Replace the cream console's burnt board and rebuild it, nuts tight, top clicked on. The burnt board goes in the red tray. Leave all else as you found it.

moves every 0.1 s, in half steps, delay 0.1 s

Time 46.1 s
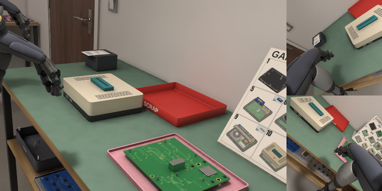C521 R442559388500600500575500566096t515488623i521606624m504606625r487607622l472604602e442537297 L393551489500600500425500433096t515512623i521394624m504394625r487393622l472396602e305537496

hold
B504500504
B516500513
B531501525
R506504509 L506506509 B544501537
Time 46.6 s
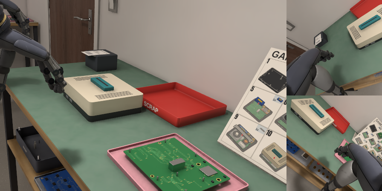C521 R445558396500600501572499569096t515488623i521606624m504606625r487607622l472604602e450536306 L392550495500600501428501431096t515512623i521394624m504394625r487393622l472396602e305537500

L505508514 B552502543
R501502508 L500504507 B557502547
B556503547
B551502543
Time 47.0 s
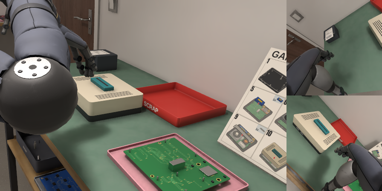C521 R456559432500600500562500579096t515488623i521606624m504606625r487607622l472604602e473537343 L390551523500600500438500421096t515512623i521394624m504394625r487393622l472396602e302537514

B542502534
B530501523
L499496494 B515500511
R498496489 L500494490 B503500509
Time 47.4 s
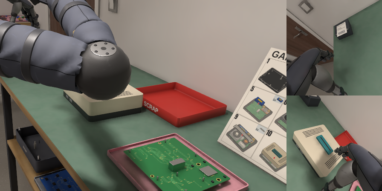C521 R460559453500600499555501583096t515488623i521606624m504606625r487607622l472604602e484537365 L388552539500600499445499417096t515512623i521394624m504394625r487393622l472396602e300537522

B499500522
R496498495 L495496496 B499500540
R497500508 B500500549
L496506509 B500500545
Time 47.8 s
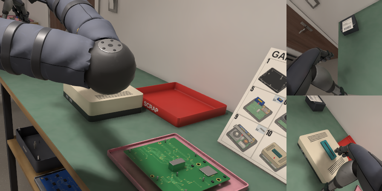C521 R454559463500600500547500588096t515488623i521606624m504606625r487607622l472604602e486537378 L373551541500600500453500412096t515512623i521394624m504394625r487393622l472396602e288537517

B500500531
L503496492
R504500491 L507496493
hold
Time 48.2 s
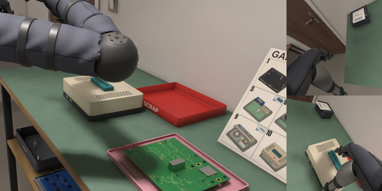C521 R450559468500600500542500591096t515488623i521606624m504606625r487607622l472604602e487537386 L364551542500600500458500409096t515512623i521394624m504394625r487393622l472396602e281537513

hold
hold
hold
L500498497
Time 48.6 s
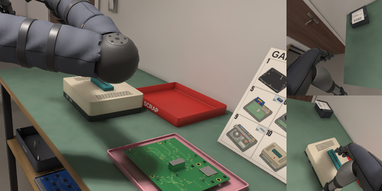C521 R450559468500600500542500591096t515488623i521606624m504606625r487607622l472604602e487537385 L365551542500600500458500409096t515512623i521394624m504394625r487393622l472396602e282537513

hold
hold
hold
hold
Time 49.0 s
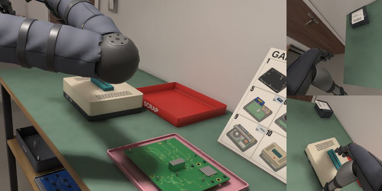C521 R450559468500600500542500591096t515488623i521606624m504606625r487607622l472604602e487537385 L365551542500600500458500409096t515512623i521394624m504394625r487393622l472396602e282537513

Rr500497501
Ri501500500m501500500r500476499l501488505
Ri502500500m502500500r501442481l505457504
Ri502500500r502440455l507438480
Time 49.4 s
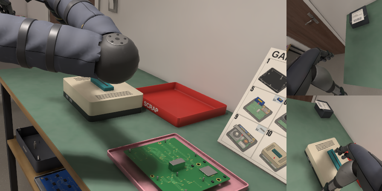C521 R450559468500600500542500591096t515488623i522605624m505606625r487577620l474587608e487537385 L365551542500600500458500409096t515512623i521394624m504394625r487393622l472396602e282537513

Rr502463451l505451456
Rr501489468l503478458
Rr501499489l501498478
Rl500501492
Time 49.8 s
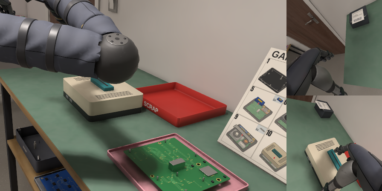C521 R450559468500600500542500591096t515488623i523606624m506606625r490539571l479538564e487537385 L365551542500600500458500409096t515512623i521394624m504394625r487393622l472396602e282537513

R502502501500502500500t500505501i500491501m500494500r500501495l500501496
R510504507500508500500t500512501i500485501m500488500
R518510513500514500500t500512501i501486500m500488500
R526516521500522500500t500513500i501489500m500488500r500500499
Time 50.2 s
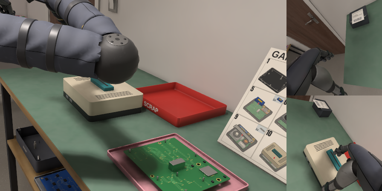C521 R452560470500600500547500588080t515498624i523591625m506596625r490540566l478539560e487537386 L365551542500600500458500409096t515512623i521394624m504394625r487393622l472396602e282537513

R537520527500530500500t500512500i500489500m500488500
R541522532500534500500t500512500i500494500m500488500
R541522532500534500500t500506500i500495500m500495500
R541524532500534500500t500504500m501496500
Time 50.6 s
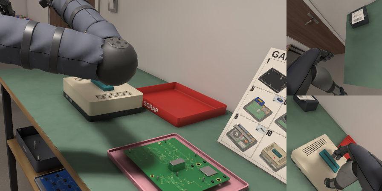C521 R461564476499600500567501574056t515511624i524582625m506583625r490540566l478539560e486540392 L365551542500600500458500409096t515512623i521394624m504394625r487393622l472396602e282537513

R542524530501534498500t500507500i500495500m500496500r500500499l501500499
R539524528500532497500t500499500i500499500m500499500r501500500l501500500
R532522523498526499500t500499500m500499500r501500500
R518524516500516500500t500498500r500500501
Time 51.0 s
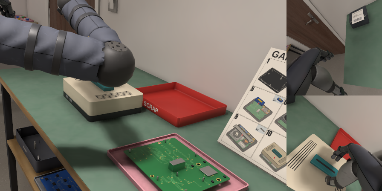C521 R469570482500600499582501557052t515513624i524579625m506581625r491540566l479539560e485544399 L365551542500600500458500409096t515512623i521394624m504394625r487393622l472396602e282537513

R508522506501508498500i500501500r499500500
R502512501
hold
hold
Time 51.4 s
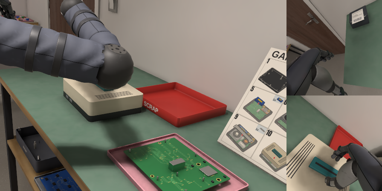C521 R470573483500600500584500554052t515513624i524580625m506580625r490540566l479539560e484545400 L365551542500600500458500409096t515512623i521394624m504394625r487393622l472396602e282537513

R498512499
R498524499
R500532500
R500534500t500504500i500496500m500496500
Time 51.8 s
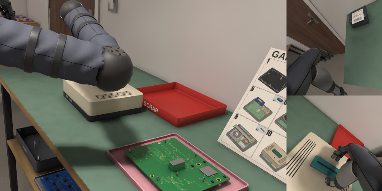C521 R470577483500600500584500554052t515513624i524580625m506580625r490540566l479539560e484547399 L365551542500600500458500409096t515512623i521394624m504394625r487393622l472396602e282537513

R500532500t500505500i500495500m500495500
R500524500t500505500i500495500m500495500
R500512500t500504500i500495500m500495500
Rt500504500i500495500m500495500
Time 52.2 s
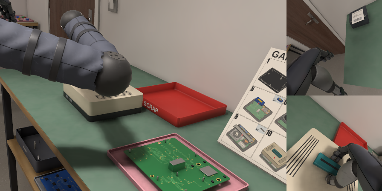C521 R470582483500600500584500554042t515517624i524574625m506574625r490540566l479539560e484548398 L365551542500600500458500409096t515512623i521394624m504394625r487393622l472396602e282537513

R500502500t500504500i500495500m500495500
Rt500505500i500495500m500495500
Rt500505500i499500500m500500499
Rt500506500i500501500m500501500
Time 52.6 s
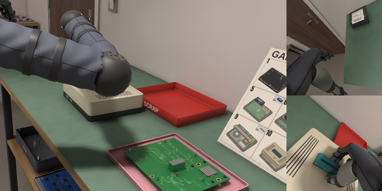C521 R470582483500600500584500554035t515520625i524571626m506571626r490540566l479539560e484548398 L365551542500600500458500409096t515512623i521394624m504394625r487393622l472396602e282537513

Rt500506500
R498502499500502500500t500507500
Rt500507500
R502502501500500500500t500508499
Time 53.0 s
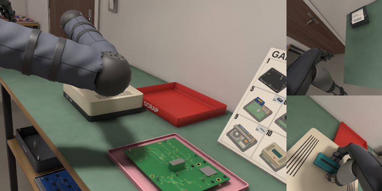C521 R470582483500600500585500553034t515524625i524573626m506573626r490540566l479539560e484549398 L365551542500600500458500409096t515512623i521394624m504394625r487393622l472396602e282537513

Rt501512497i499494499m500494498r500500499l500500499
Rt503530490i498485496m499485495r500500497l500500498
R503498500t505544479i497476493m499478491l500500497
R503494500t506547476i497475492m499477490r500500497e503490500
R502492501t506547476m499476490r500500497l501501497
Rr500500497
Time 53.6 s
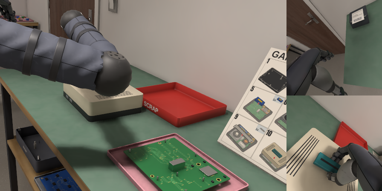C521 R470582483500600499584501554029t515526625i523570625m506571625r490540563l479539557e484548398 L365551542500600500458500409096t515512623i521394624m504394625r487393622l472396602e282537513

Rt506547475i498475491r500500497l501501498
Rr500501497l500500498
R503486500
R503444500r500501497l500500498
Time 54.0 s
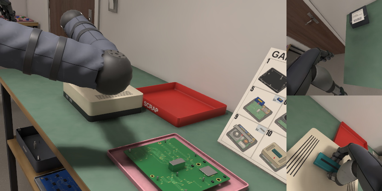C521 R470582483500600499584501554029t515526625i524570625m505571625r490540559l479540554e484548398 L365551542500600500458500409096t515512623i521394624m504394625r487393622l472396602e282537513

R503406500
R497426498
R496472499r500501499l500501499
hold
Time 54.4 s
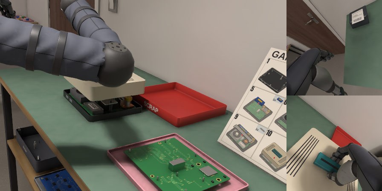C521 R470569483500600500585500553029t515527625i524571625m505571626r490541557l479540552e484544401 L365551542500600500458500409096t515512623i521394624m504394625r487393622l472396602e282537513

hold
Rr499501499l500501499
hold
R497496498
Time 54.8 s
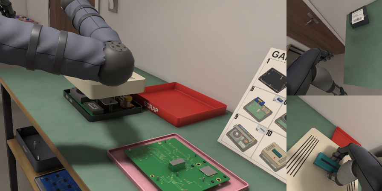C521 R470569483500600500585500553029t515527625i524571625m505571626r490542556l478542551e484544401 L365551542500600500458500409096t515512623i521394624m504394625r487393622l472396602e282537513

hold
hold
hold
hold
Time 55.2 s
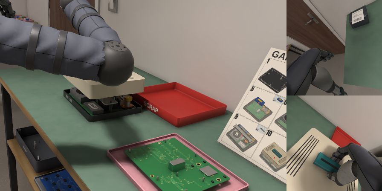C521 R470569483500600500585500553029t515527625i524571625m505571626r489542556l478542551e484544401 L365551542500600500458500409096t515512623i521394624m504394625r487393622l472396602e282537513

R493488507t505541480i497479493m500480491r500501500
R484482518t504534486i498483495m500483493
R467486543t504530489i498485496m500485495
R452494564t503527490i499486496m500487495
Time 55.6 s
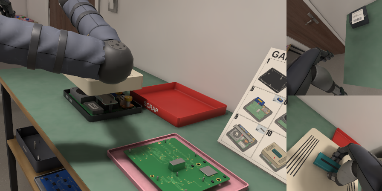C521 R466567488500600500585500553030t515526625i524571625m506571625r490543556l478542551e483544408 L365551542500600500458500409096t515512623i521394624m504394625r487393622l472396602e282537513

R442498577t503525492i499488497m500488496e467504590
R439498582t502524492m500489496e466486589
R439498582t502522493i498489497e463474586
R440496580t502522494m500490497e455482583
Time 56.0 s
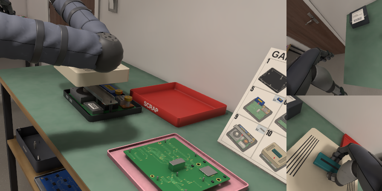C521 R454567505500600499585500553030t515526624i524571625m506571626r490543556l478542551e475542427 L365551542500600500458500409096t515512623i521394624m504394625r487393622l472396602e282537513

R440496580t502521494i499490498e447490580
R438498579e442490577
R440500577t502520494m499491497
R444504575
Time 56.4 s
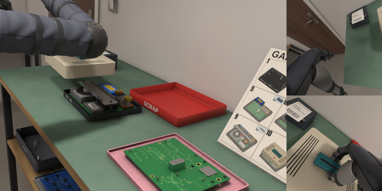C521 R440567523500600499585500553031t515525625i524571625m507571626r490543556l478542551e462539445 L365551542500600500458500409096t515512623i521394624m504394625r487393622l472396602e282537513

R452518564
R460532552
R470548538i499490498
R479558526
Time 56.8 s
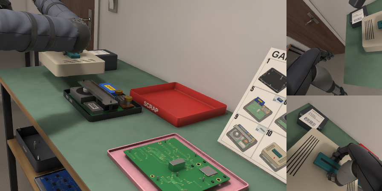C521 R431574535500600499585500553031t515525624i524571626m506571626r490543556l478542551e451541454 L365551542500600500458500409096t515512623i521394624m504394625r487393622l472396602e282537513

R489558515
R495548506e495522496
R500536500501500498500e501514496
R500526497e501512496
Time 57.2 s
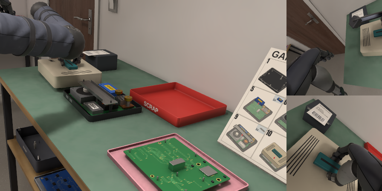C521 R430585538500600500585500553031t515525624i524571626m506571626r490543556l478542551e449546454 L365551542500600500458500409096t515512623i521394624m504394625r487393622l472396602e282537513

R500512497e502504497
R500502500
hold
hold
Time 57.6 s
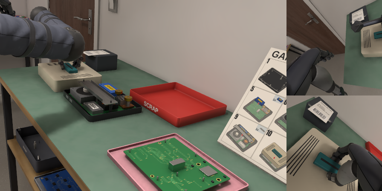C521 R430587538501600500585499553031t515525625i524571626m506571626r490543556l478542551e449547454 L365551542500600500458500409096t515512623i521394624m504394625r487393622l472396602e282537513

Rt501519495
hold
R500500497t500510498i499495499m500495499
R498502499t500501500i500501500m500500501
R500502500t500499500i500502500m500502500
Rt500498500i500503500m500503500
R500500500t500497500i500503500m500504500
Rt500493500i500504500m500505500r500499502l500499501
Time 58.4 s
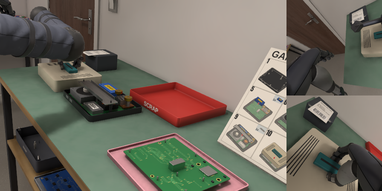C521 R430587538501600500585500553036t515523625i524574626m506574626r490543556l478542551e449547454 L365551542500600500458500409096t515512623i521394624m504394625r487393622l472396602e282537513

R500490500t500493500i500502500r501497503l501497503
R501472498t500494499m500502499r500499505l500499504
R505450494t500493500i500505500m500506500r500499504l501498504
R509438484i500506500m500505500l501499505
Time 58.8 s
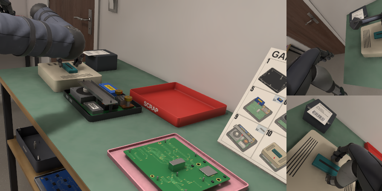C521 R430581537501600500585499553048t515515624i524577626m506579625r490541561l478540555e449544454 L365551542500600500458500409096t515512623i521394624m504394625r487393622l472396602e282537513

R519442470t500496500r500500502
R533458447r500500502l500501503
R546476429r500500502l500500502
R552492417r500500502e569504434
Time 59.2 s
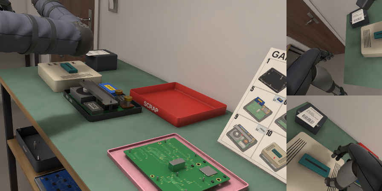C521 R437572527501600500585499553056t515511624i524582626m506583626r490541563l478539559e459542447 L365551542500600500458500409096t515512623i521394624m504394625r487393622l472396602e282537513

R556500412r500500502e568508426
R557502410499500502500r500500502e566506419
R557502410
R557502410
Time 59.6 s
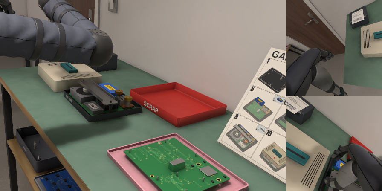C521 R449572507500600501585499553056t515511624i524582626m506583626r490541566l478539560e474544429 L365551542500600500458500409096t515512623i521394624m504394625r487393622l472396602e282537513

R557500410
R557500410
R552504417
R544512428
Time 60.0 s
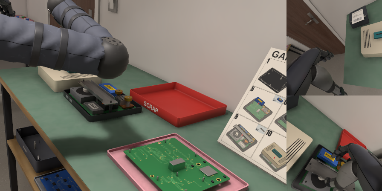C521 R461572488500600501585500553056t515511624i524582626m506583626r490541566l478539560e483544408 L365551542500600500458500409096t515512623i521394624m504394625r487393622l472396602e282537513

R532522449e516492433
R516528474
R506524492
hold
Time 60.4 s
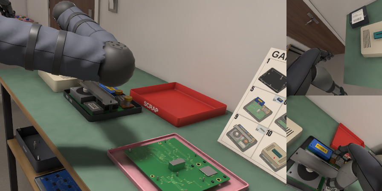C521 R466577480500600500584500554056t515511624i524582626m506583626r490541566l478539560e485543398 L365551542500600500458500409096t515512623i521394624m504394625r487393622l472396602e282537513

hold
hold
R500512500
R500524500
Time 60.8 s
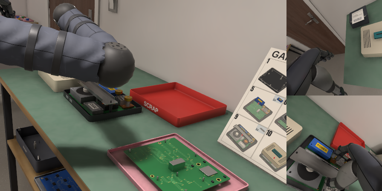C521 R466578480500600500584500553056t515511624i524582626m506583626r490541566l478539560e485544398 L365551542500600500458500409096t515512623i521394624m504394625r487393622l472396602e282537513

R500532500
R500532500t500504500i500496500m500495500
R500530497t500505500i500495500
R501524498t500505500i500495500m500494500
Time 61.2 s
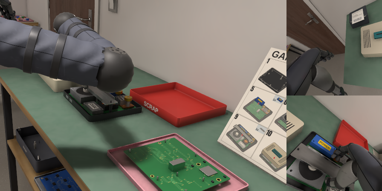C521 R466585480500600500585500553050t515514624i524579626m506579626r490541566l478539560e484546397 L365551542500600500458500409096t515512623i521394624m504394625r487393622l472396602e282537513

R500514500t500504500i500495500m500494500
Rt500504500i500494500m500494500
Rt500504500i500494500m500497500
Rt500499500i500499500m500500499
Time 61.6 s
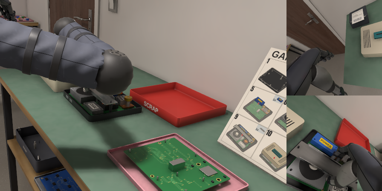C521 R466587480500600500585500553042t515518624i524574626m506575626r490541566l478539560e484547396 L365551542500600500458500409096t515512623i521394624m504394625r487393622l472396602e282537513

Rt500505499i499496499m500496498
Rt501512498i499493499m500492498r500500497l501501498
Rt501517497i499490498m500490498
Rr500500497l501501497
R498496499t501517497i499490498m500490497r500500497
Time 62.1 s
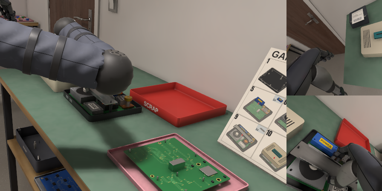C521 R466587480500600500585500553039t515519624i524573626m506573625r490541563l479540558e484547396 L365551542500600500458500409096t515512623i521394624m504394625r487393622l472396602e282537513

R498478499l500500498
R499460502r500500497l500500498
R501446516l500500498
R508444533r500501497l500501498
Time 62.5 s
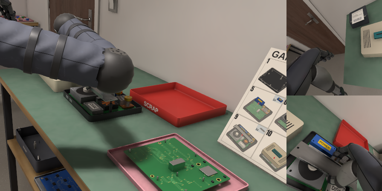C521 R466582481500600500584500554039t515519624i524573626m506573625r490541560l479540555e484545399 L365551542500600500458500409096t515512623i521394624m504394625r487393622l472396602e282537513

R515466558e493490547
R520492581r500501497l500501498e487498559
R524510596e480506569
R525518602e473508575
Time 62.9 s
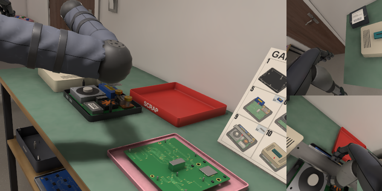C521 R470576495500600500584500553039t515519624i524573626m506573625r490542557l478541553e481544412 L365551542500600500458500409096t515512623i521394624m504394625r487393622l472396602e281537513

R526520605r499501499l500501499e468504578
R526520605e463502579
R526520605e457500577
R526524600e452498577
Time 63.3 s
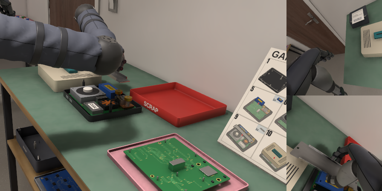C521 R475581518499600499585501553039t515519624i524573626m506573625r490542556l478542551e473545429 L365551542500600500458500409096t515512623i521394624m504394625r487393622l472396602e282537513

R523536585
R517550566
R511556540
R506556519
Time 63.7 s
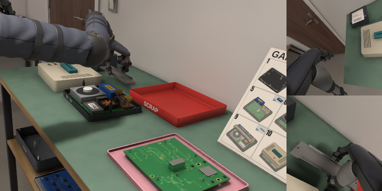C521 R480590535500600499584501554039t515519624i524573626m506573625r489542556l478542551e464547441 L365551542500600500458500409096t515512623i521394624m504394625r487393622l472396602e282537513

R504546505
R500532500
R498516499
hold
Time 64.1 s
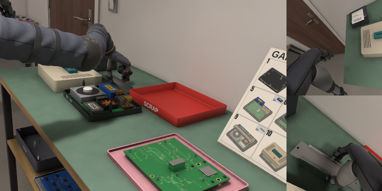C521 R480599537500600500585500553039t515519624i524573625m506573625r489542556l478542551e462550442 L365551542500600500458500409096t515512623i521394624m504394625r487393622l472396602e282537513

hold
hold
R501502498t501509499i500495499m500495499
Rt500501500i500500501m500499500
Rt500499500i500502500m500502500
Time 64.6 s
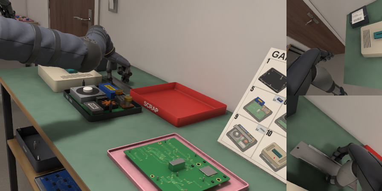C521 R480599536500600500585500553040t515518625i524573626m507573625r489542556l478542551e462550442 L365551542500600500458500409096t515512623i521394624m504394625r487393622l472396602e282537513

R500502500t500498500i500503500m500503500
Rt500497500i500504500m500504500
R502498501t500496500i500507500m500506500r500499502l500499501
R500482500t500496500i499507500r501497503l501497503
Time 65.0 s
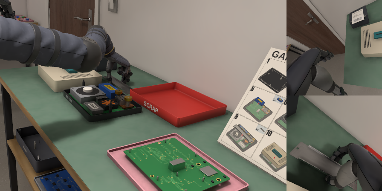C521 R480599536500600500585500553048t515514625i524577626m507578625r490542556l478542552e462550442 L365551542500600500458500409096t515512623i521394624m504394625r487393622l472396602e282537513

R500460497t500500499i500503500m500501500r500498506
R497442483t500502500i500499500l501498504
R496438465i500497500m500498500r500500503l501500505e533476472
R493448438r500500502l500501503e548482443
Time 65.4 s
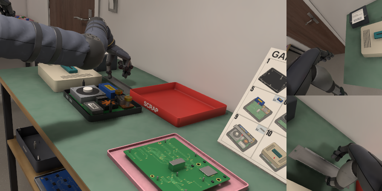C521 R480588533500600500585500553049t515515624i524579626m507579625r490540562l479539556e466546438 L365551542500600500458500409096t515512623i521394624m504394625r487393622l472396602e282537513

R490464414r500500502l500500503
R488476400r500500502
R488478397499498502500r500500502
R488486403r500500502
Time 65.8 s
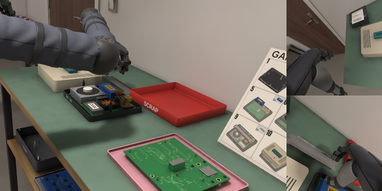C521 R477581513501600501584499554048t515515625i524578626m507578625r490540565l478539559e477546421 L365551542500600500458500409096t515512623i521394624m504394625r487393622l472396602e282537513

R489494416
R493510448
R496522478e507500480
R497518493
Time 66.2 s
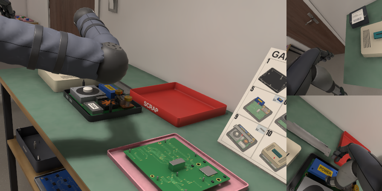C521 R476583500500600500584500554048t515515625i524578626m507578625r490540566l478539559e481546411 L365551542500600500458500409096t515512623i521394624m504394625r487393622l472396602e282537513

hold
R500500500
R500500500
hold
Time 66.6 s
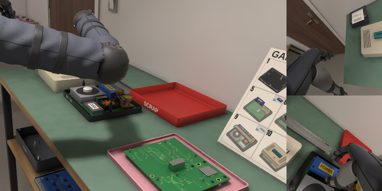C521 R476583500500600500584500554048t515515625i524578626m507578625r490540566l478539559e482546410 L365551542500600500458500409096t515512623i521394624m504394625r487393622l472396602e282537513

hold
R502500501
R502500501
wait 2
R500512500
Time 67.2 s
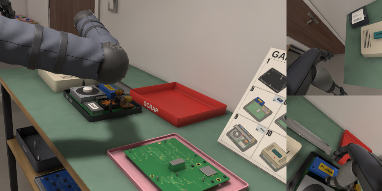C521 R476583500500600500584500554048t515515625i524578626m507578625r490540566l478539559e481546411 L365551542500600500458500409096t515512623i521394624m504394625r487393622l472396602e282537513

R500524500
R500532500
R500534500t500504500i500495500m500496500
R498532499t500505500i500494500m500495500
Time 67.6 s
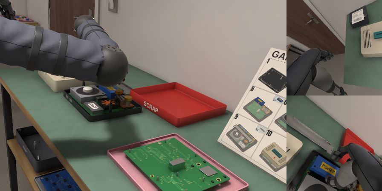C521 R476589500500600500584500554048t515515625i524578626m507578625r490540566l478539559e481549410 L365551542500600500458500409096t515512623i521394624m504394625r487393622l472396602e282537513

R500522500t500505500i500494500m500495500
R500512500t500505500i500494500m500495500
Rt500499500i500499500m500495500
Rt500504499i500497499m500499499
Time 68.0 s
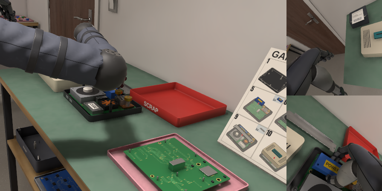C521 R476593500500600500584500554039t515518625i524572626m507573626r490540566l478539559e481550410 L365551542500600500458500409096t515512623i521394624m504394625r487393622l472396602e282537513

Rt501510498i499495498m500497498r500501498l501501498
Rt501516497i499493498m500495498r500500497
Rt501516497i499493499r500500497l501500497
Ri499492499m499494499r500500497l501500498
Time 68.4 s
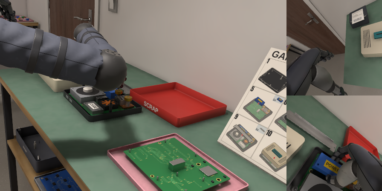C521 R476593500500600500584500554038t515519624i524572625m507572625r490540564l479540558e481550410 L365551542500600500458500409096t515512623i521394624m504394625r487393622l472396602e282537513

Rr500500497l500500498
R500498500r500500497l500500498
R500482500r500500497l500500498
R498462499
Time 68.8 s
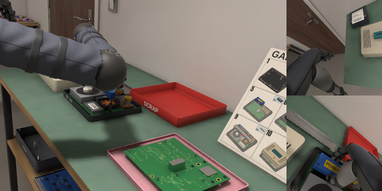C521 R476593500500600500584500554037t515519624i523572626m506572625r490540560l479540555e481550410 L365551542500600500458500409096t515512623i521394624m504394625r487393622l472396602e282537513

R490442497m500494498r500501497l500501498
R477434494
R459440488
R444456482r500501499l500501498e499482514
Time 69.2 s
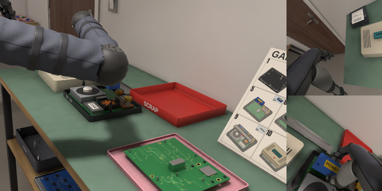C521 R472580499500600500584500554037t515519624i523572626m506572625r490541557l478541553e481546412 L365551542500600500458500409096t515512623i521394624m504394625r487393622l472396602e282537513

R426474476
R411488470
R402498469r499501499
R400500468e489486536
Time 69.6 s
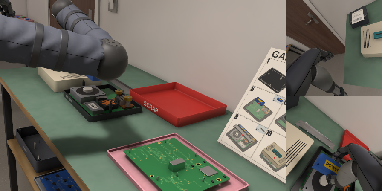C521 R455575494500600500584500554037t515519624i523572626m506572625r490542557l478541551e479546417 L365551542500600500458500409096t515512623i521394624m504394625r487393622l472396602e282537513

R402502469e490464542
R406504469e485458548
R415516474e483464547
R429530479e482476542
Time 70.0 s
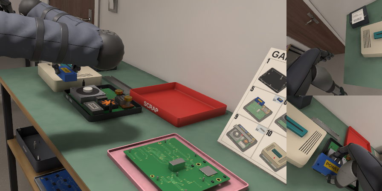C521 R434577487500600501584499554037t515519624i523572626m506572625r490542556l478541551e476538426 L365551542500600500458500409096t515512623i521394624m504394625r487393622l472396602e282537513

R447546484e484484533
R462558488e487486525
R481560492e492492514
R492554497e497494508
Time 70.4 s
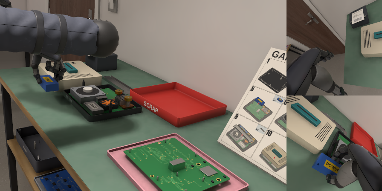C521 R423588484500600500584500554037t515519624i523572626m506572625r490542556l478541551e473536432 L365551542500600500458500409096t515512623i521394624m504394625r487393622l472396602e282537513

R498542499e496500505
R498528499
R500514500
R500504500
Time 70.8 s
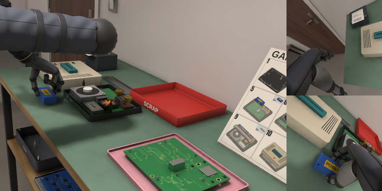C521 R423596484500600500584500554037t515519624i523572626m506572625r490542556l478541551e473537433 L365551542500600500458500409096t515512623i521394624m504394625r487393622l472396602e282537513

hold
hold
Rt500507499i500496499m500497499
R500502500t501500500i500499500m500499500
Rt500499500i500502500m500501500
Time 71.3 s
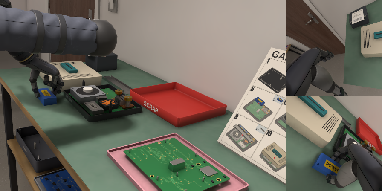C521 R423596484500600500584500554038t515519624i524572626m506572625r490542556l478541551e473537433 L365551542500600500458500409096t515512623i521394624m504394625r487393622l472396602e282537513

R500500500t500498500i500503500m500503500
Rt500497500i500504500m500505500
R500496500t500497500i500503500
R500480500t500499500i500504500m500503500r500499502l500499501
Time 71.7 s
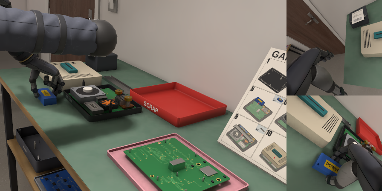C521 R423596484500600500584500554046t515515624i524576626m506576625r490542556l478541551e473537433 L365551542500600500458500409096t515512623i521394624m504394625r487393622l472396602e282537513

R503462500t500498500i500505500m500504500r500499504l500499504e502468501
R513446502t500490500i500512500m500511500l500499503e513456489
R529440504t500482500i500519500m500519500r500499506l501499505e516456477
R557454509t500477499i500522499m500523500l501500503
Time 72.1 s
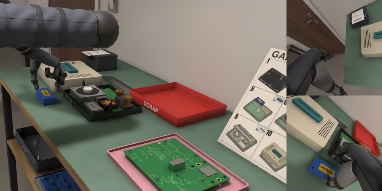C521 R426585484500600500584500554067t515506625i524589626m506588625r490541561l478540555e475529431 L365551542500600500458500409096t515512623i521394624m504394625r487393622l472396602e282537513

R582472512i500515499m500517500r500499505l500500503
R597484513i500508499r500500502l500500502
R600488515r500500502
R591494514l501500501
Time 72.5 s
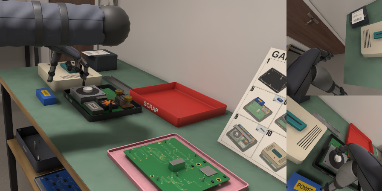C521 R446581487500600500584501554096t515489623i524605625m506605625r490540565l478540558e482526416 L365551542500600500458500409096t515512623i521394624m504394625r487393622l472396602e281537513

R578500512501502498500l501500501
R549512508e506502477
R520522502l500499501e503504492
R504516501e501504498
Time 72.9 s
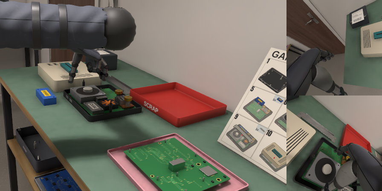C521 R458583489500600500584500554096t515489623i524605625m506605625r490540566l479540559e484527410 L365551542500600500458500409096t515512623i521394624m504394625r487393622l472396602e281537513

hold
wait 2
R500500500
R500506500
R498518499
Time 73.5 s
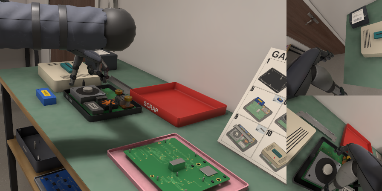C521 R458584489500600500585500553096t515489623i524605625m506605625r490540566l478539560e484527410 L365551542500600500458500409096t515512623i521394624m504394625r487393622l472396602e282537513

R498528499
R500532500
R500532500t500508501i500495501m500495500
R498528499
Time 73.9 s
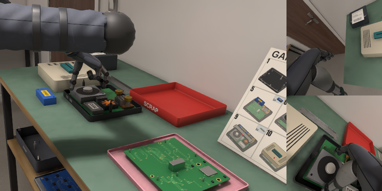C521 R458590489500600500585500553096t515490623i524605625m506605625r490540566l478539560e484530411 L365551542500600500458500409096t515512623i521394624m504394625r487393622l472396602e282537513

R498518499t500507501i500495501m500495500
Rt500499500i500499500m500495500
Rt500504501m500499500
Rt500514502i500495501m500496500r500500498l501501498
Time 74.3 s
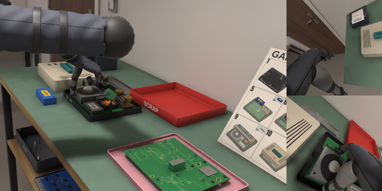C521 R457593489500600500585500553091t515494624i524600626m506599625r490540566l478539560e484531411 L365551542500600500458500409096t515512623i521394624m504394625r487393622l472396602e282537513

Rt501523502i500491502m500493501r500500497
Rt501523501i499490502m500490500l501501497
Ri499489502r500500497
Rm500489500r500500497l501500498
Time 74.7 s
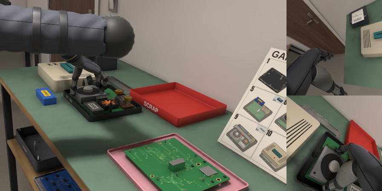C521 R457593489500600500584500553087t515498625i524600626m506600625r490540562l479540556e484531411 L365551542500600500458500409096t515512623i521394624m504394625r487393622l472396602e282537513

Rr500500497l500500498
R500492500r500500497l500500498
R500476500
R503456500r500501497l500501498e504474495
R504442495
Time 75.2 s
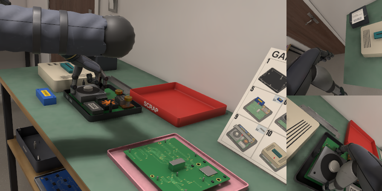C521 R458590489500600500585500553087t515498625i524600626m506600625r490540559l479540554e484529410 L365551542500600500458500409096t515512623i521394624m504394625r487393622l472396602e282538513

R512438487
R527442473r500501498l500501498
R542458456
R556476442
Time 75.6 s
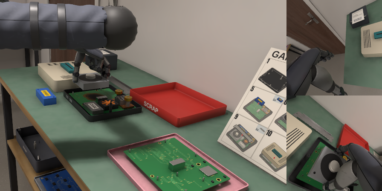C521 R462578484500600500584500554087t515498625i524600626m506600625r490541557l478542552e486525401 L365551542500600500458500409096t515512623i521394624m504394625r487393622l472396602e282538513

R565492431r500502499
R570498427e503500394
R571498425
R571498425
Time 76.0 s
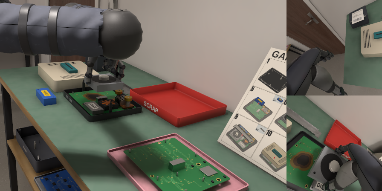C521 R476576469500600500584500553087t515498625i524600626m506600625r490543556l478542551e487525378 L365551542500600500458500409096t515512623i521394624m504394625r487393622l472396602e282537513

R570502427
R569504429
R562510434
R552522444
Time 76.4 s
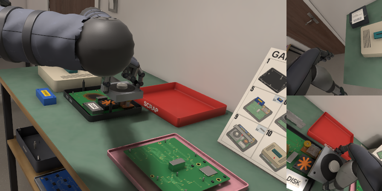C521 R491577453500600500584500554087t515498625i524600626m506600625r490543556l478542551e482527357 L365551542500600500458500409096t515512623i521394624m504394625r487393622l472396602e282537513

R540540458
R529554469
R520560480
R510556490
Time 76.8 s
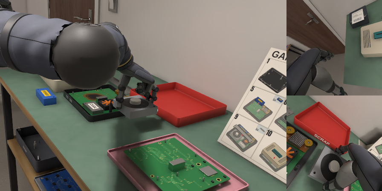C521 R500587445500600500584500554087t515498625i524600626m506600625r490543556l478542551e479528350 L365551542500600500458500409096t515512623i521394624m504394625r487393622l472396602e282537513

R504546495
R501534498t500520501i500489502
R500520500
hold
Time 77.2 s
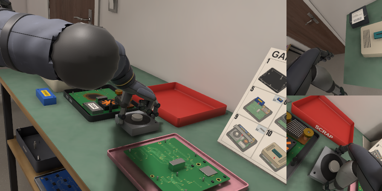C521 R501596444500600500584500553087t515498625i524600626m506600625r490543556l478542551e479528351 L365551542500600500458500409096t515512623i521394624m504394625r487393622l472396602e282537513

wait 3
R498500499t500515501i499492501m500492500
R500502500t500505501i500497501m500497501
R500500500t500499500i500501500m500501500
Rt500498500i500502500m500502500
Rt500498500i500503499m500503499
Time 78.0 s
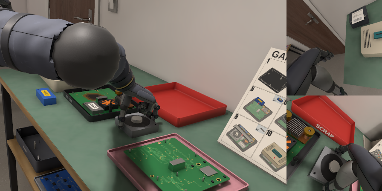C521 R501597444500600500585500553091t515495624i524602625m507601625r490543556l478542551e479528351 L365551542500600500458500409096t515512623i521394624m504394625r487393622l472396602e282537513

R500496500t500498500i500503499m500504500
R500480500t500498500m500502500
R499460502t500497499i500500501r500498504l500499503
R496440505500502500500
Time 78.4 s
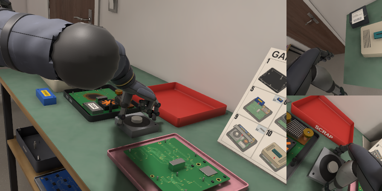C521 R501592444500600500585500553096t515492624i524605625m507604625r490542556l478542551e479528351 L365551542500600500458500409096t515512623i521394624m504394625r487393622l472396602e282537513

R493430513500506500500t500505500i499493501m500495500r500498510l501497508
R488436531500512500500t500514500i500489500m500487500
R481452548500520500500t500514500
R473472565499528502500t500513500i500495498m500488500
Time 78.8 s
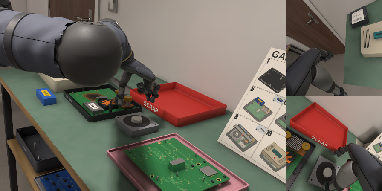C521 R498579450500600501589499545074t515503624i524592626m507593625r490540566l479539559e482527357 L365551542500600500458500409096t515512623i521394624m504394625r487393622l472396602e282537513

R468484578499532502500t500515500i500492499m500488500e531488614 Le500500500
R468490583500534500500t500515500i500488500m500488500e524484624
R468488583501536498500t500513500i500487500m500488500e514486628
R464490580500536500500i500488500m500488500e504490624
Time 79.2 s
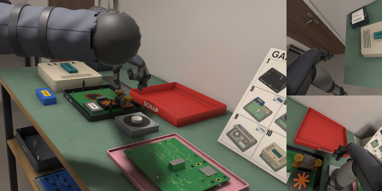C521 R491576467500600501598500521045t515520624i524581625m507579625r490540566l479539559e487525383 L365551542500600500458500409096t515512623i521394624m504394625r487393622l472396602e282537513

R466492579500534500500t500501500i500489500m500495500
R471500571498530499500t500501500i500495500m500495500
R476510557500524500500t500498500i499500500m500499500
R485520534500514500500t501504499i500499499m500496499r500500499
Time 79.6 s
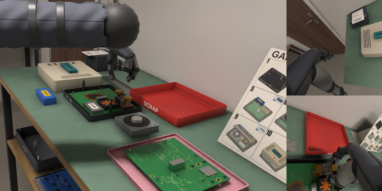C521 R485576483500600500600500498035t515522624i524572625m507571625r490540566l479539559e485524406 L365551542500600500458500409096t515512623i521394624m504394625r487393622l472396602e282537513

R495524514500506500500t500502500i500498500m500499500r499500500
R499516502t501505500i500497500m500497500r500500499
Rt501511498i499494499m499495499r500500497l500501498
Rt500502500i500499500m500499500r501500500l500501500
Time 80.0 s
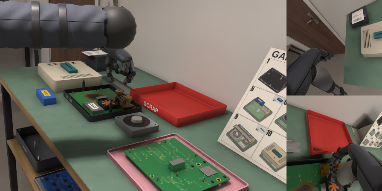C521 R484580485500600500600500495025t516528624i523569625m506568625r490540565l479539559e484526409 L365551542500600500458500409096t515512623i521394624m504394625r487393622l472396602e282537513

Rt499496501m500502501r500500501l500500501
R500500500
R503510500
R503524500m500501500
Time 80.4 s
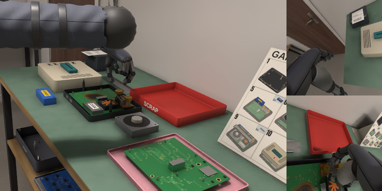C521 R484580485500600500600500496030t515524625i523569625m506569626r490540566l478539560e484526409 L365551542500600500458500409096t515512623i521394624m504394625r487393622l472396602e282537513

R502532501
R499534502t500505500i500497501m500495500
R500530500t500506500i500496500
R500522500t500506500i500495500m500494500e500504500
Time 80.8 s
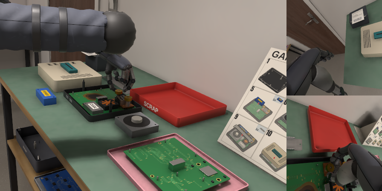C521 R484587485500600500600500495024t515528625i523567626m506566626r490540566l478539560e484529410 L365551542500600500458500409096t515512623i521394624m504394625r487393622l472396602e282537513

R498512499t500505500i500494500m500494500e500500500
Rt501500500i500495500m500494500e501494498
Rt501504499i500499499m500498499
Rt501509497i499498498m500497497r500500498l501500498
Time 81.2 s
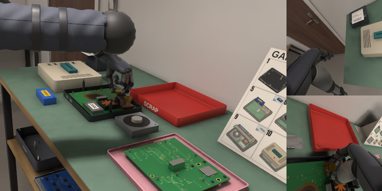C521 R484589485500600500600500495020t515529625i524564626m506563626r490540566l478539560e484528410 L365551542500600500458500409096t515512623i521394624m504394625r487393622l472396602e282538513

Rt501513496i499496498m500496497r500500497
Ri499495499m500495498l501500497
Ri499494499r500500497l501500497
Rm499494498r500500497
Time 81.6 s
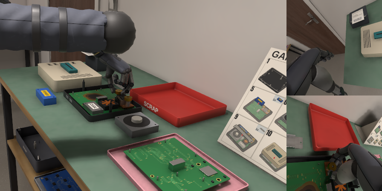C521 R484589485500600500600500496018t515531624i524565625m507564625r490540563l479539557e484528410 L365551542500600500458500409096t515512623i521394624m504394625r487393622l472396602e282538513

R502500501500494500500r500500497l500500497
R500500500500458500500r500500497
R501500498500418500500
R501500498500400500500r500501497l500501498
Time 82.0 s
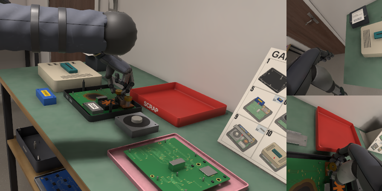C521 R484589485500600500596500527018t515531624i523564625m506563625r490540559l479539554e486528402 L365551542500600500458500409096t515512623i521394624m504394625r487393622l472396602e282538513

R501500498500396500500e511494409
R501500498502398501500
R501500498502402501500
R501500498500412500500t499511497r499501499l500501499e502492457
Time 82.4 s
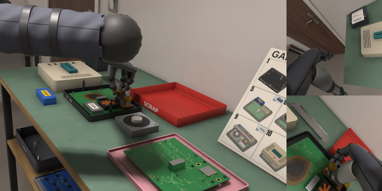C521 R484589484500600500551500586018t516531624i523564626m506562625r490541557l479540552e487528385 L365551542500600500458500409096t515512623i521394624m504394625r487393622l472396602e282537513

R501500498499422502500
R501500498500428503500
R500500500502430501500t499510497r500502499l500501499
R501500498500432500500
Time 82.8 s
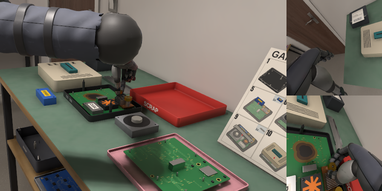C521 R485589484500600500497500600018t515531624i523565626m506563625r490542556l478541551e487527382 L365551542500600500458500409096t515512623i521394624m504394625r487393622l472396602e281537513

R500500500499430502500
R502500501499424502500e500520537
R502500501500416500500
R501500498500408500500
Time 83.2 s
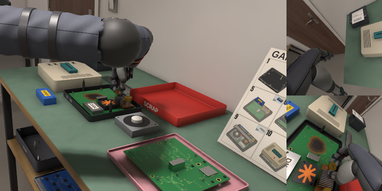C521 R485589485500600500443500582018t515531624i523565626m506563625r490543556l478542551e487531390 L365551542500600500458500409096t515512623i521394624m504394625r487393622l472396602e282538513

R501500498500402500500
R502500501500398500500
R502500501500396500500t499509498m501495498
R500500500498420499500t499504499i500497499m500498499
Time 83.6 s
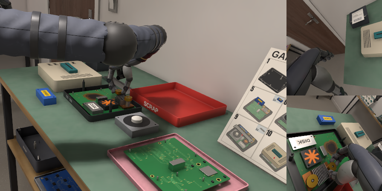C521 R485589485500600501402499521018t515531624i523565626m506563625r490543556l478542551e484534410 L365551542500600500458500409096t515512623i521394624m504394625r487393622l472396602e282538513

R500500500498456499500t500499500i500501500m499500500
R501500498498510499500t500499500i500502500m499502500
R501500498498568499500t500498500i500503500m500503500e521490429
R501500496500602500500t500498500i500503500m500504500
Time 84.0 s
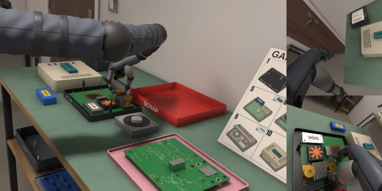C521 R485589485500600499403500526022t515529624i524567626m505565625r490543556l478542551e484534409 L365551542500600500458500409096t515512623i521394624m504394625r487393622l472396602e282538513

R501500496500612500500m500502500
R498500499500604500500m500501500
R497498500503592500500
R497498500503586500500r500499501l500500501
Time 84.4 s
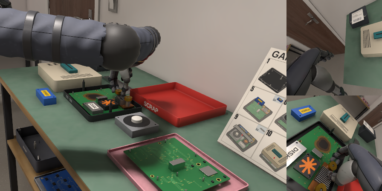C521 R485589484500600499449501586026t515527624i524569626m505567625r490543556l478542551e487532389 L365551542500600500458500409096t515512623i521394624m504394625r487393622l472396602e282537513

R498498499500578500500t500499500i500499500r500498504l500498504e501478454
R498498499500574500500m501501500r500499503l501497504
R497500500502572501500t500498500r500498506l500499504
R497502500502572501500l501500502
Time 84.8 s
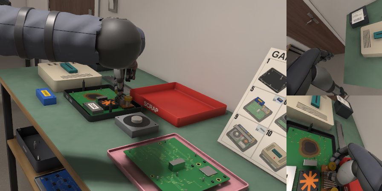C521 R485589484500600499503501600027t515526624i524568626m506568626r490541560l478539555e487528381 L365551542500600500458500409096t515512623i521394624m504394625r487393622l472396602e282537513

R497500500500574500500r500499505l501500502e499514504 Le500500500
R499498502500576500500r500500502e499530519
R500500503500588500500r500500502l500500502
R500500503500602500500r500500502l500500502
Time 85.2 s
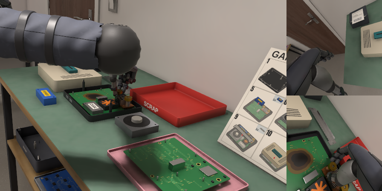C521 R484589484499600500559501581028t515525624i524568626m506568626r490540564l479539557e487533385 L365551542500600500458500409096t515512623i521394624m504394625r487393622l472396602e282537513

R500498503500610497500
R499500502498612499500t500502500i500497500m500497500l500500502
R500500503498612499500t500504500i500494500m500494500e481514605
R499500502498608499500t500504500i500494500
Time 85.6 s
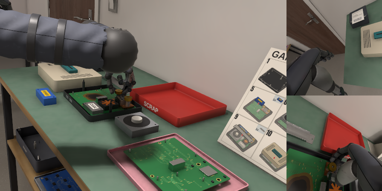C521 R484589485500600501599500511023t515527624i524565626m506566626r490540566l478539559e485536404 L365551542500600500458500409096t515512623i521394624m504394625r487393622l472396602e282538513

R499498502498578499500t500504501i500494500m500494500
R498500499497536500500t501501500i500498499m500498499
R500500497499478502500t502505499i499497499m500496498r500500499l501500499e506488485
R500502497499424502500t502510497i499495498m500495497r500500497l501500497
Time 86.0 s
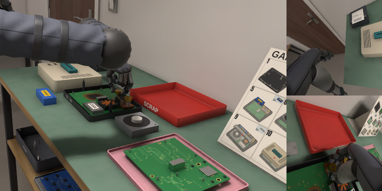C521 R485589485500600501599500485020t515528625i524563626m506564626r490540566l479539559e483537411 L365551542500600500458500409096t515512623i521394624m504394625r487393622l472396602e282537513

R500500497500396500500t501512496i499494498m500494497
R500500497500388500500t500512497i499493498m500494498r500500497l501500497
R500500497500388500500i499492498r500500497l500500498
R500498497500390500500t499511497l500500498e507478411
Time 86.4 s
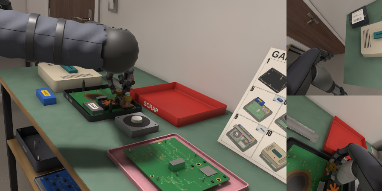C521 R484589485500600500579500561018t516530624i524563626m507563625r490540562l479540556e487534391 L365551542500600500458500409096t515512623i521394624m504394625r487393622l472396602e282537513

R500498497500400500500r500500497l500500498
R501500498500412503500
R501500498500418503500r500501497l500501498
R502500497502424501500e500492490
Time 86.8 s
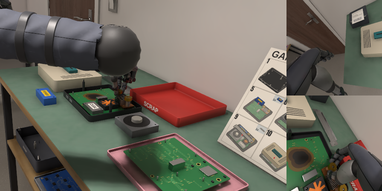C521 R484589485500600499521501598018t516530624i524563626m507563625r490540559l479540554e487532381 L365551542500600500458500409096t515512623i521394624m504394625r487393622l472396602e282538513

R502500497500426500500
R504500498500426500500r499501498l500501498
R503500500500422503500
R503498500500420503500e498528543
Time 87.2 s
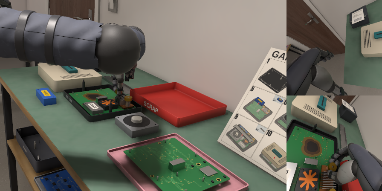C521 R485589485500600500465500594018t516530624i524563626m507563625r490541557l478541551e487532385 L365551542500600500458500409096t515512623i521394624m504394625r487393622l472396602e282537513

R503500500500414500500t499510497r500502499
R503500500500402500500
R503500500499392502500
R502500501499388502500
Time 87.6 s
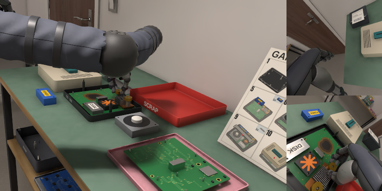C521 R485589485501600500412500548018t516530624i524563626m507563625r490543556l478541551e485538401 L365551542500600500458500409096t515512623i521394624m504394625r487393622l472396602e282538513

R502498501499406502500e475490607
R502498501497448500500
hold
hold
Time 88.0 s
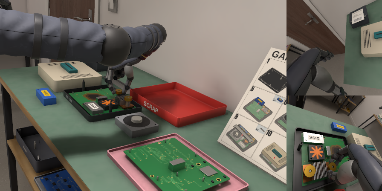C521 R485589485500600500400500506018t515530624i524563626m507563625r490543556l478541551e482537415 L365551542500600500458500409096t515512623i521394624m504394625r487393622l472396602e282538513

hold
R503498500500494500500t499506499i499495499m500496499
R502498501500498500500t500501500i500499500m500499500
R502500501500540500500t500499500i500501500m500501500
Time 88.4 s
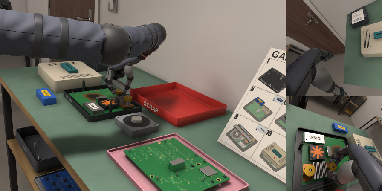C521 R485589485500600500400500504019t515529624i525564626m507563626r490543556l478541551e482537416 L365551542500600500458500409096t515512623i521394624m504394625r487393622l472396602e282538513

R501500498500586500500t500497500i500502500m500502500
R501500496500606500500t500496500i500503500m500504500
R501498496502610501500i500503500e519486391
R498498499502604501500t500499500m500502499
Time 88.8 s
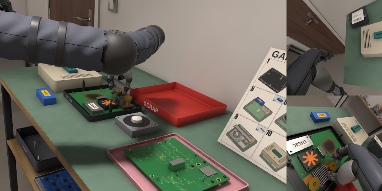C521 R485589484501600499427501568027t515526624i525567626m507567626r490543556l478541551e486536395 L365551542500600500458500409096t515512623i521394624m504394625r487393622l472396602e282538513

R497498500500596503500i499501499
R497498500502586501500i499502499r500499501l500499501
R498498499502578501500i499501499r500499502l501498503
R498500499502576501500r500498506l501498505
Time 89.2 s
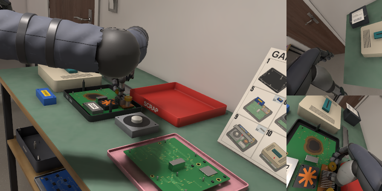C521 R485589484500600500484500599028t515526624i524569625m507568625r490542557l478540552e487533382 L365551542500600500458500409096t515512623i521394624m504394625r487393622l472396602e282538513

R497500500500576500500i500499500r500499504
R499500502500576500500r500499507
R500500503500576500500l500500502
R500500503500584500500r500499503
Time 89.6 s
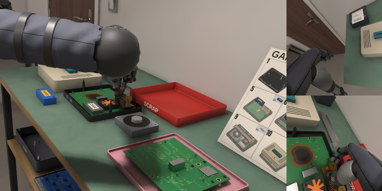C521 R484589484500600500540501592028t515526624i524568625m507568625r490540564l479539556e487533382 L365551542500600500458500409096t515512623i521394624m504394625r487393622l472396602e282538513

R499498502500594500500r500500502l500500502
R499500502500602500500
R500500503500608500500l500500502e492512590
R502500501498610499500t500505500i500495500m500495500
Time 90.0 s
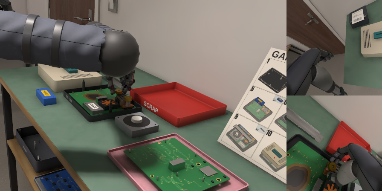C521 R484589485499600501592500540028t515526624i524568625m507568625r490540566l478539559e486536397 L365551542500600500458500409096t515512623i521394624m504394625r487393622l472396602e282537513

R500500500498612499500
R497502500497594500500i500495500m500495500e476514584
R497502500497554500500t500499500i500495500m500495500
R500500500497502500500t501503499i499499499m499498499
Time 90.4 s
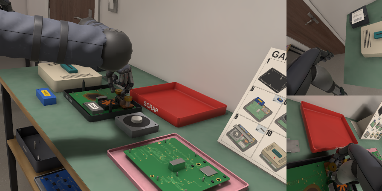C521 R484589485500600501597500477021t514528625i524563626m507564626r490540566l478539559e482538413 L365551542500600500458500409096t515512623i521394624m504394625r487393622l472396602e282538513

R500500497499442502500t502508498i499498499m499496498r500500498l501500498
R500500497500402500500t502513496i499496498m499495497r500500497
R500500497500390500500t501512497l501501497e522478400
R500500497500390500500t499511497r500500497
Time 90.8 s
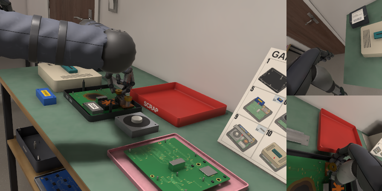C521 R484589485500600500593500536018t517530624i524564625m506563625r490540564l479539557e486536398 L365551542500600500458500409096t515512623i521394624m504394625r487393622l472396602e282537513

R501498498500390500500i499494499r500500497l501500498
R501498498500394500500r500500497l500500498
R501500498502406501500r500500497l500500498e500484448
R501500498502416501500
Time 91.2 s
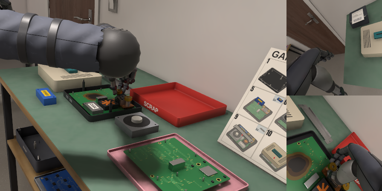C521 R484589484500600499542501591018t516530624i524564626m506563625r490540560l479540554e487533383 L365551542500600500458500409096t515512623i521394624m504394625r487393622l472396602e282537513

R503500500502422501500t498510498i499494498r500501497l500501498
R503500500500426503500
R503498500499426502500
R503500500500424500500r499501498l500501498
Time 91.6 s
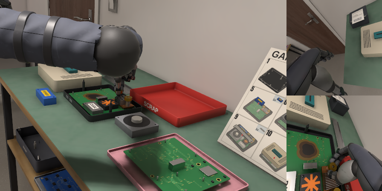C521 R484589484500600499485501599018t515531624i524564625m506564625r490541558l479541552e487533382 L365551542500600500458500409096t515512623i521394624m504394625r487393622l472396602e281537513

R502500501502420501500
R502500501502416501500
R503500502499406502500
R503500502499396502500
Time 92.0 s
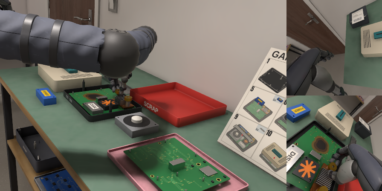C521 R485589484501600500429501570018t515531624i524564625m506564625r490542556l478542551e486536394 L365551542500600500458500409096t515512623i521394624m504394625r487393622l472396602e282537513

R502500501499390502500e479506611
R500498503500394500500t498507498i499494499m501496499r500501500
R500498503500426500500t499503499i500498499m500499499
R500498500499468502500t500499500i500501500m500501500r500499500
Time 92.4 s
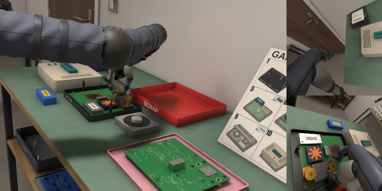C521 R485589485500600501400500507019t515531624i524565626m506563625r490542556l478542551e482537414 L365551542500600500458500409096t515512623i521394624m504394625r487393622l472396602e282538513

R501500498497528500500t500498500i500502500m499502500r500499500
R501500498498582499500t500497500i500503500m500504500e525498417
R500498497500606500500i500503500m500502500
R498498496502610501500
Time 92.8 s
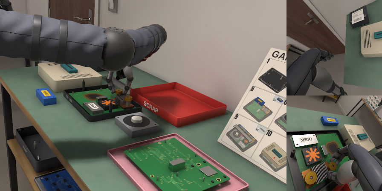C521 R485589485501600499414501551025t515528624i524568625m506567625r490541556l478542551e485537401 L365551542500600500458500409096t515512623i521394624m504394625r487393622l472396602e282537513

R497498498502604501500t500498500i499500500m500501500r500500503l500499503
R497498500502596501500i500499500r500499503e507478426
R497500500502588501500r500499507l501498506
R498500499502580501500
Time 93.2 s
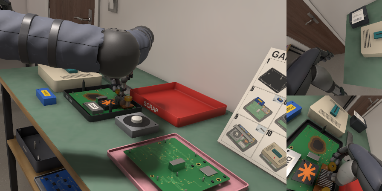C521 R485589485500600500470501595027t515526624i524568625m506568625r490540560l478540554e487533384 L365551542500600500458500409096t515512623i521394624m504394625r487393622l472396602e282538513

R498500499500574500500l500500503
R498498499500574500500r500500502l500500502
R497500500500576500500r500500502l500500502
R499500502500578500500r500500502
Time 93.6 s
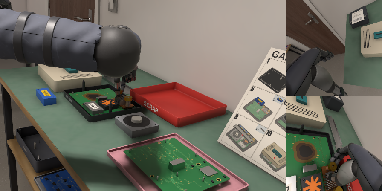C521 R484589484500600499525501597027t515526624i524568625m506568625r490540565l478539558e487532381 L365551542500600500458500409096t515512623i521394624m504394625r487393622l472396602e282537513

R500500503500584500500
R500498503500596500500
R500498503500604500500
R500500503500608500500
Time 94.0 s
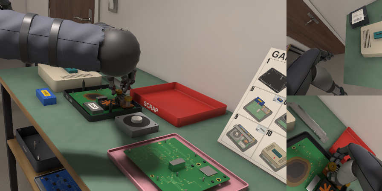C521 R484589485499600500581501558027t515526624i524568625m506568625r490540566l478539559e487535392 L365551542500600500458500409096t515512623i521394624m504394625r487393622l472396602e282537513

R500502500498612499500t500505500i500495500m501496501e485514600
R500502500498612499500
R499500502498594499500t500505500i500495500m500496500
R497500500497556500500t501500500i500497500m500494500
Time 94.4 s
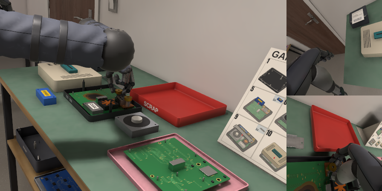C521 R484589485500600501599500484021t514529625i524564626m507565626r490540566l478539559e483539411 L365551542500600500458500409096t515512623i521394624m504394625r487393622l472396602e282538513

R498500499497502500500t502503499m500497499
R500500497499442502500t502508498i499496499m500496498r500500498l501500499
R500500497500404500500t501513497i499494498m499495497r500500497l501500497e525482414
R500500497500390500500
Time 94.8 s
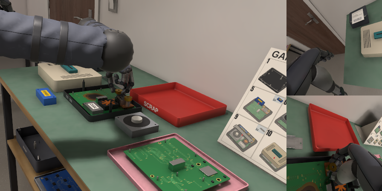C521 R484589485500600500599500515018t516530624i524563626m506563625r490540564l479539558e485537404 L365551542500600500458500409096t515512623i521394624m504394625r487393622l472396602e282537513

R500500497500388500500i499493498m500495498r500500497
R501500498500388500500t499511497r500500497l501500498e508482410
R501500498500394500500i498493498l501501498
R501500498502408501500r500500497l500500498e500484448
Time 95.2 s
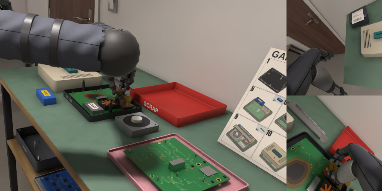C521 R484589485500600499556501583017t516531624i524563626m506563625r490540561l479540555e487534385 L365551542500600500458500409096t515512623i521394624m504394625r487393622l472396602e282538513

R501500498500418503500l500500498
R503500500500422503500t499511497r500501497l500500498
R503500500502424501500
R503500500502426501500
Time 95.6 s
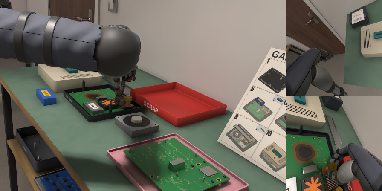C521 R484589484500600499499501600018t516531624i524563626m506563625r490541558l479540553e487532381 L365551542500600500458500409096t515512623i521394624m504394625r487393622l472396602e282537513

R503500500500424500500t498511497r500501498l500501499
R503500500500422500500
R503500502500418503500
R503500502499406502500r499502499l500501499
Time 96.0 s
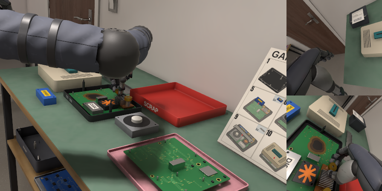C521 R485589484500600500443500582018t515531624i524563626m506563625r490542556l478541552e487535389 L365551542500600500458500409096t515512623i521394624m504394625r487393622l472396602e282537513

R503500502500396500500
R503500502500390500500e481502612
R502500501499394502500
R502498501499430502500
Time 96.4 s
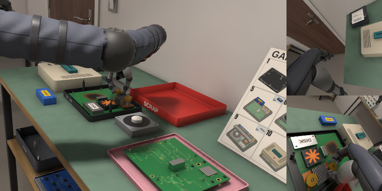C521 R485589485500600501402500518018t515531624i524564626m506563625r490543556l478542551e483537411 L365551542500600500458500409096t515512623i521394624m504394625r487393622l472396602e282538513

hold
R500498500498496499500t497510497
hold
Rt498508498i499493498m500495499
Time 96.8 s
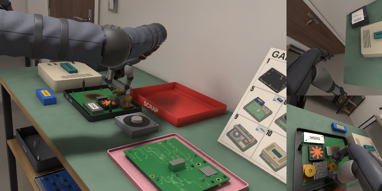C521 R485589484500600500400500506018t514531624i524564626m506564625r490543556l478542551e482537415 L365551542500600500458500409096t515512623i521394624m504394625r487393622l472396602e282538513

R500500503500494500500t500503499i500498499m500498499
Rt501499500i500501500m500501500
R500500500500534500500t501498500i500502500m500502500
R501500498498582499500t500497500i499503500m500503500
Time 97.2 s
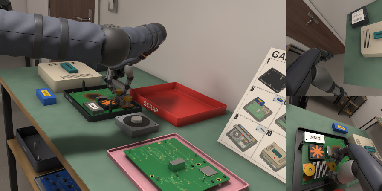C521 R485589485500600500401500514021t515529624i524565626m506565625r490543556l478542551e483537413 L365551542500600500458500409096t515512623i521394624m504394625r487393622l472396602e282538513

R501500496500606500500t500497500i500504500m500504500e528492389
R498498496502610501500t500497500i500503500m500502500
R497496498502604501500m500501500
R497498500502596501500r500499502l500499501
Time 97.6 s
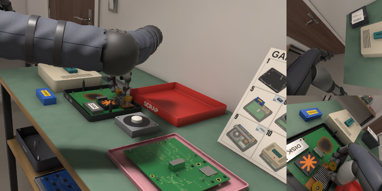C521 R485589484501600499440501580027t514526624i524569626m506568626r490543556l478542551e487535391 L365551542500600500458500409096t515512623i521394624m504394625r487393622l472396602e282538513

R497500500502588501500i500499500r501496504l501497503
R498500499502580501500r500499505l500499504
R498500499500576500500i499499500r500499503l501499503
R498500499500574500500r500501505l500501504
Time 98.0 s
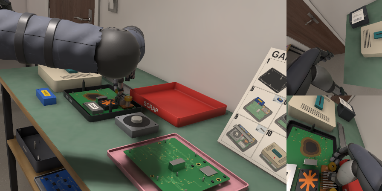C521 R485589484500600499498501600027t514526624i524568626m506568625r490541560l478540555e487533381 L365551542500600500458500409096t515512623i521394624m504394625r487393622l472396602e282538513

R497500500500574500500l501499504
R499500502502576501500l501499504
R500500503500584500500r500500502
R502500501500596500500
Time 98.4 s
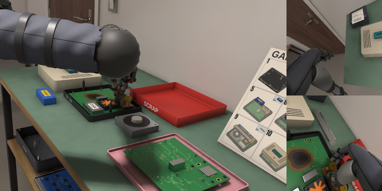C521 R484589484500600500553501585027t514526624i523568626m506568625r490541565l479539559e487534384 L365551542500600500458500409096t515512623i521394624m504394625r487393622l472396602e282538513

R500498503500606500500r500499501e497512576
R499498502500610500500r500499501
R500500503498610499500t501505500i500494500m500495500
R499502502498612499500e477516604
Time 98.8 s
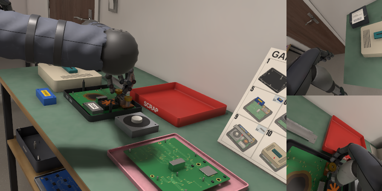C521 R484589485499600501598500520025t515527624i523567626m506567626r490540566l479539559e485537402 L365551542500600500458500409096t515512623i521394624m504394625r487393622l472396602e282537513

R499500502498594499500t500505500i500493500m500494500
R498498499497554500500t500501499i500498499m500499499
R500500497497502500500t501505498i500497498m500497498r500500499
R500500497499442502500t503510498i499495498m500495498r500500497l500500498
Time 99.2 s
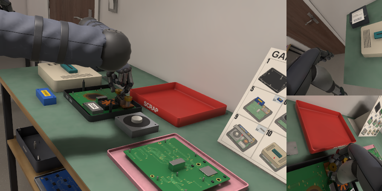C521 R484589485500600500598500480020t514529624i524564626m506564625r490540566l479539559e482539412 L365551542500600500458500409096t515512623i521394624m504394625r487393622l472396602e282537513

R500498497500404500500t503512497i499493498m500494498l501500497e524478419
R500498497500390500500t501509498i499494499m500496499r500500497
R500500497500388500500t499510497i499493498r500500497l501501497
R500500500500388500500t499510497r500500497
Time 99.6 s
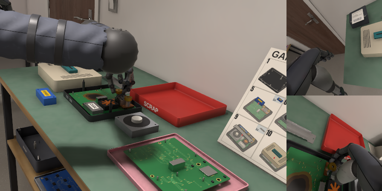C521 R484589485500600500584500555018t517530624i524564626m506563625r490540562l479539556e487535393 L365551542500600500458500409096t515512623i521394624m504394625r487393622l472396602e282538513

R501498498502396501500r500500497l500500498
R501498498502408501500m500496498r500500497l500500498e501480451
R501500498502416501500
R501500498500422503500r500501498l500501498
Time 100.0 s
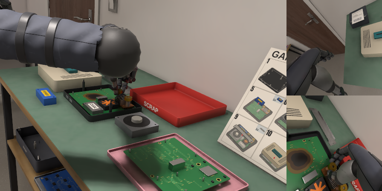C521 R484589484500600499527500596018t516530624i524564626m506563625r491540559l479540553e487532382 L365551542500600500458500409096t515512623i521394624m504394625r487393622l472396602e282538513

R501498498499426502500
R503498500500426500500
R503498500502422501500t499509498r499501499l500501499
R502498501500418503500
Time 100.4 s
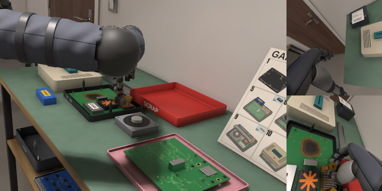C521 R485589484501600499471501596018t516531624i524564626m506563625r490541557l479541552e487533384 L365551542500600500458500409096t515512623i521394624m504394625r487393622l472396602e282538513

R502498501500414503500
R502498501500404500500i498492498r500501499l500501499
R502498501500394500500
R502500501499390502500
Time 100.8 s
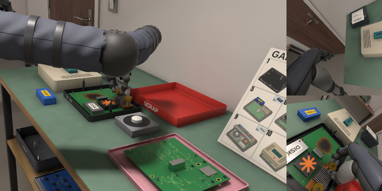C521 R485589485501600500415501553018t516531624i524564626m506563625r490542556l478542551e486537400 L365551542500600500458500409096t515512623i521394624m504394625r487393622l472396602e282538513

R502500501499396502500t498507498i499493498m500497499e472500615
R500498500499428502500t499502500i500498500m500499500
R500498500499474502500t500499500i500501500m500501500
R500500500498534499500t500498500i500502500m500502500
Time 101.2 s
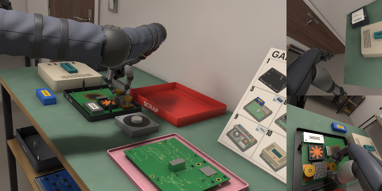C521 R485588485500600500400500504020t516530625i524565626m506564625r490542556l478542551e481537415 L365551542500600500458500409096t515512623i521394624m504394625r487393622l472396602e282537513

R501500498498584499500t500497500i500503500m500504500e526498413
R501498496500608500500i500503500
R498498496502610501500m500502500
R497498498502602501500
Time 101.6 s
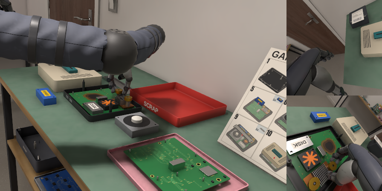C521 R485589484501600499427501568026t516527624i524569626m506568625r490542556l478542551e486536395 L365551542500600500458500409096t515512623i521394624m504394625r487393622l472396602e282538513

R497498500502596501500i500501500r500500501l500500501
R497500500502588501500t500499500i500500499r500499502l501498503e502476442
R497498500502578501500r500498506l501498506
R498498499502574501500t499499500r500499504l500499503
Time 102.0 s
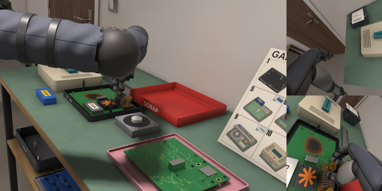C521 R485588484500600499485501599027t516526624i524569625m506568625r490541559l479540554e487532382 L365551542500600500458500409096t515512623i521394624m504394625r487393622l472396602e282537513

R498500499502576501500l501498503
R499500502500576500500i500499500r500500502l501499503
R499500502500576500500l501499503
R499500502500584500500r500500502
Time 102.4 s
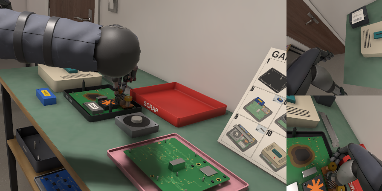C521 R484589484500600500540500592027t515526624i524568625m506568625r490540563l479539558e487532382 L365551542500600500458500409096t515512623i521394624m504394625r487393622l472396602e282538513

R500500503500598500500r500500502l500500502
R500498503500606500500r500500502
R500500503500610500500r500500502
R500500503498612499500t500505500i500496500m500495500
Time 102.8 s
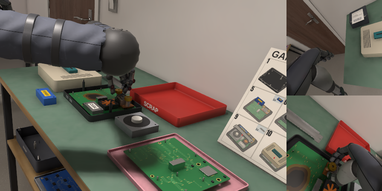C521 R484588485499600501592500538027t515526624i524568625m506568625r490540565l479539560e486536397 L365551542500600500458500409096t515512623i521394624m504394625r487393622l472396602e282537513

R499500502498612499500e476516606
R497500500497590500500t500505500i500496500m500495500
R498500499497550500500t501500500i500496500m500500499
R500500497497496500500t501503499i499499500m500498499
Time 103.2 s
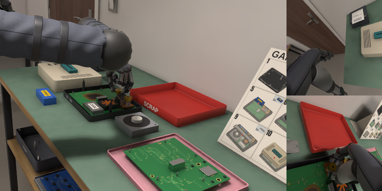C521 R484588485500600501597500476020t514529625i524564625m506565626r490541566l479539560e482539413 L365551542500600500458500409096t515512623i521394624m504394625r487393622l472396602e282538513

R501500498500436500500t502508498i499498499m500496498r500500499l500501498
R501500498500400500500t501509498i499497499m500495499r500500497l501500497
R500500497500390500500t500509498l501500497e521478402
R500500497500390500500t499510497i499496499r500500497l501500497
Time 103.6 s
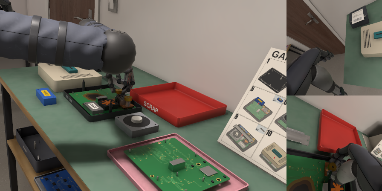C521 R484588485500600500593500538019t516530624i524564625m506563625r490540563l479539557e486536398 L365551542500600500458500409096t515512623i521394624m504394625r487393622l472396602e282537513

R501500498500388500500t499511497i499495499m500496499r500500497
R501500498502396501500i499494498m500495498l500500498
R501500498502408501500t498510497r500500497l500500498e501482451
R501500498499418502500l500500498
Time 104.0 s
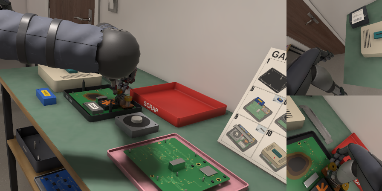C521 R484588484500600500540500592018t516531624i524564625m506564625r490540560l479539554e487533383 L365551542500600500458500409096t515512623i521394624m504394625r487393622l472396602e282538513

R503500500499422502500r500501497l500501498
R503500500502424501500
R503500500502426501500
R503500500500424503500r499501498l500501499
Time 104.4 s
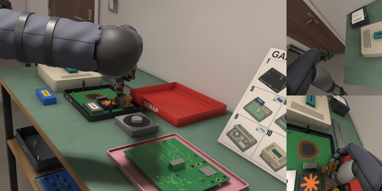C521 R485588484501600499484501599018t516531624i524564625m506564625r491541558l479540552e487533382 L365551542500600500458500409096t515512623i521394624m504394625r487393622l472396602e282538513

R502498501500418503500
R502500501502412501500
R502500501500402500500
R502500501499394502500
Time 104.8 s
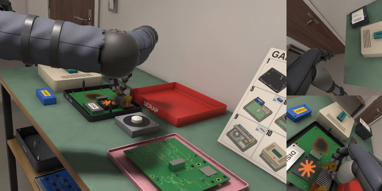C521 R485588484501600500427501568018t516531624i524564625m506564625r490542556l478541552e486536394 L365551542500600500458500409096t515512623i521394624m504394625r487393622l472396602e282538513

R502500501499388502500
R500498503499398502500e471496609
R499498502499440502500t497509497r500501499l500501499
R500498500499480502500
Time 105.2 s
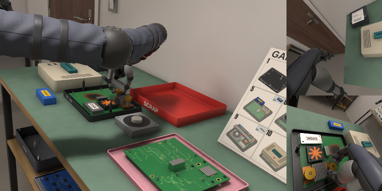C521 R485588485500600500400500508018t516531624i524564625m506563625r490542556l478541551e482537414 L365551542500600500458500409096t515512623i521394624m504394625r487393622l472396602e282537513

R500498500500496500500
Rt498506498i500497499m500496499r500501500
R500498500500498500500t499504499m500497499
R500498500500494500500t500501500i500499500m500499500r499500500
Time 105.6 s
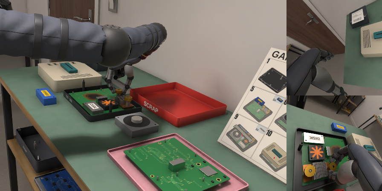C521 R485588485500600500400500505019t514530624i524564625m506564625r490543556l478542551e482537415 L365551542500600500458500409096t515512623i521394624m504394625r487393622l472396602e282537513

R500500500498500499500t500499500i500501500m500501500r500499500
R500500500498544499500t500498500i499502500m500502500
R501500498500588500500t500498500i499503500m500503500
R501500496502608501500e527492387
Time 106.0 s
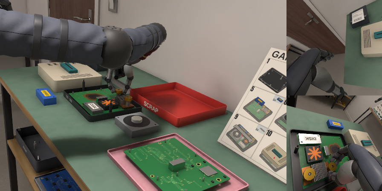C521 R485589485501600499407501536023t514528624i524567625m506566625r490542556l478542551e484538406 L365551542500600500458500409096t515512623i521394624m504394625r487393622l472396602e282537513

R500498497502610501500i500501500
R497498498502602501500t500499500i500499500m500501500r500500501l500499501
R497498500502594501500
R497500500502586501500r500499502
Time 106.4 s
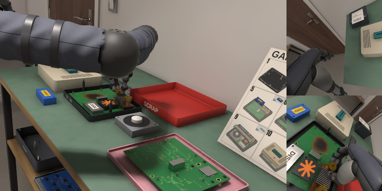C521 R485588484500600499458501591025t514527624i523567625m506568626r490542556l478541551e487534386 L365551542500600500458500409096t515512623i521394624m504394625r487393622l472396602e282538513

R498500499502578501500t501499500i500501500r500497503l501498503
R498500499500574500500r500499506l501498505
R498500499500574500500t501499500r500500504
R497500500500576500500r500500503l501500503
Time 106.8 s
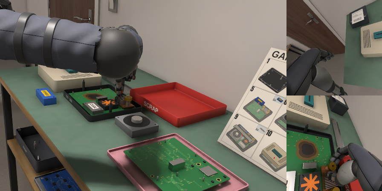C521 R485588484500600500514501599026t515526624i523568625m506568626r490540562l478539556e487533381 L365551542500600500458500409096t515512623i521394624m504394625r487393622l472396602e282537513

R499500502500578500500t500499500r500500502l500500503
R500498503500586500500r500500502l500500502
R500500503500598500500r500500502l500500502
R499500502500606500500r500500502
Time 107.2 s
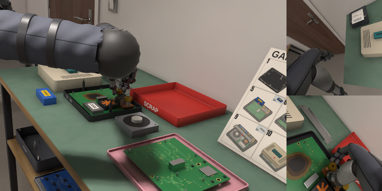C521 R484588484499600500571501570027t515526624i523568625m506568626r490540564l478539559e487535388 L365551542500600500458500409096t515512623i521394624m504394625r487393622l472396602e282537513

R499500502498610499500m500499500r500500502e490512596
R500500503498612499500t500504500i500496500m500494500
R500498503498612499500
R498500499497586500500t500504500i500496500m500494500e477510580
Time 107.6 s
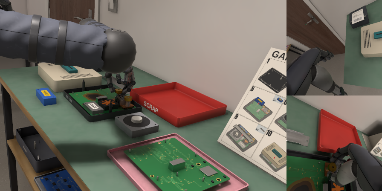C521 R485588485500600501600500495022t515528624i523565625m506564626r490540566l478539559e484538408 L365551542500600500458500409096t515512623i521394624m504394625r487393622l472396602e282537513

R498500499497546500500t500499500i500495500m500500499
R498500499498490499500t501502500i500499500m500497499e505482494
R498500499500432500500t502507498i500499499m500495498r500500499l501500499
R500500497499398502500t501508498i499497499r500500497l501500497
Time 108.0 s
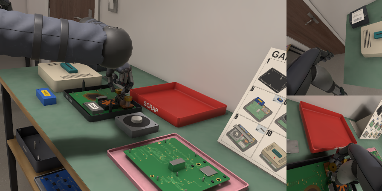C521 R484588485500600500600500499020t515529624i524564625m506563626r490540566l479539559e484536408 L365551542500600500458500409096t515512623i521394624m504394625r487393622l472396602e282538513

R500500497499390502500
R500500500500390500500t499507498i499495498m500495498r500500497
R500500500502388501500t498508498i499494498m500494498r500500497l501500498
R500498497502396501500t499510498l501501498
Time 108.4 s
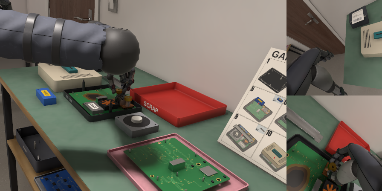C521 R484588485500600499568501574018t516530624i523564625m506562625r490540562l479539556e487534388 L365551542500600500458500409096t515512623i521394624m504394625r487393622l472396602e282538513

R500498497502410501500r500500497l500501498
R501500498502420501500i500494499r500500497l500500498
R501500498500422503500t499509497m499493497l500500498e500490493
R501500498499424502500r500501498l500501498
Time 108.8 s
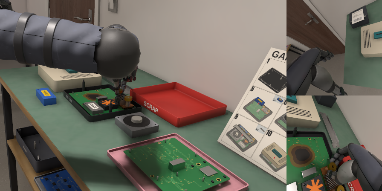C521 R485588484500600499510501600018t516530624i524564625m506563626r491540559l479540553e487532381 L365551542500600500458500409096t515512623i521394624m504394625r487393622l472396602e282537513

R501500498500424500500
R500500500502422501500
R500500500500420503500t498509498r499501499l500501499
R503500500499414502500e498506560
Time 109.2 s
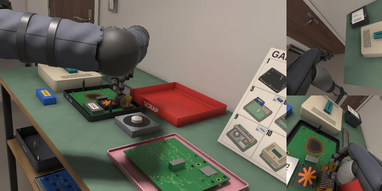C521 R485588485500600500453500588018t515530624i524564625m506562625r490541557l479541552e487534387 L365551542500600500458500409096t515512623i521394624m504394625r487393622l472396602e282537513

R503500500500402500500t498508498
R502498501500392500500r500501499
R502500501500390500500t499509498i498494498
R502500501500402500500t499506499i499496499m500496499
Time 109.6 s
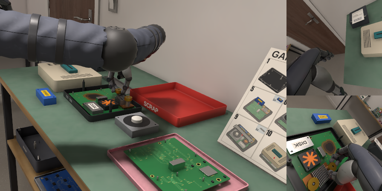C521 R485588485500600501405500530018t515531624i524564626m506562625r490542556l478542551e484536407 L365551542500600500458500409096t515512623i521394624m504394625r487393622l472396602e282538513

R500498500498436499500t500501500i500499500m500499500
R500498500498482499500t500499500i501501500m500501500r500499501
R501500498498538499500t500498500i500502500m500503500e513496465
R502500497498578499500t500497500i500504500m500504500
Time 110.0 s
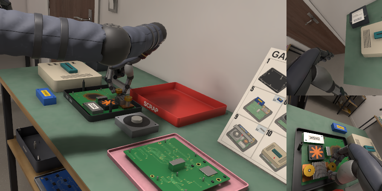C521 R485588485500600500401500516021t515529624i525566626m506564626r490541557l478542551e483536412 L365551542500600500458500409096t515512623i521394624m504394625r487393622l472396602e282537513

R501500496500592500500
R500500497500594500500e519490405
R498500499500594500500
R497500500502592501500
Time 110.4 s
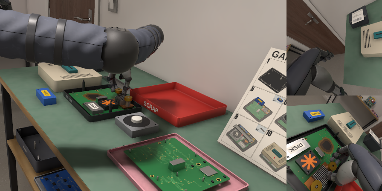C521 R485588484501600499434501575027t515526625i525569626m506567626r490541557l478542551e487534392 L365551542500600500458500409096t515512623i521394624m504394625r487393622l472396602e282538513

R498498499502586501500m500501500r500500502l500499501
R498498499502580501500i499500500r500499504l500499503
R497498500500576500500l500499503
R497500500500576500500t500499500i499499500r500500506l501498506
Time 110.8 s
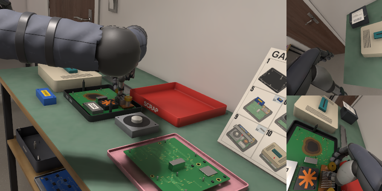C521 R485588484500600499490501599027t515526624i524569626m506568626r490540560l478541554e487532382 L365551542500600500458500409096t515512623i521394624m504394625r487393622l472396602e282538513

R499500502500576500500t500505500i500493500m501494500r500500506l501498506
R500500500500580500500e499512504
R500498500501578498500t500505500i500493499m501494499l500500502
R500500500501554498500t500501500i500497499m500497499
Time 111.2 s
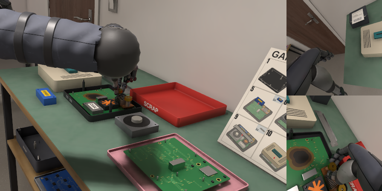C521 R484588484500600500546500589020t515529625i524564626m507565627r490540566l479539560e487533383 L365551542500600500458500409096t515512623i521394624m504394625r487393622l472396602e282537513

R502500501500518500500t501505499i499496499m499495498r500500499l500500499
R501500498500470500500t501510497i499495498m499493497r500500497l501500497
R501500498500434500500t501509498i499496499m500495498
R501500498500420500500t500509497i499495499m500495498r500500497l501501497
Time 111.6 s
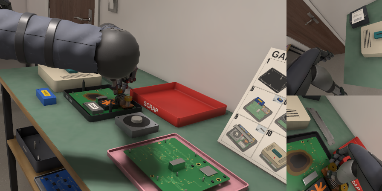C521 R484588484500600500532500595018t516530625i524563626m506563626r490540564l479539557e487533382 L365551542500600500458500409096t515512623i521394624m504394625r487393622l472396602e282537513

R503498500500420500500t500510497m500494498r500500497l501500497
R503500500502422501500t500511497i499493498m500493497r500500497
R503500500502422501500t499511497r500500497l500500498
R503498500500420500500r500500497l500500498
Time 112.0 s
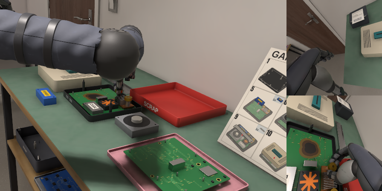C521 R485588484500600500474500597018t517530624i524563626m507563626r490540560l480539554e487534383 L365551542500600500458500409096t515512623i521394624m504394625r487393622l472396602e282537513

R503500500500414500500i499494498
R503500500502408501500r500501498l500501498
R502498501502406501500
R502498501500406500500e487502597
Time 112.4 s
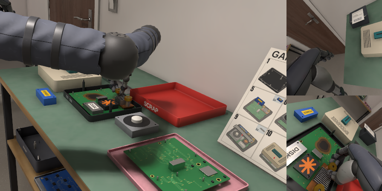C521 R485588484500600500420500560018t516530624i524563625m507563626r491541558l479540552e486538397 L365551542500600500458500409096t515512623i521394624m504394625r487393622l472396602e282537513

R502498501500406500500r499501499l500501499
R502498501500414500500
R502498501500448500500e484490557
Rr500501499l500501500
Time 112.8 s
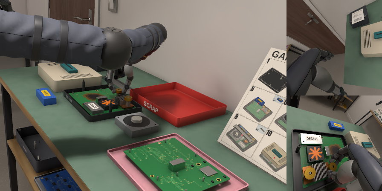C521 R485588485500600500400500507018t516530624i524563625m507563626r490541557l478541551e482537414 L365551542500600500458500409096t515512623i521394624m504394625r487393622l472396602e282537513

hold
R502498501500500500500
Rt499509497i499495499m499494498r500501499
R502498501500498500500t499507498i499496499m500496498
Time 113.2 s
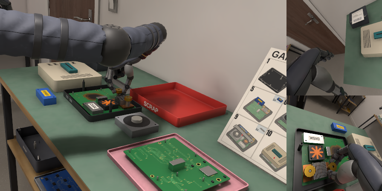C521 R485588485500600500400500506018t516530624i524563626m507564626r490542556l478542551e482537415 L365551542500600500458500409096t515512623i521394624m504394625r487393622l472396602e282537513

R502500501500494500500t500502500i500499500m500499500
R502500501500500500500t500499500i500501500m500501500r500499500
R500502500500538500500t500498500i500502500m500502500
R500502500500578500500t500497500i500503500m500503500
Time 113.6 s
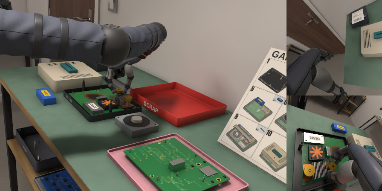C521 R485588485500600499401500516022t516529624i524565626m506565626r490542556l478542551e483537412 L365551542500600500458500409096t515512623i521394624m504394625r487393622l472396602e282537513

R500500497500596500500t500497500m500503500
R500498497502598501500i500502500e519488398
R500498497503598500500
R498498499501598498500t499500500r500499502l500499501
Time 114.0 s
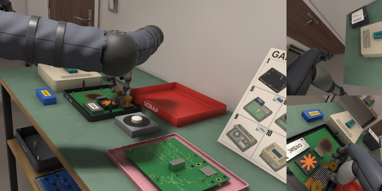C521 R485588484501600499437501577027t516526624i524568626m507568626r490542556l478542551e487536392 L365551542500600500458500409096t515512623i521394624m504394625r487393622l472396602e282537513

R496500499502590501500t499500500r500499504l500500503
R497498500502580501500l501498505
R498500499502576501500i499500499r500499506l500499503
R497500500502576501500l501497504
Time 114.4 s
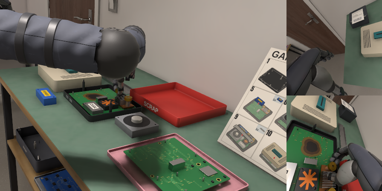C521 R485589484500600499495501600027t515526624i524568626m506568626r490540561l478540555e487533381 L365551542500600500458500409096t515512623i521394624m504394625r487393622l472396602e282537513

R499498502500576500500r500500504
R499500502500582500500m500500499r500500502l501499503e499518514
R499500502500590500500r500500502
R499500502500596500500
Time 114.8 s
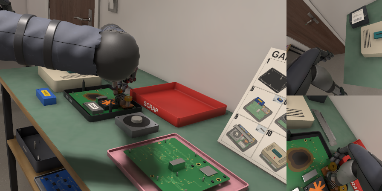C521 R484589484499600500553500585027t515526624i524568625m506568625r490540565l479538559e487536384 L365551542500600500458500409096t515512623i521394624m504394625r487393622l472396602e282538513

R500498503500600500500t500503500i500499500m500498500l500501501
R500500503498600499500t500505500i500496500m500496500
R500502500498598499500m500496500
R500502500498572499500t500504500i500496500m500495500
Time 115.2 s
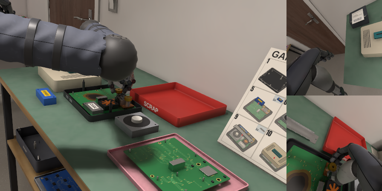C521 R484588485500600501596500527021t515529625i524565625m506565625r490540566l479539560e485540400 L365551542500600500458500409096t515512623i521394624m504394625r487393622l472396602e282538513

R500500500497534500500t500501500i500501500m499500500
R501500498497480500500t501506498i500499499m500499499r500500499l500500499
R501498498500432500500t502511497i499497499m500497498r500500497l500500497
R500498497500408500500e514476419
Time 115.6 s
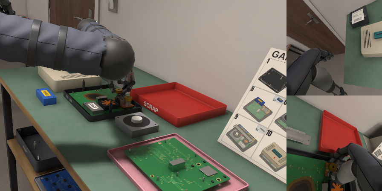C521 R484588485500600500594500535019t516530624i524564625m506564625r490540565l479539559e485540398 L365551542500600500458500409096t515512623i521394624m504394625r487393622l472396602e282538513

R501496498500400500500t500511497i499496499m500496499r500500497l501500497
R501496498500402500500r500500497l501501498
R501494498502404501500i500495499m500495499r500500497l501501498
R503494500502410501500m500495498r500500497l500500498
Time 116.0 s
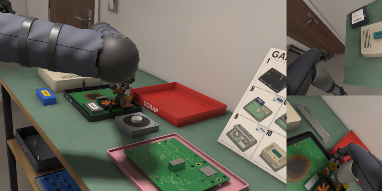C521 R484588484500600499546501589018t516531624i523565625m506564625r490540561l479540555e487536383 L365551542500600500458500409096t515512623i521394624m504394625r487393622l472396602e282538513

R503494500502416501500r500500497l500500498
R502494501502418501500
R502496501502420501500t498509497r500501498l500501498
R502496501502420501500
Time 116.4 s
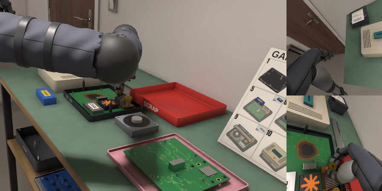C521 R485588484500600499486501599018t516531624i524564625m506564625r491540558l479540553e487536382 L365551542500600500458500409096t515512623i521394624m504394625r487393622l472396602e282538513

R502496501502416501500
R502498501502410501500r499501499l500501499e498508560
R502500501500406500500
R500498503500402500500
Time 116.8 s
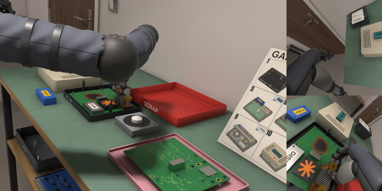C521 R485588484500600500428500569018t515531624i524564625m506565625r490541557l478542552e486538394 L365551542500600500458500409096t515512623i521394624m504394625r487393622l472396602e282537513

R500500503500402500500t500509498r500501499
R500500503500402500500
R499498502498426499500
R499498502498466499500
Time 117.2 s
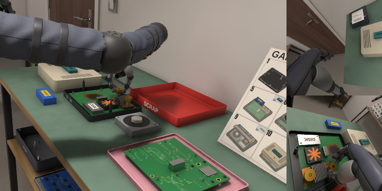C521 R485587485500600500400500509018t515531624i524564625m506564625r490542556l478542551e482540414 L365551542500600500458500409096t515512623i521394624m504394625r487393622l472396602e282538513

hold
hold
R500498500t500507498i499496499m500496499r500501499
R500494500t500509497i499495498m500495498
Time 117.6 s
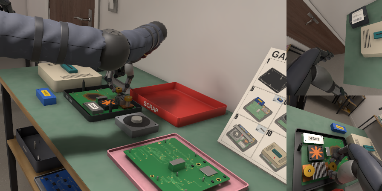C521 R485587485500600500400500506018t515531624i524564625m506564625r490542556l478542551e481539415 L365551542500600500458500409096t515512623i521394624m504394625r487393622l472396602e282537513

R500488500
R500486500t501510497
R500486500
hold
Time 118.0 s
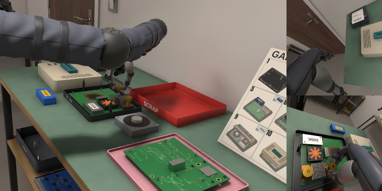C521 R485585485500600500400500506018t515531624i524564624m506564625r490543556l478542551e481538415 L365551542500600500458500409096t515512623i521394624m504394625r487393622l472396602e282538513

hold
hold
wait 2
R500498497
hold
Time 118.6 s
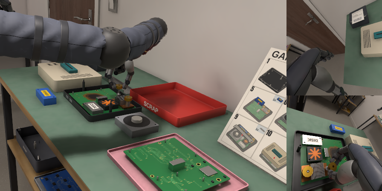C521 R485584485500600500400500506018t515531624i524564624m506564625r490543556l478542551e481538415 L365551542500600500458500409096t515512623i521394624m504394625r487393622l472396602e282538513

hold
hold
R502490501500502500500t501509498
R502480504500508500500
R506482512500518500500t500508498i499496499m500496499e503486500
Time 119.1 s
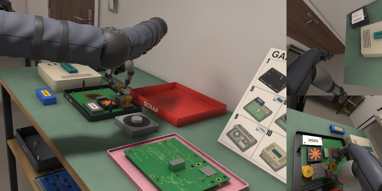C521 R485583485500600500400500507018t515531624i524564624m506564625r490543556l478542551e482538415 L365551542500600500458500409096t515512623i521394624m504394625r487393622l472396602e282538513

R510492520500528500500t500507498m500497499
R512498524500534500500
R512500524500536500500
R514500525500536500500
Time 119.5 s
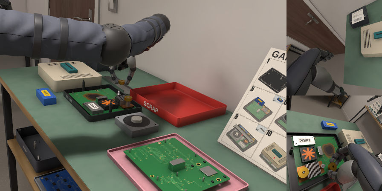C521 R487581489500600499404500529018t515531624i524564625m506564625r490543556l478542551e482537414 L365551542500600500458500409096t515512623i521394624m504394625r487393622l472396602e282537513

R513500527500536500500
R511500525501536498500
R512498524501536498500
R514498525500536500500
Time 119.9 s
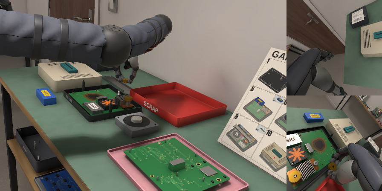C521 R490581495500600499416501554018t515531624i524564625m506564625r490543556l478542551e482537413 L365551542500600500458500409096t515512623i521394624m504394625r487393622l472396602e282537513

R514500525500536500500
R514500525501536498500
R512498524501536498500e504494491
R512498524500534500500e502490494
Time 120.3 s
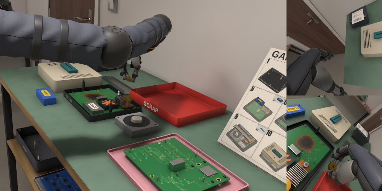C521 R494581500500600499434501575018t515531624i524564625m506564625r490543556l478542551e483537412 L365551542500600500458500409096t515512623i521394624m504394625r487393622l472396602e282537513

R514500525500534500500
R513500527501536498500
R511500525501536498500
R512498524500536500500
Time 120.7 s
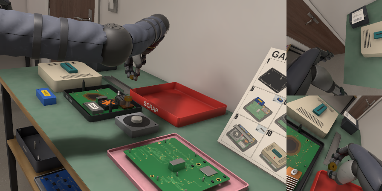C521 R496581506500600499456501590018t515531624i524564625m506564625r490543556l478542551e483536412 L365551542500600500458500409096t515512623i521394624m504394625r487393622l472396602e282538513

R512498524500536500500
R514500525501536498500
R513500527501536498500
R511498525501536498500
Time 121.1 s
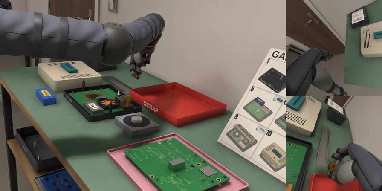C521 R500581511500600499483501598018t515531624i524564625m506564625r490543556l478542551e482535414 L365551542500600500458500409096t515512623i521394624m504394625r487393622l472396602e282538513

R512498524500536500500
R514500525500536500500
R514500525500536500500e493488520
R514498525501536498500e493486520
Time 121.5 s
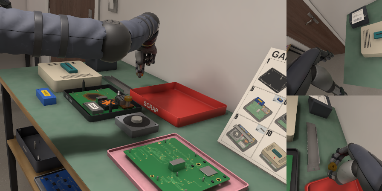C521 R502582517500600499510501599018t515531624i524564625m506564625r490543556l478542551e481533417 L365551542500600500458500409096t515512623i521394624m504394625r487393622l472396602e282537513

R512500524501536498500e492490521
R511508523500534500500e490494525
R511514523500530500500
R509532519500524500500
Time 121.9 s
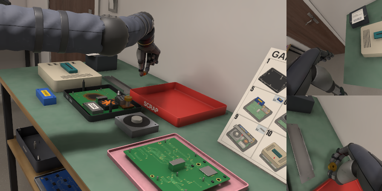C521 R505582522500600499535501594018t515531624i524564625m506564625r490543556l478542551e479532423 L365551542500600500458500409096t515512623i521394624m504394625r487393622l472396602e282537513

R506550512500518500500
R504558505
R502554501501504498500
R501542498
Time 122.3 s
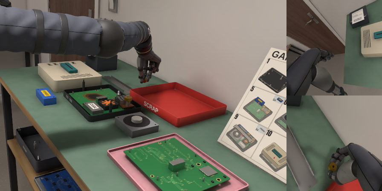C521 R507593525500600499545501589018t515531624i524564625m506564625r490543556l478542551e477537426 L365551542500600500458500409096t515512623i521394624m504394625r487393622l472396602e282537513

R498528499
R498514499t501506499r500500501
hold
R500500500
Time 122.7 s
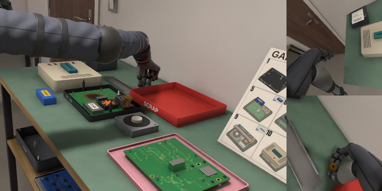C521 R507599524500600500546500589019t515530624i524564625m506564625r490543556l478542551e477539426 L365551542500600500458500409096t515512623i521394624m504394625r487393622l472396602e282537513

hold
Rt500505499i499497500m500498500
Rt500502500i500499500m500499500
R500500500t500499500i500501500m500501500
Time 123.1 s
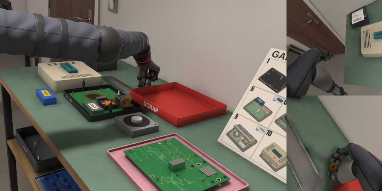C521 R507599525500600500546500589019t516530624i524564625m506564625r490543556l478542551e476539426 L365551542500600500458500409096t515512623i521394624m504394625r487393622l472396602e282537513

Rt500498500i500502500m500502500
Rt500497500i500503500m500504500
Ri500503500
R500496500t500497500i500502500r500499502l500499501
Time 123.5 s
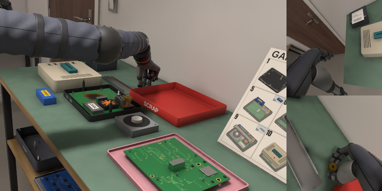C521 R507599525500600500546500589025t515527625i524567625m506567625r490543556l478542551e476539426 L365551542500600500458500409096t515512623i521394624m504394625r487393622l472396602e282537513

R498480499l501498503
R498460499t500497500i500501500m500501500r500497504l501498503
R497442488500504500500r500499505l500499505
R494432474500508500500i500501500m500501500l500499504e521460464
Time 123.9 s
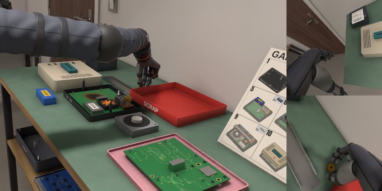C521 R506593524500600500546500589029t515525625i524568625m506569625r490540560l479540554e478536424 L365551542500600500458500409096t515512623i521394624m504394625r487393622l472396602e282537513

R487442449499516502500r500500502l500500504
R482456426499524502500r500500502
R478470410500530500500r500500502
R475480401500532500500r500500502
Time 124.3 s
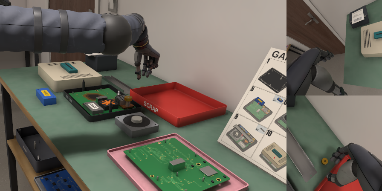C521 R503581512500600500559500581031t515524625i524569625m506570625r490540564l478539559e484529409 L365551542500600500458500409096t515512623i521394624m504394625r487393622l472396602e282538514

R475482398499532502500i500501500r500500502l500500501
R475482398499532502500
R474482400499534502500e508488424
R475484401499534502500e503488431
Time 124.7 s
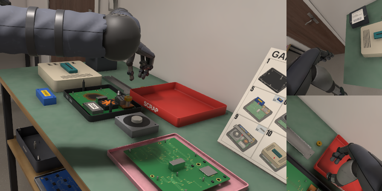C521 R498577490500600500577500564031t515524625i524570625m506570625r490540566l478539560e487527390 L365551542500600500458500409096t515512623i521394624m504394625r487393622l472396602e282538513

R477492412500530500500
R481506427497524500500
R488518455497514500500
R496526482
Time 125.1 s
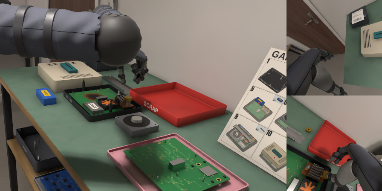C521 R493576472500600501588499547031t515524625i524570625m506570625r490540566l478539560e487527380 L365551542500600500458500409096t515512623i521394624m504394625r487393622l472396602e282537513

R498520496499502502500
hold
hold
hold
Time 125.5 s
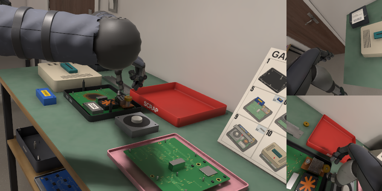C521 R493580471500600500589500546031t515524625i524570625m506570625r490540566l478539560e487528379 L365551542500600500458500409096t515512623i521394624m504394625r487393622l472396602e282537513

hold
hold
hold
R500498500
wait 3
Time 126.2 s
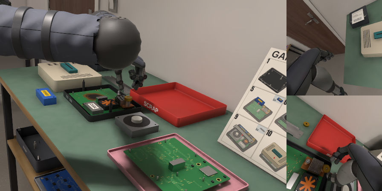C521 R493579471500600500589500546031t515524625i524570625m506570625r490540566l478539560e487528379 L365551542500600500458500409096t515512623i521394624m504394625r487393622l472396602e282537513

R502512501
R502524501
R500532500
R500534500t500505500i500497500m500496500
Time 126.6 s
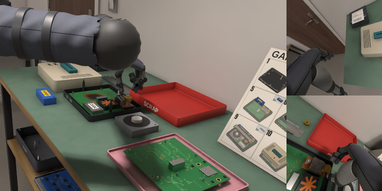C521 R493584471500600500589500546031t515524625i524570625m506570625r490540566l478539560e487529380 L365551542500600500458500409096t515512623i521394624m504394625r487393622l472396602e282537513

R500530500t500506500i500496500m500495500
R500524500t500506500i500496500m500495500
Rt500505500i500496500m500495500
R500504500t500500499i500496500m500495500
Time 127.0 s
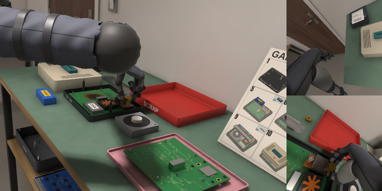C521 R493589471500600500589500546021t515529625i524565625m506565626r490540566l478539560e487530380 L365551542500600500458500409096t515512623i521394624m504394625r487393622l472396602e282537513

Ri500496500m500500499
Ri500495500m500501499
Rt500504500i499500500m500497499
Rt500508499i499499499m500494499r500500498l501500498
Rt500510498i499498499r500500497
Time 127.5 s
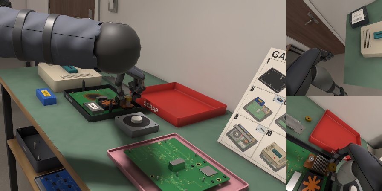C521 R493589471500600500589500546020t515529624i524563626m506564625r490540566l478539560e487530380 L365551542500600500458500409096t515512623i521394624m504394625r487393622l472396602e282537513

Ri499496499l501500497
R500500500500492500500t500508498m500494498r500500497
R501500498500458500500r500500497l500500498
R501500498500424500500l500500498
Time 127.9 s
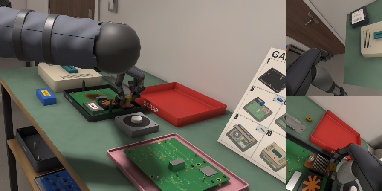C521 R493589471500600500586500552018t516530624i523563625m507563626r491540562l479539557e487530377 L365551542500600500458500409096t515512623i521394624m504394625r487393622l472396602e282537513

R501500498500412500500r500500497l500500498
R501500498500414500500t500510498m499494498l501501498
R501500498502420501500t499511497i500495498r500501497l501501498
R501500498502426501500m500493497l500501498
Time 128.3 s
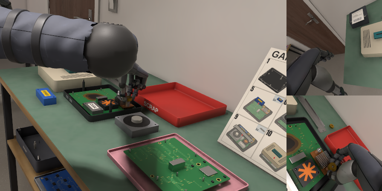C521 R493589471500600499538501592018t516530624i523563625m506563626r491540559l479540554e485529369 L365551542500600500458500409096t515512623i521394624m504394625r487393622l472396602e282537513

R503500500502428501500r499501498l500500498
R503500500500428500500i499495499l500501498
R500500500500428500500r499501499l500501499e507498527
R500500500500426500500
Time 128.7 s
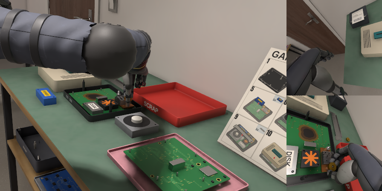C521 R493589471500600499485501599018t516530624i524563625m507563625r490541557l479541551e486529372 L365551542500600500458500409096t515512623i521394624m504394625r487393622l472396602e282537513

R503500500500416500500
R503500500500404500500r500502499
R502500501500400500500
R502500501499402502500e499506600
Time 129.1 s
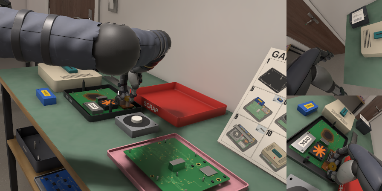C521 R494589471501600500428500569018t516530624i524564625m507563625r490543556l478542551e487532386 L365551542500600500458500409096t515512623i521394624m504394625r487393622l472396602e282537513

R502500501499402502500
R502500501500408500500t499507498i499496499m499495498
R500500500498440499500t500502500i500499500m500498500
R500500500498482499500t500499500i500501500m500501500
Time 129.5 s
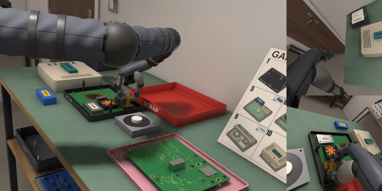C521 R494589471499600501400499508019t516530624i524564625m506563625r490543556l478542551e485533404 L365551542500600500458500409096t515512623i521394624m504394625r487393622l472396602e282538513

R500500500498540499500t500498500i500502500m501503500
R500500497498588499500t499497500i500503500m500504500e514490409
R501500496500608500500i500503500m500503500
R500498497500610500500
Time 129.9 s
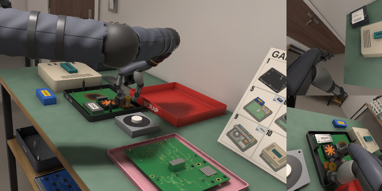C521 R494589471500600499411501545025t516527625i524567626m507567626r490543556l478542551e487532389 L365551542500600500458500409096t515512623i521394624m504394625r487393622l472396602e282538513

R498498499500604500500
R497498500503596500500r500498503l500499502
R497500500503588500500t499499500r500499503l501498506
R498498499501578498500r500498506l500499504
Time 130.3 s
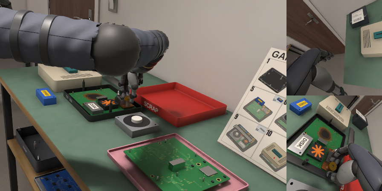C521 R494589471500600499466501594027t516526625i524568626m507568626r490542557l478541552e486530372 L365551542500600500458500409096t515512623i521394624m504394625r487393622l472396602e282538513

R498498499500572500500r500499503
R497500500502572501500l500500502
R497500500500572500500r500500502
R499500502500572500500
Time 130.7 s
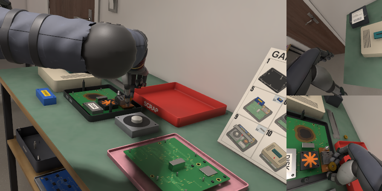C521 R493589471500600500521500598027t515525625i524568626m507568626r490541561l478540557e485529368 L365551542500600500458500409096t515512623i521394624m504394625r487393622l472396602e282538513

R500500503500576500500r500500502l500500502e507496525
R502500501500584500500r500500502
R500498503501592498500r500500502
R499498502500602500500r500500502l501499501
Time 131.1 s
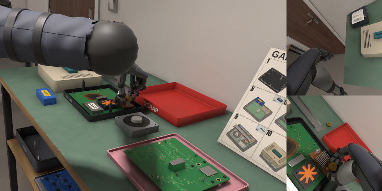C521 R493589471500600500572500569027t515525625i524568626m507568626r490541564l478540559e486529376 L365551542500600500458500409096t515512623i521394624m504394625r487393622l472396602e282537513

R499500502500610500500t500506500i500494500m500494500r500499502e506504598
R500500503498612499500
R500498503498602499500t500506500i500494500m500494500
R499500502497566500500t500501499i499496499m499499499
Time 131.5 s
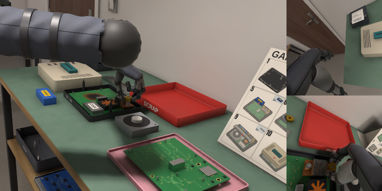C521 R493589471500600501600500496021t514528625i524564626m507564626r490540566l479539560e487531396 L365551542500600500458500409096t515512623i521394624m504394625r487393622l472396602e282538513

R498500499497520500500t501506498i499498499m499496498r500500499
R498500496499460502500t501510497i499497499m499493497r500500497l500500498
R498500496499412502500l501500497e508484420
R498500496500392500500t500510498i499495499r500500497
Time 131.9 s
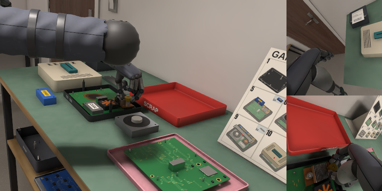C521 R493589472500600500600500499018t516530624i524563625m506564626r490540565l479539559e487530391 L365551542500600500458500409096t515512623i521394624m504394625r487393622l472396602e282538513

R500500497500390500500t499511497m500493497r500500497l501501497
R501500496500394500500t498511497i499494498r500500497
R501500496500400500500r500500497l500500498
R502500497502410501500r500500497l500500498
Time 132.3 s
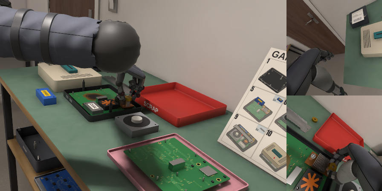C521 R493589471500600499571501571017t516531624i524562626m506564625r490540561l479540555e486529373 L365551542500600500458500409096t515512623i521394624m504394625r487393622l472396602e282538513

R502500497502420501500l500500498
R502500497502424501500
R504500498500426500500t498511497r500501498l500501498
R504500498500428500500
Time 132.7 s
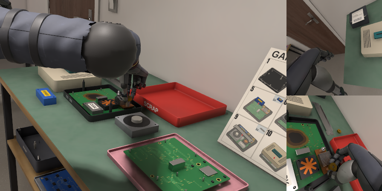C521 R493589471500600499518501598017t516531624i524562625m506564625r490540559l479540553e485529369 L365551542500600500458500409096t515512623i521394624m504394625r487393622l472396602e282538513

R504500498502428501500e506498522
R506500499502422501500t497511497r499501499l500501499
R504500501502416501500
R504500501502408501500
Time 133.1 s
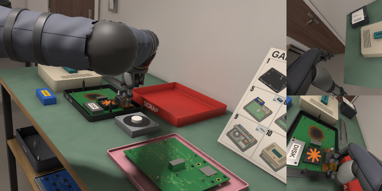C521 R493589471500600499462501593017t516531624i524562625m506564625r490541557l478541551e486530376 L365551542500600500458500409096t515512623i521394624m504394625r487393622l472396602e282537513

R504500501502398501500r500502499
R503500502500392500500e500508603
R502500504500390500500
R502498504500402500500
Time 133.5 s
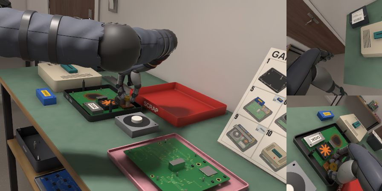C521 R493589471501600500409501541017t515531624i524562625m506564625r490543556l478542551e487532396 L365551542500600500458500409096t515512623i521394624m504394625r487393622l472396602e282537513

R502498504500442503500
hold
hold
hold
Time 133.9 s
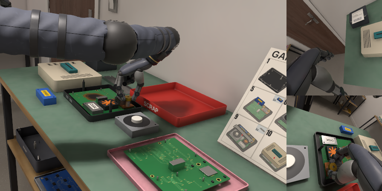C521 R494589471499600500400499506017t515531624i524562625m506564625r490543556l478542551e485533404 L365551542500600500458500409096t515512623i521394624m504394625r487393622l472396602e282537513

R500500503501494498500t499507498i500497499m500495498
R500500503501496498500t500502500i500499500m500499500
R500500503500538500500t500499500i500501500m500501500e507492463
R500500503500586500500t500498500i500503500m500502500
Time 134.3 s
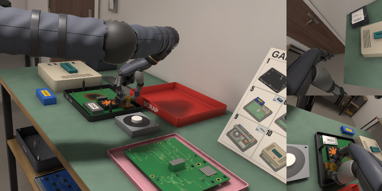C521 R493589471500600500400500508019t515530625i524563625m506564626r490543556l478542551e486532402 L365551542500600500458500409096t515512623i521394624m504394625r487393622l472396602e282538513

R501498498502608501500t499497500i500504500m500504500
R501498498503610500500t500497500
R498498499503604500500i499502500
R497498500502596501500
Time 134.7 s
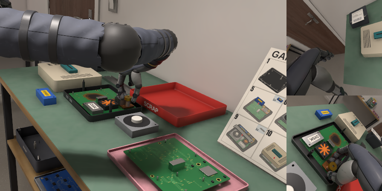C521 R494589471501600499435501576026t515527625i524567626m506568626r490543556l478542551e487531379 L365551542500600500458500409096t515512623i521394624m504394625r487393622l472396602e282538513

R497498500502588501500r500499502l501498503
R500498500501578498500r500498506l501498505e496486458
R498500499500572500500r500499504l500499504
R497500500502572501500m500499500r500499503l500499502
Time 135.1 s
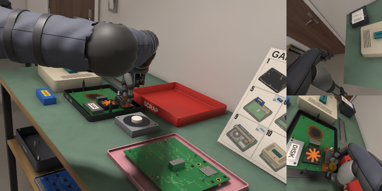C521 R493589471501600499492501600027t515526625i523568626m506569626r490541560l479540555e485528369 L365551542500600500458500409096t515512623i521394624m504394625r487393622l472396602e282537513

R497500500500572500500r500498503l500500502
R500500500500572500500r500498504
R502500501500576500500
R500500503500584500500r500500502l500500502
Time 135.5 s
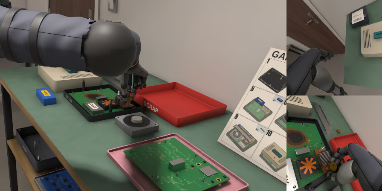C521 R493589471500600499545501589027t515526625i523568626m506568626r490539564l478539557e485529370 L365551542500600500458500409096t515512623i521394624m504394625r487393622l472396602e282537513

R500498503501592498500r500501501
R500498503501602498500r500501501
R500500503500608500500t500505500i500495500m500495500r500501501l501500501
R500500503497612500500t500506500m500494500
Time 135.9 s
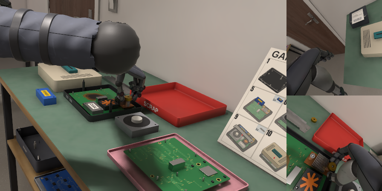C521 R493589471500600501593500538027t515526625i523568626m506568626r490540565l478539559e487531385 L365551542500600500458500409096t515512623i521394624m504394625r487393622l472396602e282537513

R499500502497606500500i500494500m500494500
R497500500498570499500t501500500i500494500e493506569
Rt501505499i500498499m500496498
R498500499499466502500t502510497i500497498m499493496r500500498l500500498
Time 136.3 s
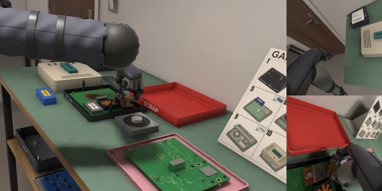C521 R493589472501600501597499477020t514529625i524562626m507564627r490540566l479539559e486532399 L365551542500600500458500409096t515512623i521394624m504394625r487393622l472396602e282537513

R500500497499414502500t501514496i499496498m499492496r500500497
R498500496499392502500t500510497i499496499m500493497l501500497
R500500497500390500500t499511497r500500497
R500500497500392500500t498511497i499495498r500500497l501500498
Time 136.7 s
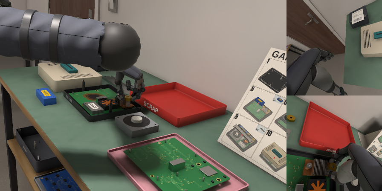C521 R493589471500600500593500537017t517531624i524563625m506564625r490540563l479539557e487531381 L365551542500600500458500409096t515512623i521394624m504394625r487393622l472396602e282537513

R500500497500396500500r500500497l500500498
R501500498502408501500r500500497l500500498
R502498497502418501500
R502500497502424501500t498510497r500501497l500501498
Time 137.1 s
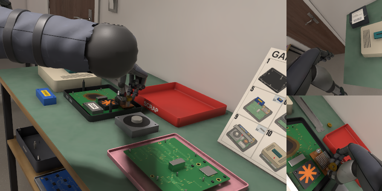C521 R493589471500600499544500590017t516531624i524563625m507564626r491540560l479540554e485530369 L365551542500600500458500409096t515512623i521394624m504394625r487393622l472396602e281537513

R503500500502428501500
R503498500500428500500
R503500500500428500500m499492497r499501499l500501499e505498523 Le502500501
R504500501500424503500
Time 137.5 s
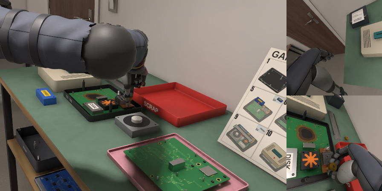C521 R493589471501600499491501600017t515531624i524563625m507564626r491541557l479541552e486529371 L365551542500600500458500409096t515512623i521394624m504394625r487393622l472396602e282537513

R504498501500416503500
R504498501502408501500t498510497m500492497r500501499l500501499
R504498501502400501500
R503498502500392500500
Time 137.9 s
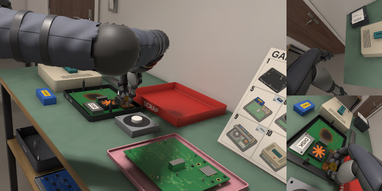C521 R493589471500600500432500574017t515531624i524563625m506564626r490542556l478542551e487532384 L365551542500600500458500409096t515512623i521394624m504394625r487393622l472396602e282537513

R502498504500388500500e492506615
R502498504499400502500t498507498i500497499m500495498
R500498503499438502500t500502500i500499500m500499500
R500498503499486502500t500499500i500501500m500501500
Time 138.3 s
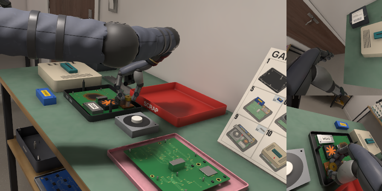C521 R493589471500600500400500508018t516530624i524563625m506564626r490542556l478542551e485533404 L365551542500600500458500409096t515512623i521394624m504394625r487393622l472396602e282537513

R502498501500546500500t500498500i500503500m500503500
R500500500500590500500t499497500i500504500m500504500e514490409
R500498497502608501500
R500498497502610501500
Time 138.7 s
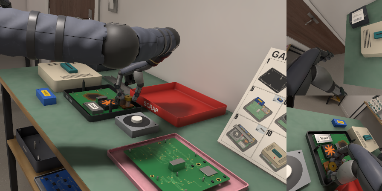C521 R494589471500600499412501547024t516528625i524567625m506568626r490542556l478542551e487532389 L365551542500600500458500409096t515512623i521394624m504394625r487393622l472396602e282537513

R498498499502602501500t500499500i500499500r500499502l500498502
R497498500502596501500t500499500i499500500r500499504l500499503
R498500499500586500500l501498506
R498500499501578498500i500501500r500499506
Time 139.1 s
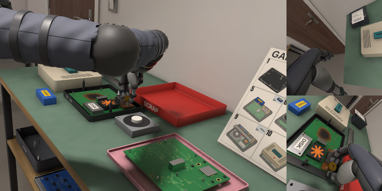C521 R493589471500600499468501595026t515527625i523567625m506569626r490541559l478541553e486530372 L365551542500600500458500409096t515512623i521394624m504394625r487393622l472396602e282537513

R497498500501574498500m500499499l500500503
R497498500502572501500r500499504l500500502
R499500502502570501500r500500502
R500502500500572500500r500500502
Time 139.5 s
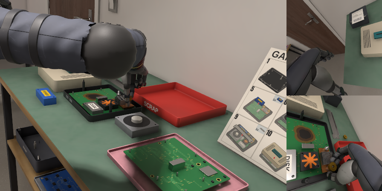C521 R493589471500600500522500598026t515526625i524568625m506568625r490540564l478540558e485529368 L365551542500600500458500409096t515512623i521394624m504394625r487393622l472396602e282537513

R502500501500578500500l500499501e507496525
R500498503500586500500
R500498503500594500500
R499500502500602500500l501500501
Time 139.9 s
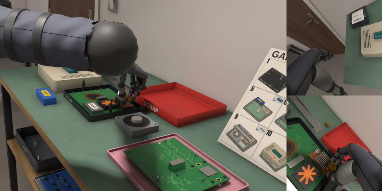C521 R493589471500600500574500568027t515526625i524568625m506568625r490540566l478539559e486529376 L365551542500600500458500409096t515512623i521394624m504394625r487393622l472396602e282537513

R500500503498608499500t500505500i500496500m500496500
R500500503498612499500e500504606
R499502502497600500500t500505500i500496500m500496500
R499498502497564500500t500500499i500496500m500496500
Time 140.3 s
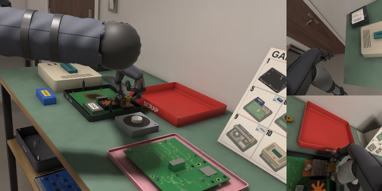C521 R493589471500600501600500494021t515529625i524565625m506565625r490540566l479539560e487531396 L365551542500600500458500409096t515512623i521394624m504394625r487393622l472396602e282537513

R498500499497514500500i500496500m501500500
R500502497500454500500t500502499i499500500m500499499
R498500496500408500500t500507499i499499499m500497498r500500499l500500499
R498500496499390502500t500511498i499497499m499495498r500500497l500500497
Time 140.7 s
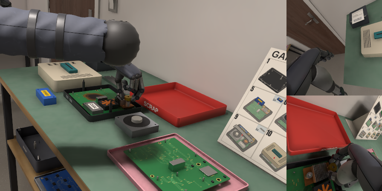C521 R493589472500600500600500501020t516529624i524563625m506565625r490540566l479539560e487531390 L365551542500600500458500409096t515512623i521394624m504394625r487393622l472396602e282537513

R501500496500390500500t500513497i499494498m500494498
R502500497500396500500t499511497r500500497l501500497e494486409
R502500497500402500500r500500497l501501498
R502500497502410501500r500500497l501501498
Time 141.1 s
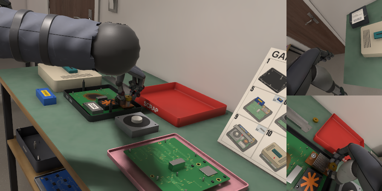C521 R493589471500600499569501572018t516531624i523563625m506564625r490540563l479539556e486529372 L365551542500600500458500409096t515512623i521394624m504394625r487393622l472396602e281537513

R502500497502420501500t498511497r500500497l500500498
R504500498502424501500
R503500500502426501500r500501497l500500498
R504500501502428501500
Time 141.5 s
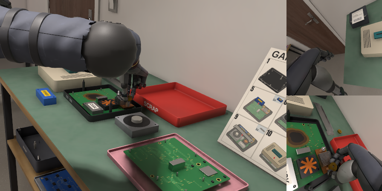C521 R493589471500600499516501599018t516531624i523563625m507565625r490540559l479540554e485529369 L365551542500600500458500409096t515512623i521394624m504394625r487393622l472396602e281537513

R504500501500428500500
R504500501501422498500r499501498l500501499
R504500501502414501500
R504498501502408501500e508504567
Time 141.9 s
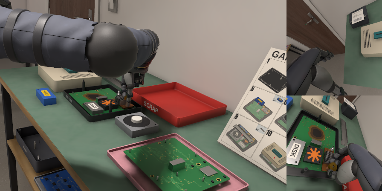C521 R493589471501600499461501592018t516531624i523563625m507565625r490541557l479541552e486531376 L365551542500600500458500409096t515512623i521394624m504394625r487393622l472396602e281537513

R503498502502398501500r500502499l500501499
R502500504502390501500
R502500504502388501500
R502498504500406500500e488500602
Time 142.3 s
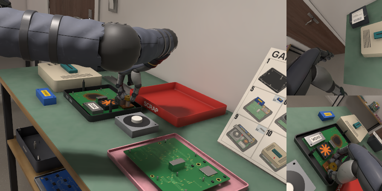C521 R494589471500600500408500538018t516531624i523563625m507565625r490543556l478542551e486533397 L365551542500600500458500409096t515512623i521394624m504394625r487393622l472396602e282537513

R499498504499448502500
hold
hold
hold
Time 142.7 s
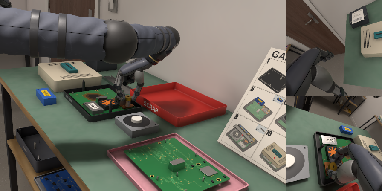C521 R494589471500600500400500506018t516531624i523563625m507565625r490543556l478542551e485532404 L365551542500600500458500409096t515512623i521394624m504394625r487393622l472396602e282538513

R500498503500494500500t498507498i500497499m500497499
R500498503500496500500t500501500i500499500m500499500
R499500502501538498500t500499500i500501500m500501500
R499500502501586498500t500497500i500502500m500502500
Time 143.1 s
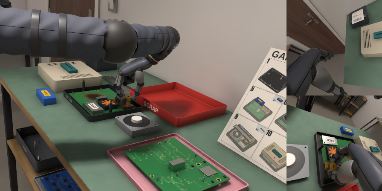C521 R494589471500600500400500508019t517530625i524564625m507565625r490543556l478542551e486532402 L365551542500600500458500409096t515512623i521394624m504394625r487393622l472396602e282538513

R501500498500606500500t499497500i500503500m500504500
R500498497502610501500m500502500e503486389
R498498499502604501500t500499500
R498498499503596500500t500499500r500499502l500499501
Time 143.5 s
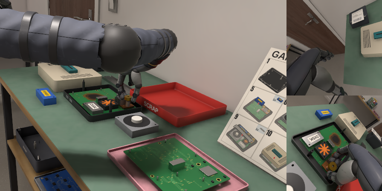C521 R494589471500600499435501576026t516527625i524567625m507568625r490543556l478542551e487530380 L365551542500600500458500409096t515512623i521394624m504394625r487393622l472396602e281537513

R498500499501588498500t500499500r500498506l500499503
R498498499502578501500r500499505l500499503
R498500499502574501500r500499503l501498506
R499500502500572500500i500501500r500500502l501499504
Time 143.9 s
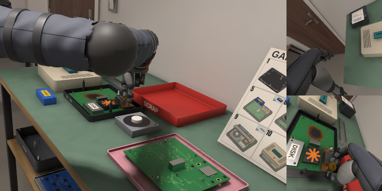C521 R493589471500600500492500600026t516526625i524567625m507568625r490541561l478540554e485529369 L365551542500600500458500409096t515512623i521394624m504394625r487393622l472396602e281537513

R499500502500572500500r500500502l500500503
R500500500500572500500r500500502l500500502
R500500500500576500500t499499500r500500502
R499498502500584500500r500500502e508500537
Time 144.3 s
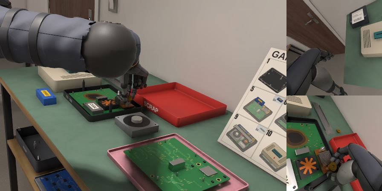C521 R493589471500600500545501589027t516526625i524568625m507568625r490541563l478539558e485529370 L365551542500600500458500409096t515512623i521394624m504394625r487393622l472396602e281537513

R500498503500592500500r500500502l501500501
R500500503500600500500e510500579
R500502503498608499500t500505500i500496500m500495500r500499501
R500498503498612499500t500506500i500495500
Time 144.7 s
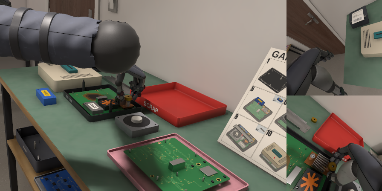C521 R493589471499600501592500538027t515526625i524568625m507568625r490541565l479539560e487530385 L365551542500600500458500409096t515512623i521394624m504394625r487393622l472396602e281537513

R499500502498606499500t500506500i500495500m500495500
R500500500498572499500t501500500i500495500m500499500
R498500499497526500500i500495500
R500500497499464502500t501505499i500499500m499497499e504492471
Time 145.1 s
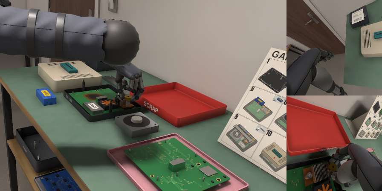C521 R493588472501600501597500477020t515529625i524563626m507565626r490540566l479539560e486532399 L365551542500600500458500409096t515512623i521394624m504394625r487393622l472396602e282537513

R500500497499414502500t501510498i499498499m499494498r500500499l500500499
R498500496500392500500t501514497i499496498m499493498r500500497l500500497
R500500497500390500500t499513496i499494497
R500500497500394500500i499494498m500494497r500500497l501500497
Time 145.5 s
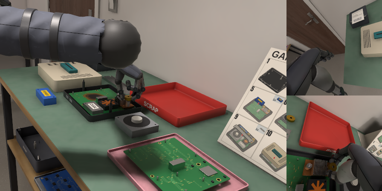C521 R493589471500600500593500537017t517531625i524563625m506564626r490540564l479539558e487530381 L365551542500600500458500409096t515512623i521394624m504394625r487393622l472396602e281537513

R502500497500400500500r500500497l501501498
R502500497502408501500t498511497l501501498
R502498497502418501500r500500497l500500498
R504498498502424501500
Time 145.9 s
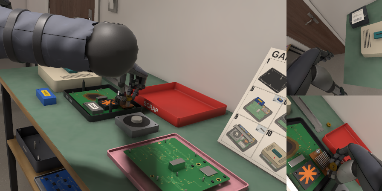C521 R493589471500600499546501589017t516531624i524563625m506564625r490540561l479540555e485529369 L365551542500600500458500409096t515512623i521394624m504394625r487393622l472396602e281537513

R503500500502426501500t498511497m500493498r500501497l500500498
R504500498503426500500e504496508
R506498499501428498500
R504500501500424500500t498511497r499501498l500501498
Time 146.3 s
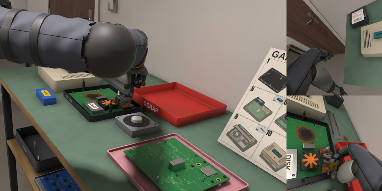C521 R493589471500600499492501600017t516531624i524563625m506564626r490541558l479540553e486529371 L365551542500600500458500409096t515512623i521394624m504394625r487393622l472396602e281537513

R504500501502416501500
R504498501502408501500
R503500502502400501500r500502499l500501499e507506589
R503500502502392501500
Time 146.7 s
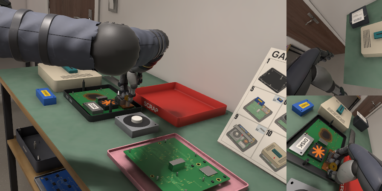C521 R493589471500600499434501575017t516531624i524563625m506564626r490542556l478541551e487531384 L365551542500600500458500409096t515512623i521394624m504394625r487393622l472396602e281537513

R502498504500388500500
R502498504500398500500t498508498i499496499m500495498
R502498504502432501500t499502500i500499500m500499500r500499500
R500498503500478500500t500499500i500501500m500501500
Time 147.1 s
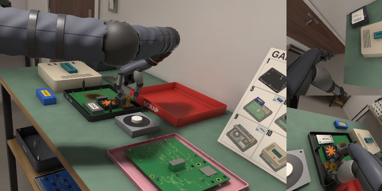C521 R494588471500600500400500509018t516531625i524563625m506564626r490543555l478542550e485532404 L365551542500600500458500409096t515512623i521394624m504394625r487393622l472396602e282537513

R499500502500540500500t500498500i500502500m500502500e506492460
R500500500500588500500t500497500i500503500m500504500
R501498498500608500500t500497500i500504500m500504500
R501498498502610501500
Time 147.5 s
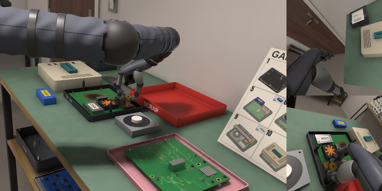C521 R494589471501600499411501545024t516528625i524566626m506568626r490542556l478542550e487531390 L365551542500600500458500409096t515512623i521394624m504394625r487393622l472396602e282537513

R498498499503604500500t500498500r500500501l500499501
R497498500503596500500m500499500r500500503l500498504
R497498500503586500500t499499500r500499503l501497504
R498498499502578501500r500498507l501499505
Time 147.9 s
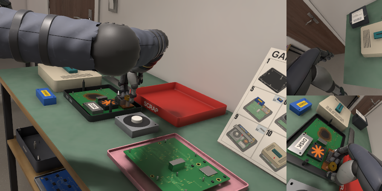C521 R493589471501600499466501594028t516526625i524568626m506569626r490542558l478540553e486530372 L365551542500600500458500409096t515512623i521394624m504394625r487393622l472396602e282537513

R498500499502574501500r500500504
R499500502500572500500r500500503l500500502
R499500502500572500500r500500502l500500502e501494498
R500500500500572500500
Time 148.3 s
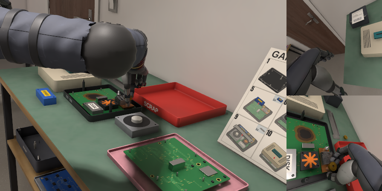C521 R493589471500600499521501598028t515525625i524568626m506568626r490541563l478539557e485529368 L365551542500600500458500409096t515512623i521394624m504394625r487393622l472396602e282537513

R500498500500576500500r500500502l500500502
R500498503500584500500r500500502
R500500503501594498500
R500500503500602500500l501500501
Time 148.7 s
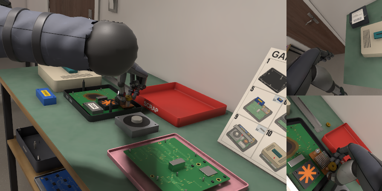C521 R493588471500600500572500569028t515525625i524568626m506568626r490541565l478539559e486529376 L365551542500600500458500409096t515512623i521394624m504394625r487393622l472396602e281537513

R500500503500608500500t500507500i500494500m500494500
R499500502498612499500
R499500502497602500500t500507499i500494499m500493499e494506601
R499500502497566500500t501502499i500496500m500498499
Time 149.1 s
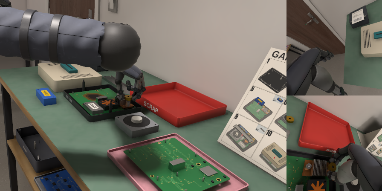C521 R493588471500600501600500496020t514529625i524564626m506564626r490541566l479539560e487532396 L365551542500600500458500409096t515512623i521394624m504394625r487393622l472396602e281537513

R498500499497520500500t501507498i499498499m500495498
R500500497500460500500t501511497i499497499m500493497r500500497l500500498
R500500497500412500500
R498500496500392500500l501500497
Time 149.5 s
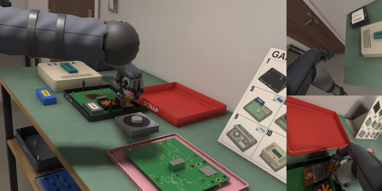C521 R493588472500600500600500499018t516530625i524563625m507564626r490541564l479539559e487531391 L365551542500600500458500409096t515512623i521394624m504394625r487393622l472396602e282537513

R500500497500390500500t499511497i499496499r500500497
R501500498500392500500t499511497i499495499m499493497l501501497
R501500498500398500500t499513496m499492497r500500497
R502500497502408501500r500500497l500500498
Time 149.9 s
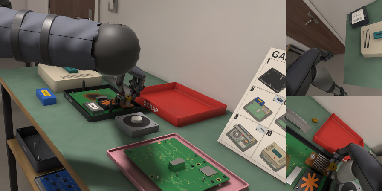C521 R493588471500600499570500572017t516531624i524563625m506564626r490541561l479540555e486530372 L365551542500600500458500409096t515512623i521394624m504394625r487393622l472396602e281537513

R502500497502418501500i499495498l500500498
R504500498502424501500t498512497r499501497l500500498
R503500500500426500500
R503500500500426500500l500501498
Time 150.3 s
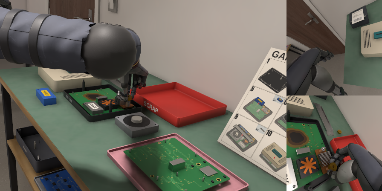C521 R493588471500600499516501599017t516531624i524563625m506564626r490541558l479540553e485530369 L365551542500600500458500409096t515512623i521394624m504394625r487393622l472396602e281537513

R503500500502426501500e507498525
R504500501502420501500t497512497r500501499l500501499
R504500501502414501500
R504500501502408501500
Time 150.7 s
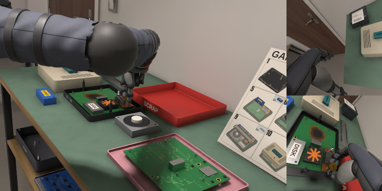C521 R493588471500600499459501591017t516531625i524563625m506564626r490542556l478541551e486530376 L365551542500600500458500409096t515512623i521394624m504394625r487393622l472396602e281537513

R503500502500398500500
R503500502500390500500e499508608
R502500504499388502500
R502498504499410502500
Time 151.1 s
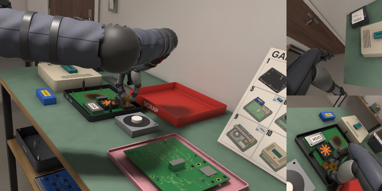C521 R494588471501600500407500536017t515531625i524563625m506564626r490542556l478541551e486533398 L365551542500600500458500409096t515512623i521394624m504394625r487393622l472396602e282537513

R500498503499452502500
hold
hold
Rt497511496i500495499r500501499
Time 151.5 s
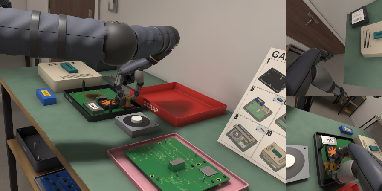C521 R494588471500600500400500506017t515531625i524563625m506564626r490542556l478541551e485533404 L365551542500600500458500409096t515512623i521394624m504394625r487393622l472396602e282537513

R500500503500498500500t498506498i500497499m500495498r500501500
R500500503500492500500t500501500i499500500m500499500r500499500
R500500503500512500500t500499500i499502500m500501500r500499500
R500500503501558498500t500498500i500503500m500503500e510496438
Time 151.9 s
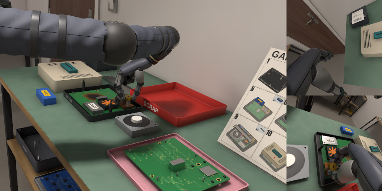C521 R494588471500600499400500504019t516530625i524564625m506565626r490542556l478541551e485533404 L365551542500600500458500409096t515512623i521394624m504394625r487393622l472396602e282537513

R500500500501596498500t499497500i500503500m500504500
R501498496502610501500t500496500i500503500m500504500
R498498496502608501500t500497500e503482394
R498498499502600501500t500497500i500500499m500500499r500499502l500500503
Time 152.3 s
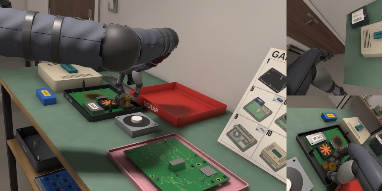C521 R494588471501600499426501567027t515526625i524568625m506569626r490542556l478541551e487531382 L365551542500600500458500409096t515512623i521394624m504394625r487393622l472396602e281537513

R497500500502594501500t500499500i500499500r500499506l500499503
R498500499500584500500r500499505l501498506
R498498499501576498500
R498500499503572500500r500500502l500500503
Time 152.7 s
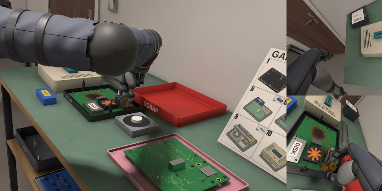C521 R494588471500600499484501599028t515525625i524568625m506568625r490540561l479540556e485529370 L365551542500600500458500409096t515512623i521394624m504394625r487393622l472396602e282537513

R497500500502572501500t500501499r500500502l500500502
R497500500499574502500i500501500r500500502l500500502
R499500502500576500500r500500502
R500500503501582498500r500500502
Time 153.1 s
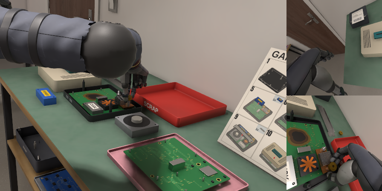C521 R493588471500600499538501592027t515526624i524568625m506568625r490540564l479539559e485529369 L365551542500600500458500409096t515512623i521394624m504394625r487393622l472396602e282537513

R502498501500590500500r500500502
R502498501500596500500e510500569
R500500503500604500500
R500500503498610499500t500504500i500495500m500495500
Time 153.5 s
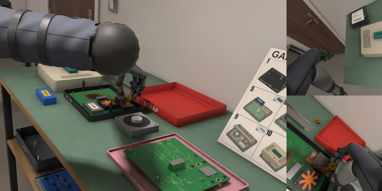C521 R493588471500600501588500547028t515526624i524568625m506568625r490540566l479539559e487530382 L365551542500600500458500409096t515512623i521394624m504394625r487393622l472396602e282537513

R499502502497612500500
R499500502497590500500i500495500m500495500e493504589
R500500500498552499500t500499500i500495500m500495500
R498500499498496499500t500501500i500499500m500498499
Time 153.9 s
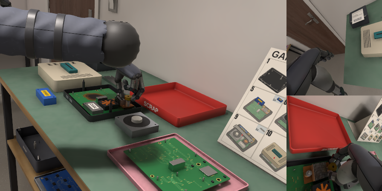C521 R493588472500600501598500478020t515529624i524563626m506565626r490540566l479539559e486531399 L365551542500600500458500409096t515512623i521394624m504394625r487393622l472396602e282537513

R498500496499436502500t500506499i500498499m500497498r500500499l500500499
R498500496499400502500t501510497i499496498m500495497r500500497l501500497
R500500497500390500500t500510497
R500500497500392500500t499510497i499494498m500494498r500500497
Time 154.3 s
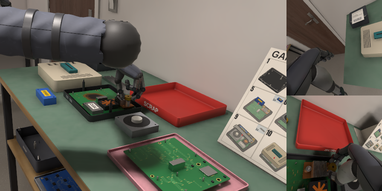C521 R493588471500600500596500527018t516530624i524563625m506564625r490540564l479539557e487530383 L365551542500600500458500409096t515512623i521394624m504394625r487393622l472396602e282537513

R500498497500396500500r500500497l500500498
R501498498500402500500t499509498l500500498
R502500497502412501500r500500497l500500498
R502500497502422501500t499509498r500500497l500501498
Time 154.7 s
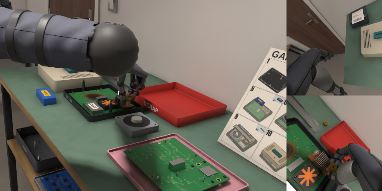C521 R493588471500600499552501586018t516530624i524562625m506564625r490540561l479539555e485529370 L365551542500600500458500409096t515512623i521394624m504394625r487393622l472396602e282537513

R502500497502426501500
R504500498502426501500r500501498l500501498e502494501
R504500498502428501500
R503500500500426500500
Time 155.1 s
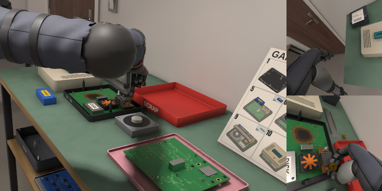C521 R493588471500600499499501600018t516530624i524563625m506564625r491541558l479541553e485529370 L365551542500600500458500409096t515512623i521394624m504394625r487393622l472396602e281537513

R503498500500420500500t498509498r499501499l500501499
R504498501502414501500
R504500501502406501500e508506575
R503500502502396501500t498509497r500501499
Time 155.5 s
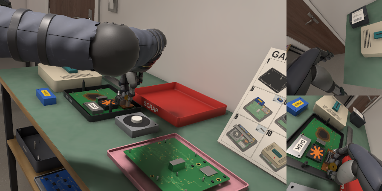C521 R493588471500600499441501581018t516531624i524563625m506564625r490542557l478542551e487531382 L365551542500600500458500409096t515512623i521394624m504394625r487393622l472396602e281537513

R503498502502388501500
R503500502500388500500i499495499
R500498503500414500500t499504499i500497499m500497499
R500498503500454500500t500499500i500500499m500501500
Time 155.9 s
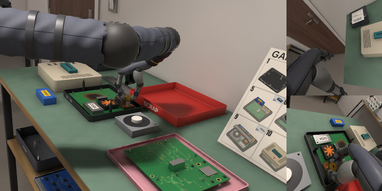C521 R494588471500600500401500515018t516531624i524563625m506564625r490542556l478542551e485533403 L365551542500600500458500409096t515512623i521394624m504394625r487393622l472396602e282537513

R502500501500510500500t500498500i500502500m500502500r500499500e502492497
R503500500500566500500t499497500i500503500m500503500
R501498498500598500500i500503500m500503500
R500498497502608501500t500498500
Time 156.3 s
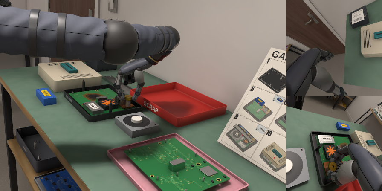C521 R494588471501600499406501535024t516528624i524566625m506567625r490541556l478542551e487532393 L365551542500600500458500409096t515512623i521394624m504394625r487393622l472396602e282537513

R498498499502606501500
R498498499503602500500t500499500r500499502l500499501
R497498500503594500500r500499504l500500503
R498498499502584501500i499501500l500499503
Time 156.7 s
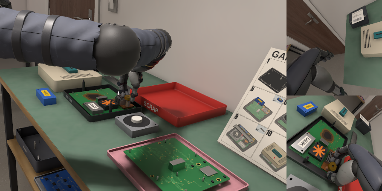C521 R494588471500600499458501591026t516526624i524567625m506568625r490541557l478541552e486530373 L365551542500600500458500409096t515512623i521394624m504394625r487393622l472396602e282537513

R500500500500576500500r500501505
R499500502500572500500t499499500l501497504
R499498502500572500500r500500504l501498503
R497500500500574500500l501499503e502494501
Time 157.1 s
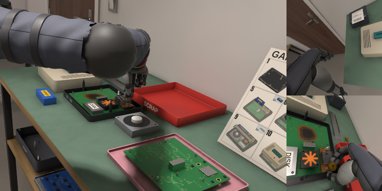C521 R493588471500600499514501599027t515526624i523568625m506568625r490541563l478539556e485529368 L365551542500600500458500409096t515512623i521394624m504394625r487393622l472396602e282537513

R500500500500576500500t500504501i500497501m500495500r500499503l500500503
R500498503501584498500
R500500503501586498500t500504500i500496500m500495500
R500500503501562498500t500506500i500494500m500499500
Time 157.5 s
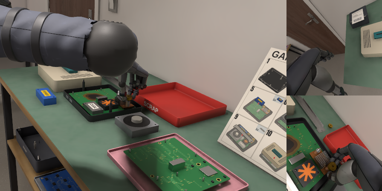C521 R493588471500600500567500574022t515528625i523566626m506565626r490540566l479539560e486529374 L365551542500600500458500409096t515512623i521394624m504394625r487393622l472396602e281537513

R500500500500528500500t500501500i500494500
R500500497499476502500i500497500
R500500497499430502500t501506498m500496499r500500499l500501499
R502500497500416500500t501511497i499497498m500494498r500500497l501501498
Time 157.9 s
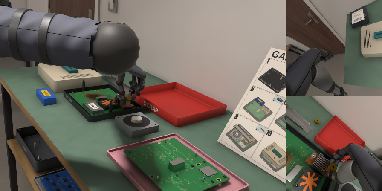C521 R493588471500600500570500571020t515529625i524563626m506565626r490540566l478539560e486529372 L365551542500600500458500409096t515512623i521394624m504394625r487393622l472396602e281537513

R502500497500420500500t500513496i499494497m500493497l501500497
R501500498500424500500r500500497l501500497
R503500500502426501500t499511497i499493498r500500497
R503498500502426501500r500500497l501500498
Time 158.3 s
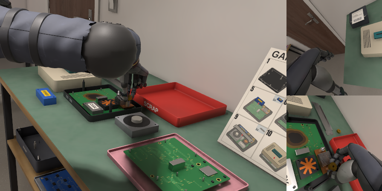C521 R493588471500600499518501598018t516531624i524563625m507564625r490540563l479539556e485529369 L365551542500600500458500409096t515512623i521394624m504394625r487393622l472396602e281537513

R503498500502426501500r500500497l500500498
R503498500502422501500
R503498500503418500500t499511497r500500497l500500498
R503498502501412498500e508508565
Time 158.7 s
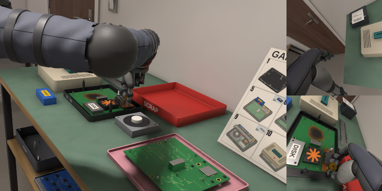C521 R493588471500600499462501592018t516531624i524563625m507564625r491540560l479539554e486531375 L365551542500600500458500409096t515512623i521394624m504394625r487393622l472396602e281537513

R503498502500402500500r500501498l500501498
R503498502500394500500
R502500504499390502500e491504612
R500498503499400502500t498511497r499501499l500501499
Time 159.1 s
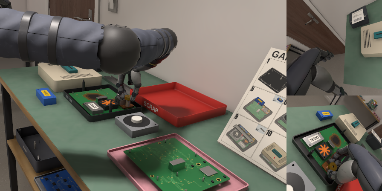C521 R494588471501600500409500542018t516531624i524563625m507564625r491541558l479540552e487533396 L365551542500600500458500409096t515512623i521394624m504394625r487393622l472396602e281537513

R500498503500440500500
R500498503500480500500
R500498500500496500500r500502499l500501499
hold
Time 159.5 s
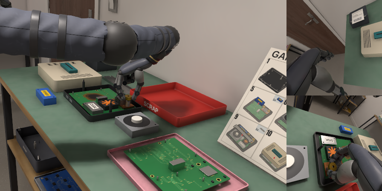C521 R494588471500600500400500506018t516531624i524563625m507564625r490541557l478541551e485533404 L365551542500600500458500409096t515512623i521394624m504394625r487393622l472396602e282537513

R500498503500498500500t499508498i499496499m500495499r500501500
R500500503500494500500t500502500i500499500m500499500r500499500l500499501
R499500502500500500500t500499500i500501500m500501500
R500502500500538500500t500498500i500502500m500502500r500499500e508494461
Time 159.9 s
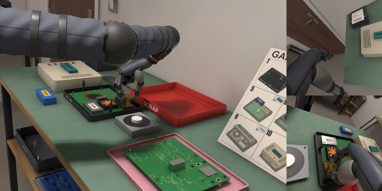C521 R494588471500600500400500504019t516530625i524564626m507565626r490542556l478541551e485533405 L365551542500600500458500409096t515512623i521394624m504394625r487393622l472396602e282537513

R500502500500578500500t500497500i500503500m500503500
R500500497500594500500t500497500i500503500m500503500
R500498497500598500500i500502500
R501498498501600498500r500499502l501500501
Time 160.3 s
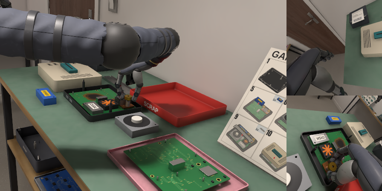C521 R494589471500600499418501557026t516526625i524567626m507568626r490541556l478541552e487532386 L365551542500600500458500409096t515512623i521394624m504394625r487393622l472396602e282537513

R498500499503596500500t499499500r500499504l501499504e496482416
R497500498502588501500l501499503
R498498499502580501500r500500506l501499506
R499498502502576501500
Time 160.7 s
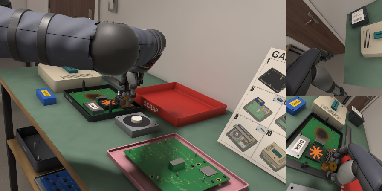C521 R493588471500600499473501596028t515525625i524568626m507568626r490540560l479540555e486529371 L365551542500600500458500409096t515512623i521394624m504394625r487393622l472396602e282537513

R499500502500574500500m499500500r500500504
R497500500500572500500
R497500500500574500500r500500502l500500501
R500500500500578500500
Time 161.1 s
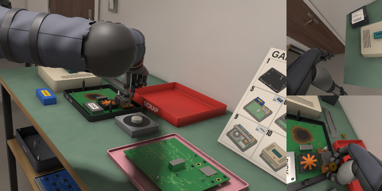C521 R493588471500600500527500596028t515525625i524568626m506568626r490540565l479539559e485529368 L365551542500600500458500409096t515512623i521394624m504394625r487393622l472396602e282537513

R502500501500582500500
R500500503500590500500
R500498503500598500500t500507500i500493500m500494500e510500571
R499500502498600499500
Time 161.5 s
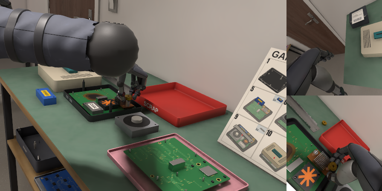C521 R493588471499600500580501560027t515525625i524568626m506568626r490540566l479539560e487530378 L365551542500600500458500409096t515512623i521394624m504394625r487393622l472396602e282537513

R502498501500586497500i500493500m500494500
R500500500498552499500t500502499i499497499m500498499
R500500497497508500500t501507498i499496499m500496498r500500499l500500499
R500500497499454502500t502512496i499495498m500495497r500500497l500500497
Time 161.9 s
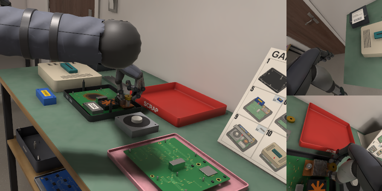C521 R493588472500600500599500515019t514529625i524563626m506564626r490540566l479539560e487530388 L365551542500600500458500409096t515512623i521394624m504394625r487393622l472396602e282537513

R500498497500418500500t502513496i499493497m500494497
R500496497500404500500t501511497i499494498m500495498r500500497
R501494498500404500500t500512497i498493498m500494498r500500497l501501498
R501494498502410501500t499511497r500500497l501501498
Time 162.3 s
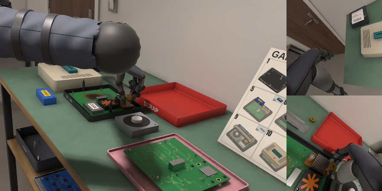C521 R493588471500600499574501568017t516531624i525563626m506564625r490540563l479539557e486530373 L365551542500600500458500409096t515512623i521394624m504394625r487393622l472396602e282537513

R501492498503416500500i498492498r500500497l501501498
R501492498503420500500r500500497l500500498
R502494501502424501500
R502494501502426501500r500501497l500500498e503494510
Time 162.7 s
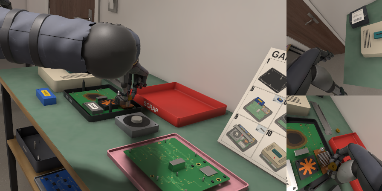C521 R493588471500600499520501598017t516531624i524563626m506564626r490540559l479540554e485529368 L365551542500600500458500409096t515512623i521394624m504394625r487393622l472396602e282537513

R502494501503426500500
R502494501503424500500
R502494501502418501500r499501499l500501499
R503496502499410502500
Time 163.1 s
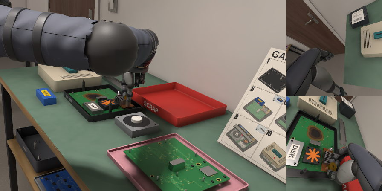C521 R493588471501600500465500594017t516531624i524563626m506564626r490541557l479541552e486530375 L365551542500600500458500409096t515512623i521394624m504394625r487393622l472396602e281537513

R502498504500404500500e509506587
R500498503500400500500r500502499
R500496503500400500500
R500498503499402502500
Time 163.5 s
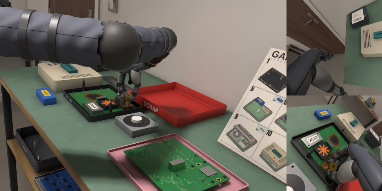C521 R494588471501600500411501546017t515531624i524563626m506564626r490543556l478542551e487532394 L365551542500600500458500409096t515512623i521394624m504394625r487393622l472396602e282537513

R500498503499428502500
R500498503500466500500
R499498502500492500500
hold
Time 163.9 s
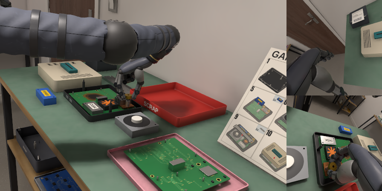C521 R494587471500600500400500506017t516531624i524563626m506564626r490543556l478542551e485533404 L365551542500600500458500409096t515512623i521394624m504394625r487393622l472396602e282537513

hold
hold
R502494501t499513496i499492497
R502488501t500516495i498490497m500492497e500488500
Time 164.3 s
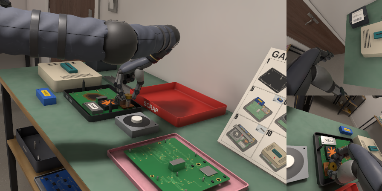C521 R494587471500600500400500506017t515531624i524563626m506564626r490543556l478542551e485532404 L365551542500600500458500409096t515512623i521394624m504394625r487393622l472396602e282537513

R499484502
R499484502t501516495
Rt501511497i499493498m500494498l500500499
R501496498
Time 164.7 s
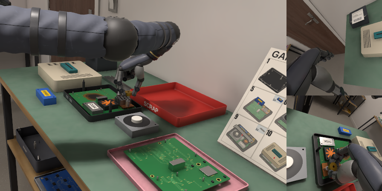C521 R493584472500600500400500506017t514531624i524562626m506564626r490543556l478542551e485531404 L365551542500600500458500409096t515512623i521394624m504394625r487393622l472396602e281537513

hold
hold
R497488493500502500500
R496478485500508500500t501510497i498494498
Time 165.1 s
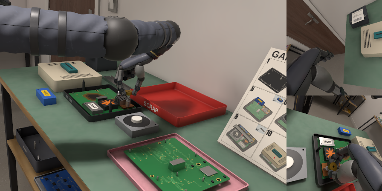C521 R494584471500600500400500506017t514531624i525562626m506564626r490544556l478541551e486530403 L365551542500600500458500409096t515512623i521394624m504394625r487393622l472396602e281537513

R491484461500518500500m500495498
R484494440500530500500t501509498
R481500427500536500500
R480498424500536500500i499495498
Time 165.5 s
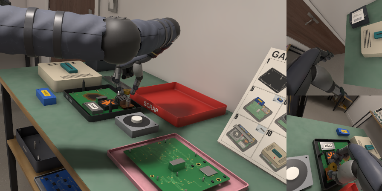C521 R491581462500600500403500523018t514530624i524562626m506564626r490544556l478541551e487529384 L365551542500600500458500409096t515512623i521394624m504394625r487393622l472396602e282537513

R479498426499536502500t502511497
R481500427499536502500t502510497m500496498
R481500427500538500500t502509498
R481500427500538500500i499495499
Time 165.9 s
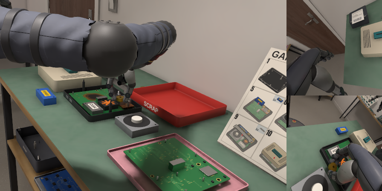C521 R487581445500600499413501549017t515530624i524562625m506564625r490544556l478541551e483528360 L365551542500600500458500409096t515512623i521394624m504394625r487393622l472396602e281537513

R481504430500534503500
R483514434500530503500e461492418
R487532449500526500500e467498437
R491548464500518500500m500497499r500499500l500500501
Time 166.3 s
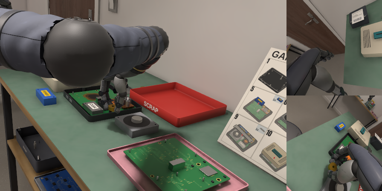C521 R483584430499600500428500569018t515530625i524562626m506564625r490544556l478541551e474526343 L365551542500600500458500409096t515512623i521394624m504394625r487393622l472396602e282537513

R494556478499510502500
R498556489
R500544497500502500500t500509498
R500532500
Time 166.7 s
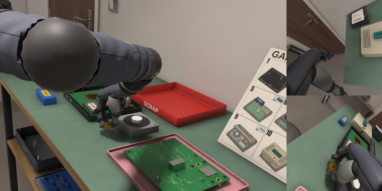C521 R482595426499600499433500574018t515530625i524562626m506564625r490543556l478541551e473525341 L365551542500600500458500409096t515512623i521394624m504394625r487393622l472396602e282537513

R500516500
hold
hold
R500500500t501506498i499496499
Rt500502500i500499500m500499500
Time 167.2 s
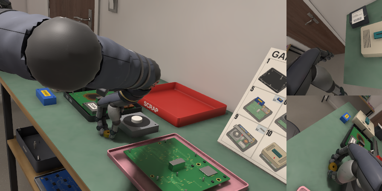C521 R482599426499600499433500575018t515530625i524562626m506564625r490543556l478541551e474526342 L365551542500600500458500409096t515512623i521394624m504394625r487393622l472396602e282537513

Rt500499500i500501500m500501500
R500498500t500498500i500502500m500502500
Rt500497500i500503500m500503500
R500496500t500496500i500504500m500504500
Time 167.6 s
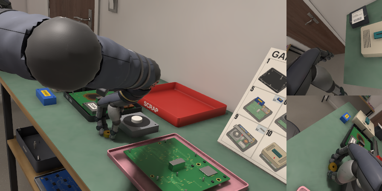C521 R482599426499600499433500575022t515528625i524564626m506566626r490543556l478541551e474526342 L365551542500600500458500409096t515512623i521394624m504394625r487393622l472396602e282537513

R498480499t500496500i500505500m500504500r500500503l500500501
R499460502t500498500i499503500m500502500r500499504l501498505
R501442508500504500500t500491500i499510500m501509500r500498507l501499504
R503432517500508500500t501488500i500512500m501511500r500499504
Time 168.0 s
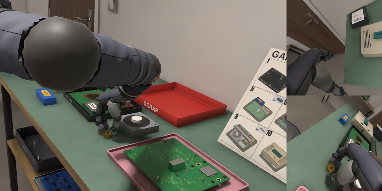C521 R482593427499600500434500575030t514525625i524569626m506570626r490542559l478540554e473525340 L365551542500600500458500409096t515512623i521394624m504394625r487393622l472396602e282537513

R504440532500514500500r500501503l501498503
R507454549500520500500r500500502l501498503
R511472567500528500500
R513488578500534500500r500500502
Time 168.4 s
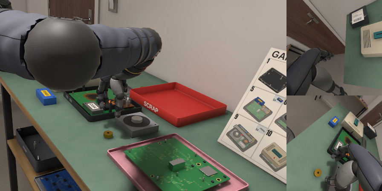C521 R483581435499600500444500583052t515513625i524581626m507580626r490541564l479538558e475525344 L365551542500600500458500409096t515512623i521394624m504394625r487393622l472396602e282537513

R513496581500536500500r500500502l500501501
R512496583501536498500r500499501
R512496583501536498500r500499501
R512496583501536498500
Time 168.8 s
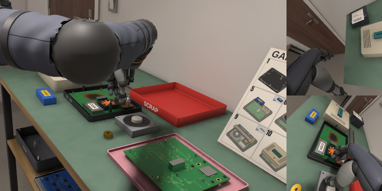C521 R486579453499600500468500595053t515513625i524581626m507581626r490541566l479539559e481527356 L365551542500600500458500409096t515512623i521394624m504394625r487393622l472396602e282537513

R512496583500536500500
R513496581500536500500
R512504573501532498500e516502560
R508512560501526498500e511502553
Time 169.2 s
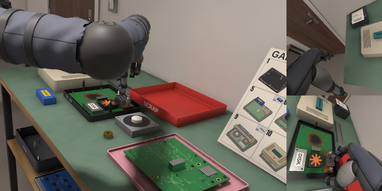C521 R489579471499600500494500600053t515513625i524581626m507581626r490540566l479539559e485529370 L365551542500600500458500409096t515512623i521394624m504394625r487393622l472396602e281537513

R504522535501516498500e507502532
R502528514501508498500
R500518503
hold
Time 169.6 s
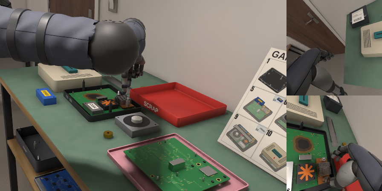C521 R490584478500600500505500600053t515513625i524581626m507581626r490540566l479539559e486529374 L365551542500600500458500409096t515512623i521394624m504394625r487393622l472396602e281537513

R498500499500500500500
R500500500
R500502500
R500510500
R498522499
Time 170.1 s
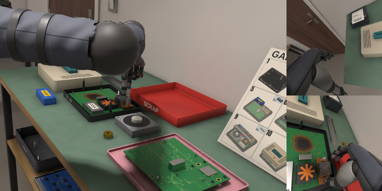C521 R490584478500600500505500600053t515513625i524581626m507581626r490540566l479539559e486530374 L365551542500600500458500409096t515512623i521394624m504394625r487393622l472396602e282537513

R498532499
R498534499t500504500i500495500m500495500
R501530498t500505500i500494500
R501524498500502500500i500494500m500494500
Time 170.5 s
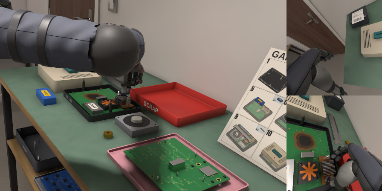C521 R490591478500600500505500600049t515514625i524578626m507578626r490540566l479539559e486531375 L365551542500600500458500409096t515512623i521394624m504394625r487393622l472396602e282537513

R500512500t500504500i499493500m500494500
Rt500505500i499499500m500494500
Rt500502499i499497499m500499499
Rt500508499i500495499m500498499r500500499l500500499
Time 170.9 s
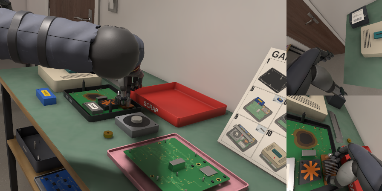C521 R490593478500600500506500600042t515517625i524574626m506574626r490540566l479539559e486531375 L365551542500600500458500409096t515512623i521394624m504394625r487393622l472396602e282537513

Rt501511498i500493498m500496498r500500497l501500497
hold
Ri499493499r500500497
Rr500500497l500500498
R500496500m500496499l500500498
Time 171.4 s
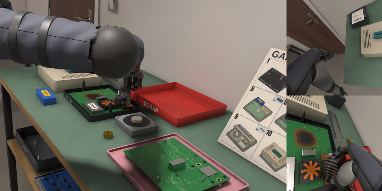C521 R490593478500600500506500600039t515519624i525574626m506573625r490540562l479539556e486531375 L365551542500600500458500409096t515512623i521394624m504394625r487393622l472396602e282537513

R500482500t501510498r500500497l500500498
R500464500r500500497l500501498
R498452499i498492498l500501498
R497446498t501511498m500496499r500501498l500501498
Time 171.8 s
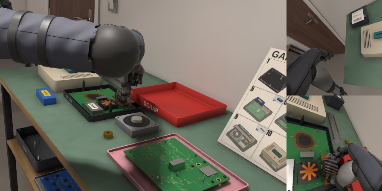C521 R490587478500600500506500600039t515519624i525574626m506572625r491540559l479540553e486530374 L365551542500600500458500409096t515512623i521394624m504394625r487393622l472396602e282537513

R493442493500496500500t501512498i498491498m500495499r499501498
R486442482500492500500t502513498l500501499
R471458465500486500500r499501499l500501499
R455480446500480500500
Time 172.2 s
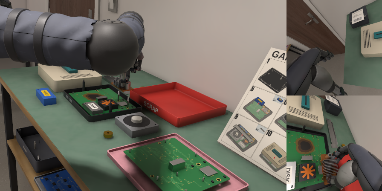C521 R487576474500600500500500600038t515519624i524573625m506572625r490541557l478541552e485528370 L365551542500600500458500409096t515512623i521394624m504394625r487393622l472396602e282537513

R444500430499474502500
R438514421499472502500t501513498r500502499
R437520420500470500500
R435522419500470500500
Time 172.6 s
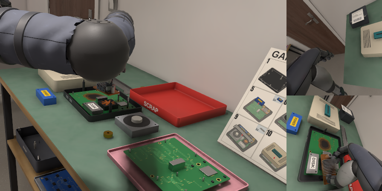C521 R474578457501600500479500598038t516519624i524573625m506571625r490543556l478541551e481527355 L365551542500600500458500409096t515512623i521394624m504394625r487393622l472396602e282537513

R435522419499470502500
R439526424499470502500e469496441
R450538437499476502500e474500457
R462552453499482502500e483502473
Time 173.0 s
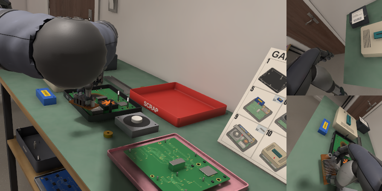C521 R461584441500600500459500591038t516519624i524573625m506571625r490543556l478541551e474525342 L365551542500600500458500409096t515512623i521394624m504394625r487393622l472396602e282537513

R478556472499490502500e493498490
R489552487499494502500
R498542496500498500500
R500530500
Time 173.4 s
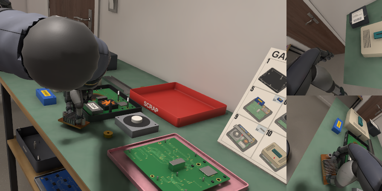C521 R458595437500600500454500589038t516519624i524573625m506571625r490543556l478541551e473525341 L365551542500600500458500409096t515512623i521394624m504394625r487393622l472396602e282537513

R498514499
hold
hold
hold
R502502501t500507499i499496499m500498499
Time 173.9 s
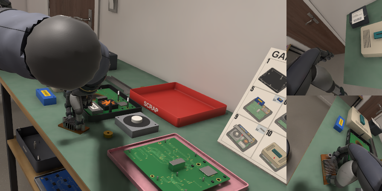C521 R458597437500600500455500589038t516519624i524573625m506571625r490543556l478541551e474525342 L365551542500600500458500409096t515512623i521394624m504394625r487393622l472396602e282537513

Rt500499500i500499500m500499500
R500500500t500499500i500502500m500502500
R500498500t500497500i500503500m500503500
Rt500497500i500504500m500504500
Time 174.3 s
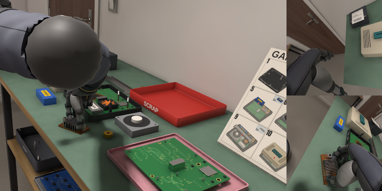C521 R458597437500600500455500589041t515517624i524575625m506573625r490543556l478541551e474525342 L365551542500600500458500409096t515512623i521394624m504394625r487393622l472396602e282537513

R500496500t500496500i500504500m500504500
R498480499
R499462502t500497500i500503500m500504500r500499501l500500501
R506448516500498500500t500490500i500510500m500512500r500498503l500500503
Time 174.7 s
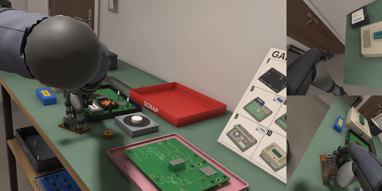C521 R458594437500600500455500589050t515514624i524579625m506577625r490543556l478541551e473525341 L365551542500600500458500409096t515512623i521394624m504394625r487393622l472396602e282537513

R512446535500496500500t500485500i500516500m500517500r500499503l500499503
R520460564500494500500m500514500r500499506l501498505
R529478587500492500500l500499503
R529488593500490500500l500500503
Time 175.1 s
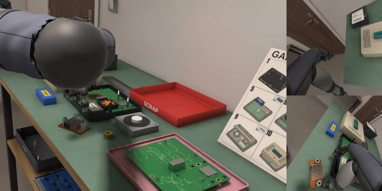C521 R461585448500600500452500588080t515500624i524595625m506594625r490541561l478540556e480527352 L365551542500600500458500409096t515512623i521394624m504394625r487393622l472396602e282537513

R526492583500490500500r500500502l500500502
R515504550r500500502
R506516522r500500502l501500501
R502514504l501500501
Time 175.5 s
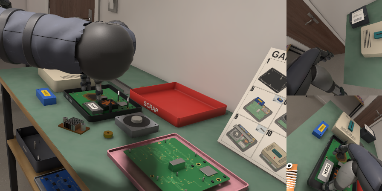C521 R466585462500600499447500585082t515498624i524595625m506595625r490541564l478540558e484529365 L365551542500600500458500409096t515512623i521394624m504394625r487393622l472396602e282537513

R500506500r500499501
hold
R500500500l500499501
R500502500
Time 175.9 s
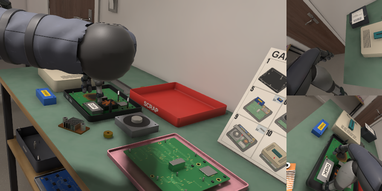C521 R466586463500600500447500585082t515498624i524595625m506595625r490540566l479539559e484529365 L365551542500600500458500409096t515512623i521394624m504394625r487393622l472396602e282537513

R501510498
R501522498
R500530500
R500534500t500505500i499496500m500495500
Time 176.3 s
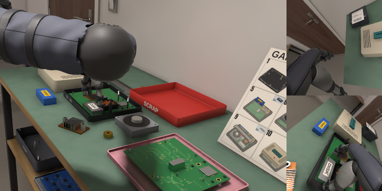C521 R466590463500600500447500585082t515498624i524595625m506595625r490540566l478539560e484530366 L365551542500600500458500409096t515512623i521394624m504394625r487393622l472396602e282537513

R500530500i499495500
R500524500t500505500i500495500m500495500
Rt500505500i500495500m500495500
R500504500t500505500i500495500m500495500
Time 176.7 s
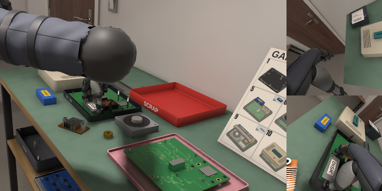C521 R466595463500600500447500585071t515504624i524590625m506589625r490540566l478539560e485530367 L365551542500600500458500409096t515512623i521394624m504394625r487393622l472396602e282537513

Rt499500500i500495500m501500500
Rt500504500i500499500m500499500
Rt500510500i500497500m500496500r500501498l501501498
Rt501516500i499494500m500493499r500500497
Rt501516500m500492499r500500497l501500497
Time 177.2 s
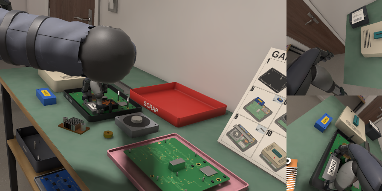C521 R466595463500600500447500585068t515505624i524588625m506589625r490540565l479539559e485531367 L365551542500600500458500409096t515512623i521394624m504394625r487393622l472396602e282537513

Rt501516499i499491500m500491499r500500497l501500497
R500496500r500500497
R498480499r500500497l500500498
R496464499i500492500r500500497l500500498
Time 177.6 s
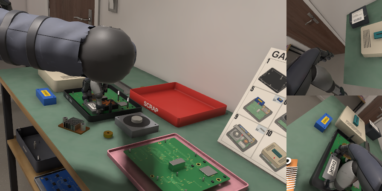C521 R466595463500600500447500585067t515506624i523588625m506588625r490540561l479540555e485530366 L365551542500600500458500409096t515512623i521394624m504394625r487393622l472396602e282537513

R478458496
R454462492r500501497l500501498
R429480486500498500500
R408502483
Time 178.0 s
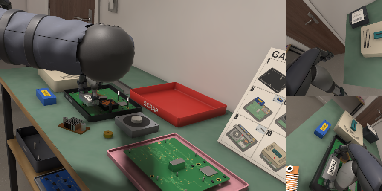C521 R459587461500600500447500585067t515506624i524588625m506588625r490541558l479540553e484529364 L365551542500600500458500409096t515512623i521394624m504394625r487393622l472396602e282537513

R404518483r500501499l500501499
R417524485
R447534489
R474542496r499501499l500501499e505504514
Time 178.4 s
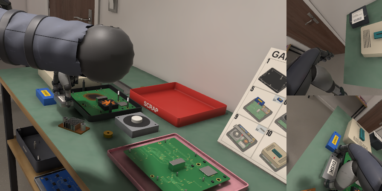C521 R441591458500600500446500584067t516506624i524588625m506588625r490542557l478541552e484531366 L365551542500600500458500409096t515512623i521394624m504394625r487393622l472396602e282537513

R490540497e502504511
R498528499e501504506
R500516500e500504503
R500504500e500500503
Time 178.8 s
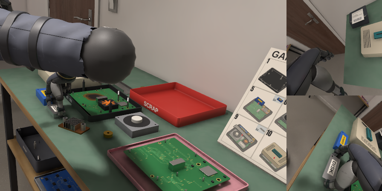C521 R439598457500600500446500584067t516506624i524588625m506588625r490542556l478542551e485531368 L365551542500600500458500409096t515512623i521394624m504394625r487393622l472396602e282537513

hold
hold
R500500500t501512500i500494500m499494500r500501500
Rt500504500i500498500m500498500r500501500
Rt500499500i500501500m500501500r500499500
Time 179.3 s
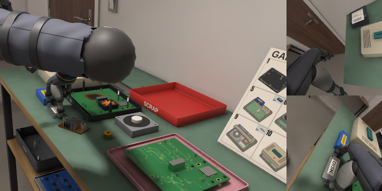C521 R439599458500600500446500584069t516505624i524588625m506588625r490543556l478542551e485531368 L365551542500600500458500409096t515512623i521394624m504394625r487393622l472396602e282537513

R500498500t500498500i500502500m500502500r500499500
Rt500497500i500503500m500503500
R500496500t500496500i500504500m500504500
R500480500t500496500i500504500r500500503l500498503
R502460501t499506500i500495500m500495500r500498510l501497509
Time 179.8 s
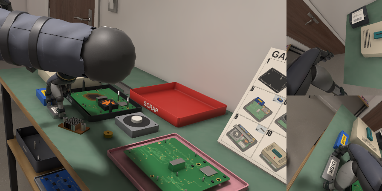C521 R439597458500600500446500584078t516500624i524593625m506593625r490542557l478542552e485531368 L365551542500600500458500409096t515512623i521394624m504394625r487393622l472396602e282537513

R504444501500506500500t499506500i500494500m500495500
R509440501500512500500t500506500m500495500
R518456506500520500500t500505500i500495500m500495500
R526476509500528500500i500498500m500498500
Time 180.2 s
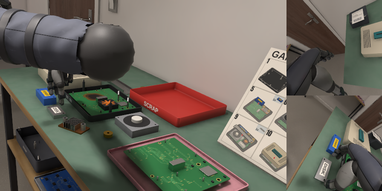C521 R441586458500600500454500589064t515507624i524586625m506587625r490540566l479539560e484529365 L365551542500600500458500409096t515512623i521394624m504394625r487393622l472396602e282537513

R529488511500534500500t500509500i499495500m500496500r500501498l500500498
R530496509498538499500t500502500i500498500m500499500r500501500l501500500
R532498511498538499500t500507500i500495500m500496500r500500499l500500499
R532496511500536500500t500497500i500501500m500499500r500500501l500500501
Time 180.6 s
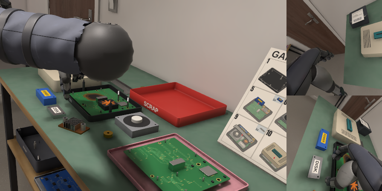C521 R448584460500600499480501598055t515513624i524582625m506583625r490540565l479539559e484529364 L365551542500600500458500409096t515512623i521394624m504394625r487393622l472396602e282537513

R532496511500536500500i500501500
R532496511501538498500m500501500
R532496511501538498500
R530496509500536500500
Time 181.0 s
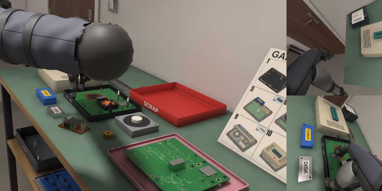C521 R455583463500600500508500600058t515510624i524583625m506583625r490540566l478539560e484529364 L365551542500600500458500409096t515512623i521394624m504394625r487393622l472396602e282537513

R530496509500536500500
R532496511500538500500
R532496511500538500500
R530496509500536500500
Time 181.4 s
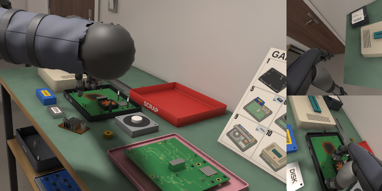C521 R462582465500600500536500593058t515510624i524583625m506583625r490540566l478539560e485529367 L365551542500600500458500409096t515512623i521394624m504394625r487393622l472396602e282537513

R530496509500536500500
R532496511498538499500e507496527
R531496512498538499500e508494530
R531496512501536498500
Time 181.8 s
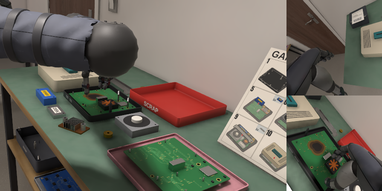C521 R469581467500600500561500579058t515510624i524583625m506583625r490540566l478539560e486529373 L365551542500600500458500409096t515512623i521394624m504394625r487393622l472396602e281537513

R530498509501536498500
R532498511500536500500
R527502510500534500500
R524510508498528499500
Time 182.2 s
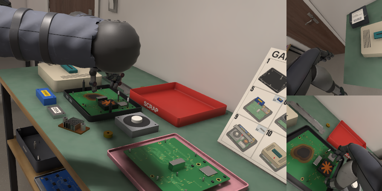C521 R475581470500600500580500560058t515510624i524583625m506583625r490540566l478539560e487529379 L365551542500600500458500409096t515512623i521394624m504394625r487393622l472396602e281537513

R515520503498518499500
R506526502
R502518501500502500500
hold
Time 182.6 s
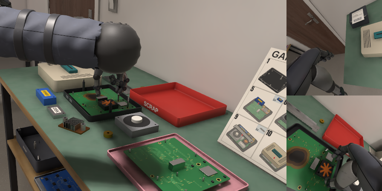C521 R478586470500600500585500553058t515510624i524583625m506583625r490540566l478539560e487531382 L365551542500600500458500409096t515512623i521394624m504394625r487393622l472396602e281537513

hold
hold
R498512499
R498524499
R500532500
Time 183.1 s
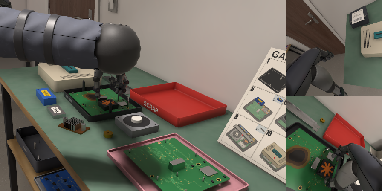C521 R477588470500600500585500553058t515510624i524583625m506583625r490540566l478539560e487532382 L365551542500600500458500409096t515512623i521394624m504394625r487393622l472396602e281537513

R500532500t500505500i500496500m500496500
R500530500t500506500i500495500m500495500
R500524500i500495500m500495500
R500512500t500504500i500495500m500495500
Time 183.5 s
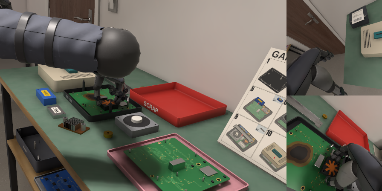C521 R477595470500600500585500553049t515515624i524579625m506579625r490540566l478539560e487534383 L365551542500600500458500409096t515512623i521394624m504394625r487393622l472396602e281537513

R498504499t500499500i500495500m500495500
Rt500502500i500499500m500499500
Rt501509499i500498500m500498499r500500498l501500498
Rt501515498i499496499m500496498r500500497
Rt501515498i499494499m500494498l501500497
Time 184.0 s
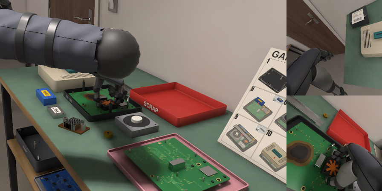C521 R477595470500600500585500553047t515516624i524577625m506577625r490540565l479539559e487534383 L365551542500600500458500409096t515512623i521394624m504394625r487393622l472396602e281537513

Rt501515498i499492499m500492499r500500497
Rr500500497l501500497
R502496501
R500482500r500500497l500500498
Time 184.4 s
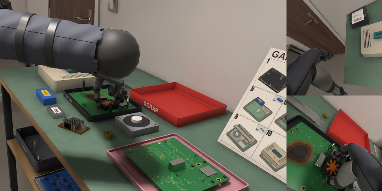C521 R477595470500600500585500553045t515516624i523577625m506577625r490540561l479539555e487534383 L365551542500600500458500409096t515512623i521394624m504394625r487393622l472396602e281537513

R497462500l500500498
R489446505500494500500e500482503
R476440512500488500500r500501498l500501498e503478507
R454454523500480500500
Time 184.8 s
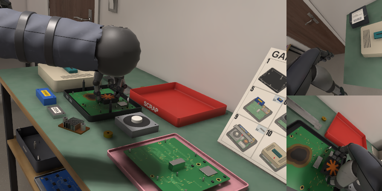C521 R476586471500600500583500556045t515516624i523577625m506577625r490540559l479539553e487530383 L365551542500600500458500409096t515512623i521394624m504394625r487393622l472396602e282537513

R435474532500474500500
R423490538500468500500t500515498r500501499l500501499
R418496542500464500500
R415500543500462500500e495500558
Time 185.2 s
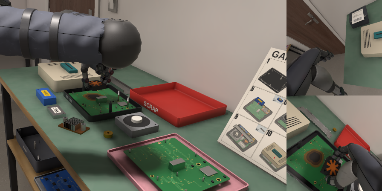C521 R461581478500600500569500572045t515516624i523577625m506577625r490541557l478541552e487531393 L365551542500600500458500409096t515512623i521394624m504394625r487393622l472396602e282537513

R414500541500462500500r499501499l500501499e494496560
R414500541500464500500
R415500543502464501500
R417498544502464501500
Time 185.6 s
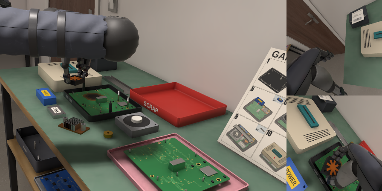C521 R442581488501600500546500589045t515516624i523577625m506577626r490542556l478542551e485531407 L365551542500600500458500409096t515512623i521394624m504394625r487393622l472396602e282538514

R416500541500464500500
R415500540499464502500
R416500541499464502500e473500562
R422506540502466501500e470500559
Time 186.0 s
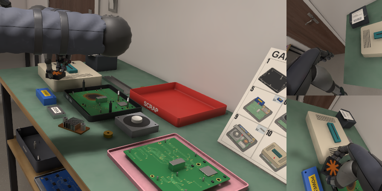C521 R424581497500600499520501598045t515516624i523577625m506577626r490542556l478542551e479531422 L365551542500600500458500409096t515512623i521394624m504394625r487393622l472396602e282537513

R427516536502468501500e471506553
R441536527502474501500
R459548520502482501500
R477556511500490500500
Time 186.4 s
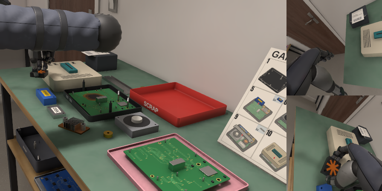C521 R409586504500600500498500600045t515516624i523577625m506577626r490542556l478542551e474535431 L365551542500600500458500409096t515512623i521394624m504394625r487393622l472396602e282537513

R489554505500496500500
R497544500
R500530500
R500514500
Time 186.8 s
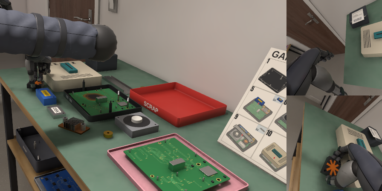C521 R407597506500600499495501600045t515516624i523577625m506577626r490542556l478542551e473541432 L365551542500600500458500409096t515512623i521394624m504394625r487393622l472396602e282537513

hold
R501500498
hold
hold
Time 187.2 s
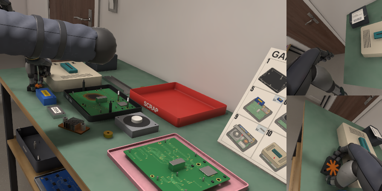C521 R407598505500600500495500600045t515516624i523577625m506577625r490542556l478542551e473541432 L365551542500600500458500409096t515512623i521394624m504394625r487393622l472396602e282537513

hold
R500500500t501508499i500496500m500496499
R500502500t500501500i500499500m500499500
R500500500t500498500i500502500m500502500
Rt500497500i500503500m500503500
Rt500497500i500504500m500504500
R500496500t500496500i500504500m500505500r500499502l500499501
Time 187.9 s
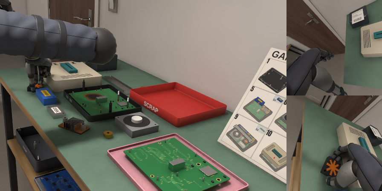C521 R407598505500600500495500600052t515513624i524580626m506580626r490542556l478542551e473541432 L365551542500600500458500409096t515512623i521394624m504394625r487393622l472396602e282537513

R500480500m500503500r501497503l501497503
R501460498t500506500i500495500m500495500r500498510l501497509e504472501
R511442495500496500500t500513500i500488500m500488500e511462491
R527434490500494500500i500488500m500488500e520462475
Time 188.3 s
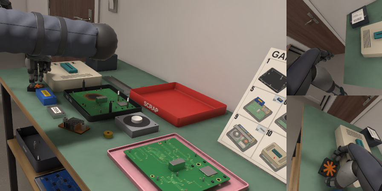C521 R408591505500600500494500600045t515517625i524576626m506577626r490540565l479538558e474536431 L365551542500600500458500409096t515512623i521394624m504394625r487393622l472396602e281537513

R550448479500488500500t501502500i500499500m500498500e535464448
R571466470500484500500t501506499i500497499m500497499r500500499l500501499
R587480464500480500500t500501500i500499500m500499500r501500500l501500500
R595490460500478500500t500505499i500495499m500495499r500500499l501500499
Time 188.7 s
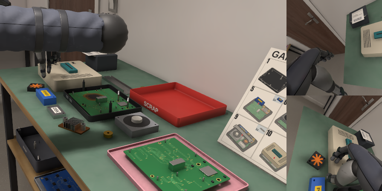C521 R422582499500600500483500599032t515524624i524570625m506571625r490540566l478539559e482531416 L365551542500600500458500409096t515512623i521394624m504394625r487393622l472396602e282538514

R598494460500478500500t500501500i500498500m500498500r500500501l500500501
R600494461500478500500t500504500m500498500r500501500l500501500e522492405
R600494461500476500500t500500501r500500501l500500501e514490416
R599496458500476500500t500504500i500498500m500498500r500500499l500500499e508494424
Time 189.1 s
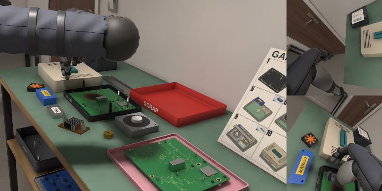C521 R444581490500600500466500594027t515526624i524568625m506568625r490540566l479539560e487529395 L365551542500600500458500409096t515512623i521394624m504394625r487393622l472396602e282537513

R599496458500476500500t500499500i500500501m500501500r500499500l500499500
R597496461500476500500m500501500r499500500
R587504464498480499500i500501500m500501500r500500501
R571512470498484499500
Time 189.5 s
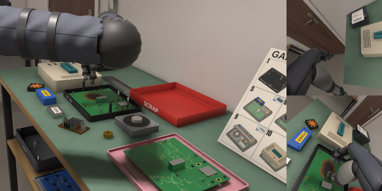C521 R465580482500600500452500587028t515526624i524568626m506569625r490540566l478538560e487530383 L365551542500600500458500409096t515512623i521394624m504394625r487393622l472396602e281537513

R543522482500488500500l500501500
R517526493500494500500
R506518499
hold
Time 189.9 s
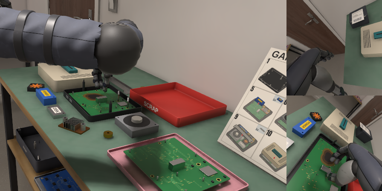C521 R471585479500600500447500585028t515526624i524568625m506569625r490540567l478539560e487531381 L365551542500600500458500409096t515512623i521394624m504394625r487393622l472396602e281537513

hold
hold
R498512499
R498524499
R498532499
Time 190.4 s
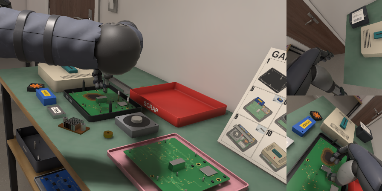C521 R471587479500600500447500585028t515526624i524568625m506569625r490540567l478539560e487532381 L365551542500600500458500409096t515512623i521394624m504394625r487393622l472396602e281537513

R498532499t500504500i500496500m500496500
R498530499t500505500i500495500m500495500
R500524500i500495500m500495500
R500514500t500504500i500495500m500495500
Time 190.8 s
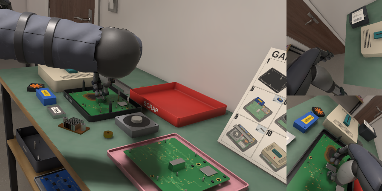C521 R471593479500600500447500585020t515529624i524565625m506565625r490540567l478539560e487533382 L365551542500600500458500409096t515512623i521394624m504394625r487393622l472396602e282537513

Rt500504500i500495500m500495500
Rt500504500i500495500m500495500
Rt500499500m500501500
Rt500506498i499497499m500498499r500500499l501500499
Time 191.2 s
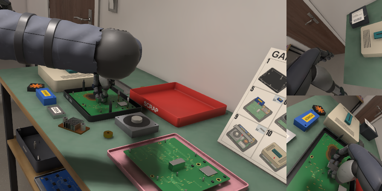C521 R471594479500600500447500585014t515531625i524560626m507561626r490540567l478539560e487534382 L365551542500600500458500409096t515512623i521394624m504394625r487393622l472396602e281537513

R501500498t501513496i499495498m499495497r500500497l501500497
Rt501518494i498492497m499492496
Rt502516495r500500497l501500497
R500496500i498491497m500492497r500500497l501500498
R500480500i499491497r500500497l500500498
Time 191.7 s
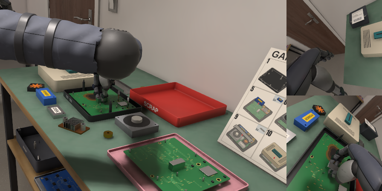C521 R471594479500600500447500585011t515534624i523560626m506560625r490540563l479539556e487534382 L365551542500600500458500409096t515512623i521394624m504394625r487393622l472396602e281537513

R500462500r500500497l500500498
R500450500r500500497l500500498e502478494
R500444497e501480496
R501438498t501515495m499491496r500501497l500501498e501482496
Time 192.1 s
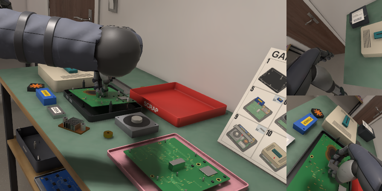C521 R471586479500600500447500585011t515534624i524560626m507560625r490540559l479540554e487530381 L365551542500600500458500409096t515512623i521394624m504394625r487393622l472396602e282537513

R506436502500504500500e500486497
R516444504500512500500
R528458505500520500500
R541478508500528500500r499501499l500501499
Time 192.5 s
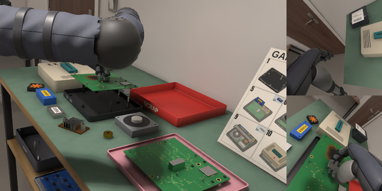C521 R473574479500600500452500588011t515534624i524560626m506560625r490541557l479541552e487528380 L365551542500600500458500409096t515512623i521394624m504394625r487393622l472396602e282537513

R550496509500534500500
R552504510500538500500
R552506510500538500500t502515495r500502499
R552506510500538500500
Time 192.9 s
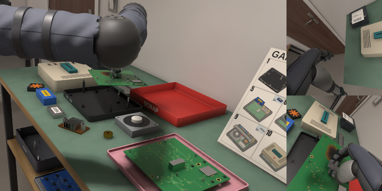C521 R484573481500600500477500597011t515534624i524560626m506560625r490541556l478542551e487528380 L365551542500600500458500409096t515512623i521394624m504394625r487393622l472396602e281537513

R553504509500538500500
R552504510501538498500
R552504510501536498500
R552504510500536500500
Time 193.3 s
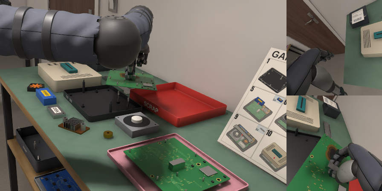C521 R496574483499600500506500600011t515534624i524560626m506560625r490543556l478542551e487528381 L365551542500600500458500409096t515512623i521394624m504394625r487393622l472396602e281537513

R555506510500538500500
R552506510500538497500e503494517
R552504510500538497500e503492520
R552502510501538498500
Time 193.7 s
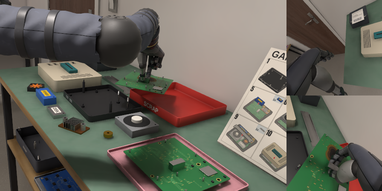C521 R508576486500600500533500594011t515534624i524560626m506560625r490543556l478542551e487527384 L365551542500600500458500409096t515512623i521394624m504394625r487393622l472396602e281537513

R553506509500538500500
R552506510500536500500
R553506509500536500500
R553504509500538497500
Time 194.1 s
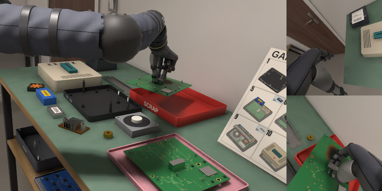C521 R520577488499600500559500581011t515534624i524560626m506560625r490543556l478542551e487527390 L365551542500600500458500409096t515512623i521394624m504394625r487393622l472396602e281537513

R552504510500538497500
R546512508500534500500
R539520508500528500500
R524526505501516498500
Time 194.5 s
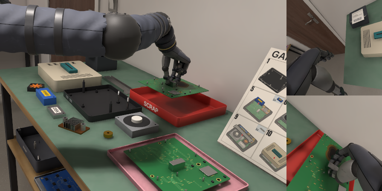C521 R531580490499600500578500562011t515534624i524560626m506560625r490543556l478542551e486528398 L365551542500600500458500409096t515512623i521394624m504394625r487393622l472396602e281537513

R509528501501506498500
R503516500
R500504500
R498498499498500499500
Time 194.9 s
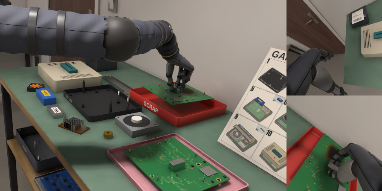C521 R533584490500600501581500558011t515534624i524560626m506560625r490543556l478542551e486530400 L365551542500600500458500409096t515512623i521394624m504394625r487393622l472396602e281537513

hold
hold
R499514502501500496500
R497532500501500491500e502504501
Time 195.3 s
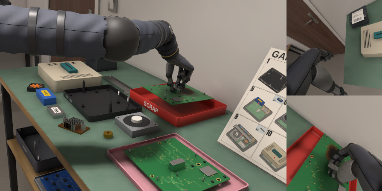C521 R533585490501600500581500558011t515534624i524560626m506560625r490543556l478542551e486530400 L365551542500600500458500409096t515512623i521394624m504394625r487393622l472396602e282537513

R496542499500500490500
R498540499501500491500
R498536499502500494500
R500526500
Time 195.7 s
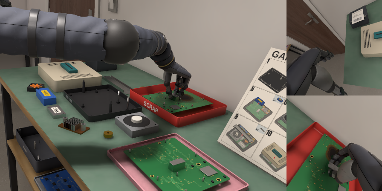C521 R533594490507600501581494558011t515534624i524560626m506560625r490543556l478542551e486533399 L365551542500600500458500409096t515512623i521394624m504394625r487393622l472396602e282537513

R500512500
hold
hold
R498502499t501511497i498492498m500493497
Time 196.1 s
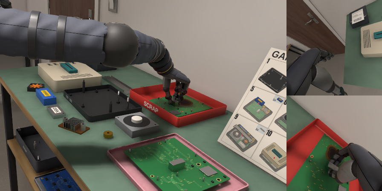C521 R533596491508600501581493558011t515534624i524560626m506560625r490543556l478542551e486533400 L365551542500600500458500409096t515512623i521394624m504394625r487393622l472396602e282537513

Rt500504499i499497499m500498499
Rt500499500i500501500m500501500
R500500500t500498500i500502500m500502500
Rt500497500i500503500m500503500
R500496500t500496500i500504500m500504500
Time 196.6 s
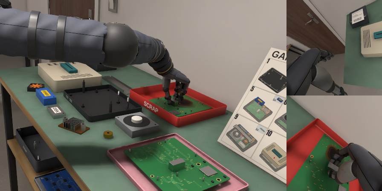C521 R533596490508600501581493558016t515531624i524562626m507562626r490543556l478542551e486533400 L365551542500600500458500409096t515512623i521394624m504394625r487393622l472396602e282537513

R500480500
R500460497i500504500m500503500r500499502l500499501
R498442489500496500500t500497500i500504500m500503500r500497503l501497503
R498434479499490502500t500497500r500498506l501498505
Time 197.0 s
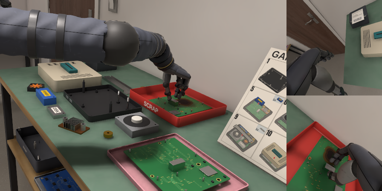C521 R533589490508600501580493559024t515528624i524567626m507567626r490541557l478540552e487531397 L365551542500600500458500409096t515512623i521394624m504394625r487393622l472396602e282537513

R496448458497482500500r500499504
R496468438497474500500l500500502
R495484425499468502500r500500502l500500502
R495492418500464503500r500500502
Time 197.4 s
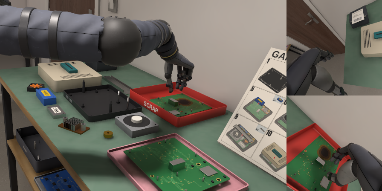C521 R532581477507600501568494573028t515526624i524569626m507568626r490540562l478539556e487529382 L365551542500600500458500409096t515512623i521394624m504394625r487393622l472396602e282537513

R495496415499464502500r500500502
R493498414499464502500r500500502l501500502
R492500415498462503500r500500502
R494498417498462503500r500500502
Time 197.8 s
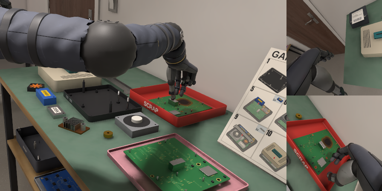C521 R530580459506600502546496589028t515526624i524569626m507568626r490540565l479539559e484528364 L365551542500600500458500409096t515512623i521394624m504394625r487393622l472396602e282537513

R494496417499464502500l500500501
R493498414499464502500
R493498414498462503500
R495498415498462503500
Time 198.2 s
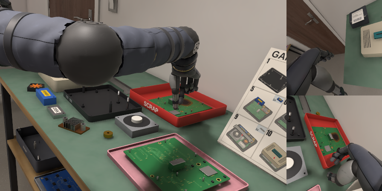C521 R528580440504600502520497598028t515526624i524569626m507568626r490540566l479539560e479527350 L365551542500600500458500409096t515512623i521394624m504394625r487393622l472396602e282537513

R494498417497462500500
R495498415497462500500e480506466 Le498500499
R495496415499462502500
R494496417498464503500
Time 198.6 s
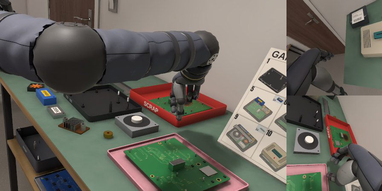C521 R527579421503600502491498600028t515526624i524569626m507568626r490540566l479539560e474527342 L365551542500600500458500409096t515512623i521394624m504394625r487393622l472396602e282537513

R492500415496464502500
R492498415497462500500
R494498417499462502500
R495498418498464503500
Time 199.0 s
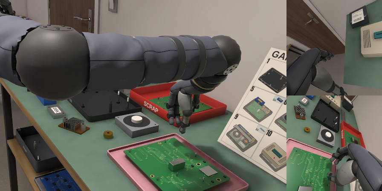C521 R525579403501600501464499593028t515526624i524569626m507568626r490540566l479539560e471528338 L365551542500600500458500409096t515512623i521394624m504394625r487393622l472396602e282537513

R495506425496468502500
R496514438497474500500
R497524463499484502500
R499528484499492502500
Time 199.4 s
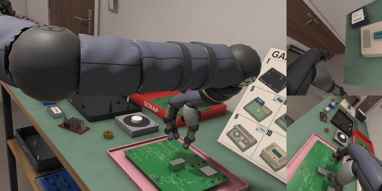C521 R524581389500600501447499585028t515526624i524569626m507568626r490540566l479539560e470527337 L365551542500600500458500409096t515512623i521394624m504394625r487393622l472396602e282537513

R500518497
R500506500
hold
hold
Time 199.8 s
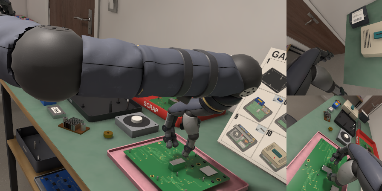C521 R524584389500600500446500584028t515526624i524569626m507568626r490540566l479539560e471527338 L365551542500600500458500409096t515512623i521394624m504394625r487393622l472396602e282537513

R500512500
R503524500
R503532500500502500500
R502534501t500504500i500494499m500495499
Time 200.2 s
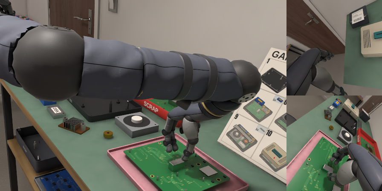C521 R525588389500600500446500584028t515526624i524569626m507568626r490540566l479539560e471528338 L365551542500600500458500409096t515512623i521394624m504394625r487393622l472396602e282537513

R500530500i500493499m500494499
R500522500t500504500i500494500m500495500
R500512500t500504500i500496500m500496500
Ri500495500m500496500
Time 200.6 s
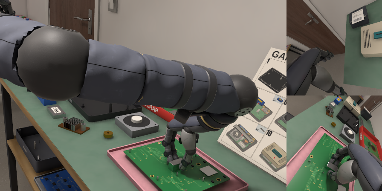C521 R525593389499600500447500584017t515530624i524562626m507562625r490540566l479539560e472528339 L365551542500600500458500409096t515512623i521394624m504394625r487393622l472396602e282537513

Rt500504500i500494500m500495500
Rt500499500i500497500m500498500
Rt501506498i499498499m500498499l500500499
Rt501514496i499496498m499496498r500500497l501500498
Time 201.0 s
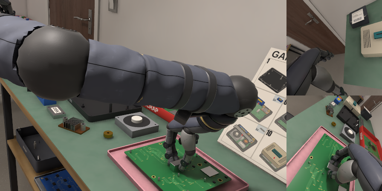C521 R525593389500600500447500585014t515530624i524558626m507559625r490540566l479539559e472528339 L365551542500600500458500409096t515512623i521394624m504394625r487393622l472396602e282537513

Rt502519494i498494497m499494497l501500497
Rt502517495i499493497r500500497
R499496502t502517495i499491497m500492497r500500497l501500497
R499478502r500500497
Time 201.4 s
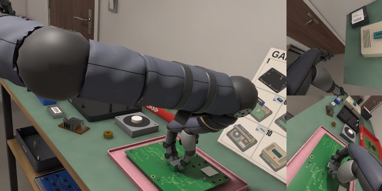C521 R525593389500600500447500585011t515533624i524559625m506559625r490540562l479539556e472528339 L365551542500600500458500409096t515512623i521394624m504394625r487393622l472396602e282537513

R496458505r500500497l500500498
R487444518m499491496r500500497l500500498e491502489
R477440535e493504490
R464452558r500501498l500501498e495502494
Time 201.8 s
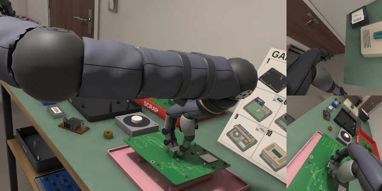C521 R522583393500600500447500585011t515533624i524559625m506559626r490540559l479539553e471528337 L365551542500600500458500409096t515512623i521394624m504394625r487393622l472396602e282538513

R454470578
R447482590
R442486594500500500500r499501499l500501499
R442486594
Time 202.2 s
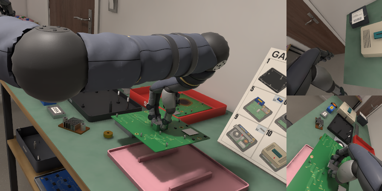C521 R511578412500600499446500584011t515533624i524559625m506559626r490541557l479540552e472528339 L365551542500600500458500409096t515512623i521394624m504394625r487393622l472396602e282537513

R442486594
R442488594r500501499l500501499
R444486595
R444486595
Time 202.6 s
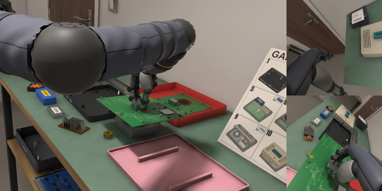C521 R499575433500600499447500585011t515533624i524559625m506559626r490542556l478541551e476527346 L365551542500600500458500409096t515512623i521394624m504394625r487393622l472396602e282537513

R442486594
R442486594
R442488594
R444486595
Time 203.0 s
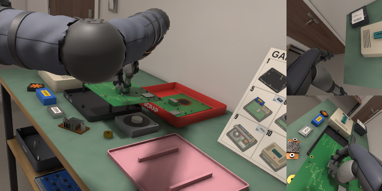C521 R486572453500600499447500585011t515533624i524559625m506559626r490542556l478542551e482527359 L365551542500600500458500409096t515512623i521394624m504394625r487393622l472396602e282537513

R443488592
R446492589e517492576 Le500502500
R450502583
R463522562
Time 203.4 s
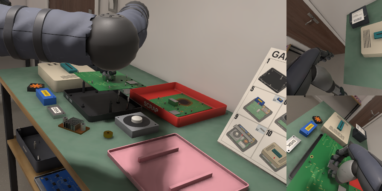C521 R475571473500600500447500585011t515533624i524559625m506559626r490542556l478542551e486526376 L365551542500600500458500409096t515512623i521394624m504394625r487393622l472396602e282538513

R475544539
R487548518
R496540505
R500522500
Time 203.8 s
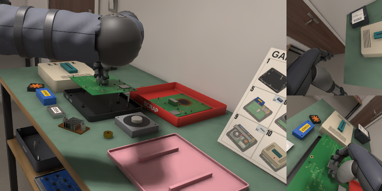C521 R471581479500600500446500584011t515533624i524559625m506559626r490542556l478542551e487528381 L365551542500600500458500409096t515512623i521394624m504394625r487393622l472396602e282538513

hold
hold
hold
hold
R500500497503500500500
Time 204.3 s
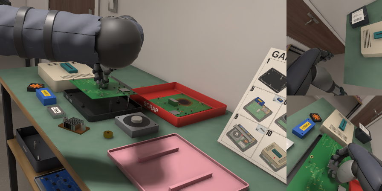C521 R471582479500600500447500585011t515533624i524559625m506559626r490542556l478542551e487528381 L365551542500600500458500409096t515512623i521394624m504394625r487393622l472396602e282538513

R498502499506500499500
R498502499506500499500
R498502499506500499500
R498506499
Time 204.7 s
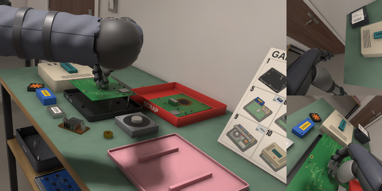C521 R471582479501600504447497585011t515533624i524559625m506559626r490542556l478542551e487528380 L365551542500600500458500409096t515512623i521394624m504394625r487393622l472396602e282538513

R498510499
R500512500
R500512500
R500510500
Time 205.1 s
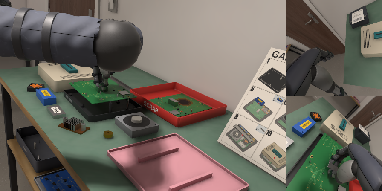C521 R471585479501600504447497584011t515533624i524559625m506559626r490542556l478542551e487529380 L365551542500600500458500409096t515512623i521394624m504394625r487393622l472396602e282538513

R498510499
R498510499
R500510500
R500510500
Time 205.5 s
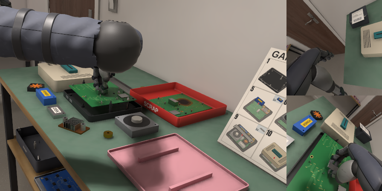C521 R471588479501600504447497585011t515533624i524559625m506559626r490542556l478542551e487530380 L365551542500600500458500409096t515512623i521394624m504394625r487393622l472396602e282538513

R500510500
R500510500
R500508500
R498508499
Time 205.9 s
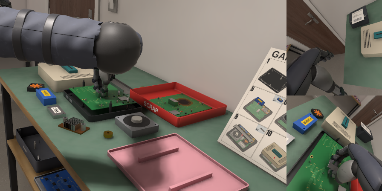C521 R471590479501600504447497584011t515533624i524559625m506559626r490542556l478542551e487530380 L365551542500600500458500409096t515512623i521394624m504394625r487393622l472396602e282538513

R498510499
R500512500
R500510500
R500508500
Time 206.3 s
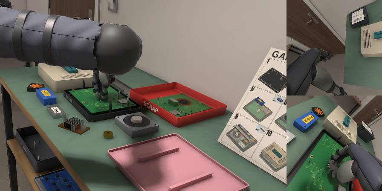C521 R471593479501600504447497584011t515533624i524559625m506559626r490542556l478542551e487531380 L365551542500600500458500409096t515512623i521394624m504394625r487393622l472396602e282538513

R500510500
R500510500
hold
hold
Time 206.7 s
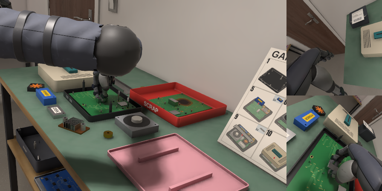C521 R471594479501600504447497584011t515533624i524559625m506559625r490542556l478542551e487532381 L365551542500600500458500409096t515512623i521394624m504394625r487393622l472396602e282538513

R500502500t501513496i498493497m500493496
Rt500505499i499497499m500497499
Rt500499500i500501500m500501500
Rt500498500i501502500m500502500
Rt500497500i500503500m500503500
R498498499t500496500i500504500m500504500
R498480499i500505500m500506500r500498503l500499501
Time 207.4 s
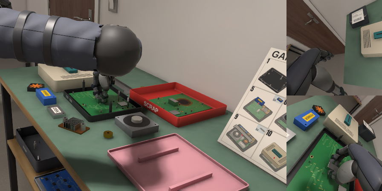C521 R471595479501600504447497584018t515529624i524562625m506562625r490542556l478542551e487532381 L365551542500600500458500409096t515512623i521394624m504394625r487393622l472396602e282538513

R499458502i500504500m500506500r500497503l501498505e501484498
R489442505500504500500t500491500i500511500m500511500r500499506l500499504
R473438510500506500500t500483500i499518500m500517500r500500504l500499503
R450454521500510500500r500499503l500500502
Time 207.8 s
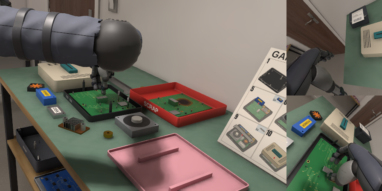C521 R468583480501600504449497586040t515520625i524575625m506575625r490540562l478540555e487528380 L365551542500600500458500409096t515512623i521394624m504394625r487393622l472396602e282538513

R429474530499516502500r500500502
R414492537497520500500r500500502l501500502
R405502540497522500500r500500502e498490560
R399506541499524502500r500500502l500500502e495488575
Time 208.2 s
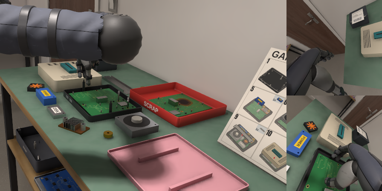C521 R450581488501600503461498592058t515510624i524583625m506583625r490540564l479540557e487527390 L365551542500600500458500409096t515512623i521394624m504394625r487393622l472396602e282537513

R399506541499524502500r500500502l500500502
R401506542499524502500
R401506542499524502500
R401506542499524502500
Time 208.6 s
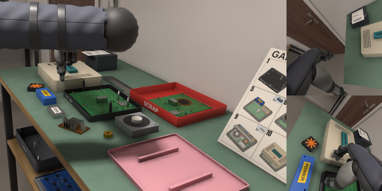C521 R428582497501600501478499598058t515510624i524583625m506583625r490540566l478540559e484526410 L365551542500600500458500409096t515512623i521394624m504394625r487393622l472396602e282538513

R404506542499524502500e461504605
R413514536499522502500e458502596
R427520529500518500500e457510577 Le500502500
R457526516500510500500
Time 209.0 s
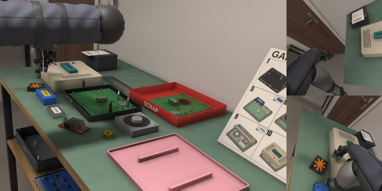C521 R409585505500600500494500600058t515510624i524583625m506583625r490540566l478540559e475528430 L365551542500600500458500409096t515512623i521394624m504394625r487393622l472396602e282538513

R483528507500504500500
R497518500
hold
hold
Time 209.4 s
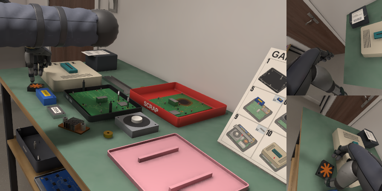C521 R407589506500600500496500600058t515510624i524583625m506583625r490540566l478540559e473530433 L365551542500600500458500409096t515512623i521394624m504394625r487393622l472396602e282538513

R500500500
R500502500
R501512498
R501522498
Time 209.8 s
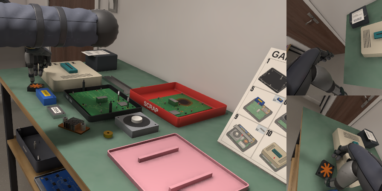C521 R407590506501600500495500600058t515510624i524583625m506583625r490540566l478540559e473531433 L365551542500600500458500409096t515512623i521394624m504394625r487393622l472396602e282538513

R501530498
R500534497t500504500i500496500m500496500
R501532498t500505500i500495500m500495500
R500524500t500505500i500495500m500495500
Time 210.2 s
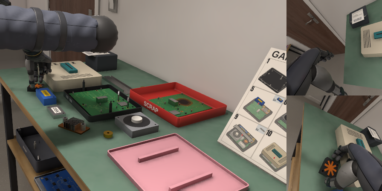C521 R407597505500600500495500600052t515513624i524580625m506580625r490540566l478540559e473535433 L365551542500600500458500409096t515512623i521394624m504394625r487393622l472396602e282538513

R500512500t500504500i500495500m500495500
Rt500504500i500495500m500495500
Rt500500499i501500500m500499500
Rt500506499i500499500m500499499r500500499
Rt501513499i499496500m500496499r500500497l501500498
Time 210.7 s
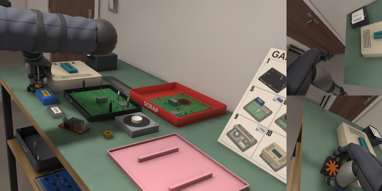C521 R407598505500600500495500600048t515514624i524577625m506577625r490540566l478540559e473536433 L365551542500600500458500409096t515512623i521394624m504394625r487393622l472396602e282538513

Rt501515498i499494499m500494498
Ri499493499r500500497l501500497
Rt501514498i499491499m500491499r500500497
R500498500r500500497l500500498
R500480500r500500497l500500498
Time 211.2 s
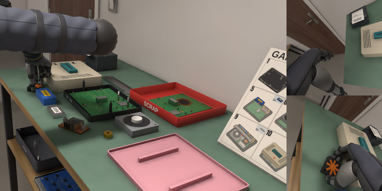C521 R407598505500600500495500600045t515516624i523577625m507577625r490540562l479540556e473536433 L365551542500600500458500409096t515512623i521394624m504394625r487393622l472396602e282538513

R504460498t501515498i500492499m499492498r500500497l500500498e504472498
R513442492500506500500e509460491
R525434486500512500500r500501498l500501498
R542446479499518502500
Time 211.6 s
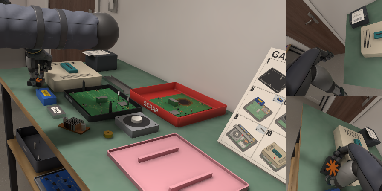C521 R409589504500600500498500600045t515516624i524576626m506576626r490540559l479540554e475529430 L365551542500600500458500409096t515512623i521394624m504394625r487393622l472396602e282538513

R560464472499524502500
R576478463500532500500m500493498r500501499l500501498
R584490459500536500500e530494438
R585494457500538500500e527494435
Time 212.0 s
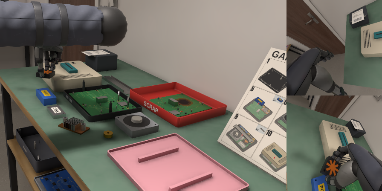C521 R423582497500600500519500598045t515516624i524576626m506576625r490541557l478541551e481527418 L365551542500600500458500409096t515512623i521394624m504394625r487393622l472396602e282538513

R586496456498538499500r499501499e522494435
R586496456498538499500e519498435
R588496457498538499500e517500436
R586494459498536499500r500502499e513496433
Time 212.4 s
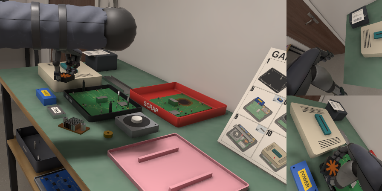C521 R442581488500600500546500589045t515516624i524576626m506576625r490542556l478542551e486526403 L365551542500600500458500409096t515512623i521394624m504394625r487393622l472396602e282538513

R585494457500536500500e509498440
R585494457500538500500e505500442
R586496456498538499500e504498444
R584502459500536497500e502500450
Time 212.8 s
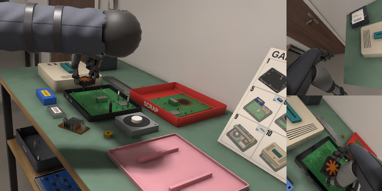C521 R461580478499600500569500572045t515516624i524576626m506576625r490543556l478542551e487526389 L365551542500600500458500409096t515512623i521394624m504394625r487393622l472396602e282538513

R575510465500532497500
R557528472498524499500
R537546480500516500500
R519550491500508500500
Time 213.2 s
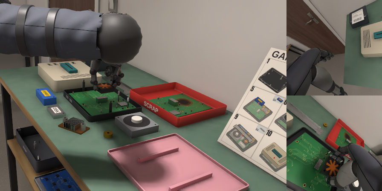C521 R476584471500600500583500556045t515516624i524576626m506576625r490543556l478542551e487528382 L365551542500600500458500409096t515512623i521394624m504394625r487393622l472396602e282538513

R507542497
R500524500
hold
hold
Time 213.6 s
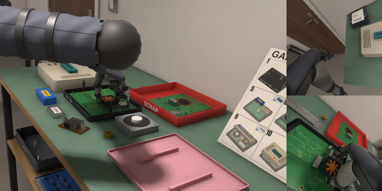C521 R478591470500600500584500554045t515516624i524576626m506576625r490543556l478542551e487530383 L365551542500600500458500409096t515512623i521394624m504394625r487393622l472396602e282538513

hold
R500504500
R500508503
R500512503
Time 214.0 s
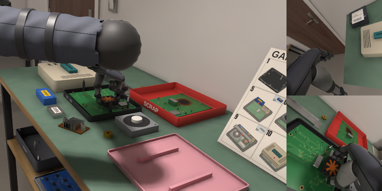C521 R478592470500600500584500554045t515516624i524576626m506576625r490543556l478542551e487530383 L365551542500600500458500409096t515512623i521394624m504394625r487393622l472396602e282538513

R500512500501498498500
R501512498
R501510498500500500500
R500506500
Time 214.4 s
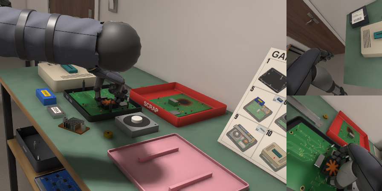C521 R478595470501600500584499554045t515516624i524576626m506576625r490543556l478542551e487531383 L365551542500600500458500409096t515512623i521394624m504394625r487393622l472396602e282538513

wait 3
R500502500t500508499i499496499m500496499
R500504500t499500500i500499500m500499500
R498502499t500498500i500502500m500502500
Rt500498500i500503500m500503500
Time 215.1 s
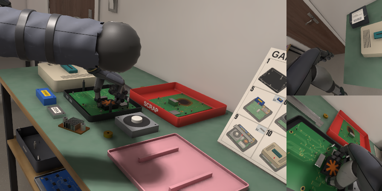C521 R478595471501600500584500554048t515514624i524577626m506577625r490543556l478542551e487531383 L365551542500600500458500409096t515512623i521394624m504394625r487393622l472396602e282538513

Rt500497500i500504500m500504500
R500496500t500496500i500505500m500505500r500499502l500499501
R500478500t500497500r500496504l501498505
R500458500t500497500i500504500m500504500r500499505l500499504
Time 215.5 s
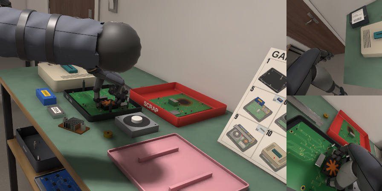C521 R477593470501600500584500554057t515511624i524582626m506582625r490542558l478540552e487530383 L365551542500600500458500409096t515512623i521394624m504394625r487393622l472396602e282538513

R497444498500496500500t500490500i500510500m500510500r500499503l501498504
R491440496500488500500t500488500i500512500m500512500r500501504l500499504
R482456494500480500500l501499504
R474478491500472500500r500501503l500501503
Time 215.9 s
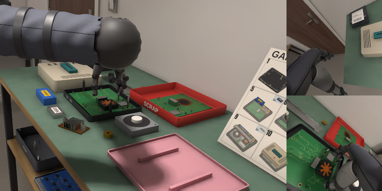C521 R475582470501600500579500561080t515500625i524594626m507594625r490541563l478539558e487528379 L365551542500600500458500409096t515512623i521394624m504394625r487393622l472396602e282538513

R470492491500466500500r500500502l501500502
R468500489500464500500l500500501
R468502489500462500500r500499501
R468502489500462500500r500499501
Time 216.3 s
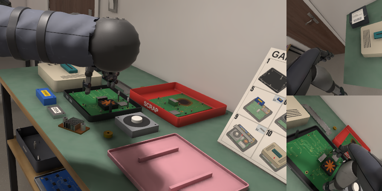C521 R469581468501600500560499580082t515498624i524595626m507595625r490541565l478539560e486528373 L365551542500600500458500409096t515512623i521394624m504394625r487393622l472396602e282538513

R468504489499464502500
R467504488499464502500
R468502489502462501500
R468502489502462501500
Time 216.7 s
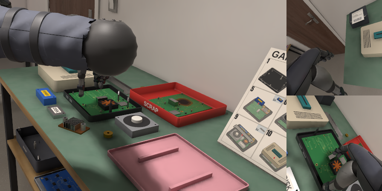C521 R461582465501600500535500594082t515498624i524595626m507595625r490541566l478539560e485528368 L365551542500600500458500409096t515512623i521394624m504394625r487393622l472396602e282538513

R469502488500464500500
R467502488500464500500
R468502489499464502500
R468502489499464502500
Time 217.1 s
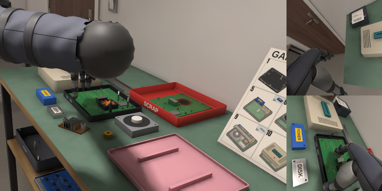C521 R454583463501600500507500600082t515498624i524595626m507595625r490541566l478539560e484528364 L365551542500600500458500409096t515512623i521394624m504394625r487393622l472396602e282538513

R468504489500462500500
R468504489500462500500
R468502489499464502500
R468502489499464502500
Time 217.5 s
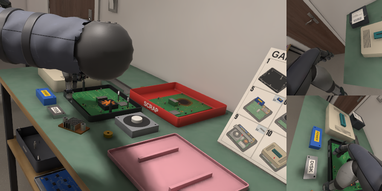C521 R447583460500600500479500598082t515498624i524595626m507595625r490541566l478539560e484528363 L365551542500600500458500409096t515512623i521394624m504394625r487393622l472396602e282538513

R468502489500462500500
R468504489502464501500
R471508489502466501500e504496508
R475516490500472500500e505496514
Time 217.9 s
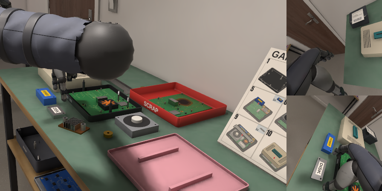C521 R440584458500600500453500588082t515498624i524595626m507595625r490541566l478539560e484528365 L365551542500600500458500409096t515512623i521394624m504394625r487393622l472396602e282538513

R484524496500482500500
R494528498499492502500
R498518499
R500506500500500500500
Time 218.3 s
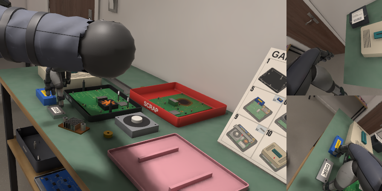C521 R438589457499600500446500584082t515498624i524595626m506595625r490541566l478539560e485528366 L365551542500600500458500409096t515512623i521394624m504394625r487393622l472396602e282538513

hold
hold
R500510500
R501524498
R501532498
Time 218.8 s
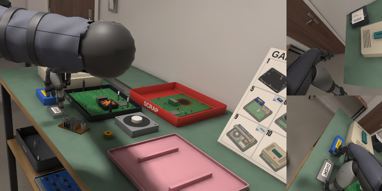C521 R438591457500600500446500584082t515498624i524595626m506595625r490541566l478539560e485529367 L365551542500600500458500409096t515512623i521394624m504394625r487393622l472396602e282538513

R500534500t500504500i500497500m500496500
R500530500t500505500i500496500m500495500
R500522500i500496500m500495500
R498512499t500504500i500496500m500495500
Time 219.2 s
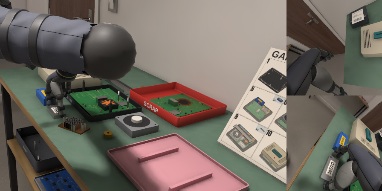C521 R439598457500600500446500584074t515502624i524592626m506591625r490541566l478539560e485530368 L365551542500600500458500409096t515512623i521394624m504394625r487393622l472396602e282538513

Rt500504500i500496500m500495500
Rt500504500i500496500m500495500
Rt500499500i500496500m500501500
Rt500504500i500499500m500498500
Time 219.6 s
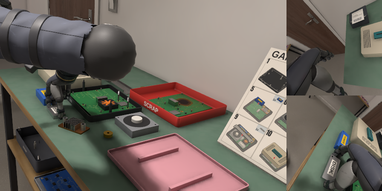C521 R438599457500600500446500584070t515503624i524588626m506588625r490541566l478539560e485530368 L365551542500600500458500409096t515512623i521394624m504394625r487393622l472396602e282538513

Rt500511500i500497500m500496499r500500498l501501498
Rt501517500i499495500m500493499r500500497
Ri499494500m500493499l501500497
R500496500t501516500i499492500m500491499r500500497l501500497
R502484501r500500497
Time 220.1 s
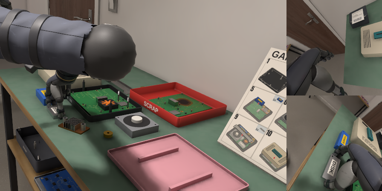C521 R438599457500600500446500584067t515506625i523588625m506588625r490540562l479539556e485530368 L365551542500600500458500409096t515512623i521394624m504394625r487393622l472396602e282538513

R504470501r500500497l500500498
R518458503r500500497l500500498
R537452507
R559460513r500501497l500501498
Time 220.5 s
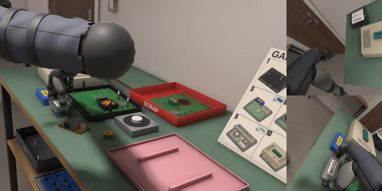C521 R443590458500600500446500584067t515505625i523588625m506588625r490540559l479539554e484529365 L365551542500600500458500409096t515512623i521394624m504394625r487393622l472396602e282538513

R577472516
R586478517
R584484516500502500500t500515499r499501499l500501499
R563502511
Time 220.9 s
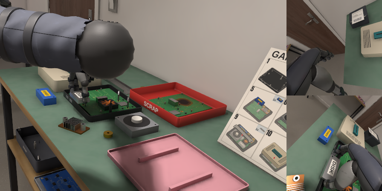C521 R460585462499600500447500584067t515505625i523588625m506588625r490541557l479541552e484528364 L365551542500600500458500409096t515512623i521394624m504394625r487393622l472396602e282538513

R540522509
R519530504r500501499l500501499
R507530500
R501518498
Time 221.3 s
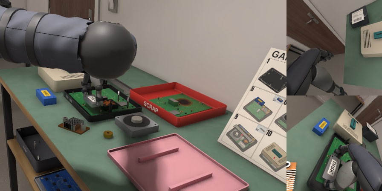C521 R466591463499600500447500585067t515505624i523588625m506588625r490542556l478542551e485529366 L365551542500600500458500409096t515512623i521394624m504394625r487393622l472396602e282538513

hold
hold
hold
R500504503500498500500
R502510501
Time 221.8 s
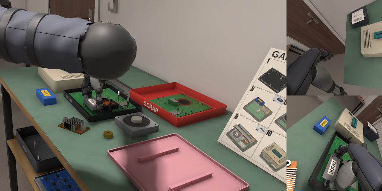C521 R466592463500600500447500585067t515505624i523588625m506588625r490543556l478542551e485529366 L365551542500600500458500409096t515512623i521394624m504394625r487393622l472396602e282538513

R500514500
R500512500502500501500
R500510500
R500510500
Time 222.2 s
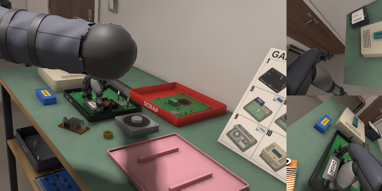C521 R466594463499600501446499584067t515505624i523588625m506588625r490543556l478542551e485529367 L365551542500600500458500409096t515512623i521394624m504394625r487393622l472396602e282538513

hold
R500502500
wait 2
R500502500t500508500i500496500m500496500
R500504500t501500500i500499500m500499500
Rt500499500i500502500m500502500
R500502500t500498500i500503500m500503500
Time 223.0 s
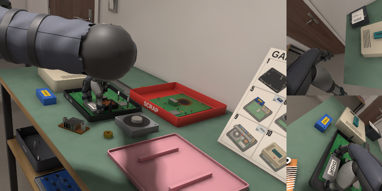C521 R466596463499600501446499584070t515503624i524589625m506588625r490543556l478542551e485530367 L365551542500600500458500409096t515512623i521394624m504394625r487393622l472396602e282538513

Rt500497500i500504500m500505500
R500498500t500496500i500505500m500506500r500499502l500499501
R500482500t500497500i500505500m500506500r500497503l501498505
R498464496t500506500i500497500m500495500r500498510l501497509
R492454480t500513500i500489500m500488500l501498507
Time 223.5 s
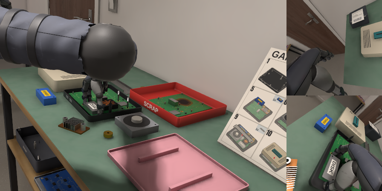C521 R466593463499600501446499584080t515500624i524594626m507594625r490540558l478540554e484529366 L365551542500600500458500409096t515512623i521394624m504394625r487393622l472396602e282538513

R486452461498504499500i500489500m500488500
R478466435498508499500t500505500i500496500m500495500
R471488413500510500500t500499500m500500501e462498409
R469498409500510500500t500504500i500498500m500498500e453504405 Le500496500
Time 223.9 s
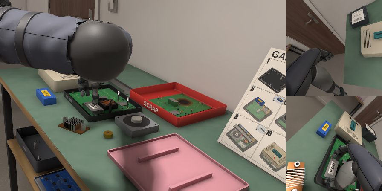C521 R463585452500600500449500586057t515511624i523584626m506582625r490540566l479539559e479527351 L365551542500600500458500409096t515512623i521394624m504394625r487393622l472396602e282538513

R473502421500508500500t500502500
R482510450500506500500t500504500i500498500
R493522475t501509499i500495499m500495499r500500498l500501498
R499516494t500500501i500499500m500500501r500500501l500500501
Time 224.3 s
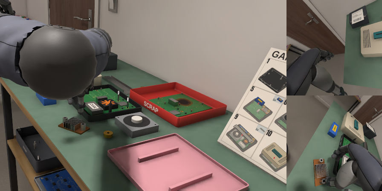C521 R458586437500600501455500589052t515514624i523582626m506580625r490540566l479539559e472527339 L365551542500600500458500409096t515512623i521394624m504394625r487393622l472396602e282537513

Rt500497500m500501500r500500501l500500501
Rr500500501
Rt500498500m500501500
R500500500
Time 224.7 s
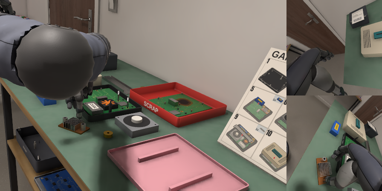C521 R458588437500600500454500589052t515513624i524581626m506580625r490540566l479539560e472527339 L365551542500600500458500409096t515512623i521394624m504394625r487393622l472396602e282537513

R500512500
R501524498
R501530498500502500500
R500532500500502500500t500504500i500496500m500496500
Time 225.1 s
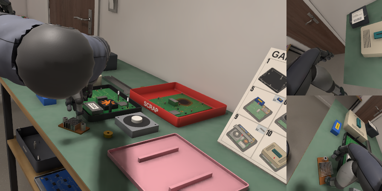C521 R458591437500600500455500589053t515513625i524581626m507581625r490540566l479539560e472527339 L365551542500600500458500409096t515512623i521394624m504394625r487393622l472396602e282537513

R500530500t500505500i500495500m500495500
R500524500t500505500i500495500m500495500
R500514500t500504500i500495500m500495500
Rt500504500i500499500m500495500
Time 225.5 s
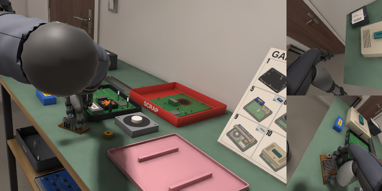C521 R458597437500600500455500589044t515517625i524576626m506576625r490540566l479539560e473527341 L365551542500600500458500409096t515512623i521394624m504394625r487393622l472396602e282537513

Rt500499500m500495500
Rt500504499i500497499m500499499l500500499
Rt501510498i499494499m500498499r500500498l500500498
Rt501516497i499492499m500496498r500500497l501500497
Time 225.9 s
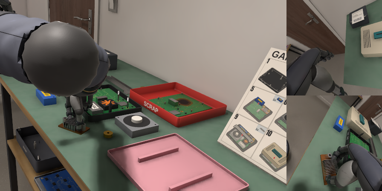C521 R458597437500600500455500589041t515518624i524575625m506573625r490540566l478539559e473527341 L365551542500600500458500409096t515512623i521394624m504394625r487393622l472396602e282537513

Rm500495499r500500497
Ri499491499m500493499r500500497l501501497
R500496500r500500497
R500480500i499490498m500494498r500500497l500500498
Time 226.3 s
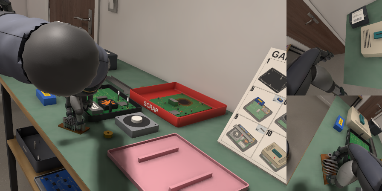C521 R458597437500600500455500589038t515520624i524575626m506572625r490540562l479540556e473527341 L365551542500600500458500409096t515512623i521394624m504394625r487393622l472396602e282537513

R502460504500502500500r500500497l500500498
R511444515500506500500
R522436528500510500500t501514498m500496499r500501497l500501498
R539442548500518500500
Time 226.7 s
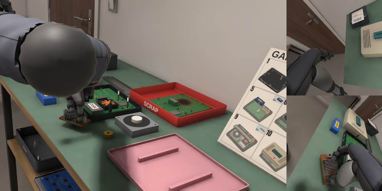C521 R460588439500600500458500591038t515520624i524574625m506571625r490540559l479540554e473527341 L365551542500600500458500409096t515512623i521394624m504394625r487393622l472396602e282537513

R552456565499524502500
R561466576500528500500t501515497r500501499l500501498
R564470583500530500500
R565470581500530500500
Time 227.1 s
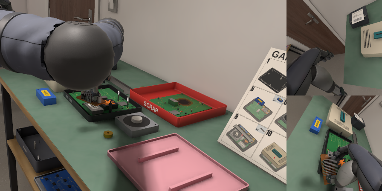C521 R471579454500600500475500597038t515520624i524574625m506571625r490541557l478541552e480527354 L365551542500600500458500409096t515512623i521394624m504394625r487393622l472396602e282537513

R563472580501530498500r499501499
R561480576500528497500e521492570 Le500502500
R556492570501526498500e517492566
R541514552501520498500e511498550
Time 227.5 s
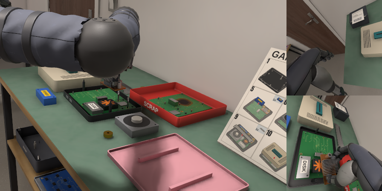C521 R485574471499600500497500600038t515520624i524574625m506571625r490542556l478542551e485526369 L365551542500600500458500409096t515512623i521394624m504394625r487393622l472396602e282537513

R525538533501512498500e507504532
R514546515501506498500
R505540504
R501522498
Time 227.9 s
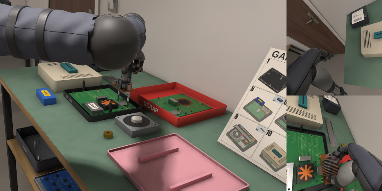C521 R490581478500600500505500600038t515520624i524574625m506571625r490542556l478542551e486527374 L365551542500600500458500409096t515512623i521394624m504394625r487393622l472396602e282537513

R498506499
hold
hold
hold
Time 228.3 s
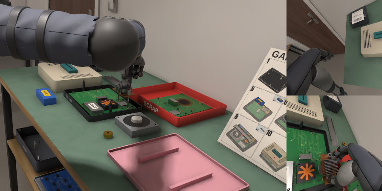C521 R490583477500600500505500600038t515520624i524574625m506571625r490542556l478542551e486527374 L365551542500600500458500409096t515512623i521394624m504394625r487393622l472396602e282537513

R500502500499502502500
R499506502500504503500
R499510502
R500510500
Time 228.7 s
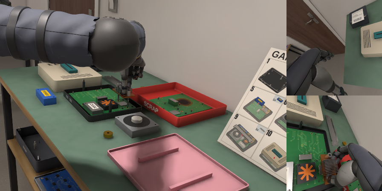C521 R490584478499600500507500600038t515520624i524574625m506571625r490542556l478542551e486528374 L365551542500600500458500409096t515512623i521394624m504394625r487393622l472396602e282537513

R500510500
R498510499
R498510499
R500510500
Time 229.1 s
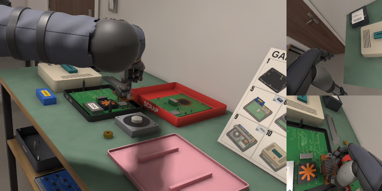C521 R490587478499600500507500600038t515520624i524574625m506571625r490542556l478542551e486528374 L365551542500600500458500409096t515512623i521394624m504394625r487393622l472396602e282537513

R500510500
R500510500
R500510500
R500510500t503514497r500501500
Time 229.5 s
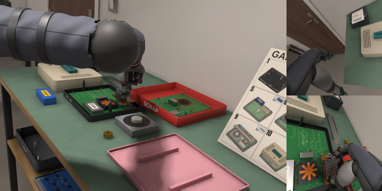C521 R490589478499600501507500600038t515520624i524574625m506571625r490542556l478542551e486529375 L365551542500600500458500409096t515512623i521394624m504394625r487393622l472396602e282537513

R498510499
R498510499
R500510500
R500512500
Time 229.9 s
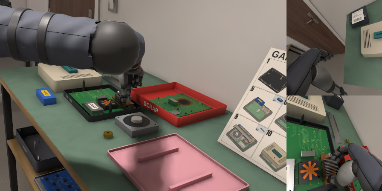C521 R490592478499600501507500600038t516520624i524574625m506571625r490543556l478542551e486529375 L365551542500600500458500409096t515512623i521394624m504394625r487393622l472396602e282537513

R498512499
R498508499
hold
hold
R500502500t501507499i499495499m500498499
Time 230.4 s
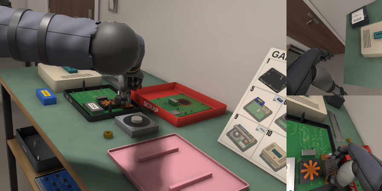C521 R490593478499600501507499600038t515520624i524574625m506571625r490543556l478542551e486530375 L365551542500600500458500409096t515512623i521394624m504394625r487393622l472396602e282537513

R500504500t501500500i500499500m500499500
R500502500t500499500i500501500m500502500
Rt500498500i500503500m500503500
Rt500497500i500504500m500504500
R500496500t500496500i500505500m500507500r500499502l500499501
R500480500t500495500i500502500m500505500r500500504l501497503
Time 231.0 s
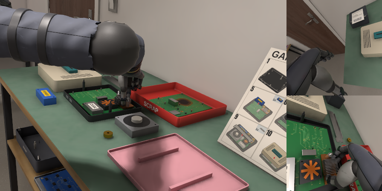C521 R490594478499600500507500600045t515517624i524578625m506575625r490543556l478542551e486530375 L365551542500600500458500409096t515512623i521394624m504394625r487393622l472396602e282537513

R501460498t500505500i499495500m500496500r500497510l501498509
R499444492500496500500t500506500i499493500m500496500r500498508
R496436482500490500500m500496500
R494448461500484500500t500504500i500495500m500496500
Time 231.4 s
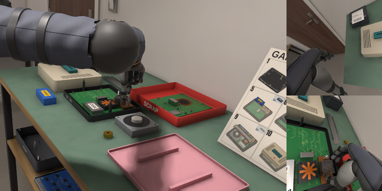C521 R490584477499600501505499600040t515519624i524574625m506574625r490540566l479539559e486528372 L365551542500600500458500409096t515512623i521394624m504394625r487393622l472396602e282537513

R492468443500476500500t500503500i500496500m500496500
R488488427500470500500t500499500i500499500m501500500
R487500419500466500500t500504499i500497499m500498499r500500499l500500499
R486504416500464500500t500502500i500499500m500499500r501500500l500499500
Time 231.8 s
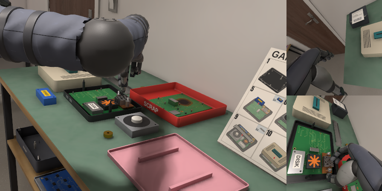C521 R488579463499600501486499599035t515521624i524571625m506572625r490540566l479539560e482527359 L365551542500600500458500409096t515512623i521394624m504394625r487393622l472396602e282537513

R488504417500464500500t500504500i500498500m500498500r500500499l500500499
R486504416498464499500t500508499i500496500m500496500r500500498l500500498e474502444
R486504416498464499500t500499500i500501500m500501500r500500501l501500500e473508449 Le503504500
R488506417499464502500t500498500i500502500m500501500r500500501l500500501
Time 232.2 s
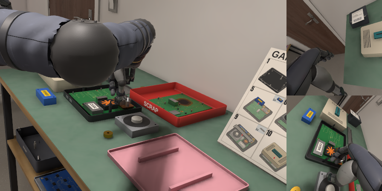C521 R485579445500600500459500591025t515528624i524567625m506568625r490540565l478539558e476527346 L365551542500600500458500409096t515512623i521394624m504394625r487393622l472396602e282538513

R488510420499466502500
R491524434498472499500
R493536455498480499500
R496540475499488502500
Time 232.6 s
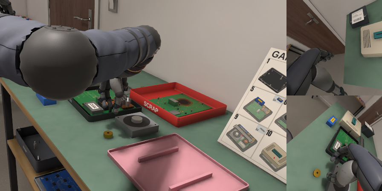C521 R482583429501600500440500580031t515524624i524570625m506570625r490540566l478539560e471528338 L365551542500600500458500409096t515512623i521394624m504394625r487393622l472396602e282538513

R500534490
R500520497
R500506500
R500500500
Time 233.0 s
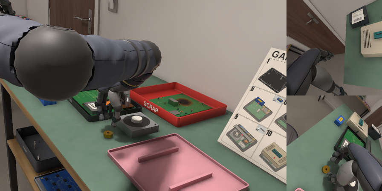C521 R482589427500600500437500578031t515524624i524570625m506570625r490540566l478539560e471528338 L365551542500600500458500409096t515512623i521394624m504394625r487393622l472396602e282538513

hold
R500502500
R500512500
R501522498
R501530498
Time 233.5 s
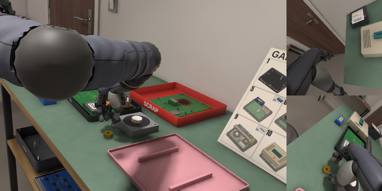C521 R482591427500600500437500577031t515524624i524570625m506570625r490540566l478539560e472527339 L365551542500600500458500409096t515512623i521394624m504394625r487393622l472396602e282538513

R501534498t500503500i500496500m500497500
R500530500t500504500m500496500
R498522499i500496500
R498512499t500503500i500496500m500496500
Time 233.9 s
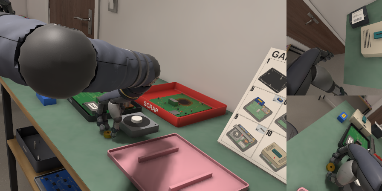C521 R482598427500600500437500578025t515527624i524567625m506567625r490540566l478539560e473527340 L365551542500600500458500409096t515512623i521394624m504394625r487393622l472396602e282538513

Rt500503500i500495500m500496500
R500500500i500495500m500496500
Rt500498500i500501500m500496500
Rt500503499i500499499m500500499
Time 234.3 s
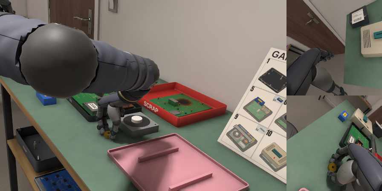C521 R482598426500600500437500578020t515528624i524563626m506563625r490540566l478539560e473527340 L365551542500600500458500409096t515512623i521394624m504394625r487393622l472396602e282538513

Rt500508498i499497499m500499499r500500498l501500498
Rt500509498i499496499r500500497
Rt500506499l501501497
R500496500t501506499m500497499r500500497
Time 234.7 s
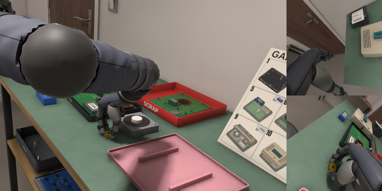C521 R482599426500600500437500578019t515529624i523563625m506564625r490540564l479539558e473527340 L365551542500600500458500409096t515512623i521394624m504394625r487393622l472396602e282538513

R500482500r500500497l501500498
R501462506498498499500t501507499i500495499r500500497l500500498
R503444517498494499500t501508498m500496499r500500497l500500498
R505436531500488500500l500500498
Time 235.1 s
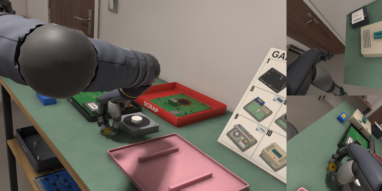C521 R483593427500600499436500577019t515529624i524563625m506564625r490540561l479540555e473527340 L365551542500600500458500409096t515512623i521394624m504394625r487393622l472396602e282538513

R513444551500480500500t501509498i499495499r500501497l500501498
R519456573500472500500l500501498
R523464585500466500500t501510497i499494498m500495498l500501498
R522470590500464500500i499493498r499501499
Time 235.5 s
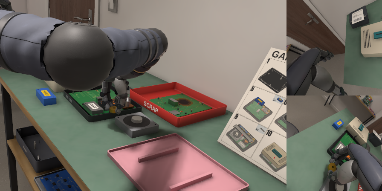C521 R486581440500600500424500565018t515530624i524563626m506563625r490541557l479541552e481527357 L365551542500600500458500409096t515512623i521394624m504394625r487393622l472396602e282538513

R521472591500464500500t501511497l500501499
R519472590500466500500r500501499e523488622 Le500502500
R519480583500468500500r500501499 Le497492500
R520490576501470498500
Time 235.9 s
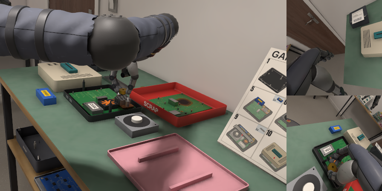C521 R490575460500600500409500542018t515530624i524562625m506563625r490542556l478542551e487525383 L365551542500600500458500409096t515512623i521394624m504394625r487393622l472396602e282537513

R513518554501478498500
R507540535500486500500
R506544516
R504536505501498498500
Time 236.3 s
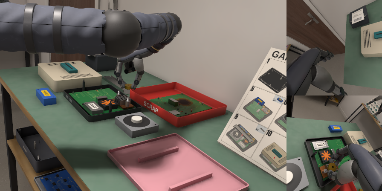C521 R493580470499600500404499528018t515530624i524562625m506563625r490542556l478542551e487527397 L365551542500600500458500409096t515512623i521394624m504394625r487393622l472396602e281537513

R501520498
hold
hold
hold
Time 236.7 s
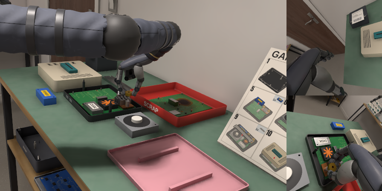C521 R493584470500600500404500528018t515530624i524562625m506563625r490542556l478542551e487528397 L365551542500600500458500409096t515512623i521394624m504394625r487393622l472396602e281537513

R499502502497500500500
R499506504494500501500
R499510502
R499512502497500500500
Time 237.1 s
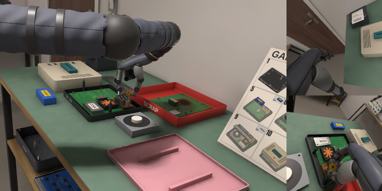C521 R493585471500600498404500528018t515530624i524562625m506563625r490542556l478542551e486529399 L365551542500600500458500409096t515512623i521394624m504394625r487393622l472396602e281537513

R500514500
R500514500
hold
R500502500
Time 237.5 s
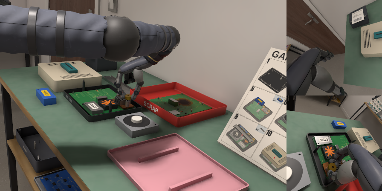C521 R493588471499600497404500528018t515530624i524562625m507563625r490542556l478542551e486530399 L365551542500600500458500409096t515512623i521394624m504394625r487393622l472396602e281537513

Rt502511498r500501500
hold
R500500500500508500500
R500502500500544500500e505492452
R500502497500582500500
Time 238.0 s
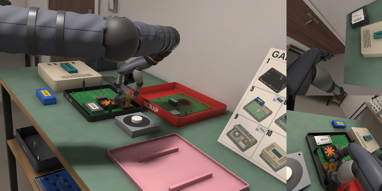C521 R493588471499600497406500534018t516529625i524562625m507562625r490543556l478542551e487529395 L365551542500600500458500409096t515512623i521394624m504394625r487393622l472396602e281537513

R500502497500600500500
R500502497500602500500
R500502497502594501500
R500502497503586500500
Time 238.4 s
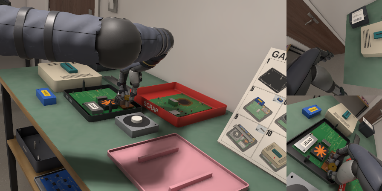C521 R493588471498600498452501588018t515530624i524562626m507563625r490543556l478542551e486528376 L365551542500600500458500409096t515512623i521394624m504394625r487393622l472396602e281537513

R498502499500580500500
R497502498500576500500
R497502498500572500500
R497502498500572500500e500494490
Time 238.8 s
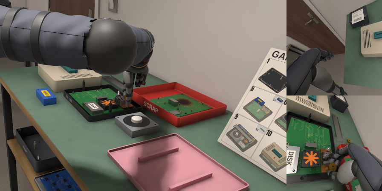C521 R493588471497600500509501600018t515530624i524563626m507563625r490543556l478542551e485528368 L365551542500600500458500409096t515512623i521394624m504394625r487393622l472396602e281537513

R497502498500574500500t504510497i498493498
R498502499500576500500
R497502500500582500500
R496502499498592499500e509494556 Le502500501
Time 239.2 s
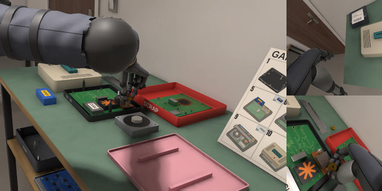C521 R493588471497600502560501580018t516531624i524563626m506564625r490543556l478542551e486527371 L365551542500600500458500409096t515512623i521394624m504394625r487393622l472396602e281537513

R496502499498600499500
R497502500498602499500
R497502500498604499500
R497502500498604499500t502509498e495498603
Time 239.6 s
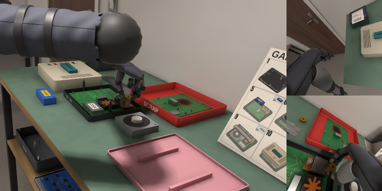C521 R493588471499600503598500518018t516531624i524564626m506563625r490543556l478542551e487527389 L365551542500600500458500409096t515512623i521394624m504394625r487393622l472396602e281537513

R497502500498582499500t501504499i499496499m500498500
R497500500497544500500t499500500i500501500m500501500
R500500500499490502500t500499500i500502500m500502500
R500500500500432500500t500497500i500503500m500503500
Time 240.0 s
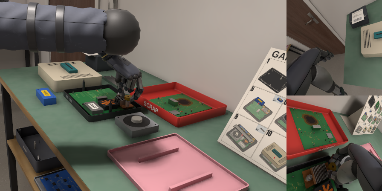C521 R493588471501600503596500473020t516530624i524565626m506565625r490543556l478542551e487527398 L365551542500600500458500409096t515512623i521394624m504394625r487393622l472396602e281537513

R500500497500400500500t501497500i500503500m500503500
R500500497500390500500
R501500498500392500500t500499500i500502500r500499502l500499501
R501498498500398500500t499499500r500500504l500500503
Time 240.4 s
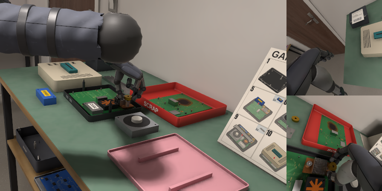C521 R493588471498600502590501544026t517527624i524568626m506568625r490543556l478542551e487527378 L365551542500600500458500409096t515512623i521394624m504394625r487393622l472396602e281537513

R501498498502406501500i500500499r500499504l500499503
R503500500502418501500t499499500l501497504
R503500500502426501500r500497504l501498504
R502500501502428501500r500498504l501499503
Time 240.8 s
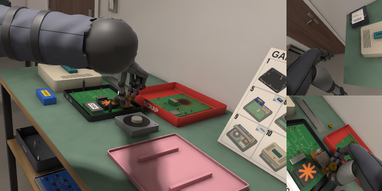C521 R493588470497600500543501590027t516526624i524568625m506568625r490542561l478539555e485528368 L365551542500600500458500409096t515512623i521394624m504394625r487393622l472396602e281537513

R502498501502428501500r500499505e502494504 Le502500501
R502498501501428498500r500500502l500500502
R502498501501428498500r500500502
R500500500500422500500
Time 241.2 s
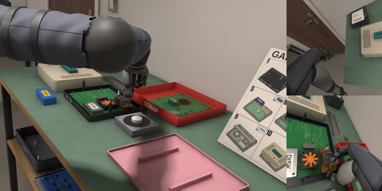C521 R493588471498600499490501600027t515526624i524568625m506568625r490540565l479539558e486527371 L365551542500600500458500409096t515512623i521394624m504394625r487393622l472396602e281537513

R500500500502416501500
R500500503502408501500
R500500503500398500500
R498500503500390500500t500505500i499496500m500495500
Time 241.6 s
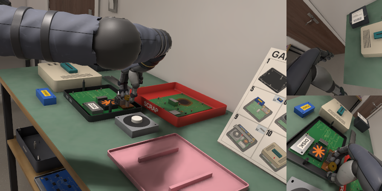C521 R494588471498600498432500573027t515526624i524568625m506568625r490540566l478539559e487529386 L365551542500600500458500409096t515512623i521394624m504394625r487393622l472396602e281537513

R498500503500388500500
R499500502498412499500i500496500m500495500
R498500499498450499500t499499500i500501500m500495500
R500500497498504499500t499501500i500501500m500499500
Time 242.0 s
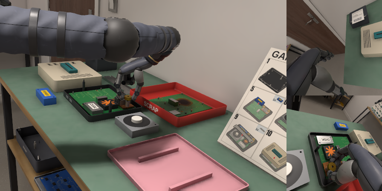C521 R493588471499600497401500511020t516529625i524565625m506563625r490540566l478539559e485531405 L365551542500600500458500409096t515512623i521394624m504394625r487393622l472396602e281537513

R502500497498564499500t500506498i500498499m500499499r500500499e512492439
R504500495498600499500t501511497i499495499m500498498r500500497l501501498 Le503508500
R501500496501610498500t502512497i499495499m500496498
R498500496501606498500m500494498r500500497l501501497
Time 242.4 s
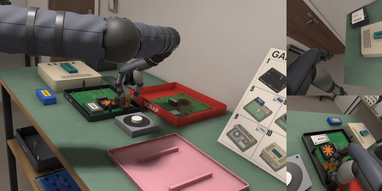C521 R494588471499600497418501557018t514531624i524565625m506564625r490540564l479540558e487529387 L365551542500600500458500409096t515512623i521394624m504394625r487393622l472396602e282538513

R497498498502598501500t503509498r500500497
R497500498502592501500i500495499r500500497l500500498
R497500498501584498500r500500497l500500498
R497498498501576498500
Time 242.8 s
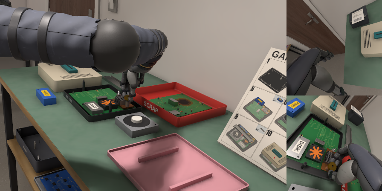C521 R494588471497600498476501597018t514531624i524565625m507563625r490540561l479540555e486528371 L365551542500600500458500409096t515512623i521394624m504394625r487393622l472396602e282538513

R496500499502572501500i499495499r500501497l500501498
R496500499502572501500
R496500499500572500500
R496500499500572500500t504509498r500501498l500501498
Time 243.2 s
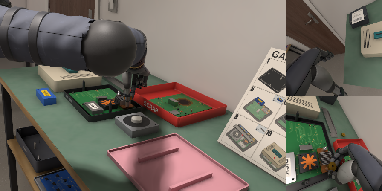C521 R493588470497600500529501596018t514531624i524565625m507563625r490541558l479541553e485528368 L365551542500600500458500409096t515512623i521394624m504394625r487393622l472396602e282538513

R494498501501580498500e506496526
R496500502501588498500
R496500502501596498500r499501499
R495498504500604500500
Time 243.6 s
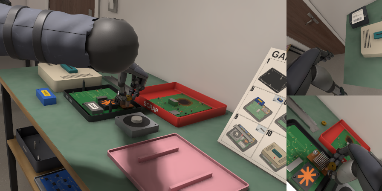C521 R493588470497600502579501561018t516531624i524565625m507563625r490541556l478542551e487528376 L365551542500600500458500409096t515512623i521394624m504394625r487393622l472396602e282537513

R496500505498610499500e506502605
R496500505498612499500
R498498503500590497500
R498498503500546497500
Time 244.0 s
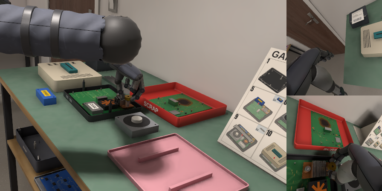C521 R493588471500600503599501485018t516531624i524565625m507563625r490542556l478542551e487529396 L365551542500600500458500409096t515512623i521394624m504394625r487393622l472396602e282538513

hold
R499498502500502500500
hold
hold
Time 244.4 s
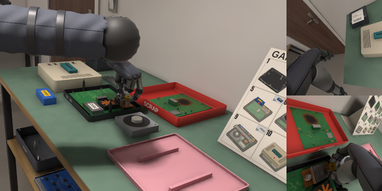C521 R493588471501600503596500473018t516531624i524565625m507563625r490542556l478542551e486530398 L365551542500600500458500409096t515512623i521394624m504394625r487393622l472396602e282537513

hold
R500498503500506500500t502508498i499496499m499496498r500501500
R500500503500502500500t501503499i500498499m500498499
R500500503500462500500t500499500i500501500m500501500r500499500e505488469
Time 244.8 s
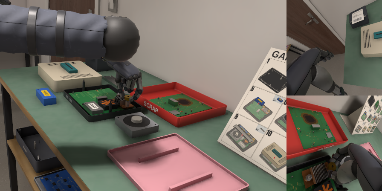C521 R493588471501600502596500472018t515530624i524565625m506563625r490543556l478542551e486530399 L365551542500600500458500409096t515512623i521394624m504394625r487393622l472396602e282538513

R502500501502416501500t501498500i500502500m501502500r500499500
R500498500502392501500t501497500i500503500m500503500
R500498497500390500500t500497500i500503500m500503500
R501500498500396500500i500501500
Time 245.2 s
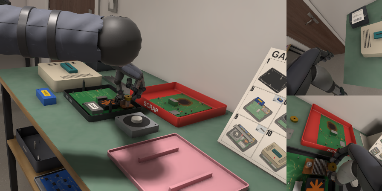C521 R493588471498600502591501542025t516527624i524568625m506566625r490542556l478542551e487528381 L365551542500600500458500409096t515512623i521394624m504394625r487393622l472396602e282538513

R500500500502400501500m500502500r500499502l500499501
R501500498502410501500r500499506l500500503
R502500497502420501500l500499504
R501500498502424501500
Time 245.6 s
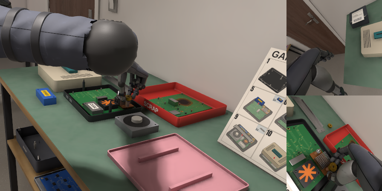C521 R493588471497600500543501590027t516526624i524568625m506568625r490540561l478541554e485528369 L365551542500600500458500409096t515512623i521394624m504394625r487393622l472396602e282538513

R502500501502426501500r500500502l501497504
R503500500500428500500t499499500r500500502l501498503
R502500501500430500500r500500502l501499503e506496522
R500500500500426500500r500500502
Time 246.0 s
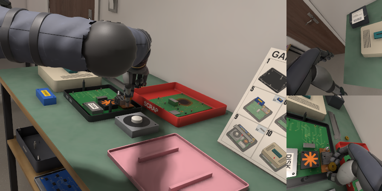C521 R493588471497600499491501600027t515526624i524568625m506568625r490540564l479539558e486528370 L365551542500600500458500409096t515512623i521394624m504394625r487393622l472396602e282538513

R499500502503418500500r500500502l500500502
R499500502502412501500
R500500503500404500500r500500501
R499500502500394500500t500504500i500496500m500496500
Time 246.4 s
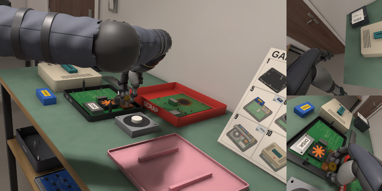C521 R494588471498600498432500573028t515525624i524568625m506568625r490540566l479539560e487530384 L365551542500600500458500409096t515512623i521394624m504394625r487393622l472396602e282537513

R499500502500388500500t500505500m500495500
R499500502500394500500t500505500i500495500m500495500
R499500502498430499500t500504500i500495500m500495500
Rt500499500i499500500m500497500
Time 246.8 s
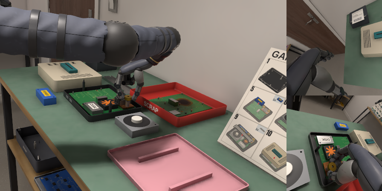C521 R493588471499600497401499511020t515529625i524564626m506563625r490540566l479539560e485533404 L365551542500600500458500409096t515512623i521394624m504394625r487393622l472396602e282537513

R501500496498536499500t500504499i499498499m500499499l500500499e507494463
R502500494498586499500t501509497i499496498m500498498r500500498l501500498
R502500494500608500500t501513497i500495499m500496498r500500497l501500497
R501500496501610498500t503511497i500495499m499494498
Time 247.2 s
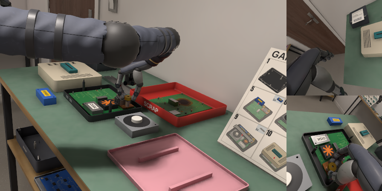C521 R493588471498600497418501557018t514530624i524564625m507563625r490540564l479539558e487532390 L365551542500600500458500409096t515512623i521394624m504394625r487393622l472396602e282537513

R500498497501604498500i499494499r500500497l501500497
R497498498502598501500r500500497
R497500498502590501500i499494498l501500498
R497500498500580500500r500500497l500500498
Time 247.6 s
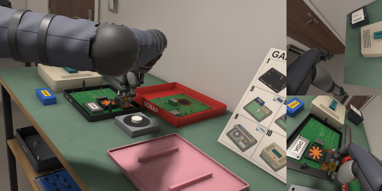C521 R493589471497600498477501597017t514530624i523564626m506562625r490540561l480539555e486530372 L365551542500600500458500409096t515512623i521394624m504394625r487393622l472396602e282537513

R497498498501574498500
R497498498501572498500r500501497l500501498
R496500499500572500500
R496500499502574501500e504494505
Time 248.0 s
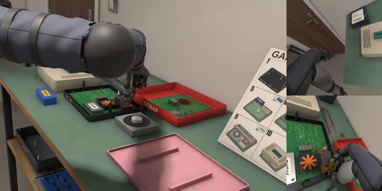C521 R493589471497600500530501595017t514531624i524564625m506562625r490541558l479540553e485529368 L365551542500600500458500409096t515512623i521394624m504394625r487393622l472396602e282537513

R496498499501578498500r499501498l500501499
R496498502501584498500
R496498502501592498500
R496498502500600500500r500502499l500501499e511500577
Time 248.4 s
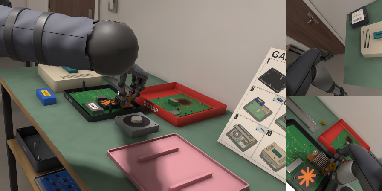C521 R493588470498600502581501559017t514531624i524564625m506562625r490542556l479541551e486529375 L365551542500600500458500409096t515512623i521394624m504394625r487393622l472396602e282537513

R496498502500608500500
R498498503500612497500
R496498505500606497500t502508498i499495499m500496498
R498498503501572498500t501503500i500499500m500499500
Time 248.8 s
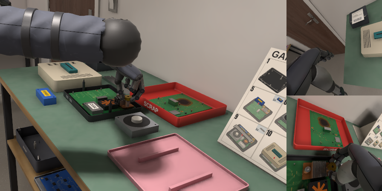C521 R493589471500600503599500483018t514530624i524564625m506562625r490543556l478542551e487531395 L365551542500600500458500409096t515512623i521394624m504394625r487393622l472396602e282538513

R498498503500526500500t500499500i500501500m500501500r500499500
R499498502500464500500t501498500i500503500m500502500e503490475
R500498500500416500500t501497500i500504500m500503500
R501498498502394501500
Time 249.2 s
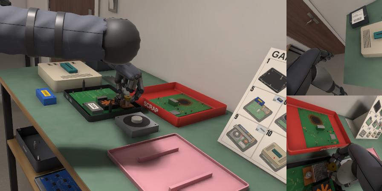C521 R493588471499600502600501502023t514528624i524567625m506565625r490542556l478542551e487530391 L365551542500600500458500409096t515512623i521394624m504394625r487393622l472396602e282538513

R501500498502390501500i500501500
R500500500501392498500m500501500r500500501l500500501
R498500499503398500500m500502500r500500503l500498504
R498500499502408501500t500499500r500499503l500499503
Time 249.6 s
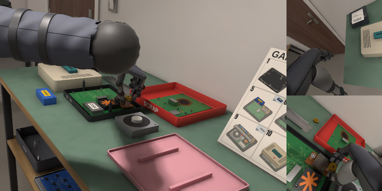C521 R493589471498600501568501573026t514527624i524568625m506567626r490542557l478541552e486529372 L365551542500600500458500409096t515512623i521394624m504394625r487393622l472396602e282538513

R501498498502418501500m501501500r500498507l501498505
R503498500502424501500t501499500r500499505l501499504
R504500501502428501500l501499504
R503500500500430500500r500500502
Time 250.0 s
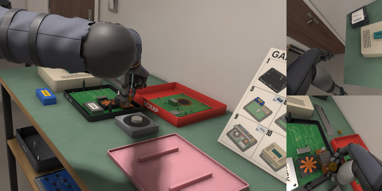C521 R493588471497600500516501599027t515526624i524568625m506568626r490541563l479539557e485529368 L365551542500600500458500409096t515512623i521394624m504394625r487393622l472396602e282538513

R502500501500428500500r500500502l500500502e506498522
R499500502500422500500r500500502
R499498502503416500500
R499500502502408501500
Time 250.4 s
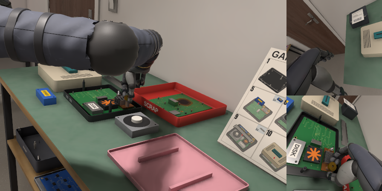C521 R493588471498600498459501591027t515526624i524568625m507568626r490541566l478539559e486530375 L365551542500600500458500409096t515512623i521394624m504394625r487393622l472396602e282538513

R500498503500400500500
R500500503500392500500t500505500i500495500m500494500
R499500502500388500500
R497500500500400500500i500495500m500494500
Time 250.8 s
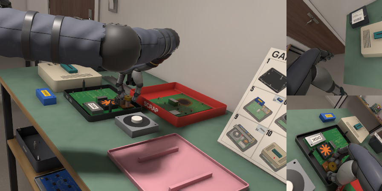C521 R493588471499600498406500535021t515529624i524565626m507564626r490541566l478539559e486533397 L365551542500600500458500409096t515512623i521394624m504394625r487393622l472396602e282538513

R500500500498438499500t500501500i500499500m500499500
R501500498498486499500t500505499i499497499m500498499r500500499
R501500496498546499500t500508497i499496498m500498498r500500497l501500497e510492455
R501502496498592499500i499495498
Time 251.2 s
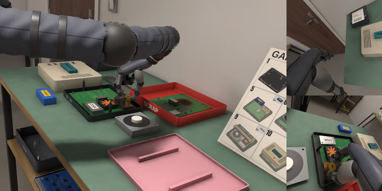C521 R493588471499600497403500523018t514530624i524564625m507562625r490541565l479539559e486533401 L365551542500600500458500409096t515512623i521394624m504394625r487393622l472396602e282538513

R501500496500610500500t502509498m500497499r500500497
R501498496501610498500i499495499m499496499r500500497l501501497
R500498497501604498500t504509498m499495498
R497500498502596501500i499494499r500500497
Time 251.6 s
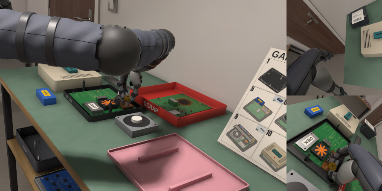C521 R494588471498600497449501586018t514531624i524564625m506563625r490541561l479540555e487531378 L365551542500600500458500409096t515512623i521394624m504394625r487393622l472396602e282538513

R497500498502588501500r500500497l500500498
R497500498500578500500i499494498l500500498
R497500498501574498500e497486470
R496500499501574498500r499501498l500501498
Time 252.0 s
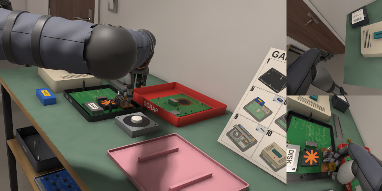C521 R493589471497600499507501600017t514531624i523564625m506562625r490541558l479540553e485529369 L365551542500600500458500409096t515512623i521394624m504394625r487393622l472396602e282538513

R496498499502574501500
R496500499502574501500
R494500501501580498500m500496499r500502499l500501499
R496498502501590498500
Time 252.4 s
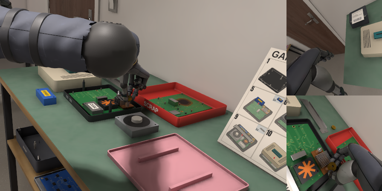C521 R493589470497600501560501580017t514531624i523564625m506562625r490542556l478541551e485529370 L365551542500600500458500409096t515512623i521394624m504394625r487393622l472396602e282538513

R496498502500600500500
R496498502500606500500e510504586
R496500505501610498500
R496498505500612497500
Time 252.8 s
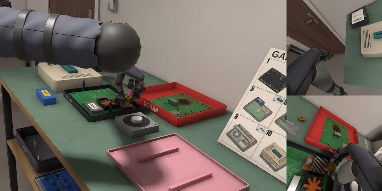C521 R493589471499600503599501515018t514530624i523564625m506562625r490543556l478542550e487531387 L365551542500600500458500409096t515512623i521394624m504394625r487393622l472396602e282538513

R498498503498590499500
R498498503498546499500
R498498503501514498500
hold
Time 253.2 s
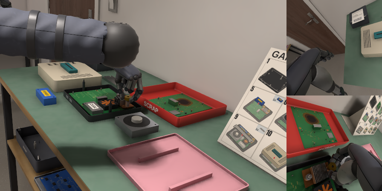C521 R493589471501600503596500474018t514530624i523564625m506562625r490543556l478542550e486533398 L365551542500600500458500409096t515512623i521394624m504394625r487393622l472396602e282538513

hold
R500498503500506500500t502505499i500497499m500498499
R499498502500504500500t500501500i500499500m500499500
R499498502500462500500t500499500i500501500m500501500e506486465
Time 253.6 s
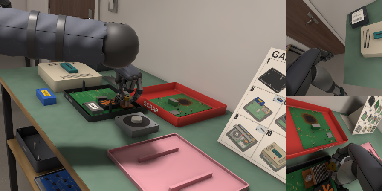C521 R493589471501600503596500472019t514530624i524564625m506563625r490543556l478542550e486533399 L365551542500600500458500409096t515512623i521394624m504394625r487393622l472396602e282538513

R502500501500414500500t500497500i500503500m500503500
R500500500502392501500
R500500497502390501500t500498500
R500498497500394500500i499500500
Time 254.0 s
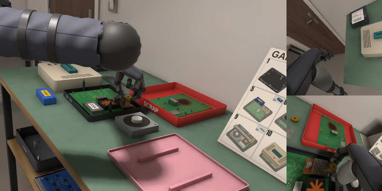C521 R493589471498600502591501543024t514527624i524567625m506566625r490543556l478542550e487530380 L365551542500600500458500409096t515512623i521394624m504394625r487393622l472396602e282538513

R501500498500398500500t501499500i499500500m500502500r500499504l500499503
R501500498502408501500i500501500
R501500498502420501500i501500500m500502500
R503498500502426501500i501500500r500500503l500500502
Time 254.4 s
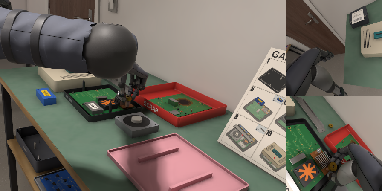C521 R493589471497600500542501591026t515526624i523568625m506568625r490542560l478541553e485529368 L365551542500600500458500409096t515512623i521394624m504394625r487393622l472396602e282538513

R503500500502428501500r500500503l501498503
R503500500500428500500i500501500r500500502l501498503
R502500501500428500500r500500502l501499503e506498522
R499500502502422501500r500500502l500500503
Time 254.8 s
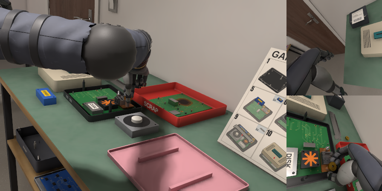C521 R493589470497600499489501599027t515526624i524568625m506568625r490542562l479539557e485529370 L365551542500600500458500409096t515512623i521394624m504394625r487393622l472396602e282538513

R499498502502416501500m501500500l500500502
R499500502500408500500r500499501l500500502
R499500502501400498500r500499501
R499500502500392500500t500504500i500496500m500495500r500499502e499508600
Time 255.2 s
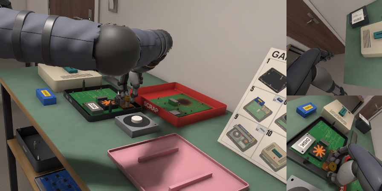C521 R493589471498600498429500570027t515526624i524568625m507568625r490541565l478539559e487532384 L365551542500600500458500409096t515512623i521394624m504394625r487393622l472396602e282538513

R499500502500388500500
R500498503500400500500i500496500m500495500
R499500502498438499500t500498500i500496500m500499499
R500500500498486499500t501500500i500499500m500499500
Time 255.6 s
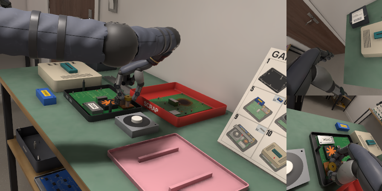C521 R493588471499600497400499510021t515528624i524565625m507563625r490541566l478539560e485533404 L365551542500600500458500409096t515512623i521394624m504394625r487393622l472396602e282538513

R502500497498546499500t501505499i499498499m500498499r500500499l501500499e508490454
R502500494498592499500t501507499i499498499m500497499r500500497l501500497
R502500494500610500500i499497499
R501500496501610498500t501506498m499496498r500500497l501500497
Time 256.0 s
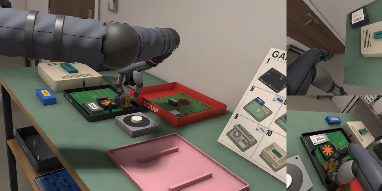C521 R494589471498600497420501560019t514530624i523565625m507563625r490541564l479539557e487532389 L365551542500600500458500409096t515512623i521394624m504394625r487393622l472396602e282538513

R500500497501604498500t502507498i500496499m499495498r500500497l501500497
R497500498502596501500t502508498i499495499m500494498
R497500498502586501500m500494498r500500497l500500498
R497500498500578500500t502509498i499495499l500500498
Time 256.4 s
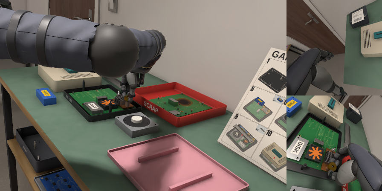C521 R493589471497600498479501598018t514530624i523564625m506563625r490540560l479539554e486530372 L365551542500600500458500409096t515512623i521394624m504394625r487393622l472396602e282538513

R497500498500574500500r500501497
R497500498501572498500l500501498
R496500499501572498500
R496500499500572500500r499501498e504494508
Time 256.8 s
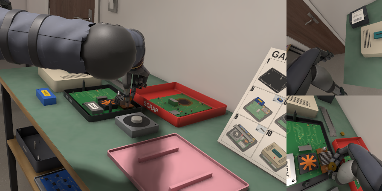C521 R493589471497600500533501594018t514531624i523564625m506563625r490541558l479540552e485529368 L365551542500600500458500409096t515512623i521394624m504394625r487393622l472396602e282538513

R497500500500580500500
R497500500501590498500i499494498m500494498l500501499
R496500502501598498500
R496500502501604498500e509506583
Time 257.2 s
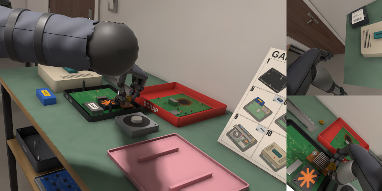C521 R493589471498600502584501555018t514530624i523564625m506562625r490542556l478541551e486530376 L365551542500600500458500409096t515512623i521394624m504394625r487393622l472396602e282538513

R498498503500610500500
R498498503498612499500
R498498503498596499500t501506499i500497500m500497499r500501500e494504594
R498498503500560497500t500501500i500499500m500499500r500501500
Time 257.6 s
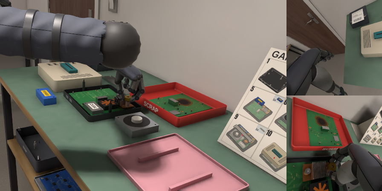C521 R493589471500600503598501480018t514530624i523564625m506562625r490542556l478541551e487531396 L365551542500600500458500409096t515512623i521394624m504394625r487393622l472396602e282538513

R499498502501510498500t500499500i500502500m500501500r500499500
R500500500500448500500t501498500i500503500m500503500r500499500
R500500500500406500500t501498500i500503500
R498500499500392500500
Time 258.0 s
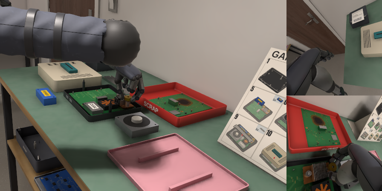C521 R493589471499600502600501508023t514528624i523566625m506565625r490541556l478541551e487531389 L365551542500600500458500409096t515512623i521394624m504394625r487393622l472396602e282538513

R500500497502390501500i500500499
R501498498502394501500i500499500m500501500
R500498500503400500500t501499500i500500501m500502500r500499502l500499501
R500500500503410500500i500501501r500500503l500500503
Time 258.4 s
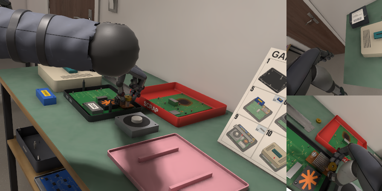C521 R493589471498600501564501577025t514527624i524567625m506567625r490541557l478541551e486530371 L365551542500600500458500409096t515512623i521394624m504394625r487393622l472396602e282538513

R500500500502420501500r500500504l500500503
R503498500502426501500r500500504l500500503
R503498500502428501500r500499504l500500503e503494502
R502500501500428500500t500499500r500499505l500500503
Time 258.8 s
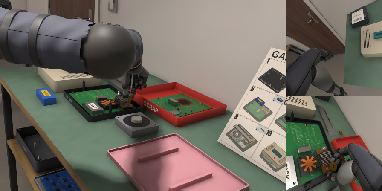C521 R493589470497600499512501599026t515526624i523568626m506568625r490541562l478540555e485529368 L365551542500600500458500409096t515512623i521394624m504394625r487393622l472396602e282538513

R502498501500428500500r500499503
R500500500500422500500r500500502l500500502
R499500502502414501500r500500501
R499500502502406501500
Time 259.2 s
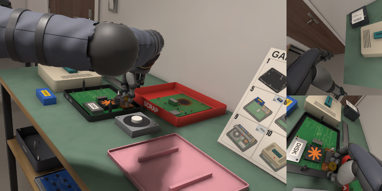C521 R493589470497600498455501589027t515526624i524568626m506568625r490540565l478541558e486530377 L365551542500600500458500409096t515512623i521394624m504394625r487393622l472396602e282538513

R500500503500396500500r500500501l501498502
R499500502500390500500t500505500i500494500m500495500
R498500503500388500500l501499501
R499500502500410500500i500493499m500495500
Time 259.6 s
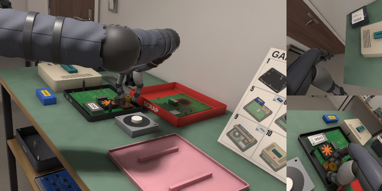C521 R493589471499600497404500529021t515528624i524564626m506565626r490540566l479539560e486534398 L365551542500600500458500409096t515512623i521394624m504394625r487393622l472396602e282538513

R500498500498450499500t500501500i500497499m500499500
R501498498500506497500t501505499i500496499m500499499r500500499l500500499
R502500497500564497500t501510497i499494498m500497498r500500497l500500497e512492435
R504500495500598500500t501512497i499493498m500496498l501500497
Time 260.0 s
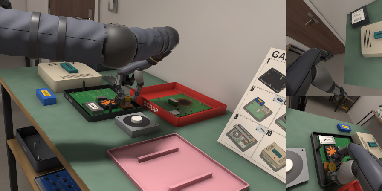C521 R493589471500600497404501529018t514530624i524563626m506563625r490540565l479539558e486534398 L365551542500600500458500409096t515512623i521394624m504394625r487393622l472396602e282538513

R501500496500610500500t502510497r500500497
R500498497500608500500t503510498i498491498m500494499r500500497l501501497
R500498497500602500500
R498500496503594500500t504510498m499494498r500500497l500500498
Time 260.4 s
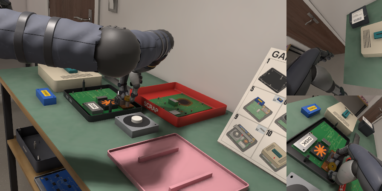C521 R493589471498600497454501589017t514530624i524563626m507562625r490540561l479540555e487532377 L365551542500600500458500409096t515512623i521394624m504394625r487393622l472396602e282538513

R498500496503584500500r500500497l500500498
R498500496500576500500
R497500498500574500500
R497500498500574500500r500501498l500501498
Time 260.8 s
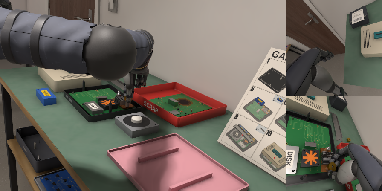C521 R493589471497600499511501599017t514530624i524563626m506562625r490540559l479540553e485530368 L365551542500600500458500409096t515512623i521394624m504394625r487393622l472396602e282538513

R497500498500574500500
R496500499500576500500e505496514
R496500499501584498500m500496498r499501499l500501499
R496500499501592498500
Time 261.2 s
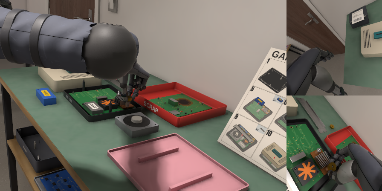C521 R493589471497600501564501577017t514530624i524563626m506562625r490541557l478541551e486530371 L365551542500600500458500409096t515512623i521394624m504394625r487393622l472396602e282538513

R496500502500600500500
R496500502498608499500t503510497i499491497r500502499e508510595
R496500502498612499500
R498500503498610499500e497508604
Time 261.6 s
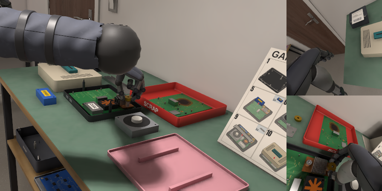C521 R493589471499600503600501508017t514530624i524563626m506562625r490542556l478542551e487532388 L365551542500600500458500409096t515512623i521394624m504394625r487393622l472396602e282537513

R496498502498578499500
R496498502500534497500
hold
R499498502
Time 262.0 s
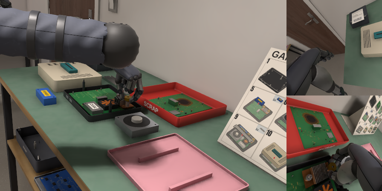C521 R493589471501600503596500473017t514530624i524563626m506562625r490543556l478542551e486533398 L365551542500600500458500409096t515512623i521394624m504394625r487393622l472396602e282538513

Ri498493498m500497499
R499498502500504500500t502505499i499497499m500499500
R499498502500508500500t500499500i500501500m500501500
R499500502500476500500t500498500i500501500m500502500
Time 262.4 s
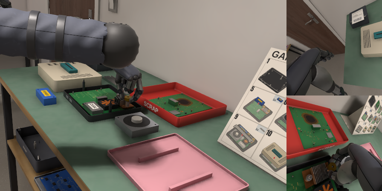C521 R493589471501600503596500471019t514530624i524564626m506563625r490543556l478542551e486533399 L365551542500600500458500409096t515512623i521394624m504394625r487393622l472396602e282538513

R500500500500426500500t500497500i500502500m500503500
R500500497500398500500t500496500i500503500m500503500
R500498497500390500500t500498500
R501498498502392501500i500503500
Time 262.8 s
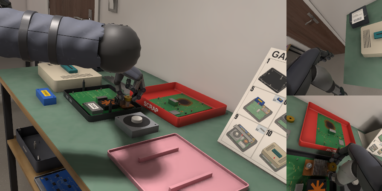C521 R493589471499600502593500537026t514526624i524567626m506567625r490543556l478542551e487531382 L365551542500600500458500409096t515512623i521394624m504394625r487393622l472396602e282538513

R501500498502396501500t501500500r500499502l500499501
R501500498502406501500i500501499r500498506l500498505
R501500498502416501500m501501500r500499504l500498504
R501500498500424500500r500499507l501499506
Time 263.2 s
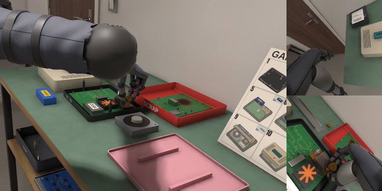C521 R493589471497600500546501589027t514526624i524568625m506567625r490541560l478540554e485530368 L365551542500600500458500409096t515512623i521394624m504394625r487393622l472396602e282538513

R503500500500428500500
R503500500502428501500i500499500r500499505l501500504e504496505
R502500501502428501500r500500502
R502498501500426500500
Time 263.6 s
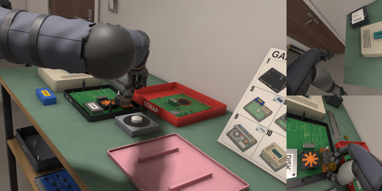C521 R493589470497600499493501600027t514526624i524568625m507568625r490540566l479539559e485529370 L365551542500600500458500409096t515512623i521394624m504394625r487393622l472396602e282538513

R499500502500418500500
R499500502500410500500
R499500502500402500500e506510578
R499500502500394500500t501503500i500497500m500497500
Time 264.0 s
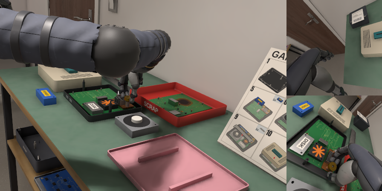C521 R493589470498600497433501574027t514526624i524568625m507568625r490540566l479539559e487532383 L365551542500600500458500409096t515512623i521394624m504394625r487393622l472396602e282538513

R500500503500390500500t501504500i500496500m500495500
R499500502500392500500t500504500i500496500e488504612
R499500502500424500500t500504500i500496500m500495500
Rt500501500i499500500m500499500
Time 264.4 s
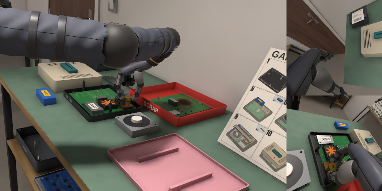C521 R493589471499600498401499511020t515529624i524564625m507563625r490540566l479539559e485533404 L365551542500600500458500409096t515512623i521394624m504394625r487393622l472396602e282538513

R501500496498530499500t500505499i499498499m500498499r500500499l500500499
R502500497498582499500t501509497i499496498m500497498r500500497l500500497
R501500496498606499500t501510497
R501500496500610500500t502510497i499495499m499495498r500500497e504484385
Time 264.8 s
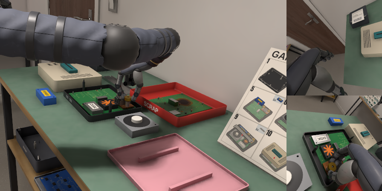C521 R493589471499600497416501555018t514531624i524564625m507563625r490540563l479539557e487533390 L365551542500600500458500409096t515512623i521394624m504394625r487393622l472396602e282538513

R500498497503606500500t503509498r500500497l501501498
R498498496501600498500t503508498l501501498
R498500496500590500500r500500497l501501498
R498500499502580501500l500500498
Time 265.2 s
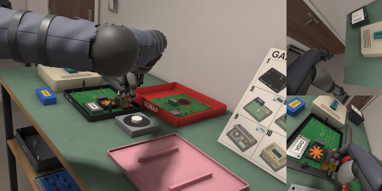C521 R493589471497600498475501597018t514531624i523564625m506563625r490540560l479540555e486530373 L365551542500600500458500409096t515512623i521394624m504394625r487393622l472396602e282538513

R497500498503574500500r500501497l500500498
R497500498501574498500
R496500499500574500500r500501498l500501498
R496500499500574500500
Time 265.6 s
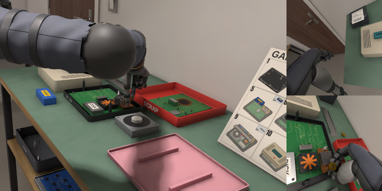C521 R493589471497600500530501595018t514531624i523564625m506563625r490541558l479541552e485529368 L365551542500600500458500409096t515512623i521394624m504394625r487393622l472396602e282538513

R497500500500578500500r499501498
R497500500500588500500e509500536
R497498500501596498500
R496498502500604497500
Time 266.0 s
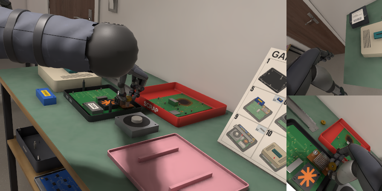C521 R493589470497600502581501558018t514531624i523564625m506563625r490542556l478541551e486530375 L365551542500600500458500409096t515512623i521394624m504394625r487393622l472396602e282538513

R496500502498610499500e507510596
R498500503500612500500
R498498503500602497500t502506499i500496499m500497499r500501500
R498498503498566499500t501502500i500499500m500499500r500501500e493504569
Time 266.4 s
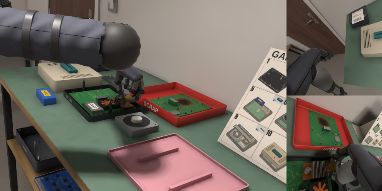C521 R493589471500600503598501482018t514530624i524564625m506562625r490542556l478541551e487533395 L365551542500600500458500409096t515512623i521394624m504394625r487393622l472396602e282538513

R499498502498520499500t500499500i500501500m500501500r500499500
R500498500500460500500t501498500i500503500m500502500r500499500
R500500500500412500500t501498500i500503500m500503500
R500500497500392500500
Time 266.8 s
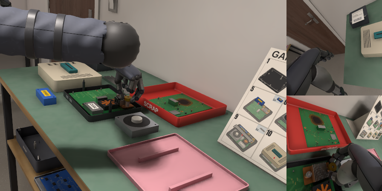C521 R493589471499600502600500504023t515528624i524567625m506565625r490541556l478541551e487532390 L365551542500600500458500409096t515512623i521394624m504394625r487393622l472396602e282538513

R500500497502390501500
R500498500502394501500t500499500m500501500r500500501l500499501
R500498500502398501500m500501500r500499502l500499504
R501500498502408501500t500498500m500501500r500499506l500499503
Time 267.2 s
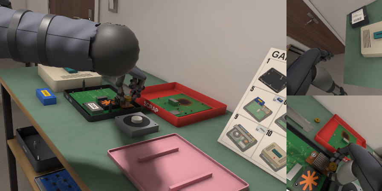C521 R493589471497600500566502575025t515527624i524567625m506567625r490541557l478541553e486530372 L365551542500600500458500409096t515512623i521394624m504394625r487393622l472396602e282538513

R503500500503420500500m501501500
R502498501503426500500r500500504l500500502
R502498501502428501500r500500502l500500503
R503500500500428500500r500500502
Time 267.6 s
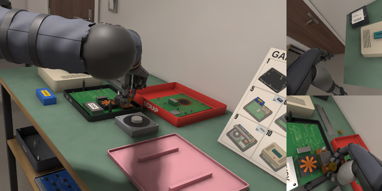C521 R493589471497600500515501599027t514526624i524567625m507568625r490540563l478540556e485529368 L365551542500600500458500409096t515512623i521394624m504394625r487393622l472396602e282538513

R503500500500428500500r500500502e507500525
R500500500500422500500r500500502l501500501
R499498502502416501500r500500502l501500501
R498500503502408501500
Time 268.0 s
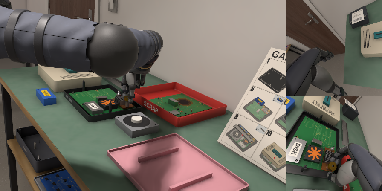C521 R493589470497600498458501591027t514526624i524568625m507568625r490540565l478540558e486531376 L365551542500600500458500409096t515512623i521394624m504394625r487393622l472396602e282538513

R499500502500398500500l500499501e506508591
R499500502500392500500t501504500i500495500m500495500l500499501
R500498503500388500500
R499500502500404500500t500504500i500495500m500495500
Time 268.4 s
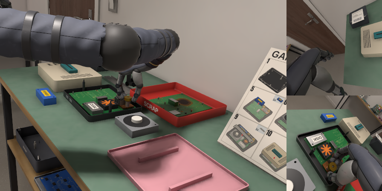C521 R493589471499600498406500533022t515528624i524565626m507565626r490540566l478539559e486533397 L365551542500600500458500409096t515512623i521394624m504394625r487393622l472396602e282538513

R500500500498442499500t500501501i500499500m499500500
R501500498498492499500t500503499i499497499m500499499
R502500497500552497500t500508497i499495498m500497498r500500497l501500498e510492445
R501500496500594497500t501507498
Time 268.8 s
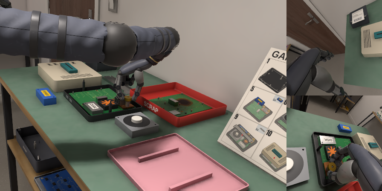C521 R493589471500600497403501526019t514530624i524564626m506563625r490540565l478539559e486533400 L365551542500600500458500409096t515512623i521394624m504394625r487393622l472396602e282538513

R501500496500610500500t502507499i499495499m500496499r500500497l501501497
R501498496502610501500t503508499i499494499r500500497
R500498497502602501500t503509497m499495498r500500497l501500498
R498500496500596500500t503508498i499493498r500500497l500500498
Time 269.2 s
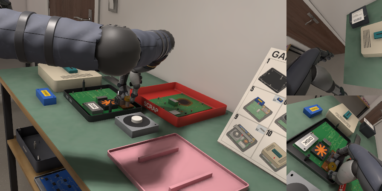C521 R493589471498600498450501587018t514531624i524564626m506563625r490540562l479540556e487531378 L365551542500600500458500409096t515512623i521394624m504394625r487393622l472396602e282538513

R498500496500586500500r500500497l500500498
R497500498501578498500t504508498l500500498
R497500498501574498500r500501497l500501498e497488470
R497500498502572501500
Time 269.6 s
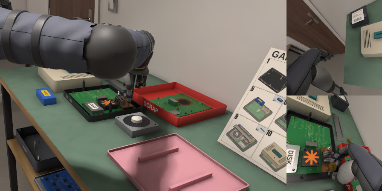C521 R493589471497600499509501600018t514531624i524564626m506563624r490540558l479540553e485529369 L365551542500600500458500409096t515512623i521394624m504394625r487393622l472396602e282538513

R497500498502572501500
R496500499500572500500m500496499r500501499l500501499
R496498499500578497500
R497498500501586498500
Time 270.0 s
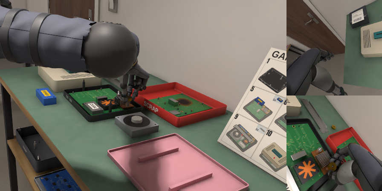C521 R493589470497600501560501580018t515531624i524564626m506563625r490541557l478542551e485529370 L365551542500600500458500409096t515512623i521394624m504394625r487393622l472396602e282538513

R496500502501596498500r499501499e510504564
R496500502500604500500
R498498503500608500500
R498500503498612499500e499508608
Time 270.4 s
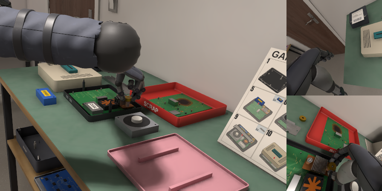C521 R493589471498600503599501517018t515530624i524564625m506562625r490542556l478542551e487531386 L365551542500600500458500409096t515512623i521394624m504394625r487393622l472396602e282538513

R498498503498596499500
R498498503500552497500
hold
R499498502500502500500
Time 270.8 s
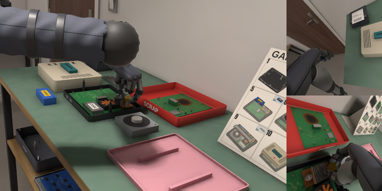C521 R493589471501600503596500473018t514530624i524563625m506562625r490542556l478542551e486532398 L365551542500600500458500409096t515512623i521394624m504394625r487393622l472396602e282538513

hold
hold
hold
R499498502500506500500t502508498i499495498m500497499
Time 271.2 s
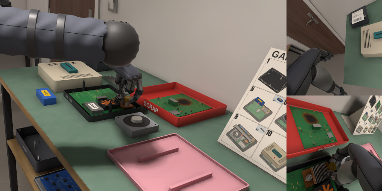C521 R493589471501600503596500473018t515530624i524563625m506562625r490542556l478542551e486532398 L365551542500600500458500409096t515512623i521394624m504394625r487393622l472396602e282538513

R499498502500504500500t501503499i500498499m500499499
R499500502500466500500t500499500i500501500m500501500
R499498502502422501500t500498500i500502500m500502500
R500498497502402501500t500497500i500502500m500503500
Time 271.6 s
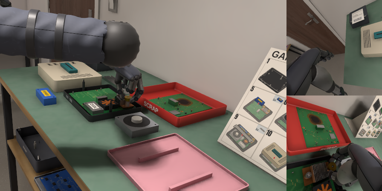C521 R493589471499600502600501499021t515529624i524566626m506564625r490542556l478542551e487531392 L365551542500600500458500409096t515512623i521394624m504394625r487393622l472396602e282538513

R500500497500400500500t500497500i500502500e501486407
R500500500501400498500m500502500
R500500500502402501500m500501500
R500500497502410501500m500501500r500499501l500499501
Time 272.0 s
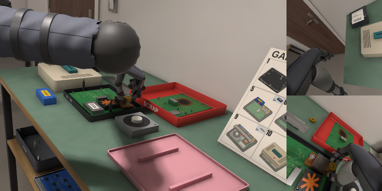C521 R493589471498600501574501568026t514526624i524568626m506566625r490542556l478542551e486529373 L365551542500600500458500409096t515512623i521394624m504394625r487393622l472396602e282538513

R501500498502418501500r500499502
R501500498500424500500l500500501
R502500501500426500500l501500501
R502500501502428501500
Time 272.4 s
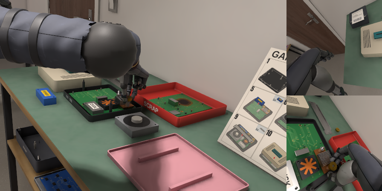C521 R493589471497600500523501597026t514526624i524568626m506567625r490541558l478541553e485529368 L365551542500600500458500409096t515512623i521394624m504394625r487393622l472396602e282538513

R503500500502428501500r500500501
R501500498501426498500r500500503l500500502
R500500500501424498500t501502501i500496500m501498501r500499508l501498507
R499500502500416500500t501503501i500494500m501501501e509502556
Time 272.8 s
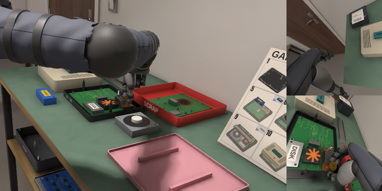C521 R494589471498600499469500595026t515526624i524567626m506567625r490541562l478540556e486530373 L365551542500600500458500409096t515512623i521394624m504394625r487393622l472396602e282538513

R499500502500408500500t500504500i500494500
R499498502500432500500t500505500i499499500l500500501
R498500499500470500500t500505500i499500499
R500500497500528500500t500502499i499496499m500497499
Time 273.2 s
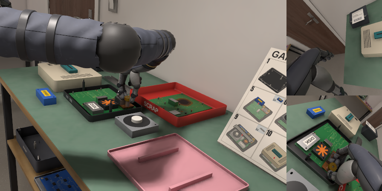C521 R493589471498600498429500570022t515530625i524565626m507568626r490540566l479539560e487531384 L365551542500600500458500409096t515512623i521394624m504394625r487393622l472396602e282538513

R500500497500578500500t500505498i499492498m500495498r500500498l500500498
R500500497500590500500t501509497i499491498m500494498r500500497l501500497
R501498498500582500500t502510497i499491498
R501500498500576500500m499494498r500500497l501501497
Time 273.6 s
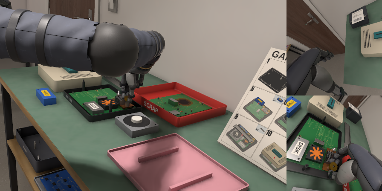C521 R493589471497600498480501598019t514531624i524564626m507566625r490540564l479539557e486530372 L365551542500600500458500409096t515512623i521394624m504394625r487393622l472396602e282538513

R501500498501574498500r500500497
R501500498501572498500l501500498
R501500498500572500500m500495498r500500497l500500498
R501498498500552500500
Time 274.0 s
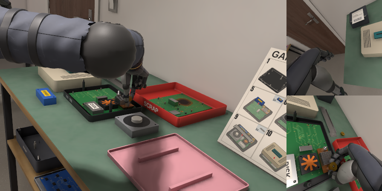C521 R493589471497600501534501594018t514531624i525564626m506566625r490540560l479540554e485529368 L365551542500600500458500409096t515512623i521394624m504394625r487393622l472396602e282538513

Rr500501497l500500498
hold
R501498498500502500500t503510498r500501498l500501498
hold
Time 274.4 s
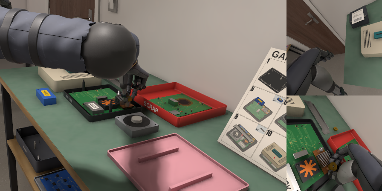C521 R493589471497600501543500590018t514531624i525563626m506565625r490541558l479540552e485529368 L365551542500600500458500409096t515512623i521394624m504394625r487393622l472396602e282538513

hold
R501500498500532500500t503510497r500501499l500501499
R501500498498566499500t504516495i497489497m500493498r500502499e507496527
R501500498498578499500t504519493i497487495m500492497
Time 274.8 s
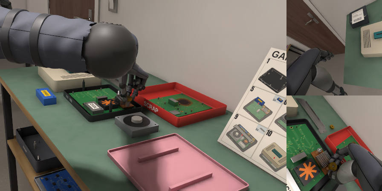C521 R493589471498600502563500578018t515532624i525564626m506565625r490542556l478541551e486529371 L365551542500600500458500409096t515512623i521394624m504394625r487393622l472396602e282537513

R501498498500574500500i497486495
R501498498500548500500m499491496
Ri498489496
hold
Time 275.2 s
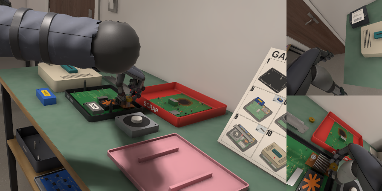C521 R493589471499600502586500551015t515533624i524561625m506565625r490543556l478542551e487530378 L365551542500600500458500409096t515512623i521394624m504394625r487393622l472396602e282537513

hold
R502498497500506500500t503514496i498493498m500493498
R504498495500504500500t501505499i499497499m500497499
R504498495500466500500t500499500i500501500m500501500
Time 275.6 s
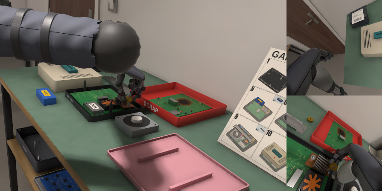C521 R493589471499600502587500549016t515532624i524561625m506566625r490543556l478542551e487530378 L365551542500600500458500409096t515512623i521394624m504394625r487393622l472396602e282537513

R504500495499424502500t500498500i500502500m500502500
R504500495500412503500t499497500i500503500m500504500
R504500498502418501500
R503500500502422501500m500501500
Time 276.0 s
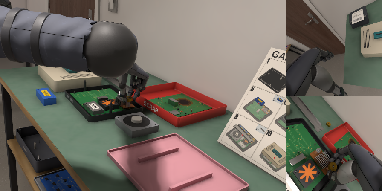C521 R494589470497600500546501589024t515529624i525566626m506569625r490543556l478542551e485529368 L365551542500600500458500409096t515512623i521394624m504394625r487393622l472396602e282537513

R500498500502424501500m500498500
R500498500503428500500i500499499
R502498501503430500500
R502500501500424500500e508500533
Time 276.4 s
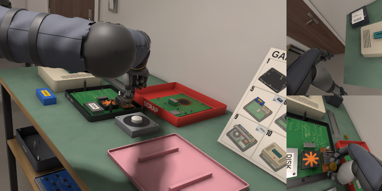C521 R494589470497600499493501600023t515528624i525566625m506567625r490543556l478542551e485529369 L365551542500600500458500409096t515512623i521394624m504394625r487393622l472396602e282537513

R500500503500418500500
R500498503502412501500t500504500i499501500m500496500r500497510l501497509
R500500500502402501500
R499500502502402501500m500496500e504508594
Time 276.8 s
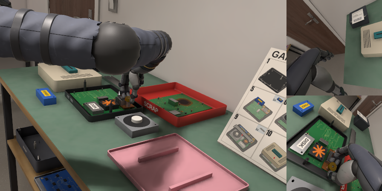C521 R494589470498600498433500574021t515530624i524566625m506565625r490540564l479539558e487531383 L365551542500600500458500409096t515512623i521394624m504394625r487393622l472396602e282537513

R499498502500434500500t500503499i499499500m500499499
R499498502498478499500t501512496i499494499m500496498r500501498l500501498
R498500499498530499500t502518494i499492498m500494497r500500497l501500497
R500498497501570498500t501514496i500495499m500496499r500500497l501501497
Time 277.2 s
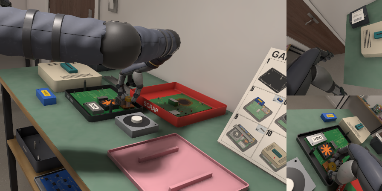C521 R494589471498600497420501560017t514531624i523565625m506563624r490540564l479539558e487531388 L365551542500600500458500409096t515512623i521394624m504394625r487393622l472396602e282538513

R498498496501588498500t502515495i499494498m500496498r500500497l501501497
R498498499502582501500t505516495i499493498m500493497r500500497
R497498500502548501500t506518494i498492498m500491496r500500497l500500498
Rt507517494r500500497l500500498
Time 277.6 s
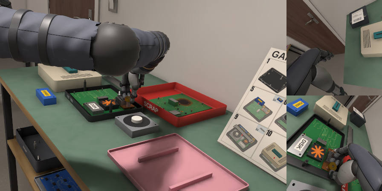C521 R494589470497600499461500592017t511532623i524564625m506564624r490540560l479540555e486530375 L365551542500600500458500409096t515512623i521394624m504394625r487393622l472396602e282538513

Rt508518494l500500498
R499498502500502500500r500501497l500501498
hold
hold
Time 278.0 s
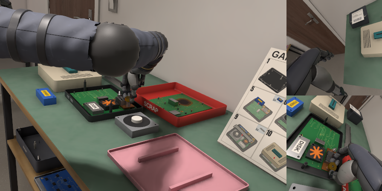C521 R494589470497600499463500593017t511532623i523564625m506564624r491541557l479541552e486530374 L365551542500600500458500409096t515512623i521394624m504394625r487393622l472396602e282538513

R497498500501526498500t509518494m499492497r499501499l500501499
R497498500500546500500
R497498500500534500500
Rt510519493r500502499
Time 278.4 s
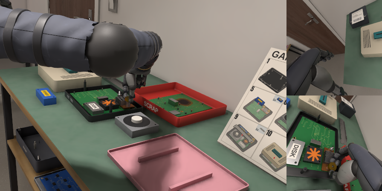C521 R494589470497600499483500599017t512532623i523564625m506563624r490542556l478542551e486529371 L365551542500600500458500409096t515512623i521394624m504394625r487393622l472396602e282538513

hold
hold
Rt508514496i499494498m500494498
R497500500500502500500t503505499i500498499m500498499
Rt500499500i500501500m500501500r500499500
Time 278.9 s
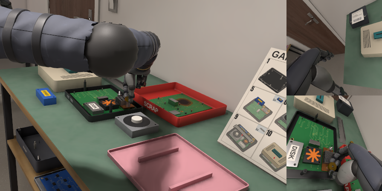C521 R494589470497600500484500599017t512531624i523564625m506563624r490543556l478542551e486529370 L365551542500600500458500409096t515512623i521394624m504394625r487393622l472396602e282538513

R498498499t500498500i500503500m500502500
Rt501497500i500504500m500504500
R500496500t501497500i500504500m500504500
R500480500i500501500m500502500
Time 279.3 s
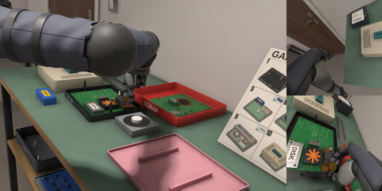C521 R494589470497600499484500599025t511528624i524568625m506567624r490542556l478542551e486529370 L365551542500600500458500409096t515512623i521394624m504394625r487393622l472396602e282538513

R502462501
R502446511500504500500t502498500i500500501m500501500r500499504l500500503
R506442526500510500500t503498501i500501501m500501501r500499503l500499503
R511458550498516499500t503498501r500499507l501498506e507486542 Le500502500
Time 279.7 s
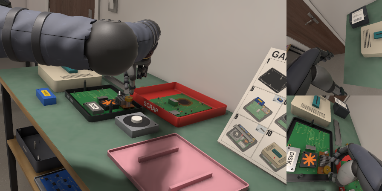C521 R494578473497600500488500599028t513525624i524568625m506569625r490541559l478541553e486528372 L365551542500600500458500409096t515512623i521394624m504394625r487393622l472396602e282538513

R517482572498524499500i500501500m501501501r500499505e508486565
R522502590500530497500t501499500r500500504l500500503e506490581
R522516600500532497500r500500502l500500502
R524518604501534498500r500500502
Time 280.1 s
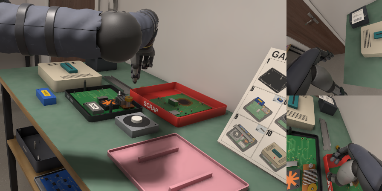C521 R499577491498600499509501600030t515524624i524569625m507569626r490541564l478540558e487526389 L365551542500600500458500409096t515512623i521394624m504394625r487393622l472396602e282538513

R522520602501534498500
R522520602501534496500l500499501
R524520601501534496500r500500501
R522526590500532497500e468504600
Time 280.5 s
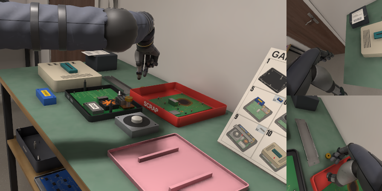C521 R504581514499600500534501594031t515524624i524569625m507569626r490541566l478539559e483527412 L365551542500600500458500409096t515512623i521394624m504394625r487393622l472396602e282538513

R516532573500526497500
R512534545501516498500
R504534518501508498500
R503520502
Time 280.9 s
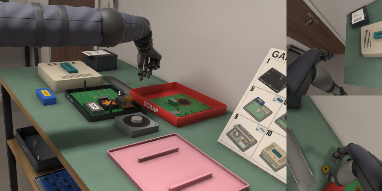C521 R507588525499600499546501589031t515524624i524569625m507569626r490541566l478539560e478529425 L365551542500600500458500409096t515512623i521394624m504394625r487393622l472396602e282538513

R501508498
hold
hold
R500512500
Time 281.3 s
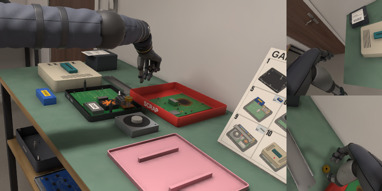C521 R507589524500600500546500589031t515524624i524569625m507569626r490541566l478539560e478530426 L365551542500600500458500409096t515512623i521394624m504394625r487393622l472396602e282538513

R498524499
R498532499
R500534500t500504500i500495500m500495500
R500530500t500505500m500494500
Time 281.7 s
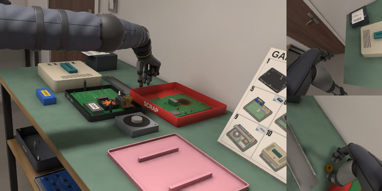C521 R507596524500600500546500589029t515525624i524568626m507569626r490541566l478539560e477533426 L365551542500600500458500409096t515512623i521394624m504394625r487393622l472396602e282538513

R500522500t500505500i500494500m500494500
R498512499t500505500i500494500m500494500
R498504499t500499500i500497500m500494500
Rt500502499m500499499
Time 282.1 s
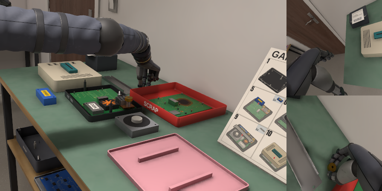C521 R507598524500600500546500589020t515527625i524563626m507562626r490541566l478539560e477534426 L365551542500600500458500409096t515512623i521394624m504394625r487393622l472396602e282538513

Rt501508498i499497499m499498498r500500499l501501499
Rt501513497i499496498m499498498r500500497l501500497
Rm500496498l501500497
Ri499494498r500500497l501500497
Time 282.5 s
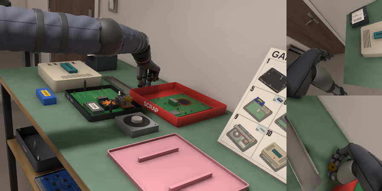C521 R507599524500600500546500589018t515529624i524563625m506562625r490540564l479539557e477535426 L365551542500600500458500409096t515512623i521394624m504394625r487393622l472396602e282538513

Rm500495498r500500497l501500497
R500496500
R500480500t501511497r500500497l500500498
R500462497500498500500r500500497l500500498
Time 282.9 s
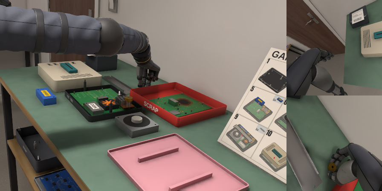C521 R507597524500600500546500589018t515529624i524563625m506562625r491540560l479539554e477534426 L365551542500600500458500409096t515512623i521394624m504394625r487393622l472396602e282538513

R493444485500494500500e515470476
R485436469500488500500i499493498r499501498l500501498e523462458
R473442451500478500500
R466456434500472500500
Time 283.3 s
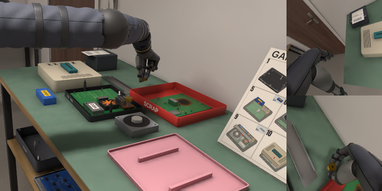C521 R503585518500600500537500593018t515529624i524563625m506562625r490541558l479540552e482527417 L365551542500600500458500409096t515512623i521394624m504394625r487393622l472396602e282538513

R462464423499468502500r500501499l500501499
R458468418499464502500
R455470416499462502500
R455472416499464502500r500501499l500501500e509492415
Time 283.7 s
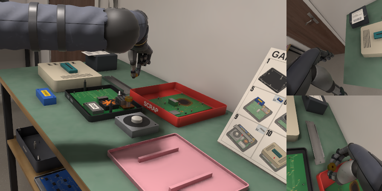C521 R494578501501600500512500599018t515529624i524563625m506562625r490542557l478541551e487526397 L365551542500600500458500409096t515512623i521394624m504394625r487393622l472396602e282538513

R457480422500466503500e506496423
R463494429499470502500e501502434
R474518447499476502500
R483538468499484502500
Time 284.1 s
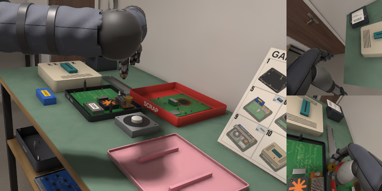C521 R486576486500600500490500600018t515529624i524563625m506562625r490542556l478542551e487526383 L365551542500600500458500409096t515512623i521394624m504394625r487393622l472396602e282538513

R492544484
R496538495
R498522499
hold
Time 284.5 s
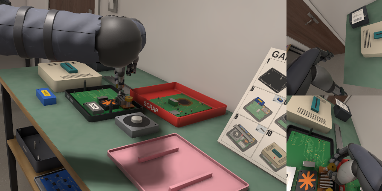C521 R485584484500600499487501599018t515529624i524563625m506562625r490542556l478542551e487528381 L365551542500600500458500409096t515512623i521394624m504394625r487393622l472396602e282538513

hold
hold
R502502501499500502500
R503506502498500503500
R502510501
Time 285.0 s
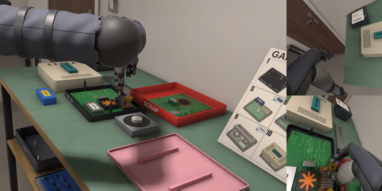C521 R485585484499600499487501599018t515529624i524563625m506562625r490542556l478542551e487528382 L365551542500600500458500409096t515512623i521394624m504394625r487393622l472396602e282538513

R500512500
R500514500
R500514500
hold
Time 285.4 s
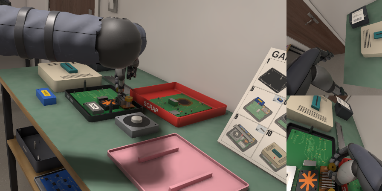C521 R486588484498600498487501599018t515530624i524563625m506562625r490542556l478542551e487529383 L365551542500600500458500409096t515512623i521394624m504394625r487393622l472396602e282538513

R500502500
hold
hold
hold
R498500499499530502500
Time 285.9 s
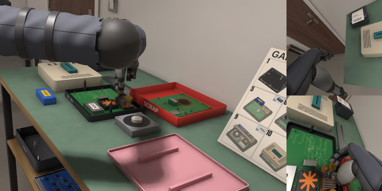C521 R486588484498600499487501599018t515530624i524563625m506562625r490542556l478542551e487529383 L365551542500600500458500409096t515512623i521394624m504394625r487393622l472396602e282538513

R498502499499560502500
R498502499500572500500
R498502499500576500500
R498502499500582500500
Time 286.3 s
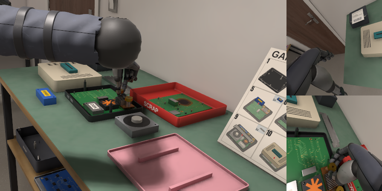C521 R485588484497600499537502593017t513530624i524563625m506562625r490542556l478542551e487528382 L365551542500600500458500409096t515512623i521394624m504394625r487393622l472396602e282538513

R497502500500590500500t504511497m500495499r500501499
R497502500500598500500
R497502500498602499500e496502581
R499502502497604500500
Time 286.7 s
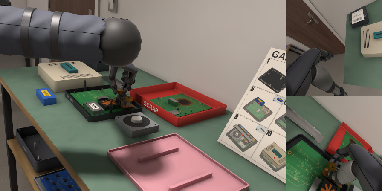C521 R485588484498600502589501546017t514530624i524563625m506562625r490543556l478542551e487529394 L365551542500600500458500409096t515512623i521394624m504394625r487393622l472396602e282538513

R498502503497604500500
R498502503498604499500e478508595
R496500502498582499500t502505499i500497499m500498499
R496500502499544502500t501500500i500501500m500501500
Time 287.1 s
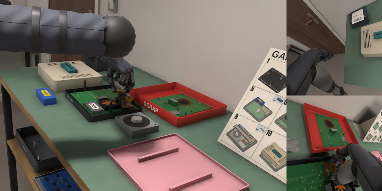C521 R485588484500600503597501476018t513529624i524563625m506562626r490543556l478542551e483531412 L365551542500600500458500409096t515512623i521394624m504394625r487393622l472396602e282538513

R499500502499488502500t500498500i500502500m500501500
R500500500499432502500t501497500i500503500m500502500
R498500499499400502500t500496500i500503500m500503500e522488415
R498498499500390500500t500497500
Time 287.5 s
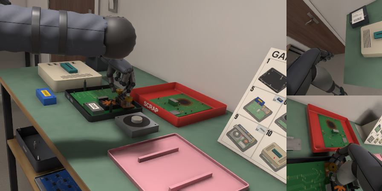C521 R485588484498600502599502515024t514526624i524566625m506565626r490543556l478542551e486530403 L365551542500600500458500409096t515512623i521394624m504394625r487393622l472396602e282538513

R498500499500388500500t500499500
R500500497500388500500i500501500m500502500r500498504l501498502e506492413
R501500498502398501500t501501500l501498503
R501500498500412503500r500499503l500499502e501490454
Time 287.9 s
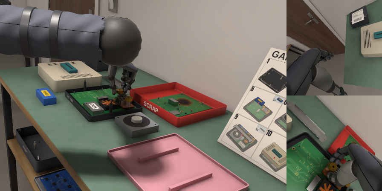C521 R485588484498600499557502582027t514525624i524567625m506568626r490541559l479540553e487528385 L365551542500600500458500409096t515512623i521394624m504394625r487393622l472396602e282538513

R501500498500420503500r500498503l500499505
R503498500502422501500r500498504
R503500500502424501500
R503500500500426500500l500500502
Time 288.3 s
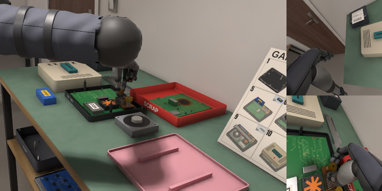C521 R485588484498600498501502600027t514526624i524568625m506568626r490539563l478539558e487528382 L365551542500600500458500409096t515512623i521394624m504394625r487393622l472396602e282538513

R502500501500424500500r500500502
R500498503500420500500l501500502
R499500502500414500500r500500502e497528552
R499500502500404500500r500501501
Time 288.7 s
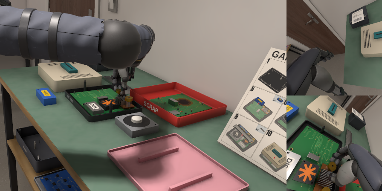C521 R486588484499600497445502583027t514526624i524568625m506568626r490539565l479539560e487532390 L365551542500600500458500409096t515512623i521394624m504394625r487393622l472396602e282538513

R499502502500394500500t501504500i500495500m500494499r500501501
R500500503502390501500e479508611
R499500502500398500500i500495500m500494500
R500498500498432499500t500499500i500499500m500499500
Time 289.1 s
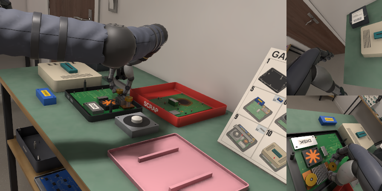C521 R486588485500600498402501520020t515529624i524565626m506563625r490540566l479539560e483535412 L365551542500600500458500409096t515512623i521394624m504394625r487393622l472396602e282538513

R500498497498480499500t500503499i499497499m500499499l500500499
R502500497500542497500t500508498i499495498m500498498r500500497l500500497e514496456
R504500495501588498500t501511497i499493498m500496498
R501500496500608500500t502509498r500500497l501500497
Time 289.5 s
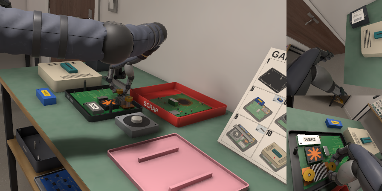C521 R486588484501600497408502540018t514530623i524564625m506562625r490540564l479539558e485534405 L365551542500600500458500409096t515512623i521394624m504394625r487393622l472396602e282538513

R501498496500610500500i499493498m500495498r500500497l501501497e517488394
R500498497502602501500
R498500496502592501500t504508498r500500497l500500498
R498498496502584501500r499500497l500500498
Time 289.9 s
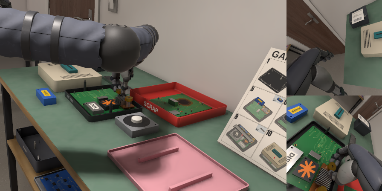C521 R486588484499600497461502592017t513531624i524564625m507562624r491540560l479540555e487532387 L365551542500600500458500409096t515512623i521394624m504394625r487393622l472396602e282538513

R497498498503580500500
R497500498500576500500r500501498l500501498e500484476
R497500498500574500500
R496500499500576500500
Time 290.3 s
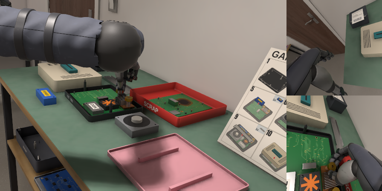C521 R486588484497600498517502598017t514531624i524564625m507562624r490541558l479541552e487529381 L365551542500600500458500409096t515512623i521394624m504394625r487393622l472396602e282538513

R496498499501578498500r499501499l500501499
R496498499501586498500
R494500501500596500500
R496500502500606500500t504509498r500501499
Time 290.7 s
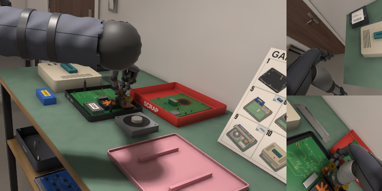C521 R486588484497600500573503568017t514530624i524564625m507562624r490541557l478542551e487531388 L365551542500600500458500409096t515512623i521394624m504394625r487393622l472396602e282538513

R495498504501610498500
R495498504501612498500e486506598
R496498505501612498500
R496498505500586497500
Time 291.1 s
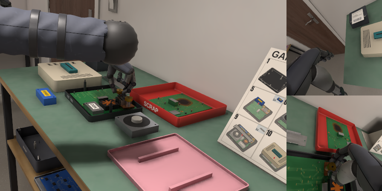C521 R485588484498600503600502492017t514530624i524563625m507561624r490542556l478542551e484533407 L365551542500600500458500409096t515512623i521394624m504394625r487393622l472396602e282538513

R498498503498542499500
hold
hold
hold
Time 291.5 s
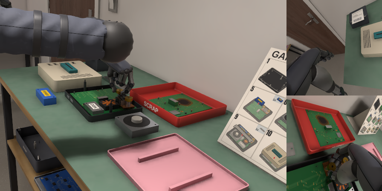C521 R485588484499600502596502474017t515530624i524563625m507562624r490542556l478542551e483534412 L365551542500600500458500409096t515512623i521394624m504394625r487393622l472396602e282538513

R499498504501506498500t502505499i499497499m500498499
R499498504501504498500t499500500i500499500m500499500
R500500503502462501500t500499500i500502500m500502500
R499500502502414501500t501497500i500503500m500503500
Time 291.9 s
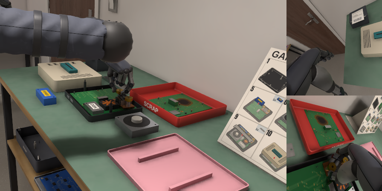C521 R485588484499600502598502483020t513529624i524564625m507563625r490542556l478542551e484534410 L365551542500600500458500409096t515512623i521394624m504394625r487393622l472396602e282538513

R498498499502392501500e521482409
R498498499500388500500i500502500
R500500500500390500500
R501500498502392501500
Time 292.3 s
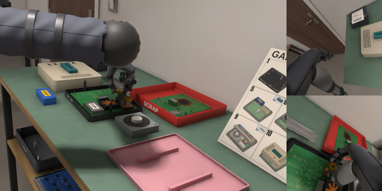C521 R485588484497600499580502560024t514527624i524567625m507565625r490542556l478542551e487531391 L365551542500600500458500409096t515512623i521394624m504394625r487393622l472396602e282538513

R501498498502402501500e501486437
R500498500502414501500
R500500500502420501500
R500500500502424501500
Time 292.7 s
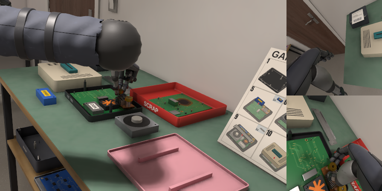C521 R485588484498600498524503597025t514527624i524567625m507566625r490542556l478542551e487530381 L365551542500600500458500409096t515512623i521394624m504394625r487393622l472396602e282538513

R502500501502426501500
R503500500500426500500
R500498500501422498500
R497500500502418501500
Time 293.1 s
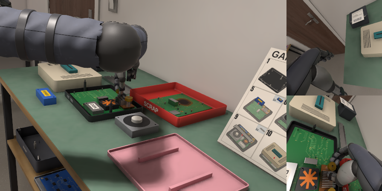C521 R486588484499600497468502595025t514527624i524567625m507566625r490542556l478542551e487531385 L365551542500600500458500409096t515512623i521394624m504394625r487393622l472396602e282538513

R499500502500410500500
R500500500500398500500
R499500502500392500500t501504501i500495500m500501501r500498510l501497508
R499502502500390500500
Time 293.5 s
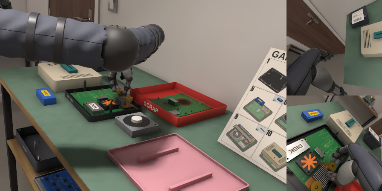C521 R486588484500600497413501548024t515527624i524566625m507566625r490541558l479541553e485535402 L365551542500600500458500409096t515512623i521394624m504394625r487393622l472396602e282538513

R500500500500410500500t500505500i500495500
R500498500498448499500t500502499i499499499m500499499
R501498498498504499500t500506498i499497499m500497499r500500499l500501500
R502500497498564499500t500510497i499494498m499495498r500500497l500500497
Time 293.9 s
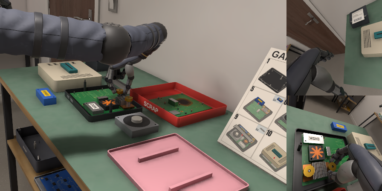C521 R486588484501600497401501513021t515529624i524565625m507565625r490540566l479539559e482536414 L365551542500600500458500409096t515512623i521394624m504394625r487393622l472396602e282538513

R501500496501600498500t500508498i499495499m500497499l501500497e529496395
R501498496501610498500t502507498m500498499r500500497l501500497
R500498497500608500500t503508498i499494498m500497499r500500497l501501497
R498498499502600501500t504509498i499493498m500496499
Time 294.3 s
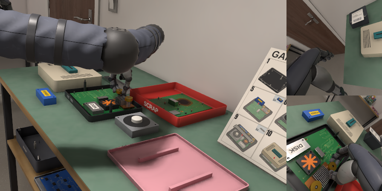C521 R486588484500600496438503578018t513531624i524565625m506564624r490540562l479539555e487535392 L365551542500600500458500409096t515512623i521394624m504394625r487393622l472396602e282538513

R498498499503592500500r500500497l500500498
R498498499503584500500r500501497l500500498
R498498499502578501500e501480468
R497500498500576500500r500501498l500501498
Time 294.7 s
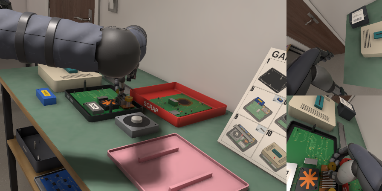C521 R486588484498600498497502600018t514531624i524564625m506564624r490541558l479540553e487531382 L365551542500600500458500409096t515512623i521394624m504394625r487393622l472396602e282538513

R496500499500578500500
R497500500500580500500
R497498500500584500500t504509497r499501499l500501499
R497498500500594500500
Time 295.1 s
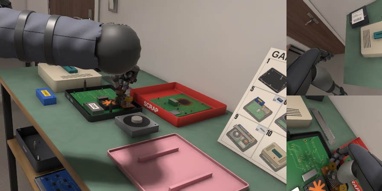C521 R485588484497600500554502584018t514531624i524564625m506564625r490541557l479541551e487531383 L365551542500600500458500409096t515512623i521394624m504394625r487393622l472396602e282538513

R498500503500604500500
R498500503500610500500r500502499l500501500
R498498503498612499500
R498498503497612500500
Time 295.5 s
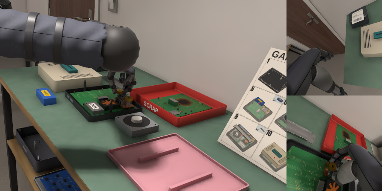C521 R485588484498600503598502519018t514530624i524564625m506563624r490543556l478542551e486535400 L365551542500600500458500409096t515512623i521394624m504394625r487393622l472396602e282538513

R498498503497600500500t503507498i499496499m500498499
R499498502498562499500t501502500i500499500m500499500r500499500e482506559
R499498502498514499500t500499500i500501500m500501500
R500498500499454502500t501498500i500503500m500503500
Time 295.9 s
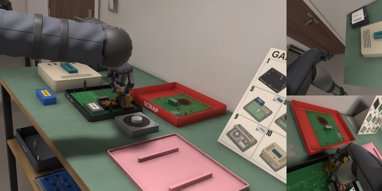C521 R485588484500600503596501474020t513529624i524564625m506564625r490543556l478542551e483537412 L365551542500600500458500409096t515512623i521394624m504394625r487393622l472396602e282538513

R498500499499410502500t501498500i500503500
R500500497499392502500
R500502497499388502500e516480403
R500502497500388500500i500501500r500499502l500499501
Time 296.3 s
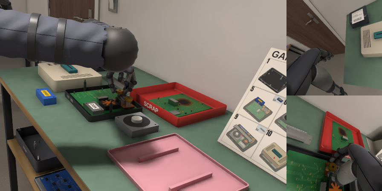C521 R485588484497600501588502547024t514527624i524567625m506566624r490542556l478542551e487534394 L365551542500600500458500409096t515512623i521394624m504394625r487393622l472396602e282538513

R500500497500394500500t501499500m500501500r500498503l500500502
R501500498502404501500r500497503l501498504e500486441
R503500500502414501500r500499503
R503500500502420501500
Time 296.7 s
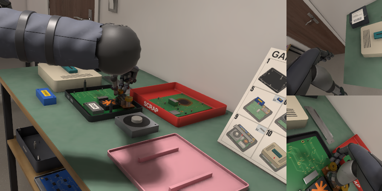C521 R485588484498600499534502594026t515526624i524568625m506567624r490540560l478540554e487531382 L365551542500600500458500409096t515512623i521394624m504394625r487393622l472396602e282538513

R502500501500422503500m500501501r500500502l501499503
R502498501500424500500t500499500r500500502
R502498501500422500500r500500502l500499503
R500500500500418500500r500500502
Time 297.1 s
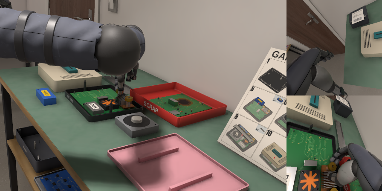C521 R486588484499600497477502597027t515526624i524568625m506568625r490540563l479539557e487532384 L365551542500600500458500409096t515512623i521394624m504394625r487393622l472396602e282538513

R499500502502416501500r500500502l500500502e499524553
R499500502500406500500r500500502
R500500500500396500500t500502500i500496500m500496500r500500502
R500500503500390500500t500504500i500495500m500495500
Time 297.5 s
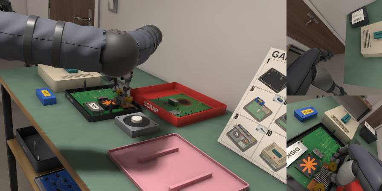C521 R486588484500600497419501559026t515526624i524567625m506567626r490540565l479539559e486537399 L365551542500600500458500409096t515512623i521394624m504394625r487393622l472396602e282538513

R499500502500392500500i500495500m500494500
R499498502500424500500t500503501i500499500m500500499
Rt501500500i499498499m500499499
R502500497500530497500t501504499i499496499m500498499r500501499
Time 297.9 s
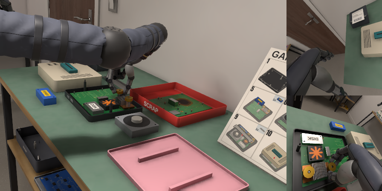C521 R485588485500600498400501509021t515528625i524565626m506564625r490540566l479539559e482538415 L365551542500600500458500409096t515512623i521394624m504394625r487393622l472396602e282538513

R502500497498582499500t501508497i499494498m500495498r500500497l500500497e524500416
R501500496498606499500t501511497i499493498m500495498l501500497
R501500496500610500500r500500497
R500498497502604501500m499494499r500500497l501501497e513480403
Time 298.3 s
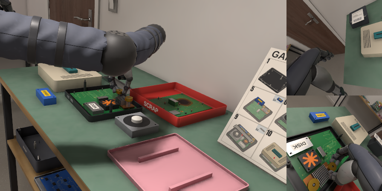C521 R486589484500600497429502570018t514530624i524563625m507563624r490540563l479539557e486537395 L365551542500600500458500409096t515512623i521394624m504394625r487393622l472396602e282538513

R500498497502596501500
R500498497501590498500t503509498r500500497l500500498
R500500497501584498500m500495498r500501497l500500498
R497500498502580501500
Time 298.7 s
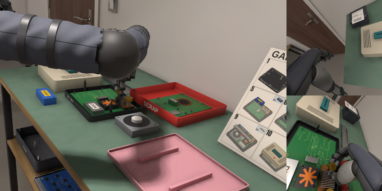C521 R486588484498600497488502599018t514530624i524563625m506562625r490540559l479540554e487533382 L365551542500600500458500409096t515512623i521394624m504394625r487393622l472396602e282538513

R497500498502578501500
R497500498500578500500r499501498l500501498
R497500498500580500500
R496500499500588500500
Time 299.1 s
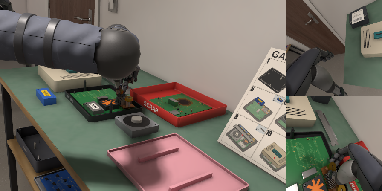C521 R486588484497600499545502589018t514530624i524564625m506562625r490541557l478541552e487533382 L365551542500600500458500409096t515512623i521394624m504394625r487393622l472396602e282538513

R496500499501600498500r500502499l500501499
R497500500501608498500
R496500502500610500500
R496500502498612499500
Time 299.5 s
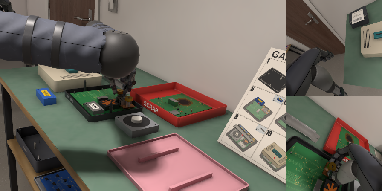C521 R485589484497600502595502531018t515530624i524563625m506562625r490543556l478542551e486537397 L365551542500600500458500409096t515512623i521394624m504394625r487393622l472396602e282538513

R498500503498612499500e476514601
R498498503500582497500
R497498500500538497500
hold
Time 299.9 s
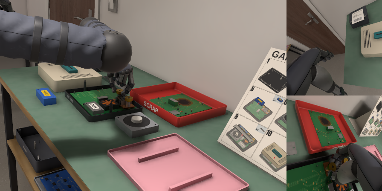C521 R485588484499600502597501474018t514530624i524563625m506562625r490543556l478542551e482540412 L365551542500600500458500409096t515512623i521394624m504394625r487393622l472396602e282538513

hold
Rt502506498i499496499m500496498
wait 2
R498498503
Rt502508499i500495499
Rt502509498i499494499m500495498
Rt502510498
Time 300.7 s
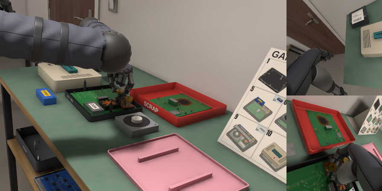C521 R485588484499600502596501474018t514530624i524564626m506562625r490543556l478542551e482540412 L365551542500600500458500409096t515512623i521394624m504394625r487393622l472396602e282538513

Rm500494498
Rt502506499i500495499m500496499
R499498502500506500500t501502500i500499500m500499500
R499498502500500500500t500499500i500501500m500501500e503484500
R499500502502458501500t500498500i500502500m500502500e515472466
R499500502502412501500t500496500i500503500m500503500
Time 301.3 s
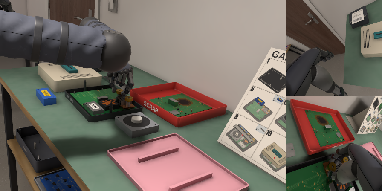C521 R485588484499600502597501477021t514529624i524565626m506564626r490543556l478542551e483537410 L365551542500600500458500409096t515512623i521394624m504394625r487393622l472396602e282538513

R500500497500392500500
R500500497500390500500t500499500m500501499
R501500498500390500500m500500499
R501498498502392501500
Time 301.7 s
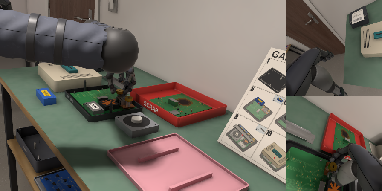C521 R485589484498600500584502554026t514526624i524567626m506567625r490543556l478542551e487534390 L365551542500600500458500409096t515512623i521394624m504394625r487393622l472396602e282538513

R501498498502402501500t501500500i500502499r500499502l500499501
R501500498502414501500
R503500500500420500500i500501500
R503500502502422501500r500500502l501500501
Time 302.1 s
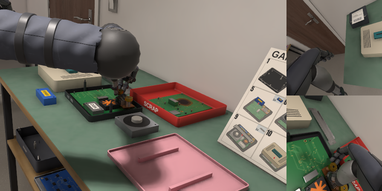C521 R485588484498600499528502596027t514526624i524569625m506567625r490542557l478541552e487533381 L365551542500600500458500409096t515512623i521394624m504394625r487393622l472396602e282538513

R502500501502422501500m500501500l501499503
R502500501500422500500t500499500r500500504
R500500500500418500500r500500504
R500500500500414500500l500499505
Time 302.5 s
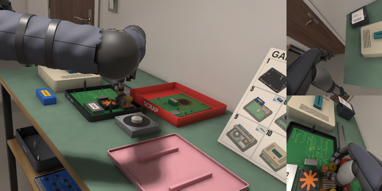C521 R485588484499600497470502596027t515526624i524569626m506568625r490542561l479540554e487535386 L365551542500600500458500409096t515512623i521394624m504394625r487393622l472396602e282538513

R500500500500404500500r500500502
R499500502500394500500t501503500i500495499m500498500r500498504l500500504
R499500502500390500500t501505500i500493499m500496500e482502610
R499500502500392500500i500494500
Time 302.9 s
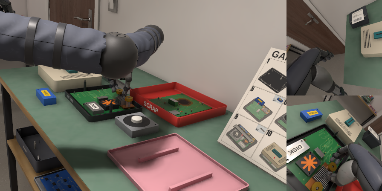C521 R485588484500600498414501550025t515527624i524566625m506567625r490541565l478539559e485538405 L365551542500600500458500409096t515512623i521394624m504394625r487393622l472396602e282538513

R499496502500424500500t500501500i500496500m500496500
R500498500498468499500t500499500i499500500m500496501
R502500497500530497500m500496501
R502500497500582497500m500495500
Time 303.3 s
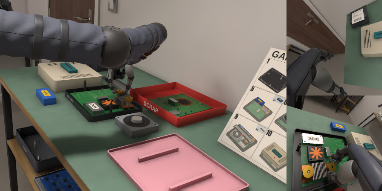C521 R485588485501600498401501511021t515527625i524564626m506562625r490540566l478539559e483538412 L365551542500600500458500409096t515512623i521394624m504394625r487393622l472396602e282538513

R501500496498606499500t500502500i500499500m500499500e525498393
R502500497500612500500t500506499i500496499m500496498r500500499
R502500497502606501500t500511498i500495499m500494497r500500497l501500498
R500500497502596501500t501512497i499494498m499491496
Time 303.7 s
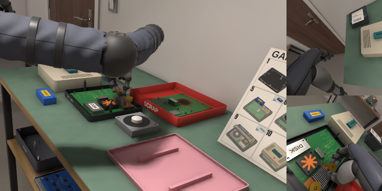C521 R485588484500600497436502577020t515528625i524563625m507563626r490540566l478539559e487537391 L365551542500600500458500409096t515512623i521394624m504394625r487393622l472396602e282538513

R500500497500588500500r500500497l501501497e502478442
R500500497501582498500r500500497
R500500497501580498500r500500497l501500498
R498500499500578500500r500500497l500500498
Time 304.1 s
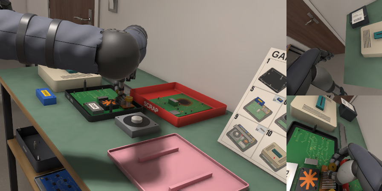C521 R485588484498600498495502600018t515530624i523562625m506563626r490540562l479540556e487533382 L365551542500600500458500409096t515512623i521394624m504394625r487393622l472396602e282538513

R498500499500580500500
R498500499501580498500r500501497l500500498
R497500498501588498500
R497500498501600498500r500501498l500501498
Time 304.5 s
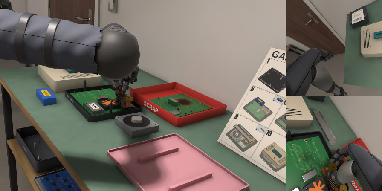C521 R485589484497600499553502585018t515530624i523562625m506563626r490540559l479540554e487535385 L365551542500600500458500409096t515512623i521394624m504394625r487393622l472396602e282538513

R497500500501606498500
R497500500500610500500e491516592
R497500500500612500500r499501499l500501498
R497500500498612499500t500509498
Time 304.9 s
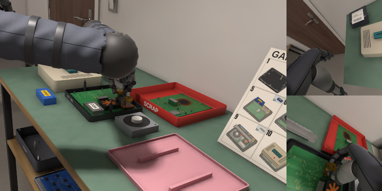C521 R485589484497600502598502521018t515530624i523562625m506563626r490541557l478541552e485538402 L365551542500600500458500409096t515512623i521394624m504394625r487393622l472396602e282538513

R494500501498586499500t500505499i500498500m500496499l500500499e478508578
R494498501498546499500t500500499i500501500m500501500r501499501l500499501
R497498500501490498500t500498500i500502500m500501500e505482494
R498500499501432498500t501497500i500503499m500502499
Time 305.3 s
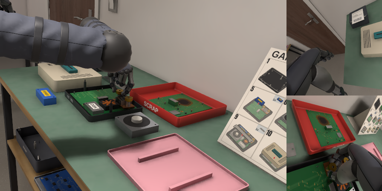C521 R485588484499600502596502473020t515529624i524564626m506565627r490541557l478541551e483538411 L365551542500600500458500409096t515512623i521394624m504394625r487393622l472396602e282538513

R498500499500400500500t500496500i500503499m500503499
R500500497500390500500t500497500i500502500
R501500498502388501500
R501498498502388501500m500502500r500500501l501500501
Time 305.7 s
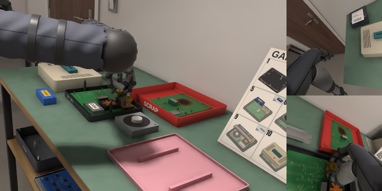C521 R485589484498600501589502545027t515525624i524567625m506568626r491541558l478541552e487535392 L365551542500600500458500409096t515512623i521394624m504394625r487393622l472396602e282538513

R500498500502398501500m500501500r499500504
R500498500502410501500i500501500r499499504l501499505
R502500501502416501500m501499500r499500506
R503500500502420501500r500500504l500499503
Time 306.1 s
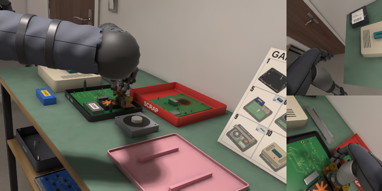C521 R485589484497600498536503593028t515525624i524568625m506569626r490540561l479540555e487534381 L365551542500600500458500409096t515512623i521394624m504394625r487393622l472396602e282538513

R503498500503422500500r500501503l500500502e501494506
R502498501503422500500r500500502l500500502
R500498503500420500500
R500500500500416500500
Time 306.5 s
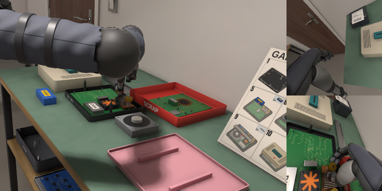C521 R485588484498600498478502597028t515525624i524568625m507568626r490540566l479540558e487534385 L365551542500600500458500409096t515512623i521394624m504394625r487393622l472396602e282538513

R500500500500410500500l500499501
R499502502500400500500
R499500502500390500500t500504500i500496500m500494499
R499500502500388500500
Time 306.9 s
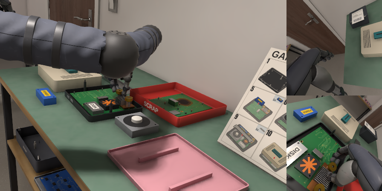C521 R486589484500600497419502559028t515525624i524568625m507568626r490540566l478539560e485538402 L365551542500600500458500409096t515512623i521394624m504394625r487393622l472396602e282538513

R499498502500408500500t500504500i500496500m500495500
R500498500498446499500t500504500i500496500m500501500
R501498498498498499500t499499500i500496500
R501500498498558499500t499501500i500499500m500498500e518498441
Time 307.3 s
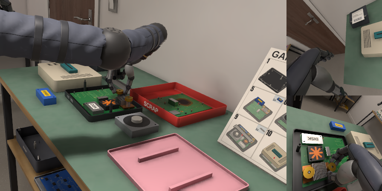C521 R485588484501600498400501509021t516528625i524564625m507564625r490540566l478539560e482539414 L365551542500600500458500409096t515512623i521394624m504394625r487393622l472396602e282538513

R501500498501596498500t500506498i499498499m500495499r500500499l501501499
R502500497501610498500t501511497i499496498m499494498r500500497l501500497
R501500498500608500500t501512497i499495498m499493497l501500497e514486394
R501498498502600501500t501510498r500500497l501500497
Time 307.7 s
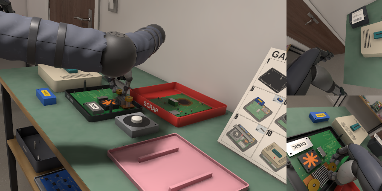C521 R485589484500600497429502571018t515530624i524564625m506564625r490540564l479539558e486537393 L365551542500600500458500409096t515512623i521394624m504394625r487393622l472396602e282538513

R498498499503592500500r500500497l501501497
R498498499503586500500m500494498
R498498499502580501500i499495499r500500497l500500498
R498500499500576500500r500501497l500500498
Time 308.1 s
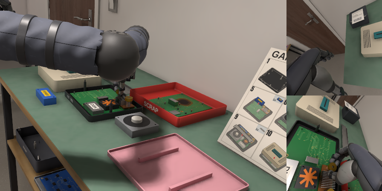C521 R485589484498600498489502599018t514530624i524563625m506563625r490540561l479540554e487534381 L365551542500600500458500409096t515512623i521394624m504394625r487393622l472396602e282538513

R498500499500576500500
R498500499500580500500
R497500500500584500500r500501498l500501499
R497500500500594500500
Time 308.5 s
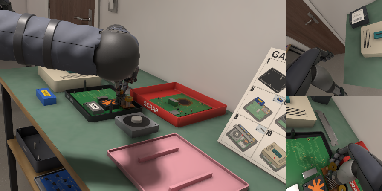C521 R485589484497600500546502589018t514531624i524563625m506563625r490541558l479540553e487535383 L365551542500600500458500409096t515512623i521394624m504394625r487393622l472396602e282538513

R497500500500602500500
R497500500497608500500t503509497i499494498r499501499l500501499e494512587
R499500502497612500500
R497500500498612499500
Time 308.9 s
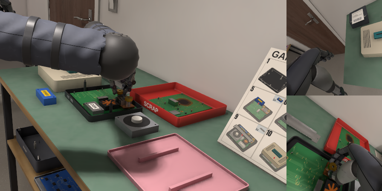C521 R485589484497600502595502532018t514530624i524563625m506563625r490542557l478541551e485538400 L365551542500600500458500409096t515512623i521394624m504394625r487393622l472396602e282538513

R497498500498602499500
R497498500497560500500
R497498500497520500500
hold
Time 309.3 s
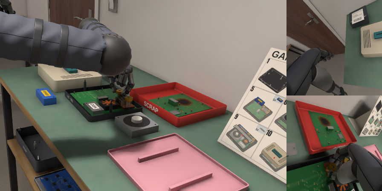C521 R485589484500600503597501474018t514530624i524563625m506563625r490542556l478542551e482541412 L365551542500600500458500409096t515512623i521394624m504394625r487393622l472396602e282538513

hold
R497498500499506502500t501507498i499497499m500496498e500488507
R497498500500504500500t500502500i500499500m500499500e502480504
R497498500500462500500t500499500i500501500m500501500e513476468
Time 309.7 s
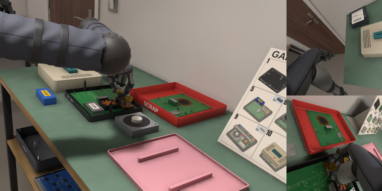C521 R485589484499600502596501472018t514530624i524563625m506563625r490542556l478542551e482539413 L365551542500600500458500409096t515512623i521394624m504394625r487393622l472396602e282538513

R498498499499414502500t500497500i500502500m500502500
R498500499499392502500t500496500i500503500m500502500
R500502497502390501500t500497500
R501500498502390501500t500499500i500501500
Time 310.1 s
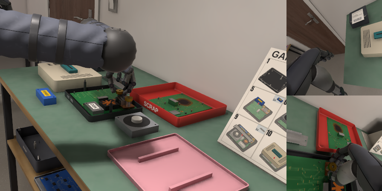C521 R485589484498600501594502533024t514527624i524566625m506566626r490542556l478542551e486536395 L365551542500600500458500409096t515512623i521394624m504394625r487393622l472396602e282538513

R501500498500392500500m500502500r500499501l500499501
R501498498502402501500r500499502
R501500498502412501500m500501499l500500501
R503500500502418501500t501500500i500501500r500500502l501499504
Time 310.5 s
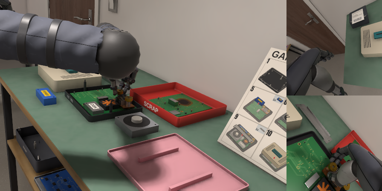C521 R485588484497600499544502590026t514527624i524567625m506568626r490541558l478541552e487534382 L365551542500600500458500409096t515512623i521394624m504394625r487393622l472396602e282538513

R503500500502422501500r500500502l501499503
R502500501502424501500t501499500r500501504
R502500501500422500500r500500504l501498503
R502500501500418500500e501508540
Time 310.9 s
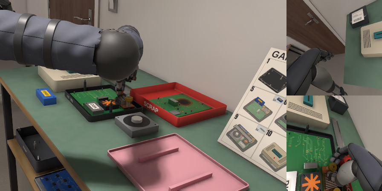C521 R485589484498600498487502599027t515526624i524568625m506568625r490541561l478540555e487535383 L365551542500600500458500409096t515512623i521394624m504394625r487393622l472396602e282538513

R500500500500414500500r500500502
R500500500500406500500r500500502l500500501
R499500502500396500500t500501500i500498500m501498500r500499503l500501502
R499500502500390500500t500503500i500495500m501496500r500499502e482508608
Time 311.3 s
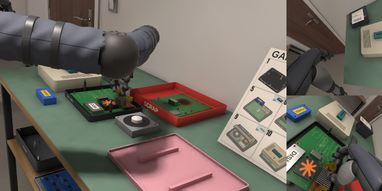C521 R486589484500600497427502569027t515526624i524568625m506568625r490541564l479538558e486538398 L365551542500600500458500409096t515512623i521394624m504394625r487393622l472396602e282538513

R499500502500390500500m500496500
R499498502500420500500t500503500i499495500m500496500
R500498500498464499500t500503501i499500500m500496500
R502500497498524499500t500498500m500496500e509492477
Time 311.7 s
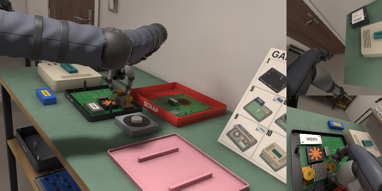C521 R485589485500600498400501509021t515528624i524564626m506563625r490540566l479539559e482538415 L365551542500600500458500409096t515512623i521394624m504394625r487393622l472396602e282538513

R502502497498578499500t500498500m500495500
R501500496498604499500t500502500i500499500m499500500
R501500496501610498500t500508499i500496499m500498499r500500499
R502500497501606498500t501512498i500495499m500495498r500500497l500500498
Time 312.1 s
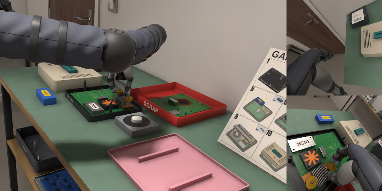C521 R485589484500600496421502561021t515527625i523564626m506563626r490540566l479539559e486537396 L365551542500600500458500409096t515512623i521394624m504394625r487393622l472396602e282538513

R501500498502598501500t501512497i499494498m500492497l501500497
R500500500502590501500r500500497e503476438
R498498499503584500500r500500497l501501497
R498498499501578498500
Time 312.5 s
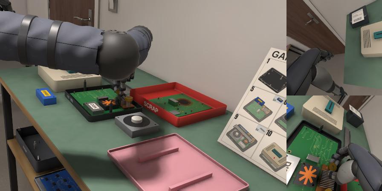C521 R485589484498600497480502598018t515530624i524563625m506564626r490540563l479539557e487533383 L365551542500600500458500409096t515512623i521394624m504394625r487393622l472396602e282538513

R498500499500576500500t502510497r500500497l500500498
R498500499500578500500r500501497l500500498
R498500499500580500500
R498500499500586500500r500501497l500501498
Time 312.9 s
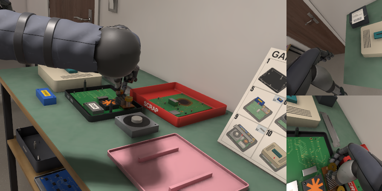C521 R485589484497600499538502593018t515530624i524563625m506564626r490541559l479540554e487533382 L365551542500600500458500409096t515512623i521394624m504394625r487393622l472396602e282538513

R497498500500598500500
R497500500498606499500
R497500500498610499500r500501499l500501499
R497498500498610499500
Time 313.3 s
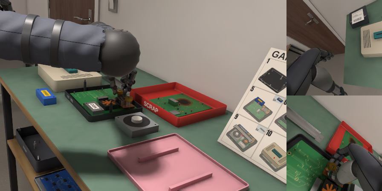C521 R485589484497600502590502543018t515530624i524563625m506563626r490541557l478540552e486536397 L365551542500600500458500409096t515512623i521394624m504394625r487393622l472396602e282538513

R497498500498612499500
R496498499498590499500t501505499i500497500m500496499e477512580
R496498499497550500500t500501500i500501500m500501500r500499500
R497498500499496502500t500498500i500502500m500502500e503480500
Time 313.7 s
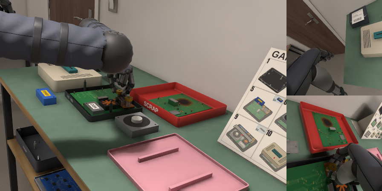C521 R485589484500600503596501474019t515530624i524563626m506564626r490542556l478541551e482539412 L365551542500600500458500409096t515512623i521394624m504394625r487393622l472396602e282538513

R497500500499438502500t500497500i500503500m500502500e518474451
R498500499500400500500t500496500i500503500m500502500
R500500497500390500500t500498500i500502500
R500500497500390500500m500503499r500500501l500499501
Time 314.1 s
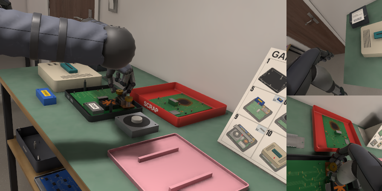C521 R485589484498600502597502523025t514526624i524566625m506567627r490541557l478541551e486535398 L365551542500600500458500409096t515512623i521394624m504394625r487393622l472396602e282538513

R501500498500388500500m500502499r500500503l501498503
R501500498500394500500i500501500m500501499r500499504l501498503
R501498498502406501500r500499506l501499505
R501500498500416503500m500499500r500500505
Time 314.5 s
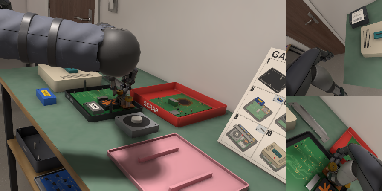C521 R485589484498600499551502586027t514526624i524567625m506569625r490540560l479539554e487533383 L365551542500600500458500409096t515512623i521394624m504394625r487393622l472396602e282538513

R503500500502420501500l500499503
R503498502502422501500r500500502l500500502
R502498501502424501500r500500502
R500500500502420501500l500500501
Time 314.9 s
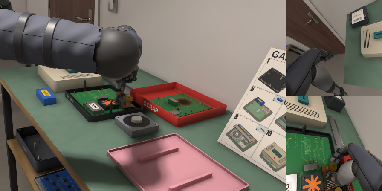C521 R485589484498600498494502600027t514526624i524568625m506568626r491540565l479539558e487534382 L365551542500600500458500409096t515512623i521394624m504394625r487393622l472396602e282538513

R500500500500416500500l500500501
R500500503500410500500
R500500503500400500500
R499500502500392500500t501504500i500495500m500494500
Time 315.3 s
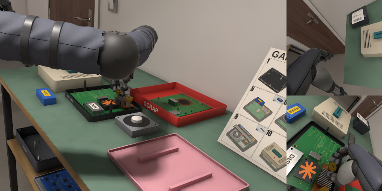C521 R486589484499600497434502575027t514526624i524568625m506568626r491540566l479539559e486538396 L365551542500600500458500409096t515512623i521394624m504394625r487393622l472396602e282538513

R499500502501390498500e479498611
R499500502500404500500t500504500i500495500m500494500
R500498500500440500500t500499500i500499500m500499500
R500500497498492499500t500505499i499497499m500498499
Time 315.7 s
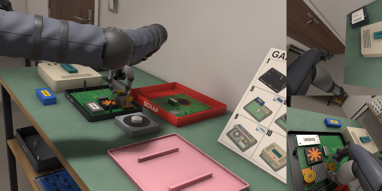C521 R485589485500600498401500512020t516528625i524564626m506563626r491540566l479539559e482538415 L365551542500600500458500409096t515512623i521394624m504394625r487393622l472396602e282538513

R502500497500552497500t500510497i499496498m500497498r500500497l501501498
R502500497500594497500t500513497i499495499m500496498
R501498496500610500500t501511497i499495499m500496498l501500497e525490387
R500498497502610501500t503509498m500495498r500500497l500500498
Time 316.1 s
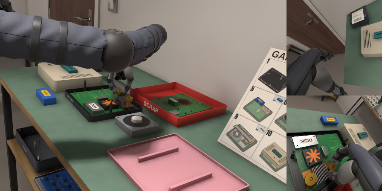C521 R486589484501600497415502553018t513530624i524564626m506563625r491540563l479540558e486537398 L365551542500600500458500409096t515512623i521394624m504394625r487393622l472396602e282538513

R498498499502600501500i499494498l500500498
R498498499500592500500r499500497l500500498
R498498499501586498500r499500497l500501498
R498498499503580500500
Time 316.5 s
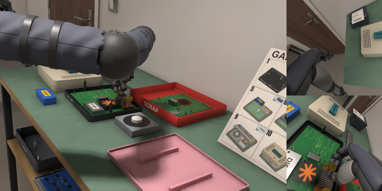C521 R486589484498600497472503596018t514530624i524563625m507563625r490540560l479540555e487534384 L365551542500600500458500409096t515512623i521394624m504394625r487393622l472396602e282538513

R497498498503578500500r500501497l500501498
R496500499500578500500
R496500499500580500500
R496498499500582500500t504509498r500501499l500501498
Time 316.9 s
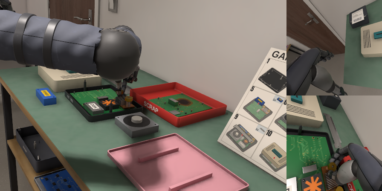C521 R485589484497600499530502595018t514530624i524564625m507563625r490541557l478541553e487534382 L365551542500600500458500409096t515512623i521394624m504394625r487393622l472396602e282538513

R496498499501592498500
R496498502501602498500
R496498502500608500500r500501499e493516589
R496498502498612499500
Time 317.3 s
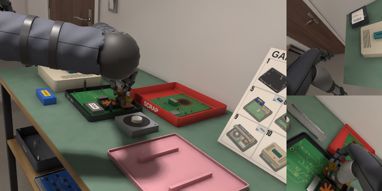C521 R485589484497600501585502552018t515531624i524564625m507563625r490542556l478542551e486537394 L365551542500600500458500409096t515512623i521394624m504394625r487393622l472396602e282538513

R496498502500612497500e481514602
R498498503500604497500
R498498503498564499500
R496498502498524499500
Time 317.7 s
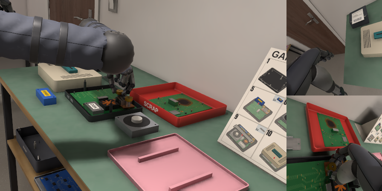C521 R485589484499600502598502478018t515530624i524564625m506563625r490542556l478542551e482540411 L365551542500600500458500409096t515512623i521394624m504394625r487393622l472396602e282538513

hold
hold
R498498503500504500500t502507498i499495499m500496499
R498498503500502500500t500502500i500498500m500499500e502486501
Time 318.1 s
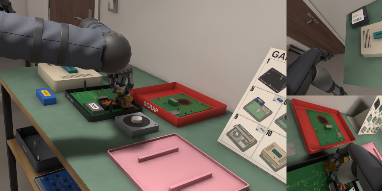C521 R485589484499600502596501473018t515531624i524564625m507563625r490542556l478542551e482540413 L365551542500600500458500409096t515512623i521394624m504394625r487393622l472396602e282538513

R499498502502462501500t500499500i500501500m500501500e513472472
R499498502502416501500t500498500i500502500m500502500
R500500500502392501500t500496500i500503500m500503500
R500500500502388501500i500503500
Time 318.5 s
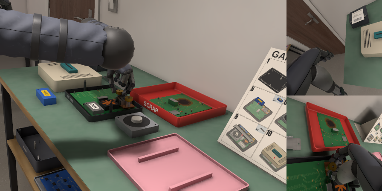C521 R485589484498600502599502513022t515529624i524566626m506566626r490542556l478542551e486536400 L365551542500600500458500409096t515512623i521394624m504394625r487393622l472396602e282538513

R500500497501390498500i500502500m500501499
R501498498501392498500r500500503l500499503
R501498498502402501500r500499503
R501500498502412501500
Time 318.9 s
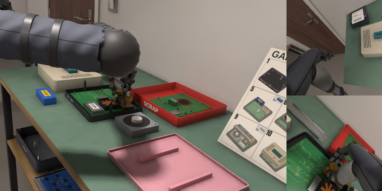C521 R485589484498600499558502581027t515526624i524568626m506568625r490542557l478541552e487534384 L365551542500600500458500409096t515512623i521394624m504394625r487393622l472396602e282538513

R503500500502418501500i499500500r500497504l501498503
R504500501502422501500r500497504l501498503
R502500501502424501500r500500506l500500502
R500500500500422500500t500499500r500501504l500500502e501502526
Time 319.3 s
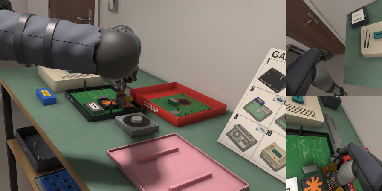C521 R485589484498600498501502600027t515526624i524568626m506568625r490539562l479539556e487534382 L365551542500600500458500409096t515512623i521394624m504394625r487393622l472396602e282538513

R500500500500418500500
R502498501500414500500l501499503
R499500502500404500500r500500501l501500502
R499500502500394500500t500503500i500496500m500498500
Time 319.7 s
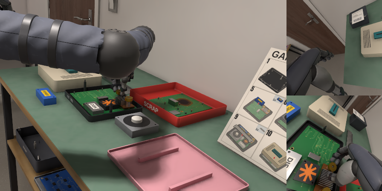C521 R486589484499600497442502581028t515525624i523568626m506568625r490540565l479539558e486536393 L365551542500600500458500409096t515512623i521394624m504394625r487393622l472396602e282538513

R499500502500390500500t500505500i500494500m500496500l500500501
R499500502500392500500i500494500m500496500
R499500502500422500500t500502500i500494499m500495500
R500498500498462499500t500499500i500499499m500495500
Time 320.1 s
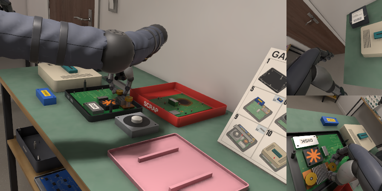C521 R485589484500600498401500517021t515528625i524564626m506564625r490540566l479539560e482539414 L365551542500600500458500409096t515512623i521394624m504394625r487393622l472396602e282538513

R501498498500518497500m500495500
R502500497500570497500t500502500i500498500m500500499e524496429
R504500495500594500500t501507499i499496500m500499499r500500499l500500499
R501500496500600500500t501511497i499494499m500496498r500500497l501500497
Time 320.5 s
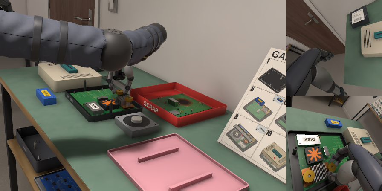C521 R485589484501600497408502540020t514527625i524563626m506562625r490540566l479539560e485538403 L365551542500600500458500409096t515512623i521394624m504394625r487393622l472396602e282538513

R500500497500600500500t502513497i499493498m499492497
R500500497500600500500r500500497l501501497e507482414
R500500497502594501500t503511497r500500497l501500497
R500500497503584500500
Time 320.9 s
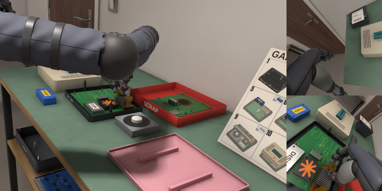C521 R485589484499600497459503591018t514529624i524562626m506562625r490540563l479539556e487535385 L365551542500600500458500409096t515512623i521394624m504394625r487393622l472396602e282538513

R498500499501580498500r500500497l500500498
R497500498500578500500
R497500498502578501500r500500497l500501498
R496500499500582500500e499518504
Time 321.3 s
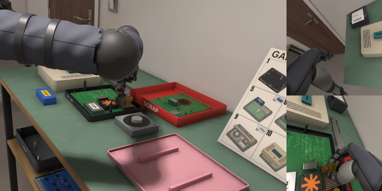C521 R485589484497600498517502599018t514529624i524562626m506562625r491540560l479539554e487534381 L365551542500600500458500409096t515512623i521394624m504394625r487393622l472396602e282538513

R496500499500590500500
R496500499501596498500r499501499l500501499
R496500499501598498500
R496498499501572498500
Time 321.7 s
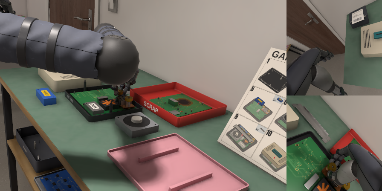C521 R485589484497600501575502566018t515529624i524562626m506562625r490540558l479541552e486539390 L365551542500600500458500409096t515512623i521394624m504394625r487393622l472396602e282538513

R496498499500534500500i499493497r500501499l500501499
hold
hold
R496498502500506500500r500501499
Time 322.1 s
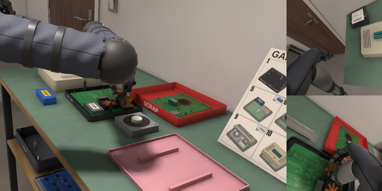C521 R485589484497600501589502546018t515529624i524563625m506562625r490541557l478542551e486540393 L365551542500600500458500409096t515512623i521394624m504394625r487393622l472396602e282538513

R496500502500544500500t502516495i498490497m500491496r500502499
R496498502500584500500t502520494i498488497m500489496
R496498502500602500500i498488496m500489495e479518591
R495498504500600497500e476508589
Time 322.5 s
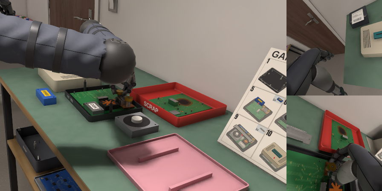C521 R485589484497600502600502506017t514530624i524562625m506562625r490543556l478542551e483543406 L365551542500600500458500409096t515512623i521394624m504394625r487393622l472396602e282538513

R496498502500564497500t504520493
R496498502
hold
hold
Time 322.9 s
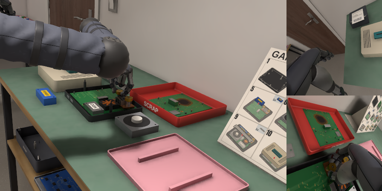C521 R485589484499600502595501469017t514530624i524562625m506562625r490543556l478542551e481544413 L365551542500600500458500409096t515512623i521394624m504394625r487393622l472396602e282538513

R498498503500506500500t503515496i498491497m499492497e500490507
R498498503500504500500t501505499i499497499m500497499e502484504
R498498503502462501500t500499500i500501500m500501500e514478471
R499498502502414501500t500498500i500502500m500502500
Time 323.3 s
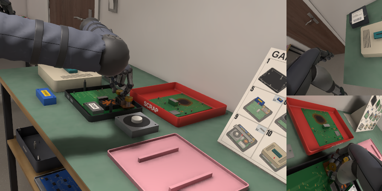C521 R485589484499600502596501470019t514529624i524563625m506563625r490543556l478542551e482541411 L365551542500600500458500409096t515512623i521394624m504394625r487393622l472396602e282538513

R498498499502392501500t500497500i500503500m500503500
R500500497500390500500t500496500
R498500499500390500500t500498500i500502500
R500500500502390501500
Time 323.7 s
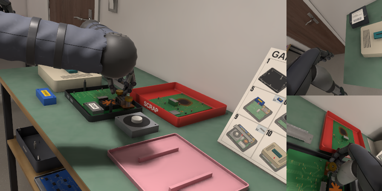C521 R485589484497600500588502547025t514526624i524566625m506566626r490543556l478542551e486537392 L365551542500600500458500409096t515512623i521394624m504394625r487393622l472396602e282538513

R501500498502400501500
R501498498502410501500
R501500498502416501500t501505501i499494500r500497510l500497509
R503500500503420500500
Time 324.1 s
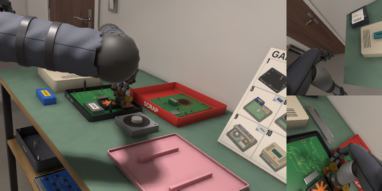C521 R485589484497600498533503594026t514526624i524567625m506567626r490543556l478542551e487535381 L365551542500600500458500409096t515512623i521394624m504394625r487393622l472396602e282538513

R503500500503424500500t501505500i499494500
R502498501500438500500t500502499i500498499e501500513
R500500500500462500500t500510497i499494498m500495498r500500499l501501499
R500500500500500500500t501518495i499491497m500492497r500500497l501500497
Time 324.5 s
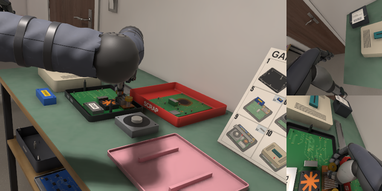C521 R485589484498600498484502599021t515529625i524563626m506566625r490540566l478539560e487535383 L365551542500600500458500409096t515512623i521394624m504394625r487393622l472396602e282538513

R501500498500544500500t502523492i498489496m500490496l501501497
R500498497500570500500r500500497l501500497
R498500499500576500500t501514496i498492498m500494498r500500497
R499500502500578500500t502515495i498490497m500493497l500500498
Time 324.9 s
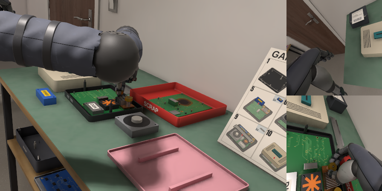C521 R485589484497600499518502598017t515532624i524563625m506565625r490540562l479539556e487535381 L365551542500600500458500409096t515512623i521394624m504394625r487393622l472396602e282538513

R500498500500584500500t502517494i498489497m500492497r500500497l500500498
R500500500500590500500t503520493i498488496m499490496l500500498
R500498500500566500500t502516495i498490497m499492497r500501497l500501498
R500498500500528500500t502514496i498491498m500493498l500501498
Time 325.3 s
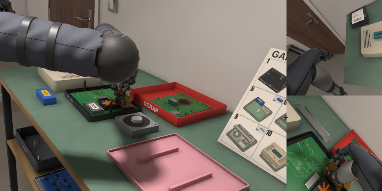C521 R485589484497600501571501570016t514532624i524562625m506565625r491540559l479539554e487537387 L365551542500600500458500409096t515512623i521394624m504394625r487393622l472396602e282538513

Ri498492497
Rt504515495r499501499l500501499
R501498498500502500500t504518494i498490496m499492496l500501499
R500500500500530500500t504520493i498489496m499490496r499501499
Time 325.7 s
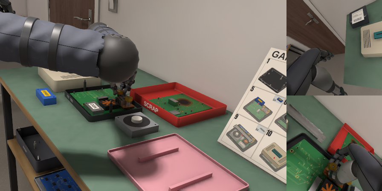C521 R485589484497600501576501565017t514531624i524562625m507565625r490541557l478541552e487537388 L365551542500600500458500409096t515512623i521394624m504394625r487393622l472396602e282538513

R500500500498568499500r500501499l500501499
R500498500498562499500m500492497r500502499
R500498500500528500500t504514496i498492498m500494498
hold
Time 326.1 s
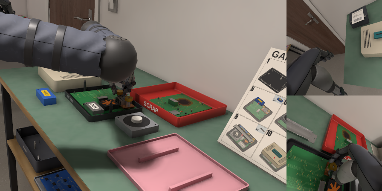C521 R485589484498600501594501534016t513532624i525562625m506564625r490543556l478542551e486540397 L365551542500600500458500409096t515512623i521394624m504394625r487393622l472396602e282538513

Rt506517494i497491497m500492497
R500498497500502500500t506520493i497489496m500491496
R498498499498518499500
R500498500498542499500t505520493i497488496
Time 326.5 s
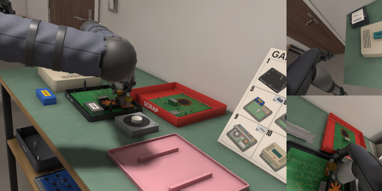C521 R485589484498600502595501531016t514532624i525562625m506564625r490543556l478542551e485540398 L365551542500600500458500409096t515512623i521394624m504394625r487393622l472396602e282538513

R498498499500538500500
R500498497500518500500t506520493
R500498497
hold
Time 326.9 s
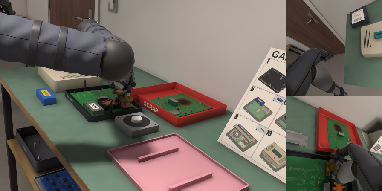C521 R485589485498600502599501511016t513532624i524562625m506564625r490543556l478542551e484542403 L365551542500600500458500409096t515512623i521394624m504394625r487393622l472396602e282538513

hold
R500498497500518500500
R500498497500542500500
R498498499500538500500
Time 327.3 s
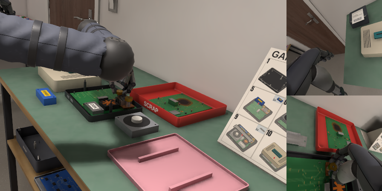C521 R485589484499600502600501501016t513532624i524562625m506564625r490543556l478542551e483543407 L365551542500600500458500409096t515512623i521394624m504394625r487393622l472396602e282538513

Rt508520493
R500498497500504500500
R500498497
hold
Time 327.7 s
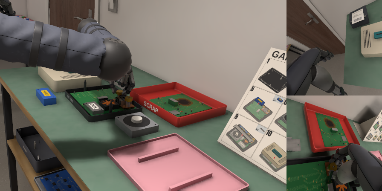C521 R485589484499600503599501489017t512532624i524562625m506565625r490543556l478542551e483543408 L365551542500600500458500409096t515512623i521394624m504394625r487393622l472396602e282538513

R498498499499518502500t510520493
R498498499499542502500e492488536
R498498499500540500500
hold
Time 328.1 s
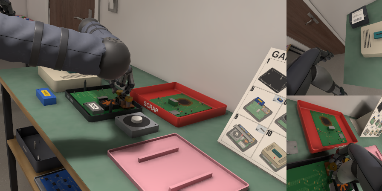C521 R485589484499600502596502471017t512532624i524563626m506564624r490543556l478542551e481542413 L365551542500600500458500409096t515512623i521394624m504394625r487393622l472396602e282538513

Rt512520493i497487496
hold
Rt511519494i498488496m499491497
Rt505508498i499494498m500496499e500492503
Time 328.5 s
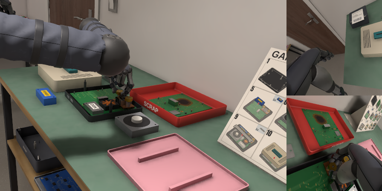C521 R485589484499600503594501467017t512532624i524563626m506564624r490543556l478542551e481542413 L365551542500600500458500409096t515512623i521394624m504394625r487393622l472396602e282538513

R500500500t499500500i500500499m500501500
Rt500498500i500502500m500502500e502488501
Rt501497500i500503500m500503500
Rt501496500i500504500m500504500e502488501
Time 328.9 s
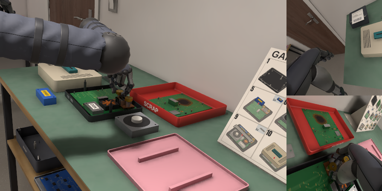C521 R485589484500600503594501467021t511530624i525565626m506566625r490543556l478542551e482540414 L365551542500600500458500409096t515512623i521394624m504394625r487393622l472396602e282538513

R500498500t502494500i499505500m500505500r500499502l500499501
R500484500t502495500m500503500r500498506l501498505
R498468499t502498500i499501500m500499500r500499504l500498504e503470502
R501452496500498500500t502491500i500508499m500507500r500497504l501498505e506452499
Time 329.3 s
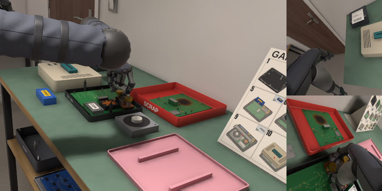C521 R485587484499600503594502467031t513524624i524570626m506571625r490541560l478540554e482536414 L365551542500600500458500409096t515512623i521394624m504394625r487393622l472396602e282538513

R505440489500494500500t501483501i500516500m500516501r500498504l501499504e508444489
R509450477500486500500t501476500i500523500m500523500l501499504e513450468
R513470465498478499500t500474499i500525500m500525500l500500502e513468451
R518490454498472499500t500480499i500515500m500519500r500500502l500500501e516486433
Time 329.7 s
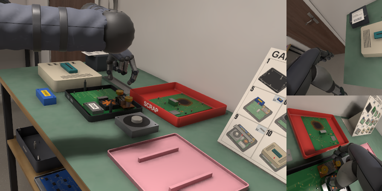C521 R486576481500600503597501474070t515505625i524590626m506590626r490539564l479539559e485526407 L365551542500600500458500409096t515512623i521394624m504394625r487393622l472396602e282538513

R520504448499468502500i500509499
R521508446499466502500i500504499r500501501
R521510446498464499500r500501501
R521510446498464499500
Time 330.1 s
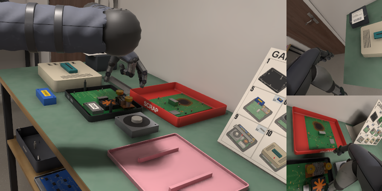C521 R491577470499600501600501499096t514489623i524604625m506604626r490540565l479539559e487526389 L365551542500600500458500409096t515512623i521394624m504394625r487393622l472396602e282538513

R521510446500466500500
R521510446500466500500
R522510445500464500500
R521510444500464500500
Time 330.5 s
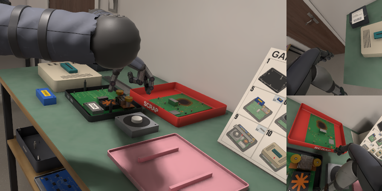C521 R495579458499600501597501525096t515489623i524604625m506604626r490540566l479539559e485527368 L365551542500600500458500409096t515512623i521394624m504394625r487393622l472396602e282538513

R521510446498466499500
R519514452498470499500
R515522459500474500500
R510526473500482500500
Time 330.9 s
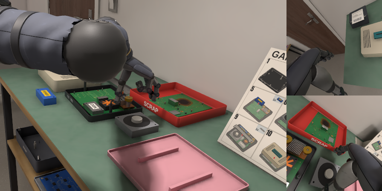C521 R500582447500600500588500548096t515489623i524604625m506604626r490540566l479539559e479527352 L365551542500600500458500409096t515512623i521394624m504394625r487393622l472396602e282538513

R507528487500492500500
R504522495500498500500
R500510500
hold
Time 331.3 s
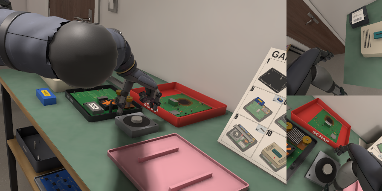C521 R501587444500600500584500554096t515489623i524604625m506604626r490540566l479539559e478527350 L365551542500600500458500409096t515512623i521394624m504394625r487393622l472396602e282538513

hold
hold
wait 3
R500510500
R501524498500498500500
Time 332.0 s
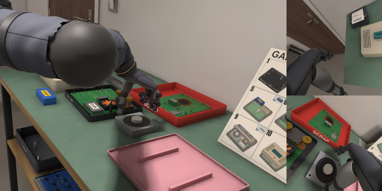C521 R501587444500600500584500554096t515489623i524604625m506604626r490540566l479539559e479527350 L365551542500600500458500409096t515512623i521394624m504394625r487393622l472396602e282538513

R501532498
R500534500t500509502i500494501m500497500
R499530502t500510502i500493501m500496500
R500524500t500508501i500494500m500496500
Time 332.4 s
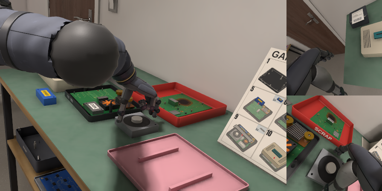C521 R501594444500600500584500554093t515493624i524601625m506603626r490540566l479539559e479527351 L365551542500600500458500409096t515512623i521394624m504394625r487393622l472396602e282538513

Rt501500500i500500499m500496500
R501506498i500501500m500496500
Rt500502501i500497501m500501500
Rt500512501i500493501m500498500r500500499
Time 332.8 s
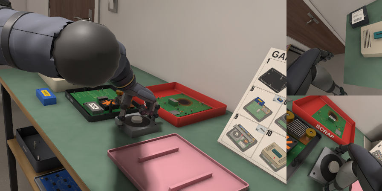C521 R501597444500600500584500554091t515494624i524600625m506599625r490540566l479539559e479527352 L365551542500600500458500409096t515512623i521394624m504394625r487393622l472396602e282538513

Rt500520501i499489501m500494500r500500497l501500498
Rt500524501i499488501m500490500
Ri499487502m500490500r500500497l501501497
Rt500523501i499486502m500489500r500500497
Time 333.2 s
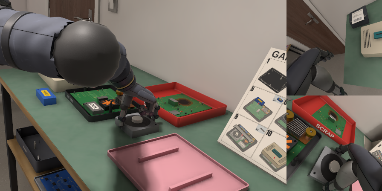C521 R501597444500600500584500554087t515497624i524599625m506599625r490540563l479539557e479527352 L365551542500600500458500409096t515512623i521394624m504394625r487393622l472396602e282538513

Rt501523501r500500497l500500498
Rr500500497l500500498
hold
Rr500501497l500501498
hold
Rr500501498l500501498
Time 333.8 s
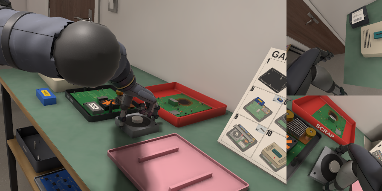C521 R501597444500600500584500554087t514497624i524598625m506599625r490541558l479540553e479527352 L365551542500600500458500409096t515512623i521394624m504394625r487393622l472396602e282538513

hold
Rr500501498l500501498
R500488500
R500468500
R494448505r499501499
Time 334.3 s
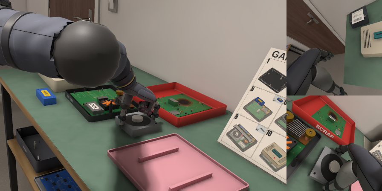C521 R501594444500600500584500554087t514497624i524598625m506599625r490542556l478542551e479527351 L365551542500600500458500409096t515512623i521394624m504394625r487393622l472396602e282538513

R485430514
R474428526
R462440539
R449460554
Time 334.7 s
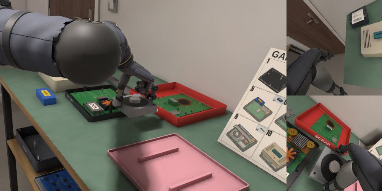C521 R496580449500600500584500554087t514497624i524598625m506599625r490542556l478542551e481527355 L365551542500600500458500409096t515512623i521394624m504394625r487393622l472396602e282538513

R439476567500502500500
R429486575
R426490580e525498606
R423494580500502500500e517494613
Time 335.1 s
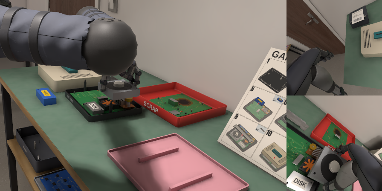C521 R481576465500600500584500554087t514497624i524598625m506599625r490542556l478542551e486527375 L365551542500600500458500409096t515512623i521394624m504394625r487393622l472396602e282538513

R423494580e508496619
R425496577e499500615
R432500574e491500609
R441516561e486502591
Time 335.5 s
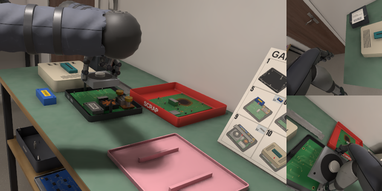C521 R465576482500600500585500553087t514497624i524598625m506599625r490542556l478542551e486527400 L365551542500600500458500409096t515512623i521394624m504394625r487393622l472396602e282538513

R457540543
R475550524500502500500
R491546509
R499532502502500501500
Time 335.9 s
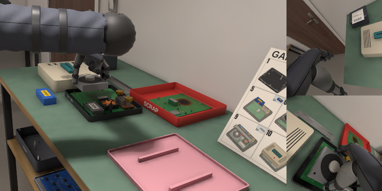C521 R459585489500600499585500552087t514497624i524598625m506599625r490542556l478542551e484530410 L365551542500600500458500409096t515512623i521394624m504394625r487393622l472396602e282538513

hold
hold
hold
hold
R498500499499502502500
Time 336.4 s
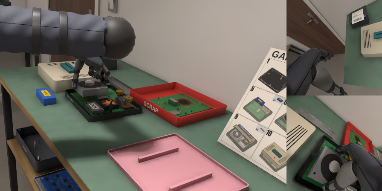C521 R459587489500600500585500552087t514497624i524598625m506599625r490542556l478542551e484531409 L365551542500600500458500409096t515512623i521394624m504394625r487393622l472396602e282538513

R497504498
R497506500499502502500
R497510500
R498512499
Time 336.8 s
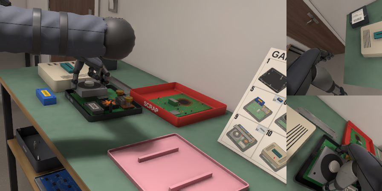C521 R458588489498600499586502551087t514497624i524598625m506599625r490542556l478542551e484532410 L365551542500600500458500409096t515512623i521394624m504394625r487393622l472396602e282538513

R498512499
R500512500
R500512500
R500512500
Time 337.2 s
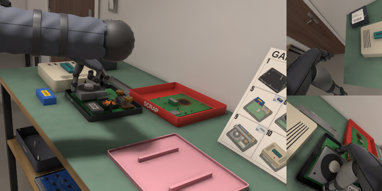C521 R458591489498600499586502551087t514497624i524598625m506599625r490542556l478542551e484533410 L365551542500600500458500409096t515512623i521394624m504394625r487393622l472396602e282538513

R500512500
hold
hold
hold
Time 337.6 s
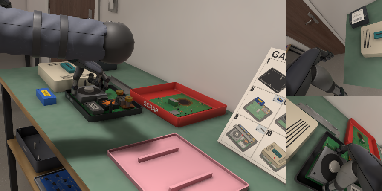C521 R458593489498600499586502551087t514497624i524598625m506599625r490542556l478542551e484534410 L365551542500600500458500409096t515512623i521394624m504394625r487393622l472396602e282538513

R500502497t501511501i500493501m500495500
Rt500501500i500500501m500499500
Rt500499500i500502500m500502500
R500500500t500497500i500502500m500503500
Rt500497500i500503500m500504500
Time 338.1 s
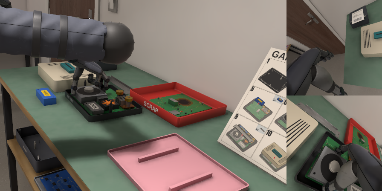C521 R458594489499600499586502551092t515494624i524601625m507601625r490542556l478542551e484534410 L365551542500600500458500409096t515512623i521394624m504394625r487393622l472396602e282538513

R500496500t500495499i500504499m500504500r500499502l500499501
R500478500t500497500i500502500m500501500r500498506l501497503
R498458499r500499505l501498505e502480497
R488442499i500501500r500499503e502470504
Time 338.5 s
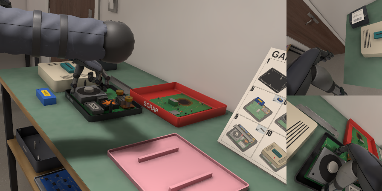C521 R458589489498600499586502551096t514490624i524603625m507604625r490541560l479539554e484532410 L365551542500600500458500409096t515512623i521394624m504394625r487393622l472396602e282538513

R475436497t501507501i500497500m500496500r500500506l500500506 Le497496500
R447456491500498500500t501514500i500488500m500488500
R421480490t500513500i500488500m500488500r500500504
R403504484501498498500t500510500i500489500m500488500
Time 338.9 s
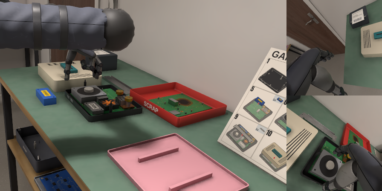C521 R447580487498600500586501552076t515502624i524593625m507594625r490540566l478539560e482528415 L365551542500600500458500409096t515512623i521394624m504394625r487393622l472396602e281537513

R397512485500496497500t500512500i500488500m500488500
R402516486t500511500i500488500m500488500e465500573
R415520488500498500500t500503500i500499500m500499500e463480569
R446524493t500509499i499497499m500496499r500500498l501500498e472472546
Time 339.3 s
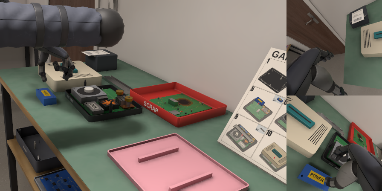C521 R426583484500600500585500553053t515513624i524581625m506581625r490540566l478539560e475527431 L365551542500600500458500409096t515512623i521394624m504394625r487393622l472396602e281537513

R476526495t500499500i500499500m500499500r501500500l501500500
R494518498t500507500i500494500m500494500r500500499l500500499
Rt500499500i500498500m500498500r500500501l500500501
Rt500506500i500497500m500498500
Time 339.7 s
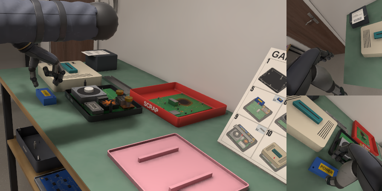C521 R423587484500600500584500554045t515518624i524578625m506578625r490540565l479539559e473527434 L365551542500600500458500409096t515512623i521394624m504394625r487393622l472396602e281537513

Rt500498500i500501500
R500502500i500501500
R501512498i500501500
R500522497
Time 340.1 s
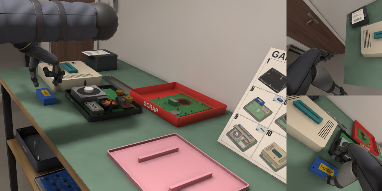C521 R423588484500600500584500554047t515516624i524578625m506578625r490540566l479539560e473527434 L365551542500600500458500409096t515512623i521394624m504394625r487393622l472396602e281537513

R498530499
R498534499t500504500i500496500m500496500
R498530499t500505500i500495500
R500522500t500505500i500495500m500495500
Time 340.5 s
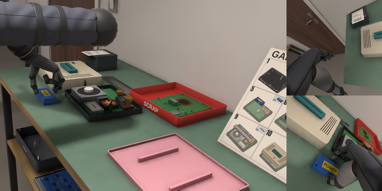C521 R423595483500600500584500554041t515519624i524575625m506575625r490540566l479539560e472531434 L365551542500600500458500409096t515512623i521394624m504394625r487393622l472396602e281537513

R500512500t500501500i500495500m500496500
R501506498t500499500i500495500m500501500
Rt500505500i500499500m500499500
Rt501512498i499498499m500497499r500500497l500500498
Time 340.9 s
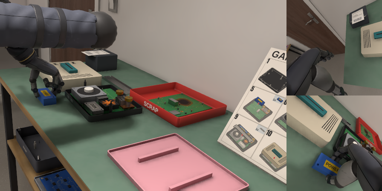C521 R423596483500600500584500554040t515518625i524572625m506574625r490540566l479539560e472532434 L365551542500600500458500409096t515512623i521394624m504394625r487393622l472396602e281537513

R500500500t501517497i499496499m500493498l501500497
Rt501515497i499494499r500500497
Ri499492499m499492498r500500497l501501497
Rr500500497
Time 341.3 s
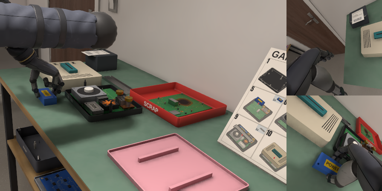C521 R423596483500600500584500554037t515521624i523573625m506573625r490540562l479539556e472532434 L365551542500600500458500409096t515512623i521394624m504394625r487393622l472396602e281537513

R500496500r500500497l500500498
R500480500m500493498r500500497l500500498e498482503
R502462501
R509442504r500501497l500501498
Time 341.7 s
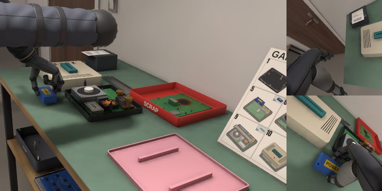C521 R423592484500600500584500554037t515521624i523573625m506573625r490540559l479540554e473529434 L365551542500600500458500409096t515512623i521394624m504394625r487393622l472396602e282537513

R521432505
R537436510
R553450516r499501499l500501499
R571468521e524478453
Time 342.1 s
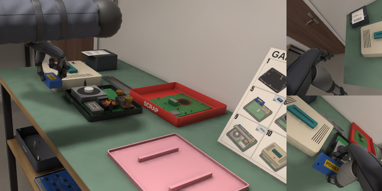C521 R431579486500600500584500554037t515521624i523573625m506573625r490541557l479541552e476523427 L365551542500600500458500409096t515512623i521394624m504394625r487393622l472396602e282537513

R586482525e526488447
R595490529500502500500r500502499l500501499e521494451
R599496530e518498454
R599498530501502498500
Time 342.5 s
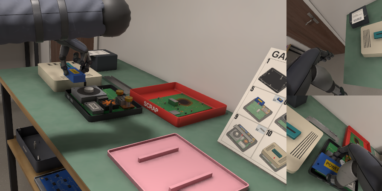C521 R451577492499600499585501553037t515521624i523573625m506573625r490543556l478542551e481521416 L365551542500600500458500409096t515512623i521394624m504394625r487393622l472396602e282538513

R598500528
R592506527
R583514525
R560534519
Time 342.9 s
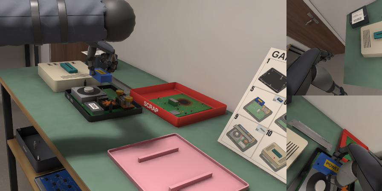C521 R471578498500600500585500552037t515521624i523573625m506573625r490543556l478542551e484523411 L365551542500600500458500409096t515512623i521394624m504394625r487393622l472396602e282537513

R538548512e501514498
R518548506
R503536502
R498520499500502500500
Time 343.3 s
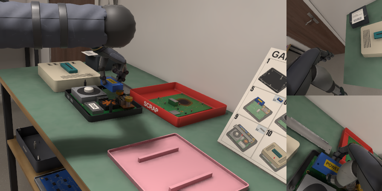C521 R477588500500600500585500552037t515521624i523573625m506573625r490543556l478542551e484526411 L365551542500600500458500409096t515512623i521394624m504394625r487393622l472396602e282537513

R498506499
hold
hold
R499502502503500500500
R499504502506498499500
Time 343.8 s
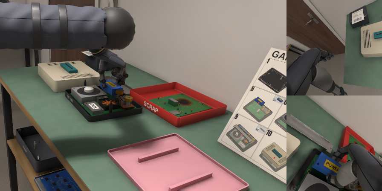C521 R477589500500600500586500552037t515521624i523573625m506573625r490543556l478542551e484527411 L365551542500600500458500409096t515512623i521394624m504394625r487393622l472396602e282537514

R500508500
R501512498t500514497
R500514500
R500512500
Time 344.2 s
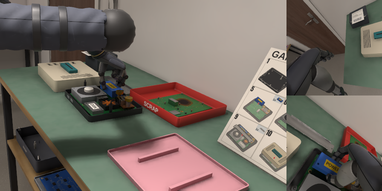C521 R477592500500600502585499552037t515521624i523573625m506573625r490543556l478542551e484528411 L365551542500600500458500409096t515512623i521394624m504394625r487393622l472396602e282537514

R500508500
hold
hold
hold
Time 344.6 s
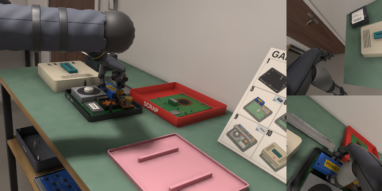C521 R477593500500600502585499552037t515521624i523573625m506573625r490543556l478542551e484529411 L365551542500600500458500409096t515512623i521394624m504394625r487393622l472396602e282537514

R498502499t500507499i500496499m500496499
Rt501500500i500500501m500499500
Rt500498500i500502500m500502500
Rt500497500i500503500m500503500
Rt500497500i500504500m500504500
R500496500t500497500i500503500
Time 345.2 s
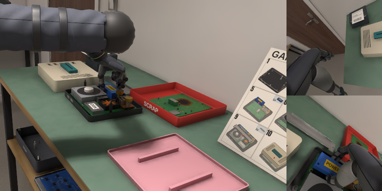C521 R477593500500600502585499552042t515518624i523575626m506575625r490543556l478542551e484529411 L365551542500600500458500409096t515512623i521394624m504394625r487393622l472396602e282537514

R500478500
R500460503t500495500i500503500m500502500r500499501l500499501
R501448516t500494500i500505500m500504500r500498503l501498503
R503446534t500496500m500504500r500498507l501498506e491476526
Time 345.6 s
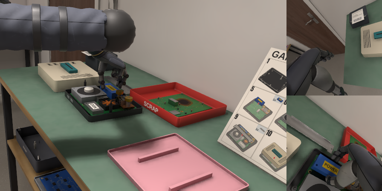C521 R477587500500600502585499552050t515514624i523579626m506579625r490543556l478542551e484526411 L365551542500600500458500409096t515512623i521394624m504394625r487393622l472396602e282537514

R504466562r500500505l500499503e482482549
R507492586r500499503l500500502e470492572
R508510602497498500500r500500502l500500502
R510512606r500500502
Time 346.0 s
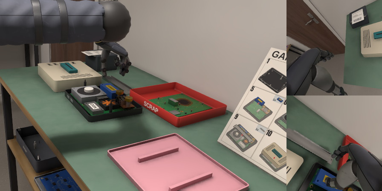C521 R478582515500600501585499553056t515511624i523582626m506582625r490541562l478540556e477524426 L365551542500600500458500409096t515512623i521394624m504394625r487393622l472396602e281537513

R506518598498498499500r500500502
R506522583r500500502l500500502
R504526552
R504528522r500499501l501500501
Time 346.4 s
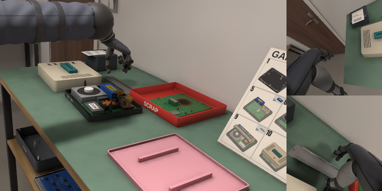C521 R480586535500600499584500554056t515511624i523582626m506582625r490541565l478540558e466529442 L365551542500600500458500409096t515512623i521394624m504394625r487393622l472396602e281537513

R502520504r500499501l501499501
hold
hold
R500500500
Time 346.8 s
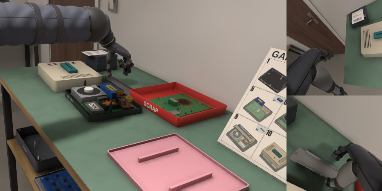C521 R480589536500600500584500554056t515511624i523582626m506582625r490540566l479539560e466530442 L365551542500600500458500409096t515512623i521394624m504394625r487393622l472396602e282537513

R499502502
R500512500
R500522497500498500500e500504500
R500530497
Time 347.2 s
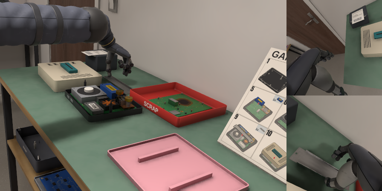C521 R480591537500600500584500554056t515511624i523582626m506582625r490540566l479539560e466531443 L365551542500600500458500409096t515512623i521394624m504394625r487393622l472396602e281537513

R498532499t500505500i500496500m500496500
R498532499m500495500
R500524500t500505500i500495500m500495500
R500512500t500504500i500495500m500495500
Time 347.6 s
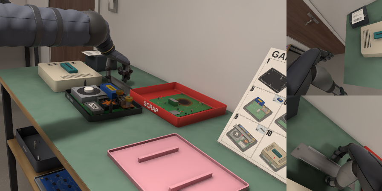C521 R480598536500600500584500554049t515515624i523579626m506578625r490540566l479539560e465534443 L365551542500600500458500409096t515512623i521394624m504394625r487393622l472396602e281537513

Rt500504500i500494500m500495500
Rt500504500i500494500m500495500
Rt501500500i500494500m500501500
Rt500503499i500497499m500499499
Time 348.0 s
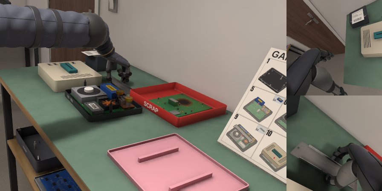C521 R480599536500600500584500554042t515517625i524574626m506574626r490540566l479539560e465534443 L365551542500600500458500409096t515512623i521394624m504394625r487393622l472396602e281537513

Rt501510499i500495499m500495499r500500498l500500498
Rt501518497i499493498m500492498r500500497
Rt501518497i499492498m500492498l501500497
R500498500t501518496i499490498m500491497r500500497l501501497
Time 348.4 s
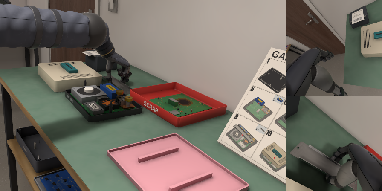C521 R479599536500600500584500554039t515519624i523573625m506573625r490540563l479539557e465534443 L365551542500600500458500409096t515512623i521394624m504394625r487393622l472396602e281537513

R501484498r500500497
R501464496r500500497l501500498
R498442486m499491498r500500497l500500498
R492432470e528458471
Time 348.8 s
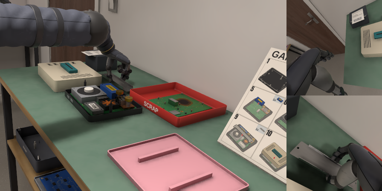C521 R479592535500600500584500554039t515519624i524573625m506573625r490540560l479540554e467531441 L365551542500600500458500409096t515512623i521394624m504394625r487393622l472396602e281537513

R487440446r500501497l500500498
R484454427
R481464413499502502500l500501498
R479470406
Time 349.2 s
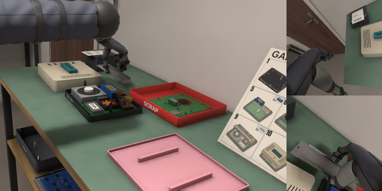C521 R476582520500600500584500554039t515519624i524573625m506573625r490541557l479540552e476524428 L365551542500600500458500409096t515512623i521394624m504394625r487393622l472396602e281537513

R476472404500502500500r499501499e537482425
R476472404e531482426
R476472404e527484425
R477476405497502500500r500502499l500501499
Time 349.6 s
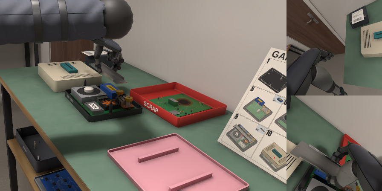C521 R471576499501600501585499553039t515519624i524573625m506573625r490542557l478541551e483521412 L365551542500600500458500409096t515512623i521394624m504394625r487393622l472396602e281537513

R480484412
R481496420499502502500
R486518441
R491538464
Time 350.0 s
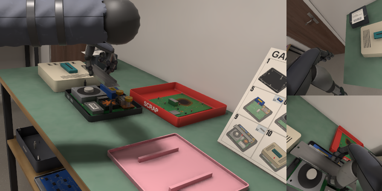C521 R467575482501600501585499552039t515519624i524573625m506573625r490543556l478542550e486522399 L365551542500600500458500409096t515512623i521394624m504394625r487393622l472396602e281537513

R496544485
R498538496
R498520499
hold
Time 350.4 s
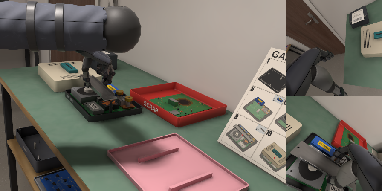C521 R466583480500600500585500552039t515519624i524573625m506573625r490543556l478542550e486525398 L365551542500600500458500409096t515512623i521394624m504394625r487393622l472396602e281537513

hold
R501500498497500500500
R504502501496500499500e499492504
R503504502496500499500
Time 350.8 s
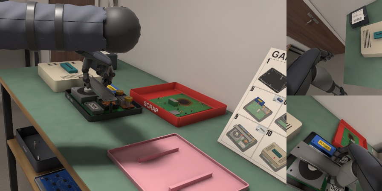C521 R467584480500600499585500552039t515519624i524573625m506573625r490543556l478542550e486524398 L365551542500600500458500409096t515512623i521394624m504394625r487393622l472396602e282537513

R502504501
R501508498
R501510498
R500512500
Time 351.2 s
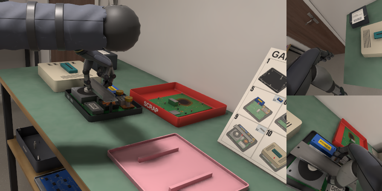C521 R467585480500600498585501552039t515519624i524573625m506573625r490543556l478542550e486525399 L365551542500600500458500409096t515512623i521394624m504394625r487393622l472396602e282537514

R500510500
hold
R498500499
hold
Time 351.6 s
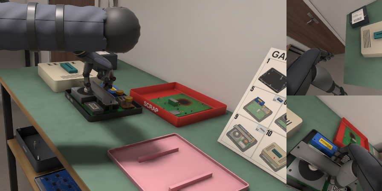C521 R467587480500600498585501552039t515519624i524573625m506573625r490543556l478542550e486525399 L365551542500600500458500409096t515512623i521394624m504394625r487393622l472396602e282537514

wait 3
R500502500t500509499i500495500m500495499
Rt500499500i500499500m500499500
Rt500499500i500502500m500502500
Rt500498500i500503500m500503500
R500500500t500497500i500504500m500504500
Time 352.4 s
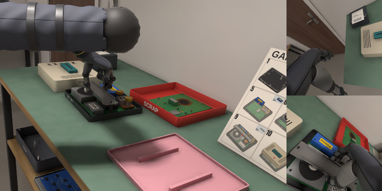C521 R467587480500600498585501552043t515516624i524574626m506574625r490543556l478542550e486525399 L365551542500600500458500409096t515512623i521394624m504394625r487393622l472396602e282537513

R500496500t500496500i500505500m500505500r500499502l500499501
R500478500t500498500r500496504l501498505
R499460502t500499500i500503500m500503500r500499505l500499504
R493444510r500499503l501498504
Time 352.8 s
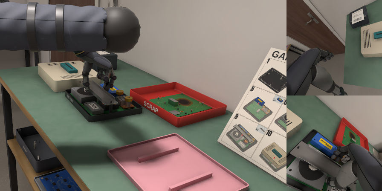C521 R467584480500600498585501552051t515513624i524579626m506579625r490541559l478540553e486524399 L365551542500600500458500409096t515512623i521394624m504394625r487393622l472396602e282537513

R484440523r500501504l501499504
R470452545500498500500l501499504e488472551
R458472566r500501503
R450488580r500500502
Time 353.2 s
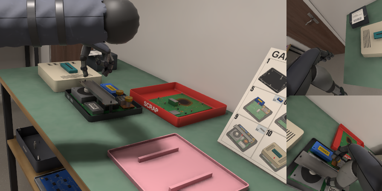C521 R462573488500600498585501553052t515513624i524580626m506580625r490541563l479539558e484519410 L365551542500600500458500409096t515512623i521394624m504394625r487393622l472396602e282537513

R444498585l500500501
R441500588502500501500r500499501
R443500587503498500500r500499501e451494588
R443500587503498500500
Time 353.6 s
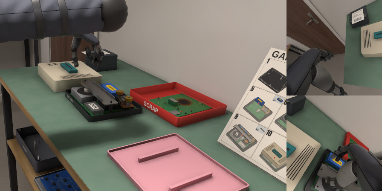C521 R450572507500600498585501553052t515513624i524580626m506580625r490541565l479539559e474518430 L365551542500600500458500409096t515512623i521394624m504394625r487393622l472396602e282537513

R443498587
R441500588
R444502588503498500500
R450508577e436506558
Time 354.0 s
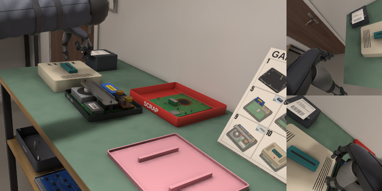C521 R437572526500600498585501553052t515513624i524580626m506580625r490540566l479539559e460520448 L365551542500600500458500409096t515512623i521394624m504394625r487393622l472396602e282537513

R460514560503500500500e446508545
R476524537e463510528
R491528516
R499516504
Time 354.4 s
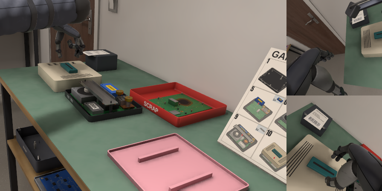C521 R430577537500600499584500554052t515513624i524580626m506580625r490540566l479539559e451522455 L365551542500600500458500409096t515512623i521394624m504394625r487393622l472396602e281537513

R500504500
hold
R501500498
hold
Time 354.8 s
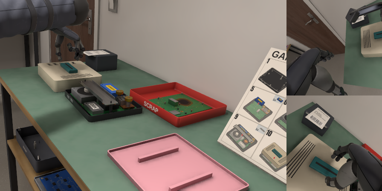C521 R430578538500600500584500554052t515513624i524580626m506580625r490540566l479539559e451522455 L365551542500600500458500409096t515512623i521394624m504394625r487393622l472396602e282537513

hold
hold
R501500498
hold
hold
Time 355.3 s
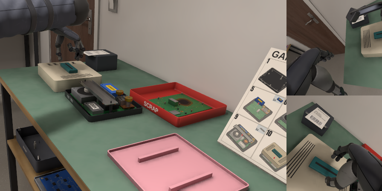C521 R430578538500600500584500554052t515513624i524580626m506580625r490540566l479539559e451522455 L365551542500600500458500409096t515512623i521394624m504394625r487393622l472396602e282537513

R500512500
R500524500
R498532499500502500500
R498532499t500504500i500495500m500496500
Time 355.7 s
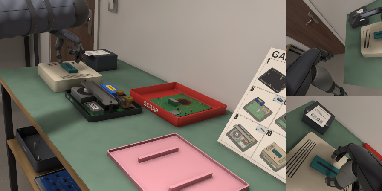C521 R430582538500600500585500553052t515513624i524580626m506580625r490540566l479539559e451525455 L365551542500600500458500409096t515512623i521394624m504394625r487393622l472396602e282537513

R500530500t500505500m500495500
R500524500t500505500i500495500m500495500
R500512500t500504500i500494500m500495500
Rt500504500i500494500m500495500
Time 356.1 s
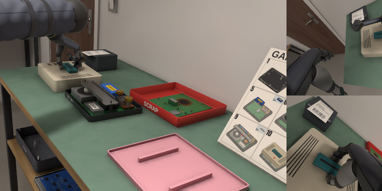C521 R430587538500600500585500553041t515518624i524575626m506574625r490540566l479539559e451527456 L365551542500600500458500409096t515512623i521394624m504394625r487393622l472396602e282537513

Rt500504500i500494500m500495500
Rt500504500i500493500m500495500
Rt500504500i500493500m500495500
Rt500499500i500492499m501500500
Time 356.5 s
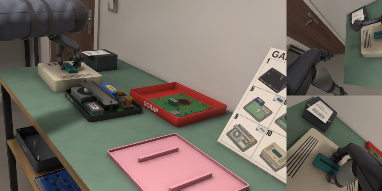C521 R430587538501600500585499553034t515521625i524570626m506569626r490540566l479539559e451527456 L365551542500600500458500409096t515512623i521394624m504394625r487393622l472396602e282537513

Rt500503500i499495499m500498499
Rt501511498i499494498m500495498r500500499l500500499
R498500499t501519496i498492498m500492497r500500497l501500497
R500486497t502520495i499491497m500492497
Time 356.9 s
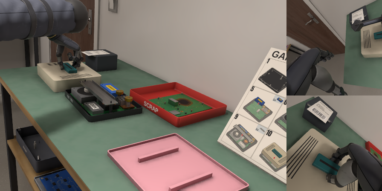C521 R430587538500600500585500553032t515521624i524568626m506568625r490540564l479539558e451527456 L365551542500600500458500409096t515512623i521394624m504394625r487393622l472396602e281537513

R502464497i499490497m500491497r500500497l501501497
R510440490m499491497r500500497l501501497
R515428479e524458480
R528434461r500500497l500500498e538458468
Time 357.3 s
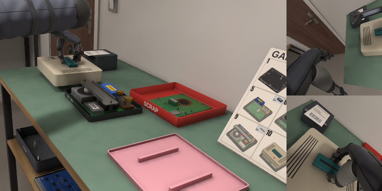C521 R432577535500600500585500553031t515522624i524568626m506568625r490540561l479540555e454522453 L365551542500600500458500409096t515512623i521394624m504394625r487393622l472396602e281537513

R537446448e550466455
R549462435r500501497l500500498
R559472424
R561478418500502500500
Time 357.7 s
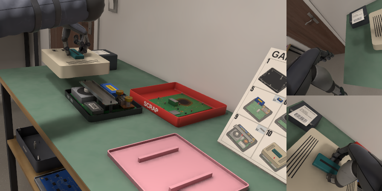C521 R442568522500600500585500553031t515522624i524568626m506568625r490541558l479540552e466517441 L365551542500600500458500409096t515512623i521394624m504394625r487393622l472396602e281537513

R561476418r499501499l500501499
R561476418e554488415
R560478420e548486409
R558480419r500501499l500501499
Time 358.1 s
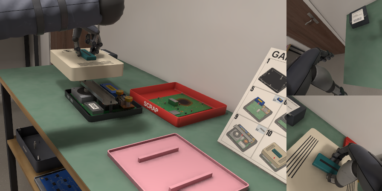C521 R456563504500600501585499552031t515522624i524568626m506568625r490542557l479541552e478515422 L365551542500600500458500409096t515512623i521394624m504394625r487393622l472396602e281537513

R558482419
R556486425
R551500433
R535522451500502500500
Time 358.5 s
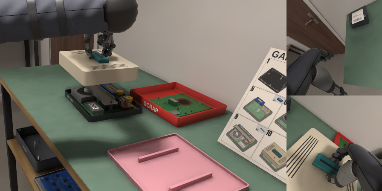C521 R468561487500600500585499552031t515522624i524567626m506568625r490542556l478542551e485517402 L365551542500600500458500409096t515512623i521394624m504394625r487393622l472396602e281537513

R522540469
R511544485e504512481
R504536495
R500518500
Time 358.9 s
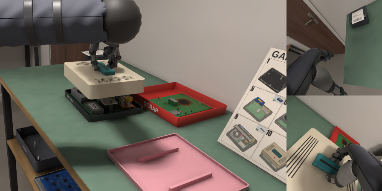C521 R471570483500600500586499552031t515522624i524567626m506568625r490542556l478542551e486520397 L365551542500600500458500409096t515512623i521394624m504394625r487393622l472396602e281537513

hold
hold
hold
hold
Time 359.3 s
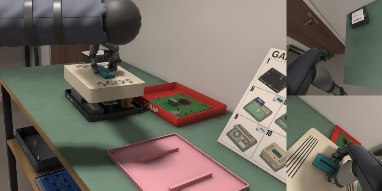C521 R471571483500600500586500552031t515522624i524567626m506568625r490542556l478542551e486520397 L365551542500600500458500409096t515512623i521394624m504394625r487393622l472396602e281537513

R497496500
hold
R497496500
hold
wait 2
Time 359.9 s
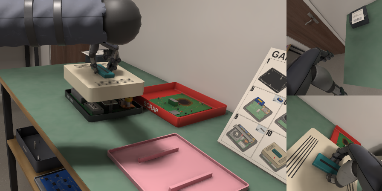C521 R471571483500600500586499552031t515522624i524567626m506568625r490542556l478542551e486520397 L365551542500600500458500409096t515512623i521394624m504394625r487393622l472396602e281537513

R501508498498500499500
R501522498
R500532500498500499500
R500536500
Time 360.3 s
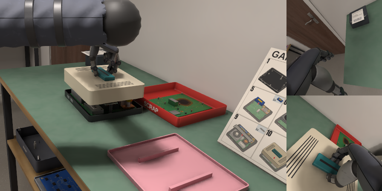C521 R471575483501600499586499552031t515522624i524567626m506568625r490542556l478542551e486522398 L365551542500600500458500409096t515512623i521394624m504394625r487393622l472396602e281537513

R500532500
R498528499
R498520499
R501512498
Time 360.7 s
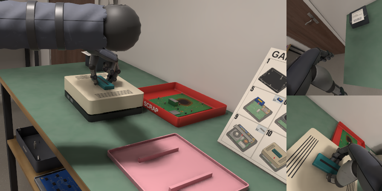C521 R471582483501600499586499552031t515522624i524568626m506568625r490542556l478542551e486524399 L365551542500600500458500409096t515512623i521394624m504394625r487393622l472396602e281537513

R500506500
hold
hold
hold
R500512497
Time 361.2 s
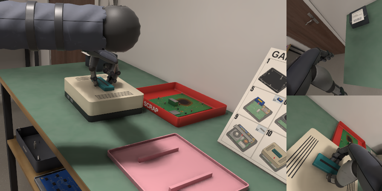C521 R471582483501600500586499551031t515522624i524567625m506568625r490542556l478542551e486525398 L365551542500600500458500409096t515512623i521394624m504394625r487393622l472396602e281537513

R500518497
R500524497
R501532498
R501538498
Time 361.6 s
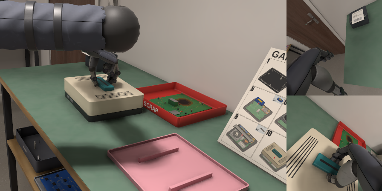C521 R471582483501600501586499551031t515522624i524567625m506568625r490542556l478542551e486525398 L364551541500600500458500409096t515512623i521394624m504394625r487393622l472396602e281537513

R501542498e499504504
R500542497
hold
hold
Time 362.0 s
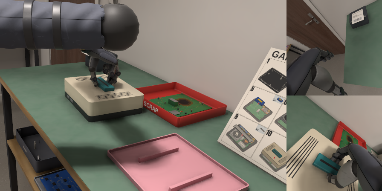C521 R471582483501600501586499551031t514522624i524568625m506568625r490542556l478542551e486524398 L364551541500600500458500409096t515512623i521394624m504394625r487393622l472396602e281537513

R500530497
R500520497
R500508497
R498500499
R498494499
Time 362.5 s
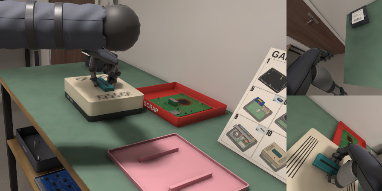C521 R471582483501600500586499551031t515522624i524567625m506568625r490542556l478542551e486524398 L365551542500600500458500409096t515512623i521394624m504394625r487393622l472396602e281537513

R498490499
hold
hold
R498496499
R498500499
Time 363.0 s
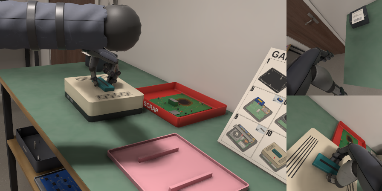C521 R471582483501600499586500552031t515522624i524568625m506568625r490542556l478542551e486524399 L365551542500600500458500409096t515512623i521394624m504394625r487393622l472396602e281537513

R498500499
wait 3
R498502499t500514497i499492498m500493498r500501500
R498504499t500505499i500497499m500498499r500501500
R498502499t500499500i500501500m500501500r500499500
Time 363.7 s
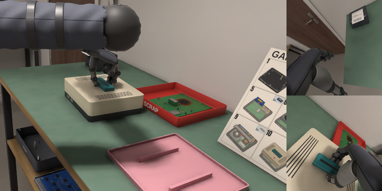C521 R471582483501600499586499552031t515522624i524568625m506568625r490543556l478542551e486524399 L365551542500600500458500409096t515512623i521394624m504394625r487393622l472396602e281537513

Rt500498500i500502500m500502500r500499500
Rt500496500i500503500m500503500
R500498500t500495500i500504500m500504500
R500484500t500495500i500507500m500505500r500500503l500499503
R500466500t500498500i499506500r500499504
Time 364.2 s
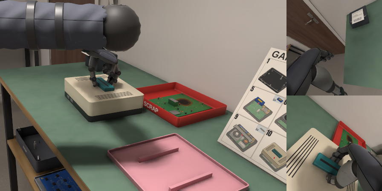C521 R471582483501600499586499552040t515517624i524572625m506573625r490542556l478541551e486524398 L365551542500600500458500409096t515512623i521394624m504394625r487393622l472396602e281537513

R495446494t500501500i499503500r500499507l501498506
R484430488t500498500i500504500m500505500l500499503
R469426478t500489500i500511500m500513500r500499504e498470496
R455428467t500483500i500517500m500518500r500500502l500500502e497468498
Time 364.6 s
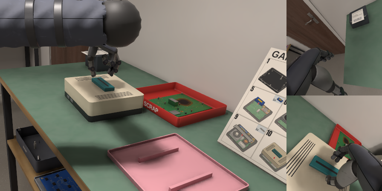C521 R469569481501600499586499551048t515515624i524578625m506578625r490541563l478539556e486519397 L365551542500600500458500409096t515512623i521394624m504394625r487393622l472396602e281537513

R448428465r500500502e497468498
R447432464
R451438465l501500502
R459448471
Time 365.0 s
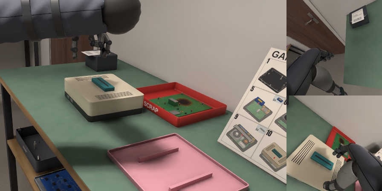C521 R458554473502600500586499552079t515500624i524594625m506594625r490541565l478539558e485513397 L365551542500600500458500409096t515512623i521394624m504394625r487393622l472396602e281537513

R474476481
R489500492
R497508498
hold
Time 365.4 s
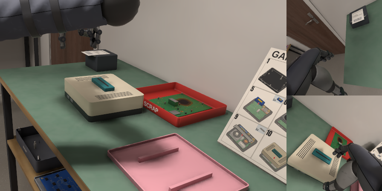C521 R453550470501600499586499552080t515499624i524594625m506594625r490541566l479539559e485511398 L365551542500600500458500409096t515512623i521394624m504394625r487393622l472396602e281537513

hold
hold
hold
hold
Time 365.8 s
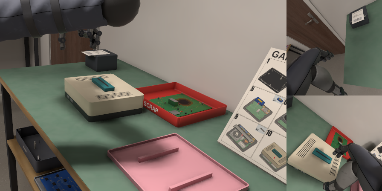C521 R453550470501600499586499552080t515499624i524594625m506594625r490541566l479539559e485511398 L365551542500600500458500409096t515512623i521394624m504394625r487393622l472396602e281537513

hold
hold
hold
hold
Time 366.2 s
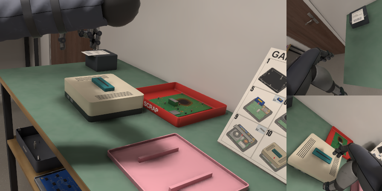C521 R453550470501600499586499552080t515499624i524594625m506594625r490541566l479539559e485511398 L365551542500600500458500409096t515512623i521394624m504394625r487393622l472396602e281537513

done
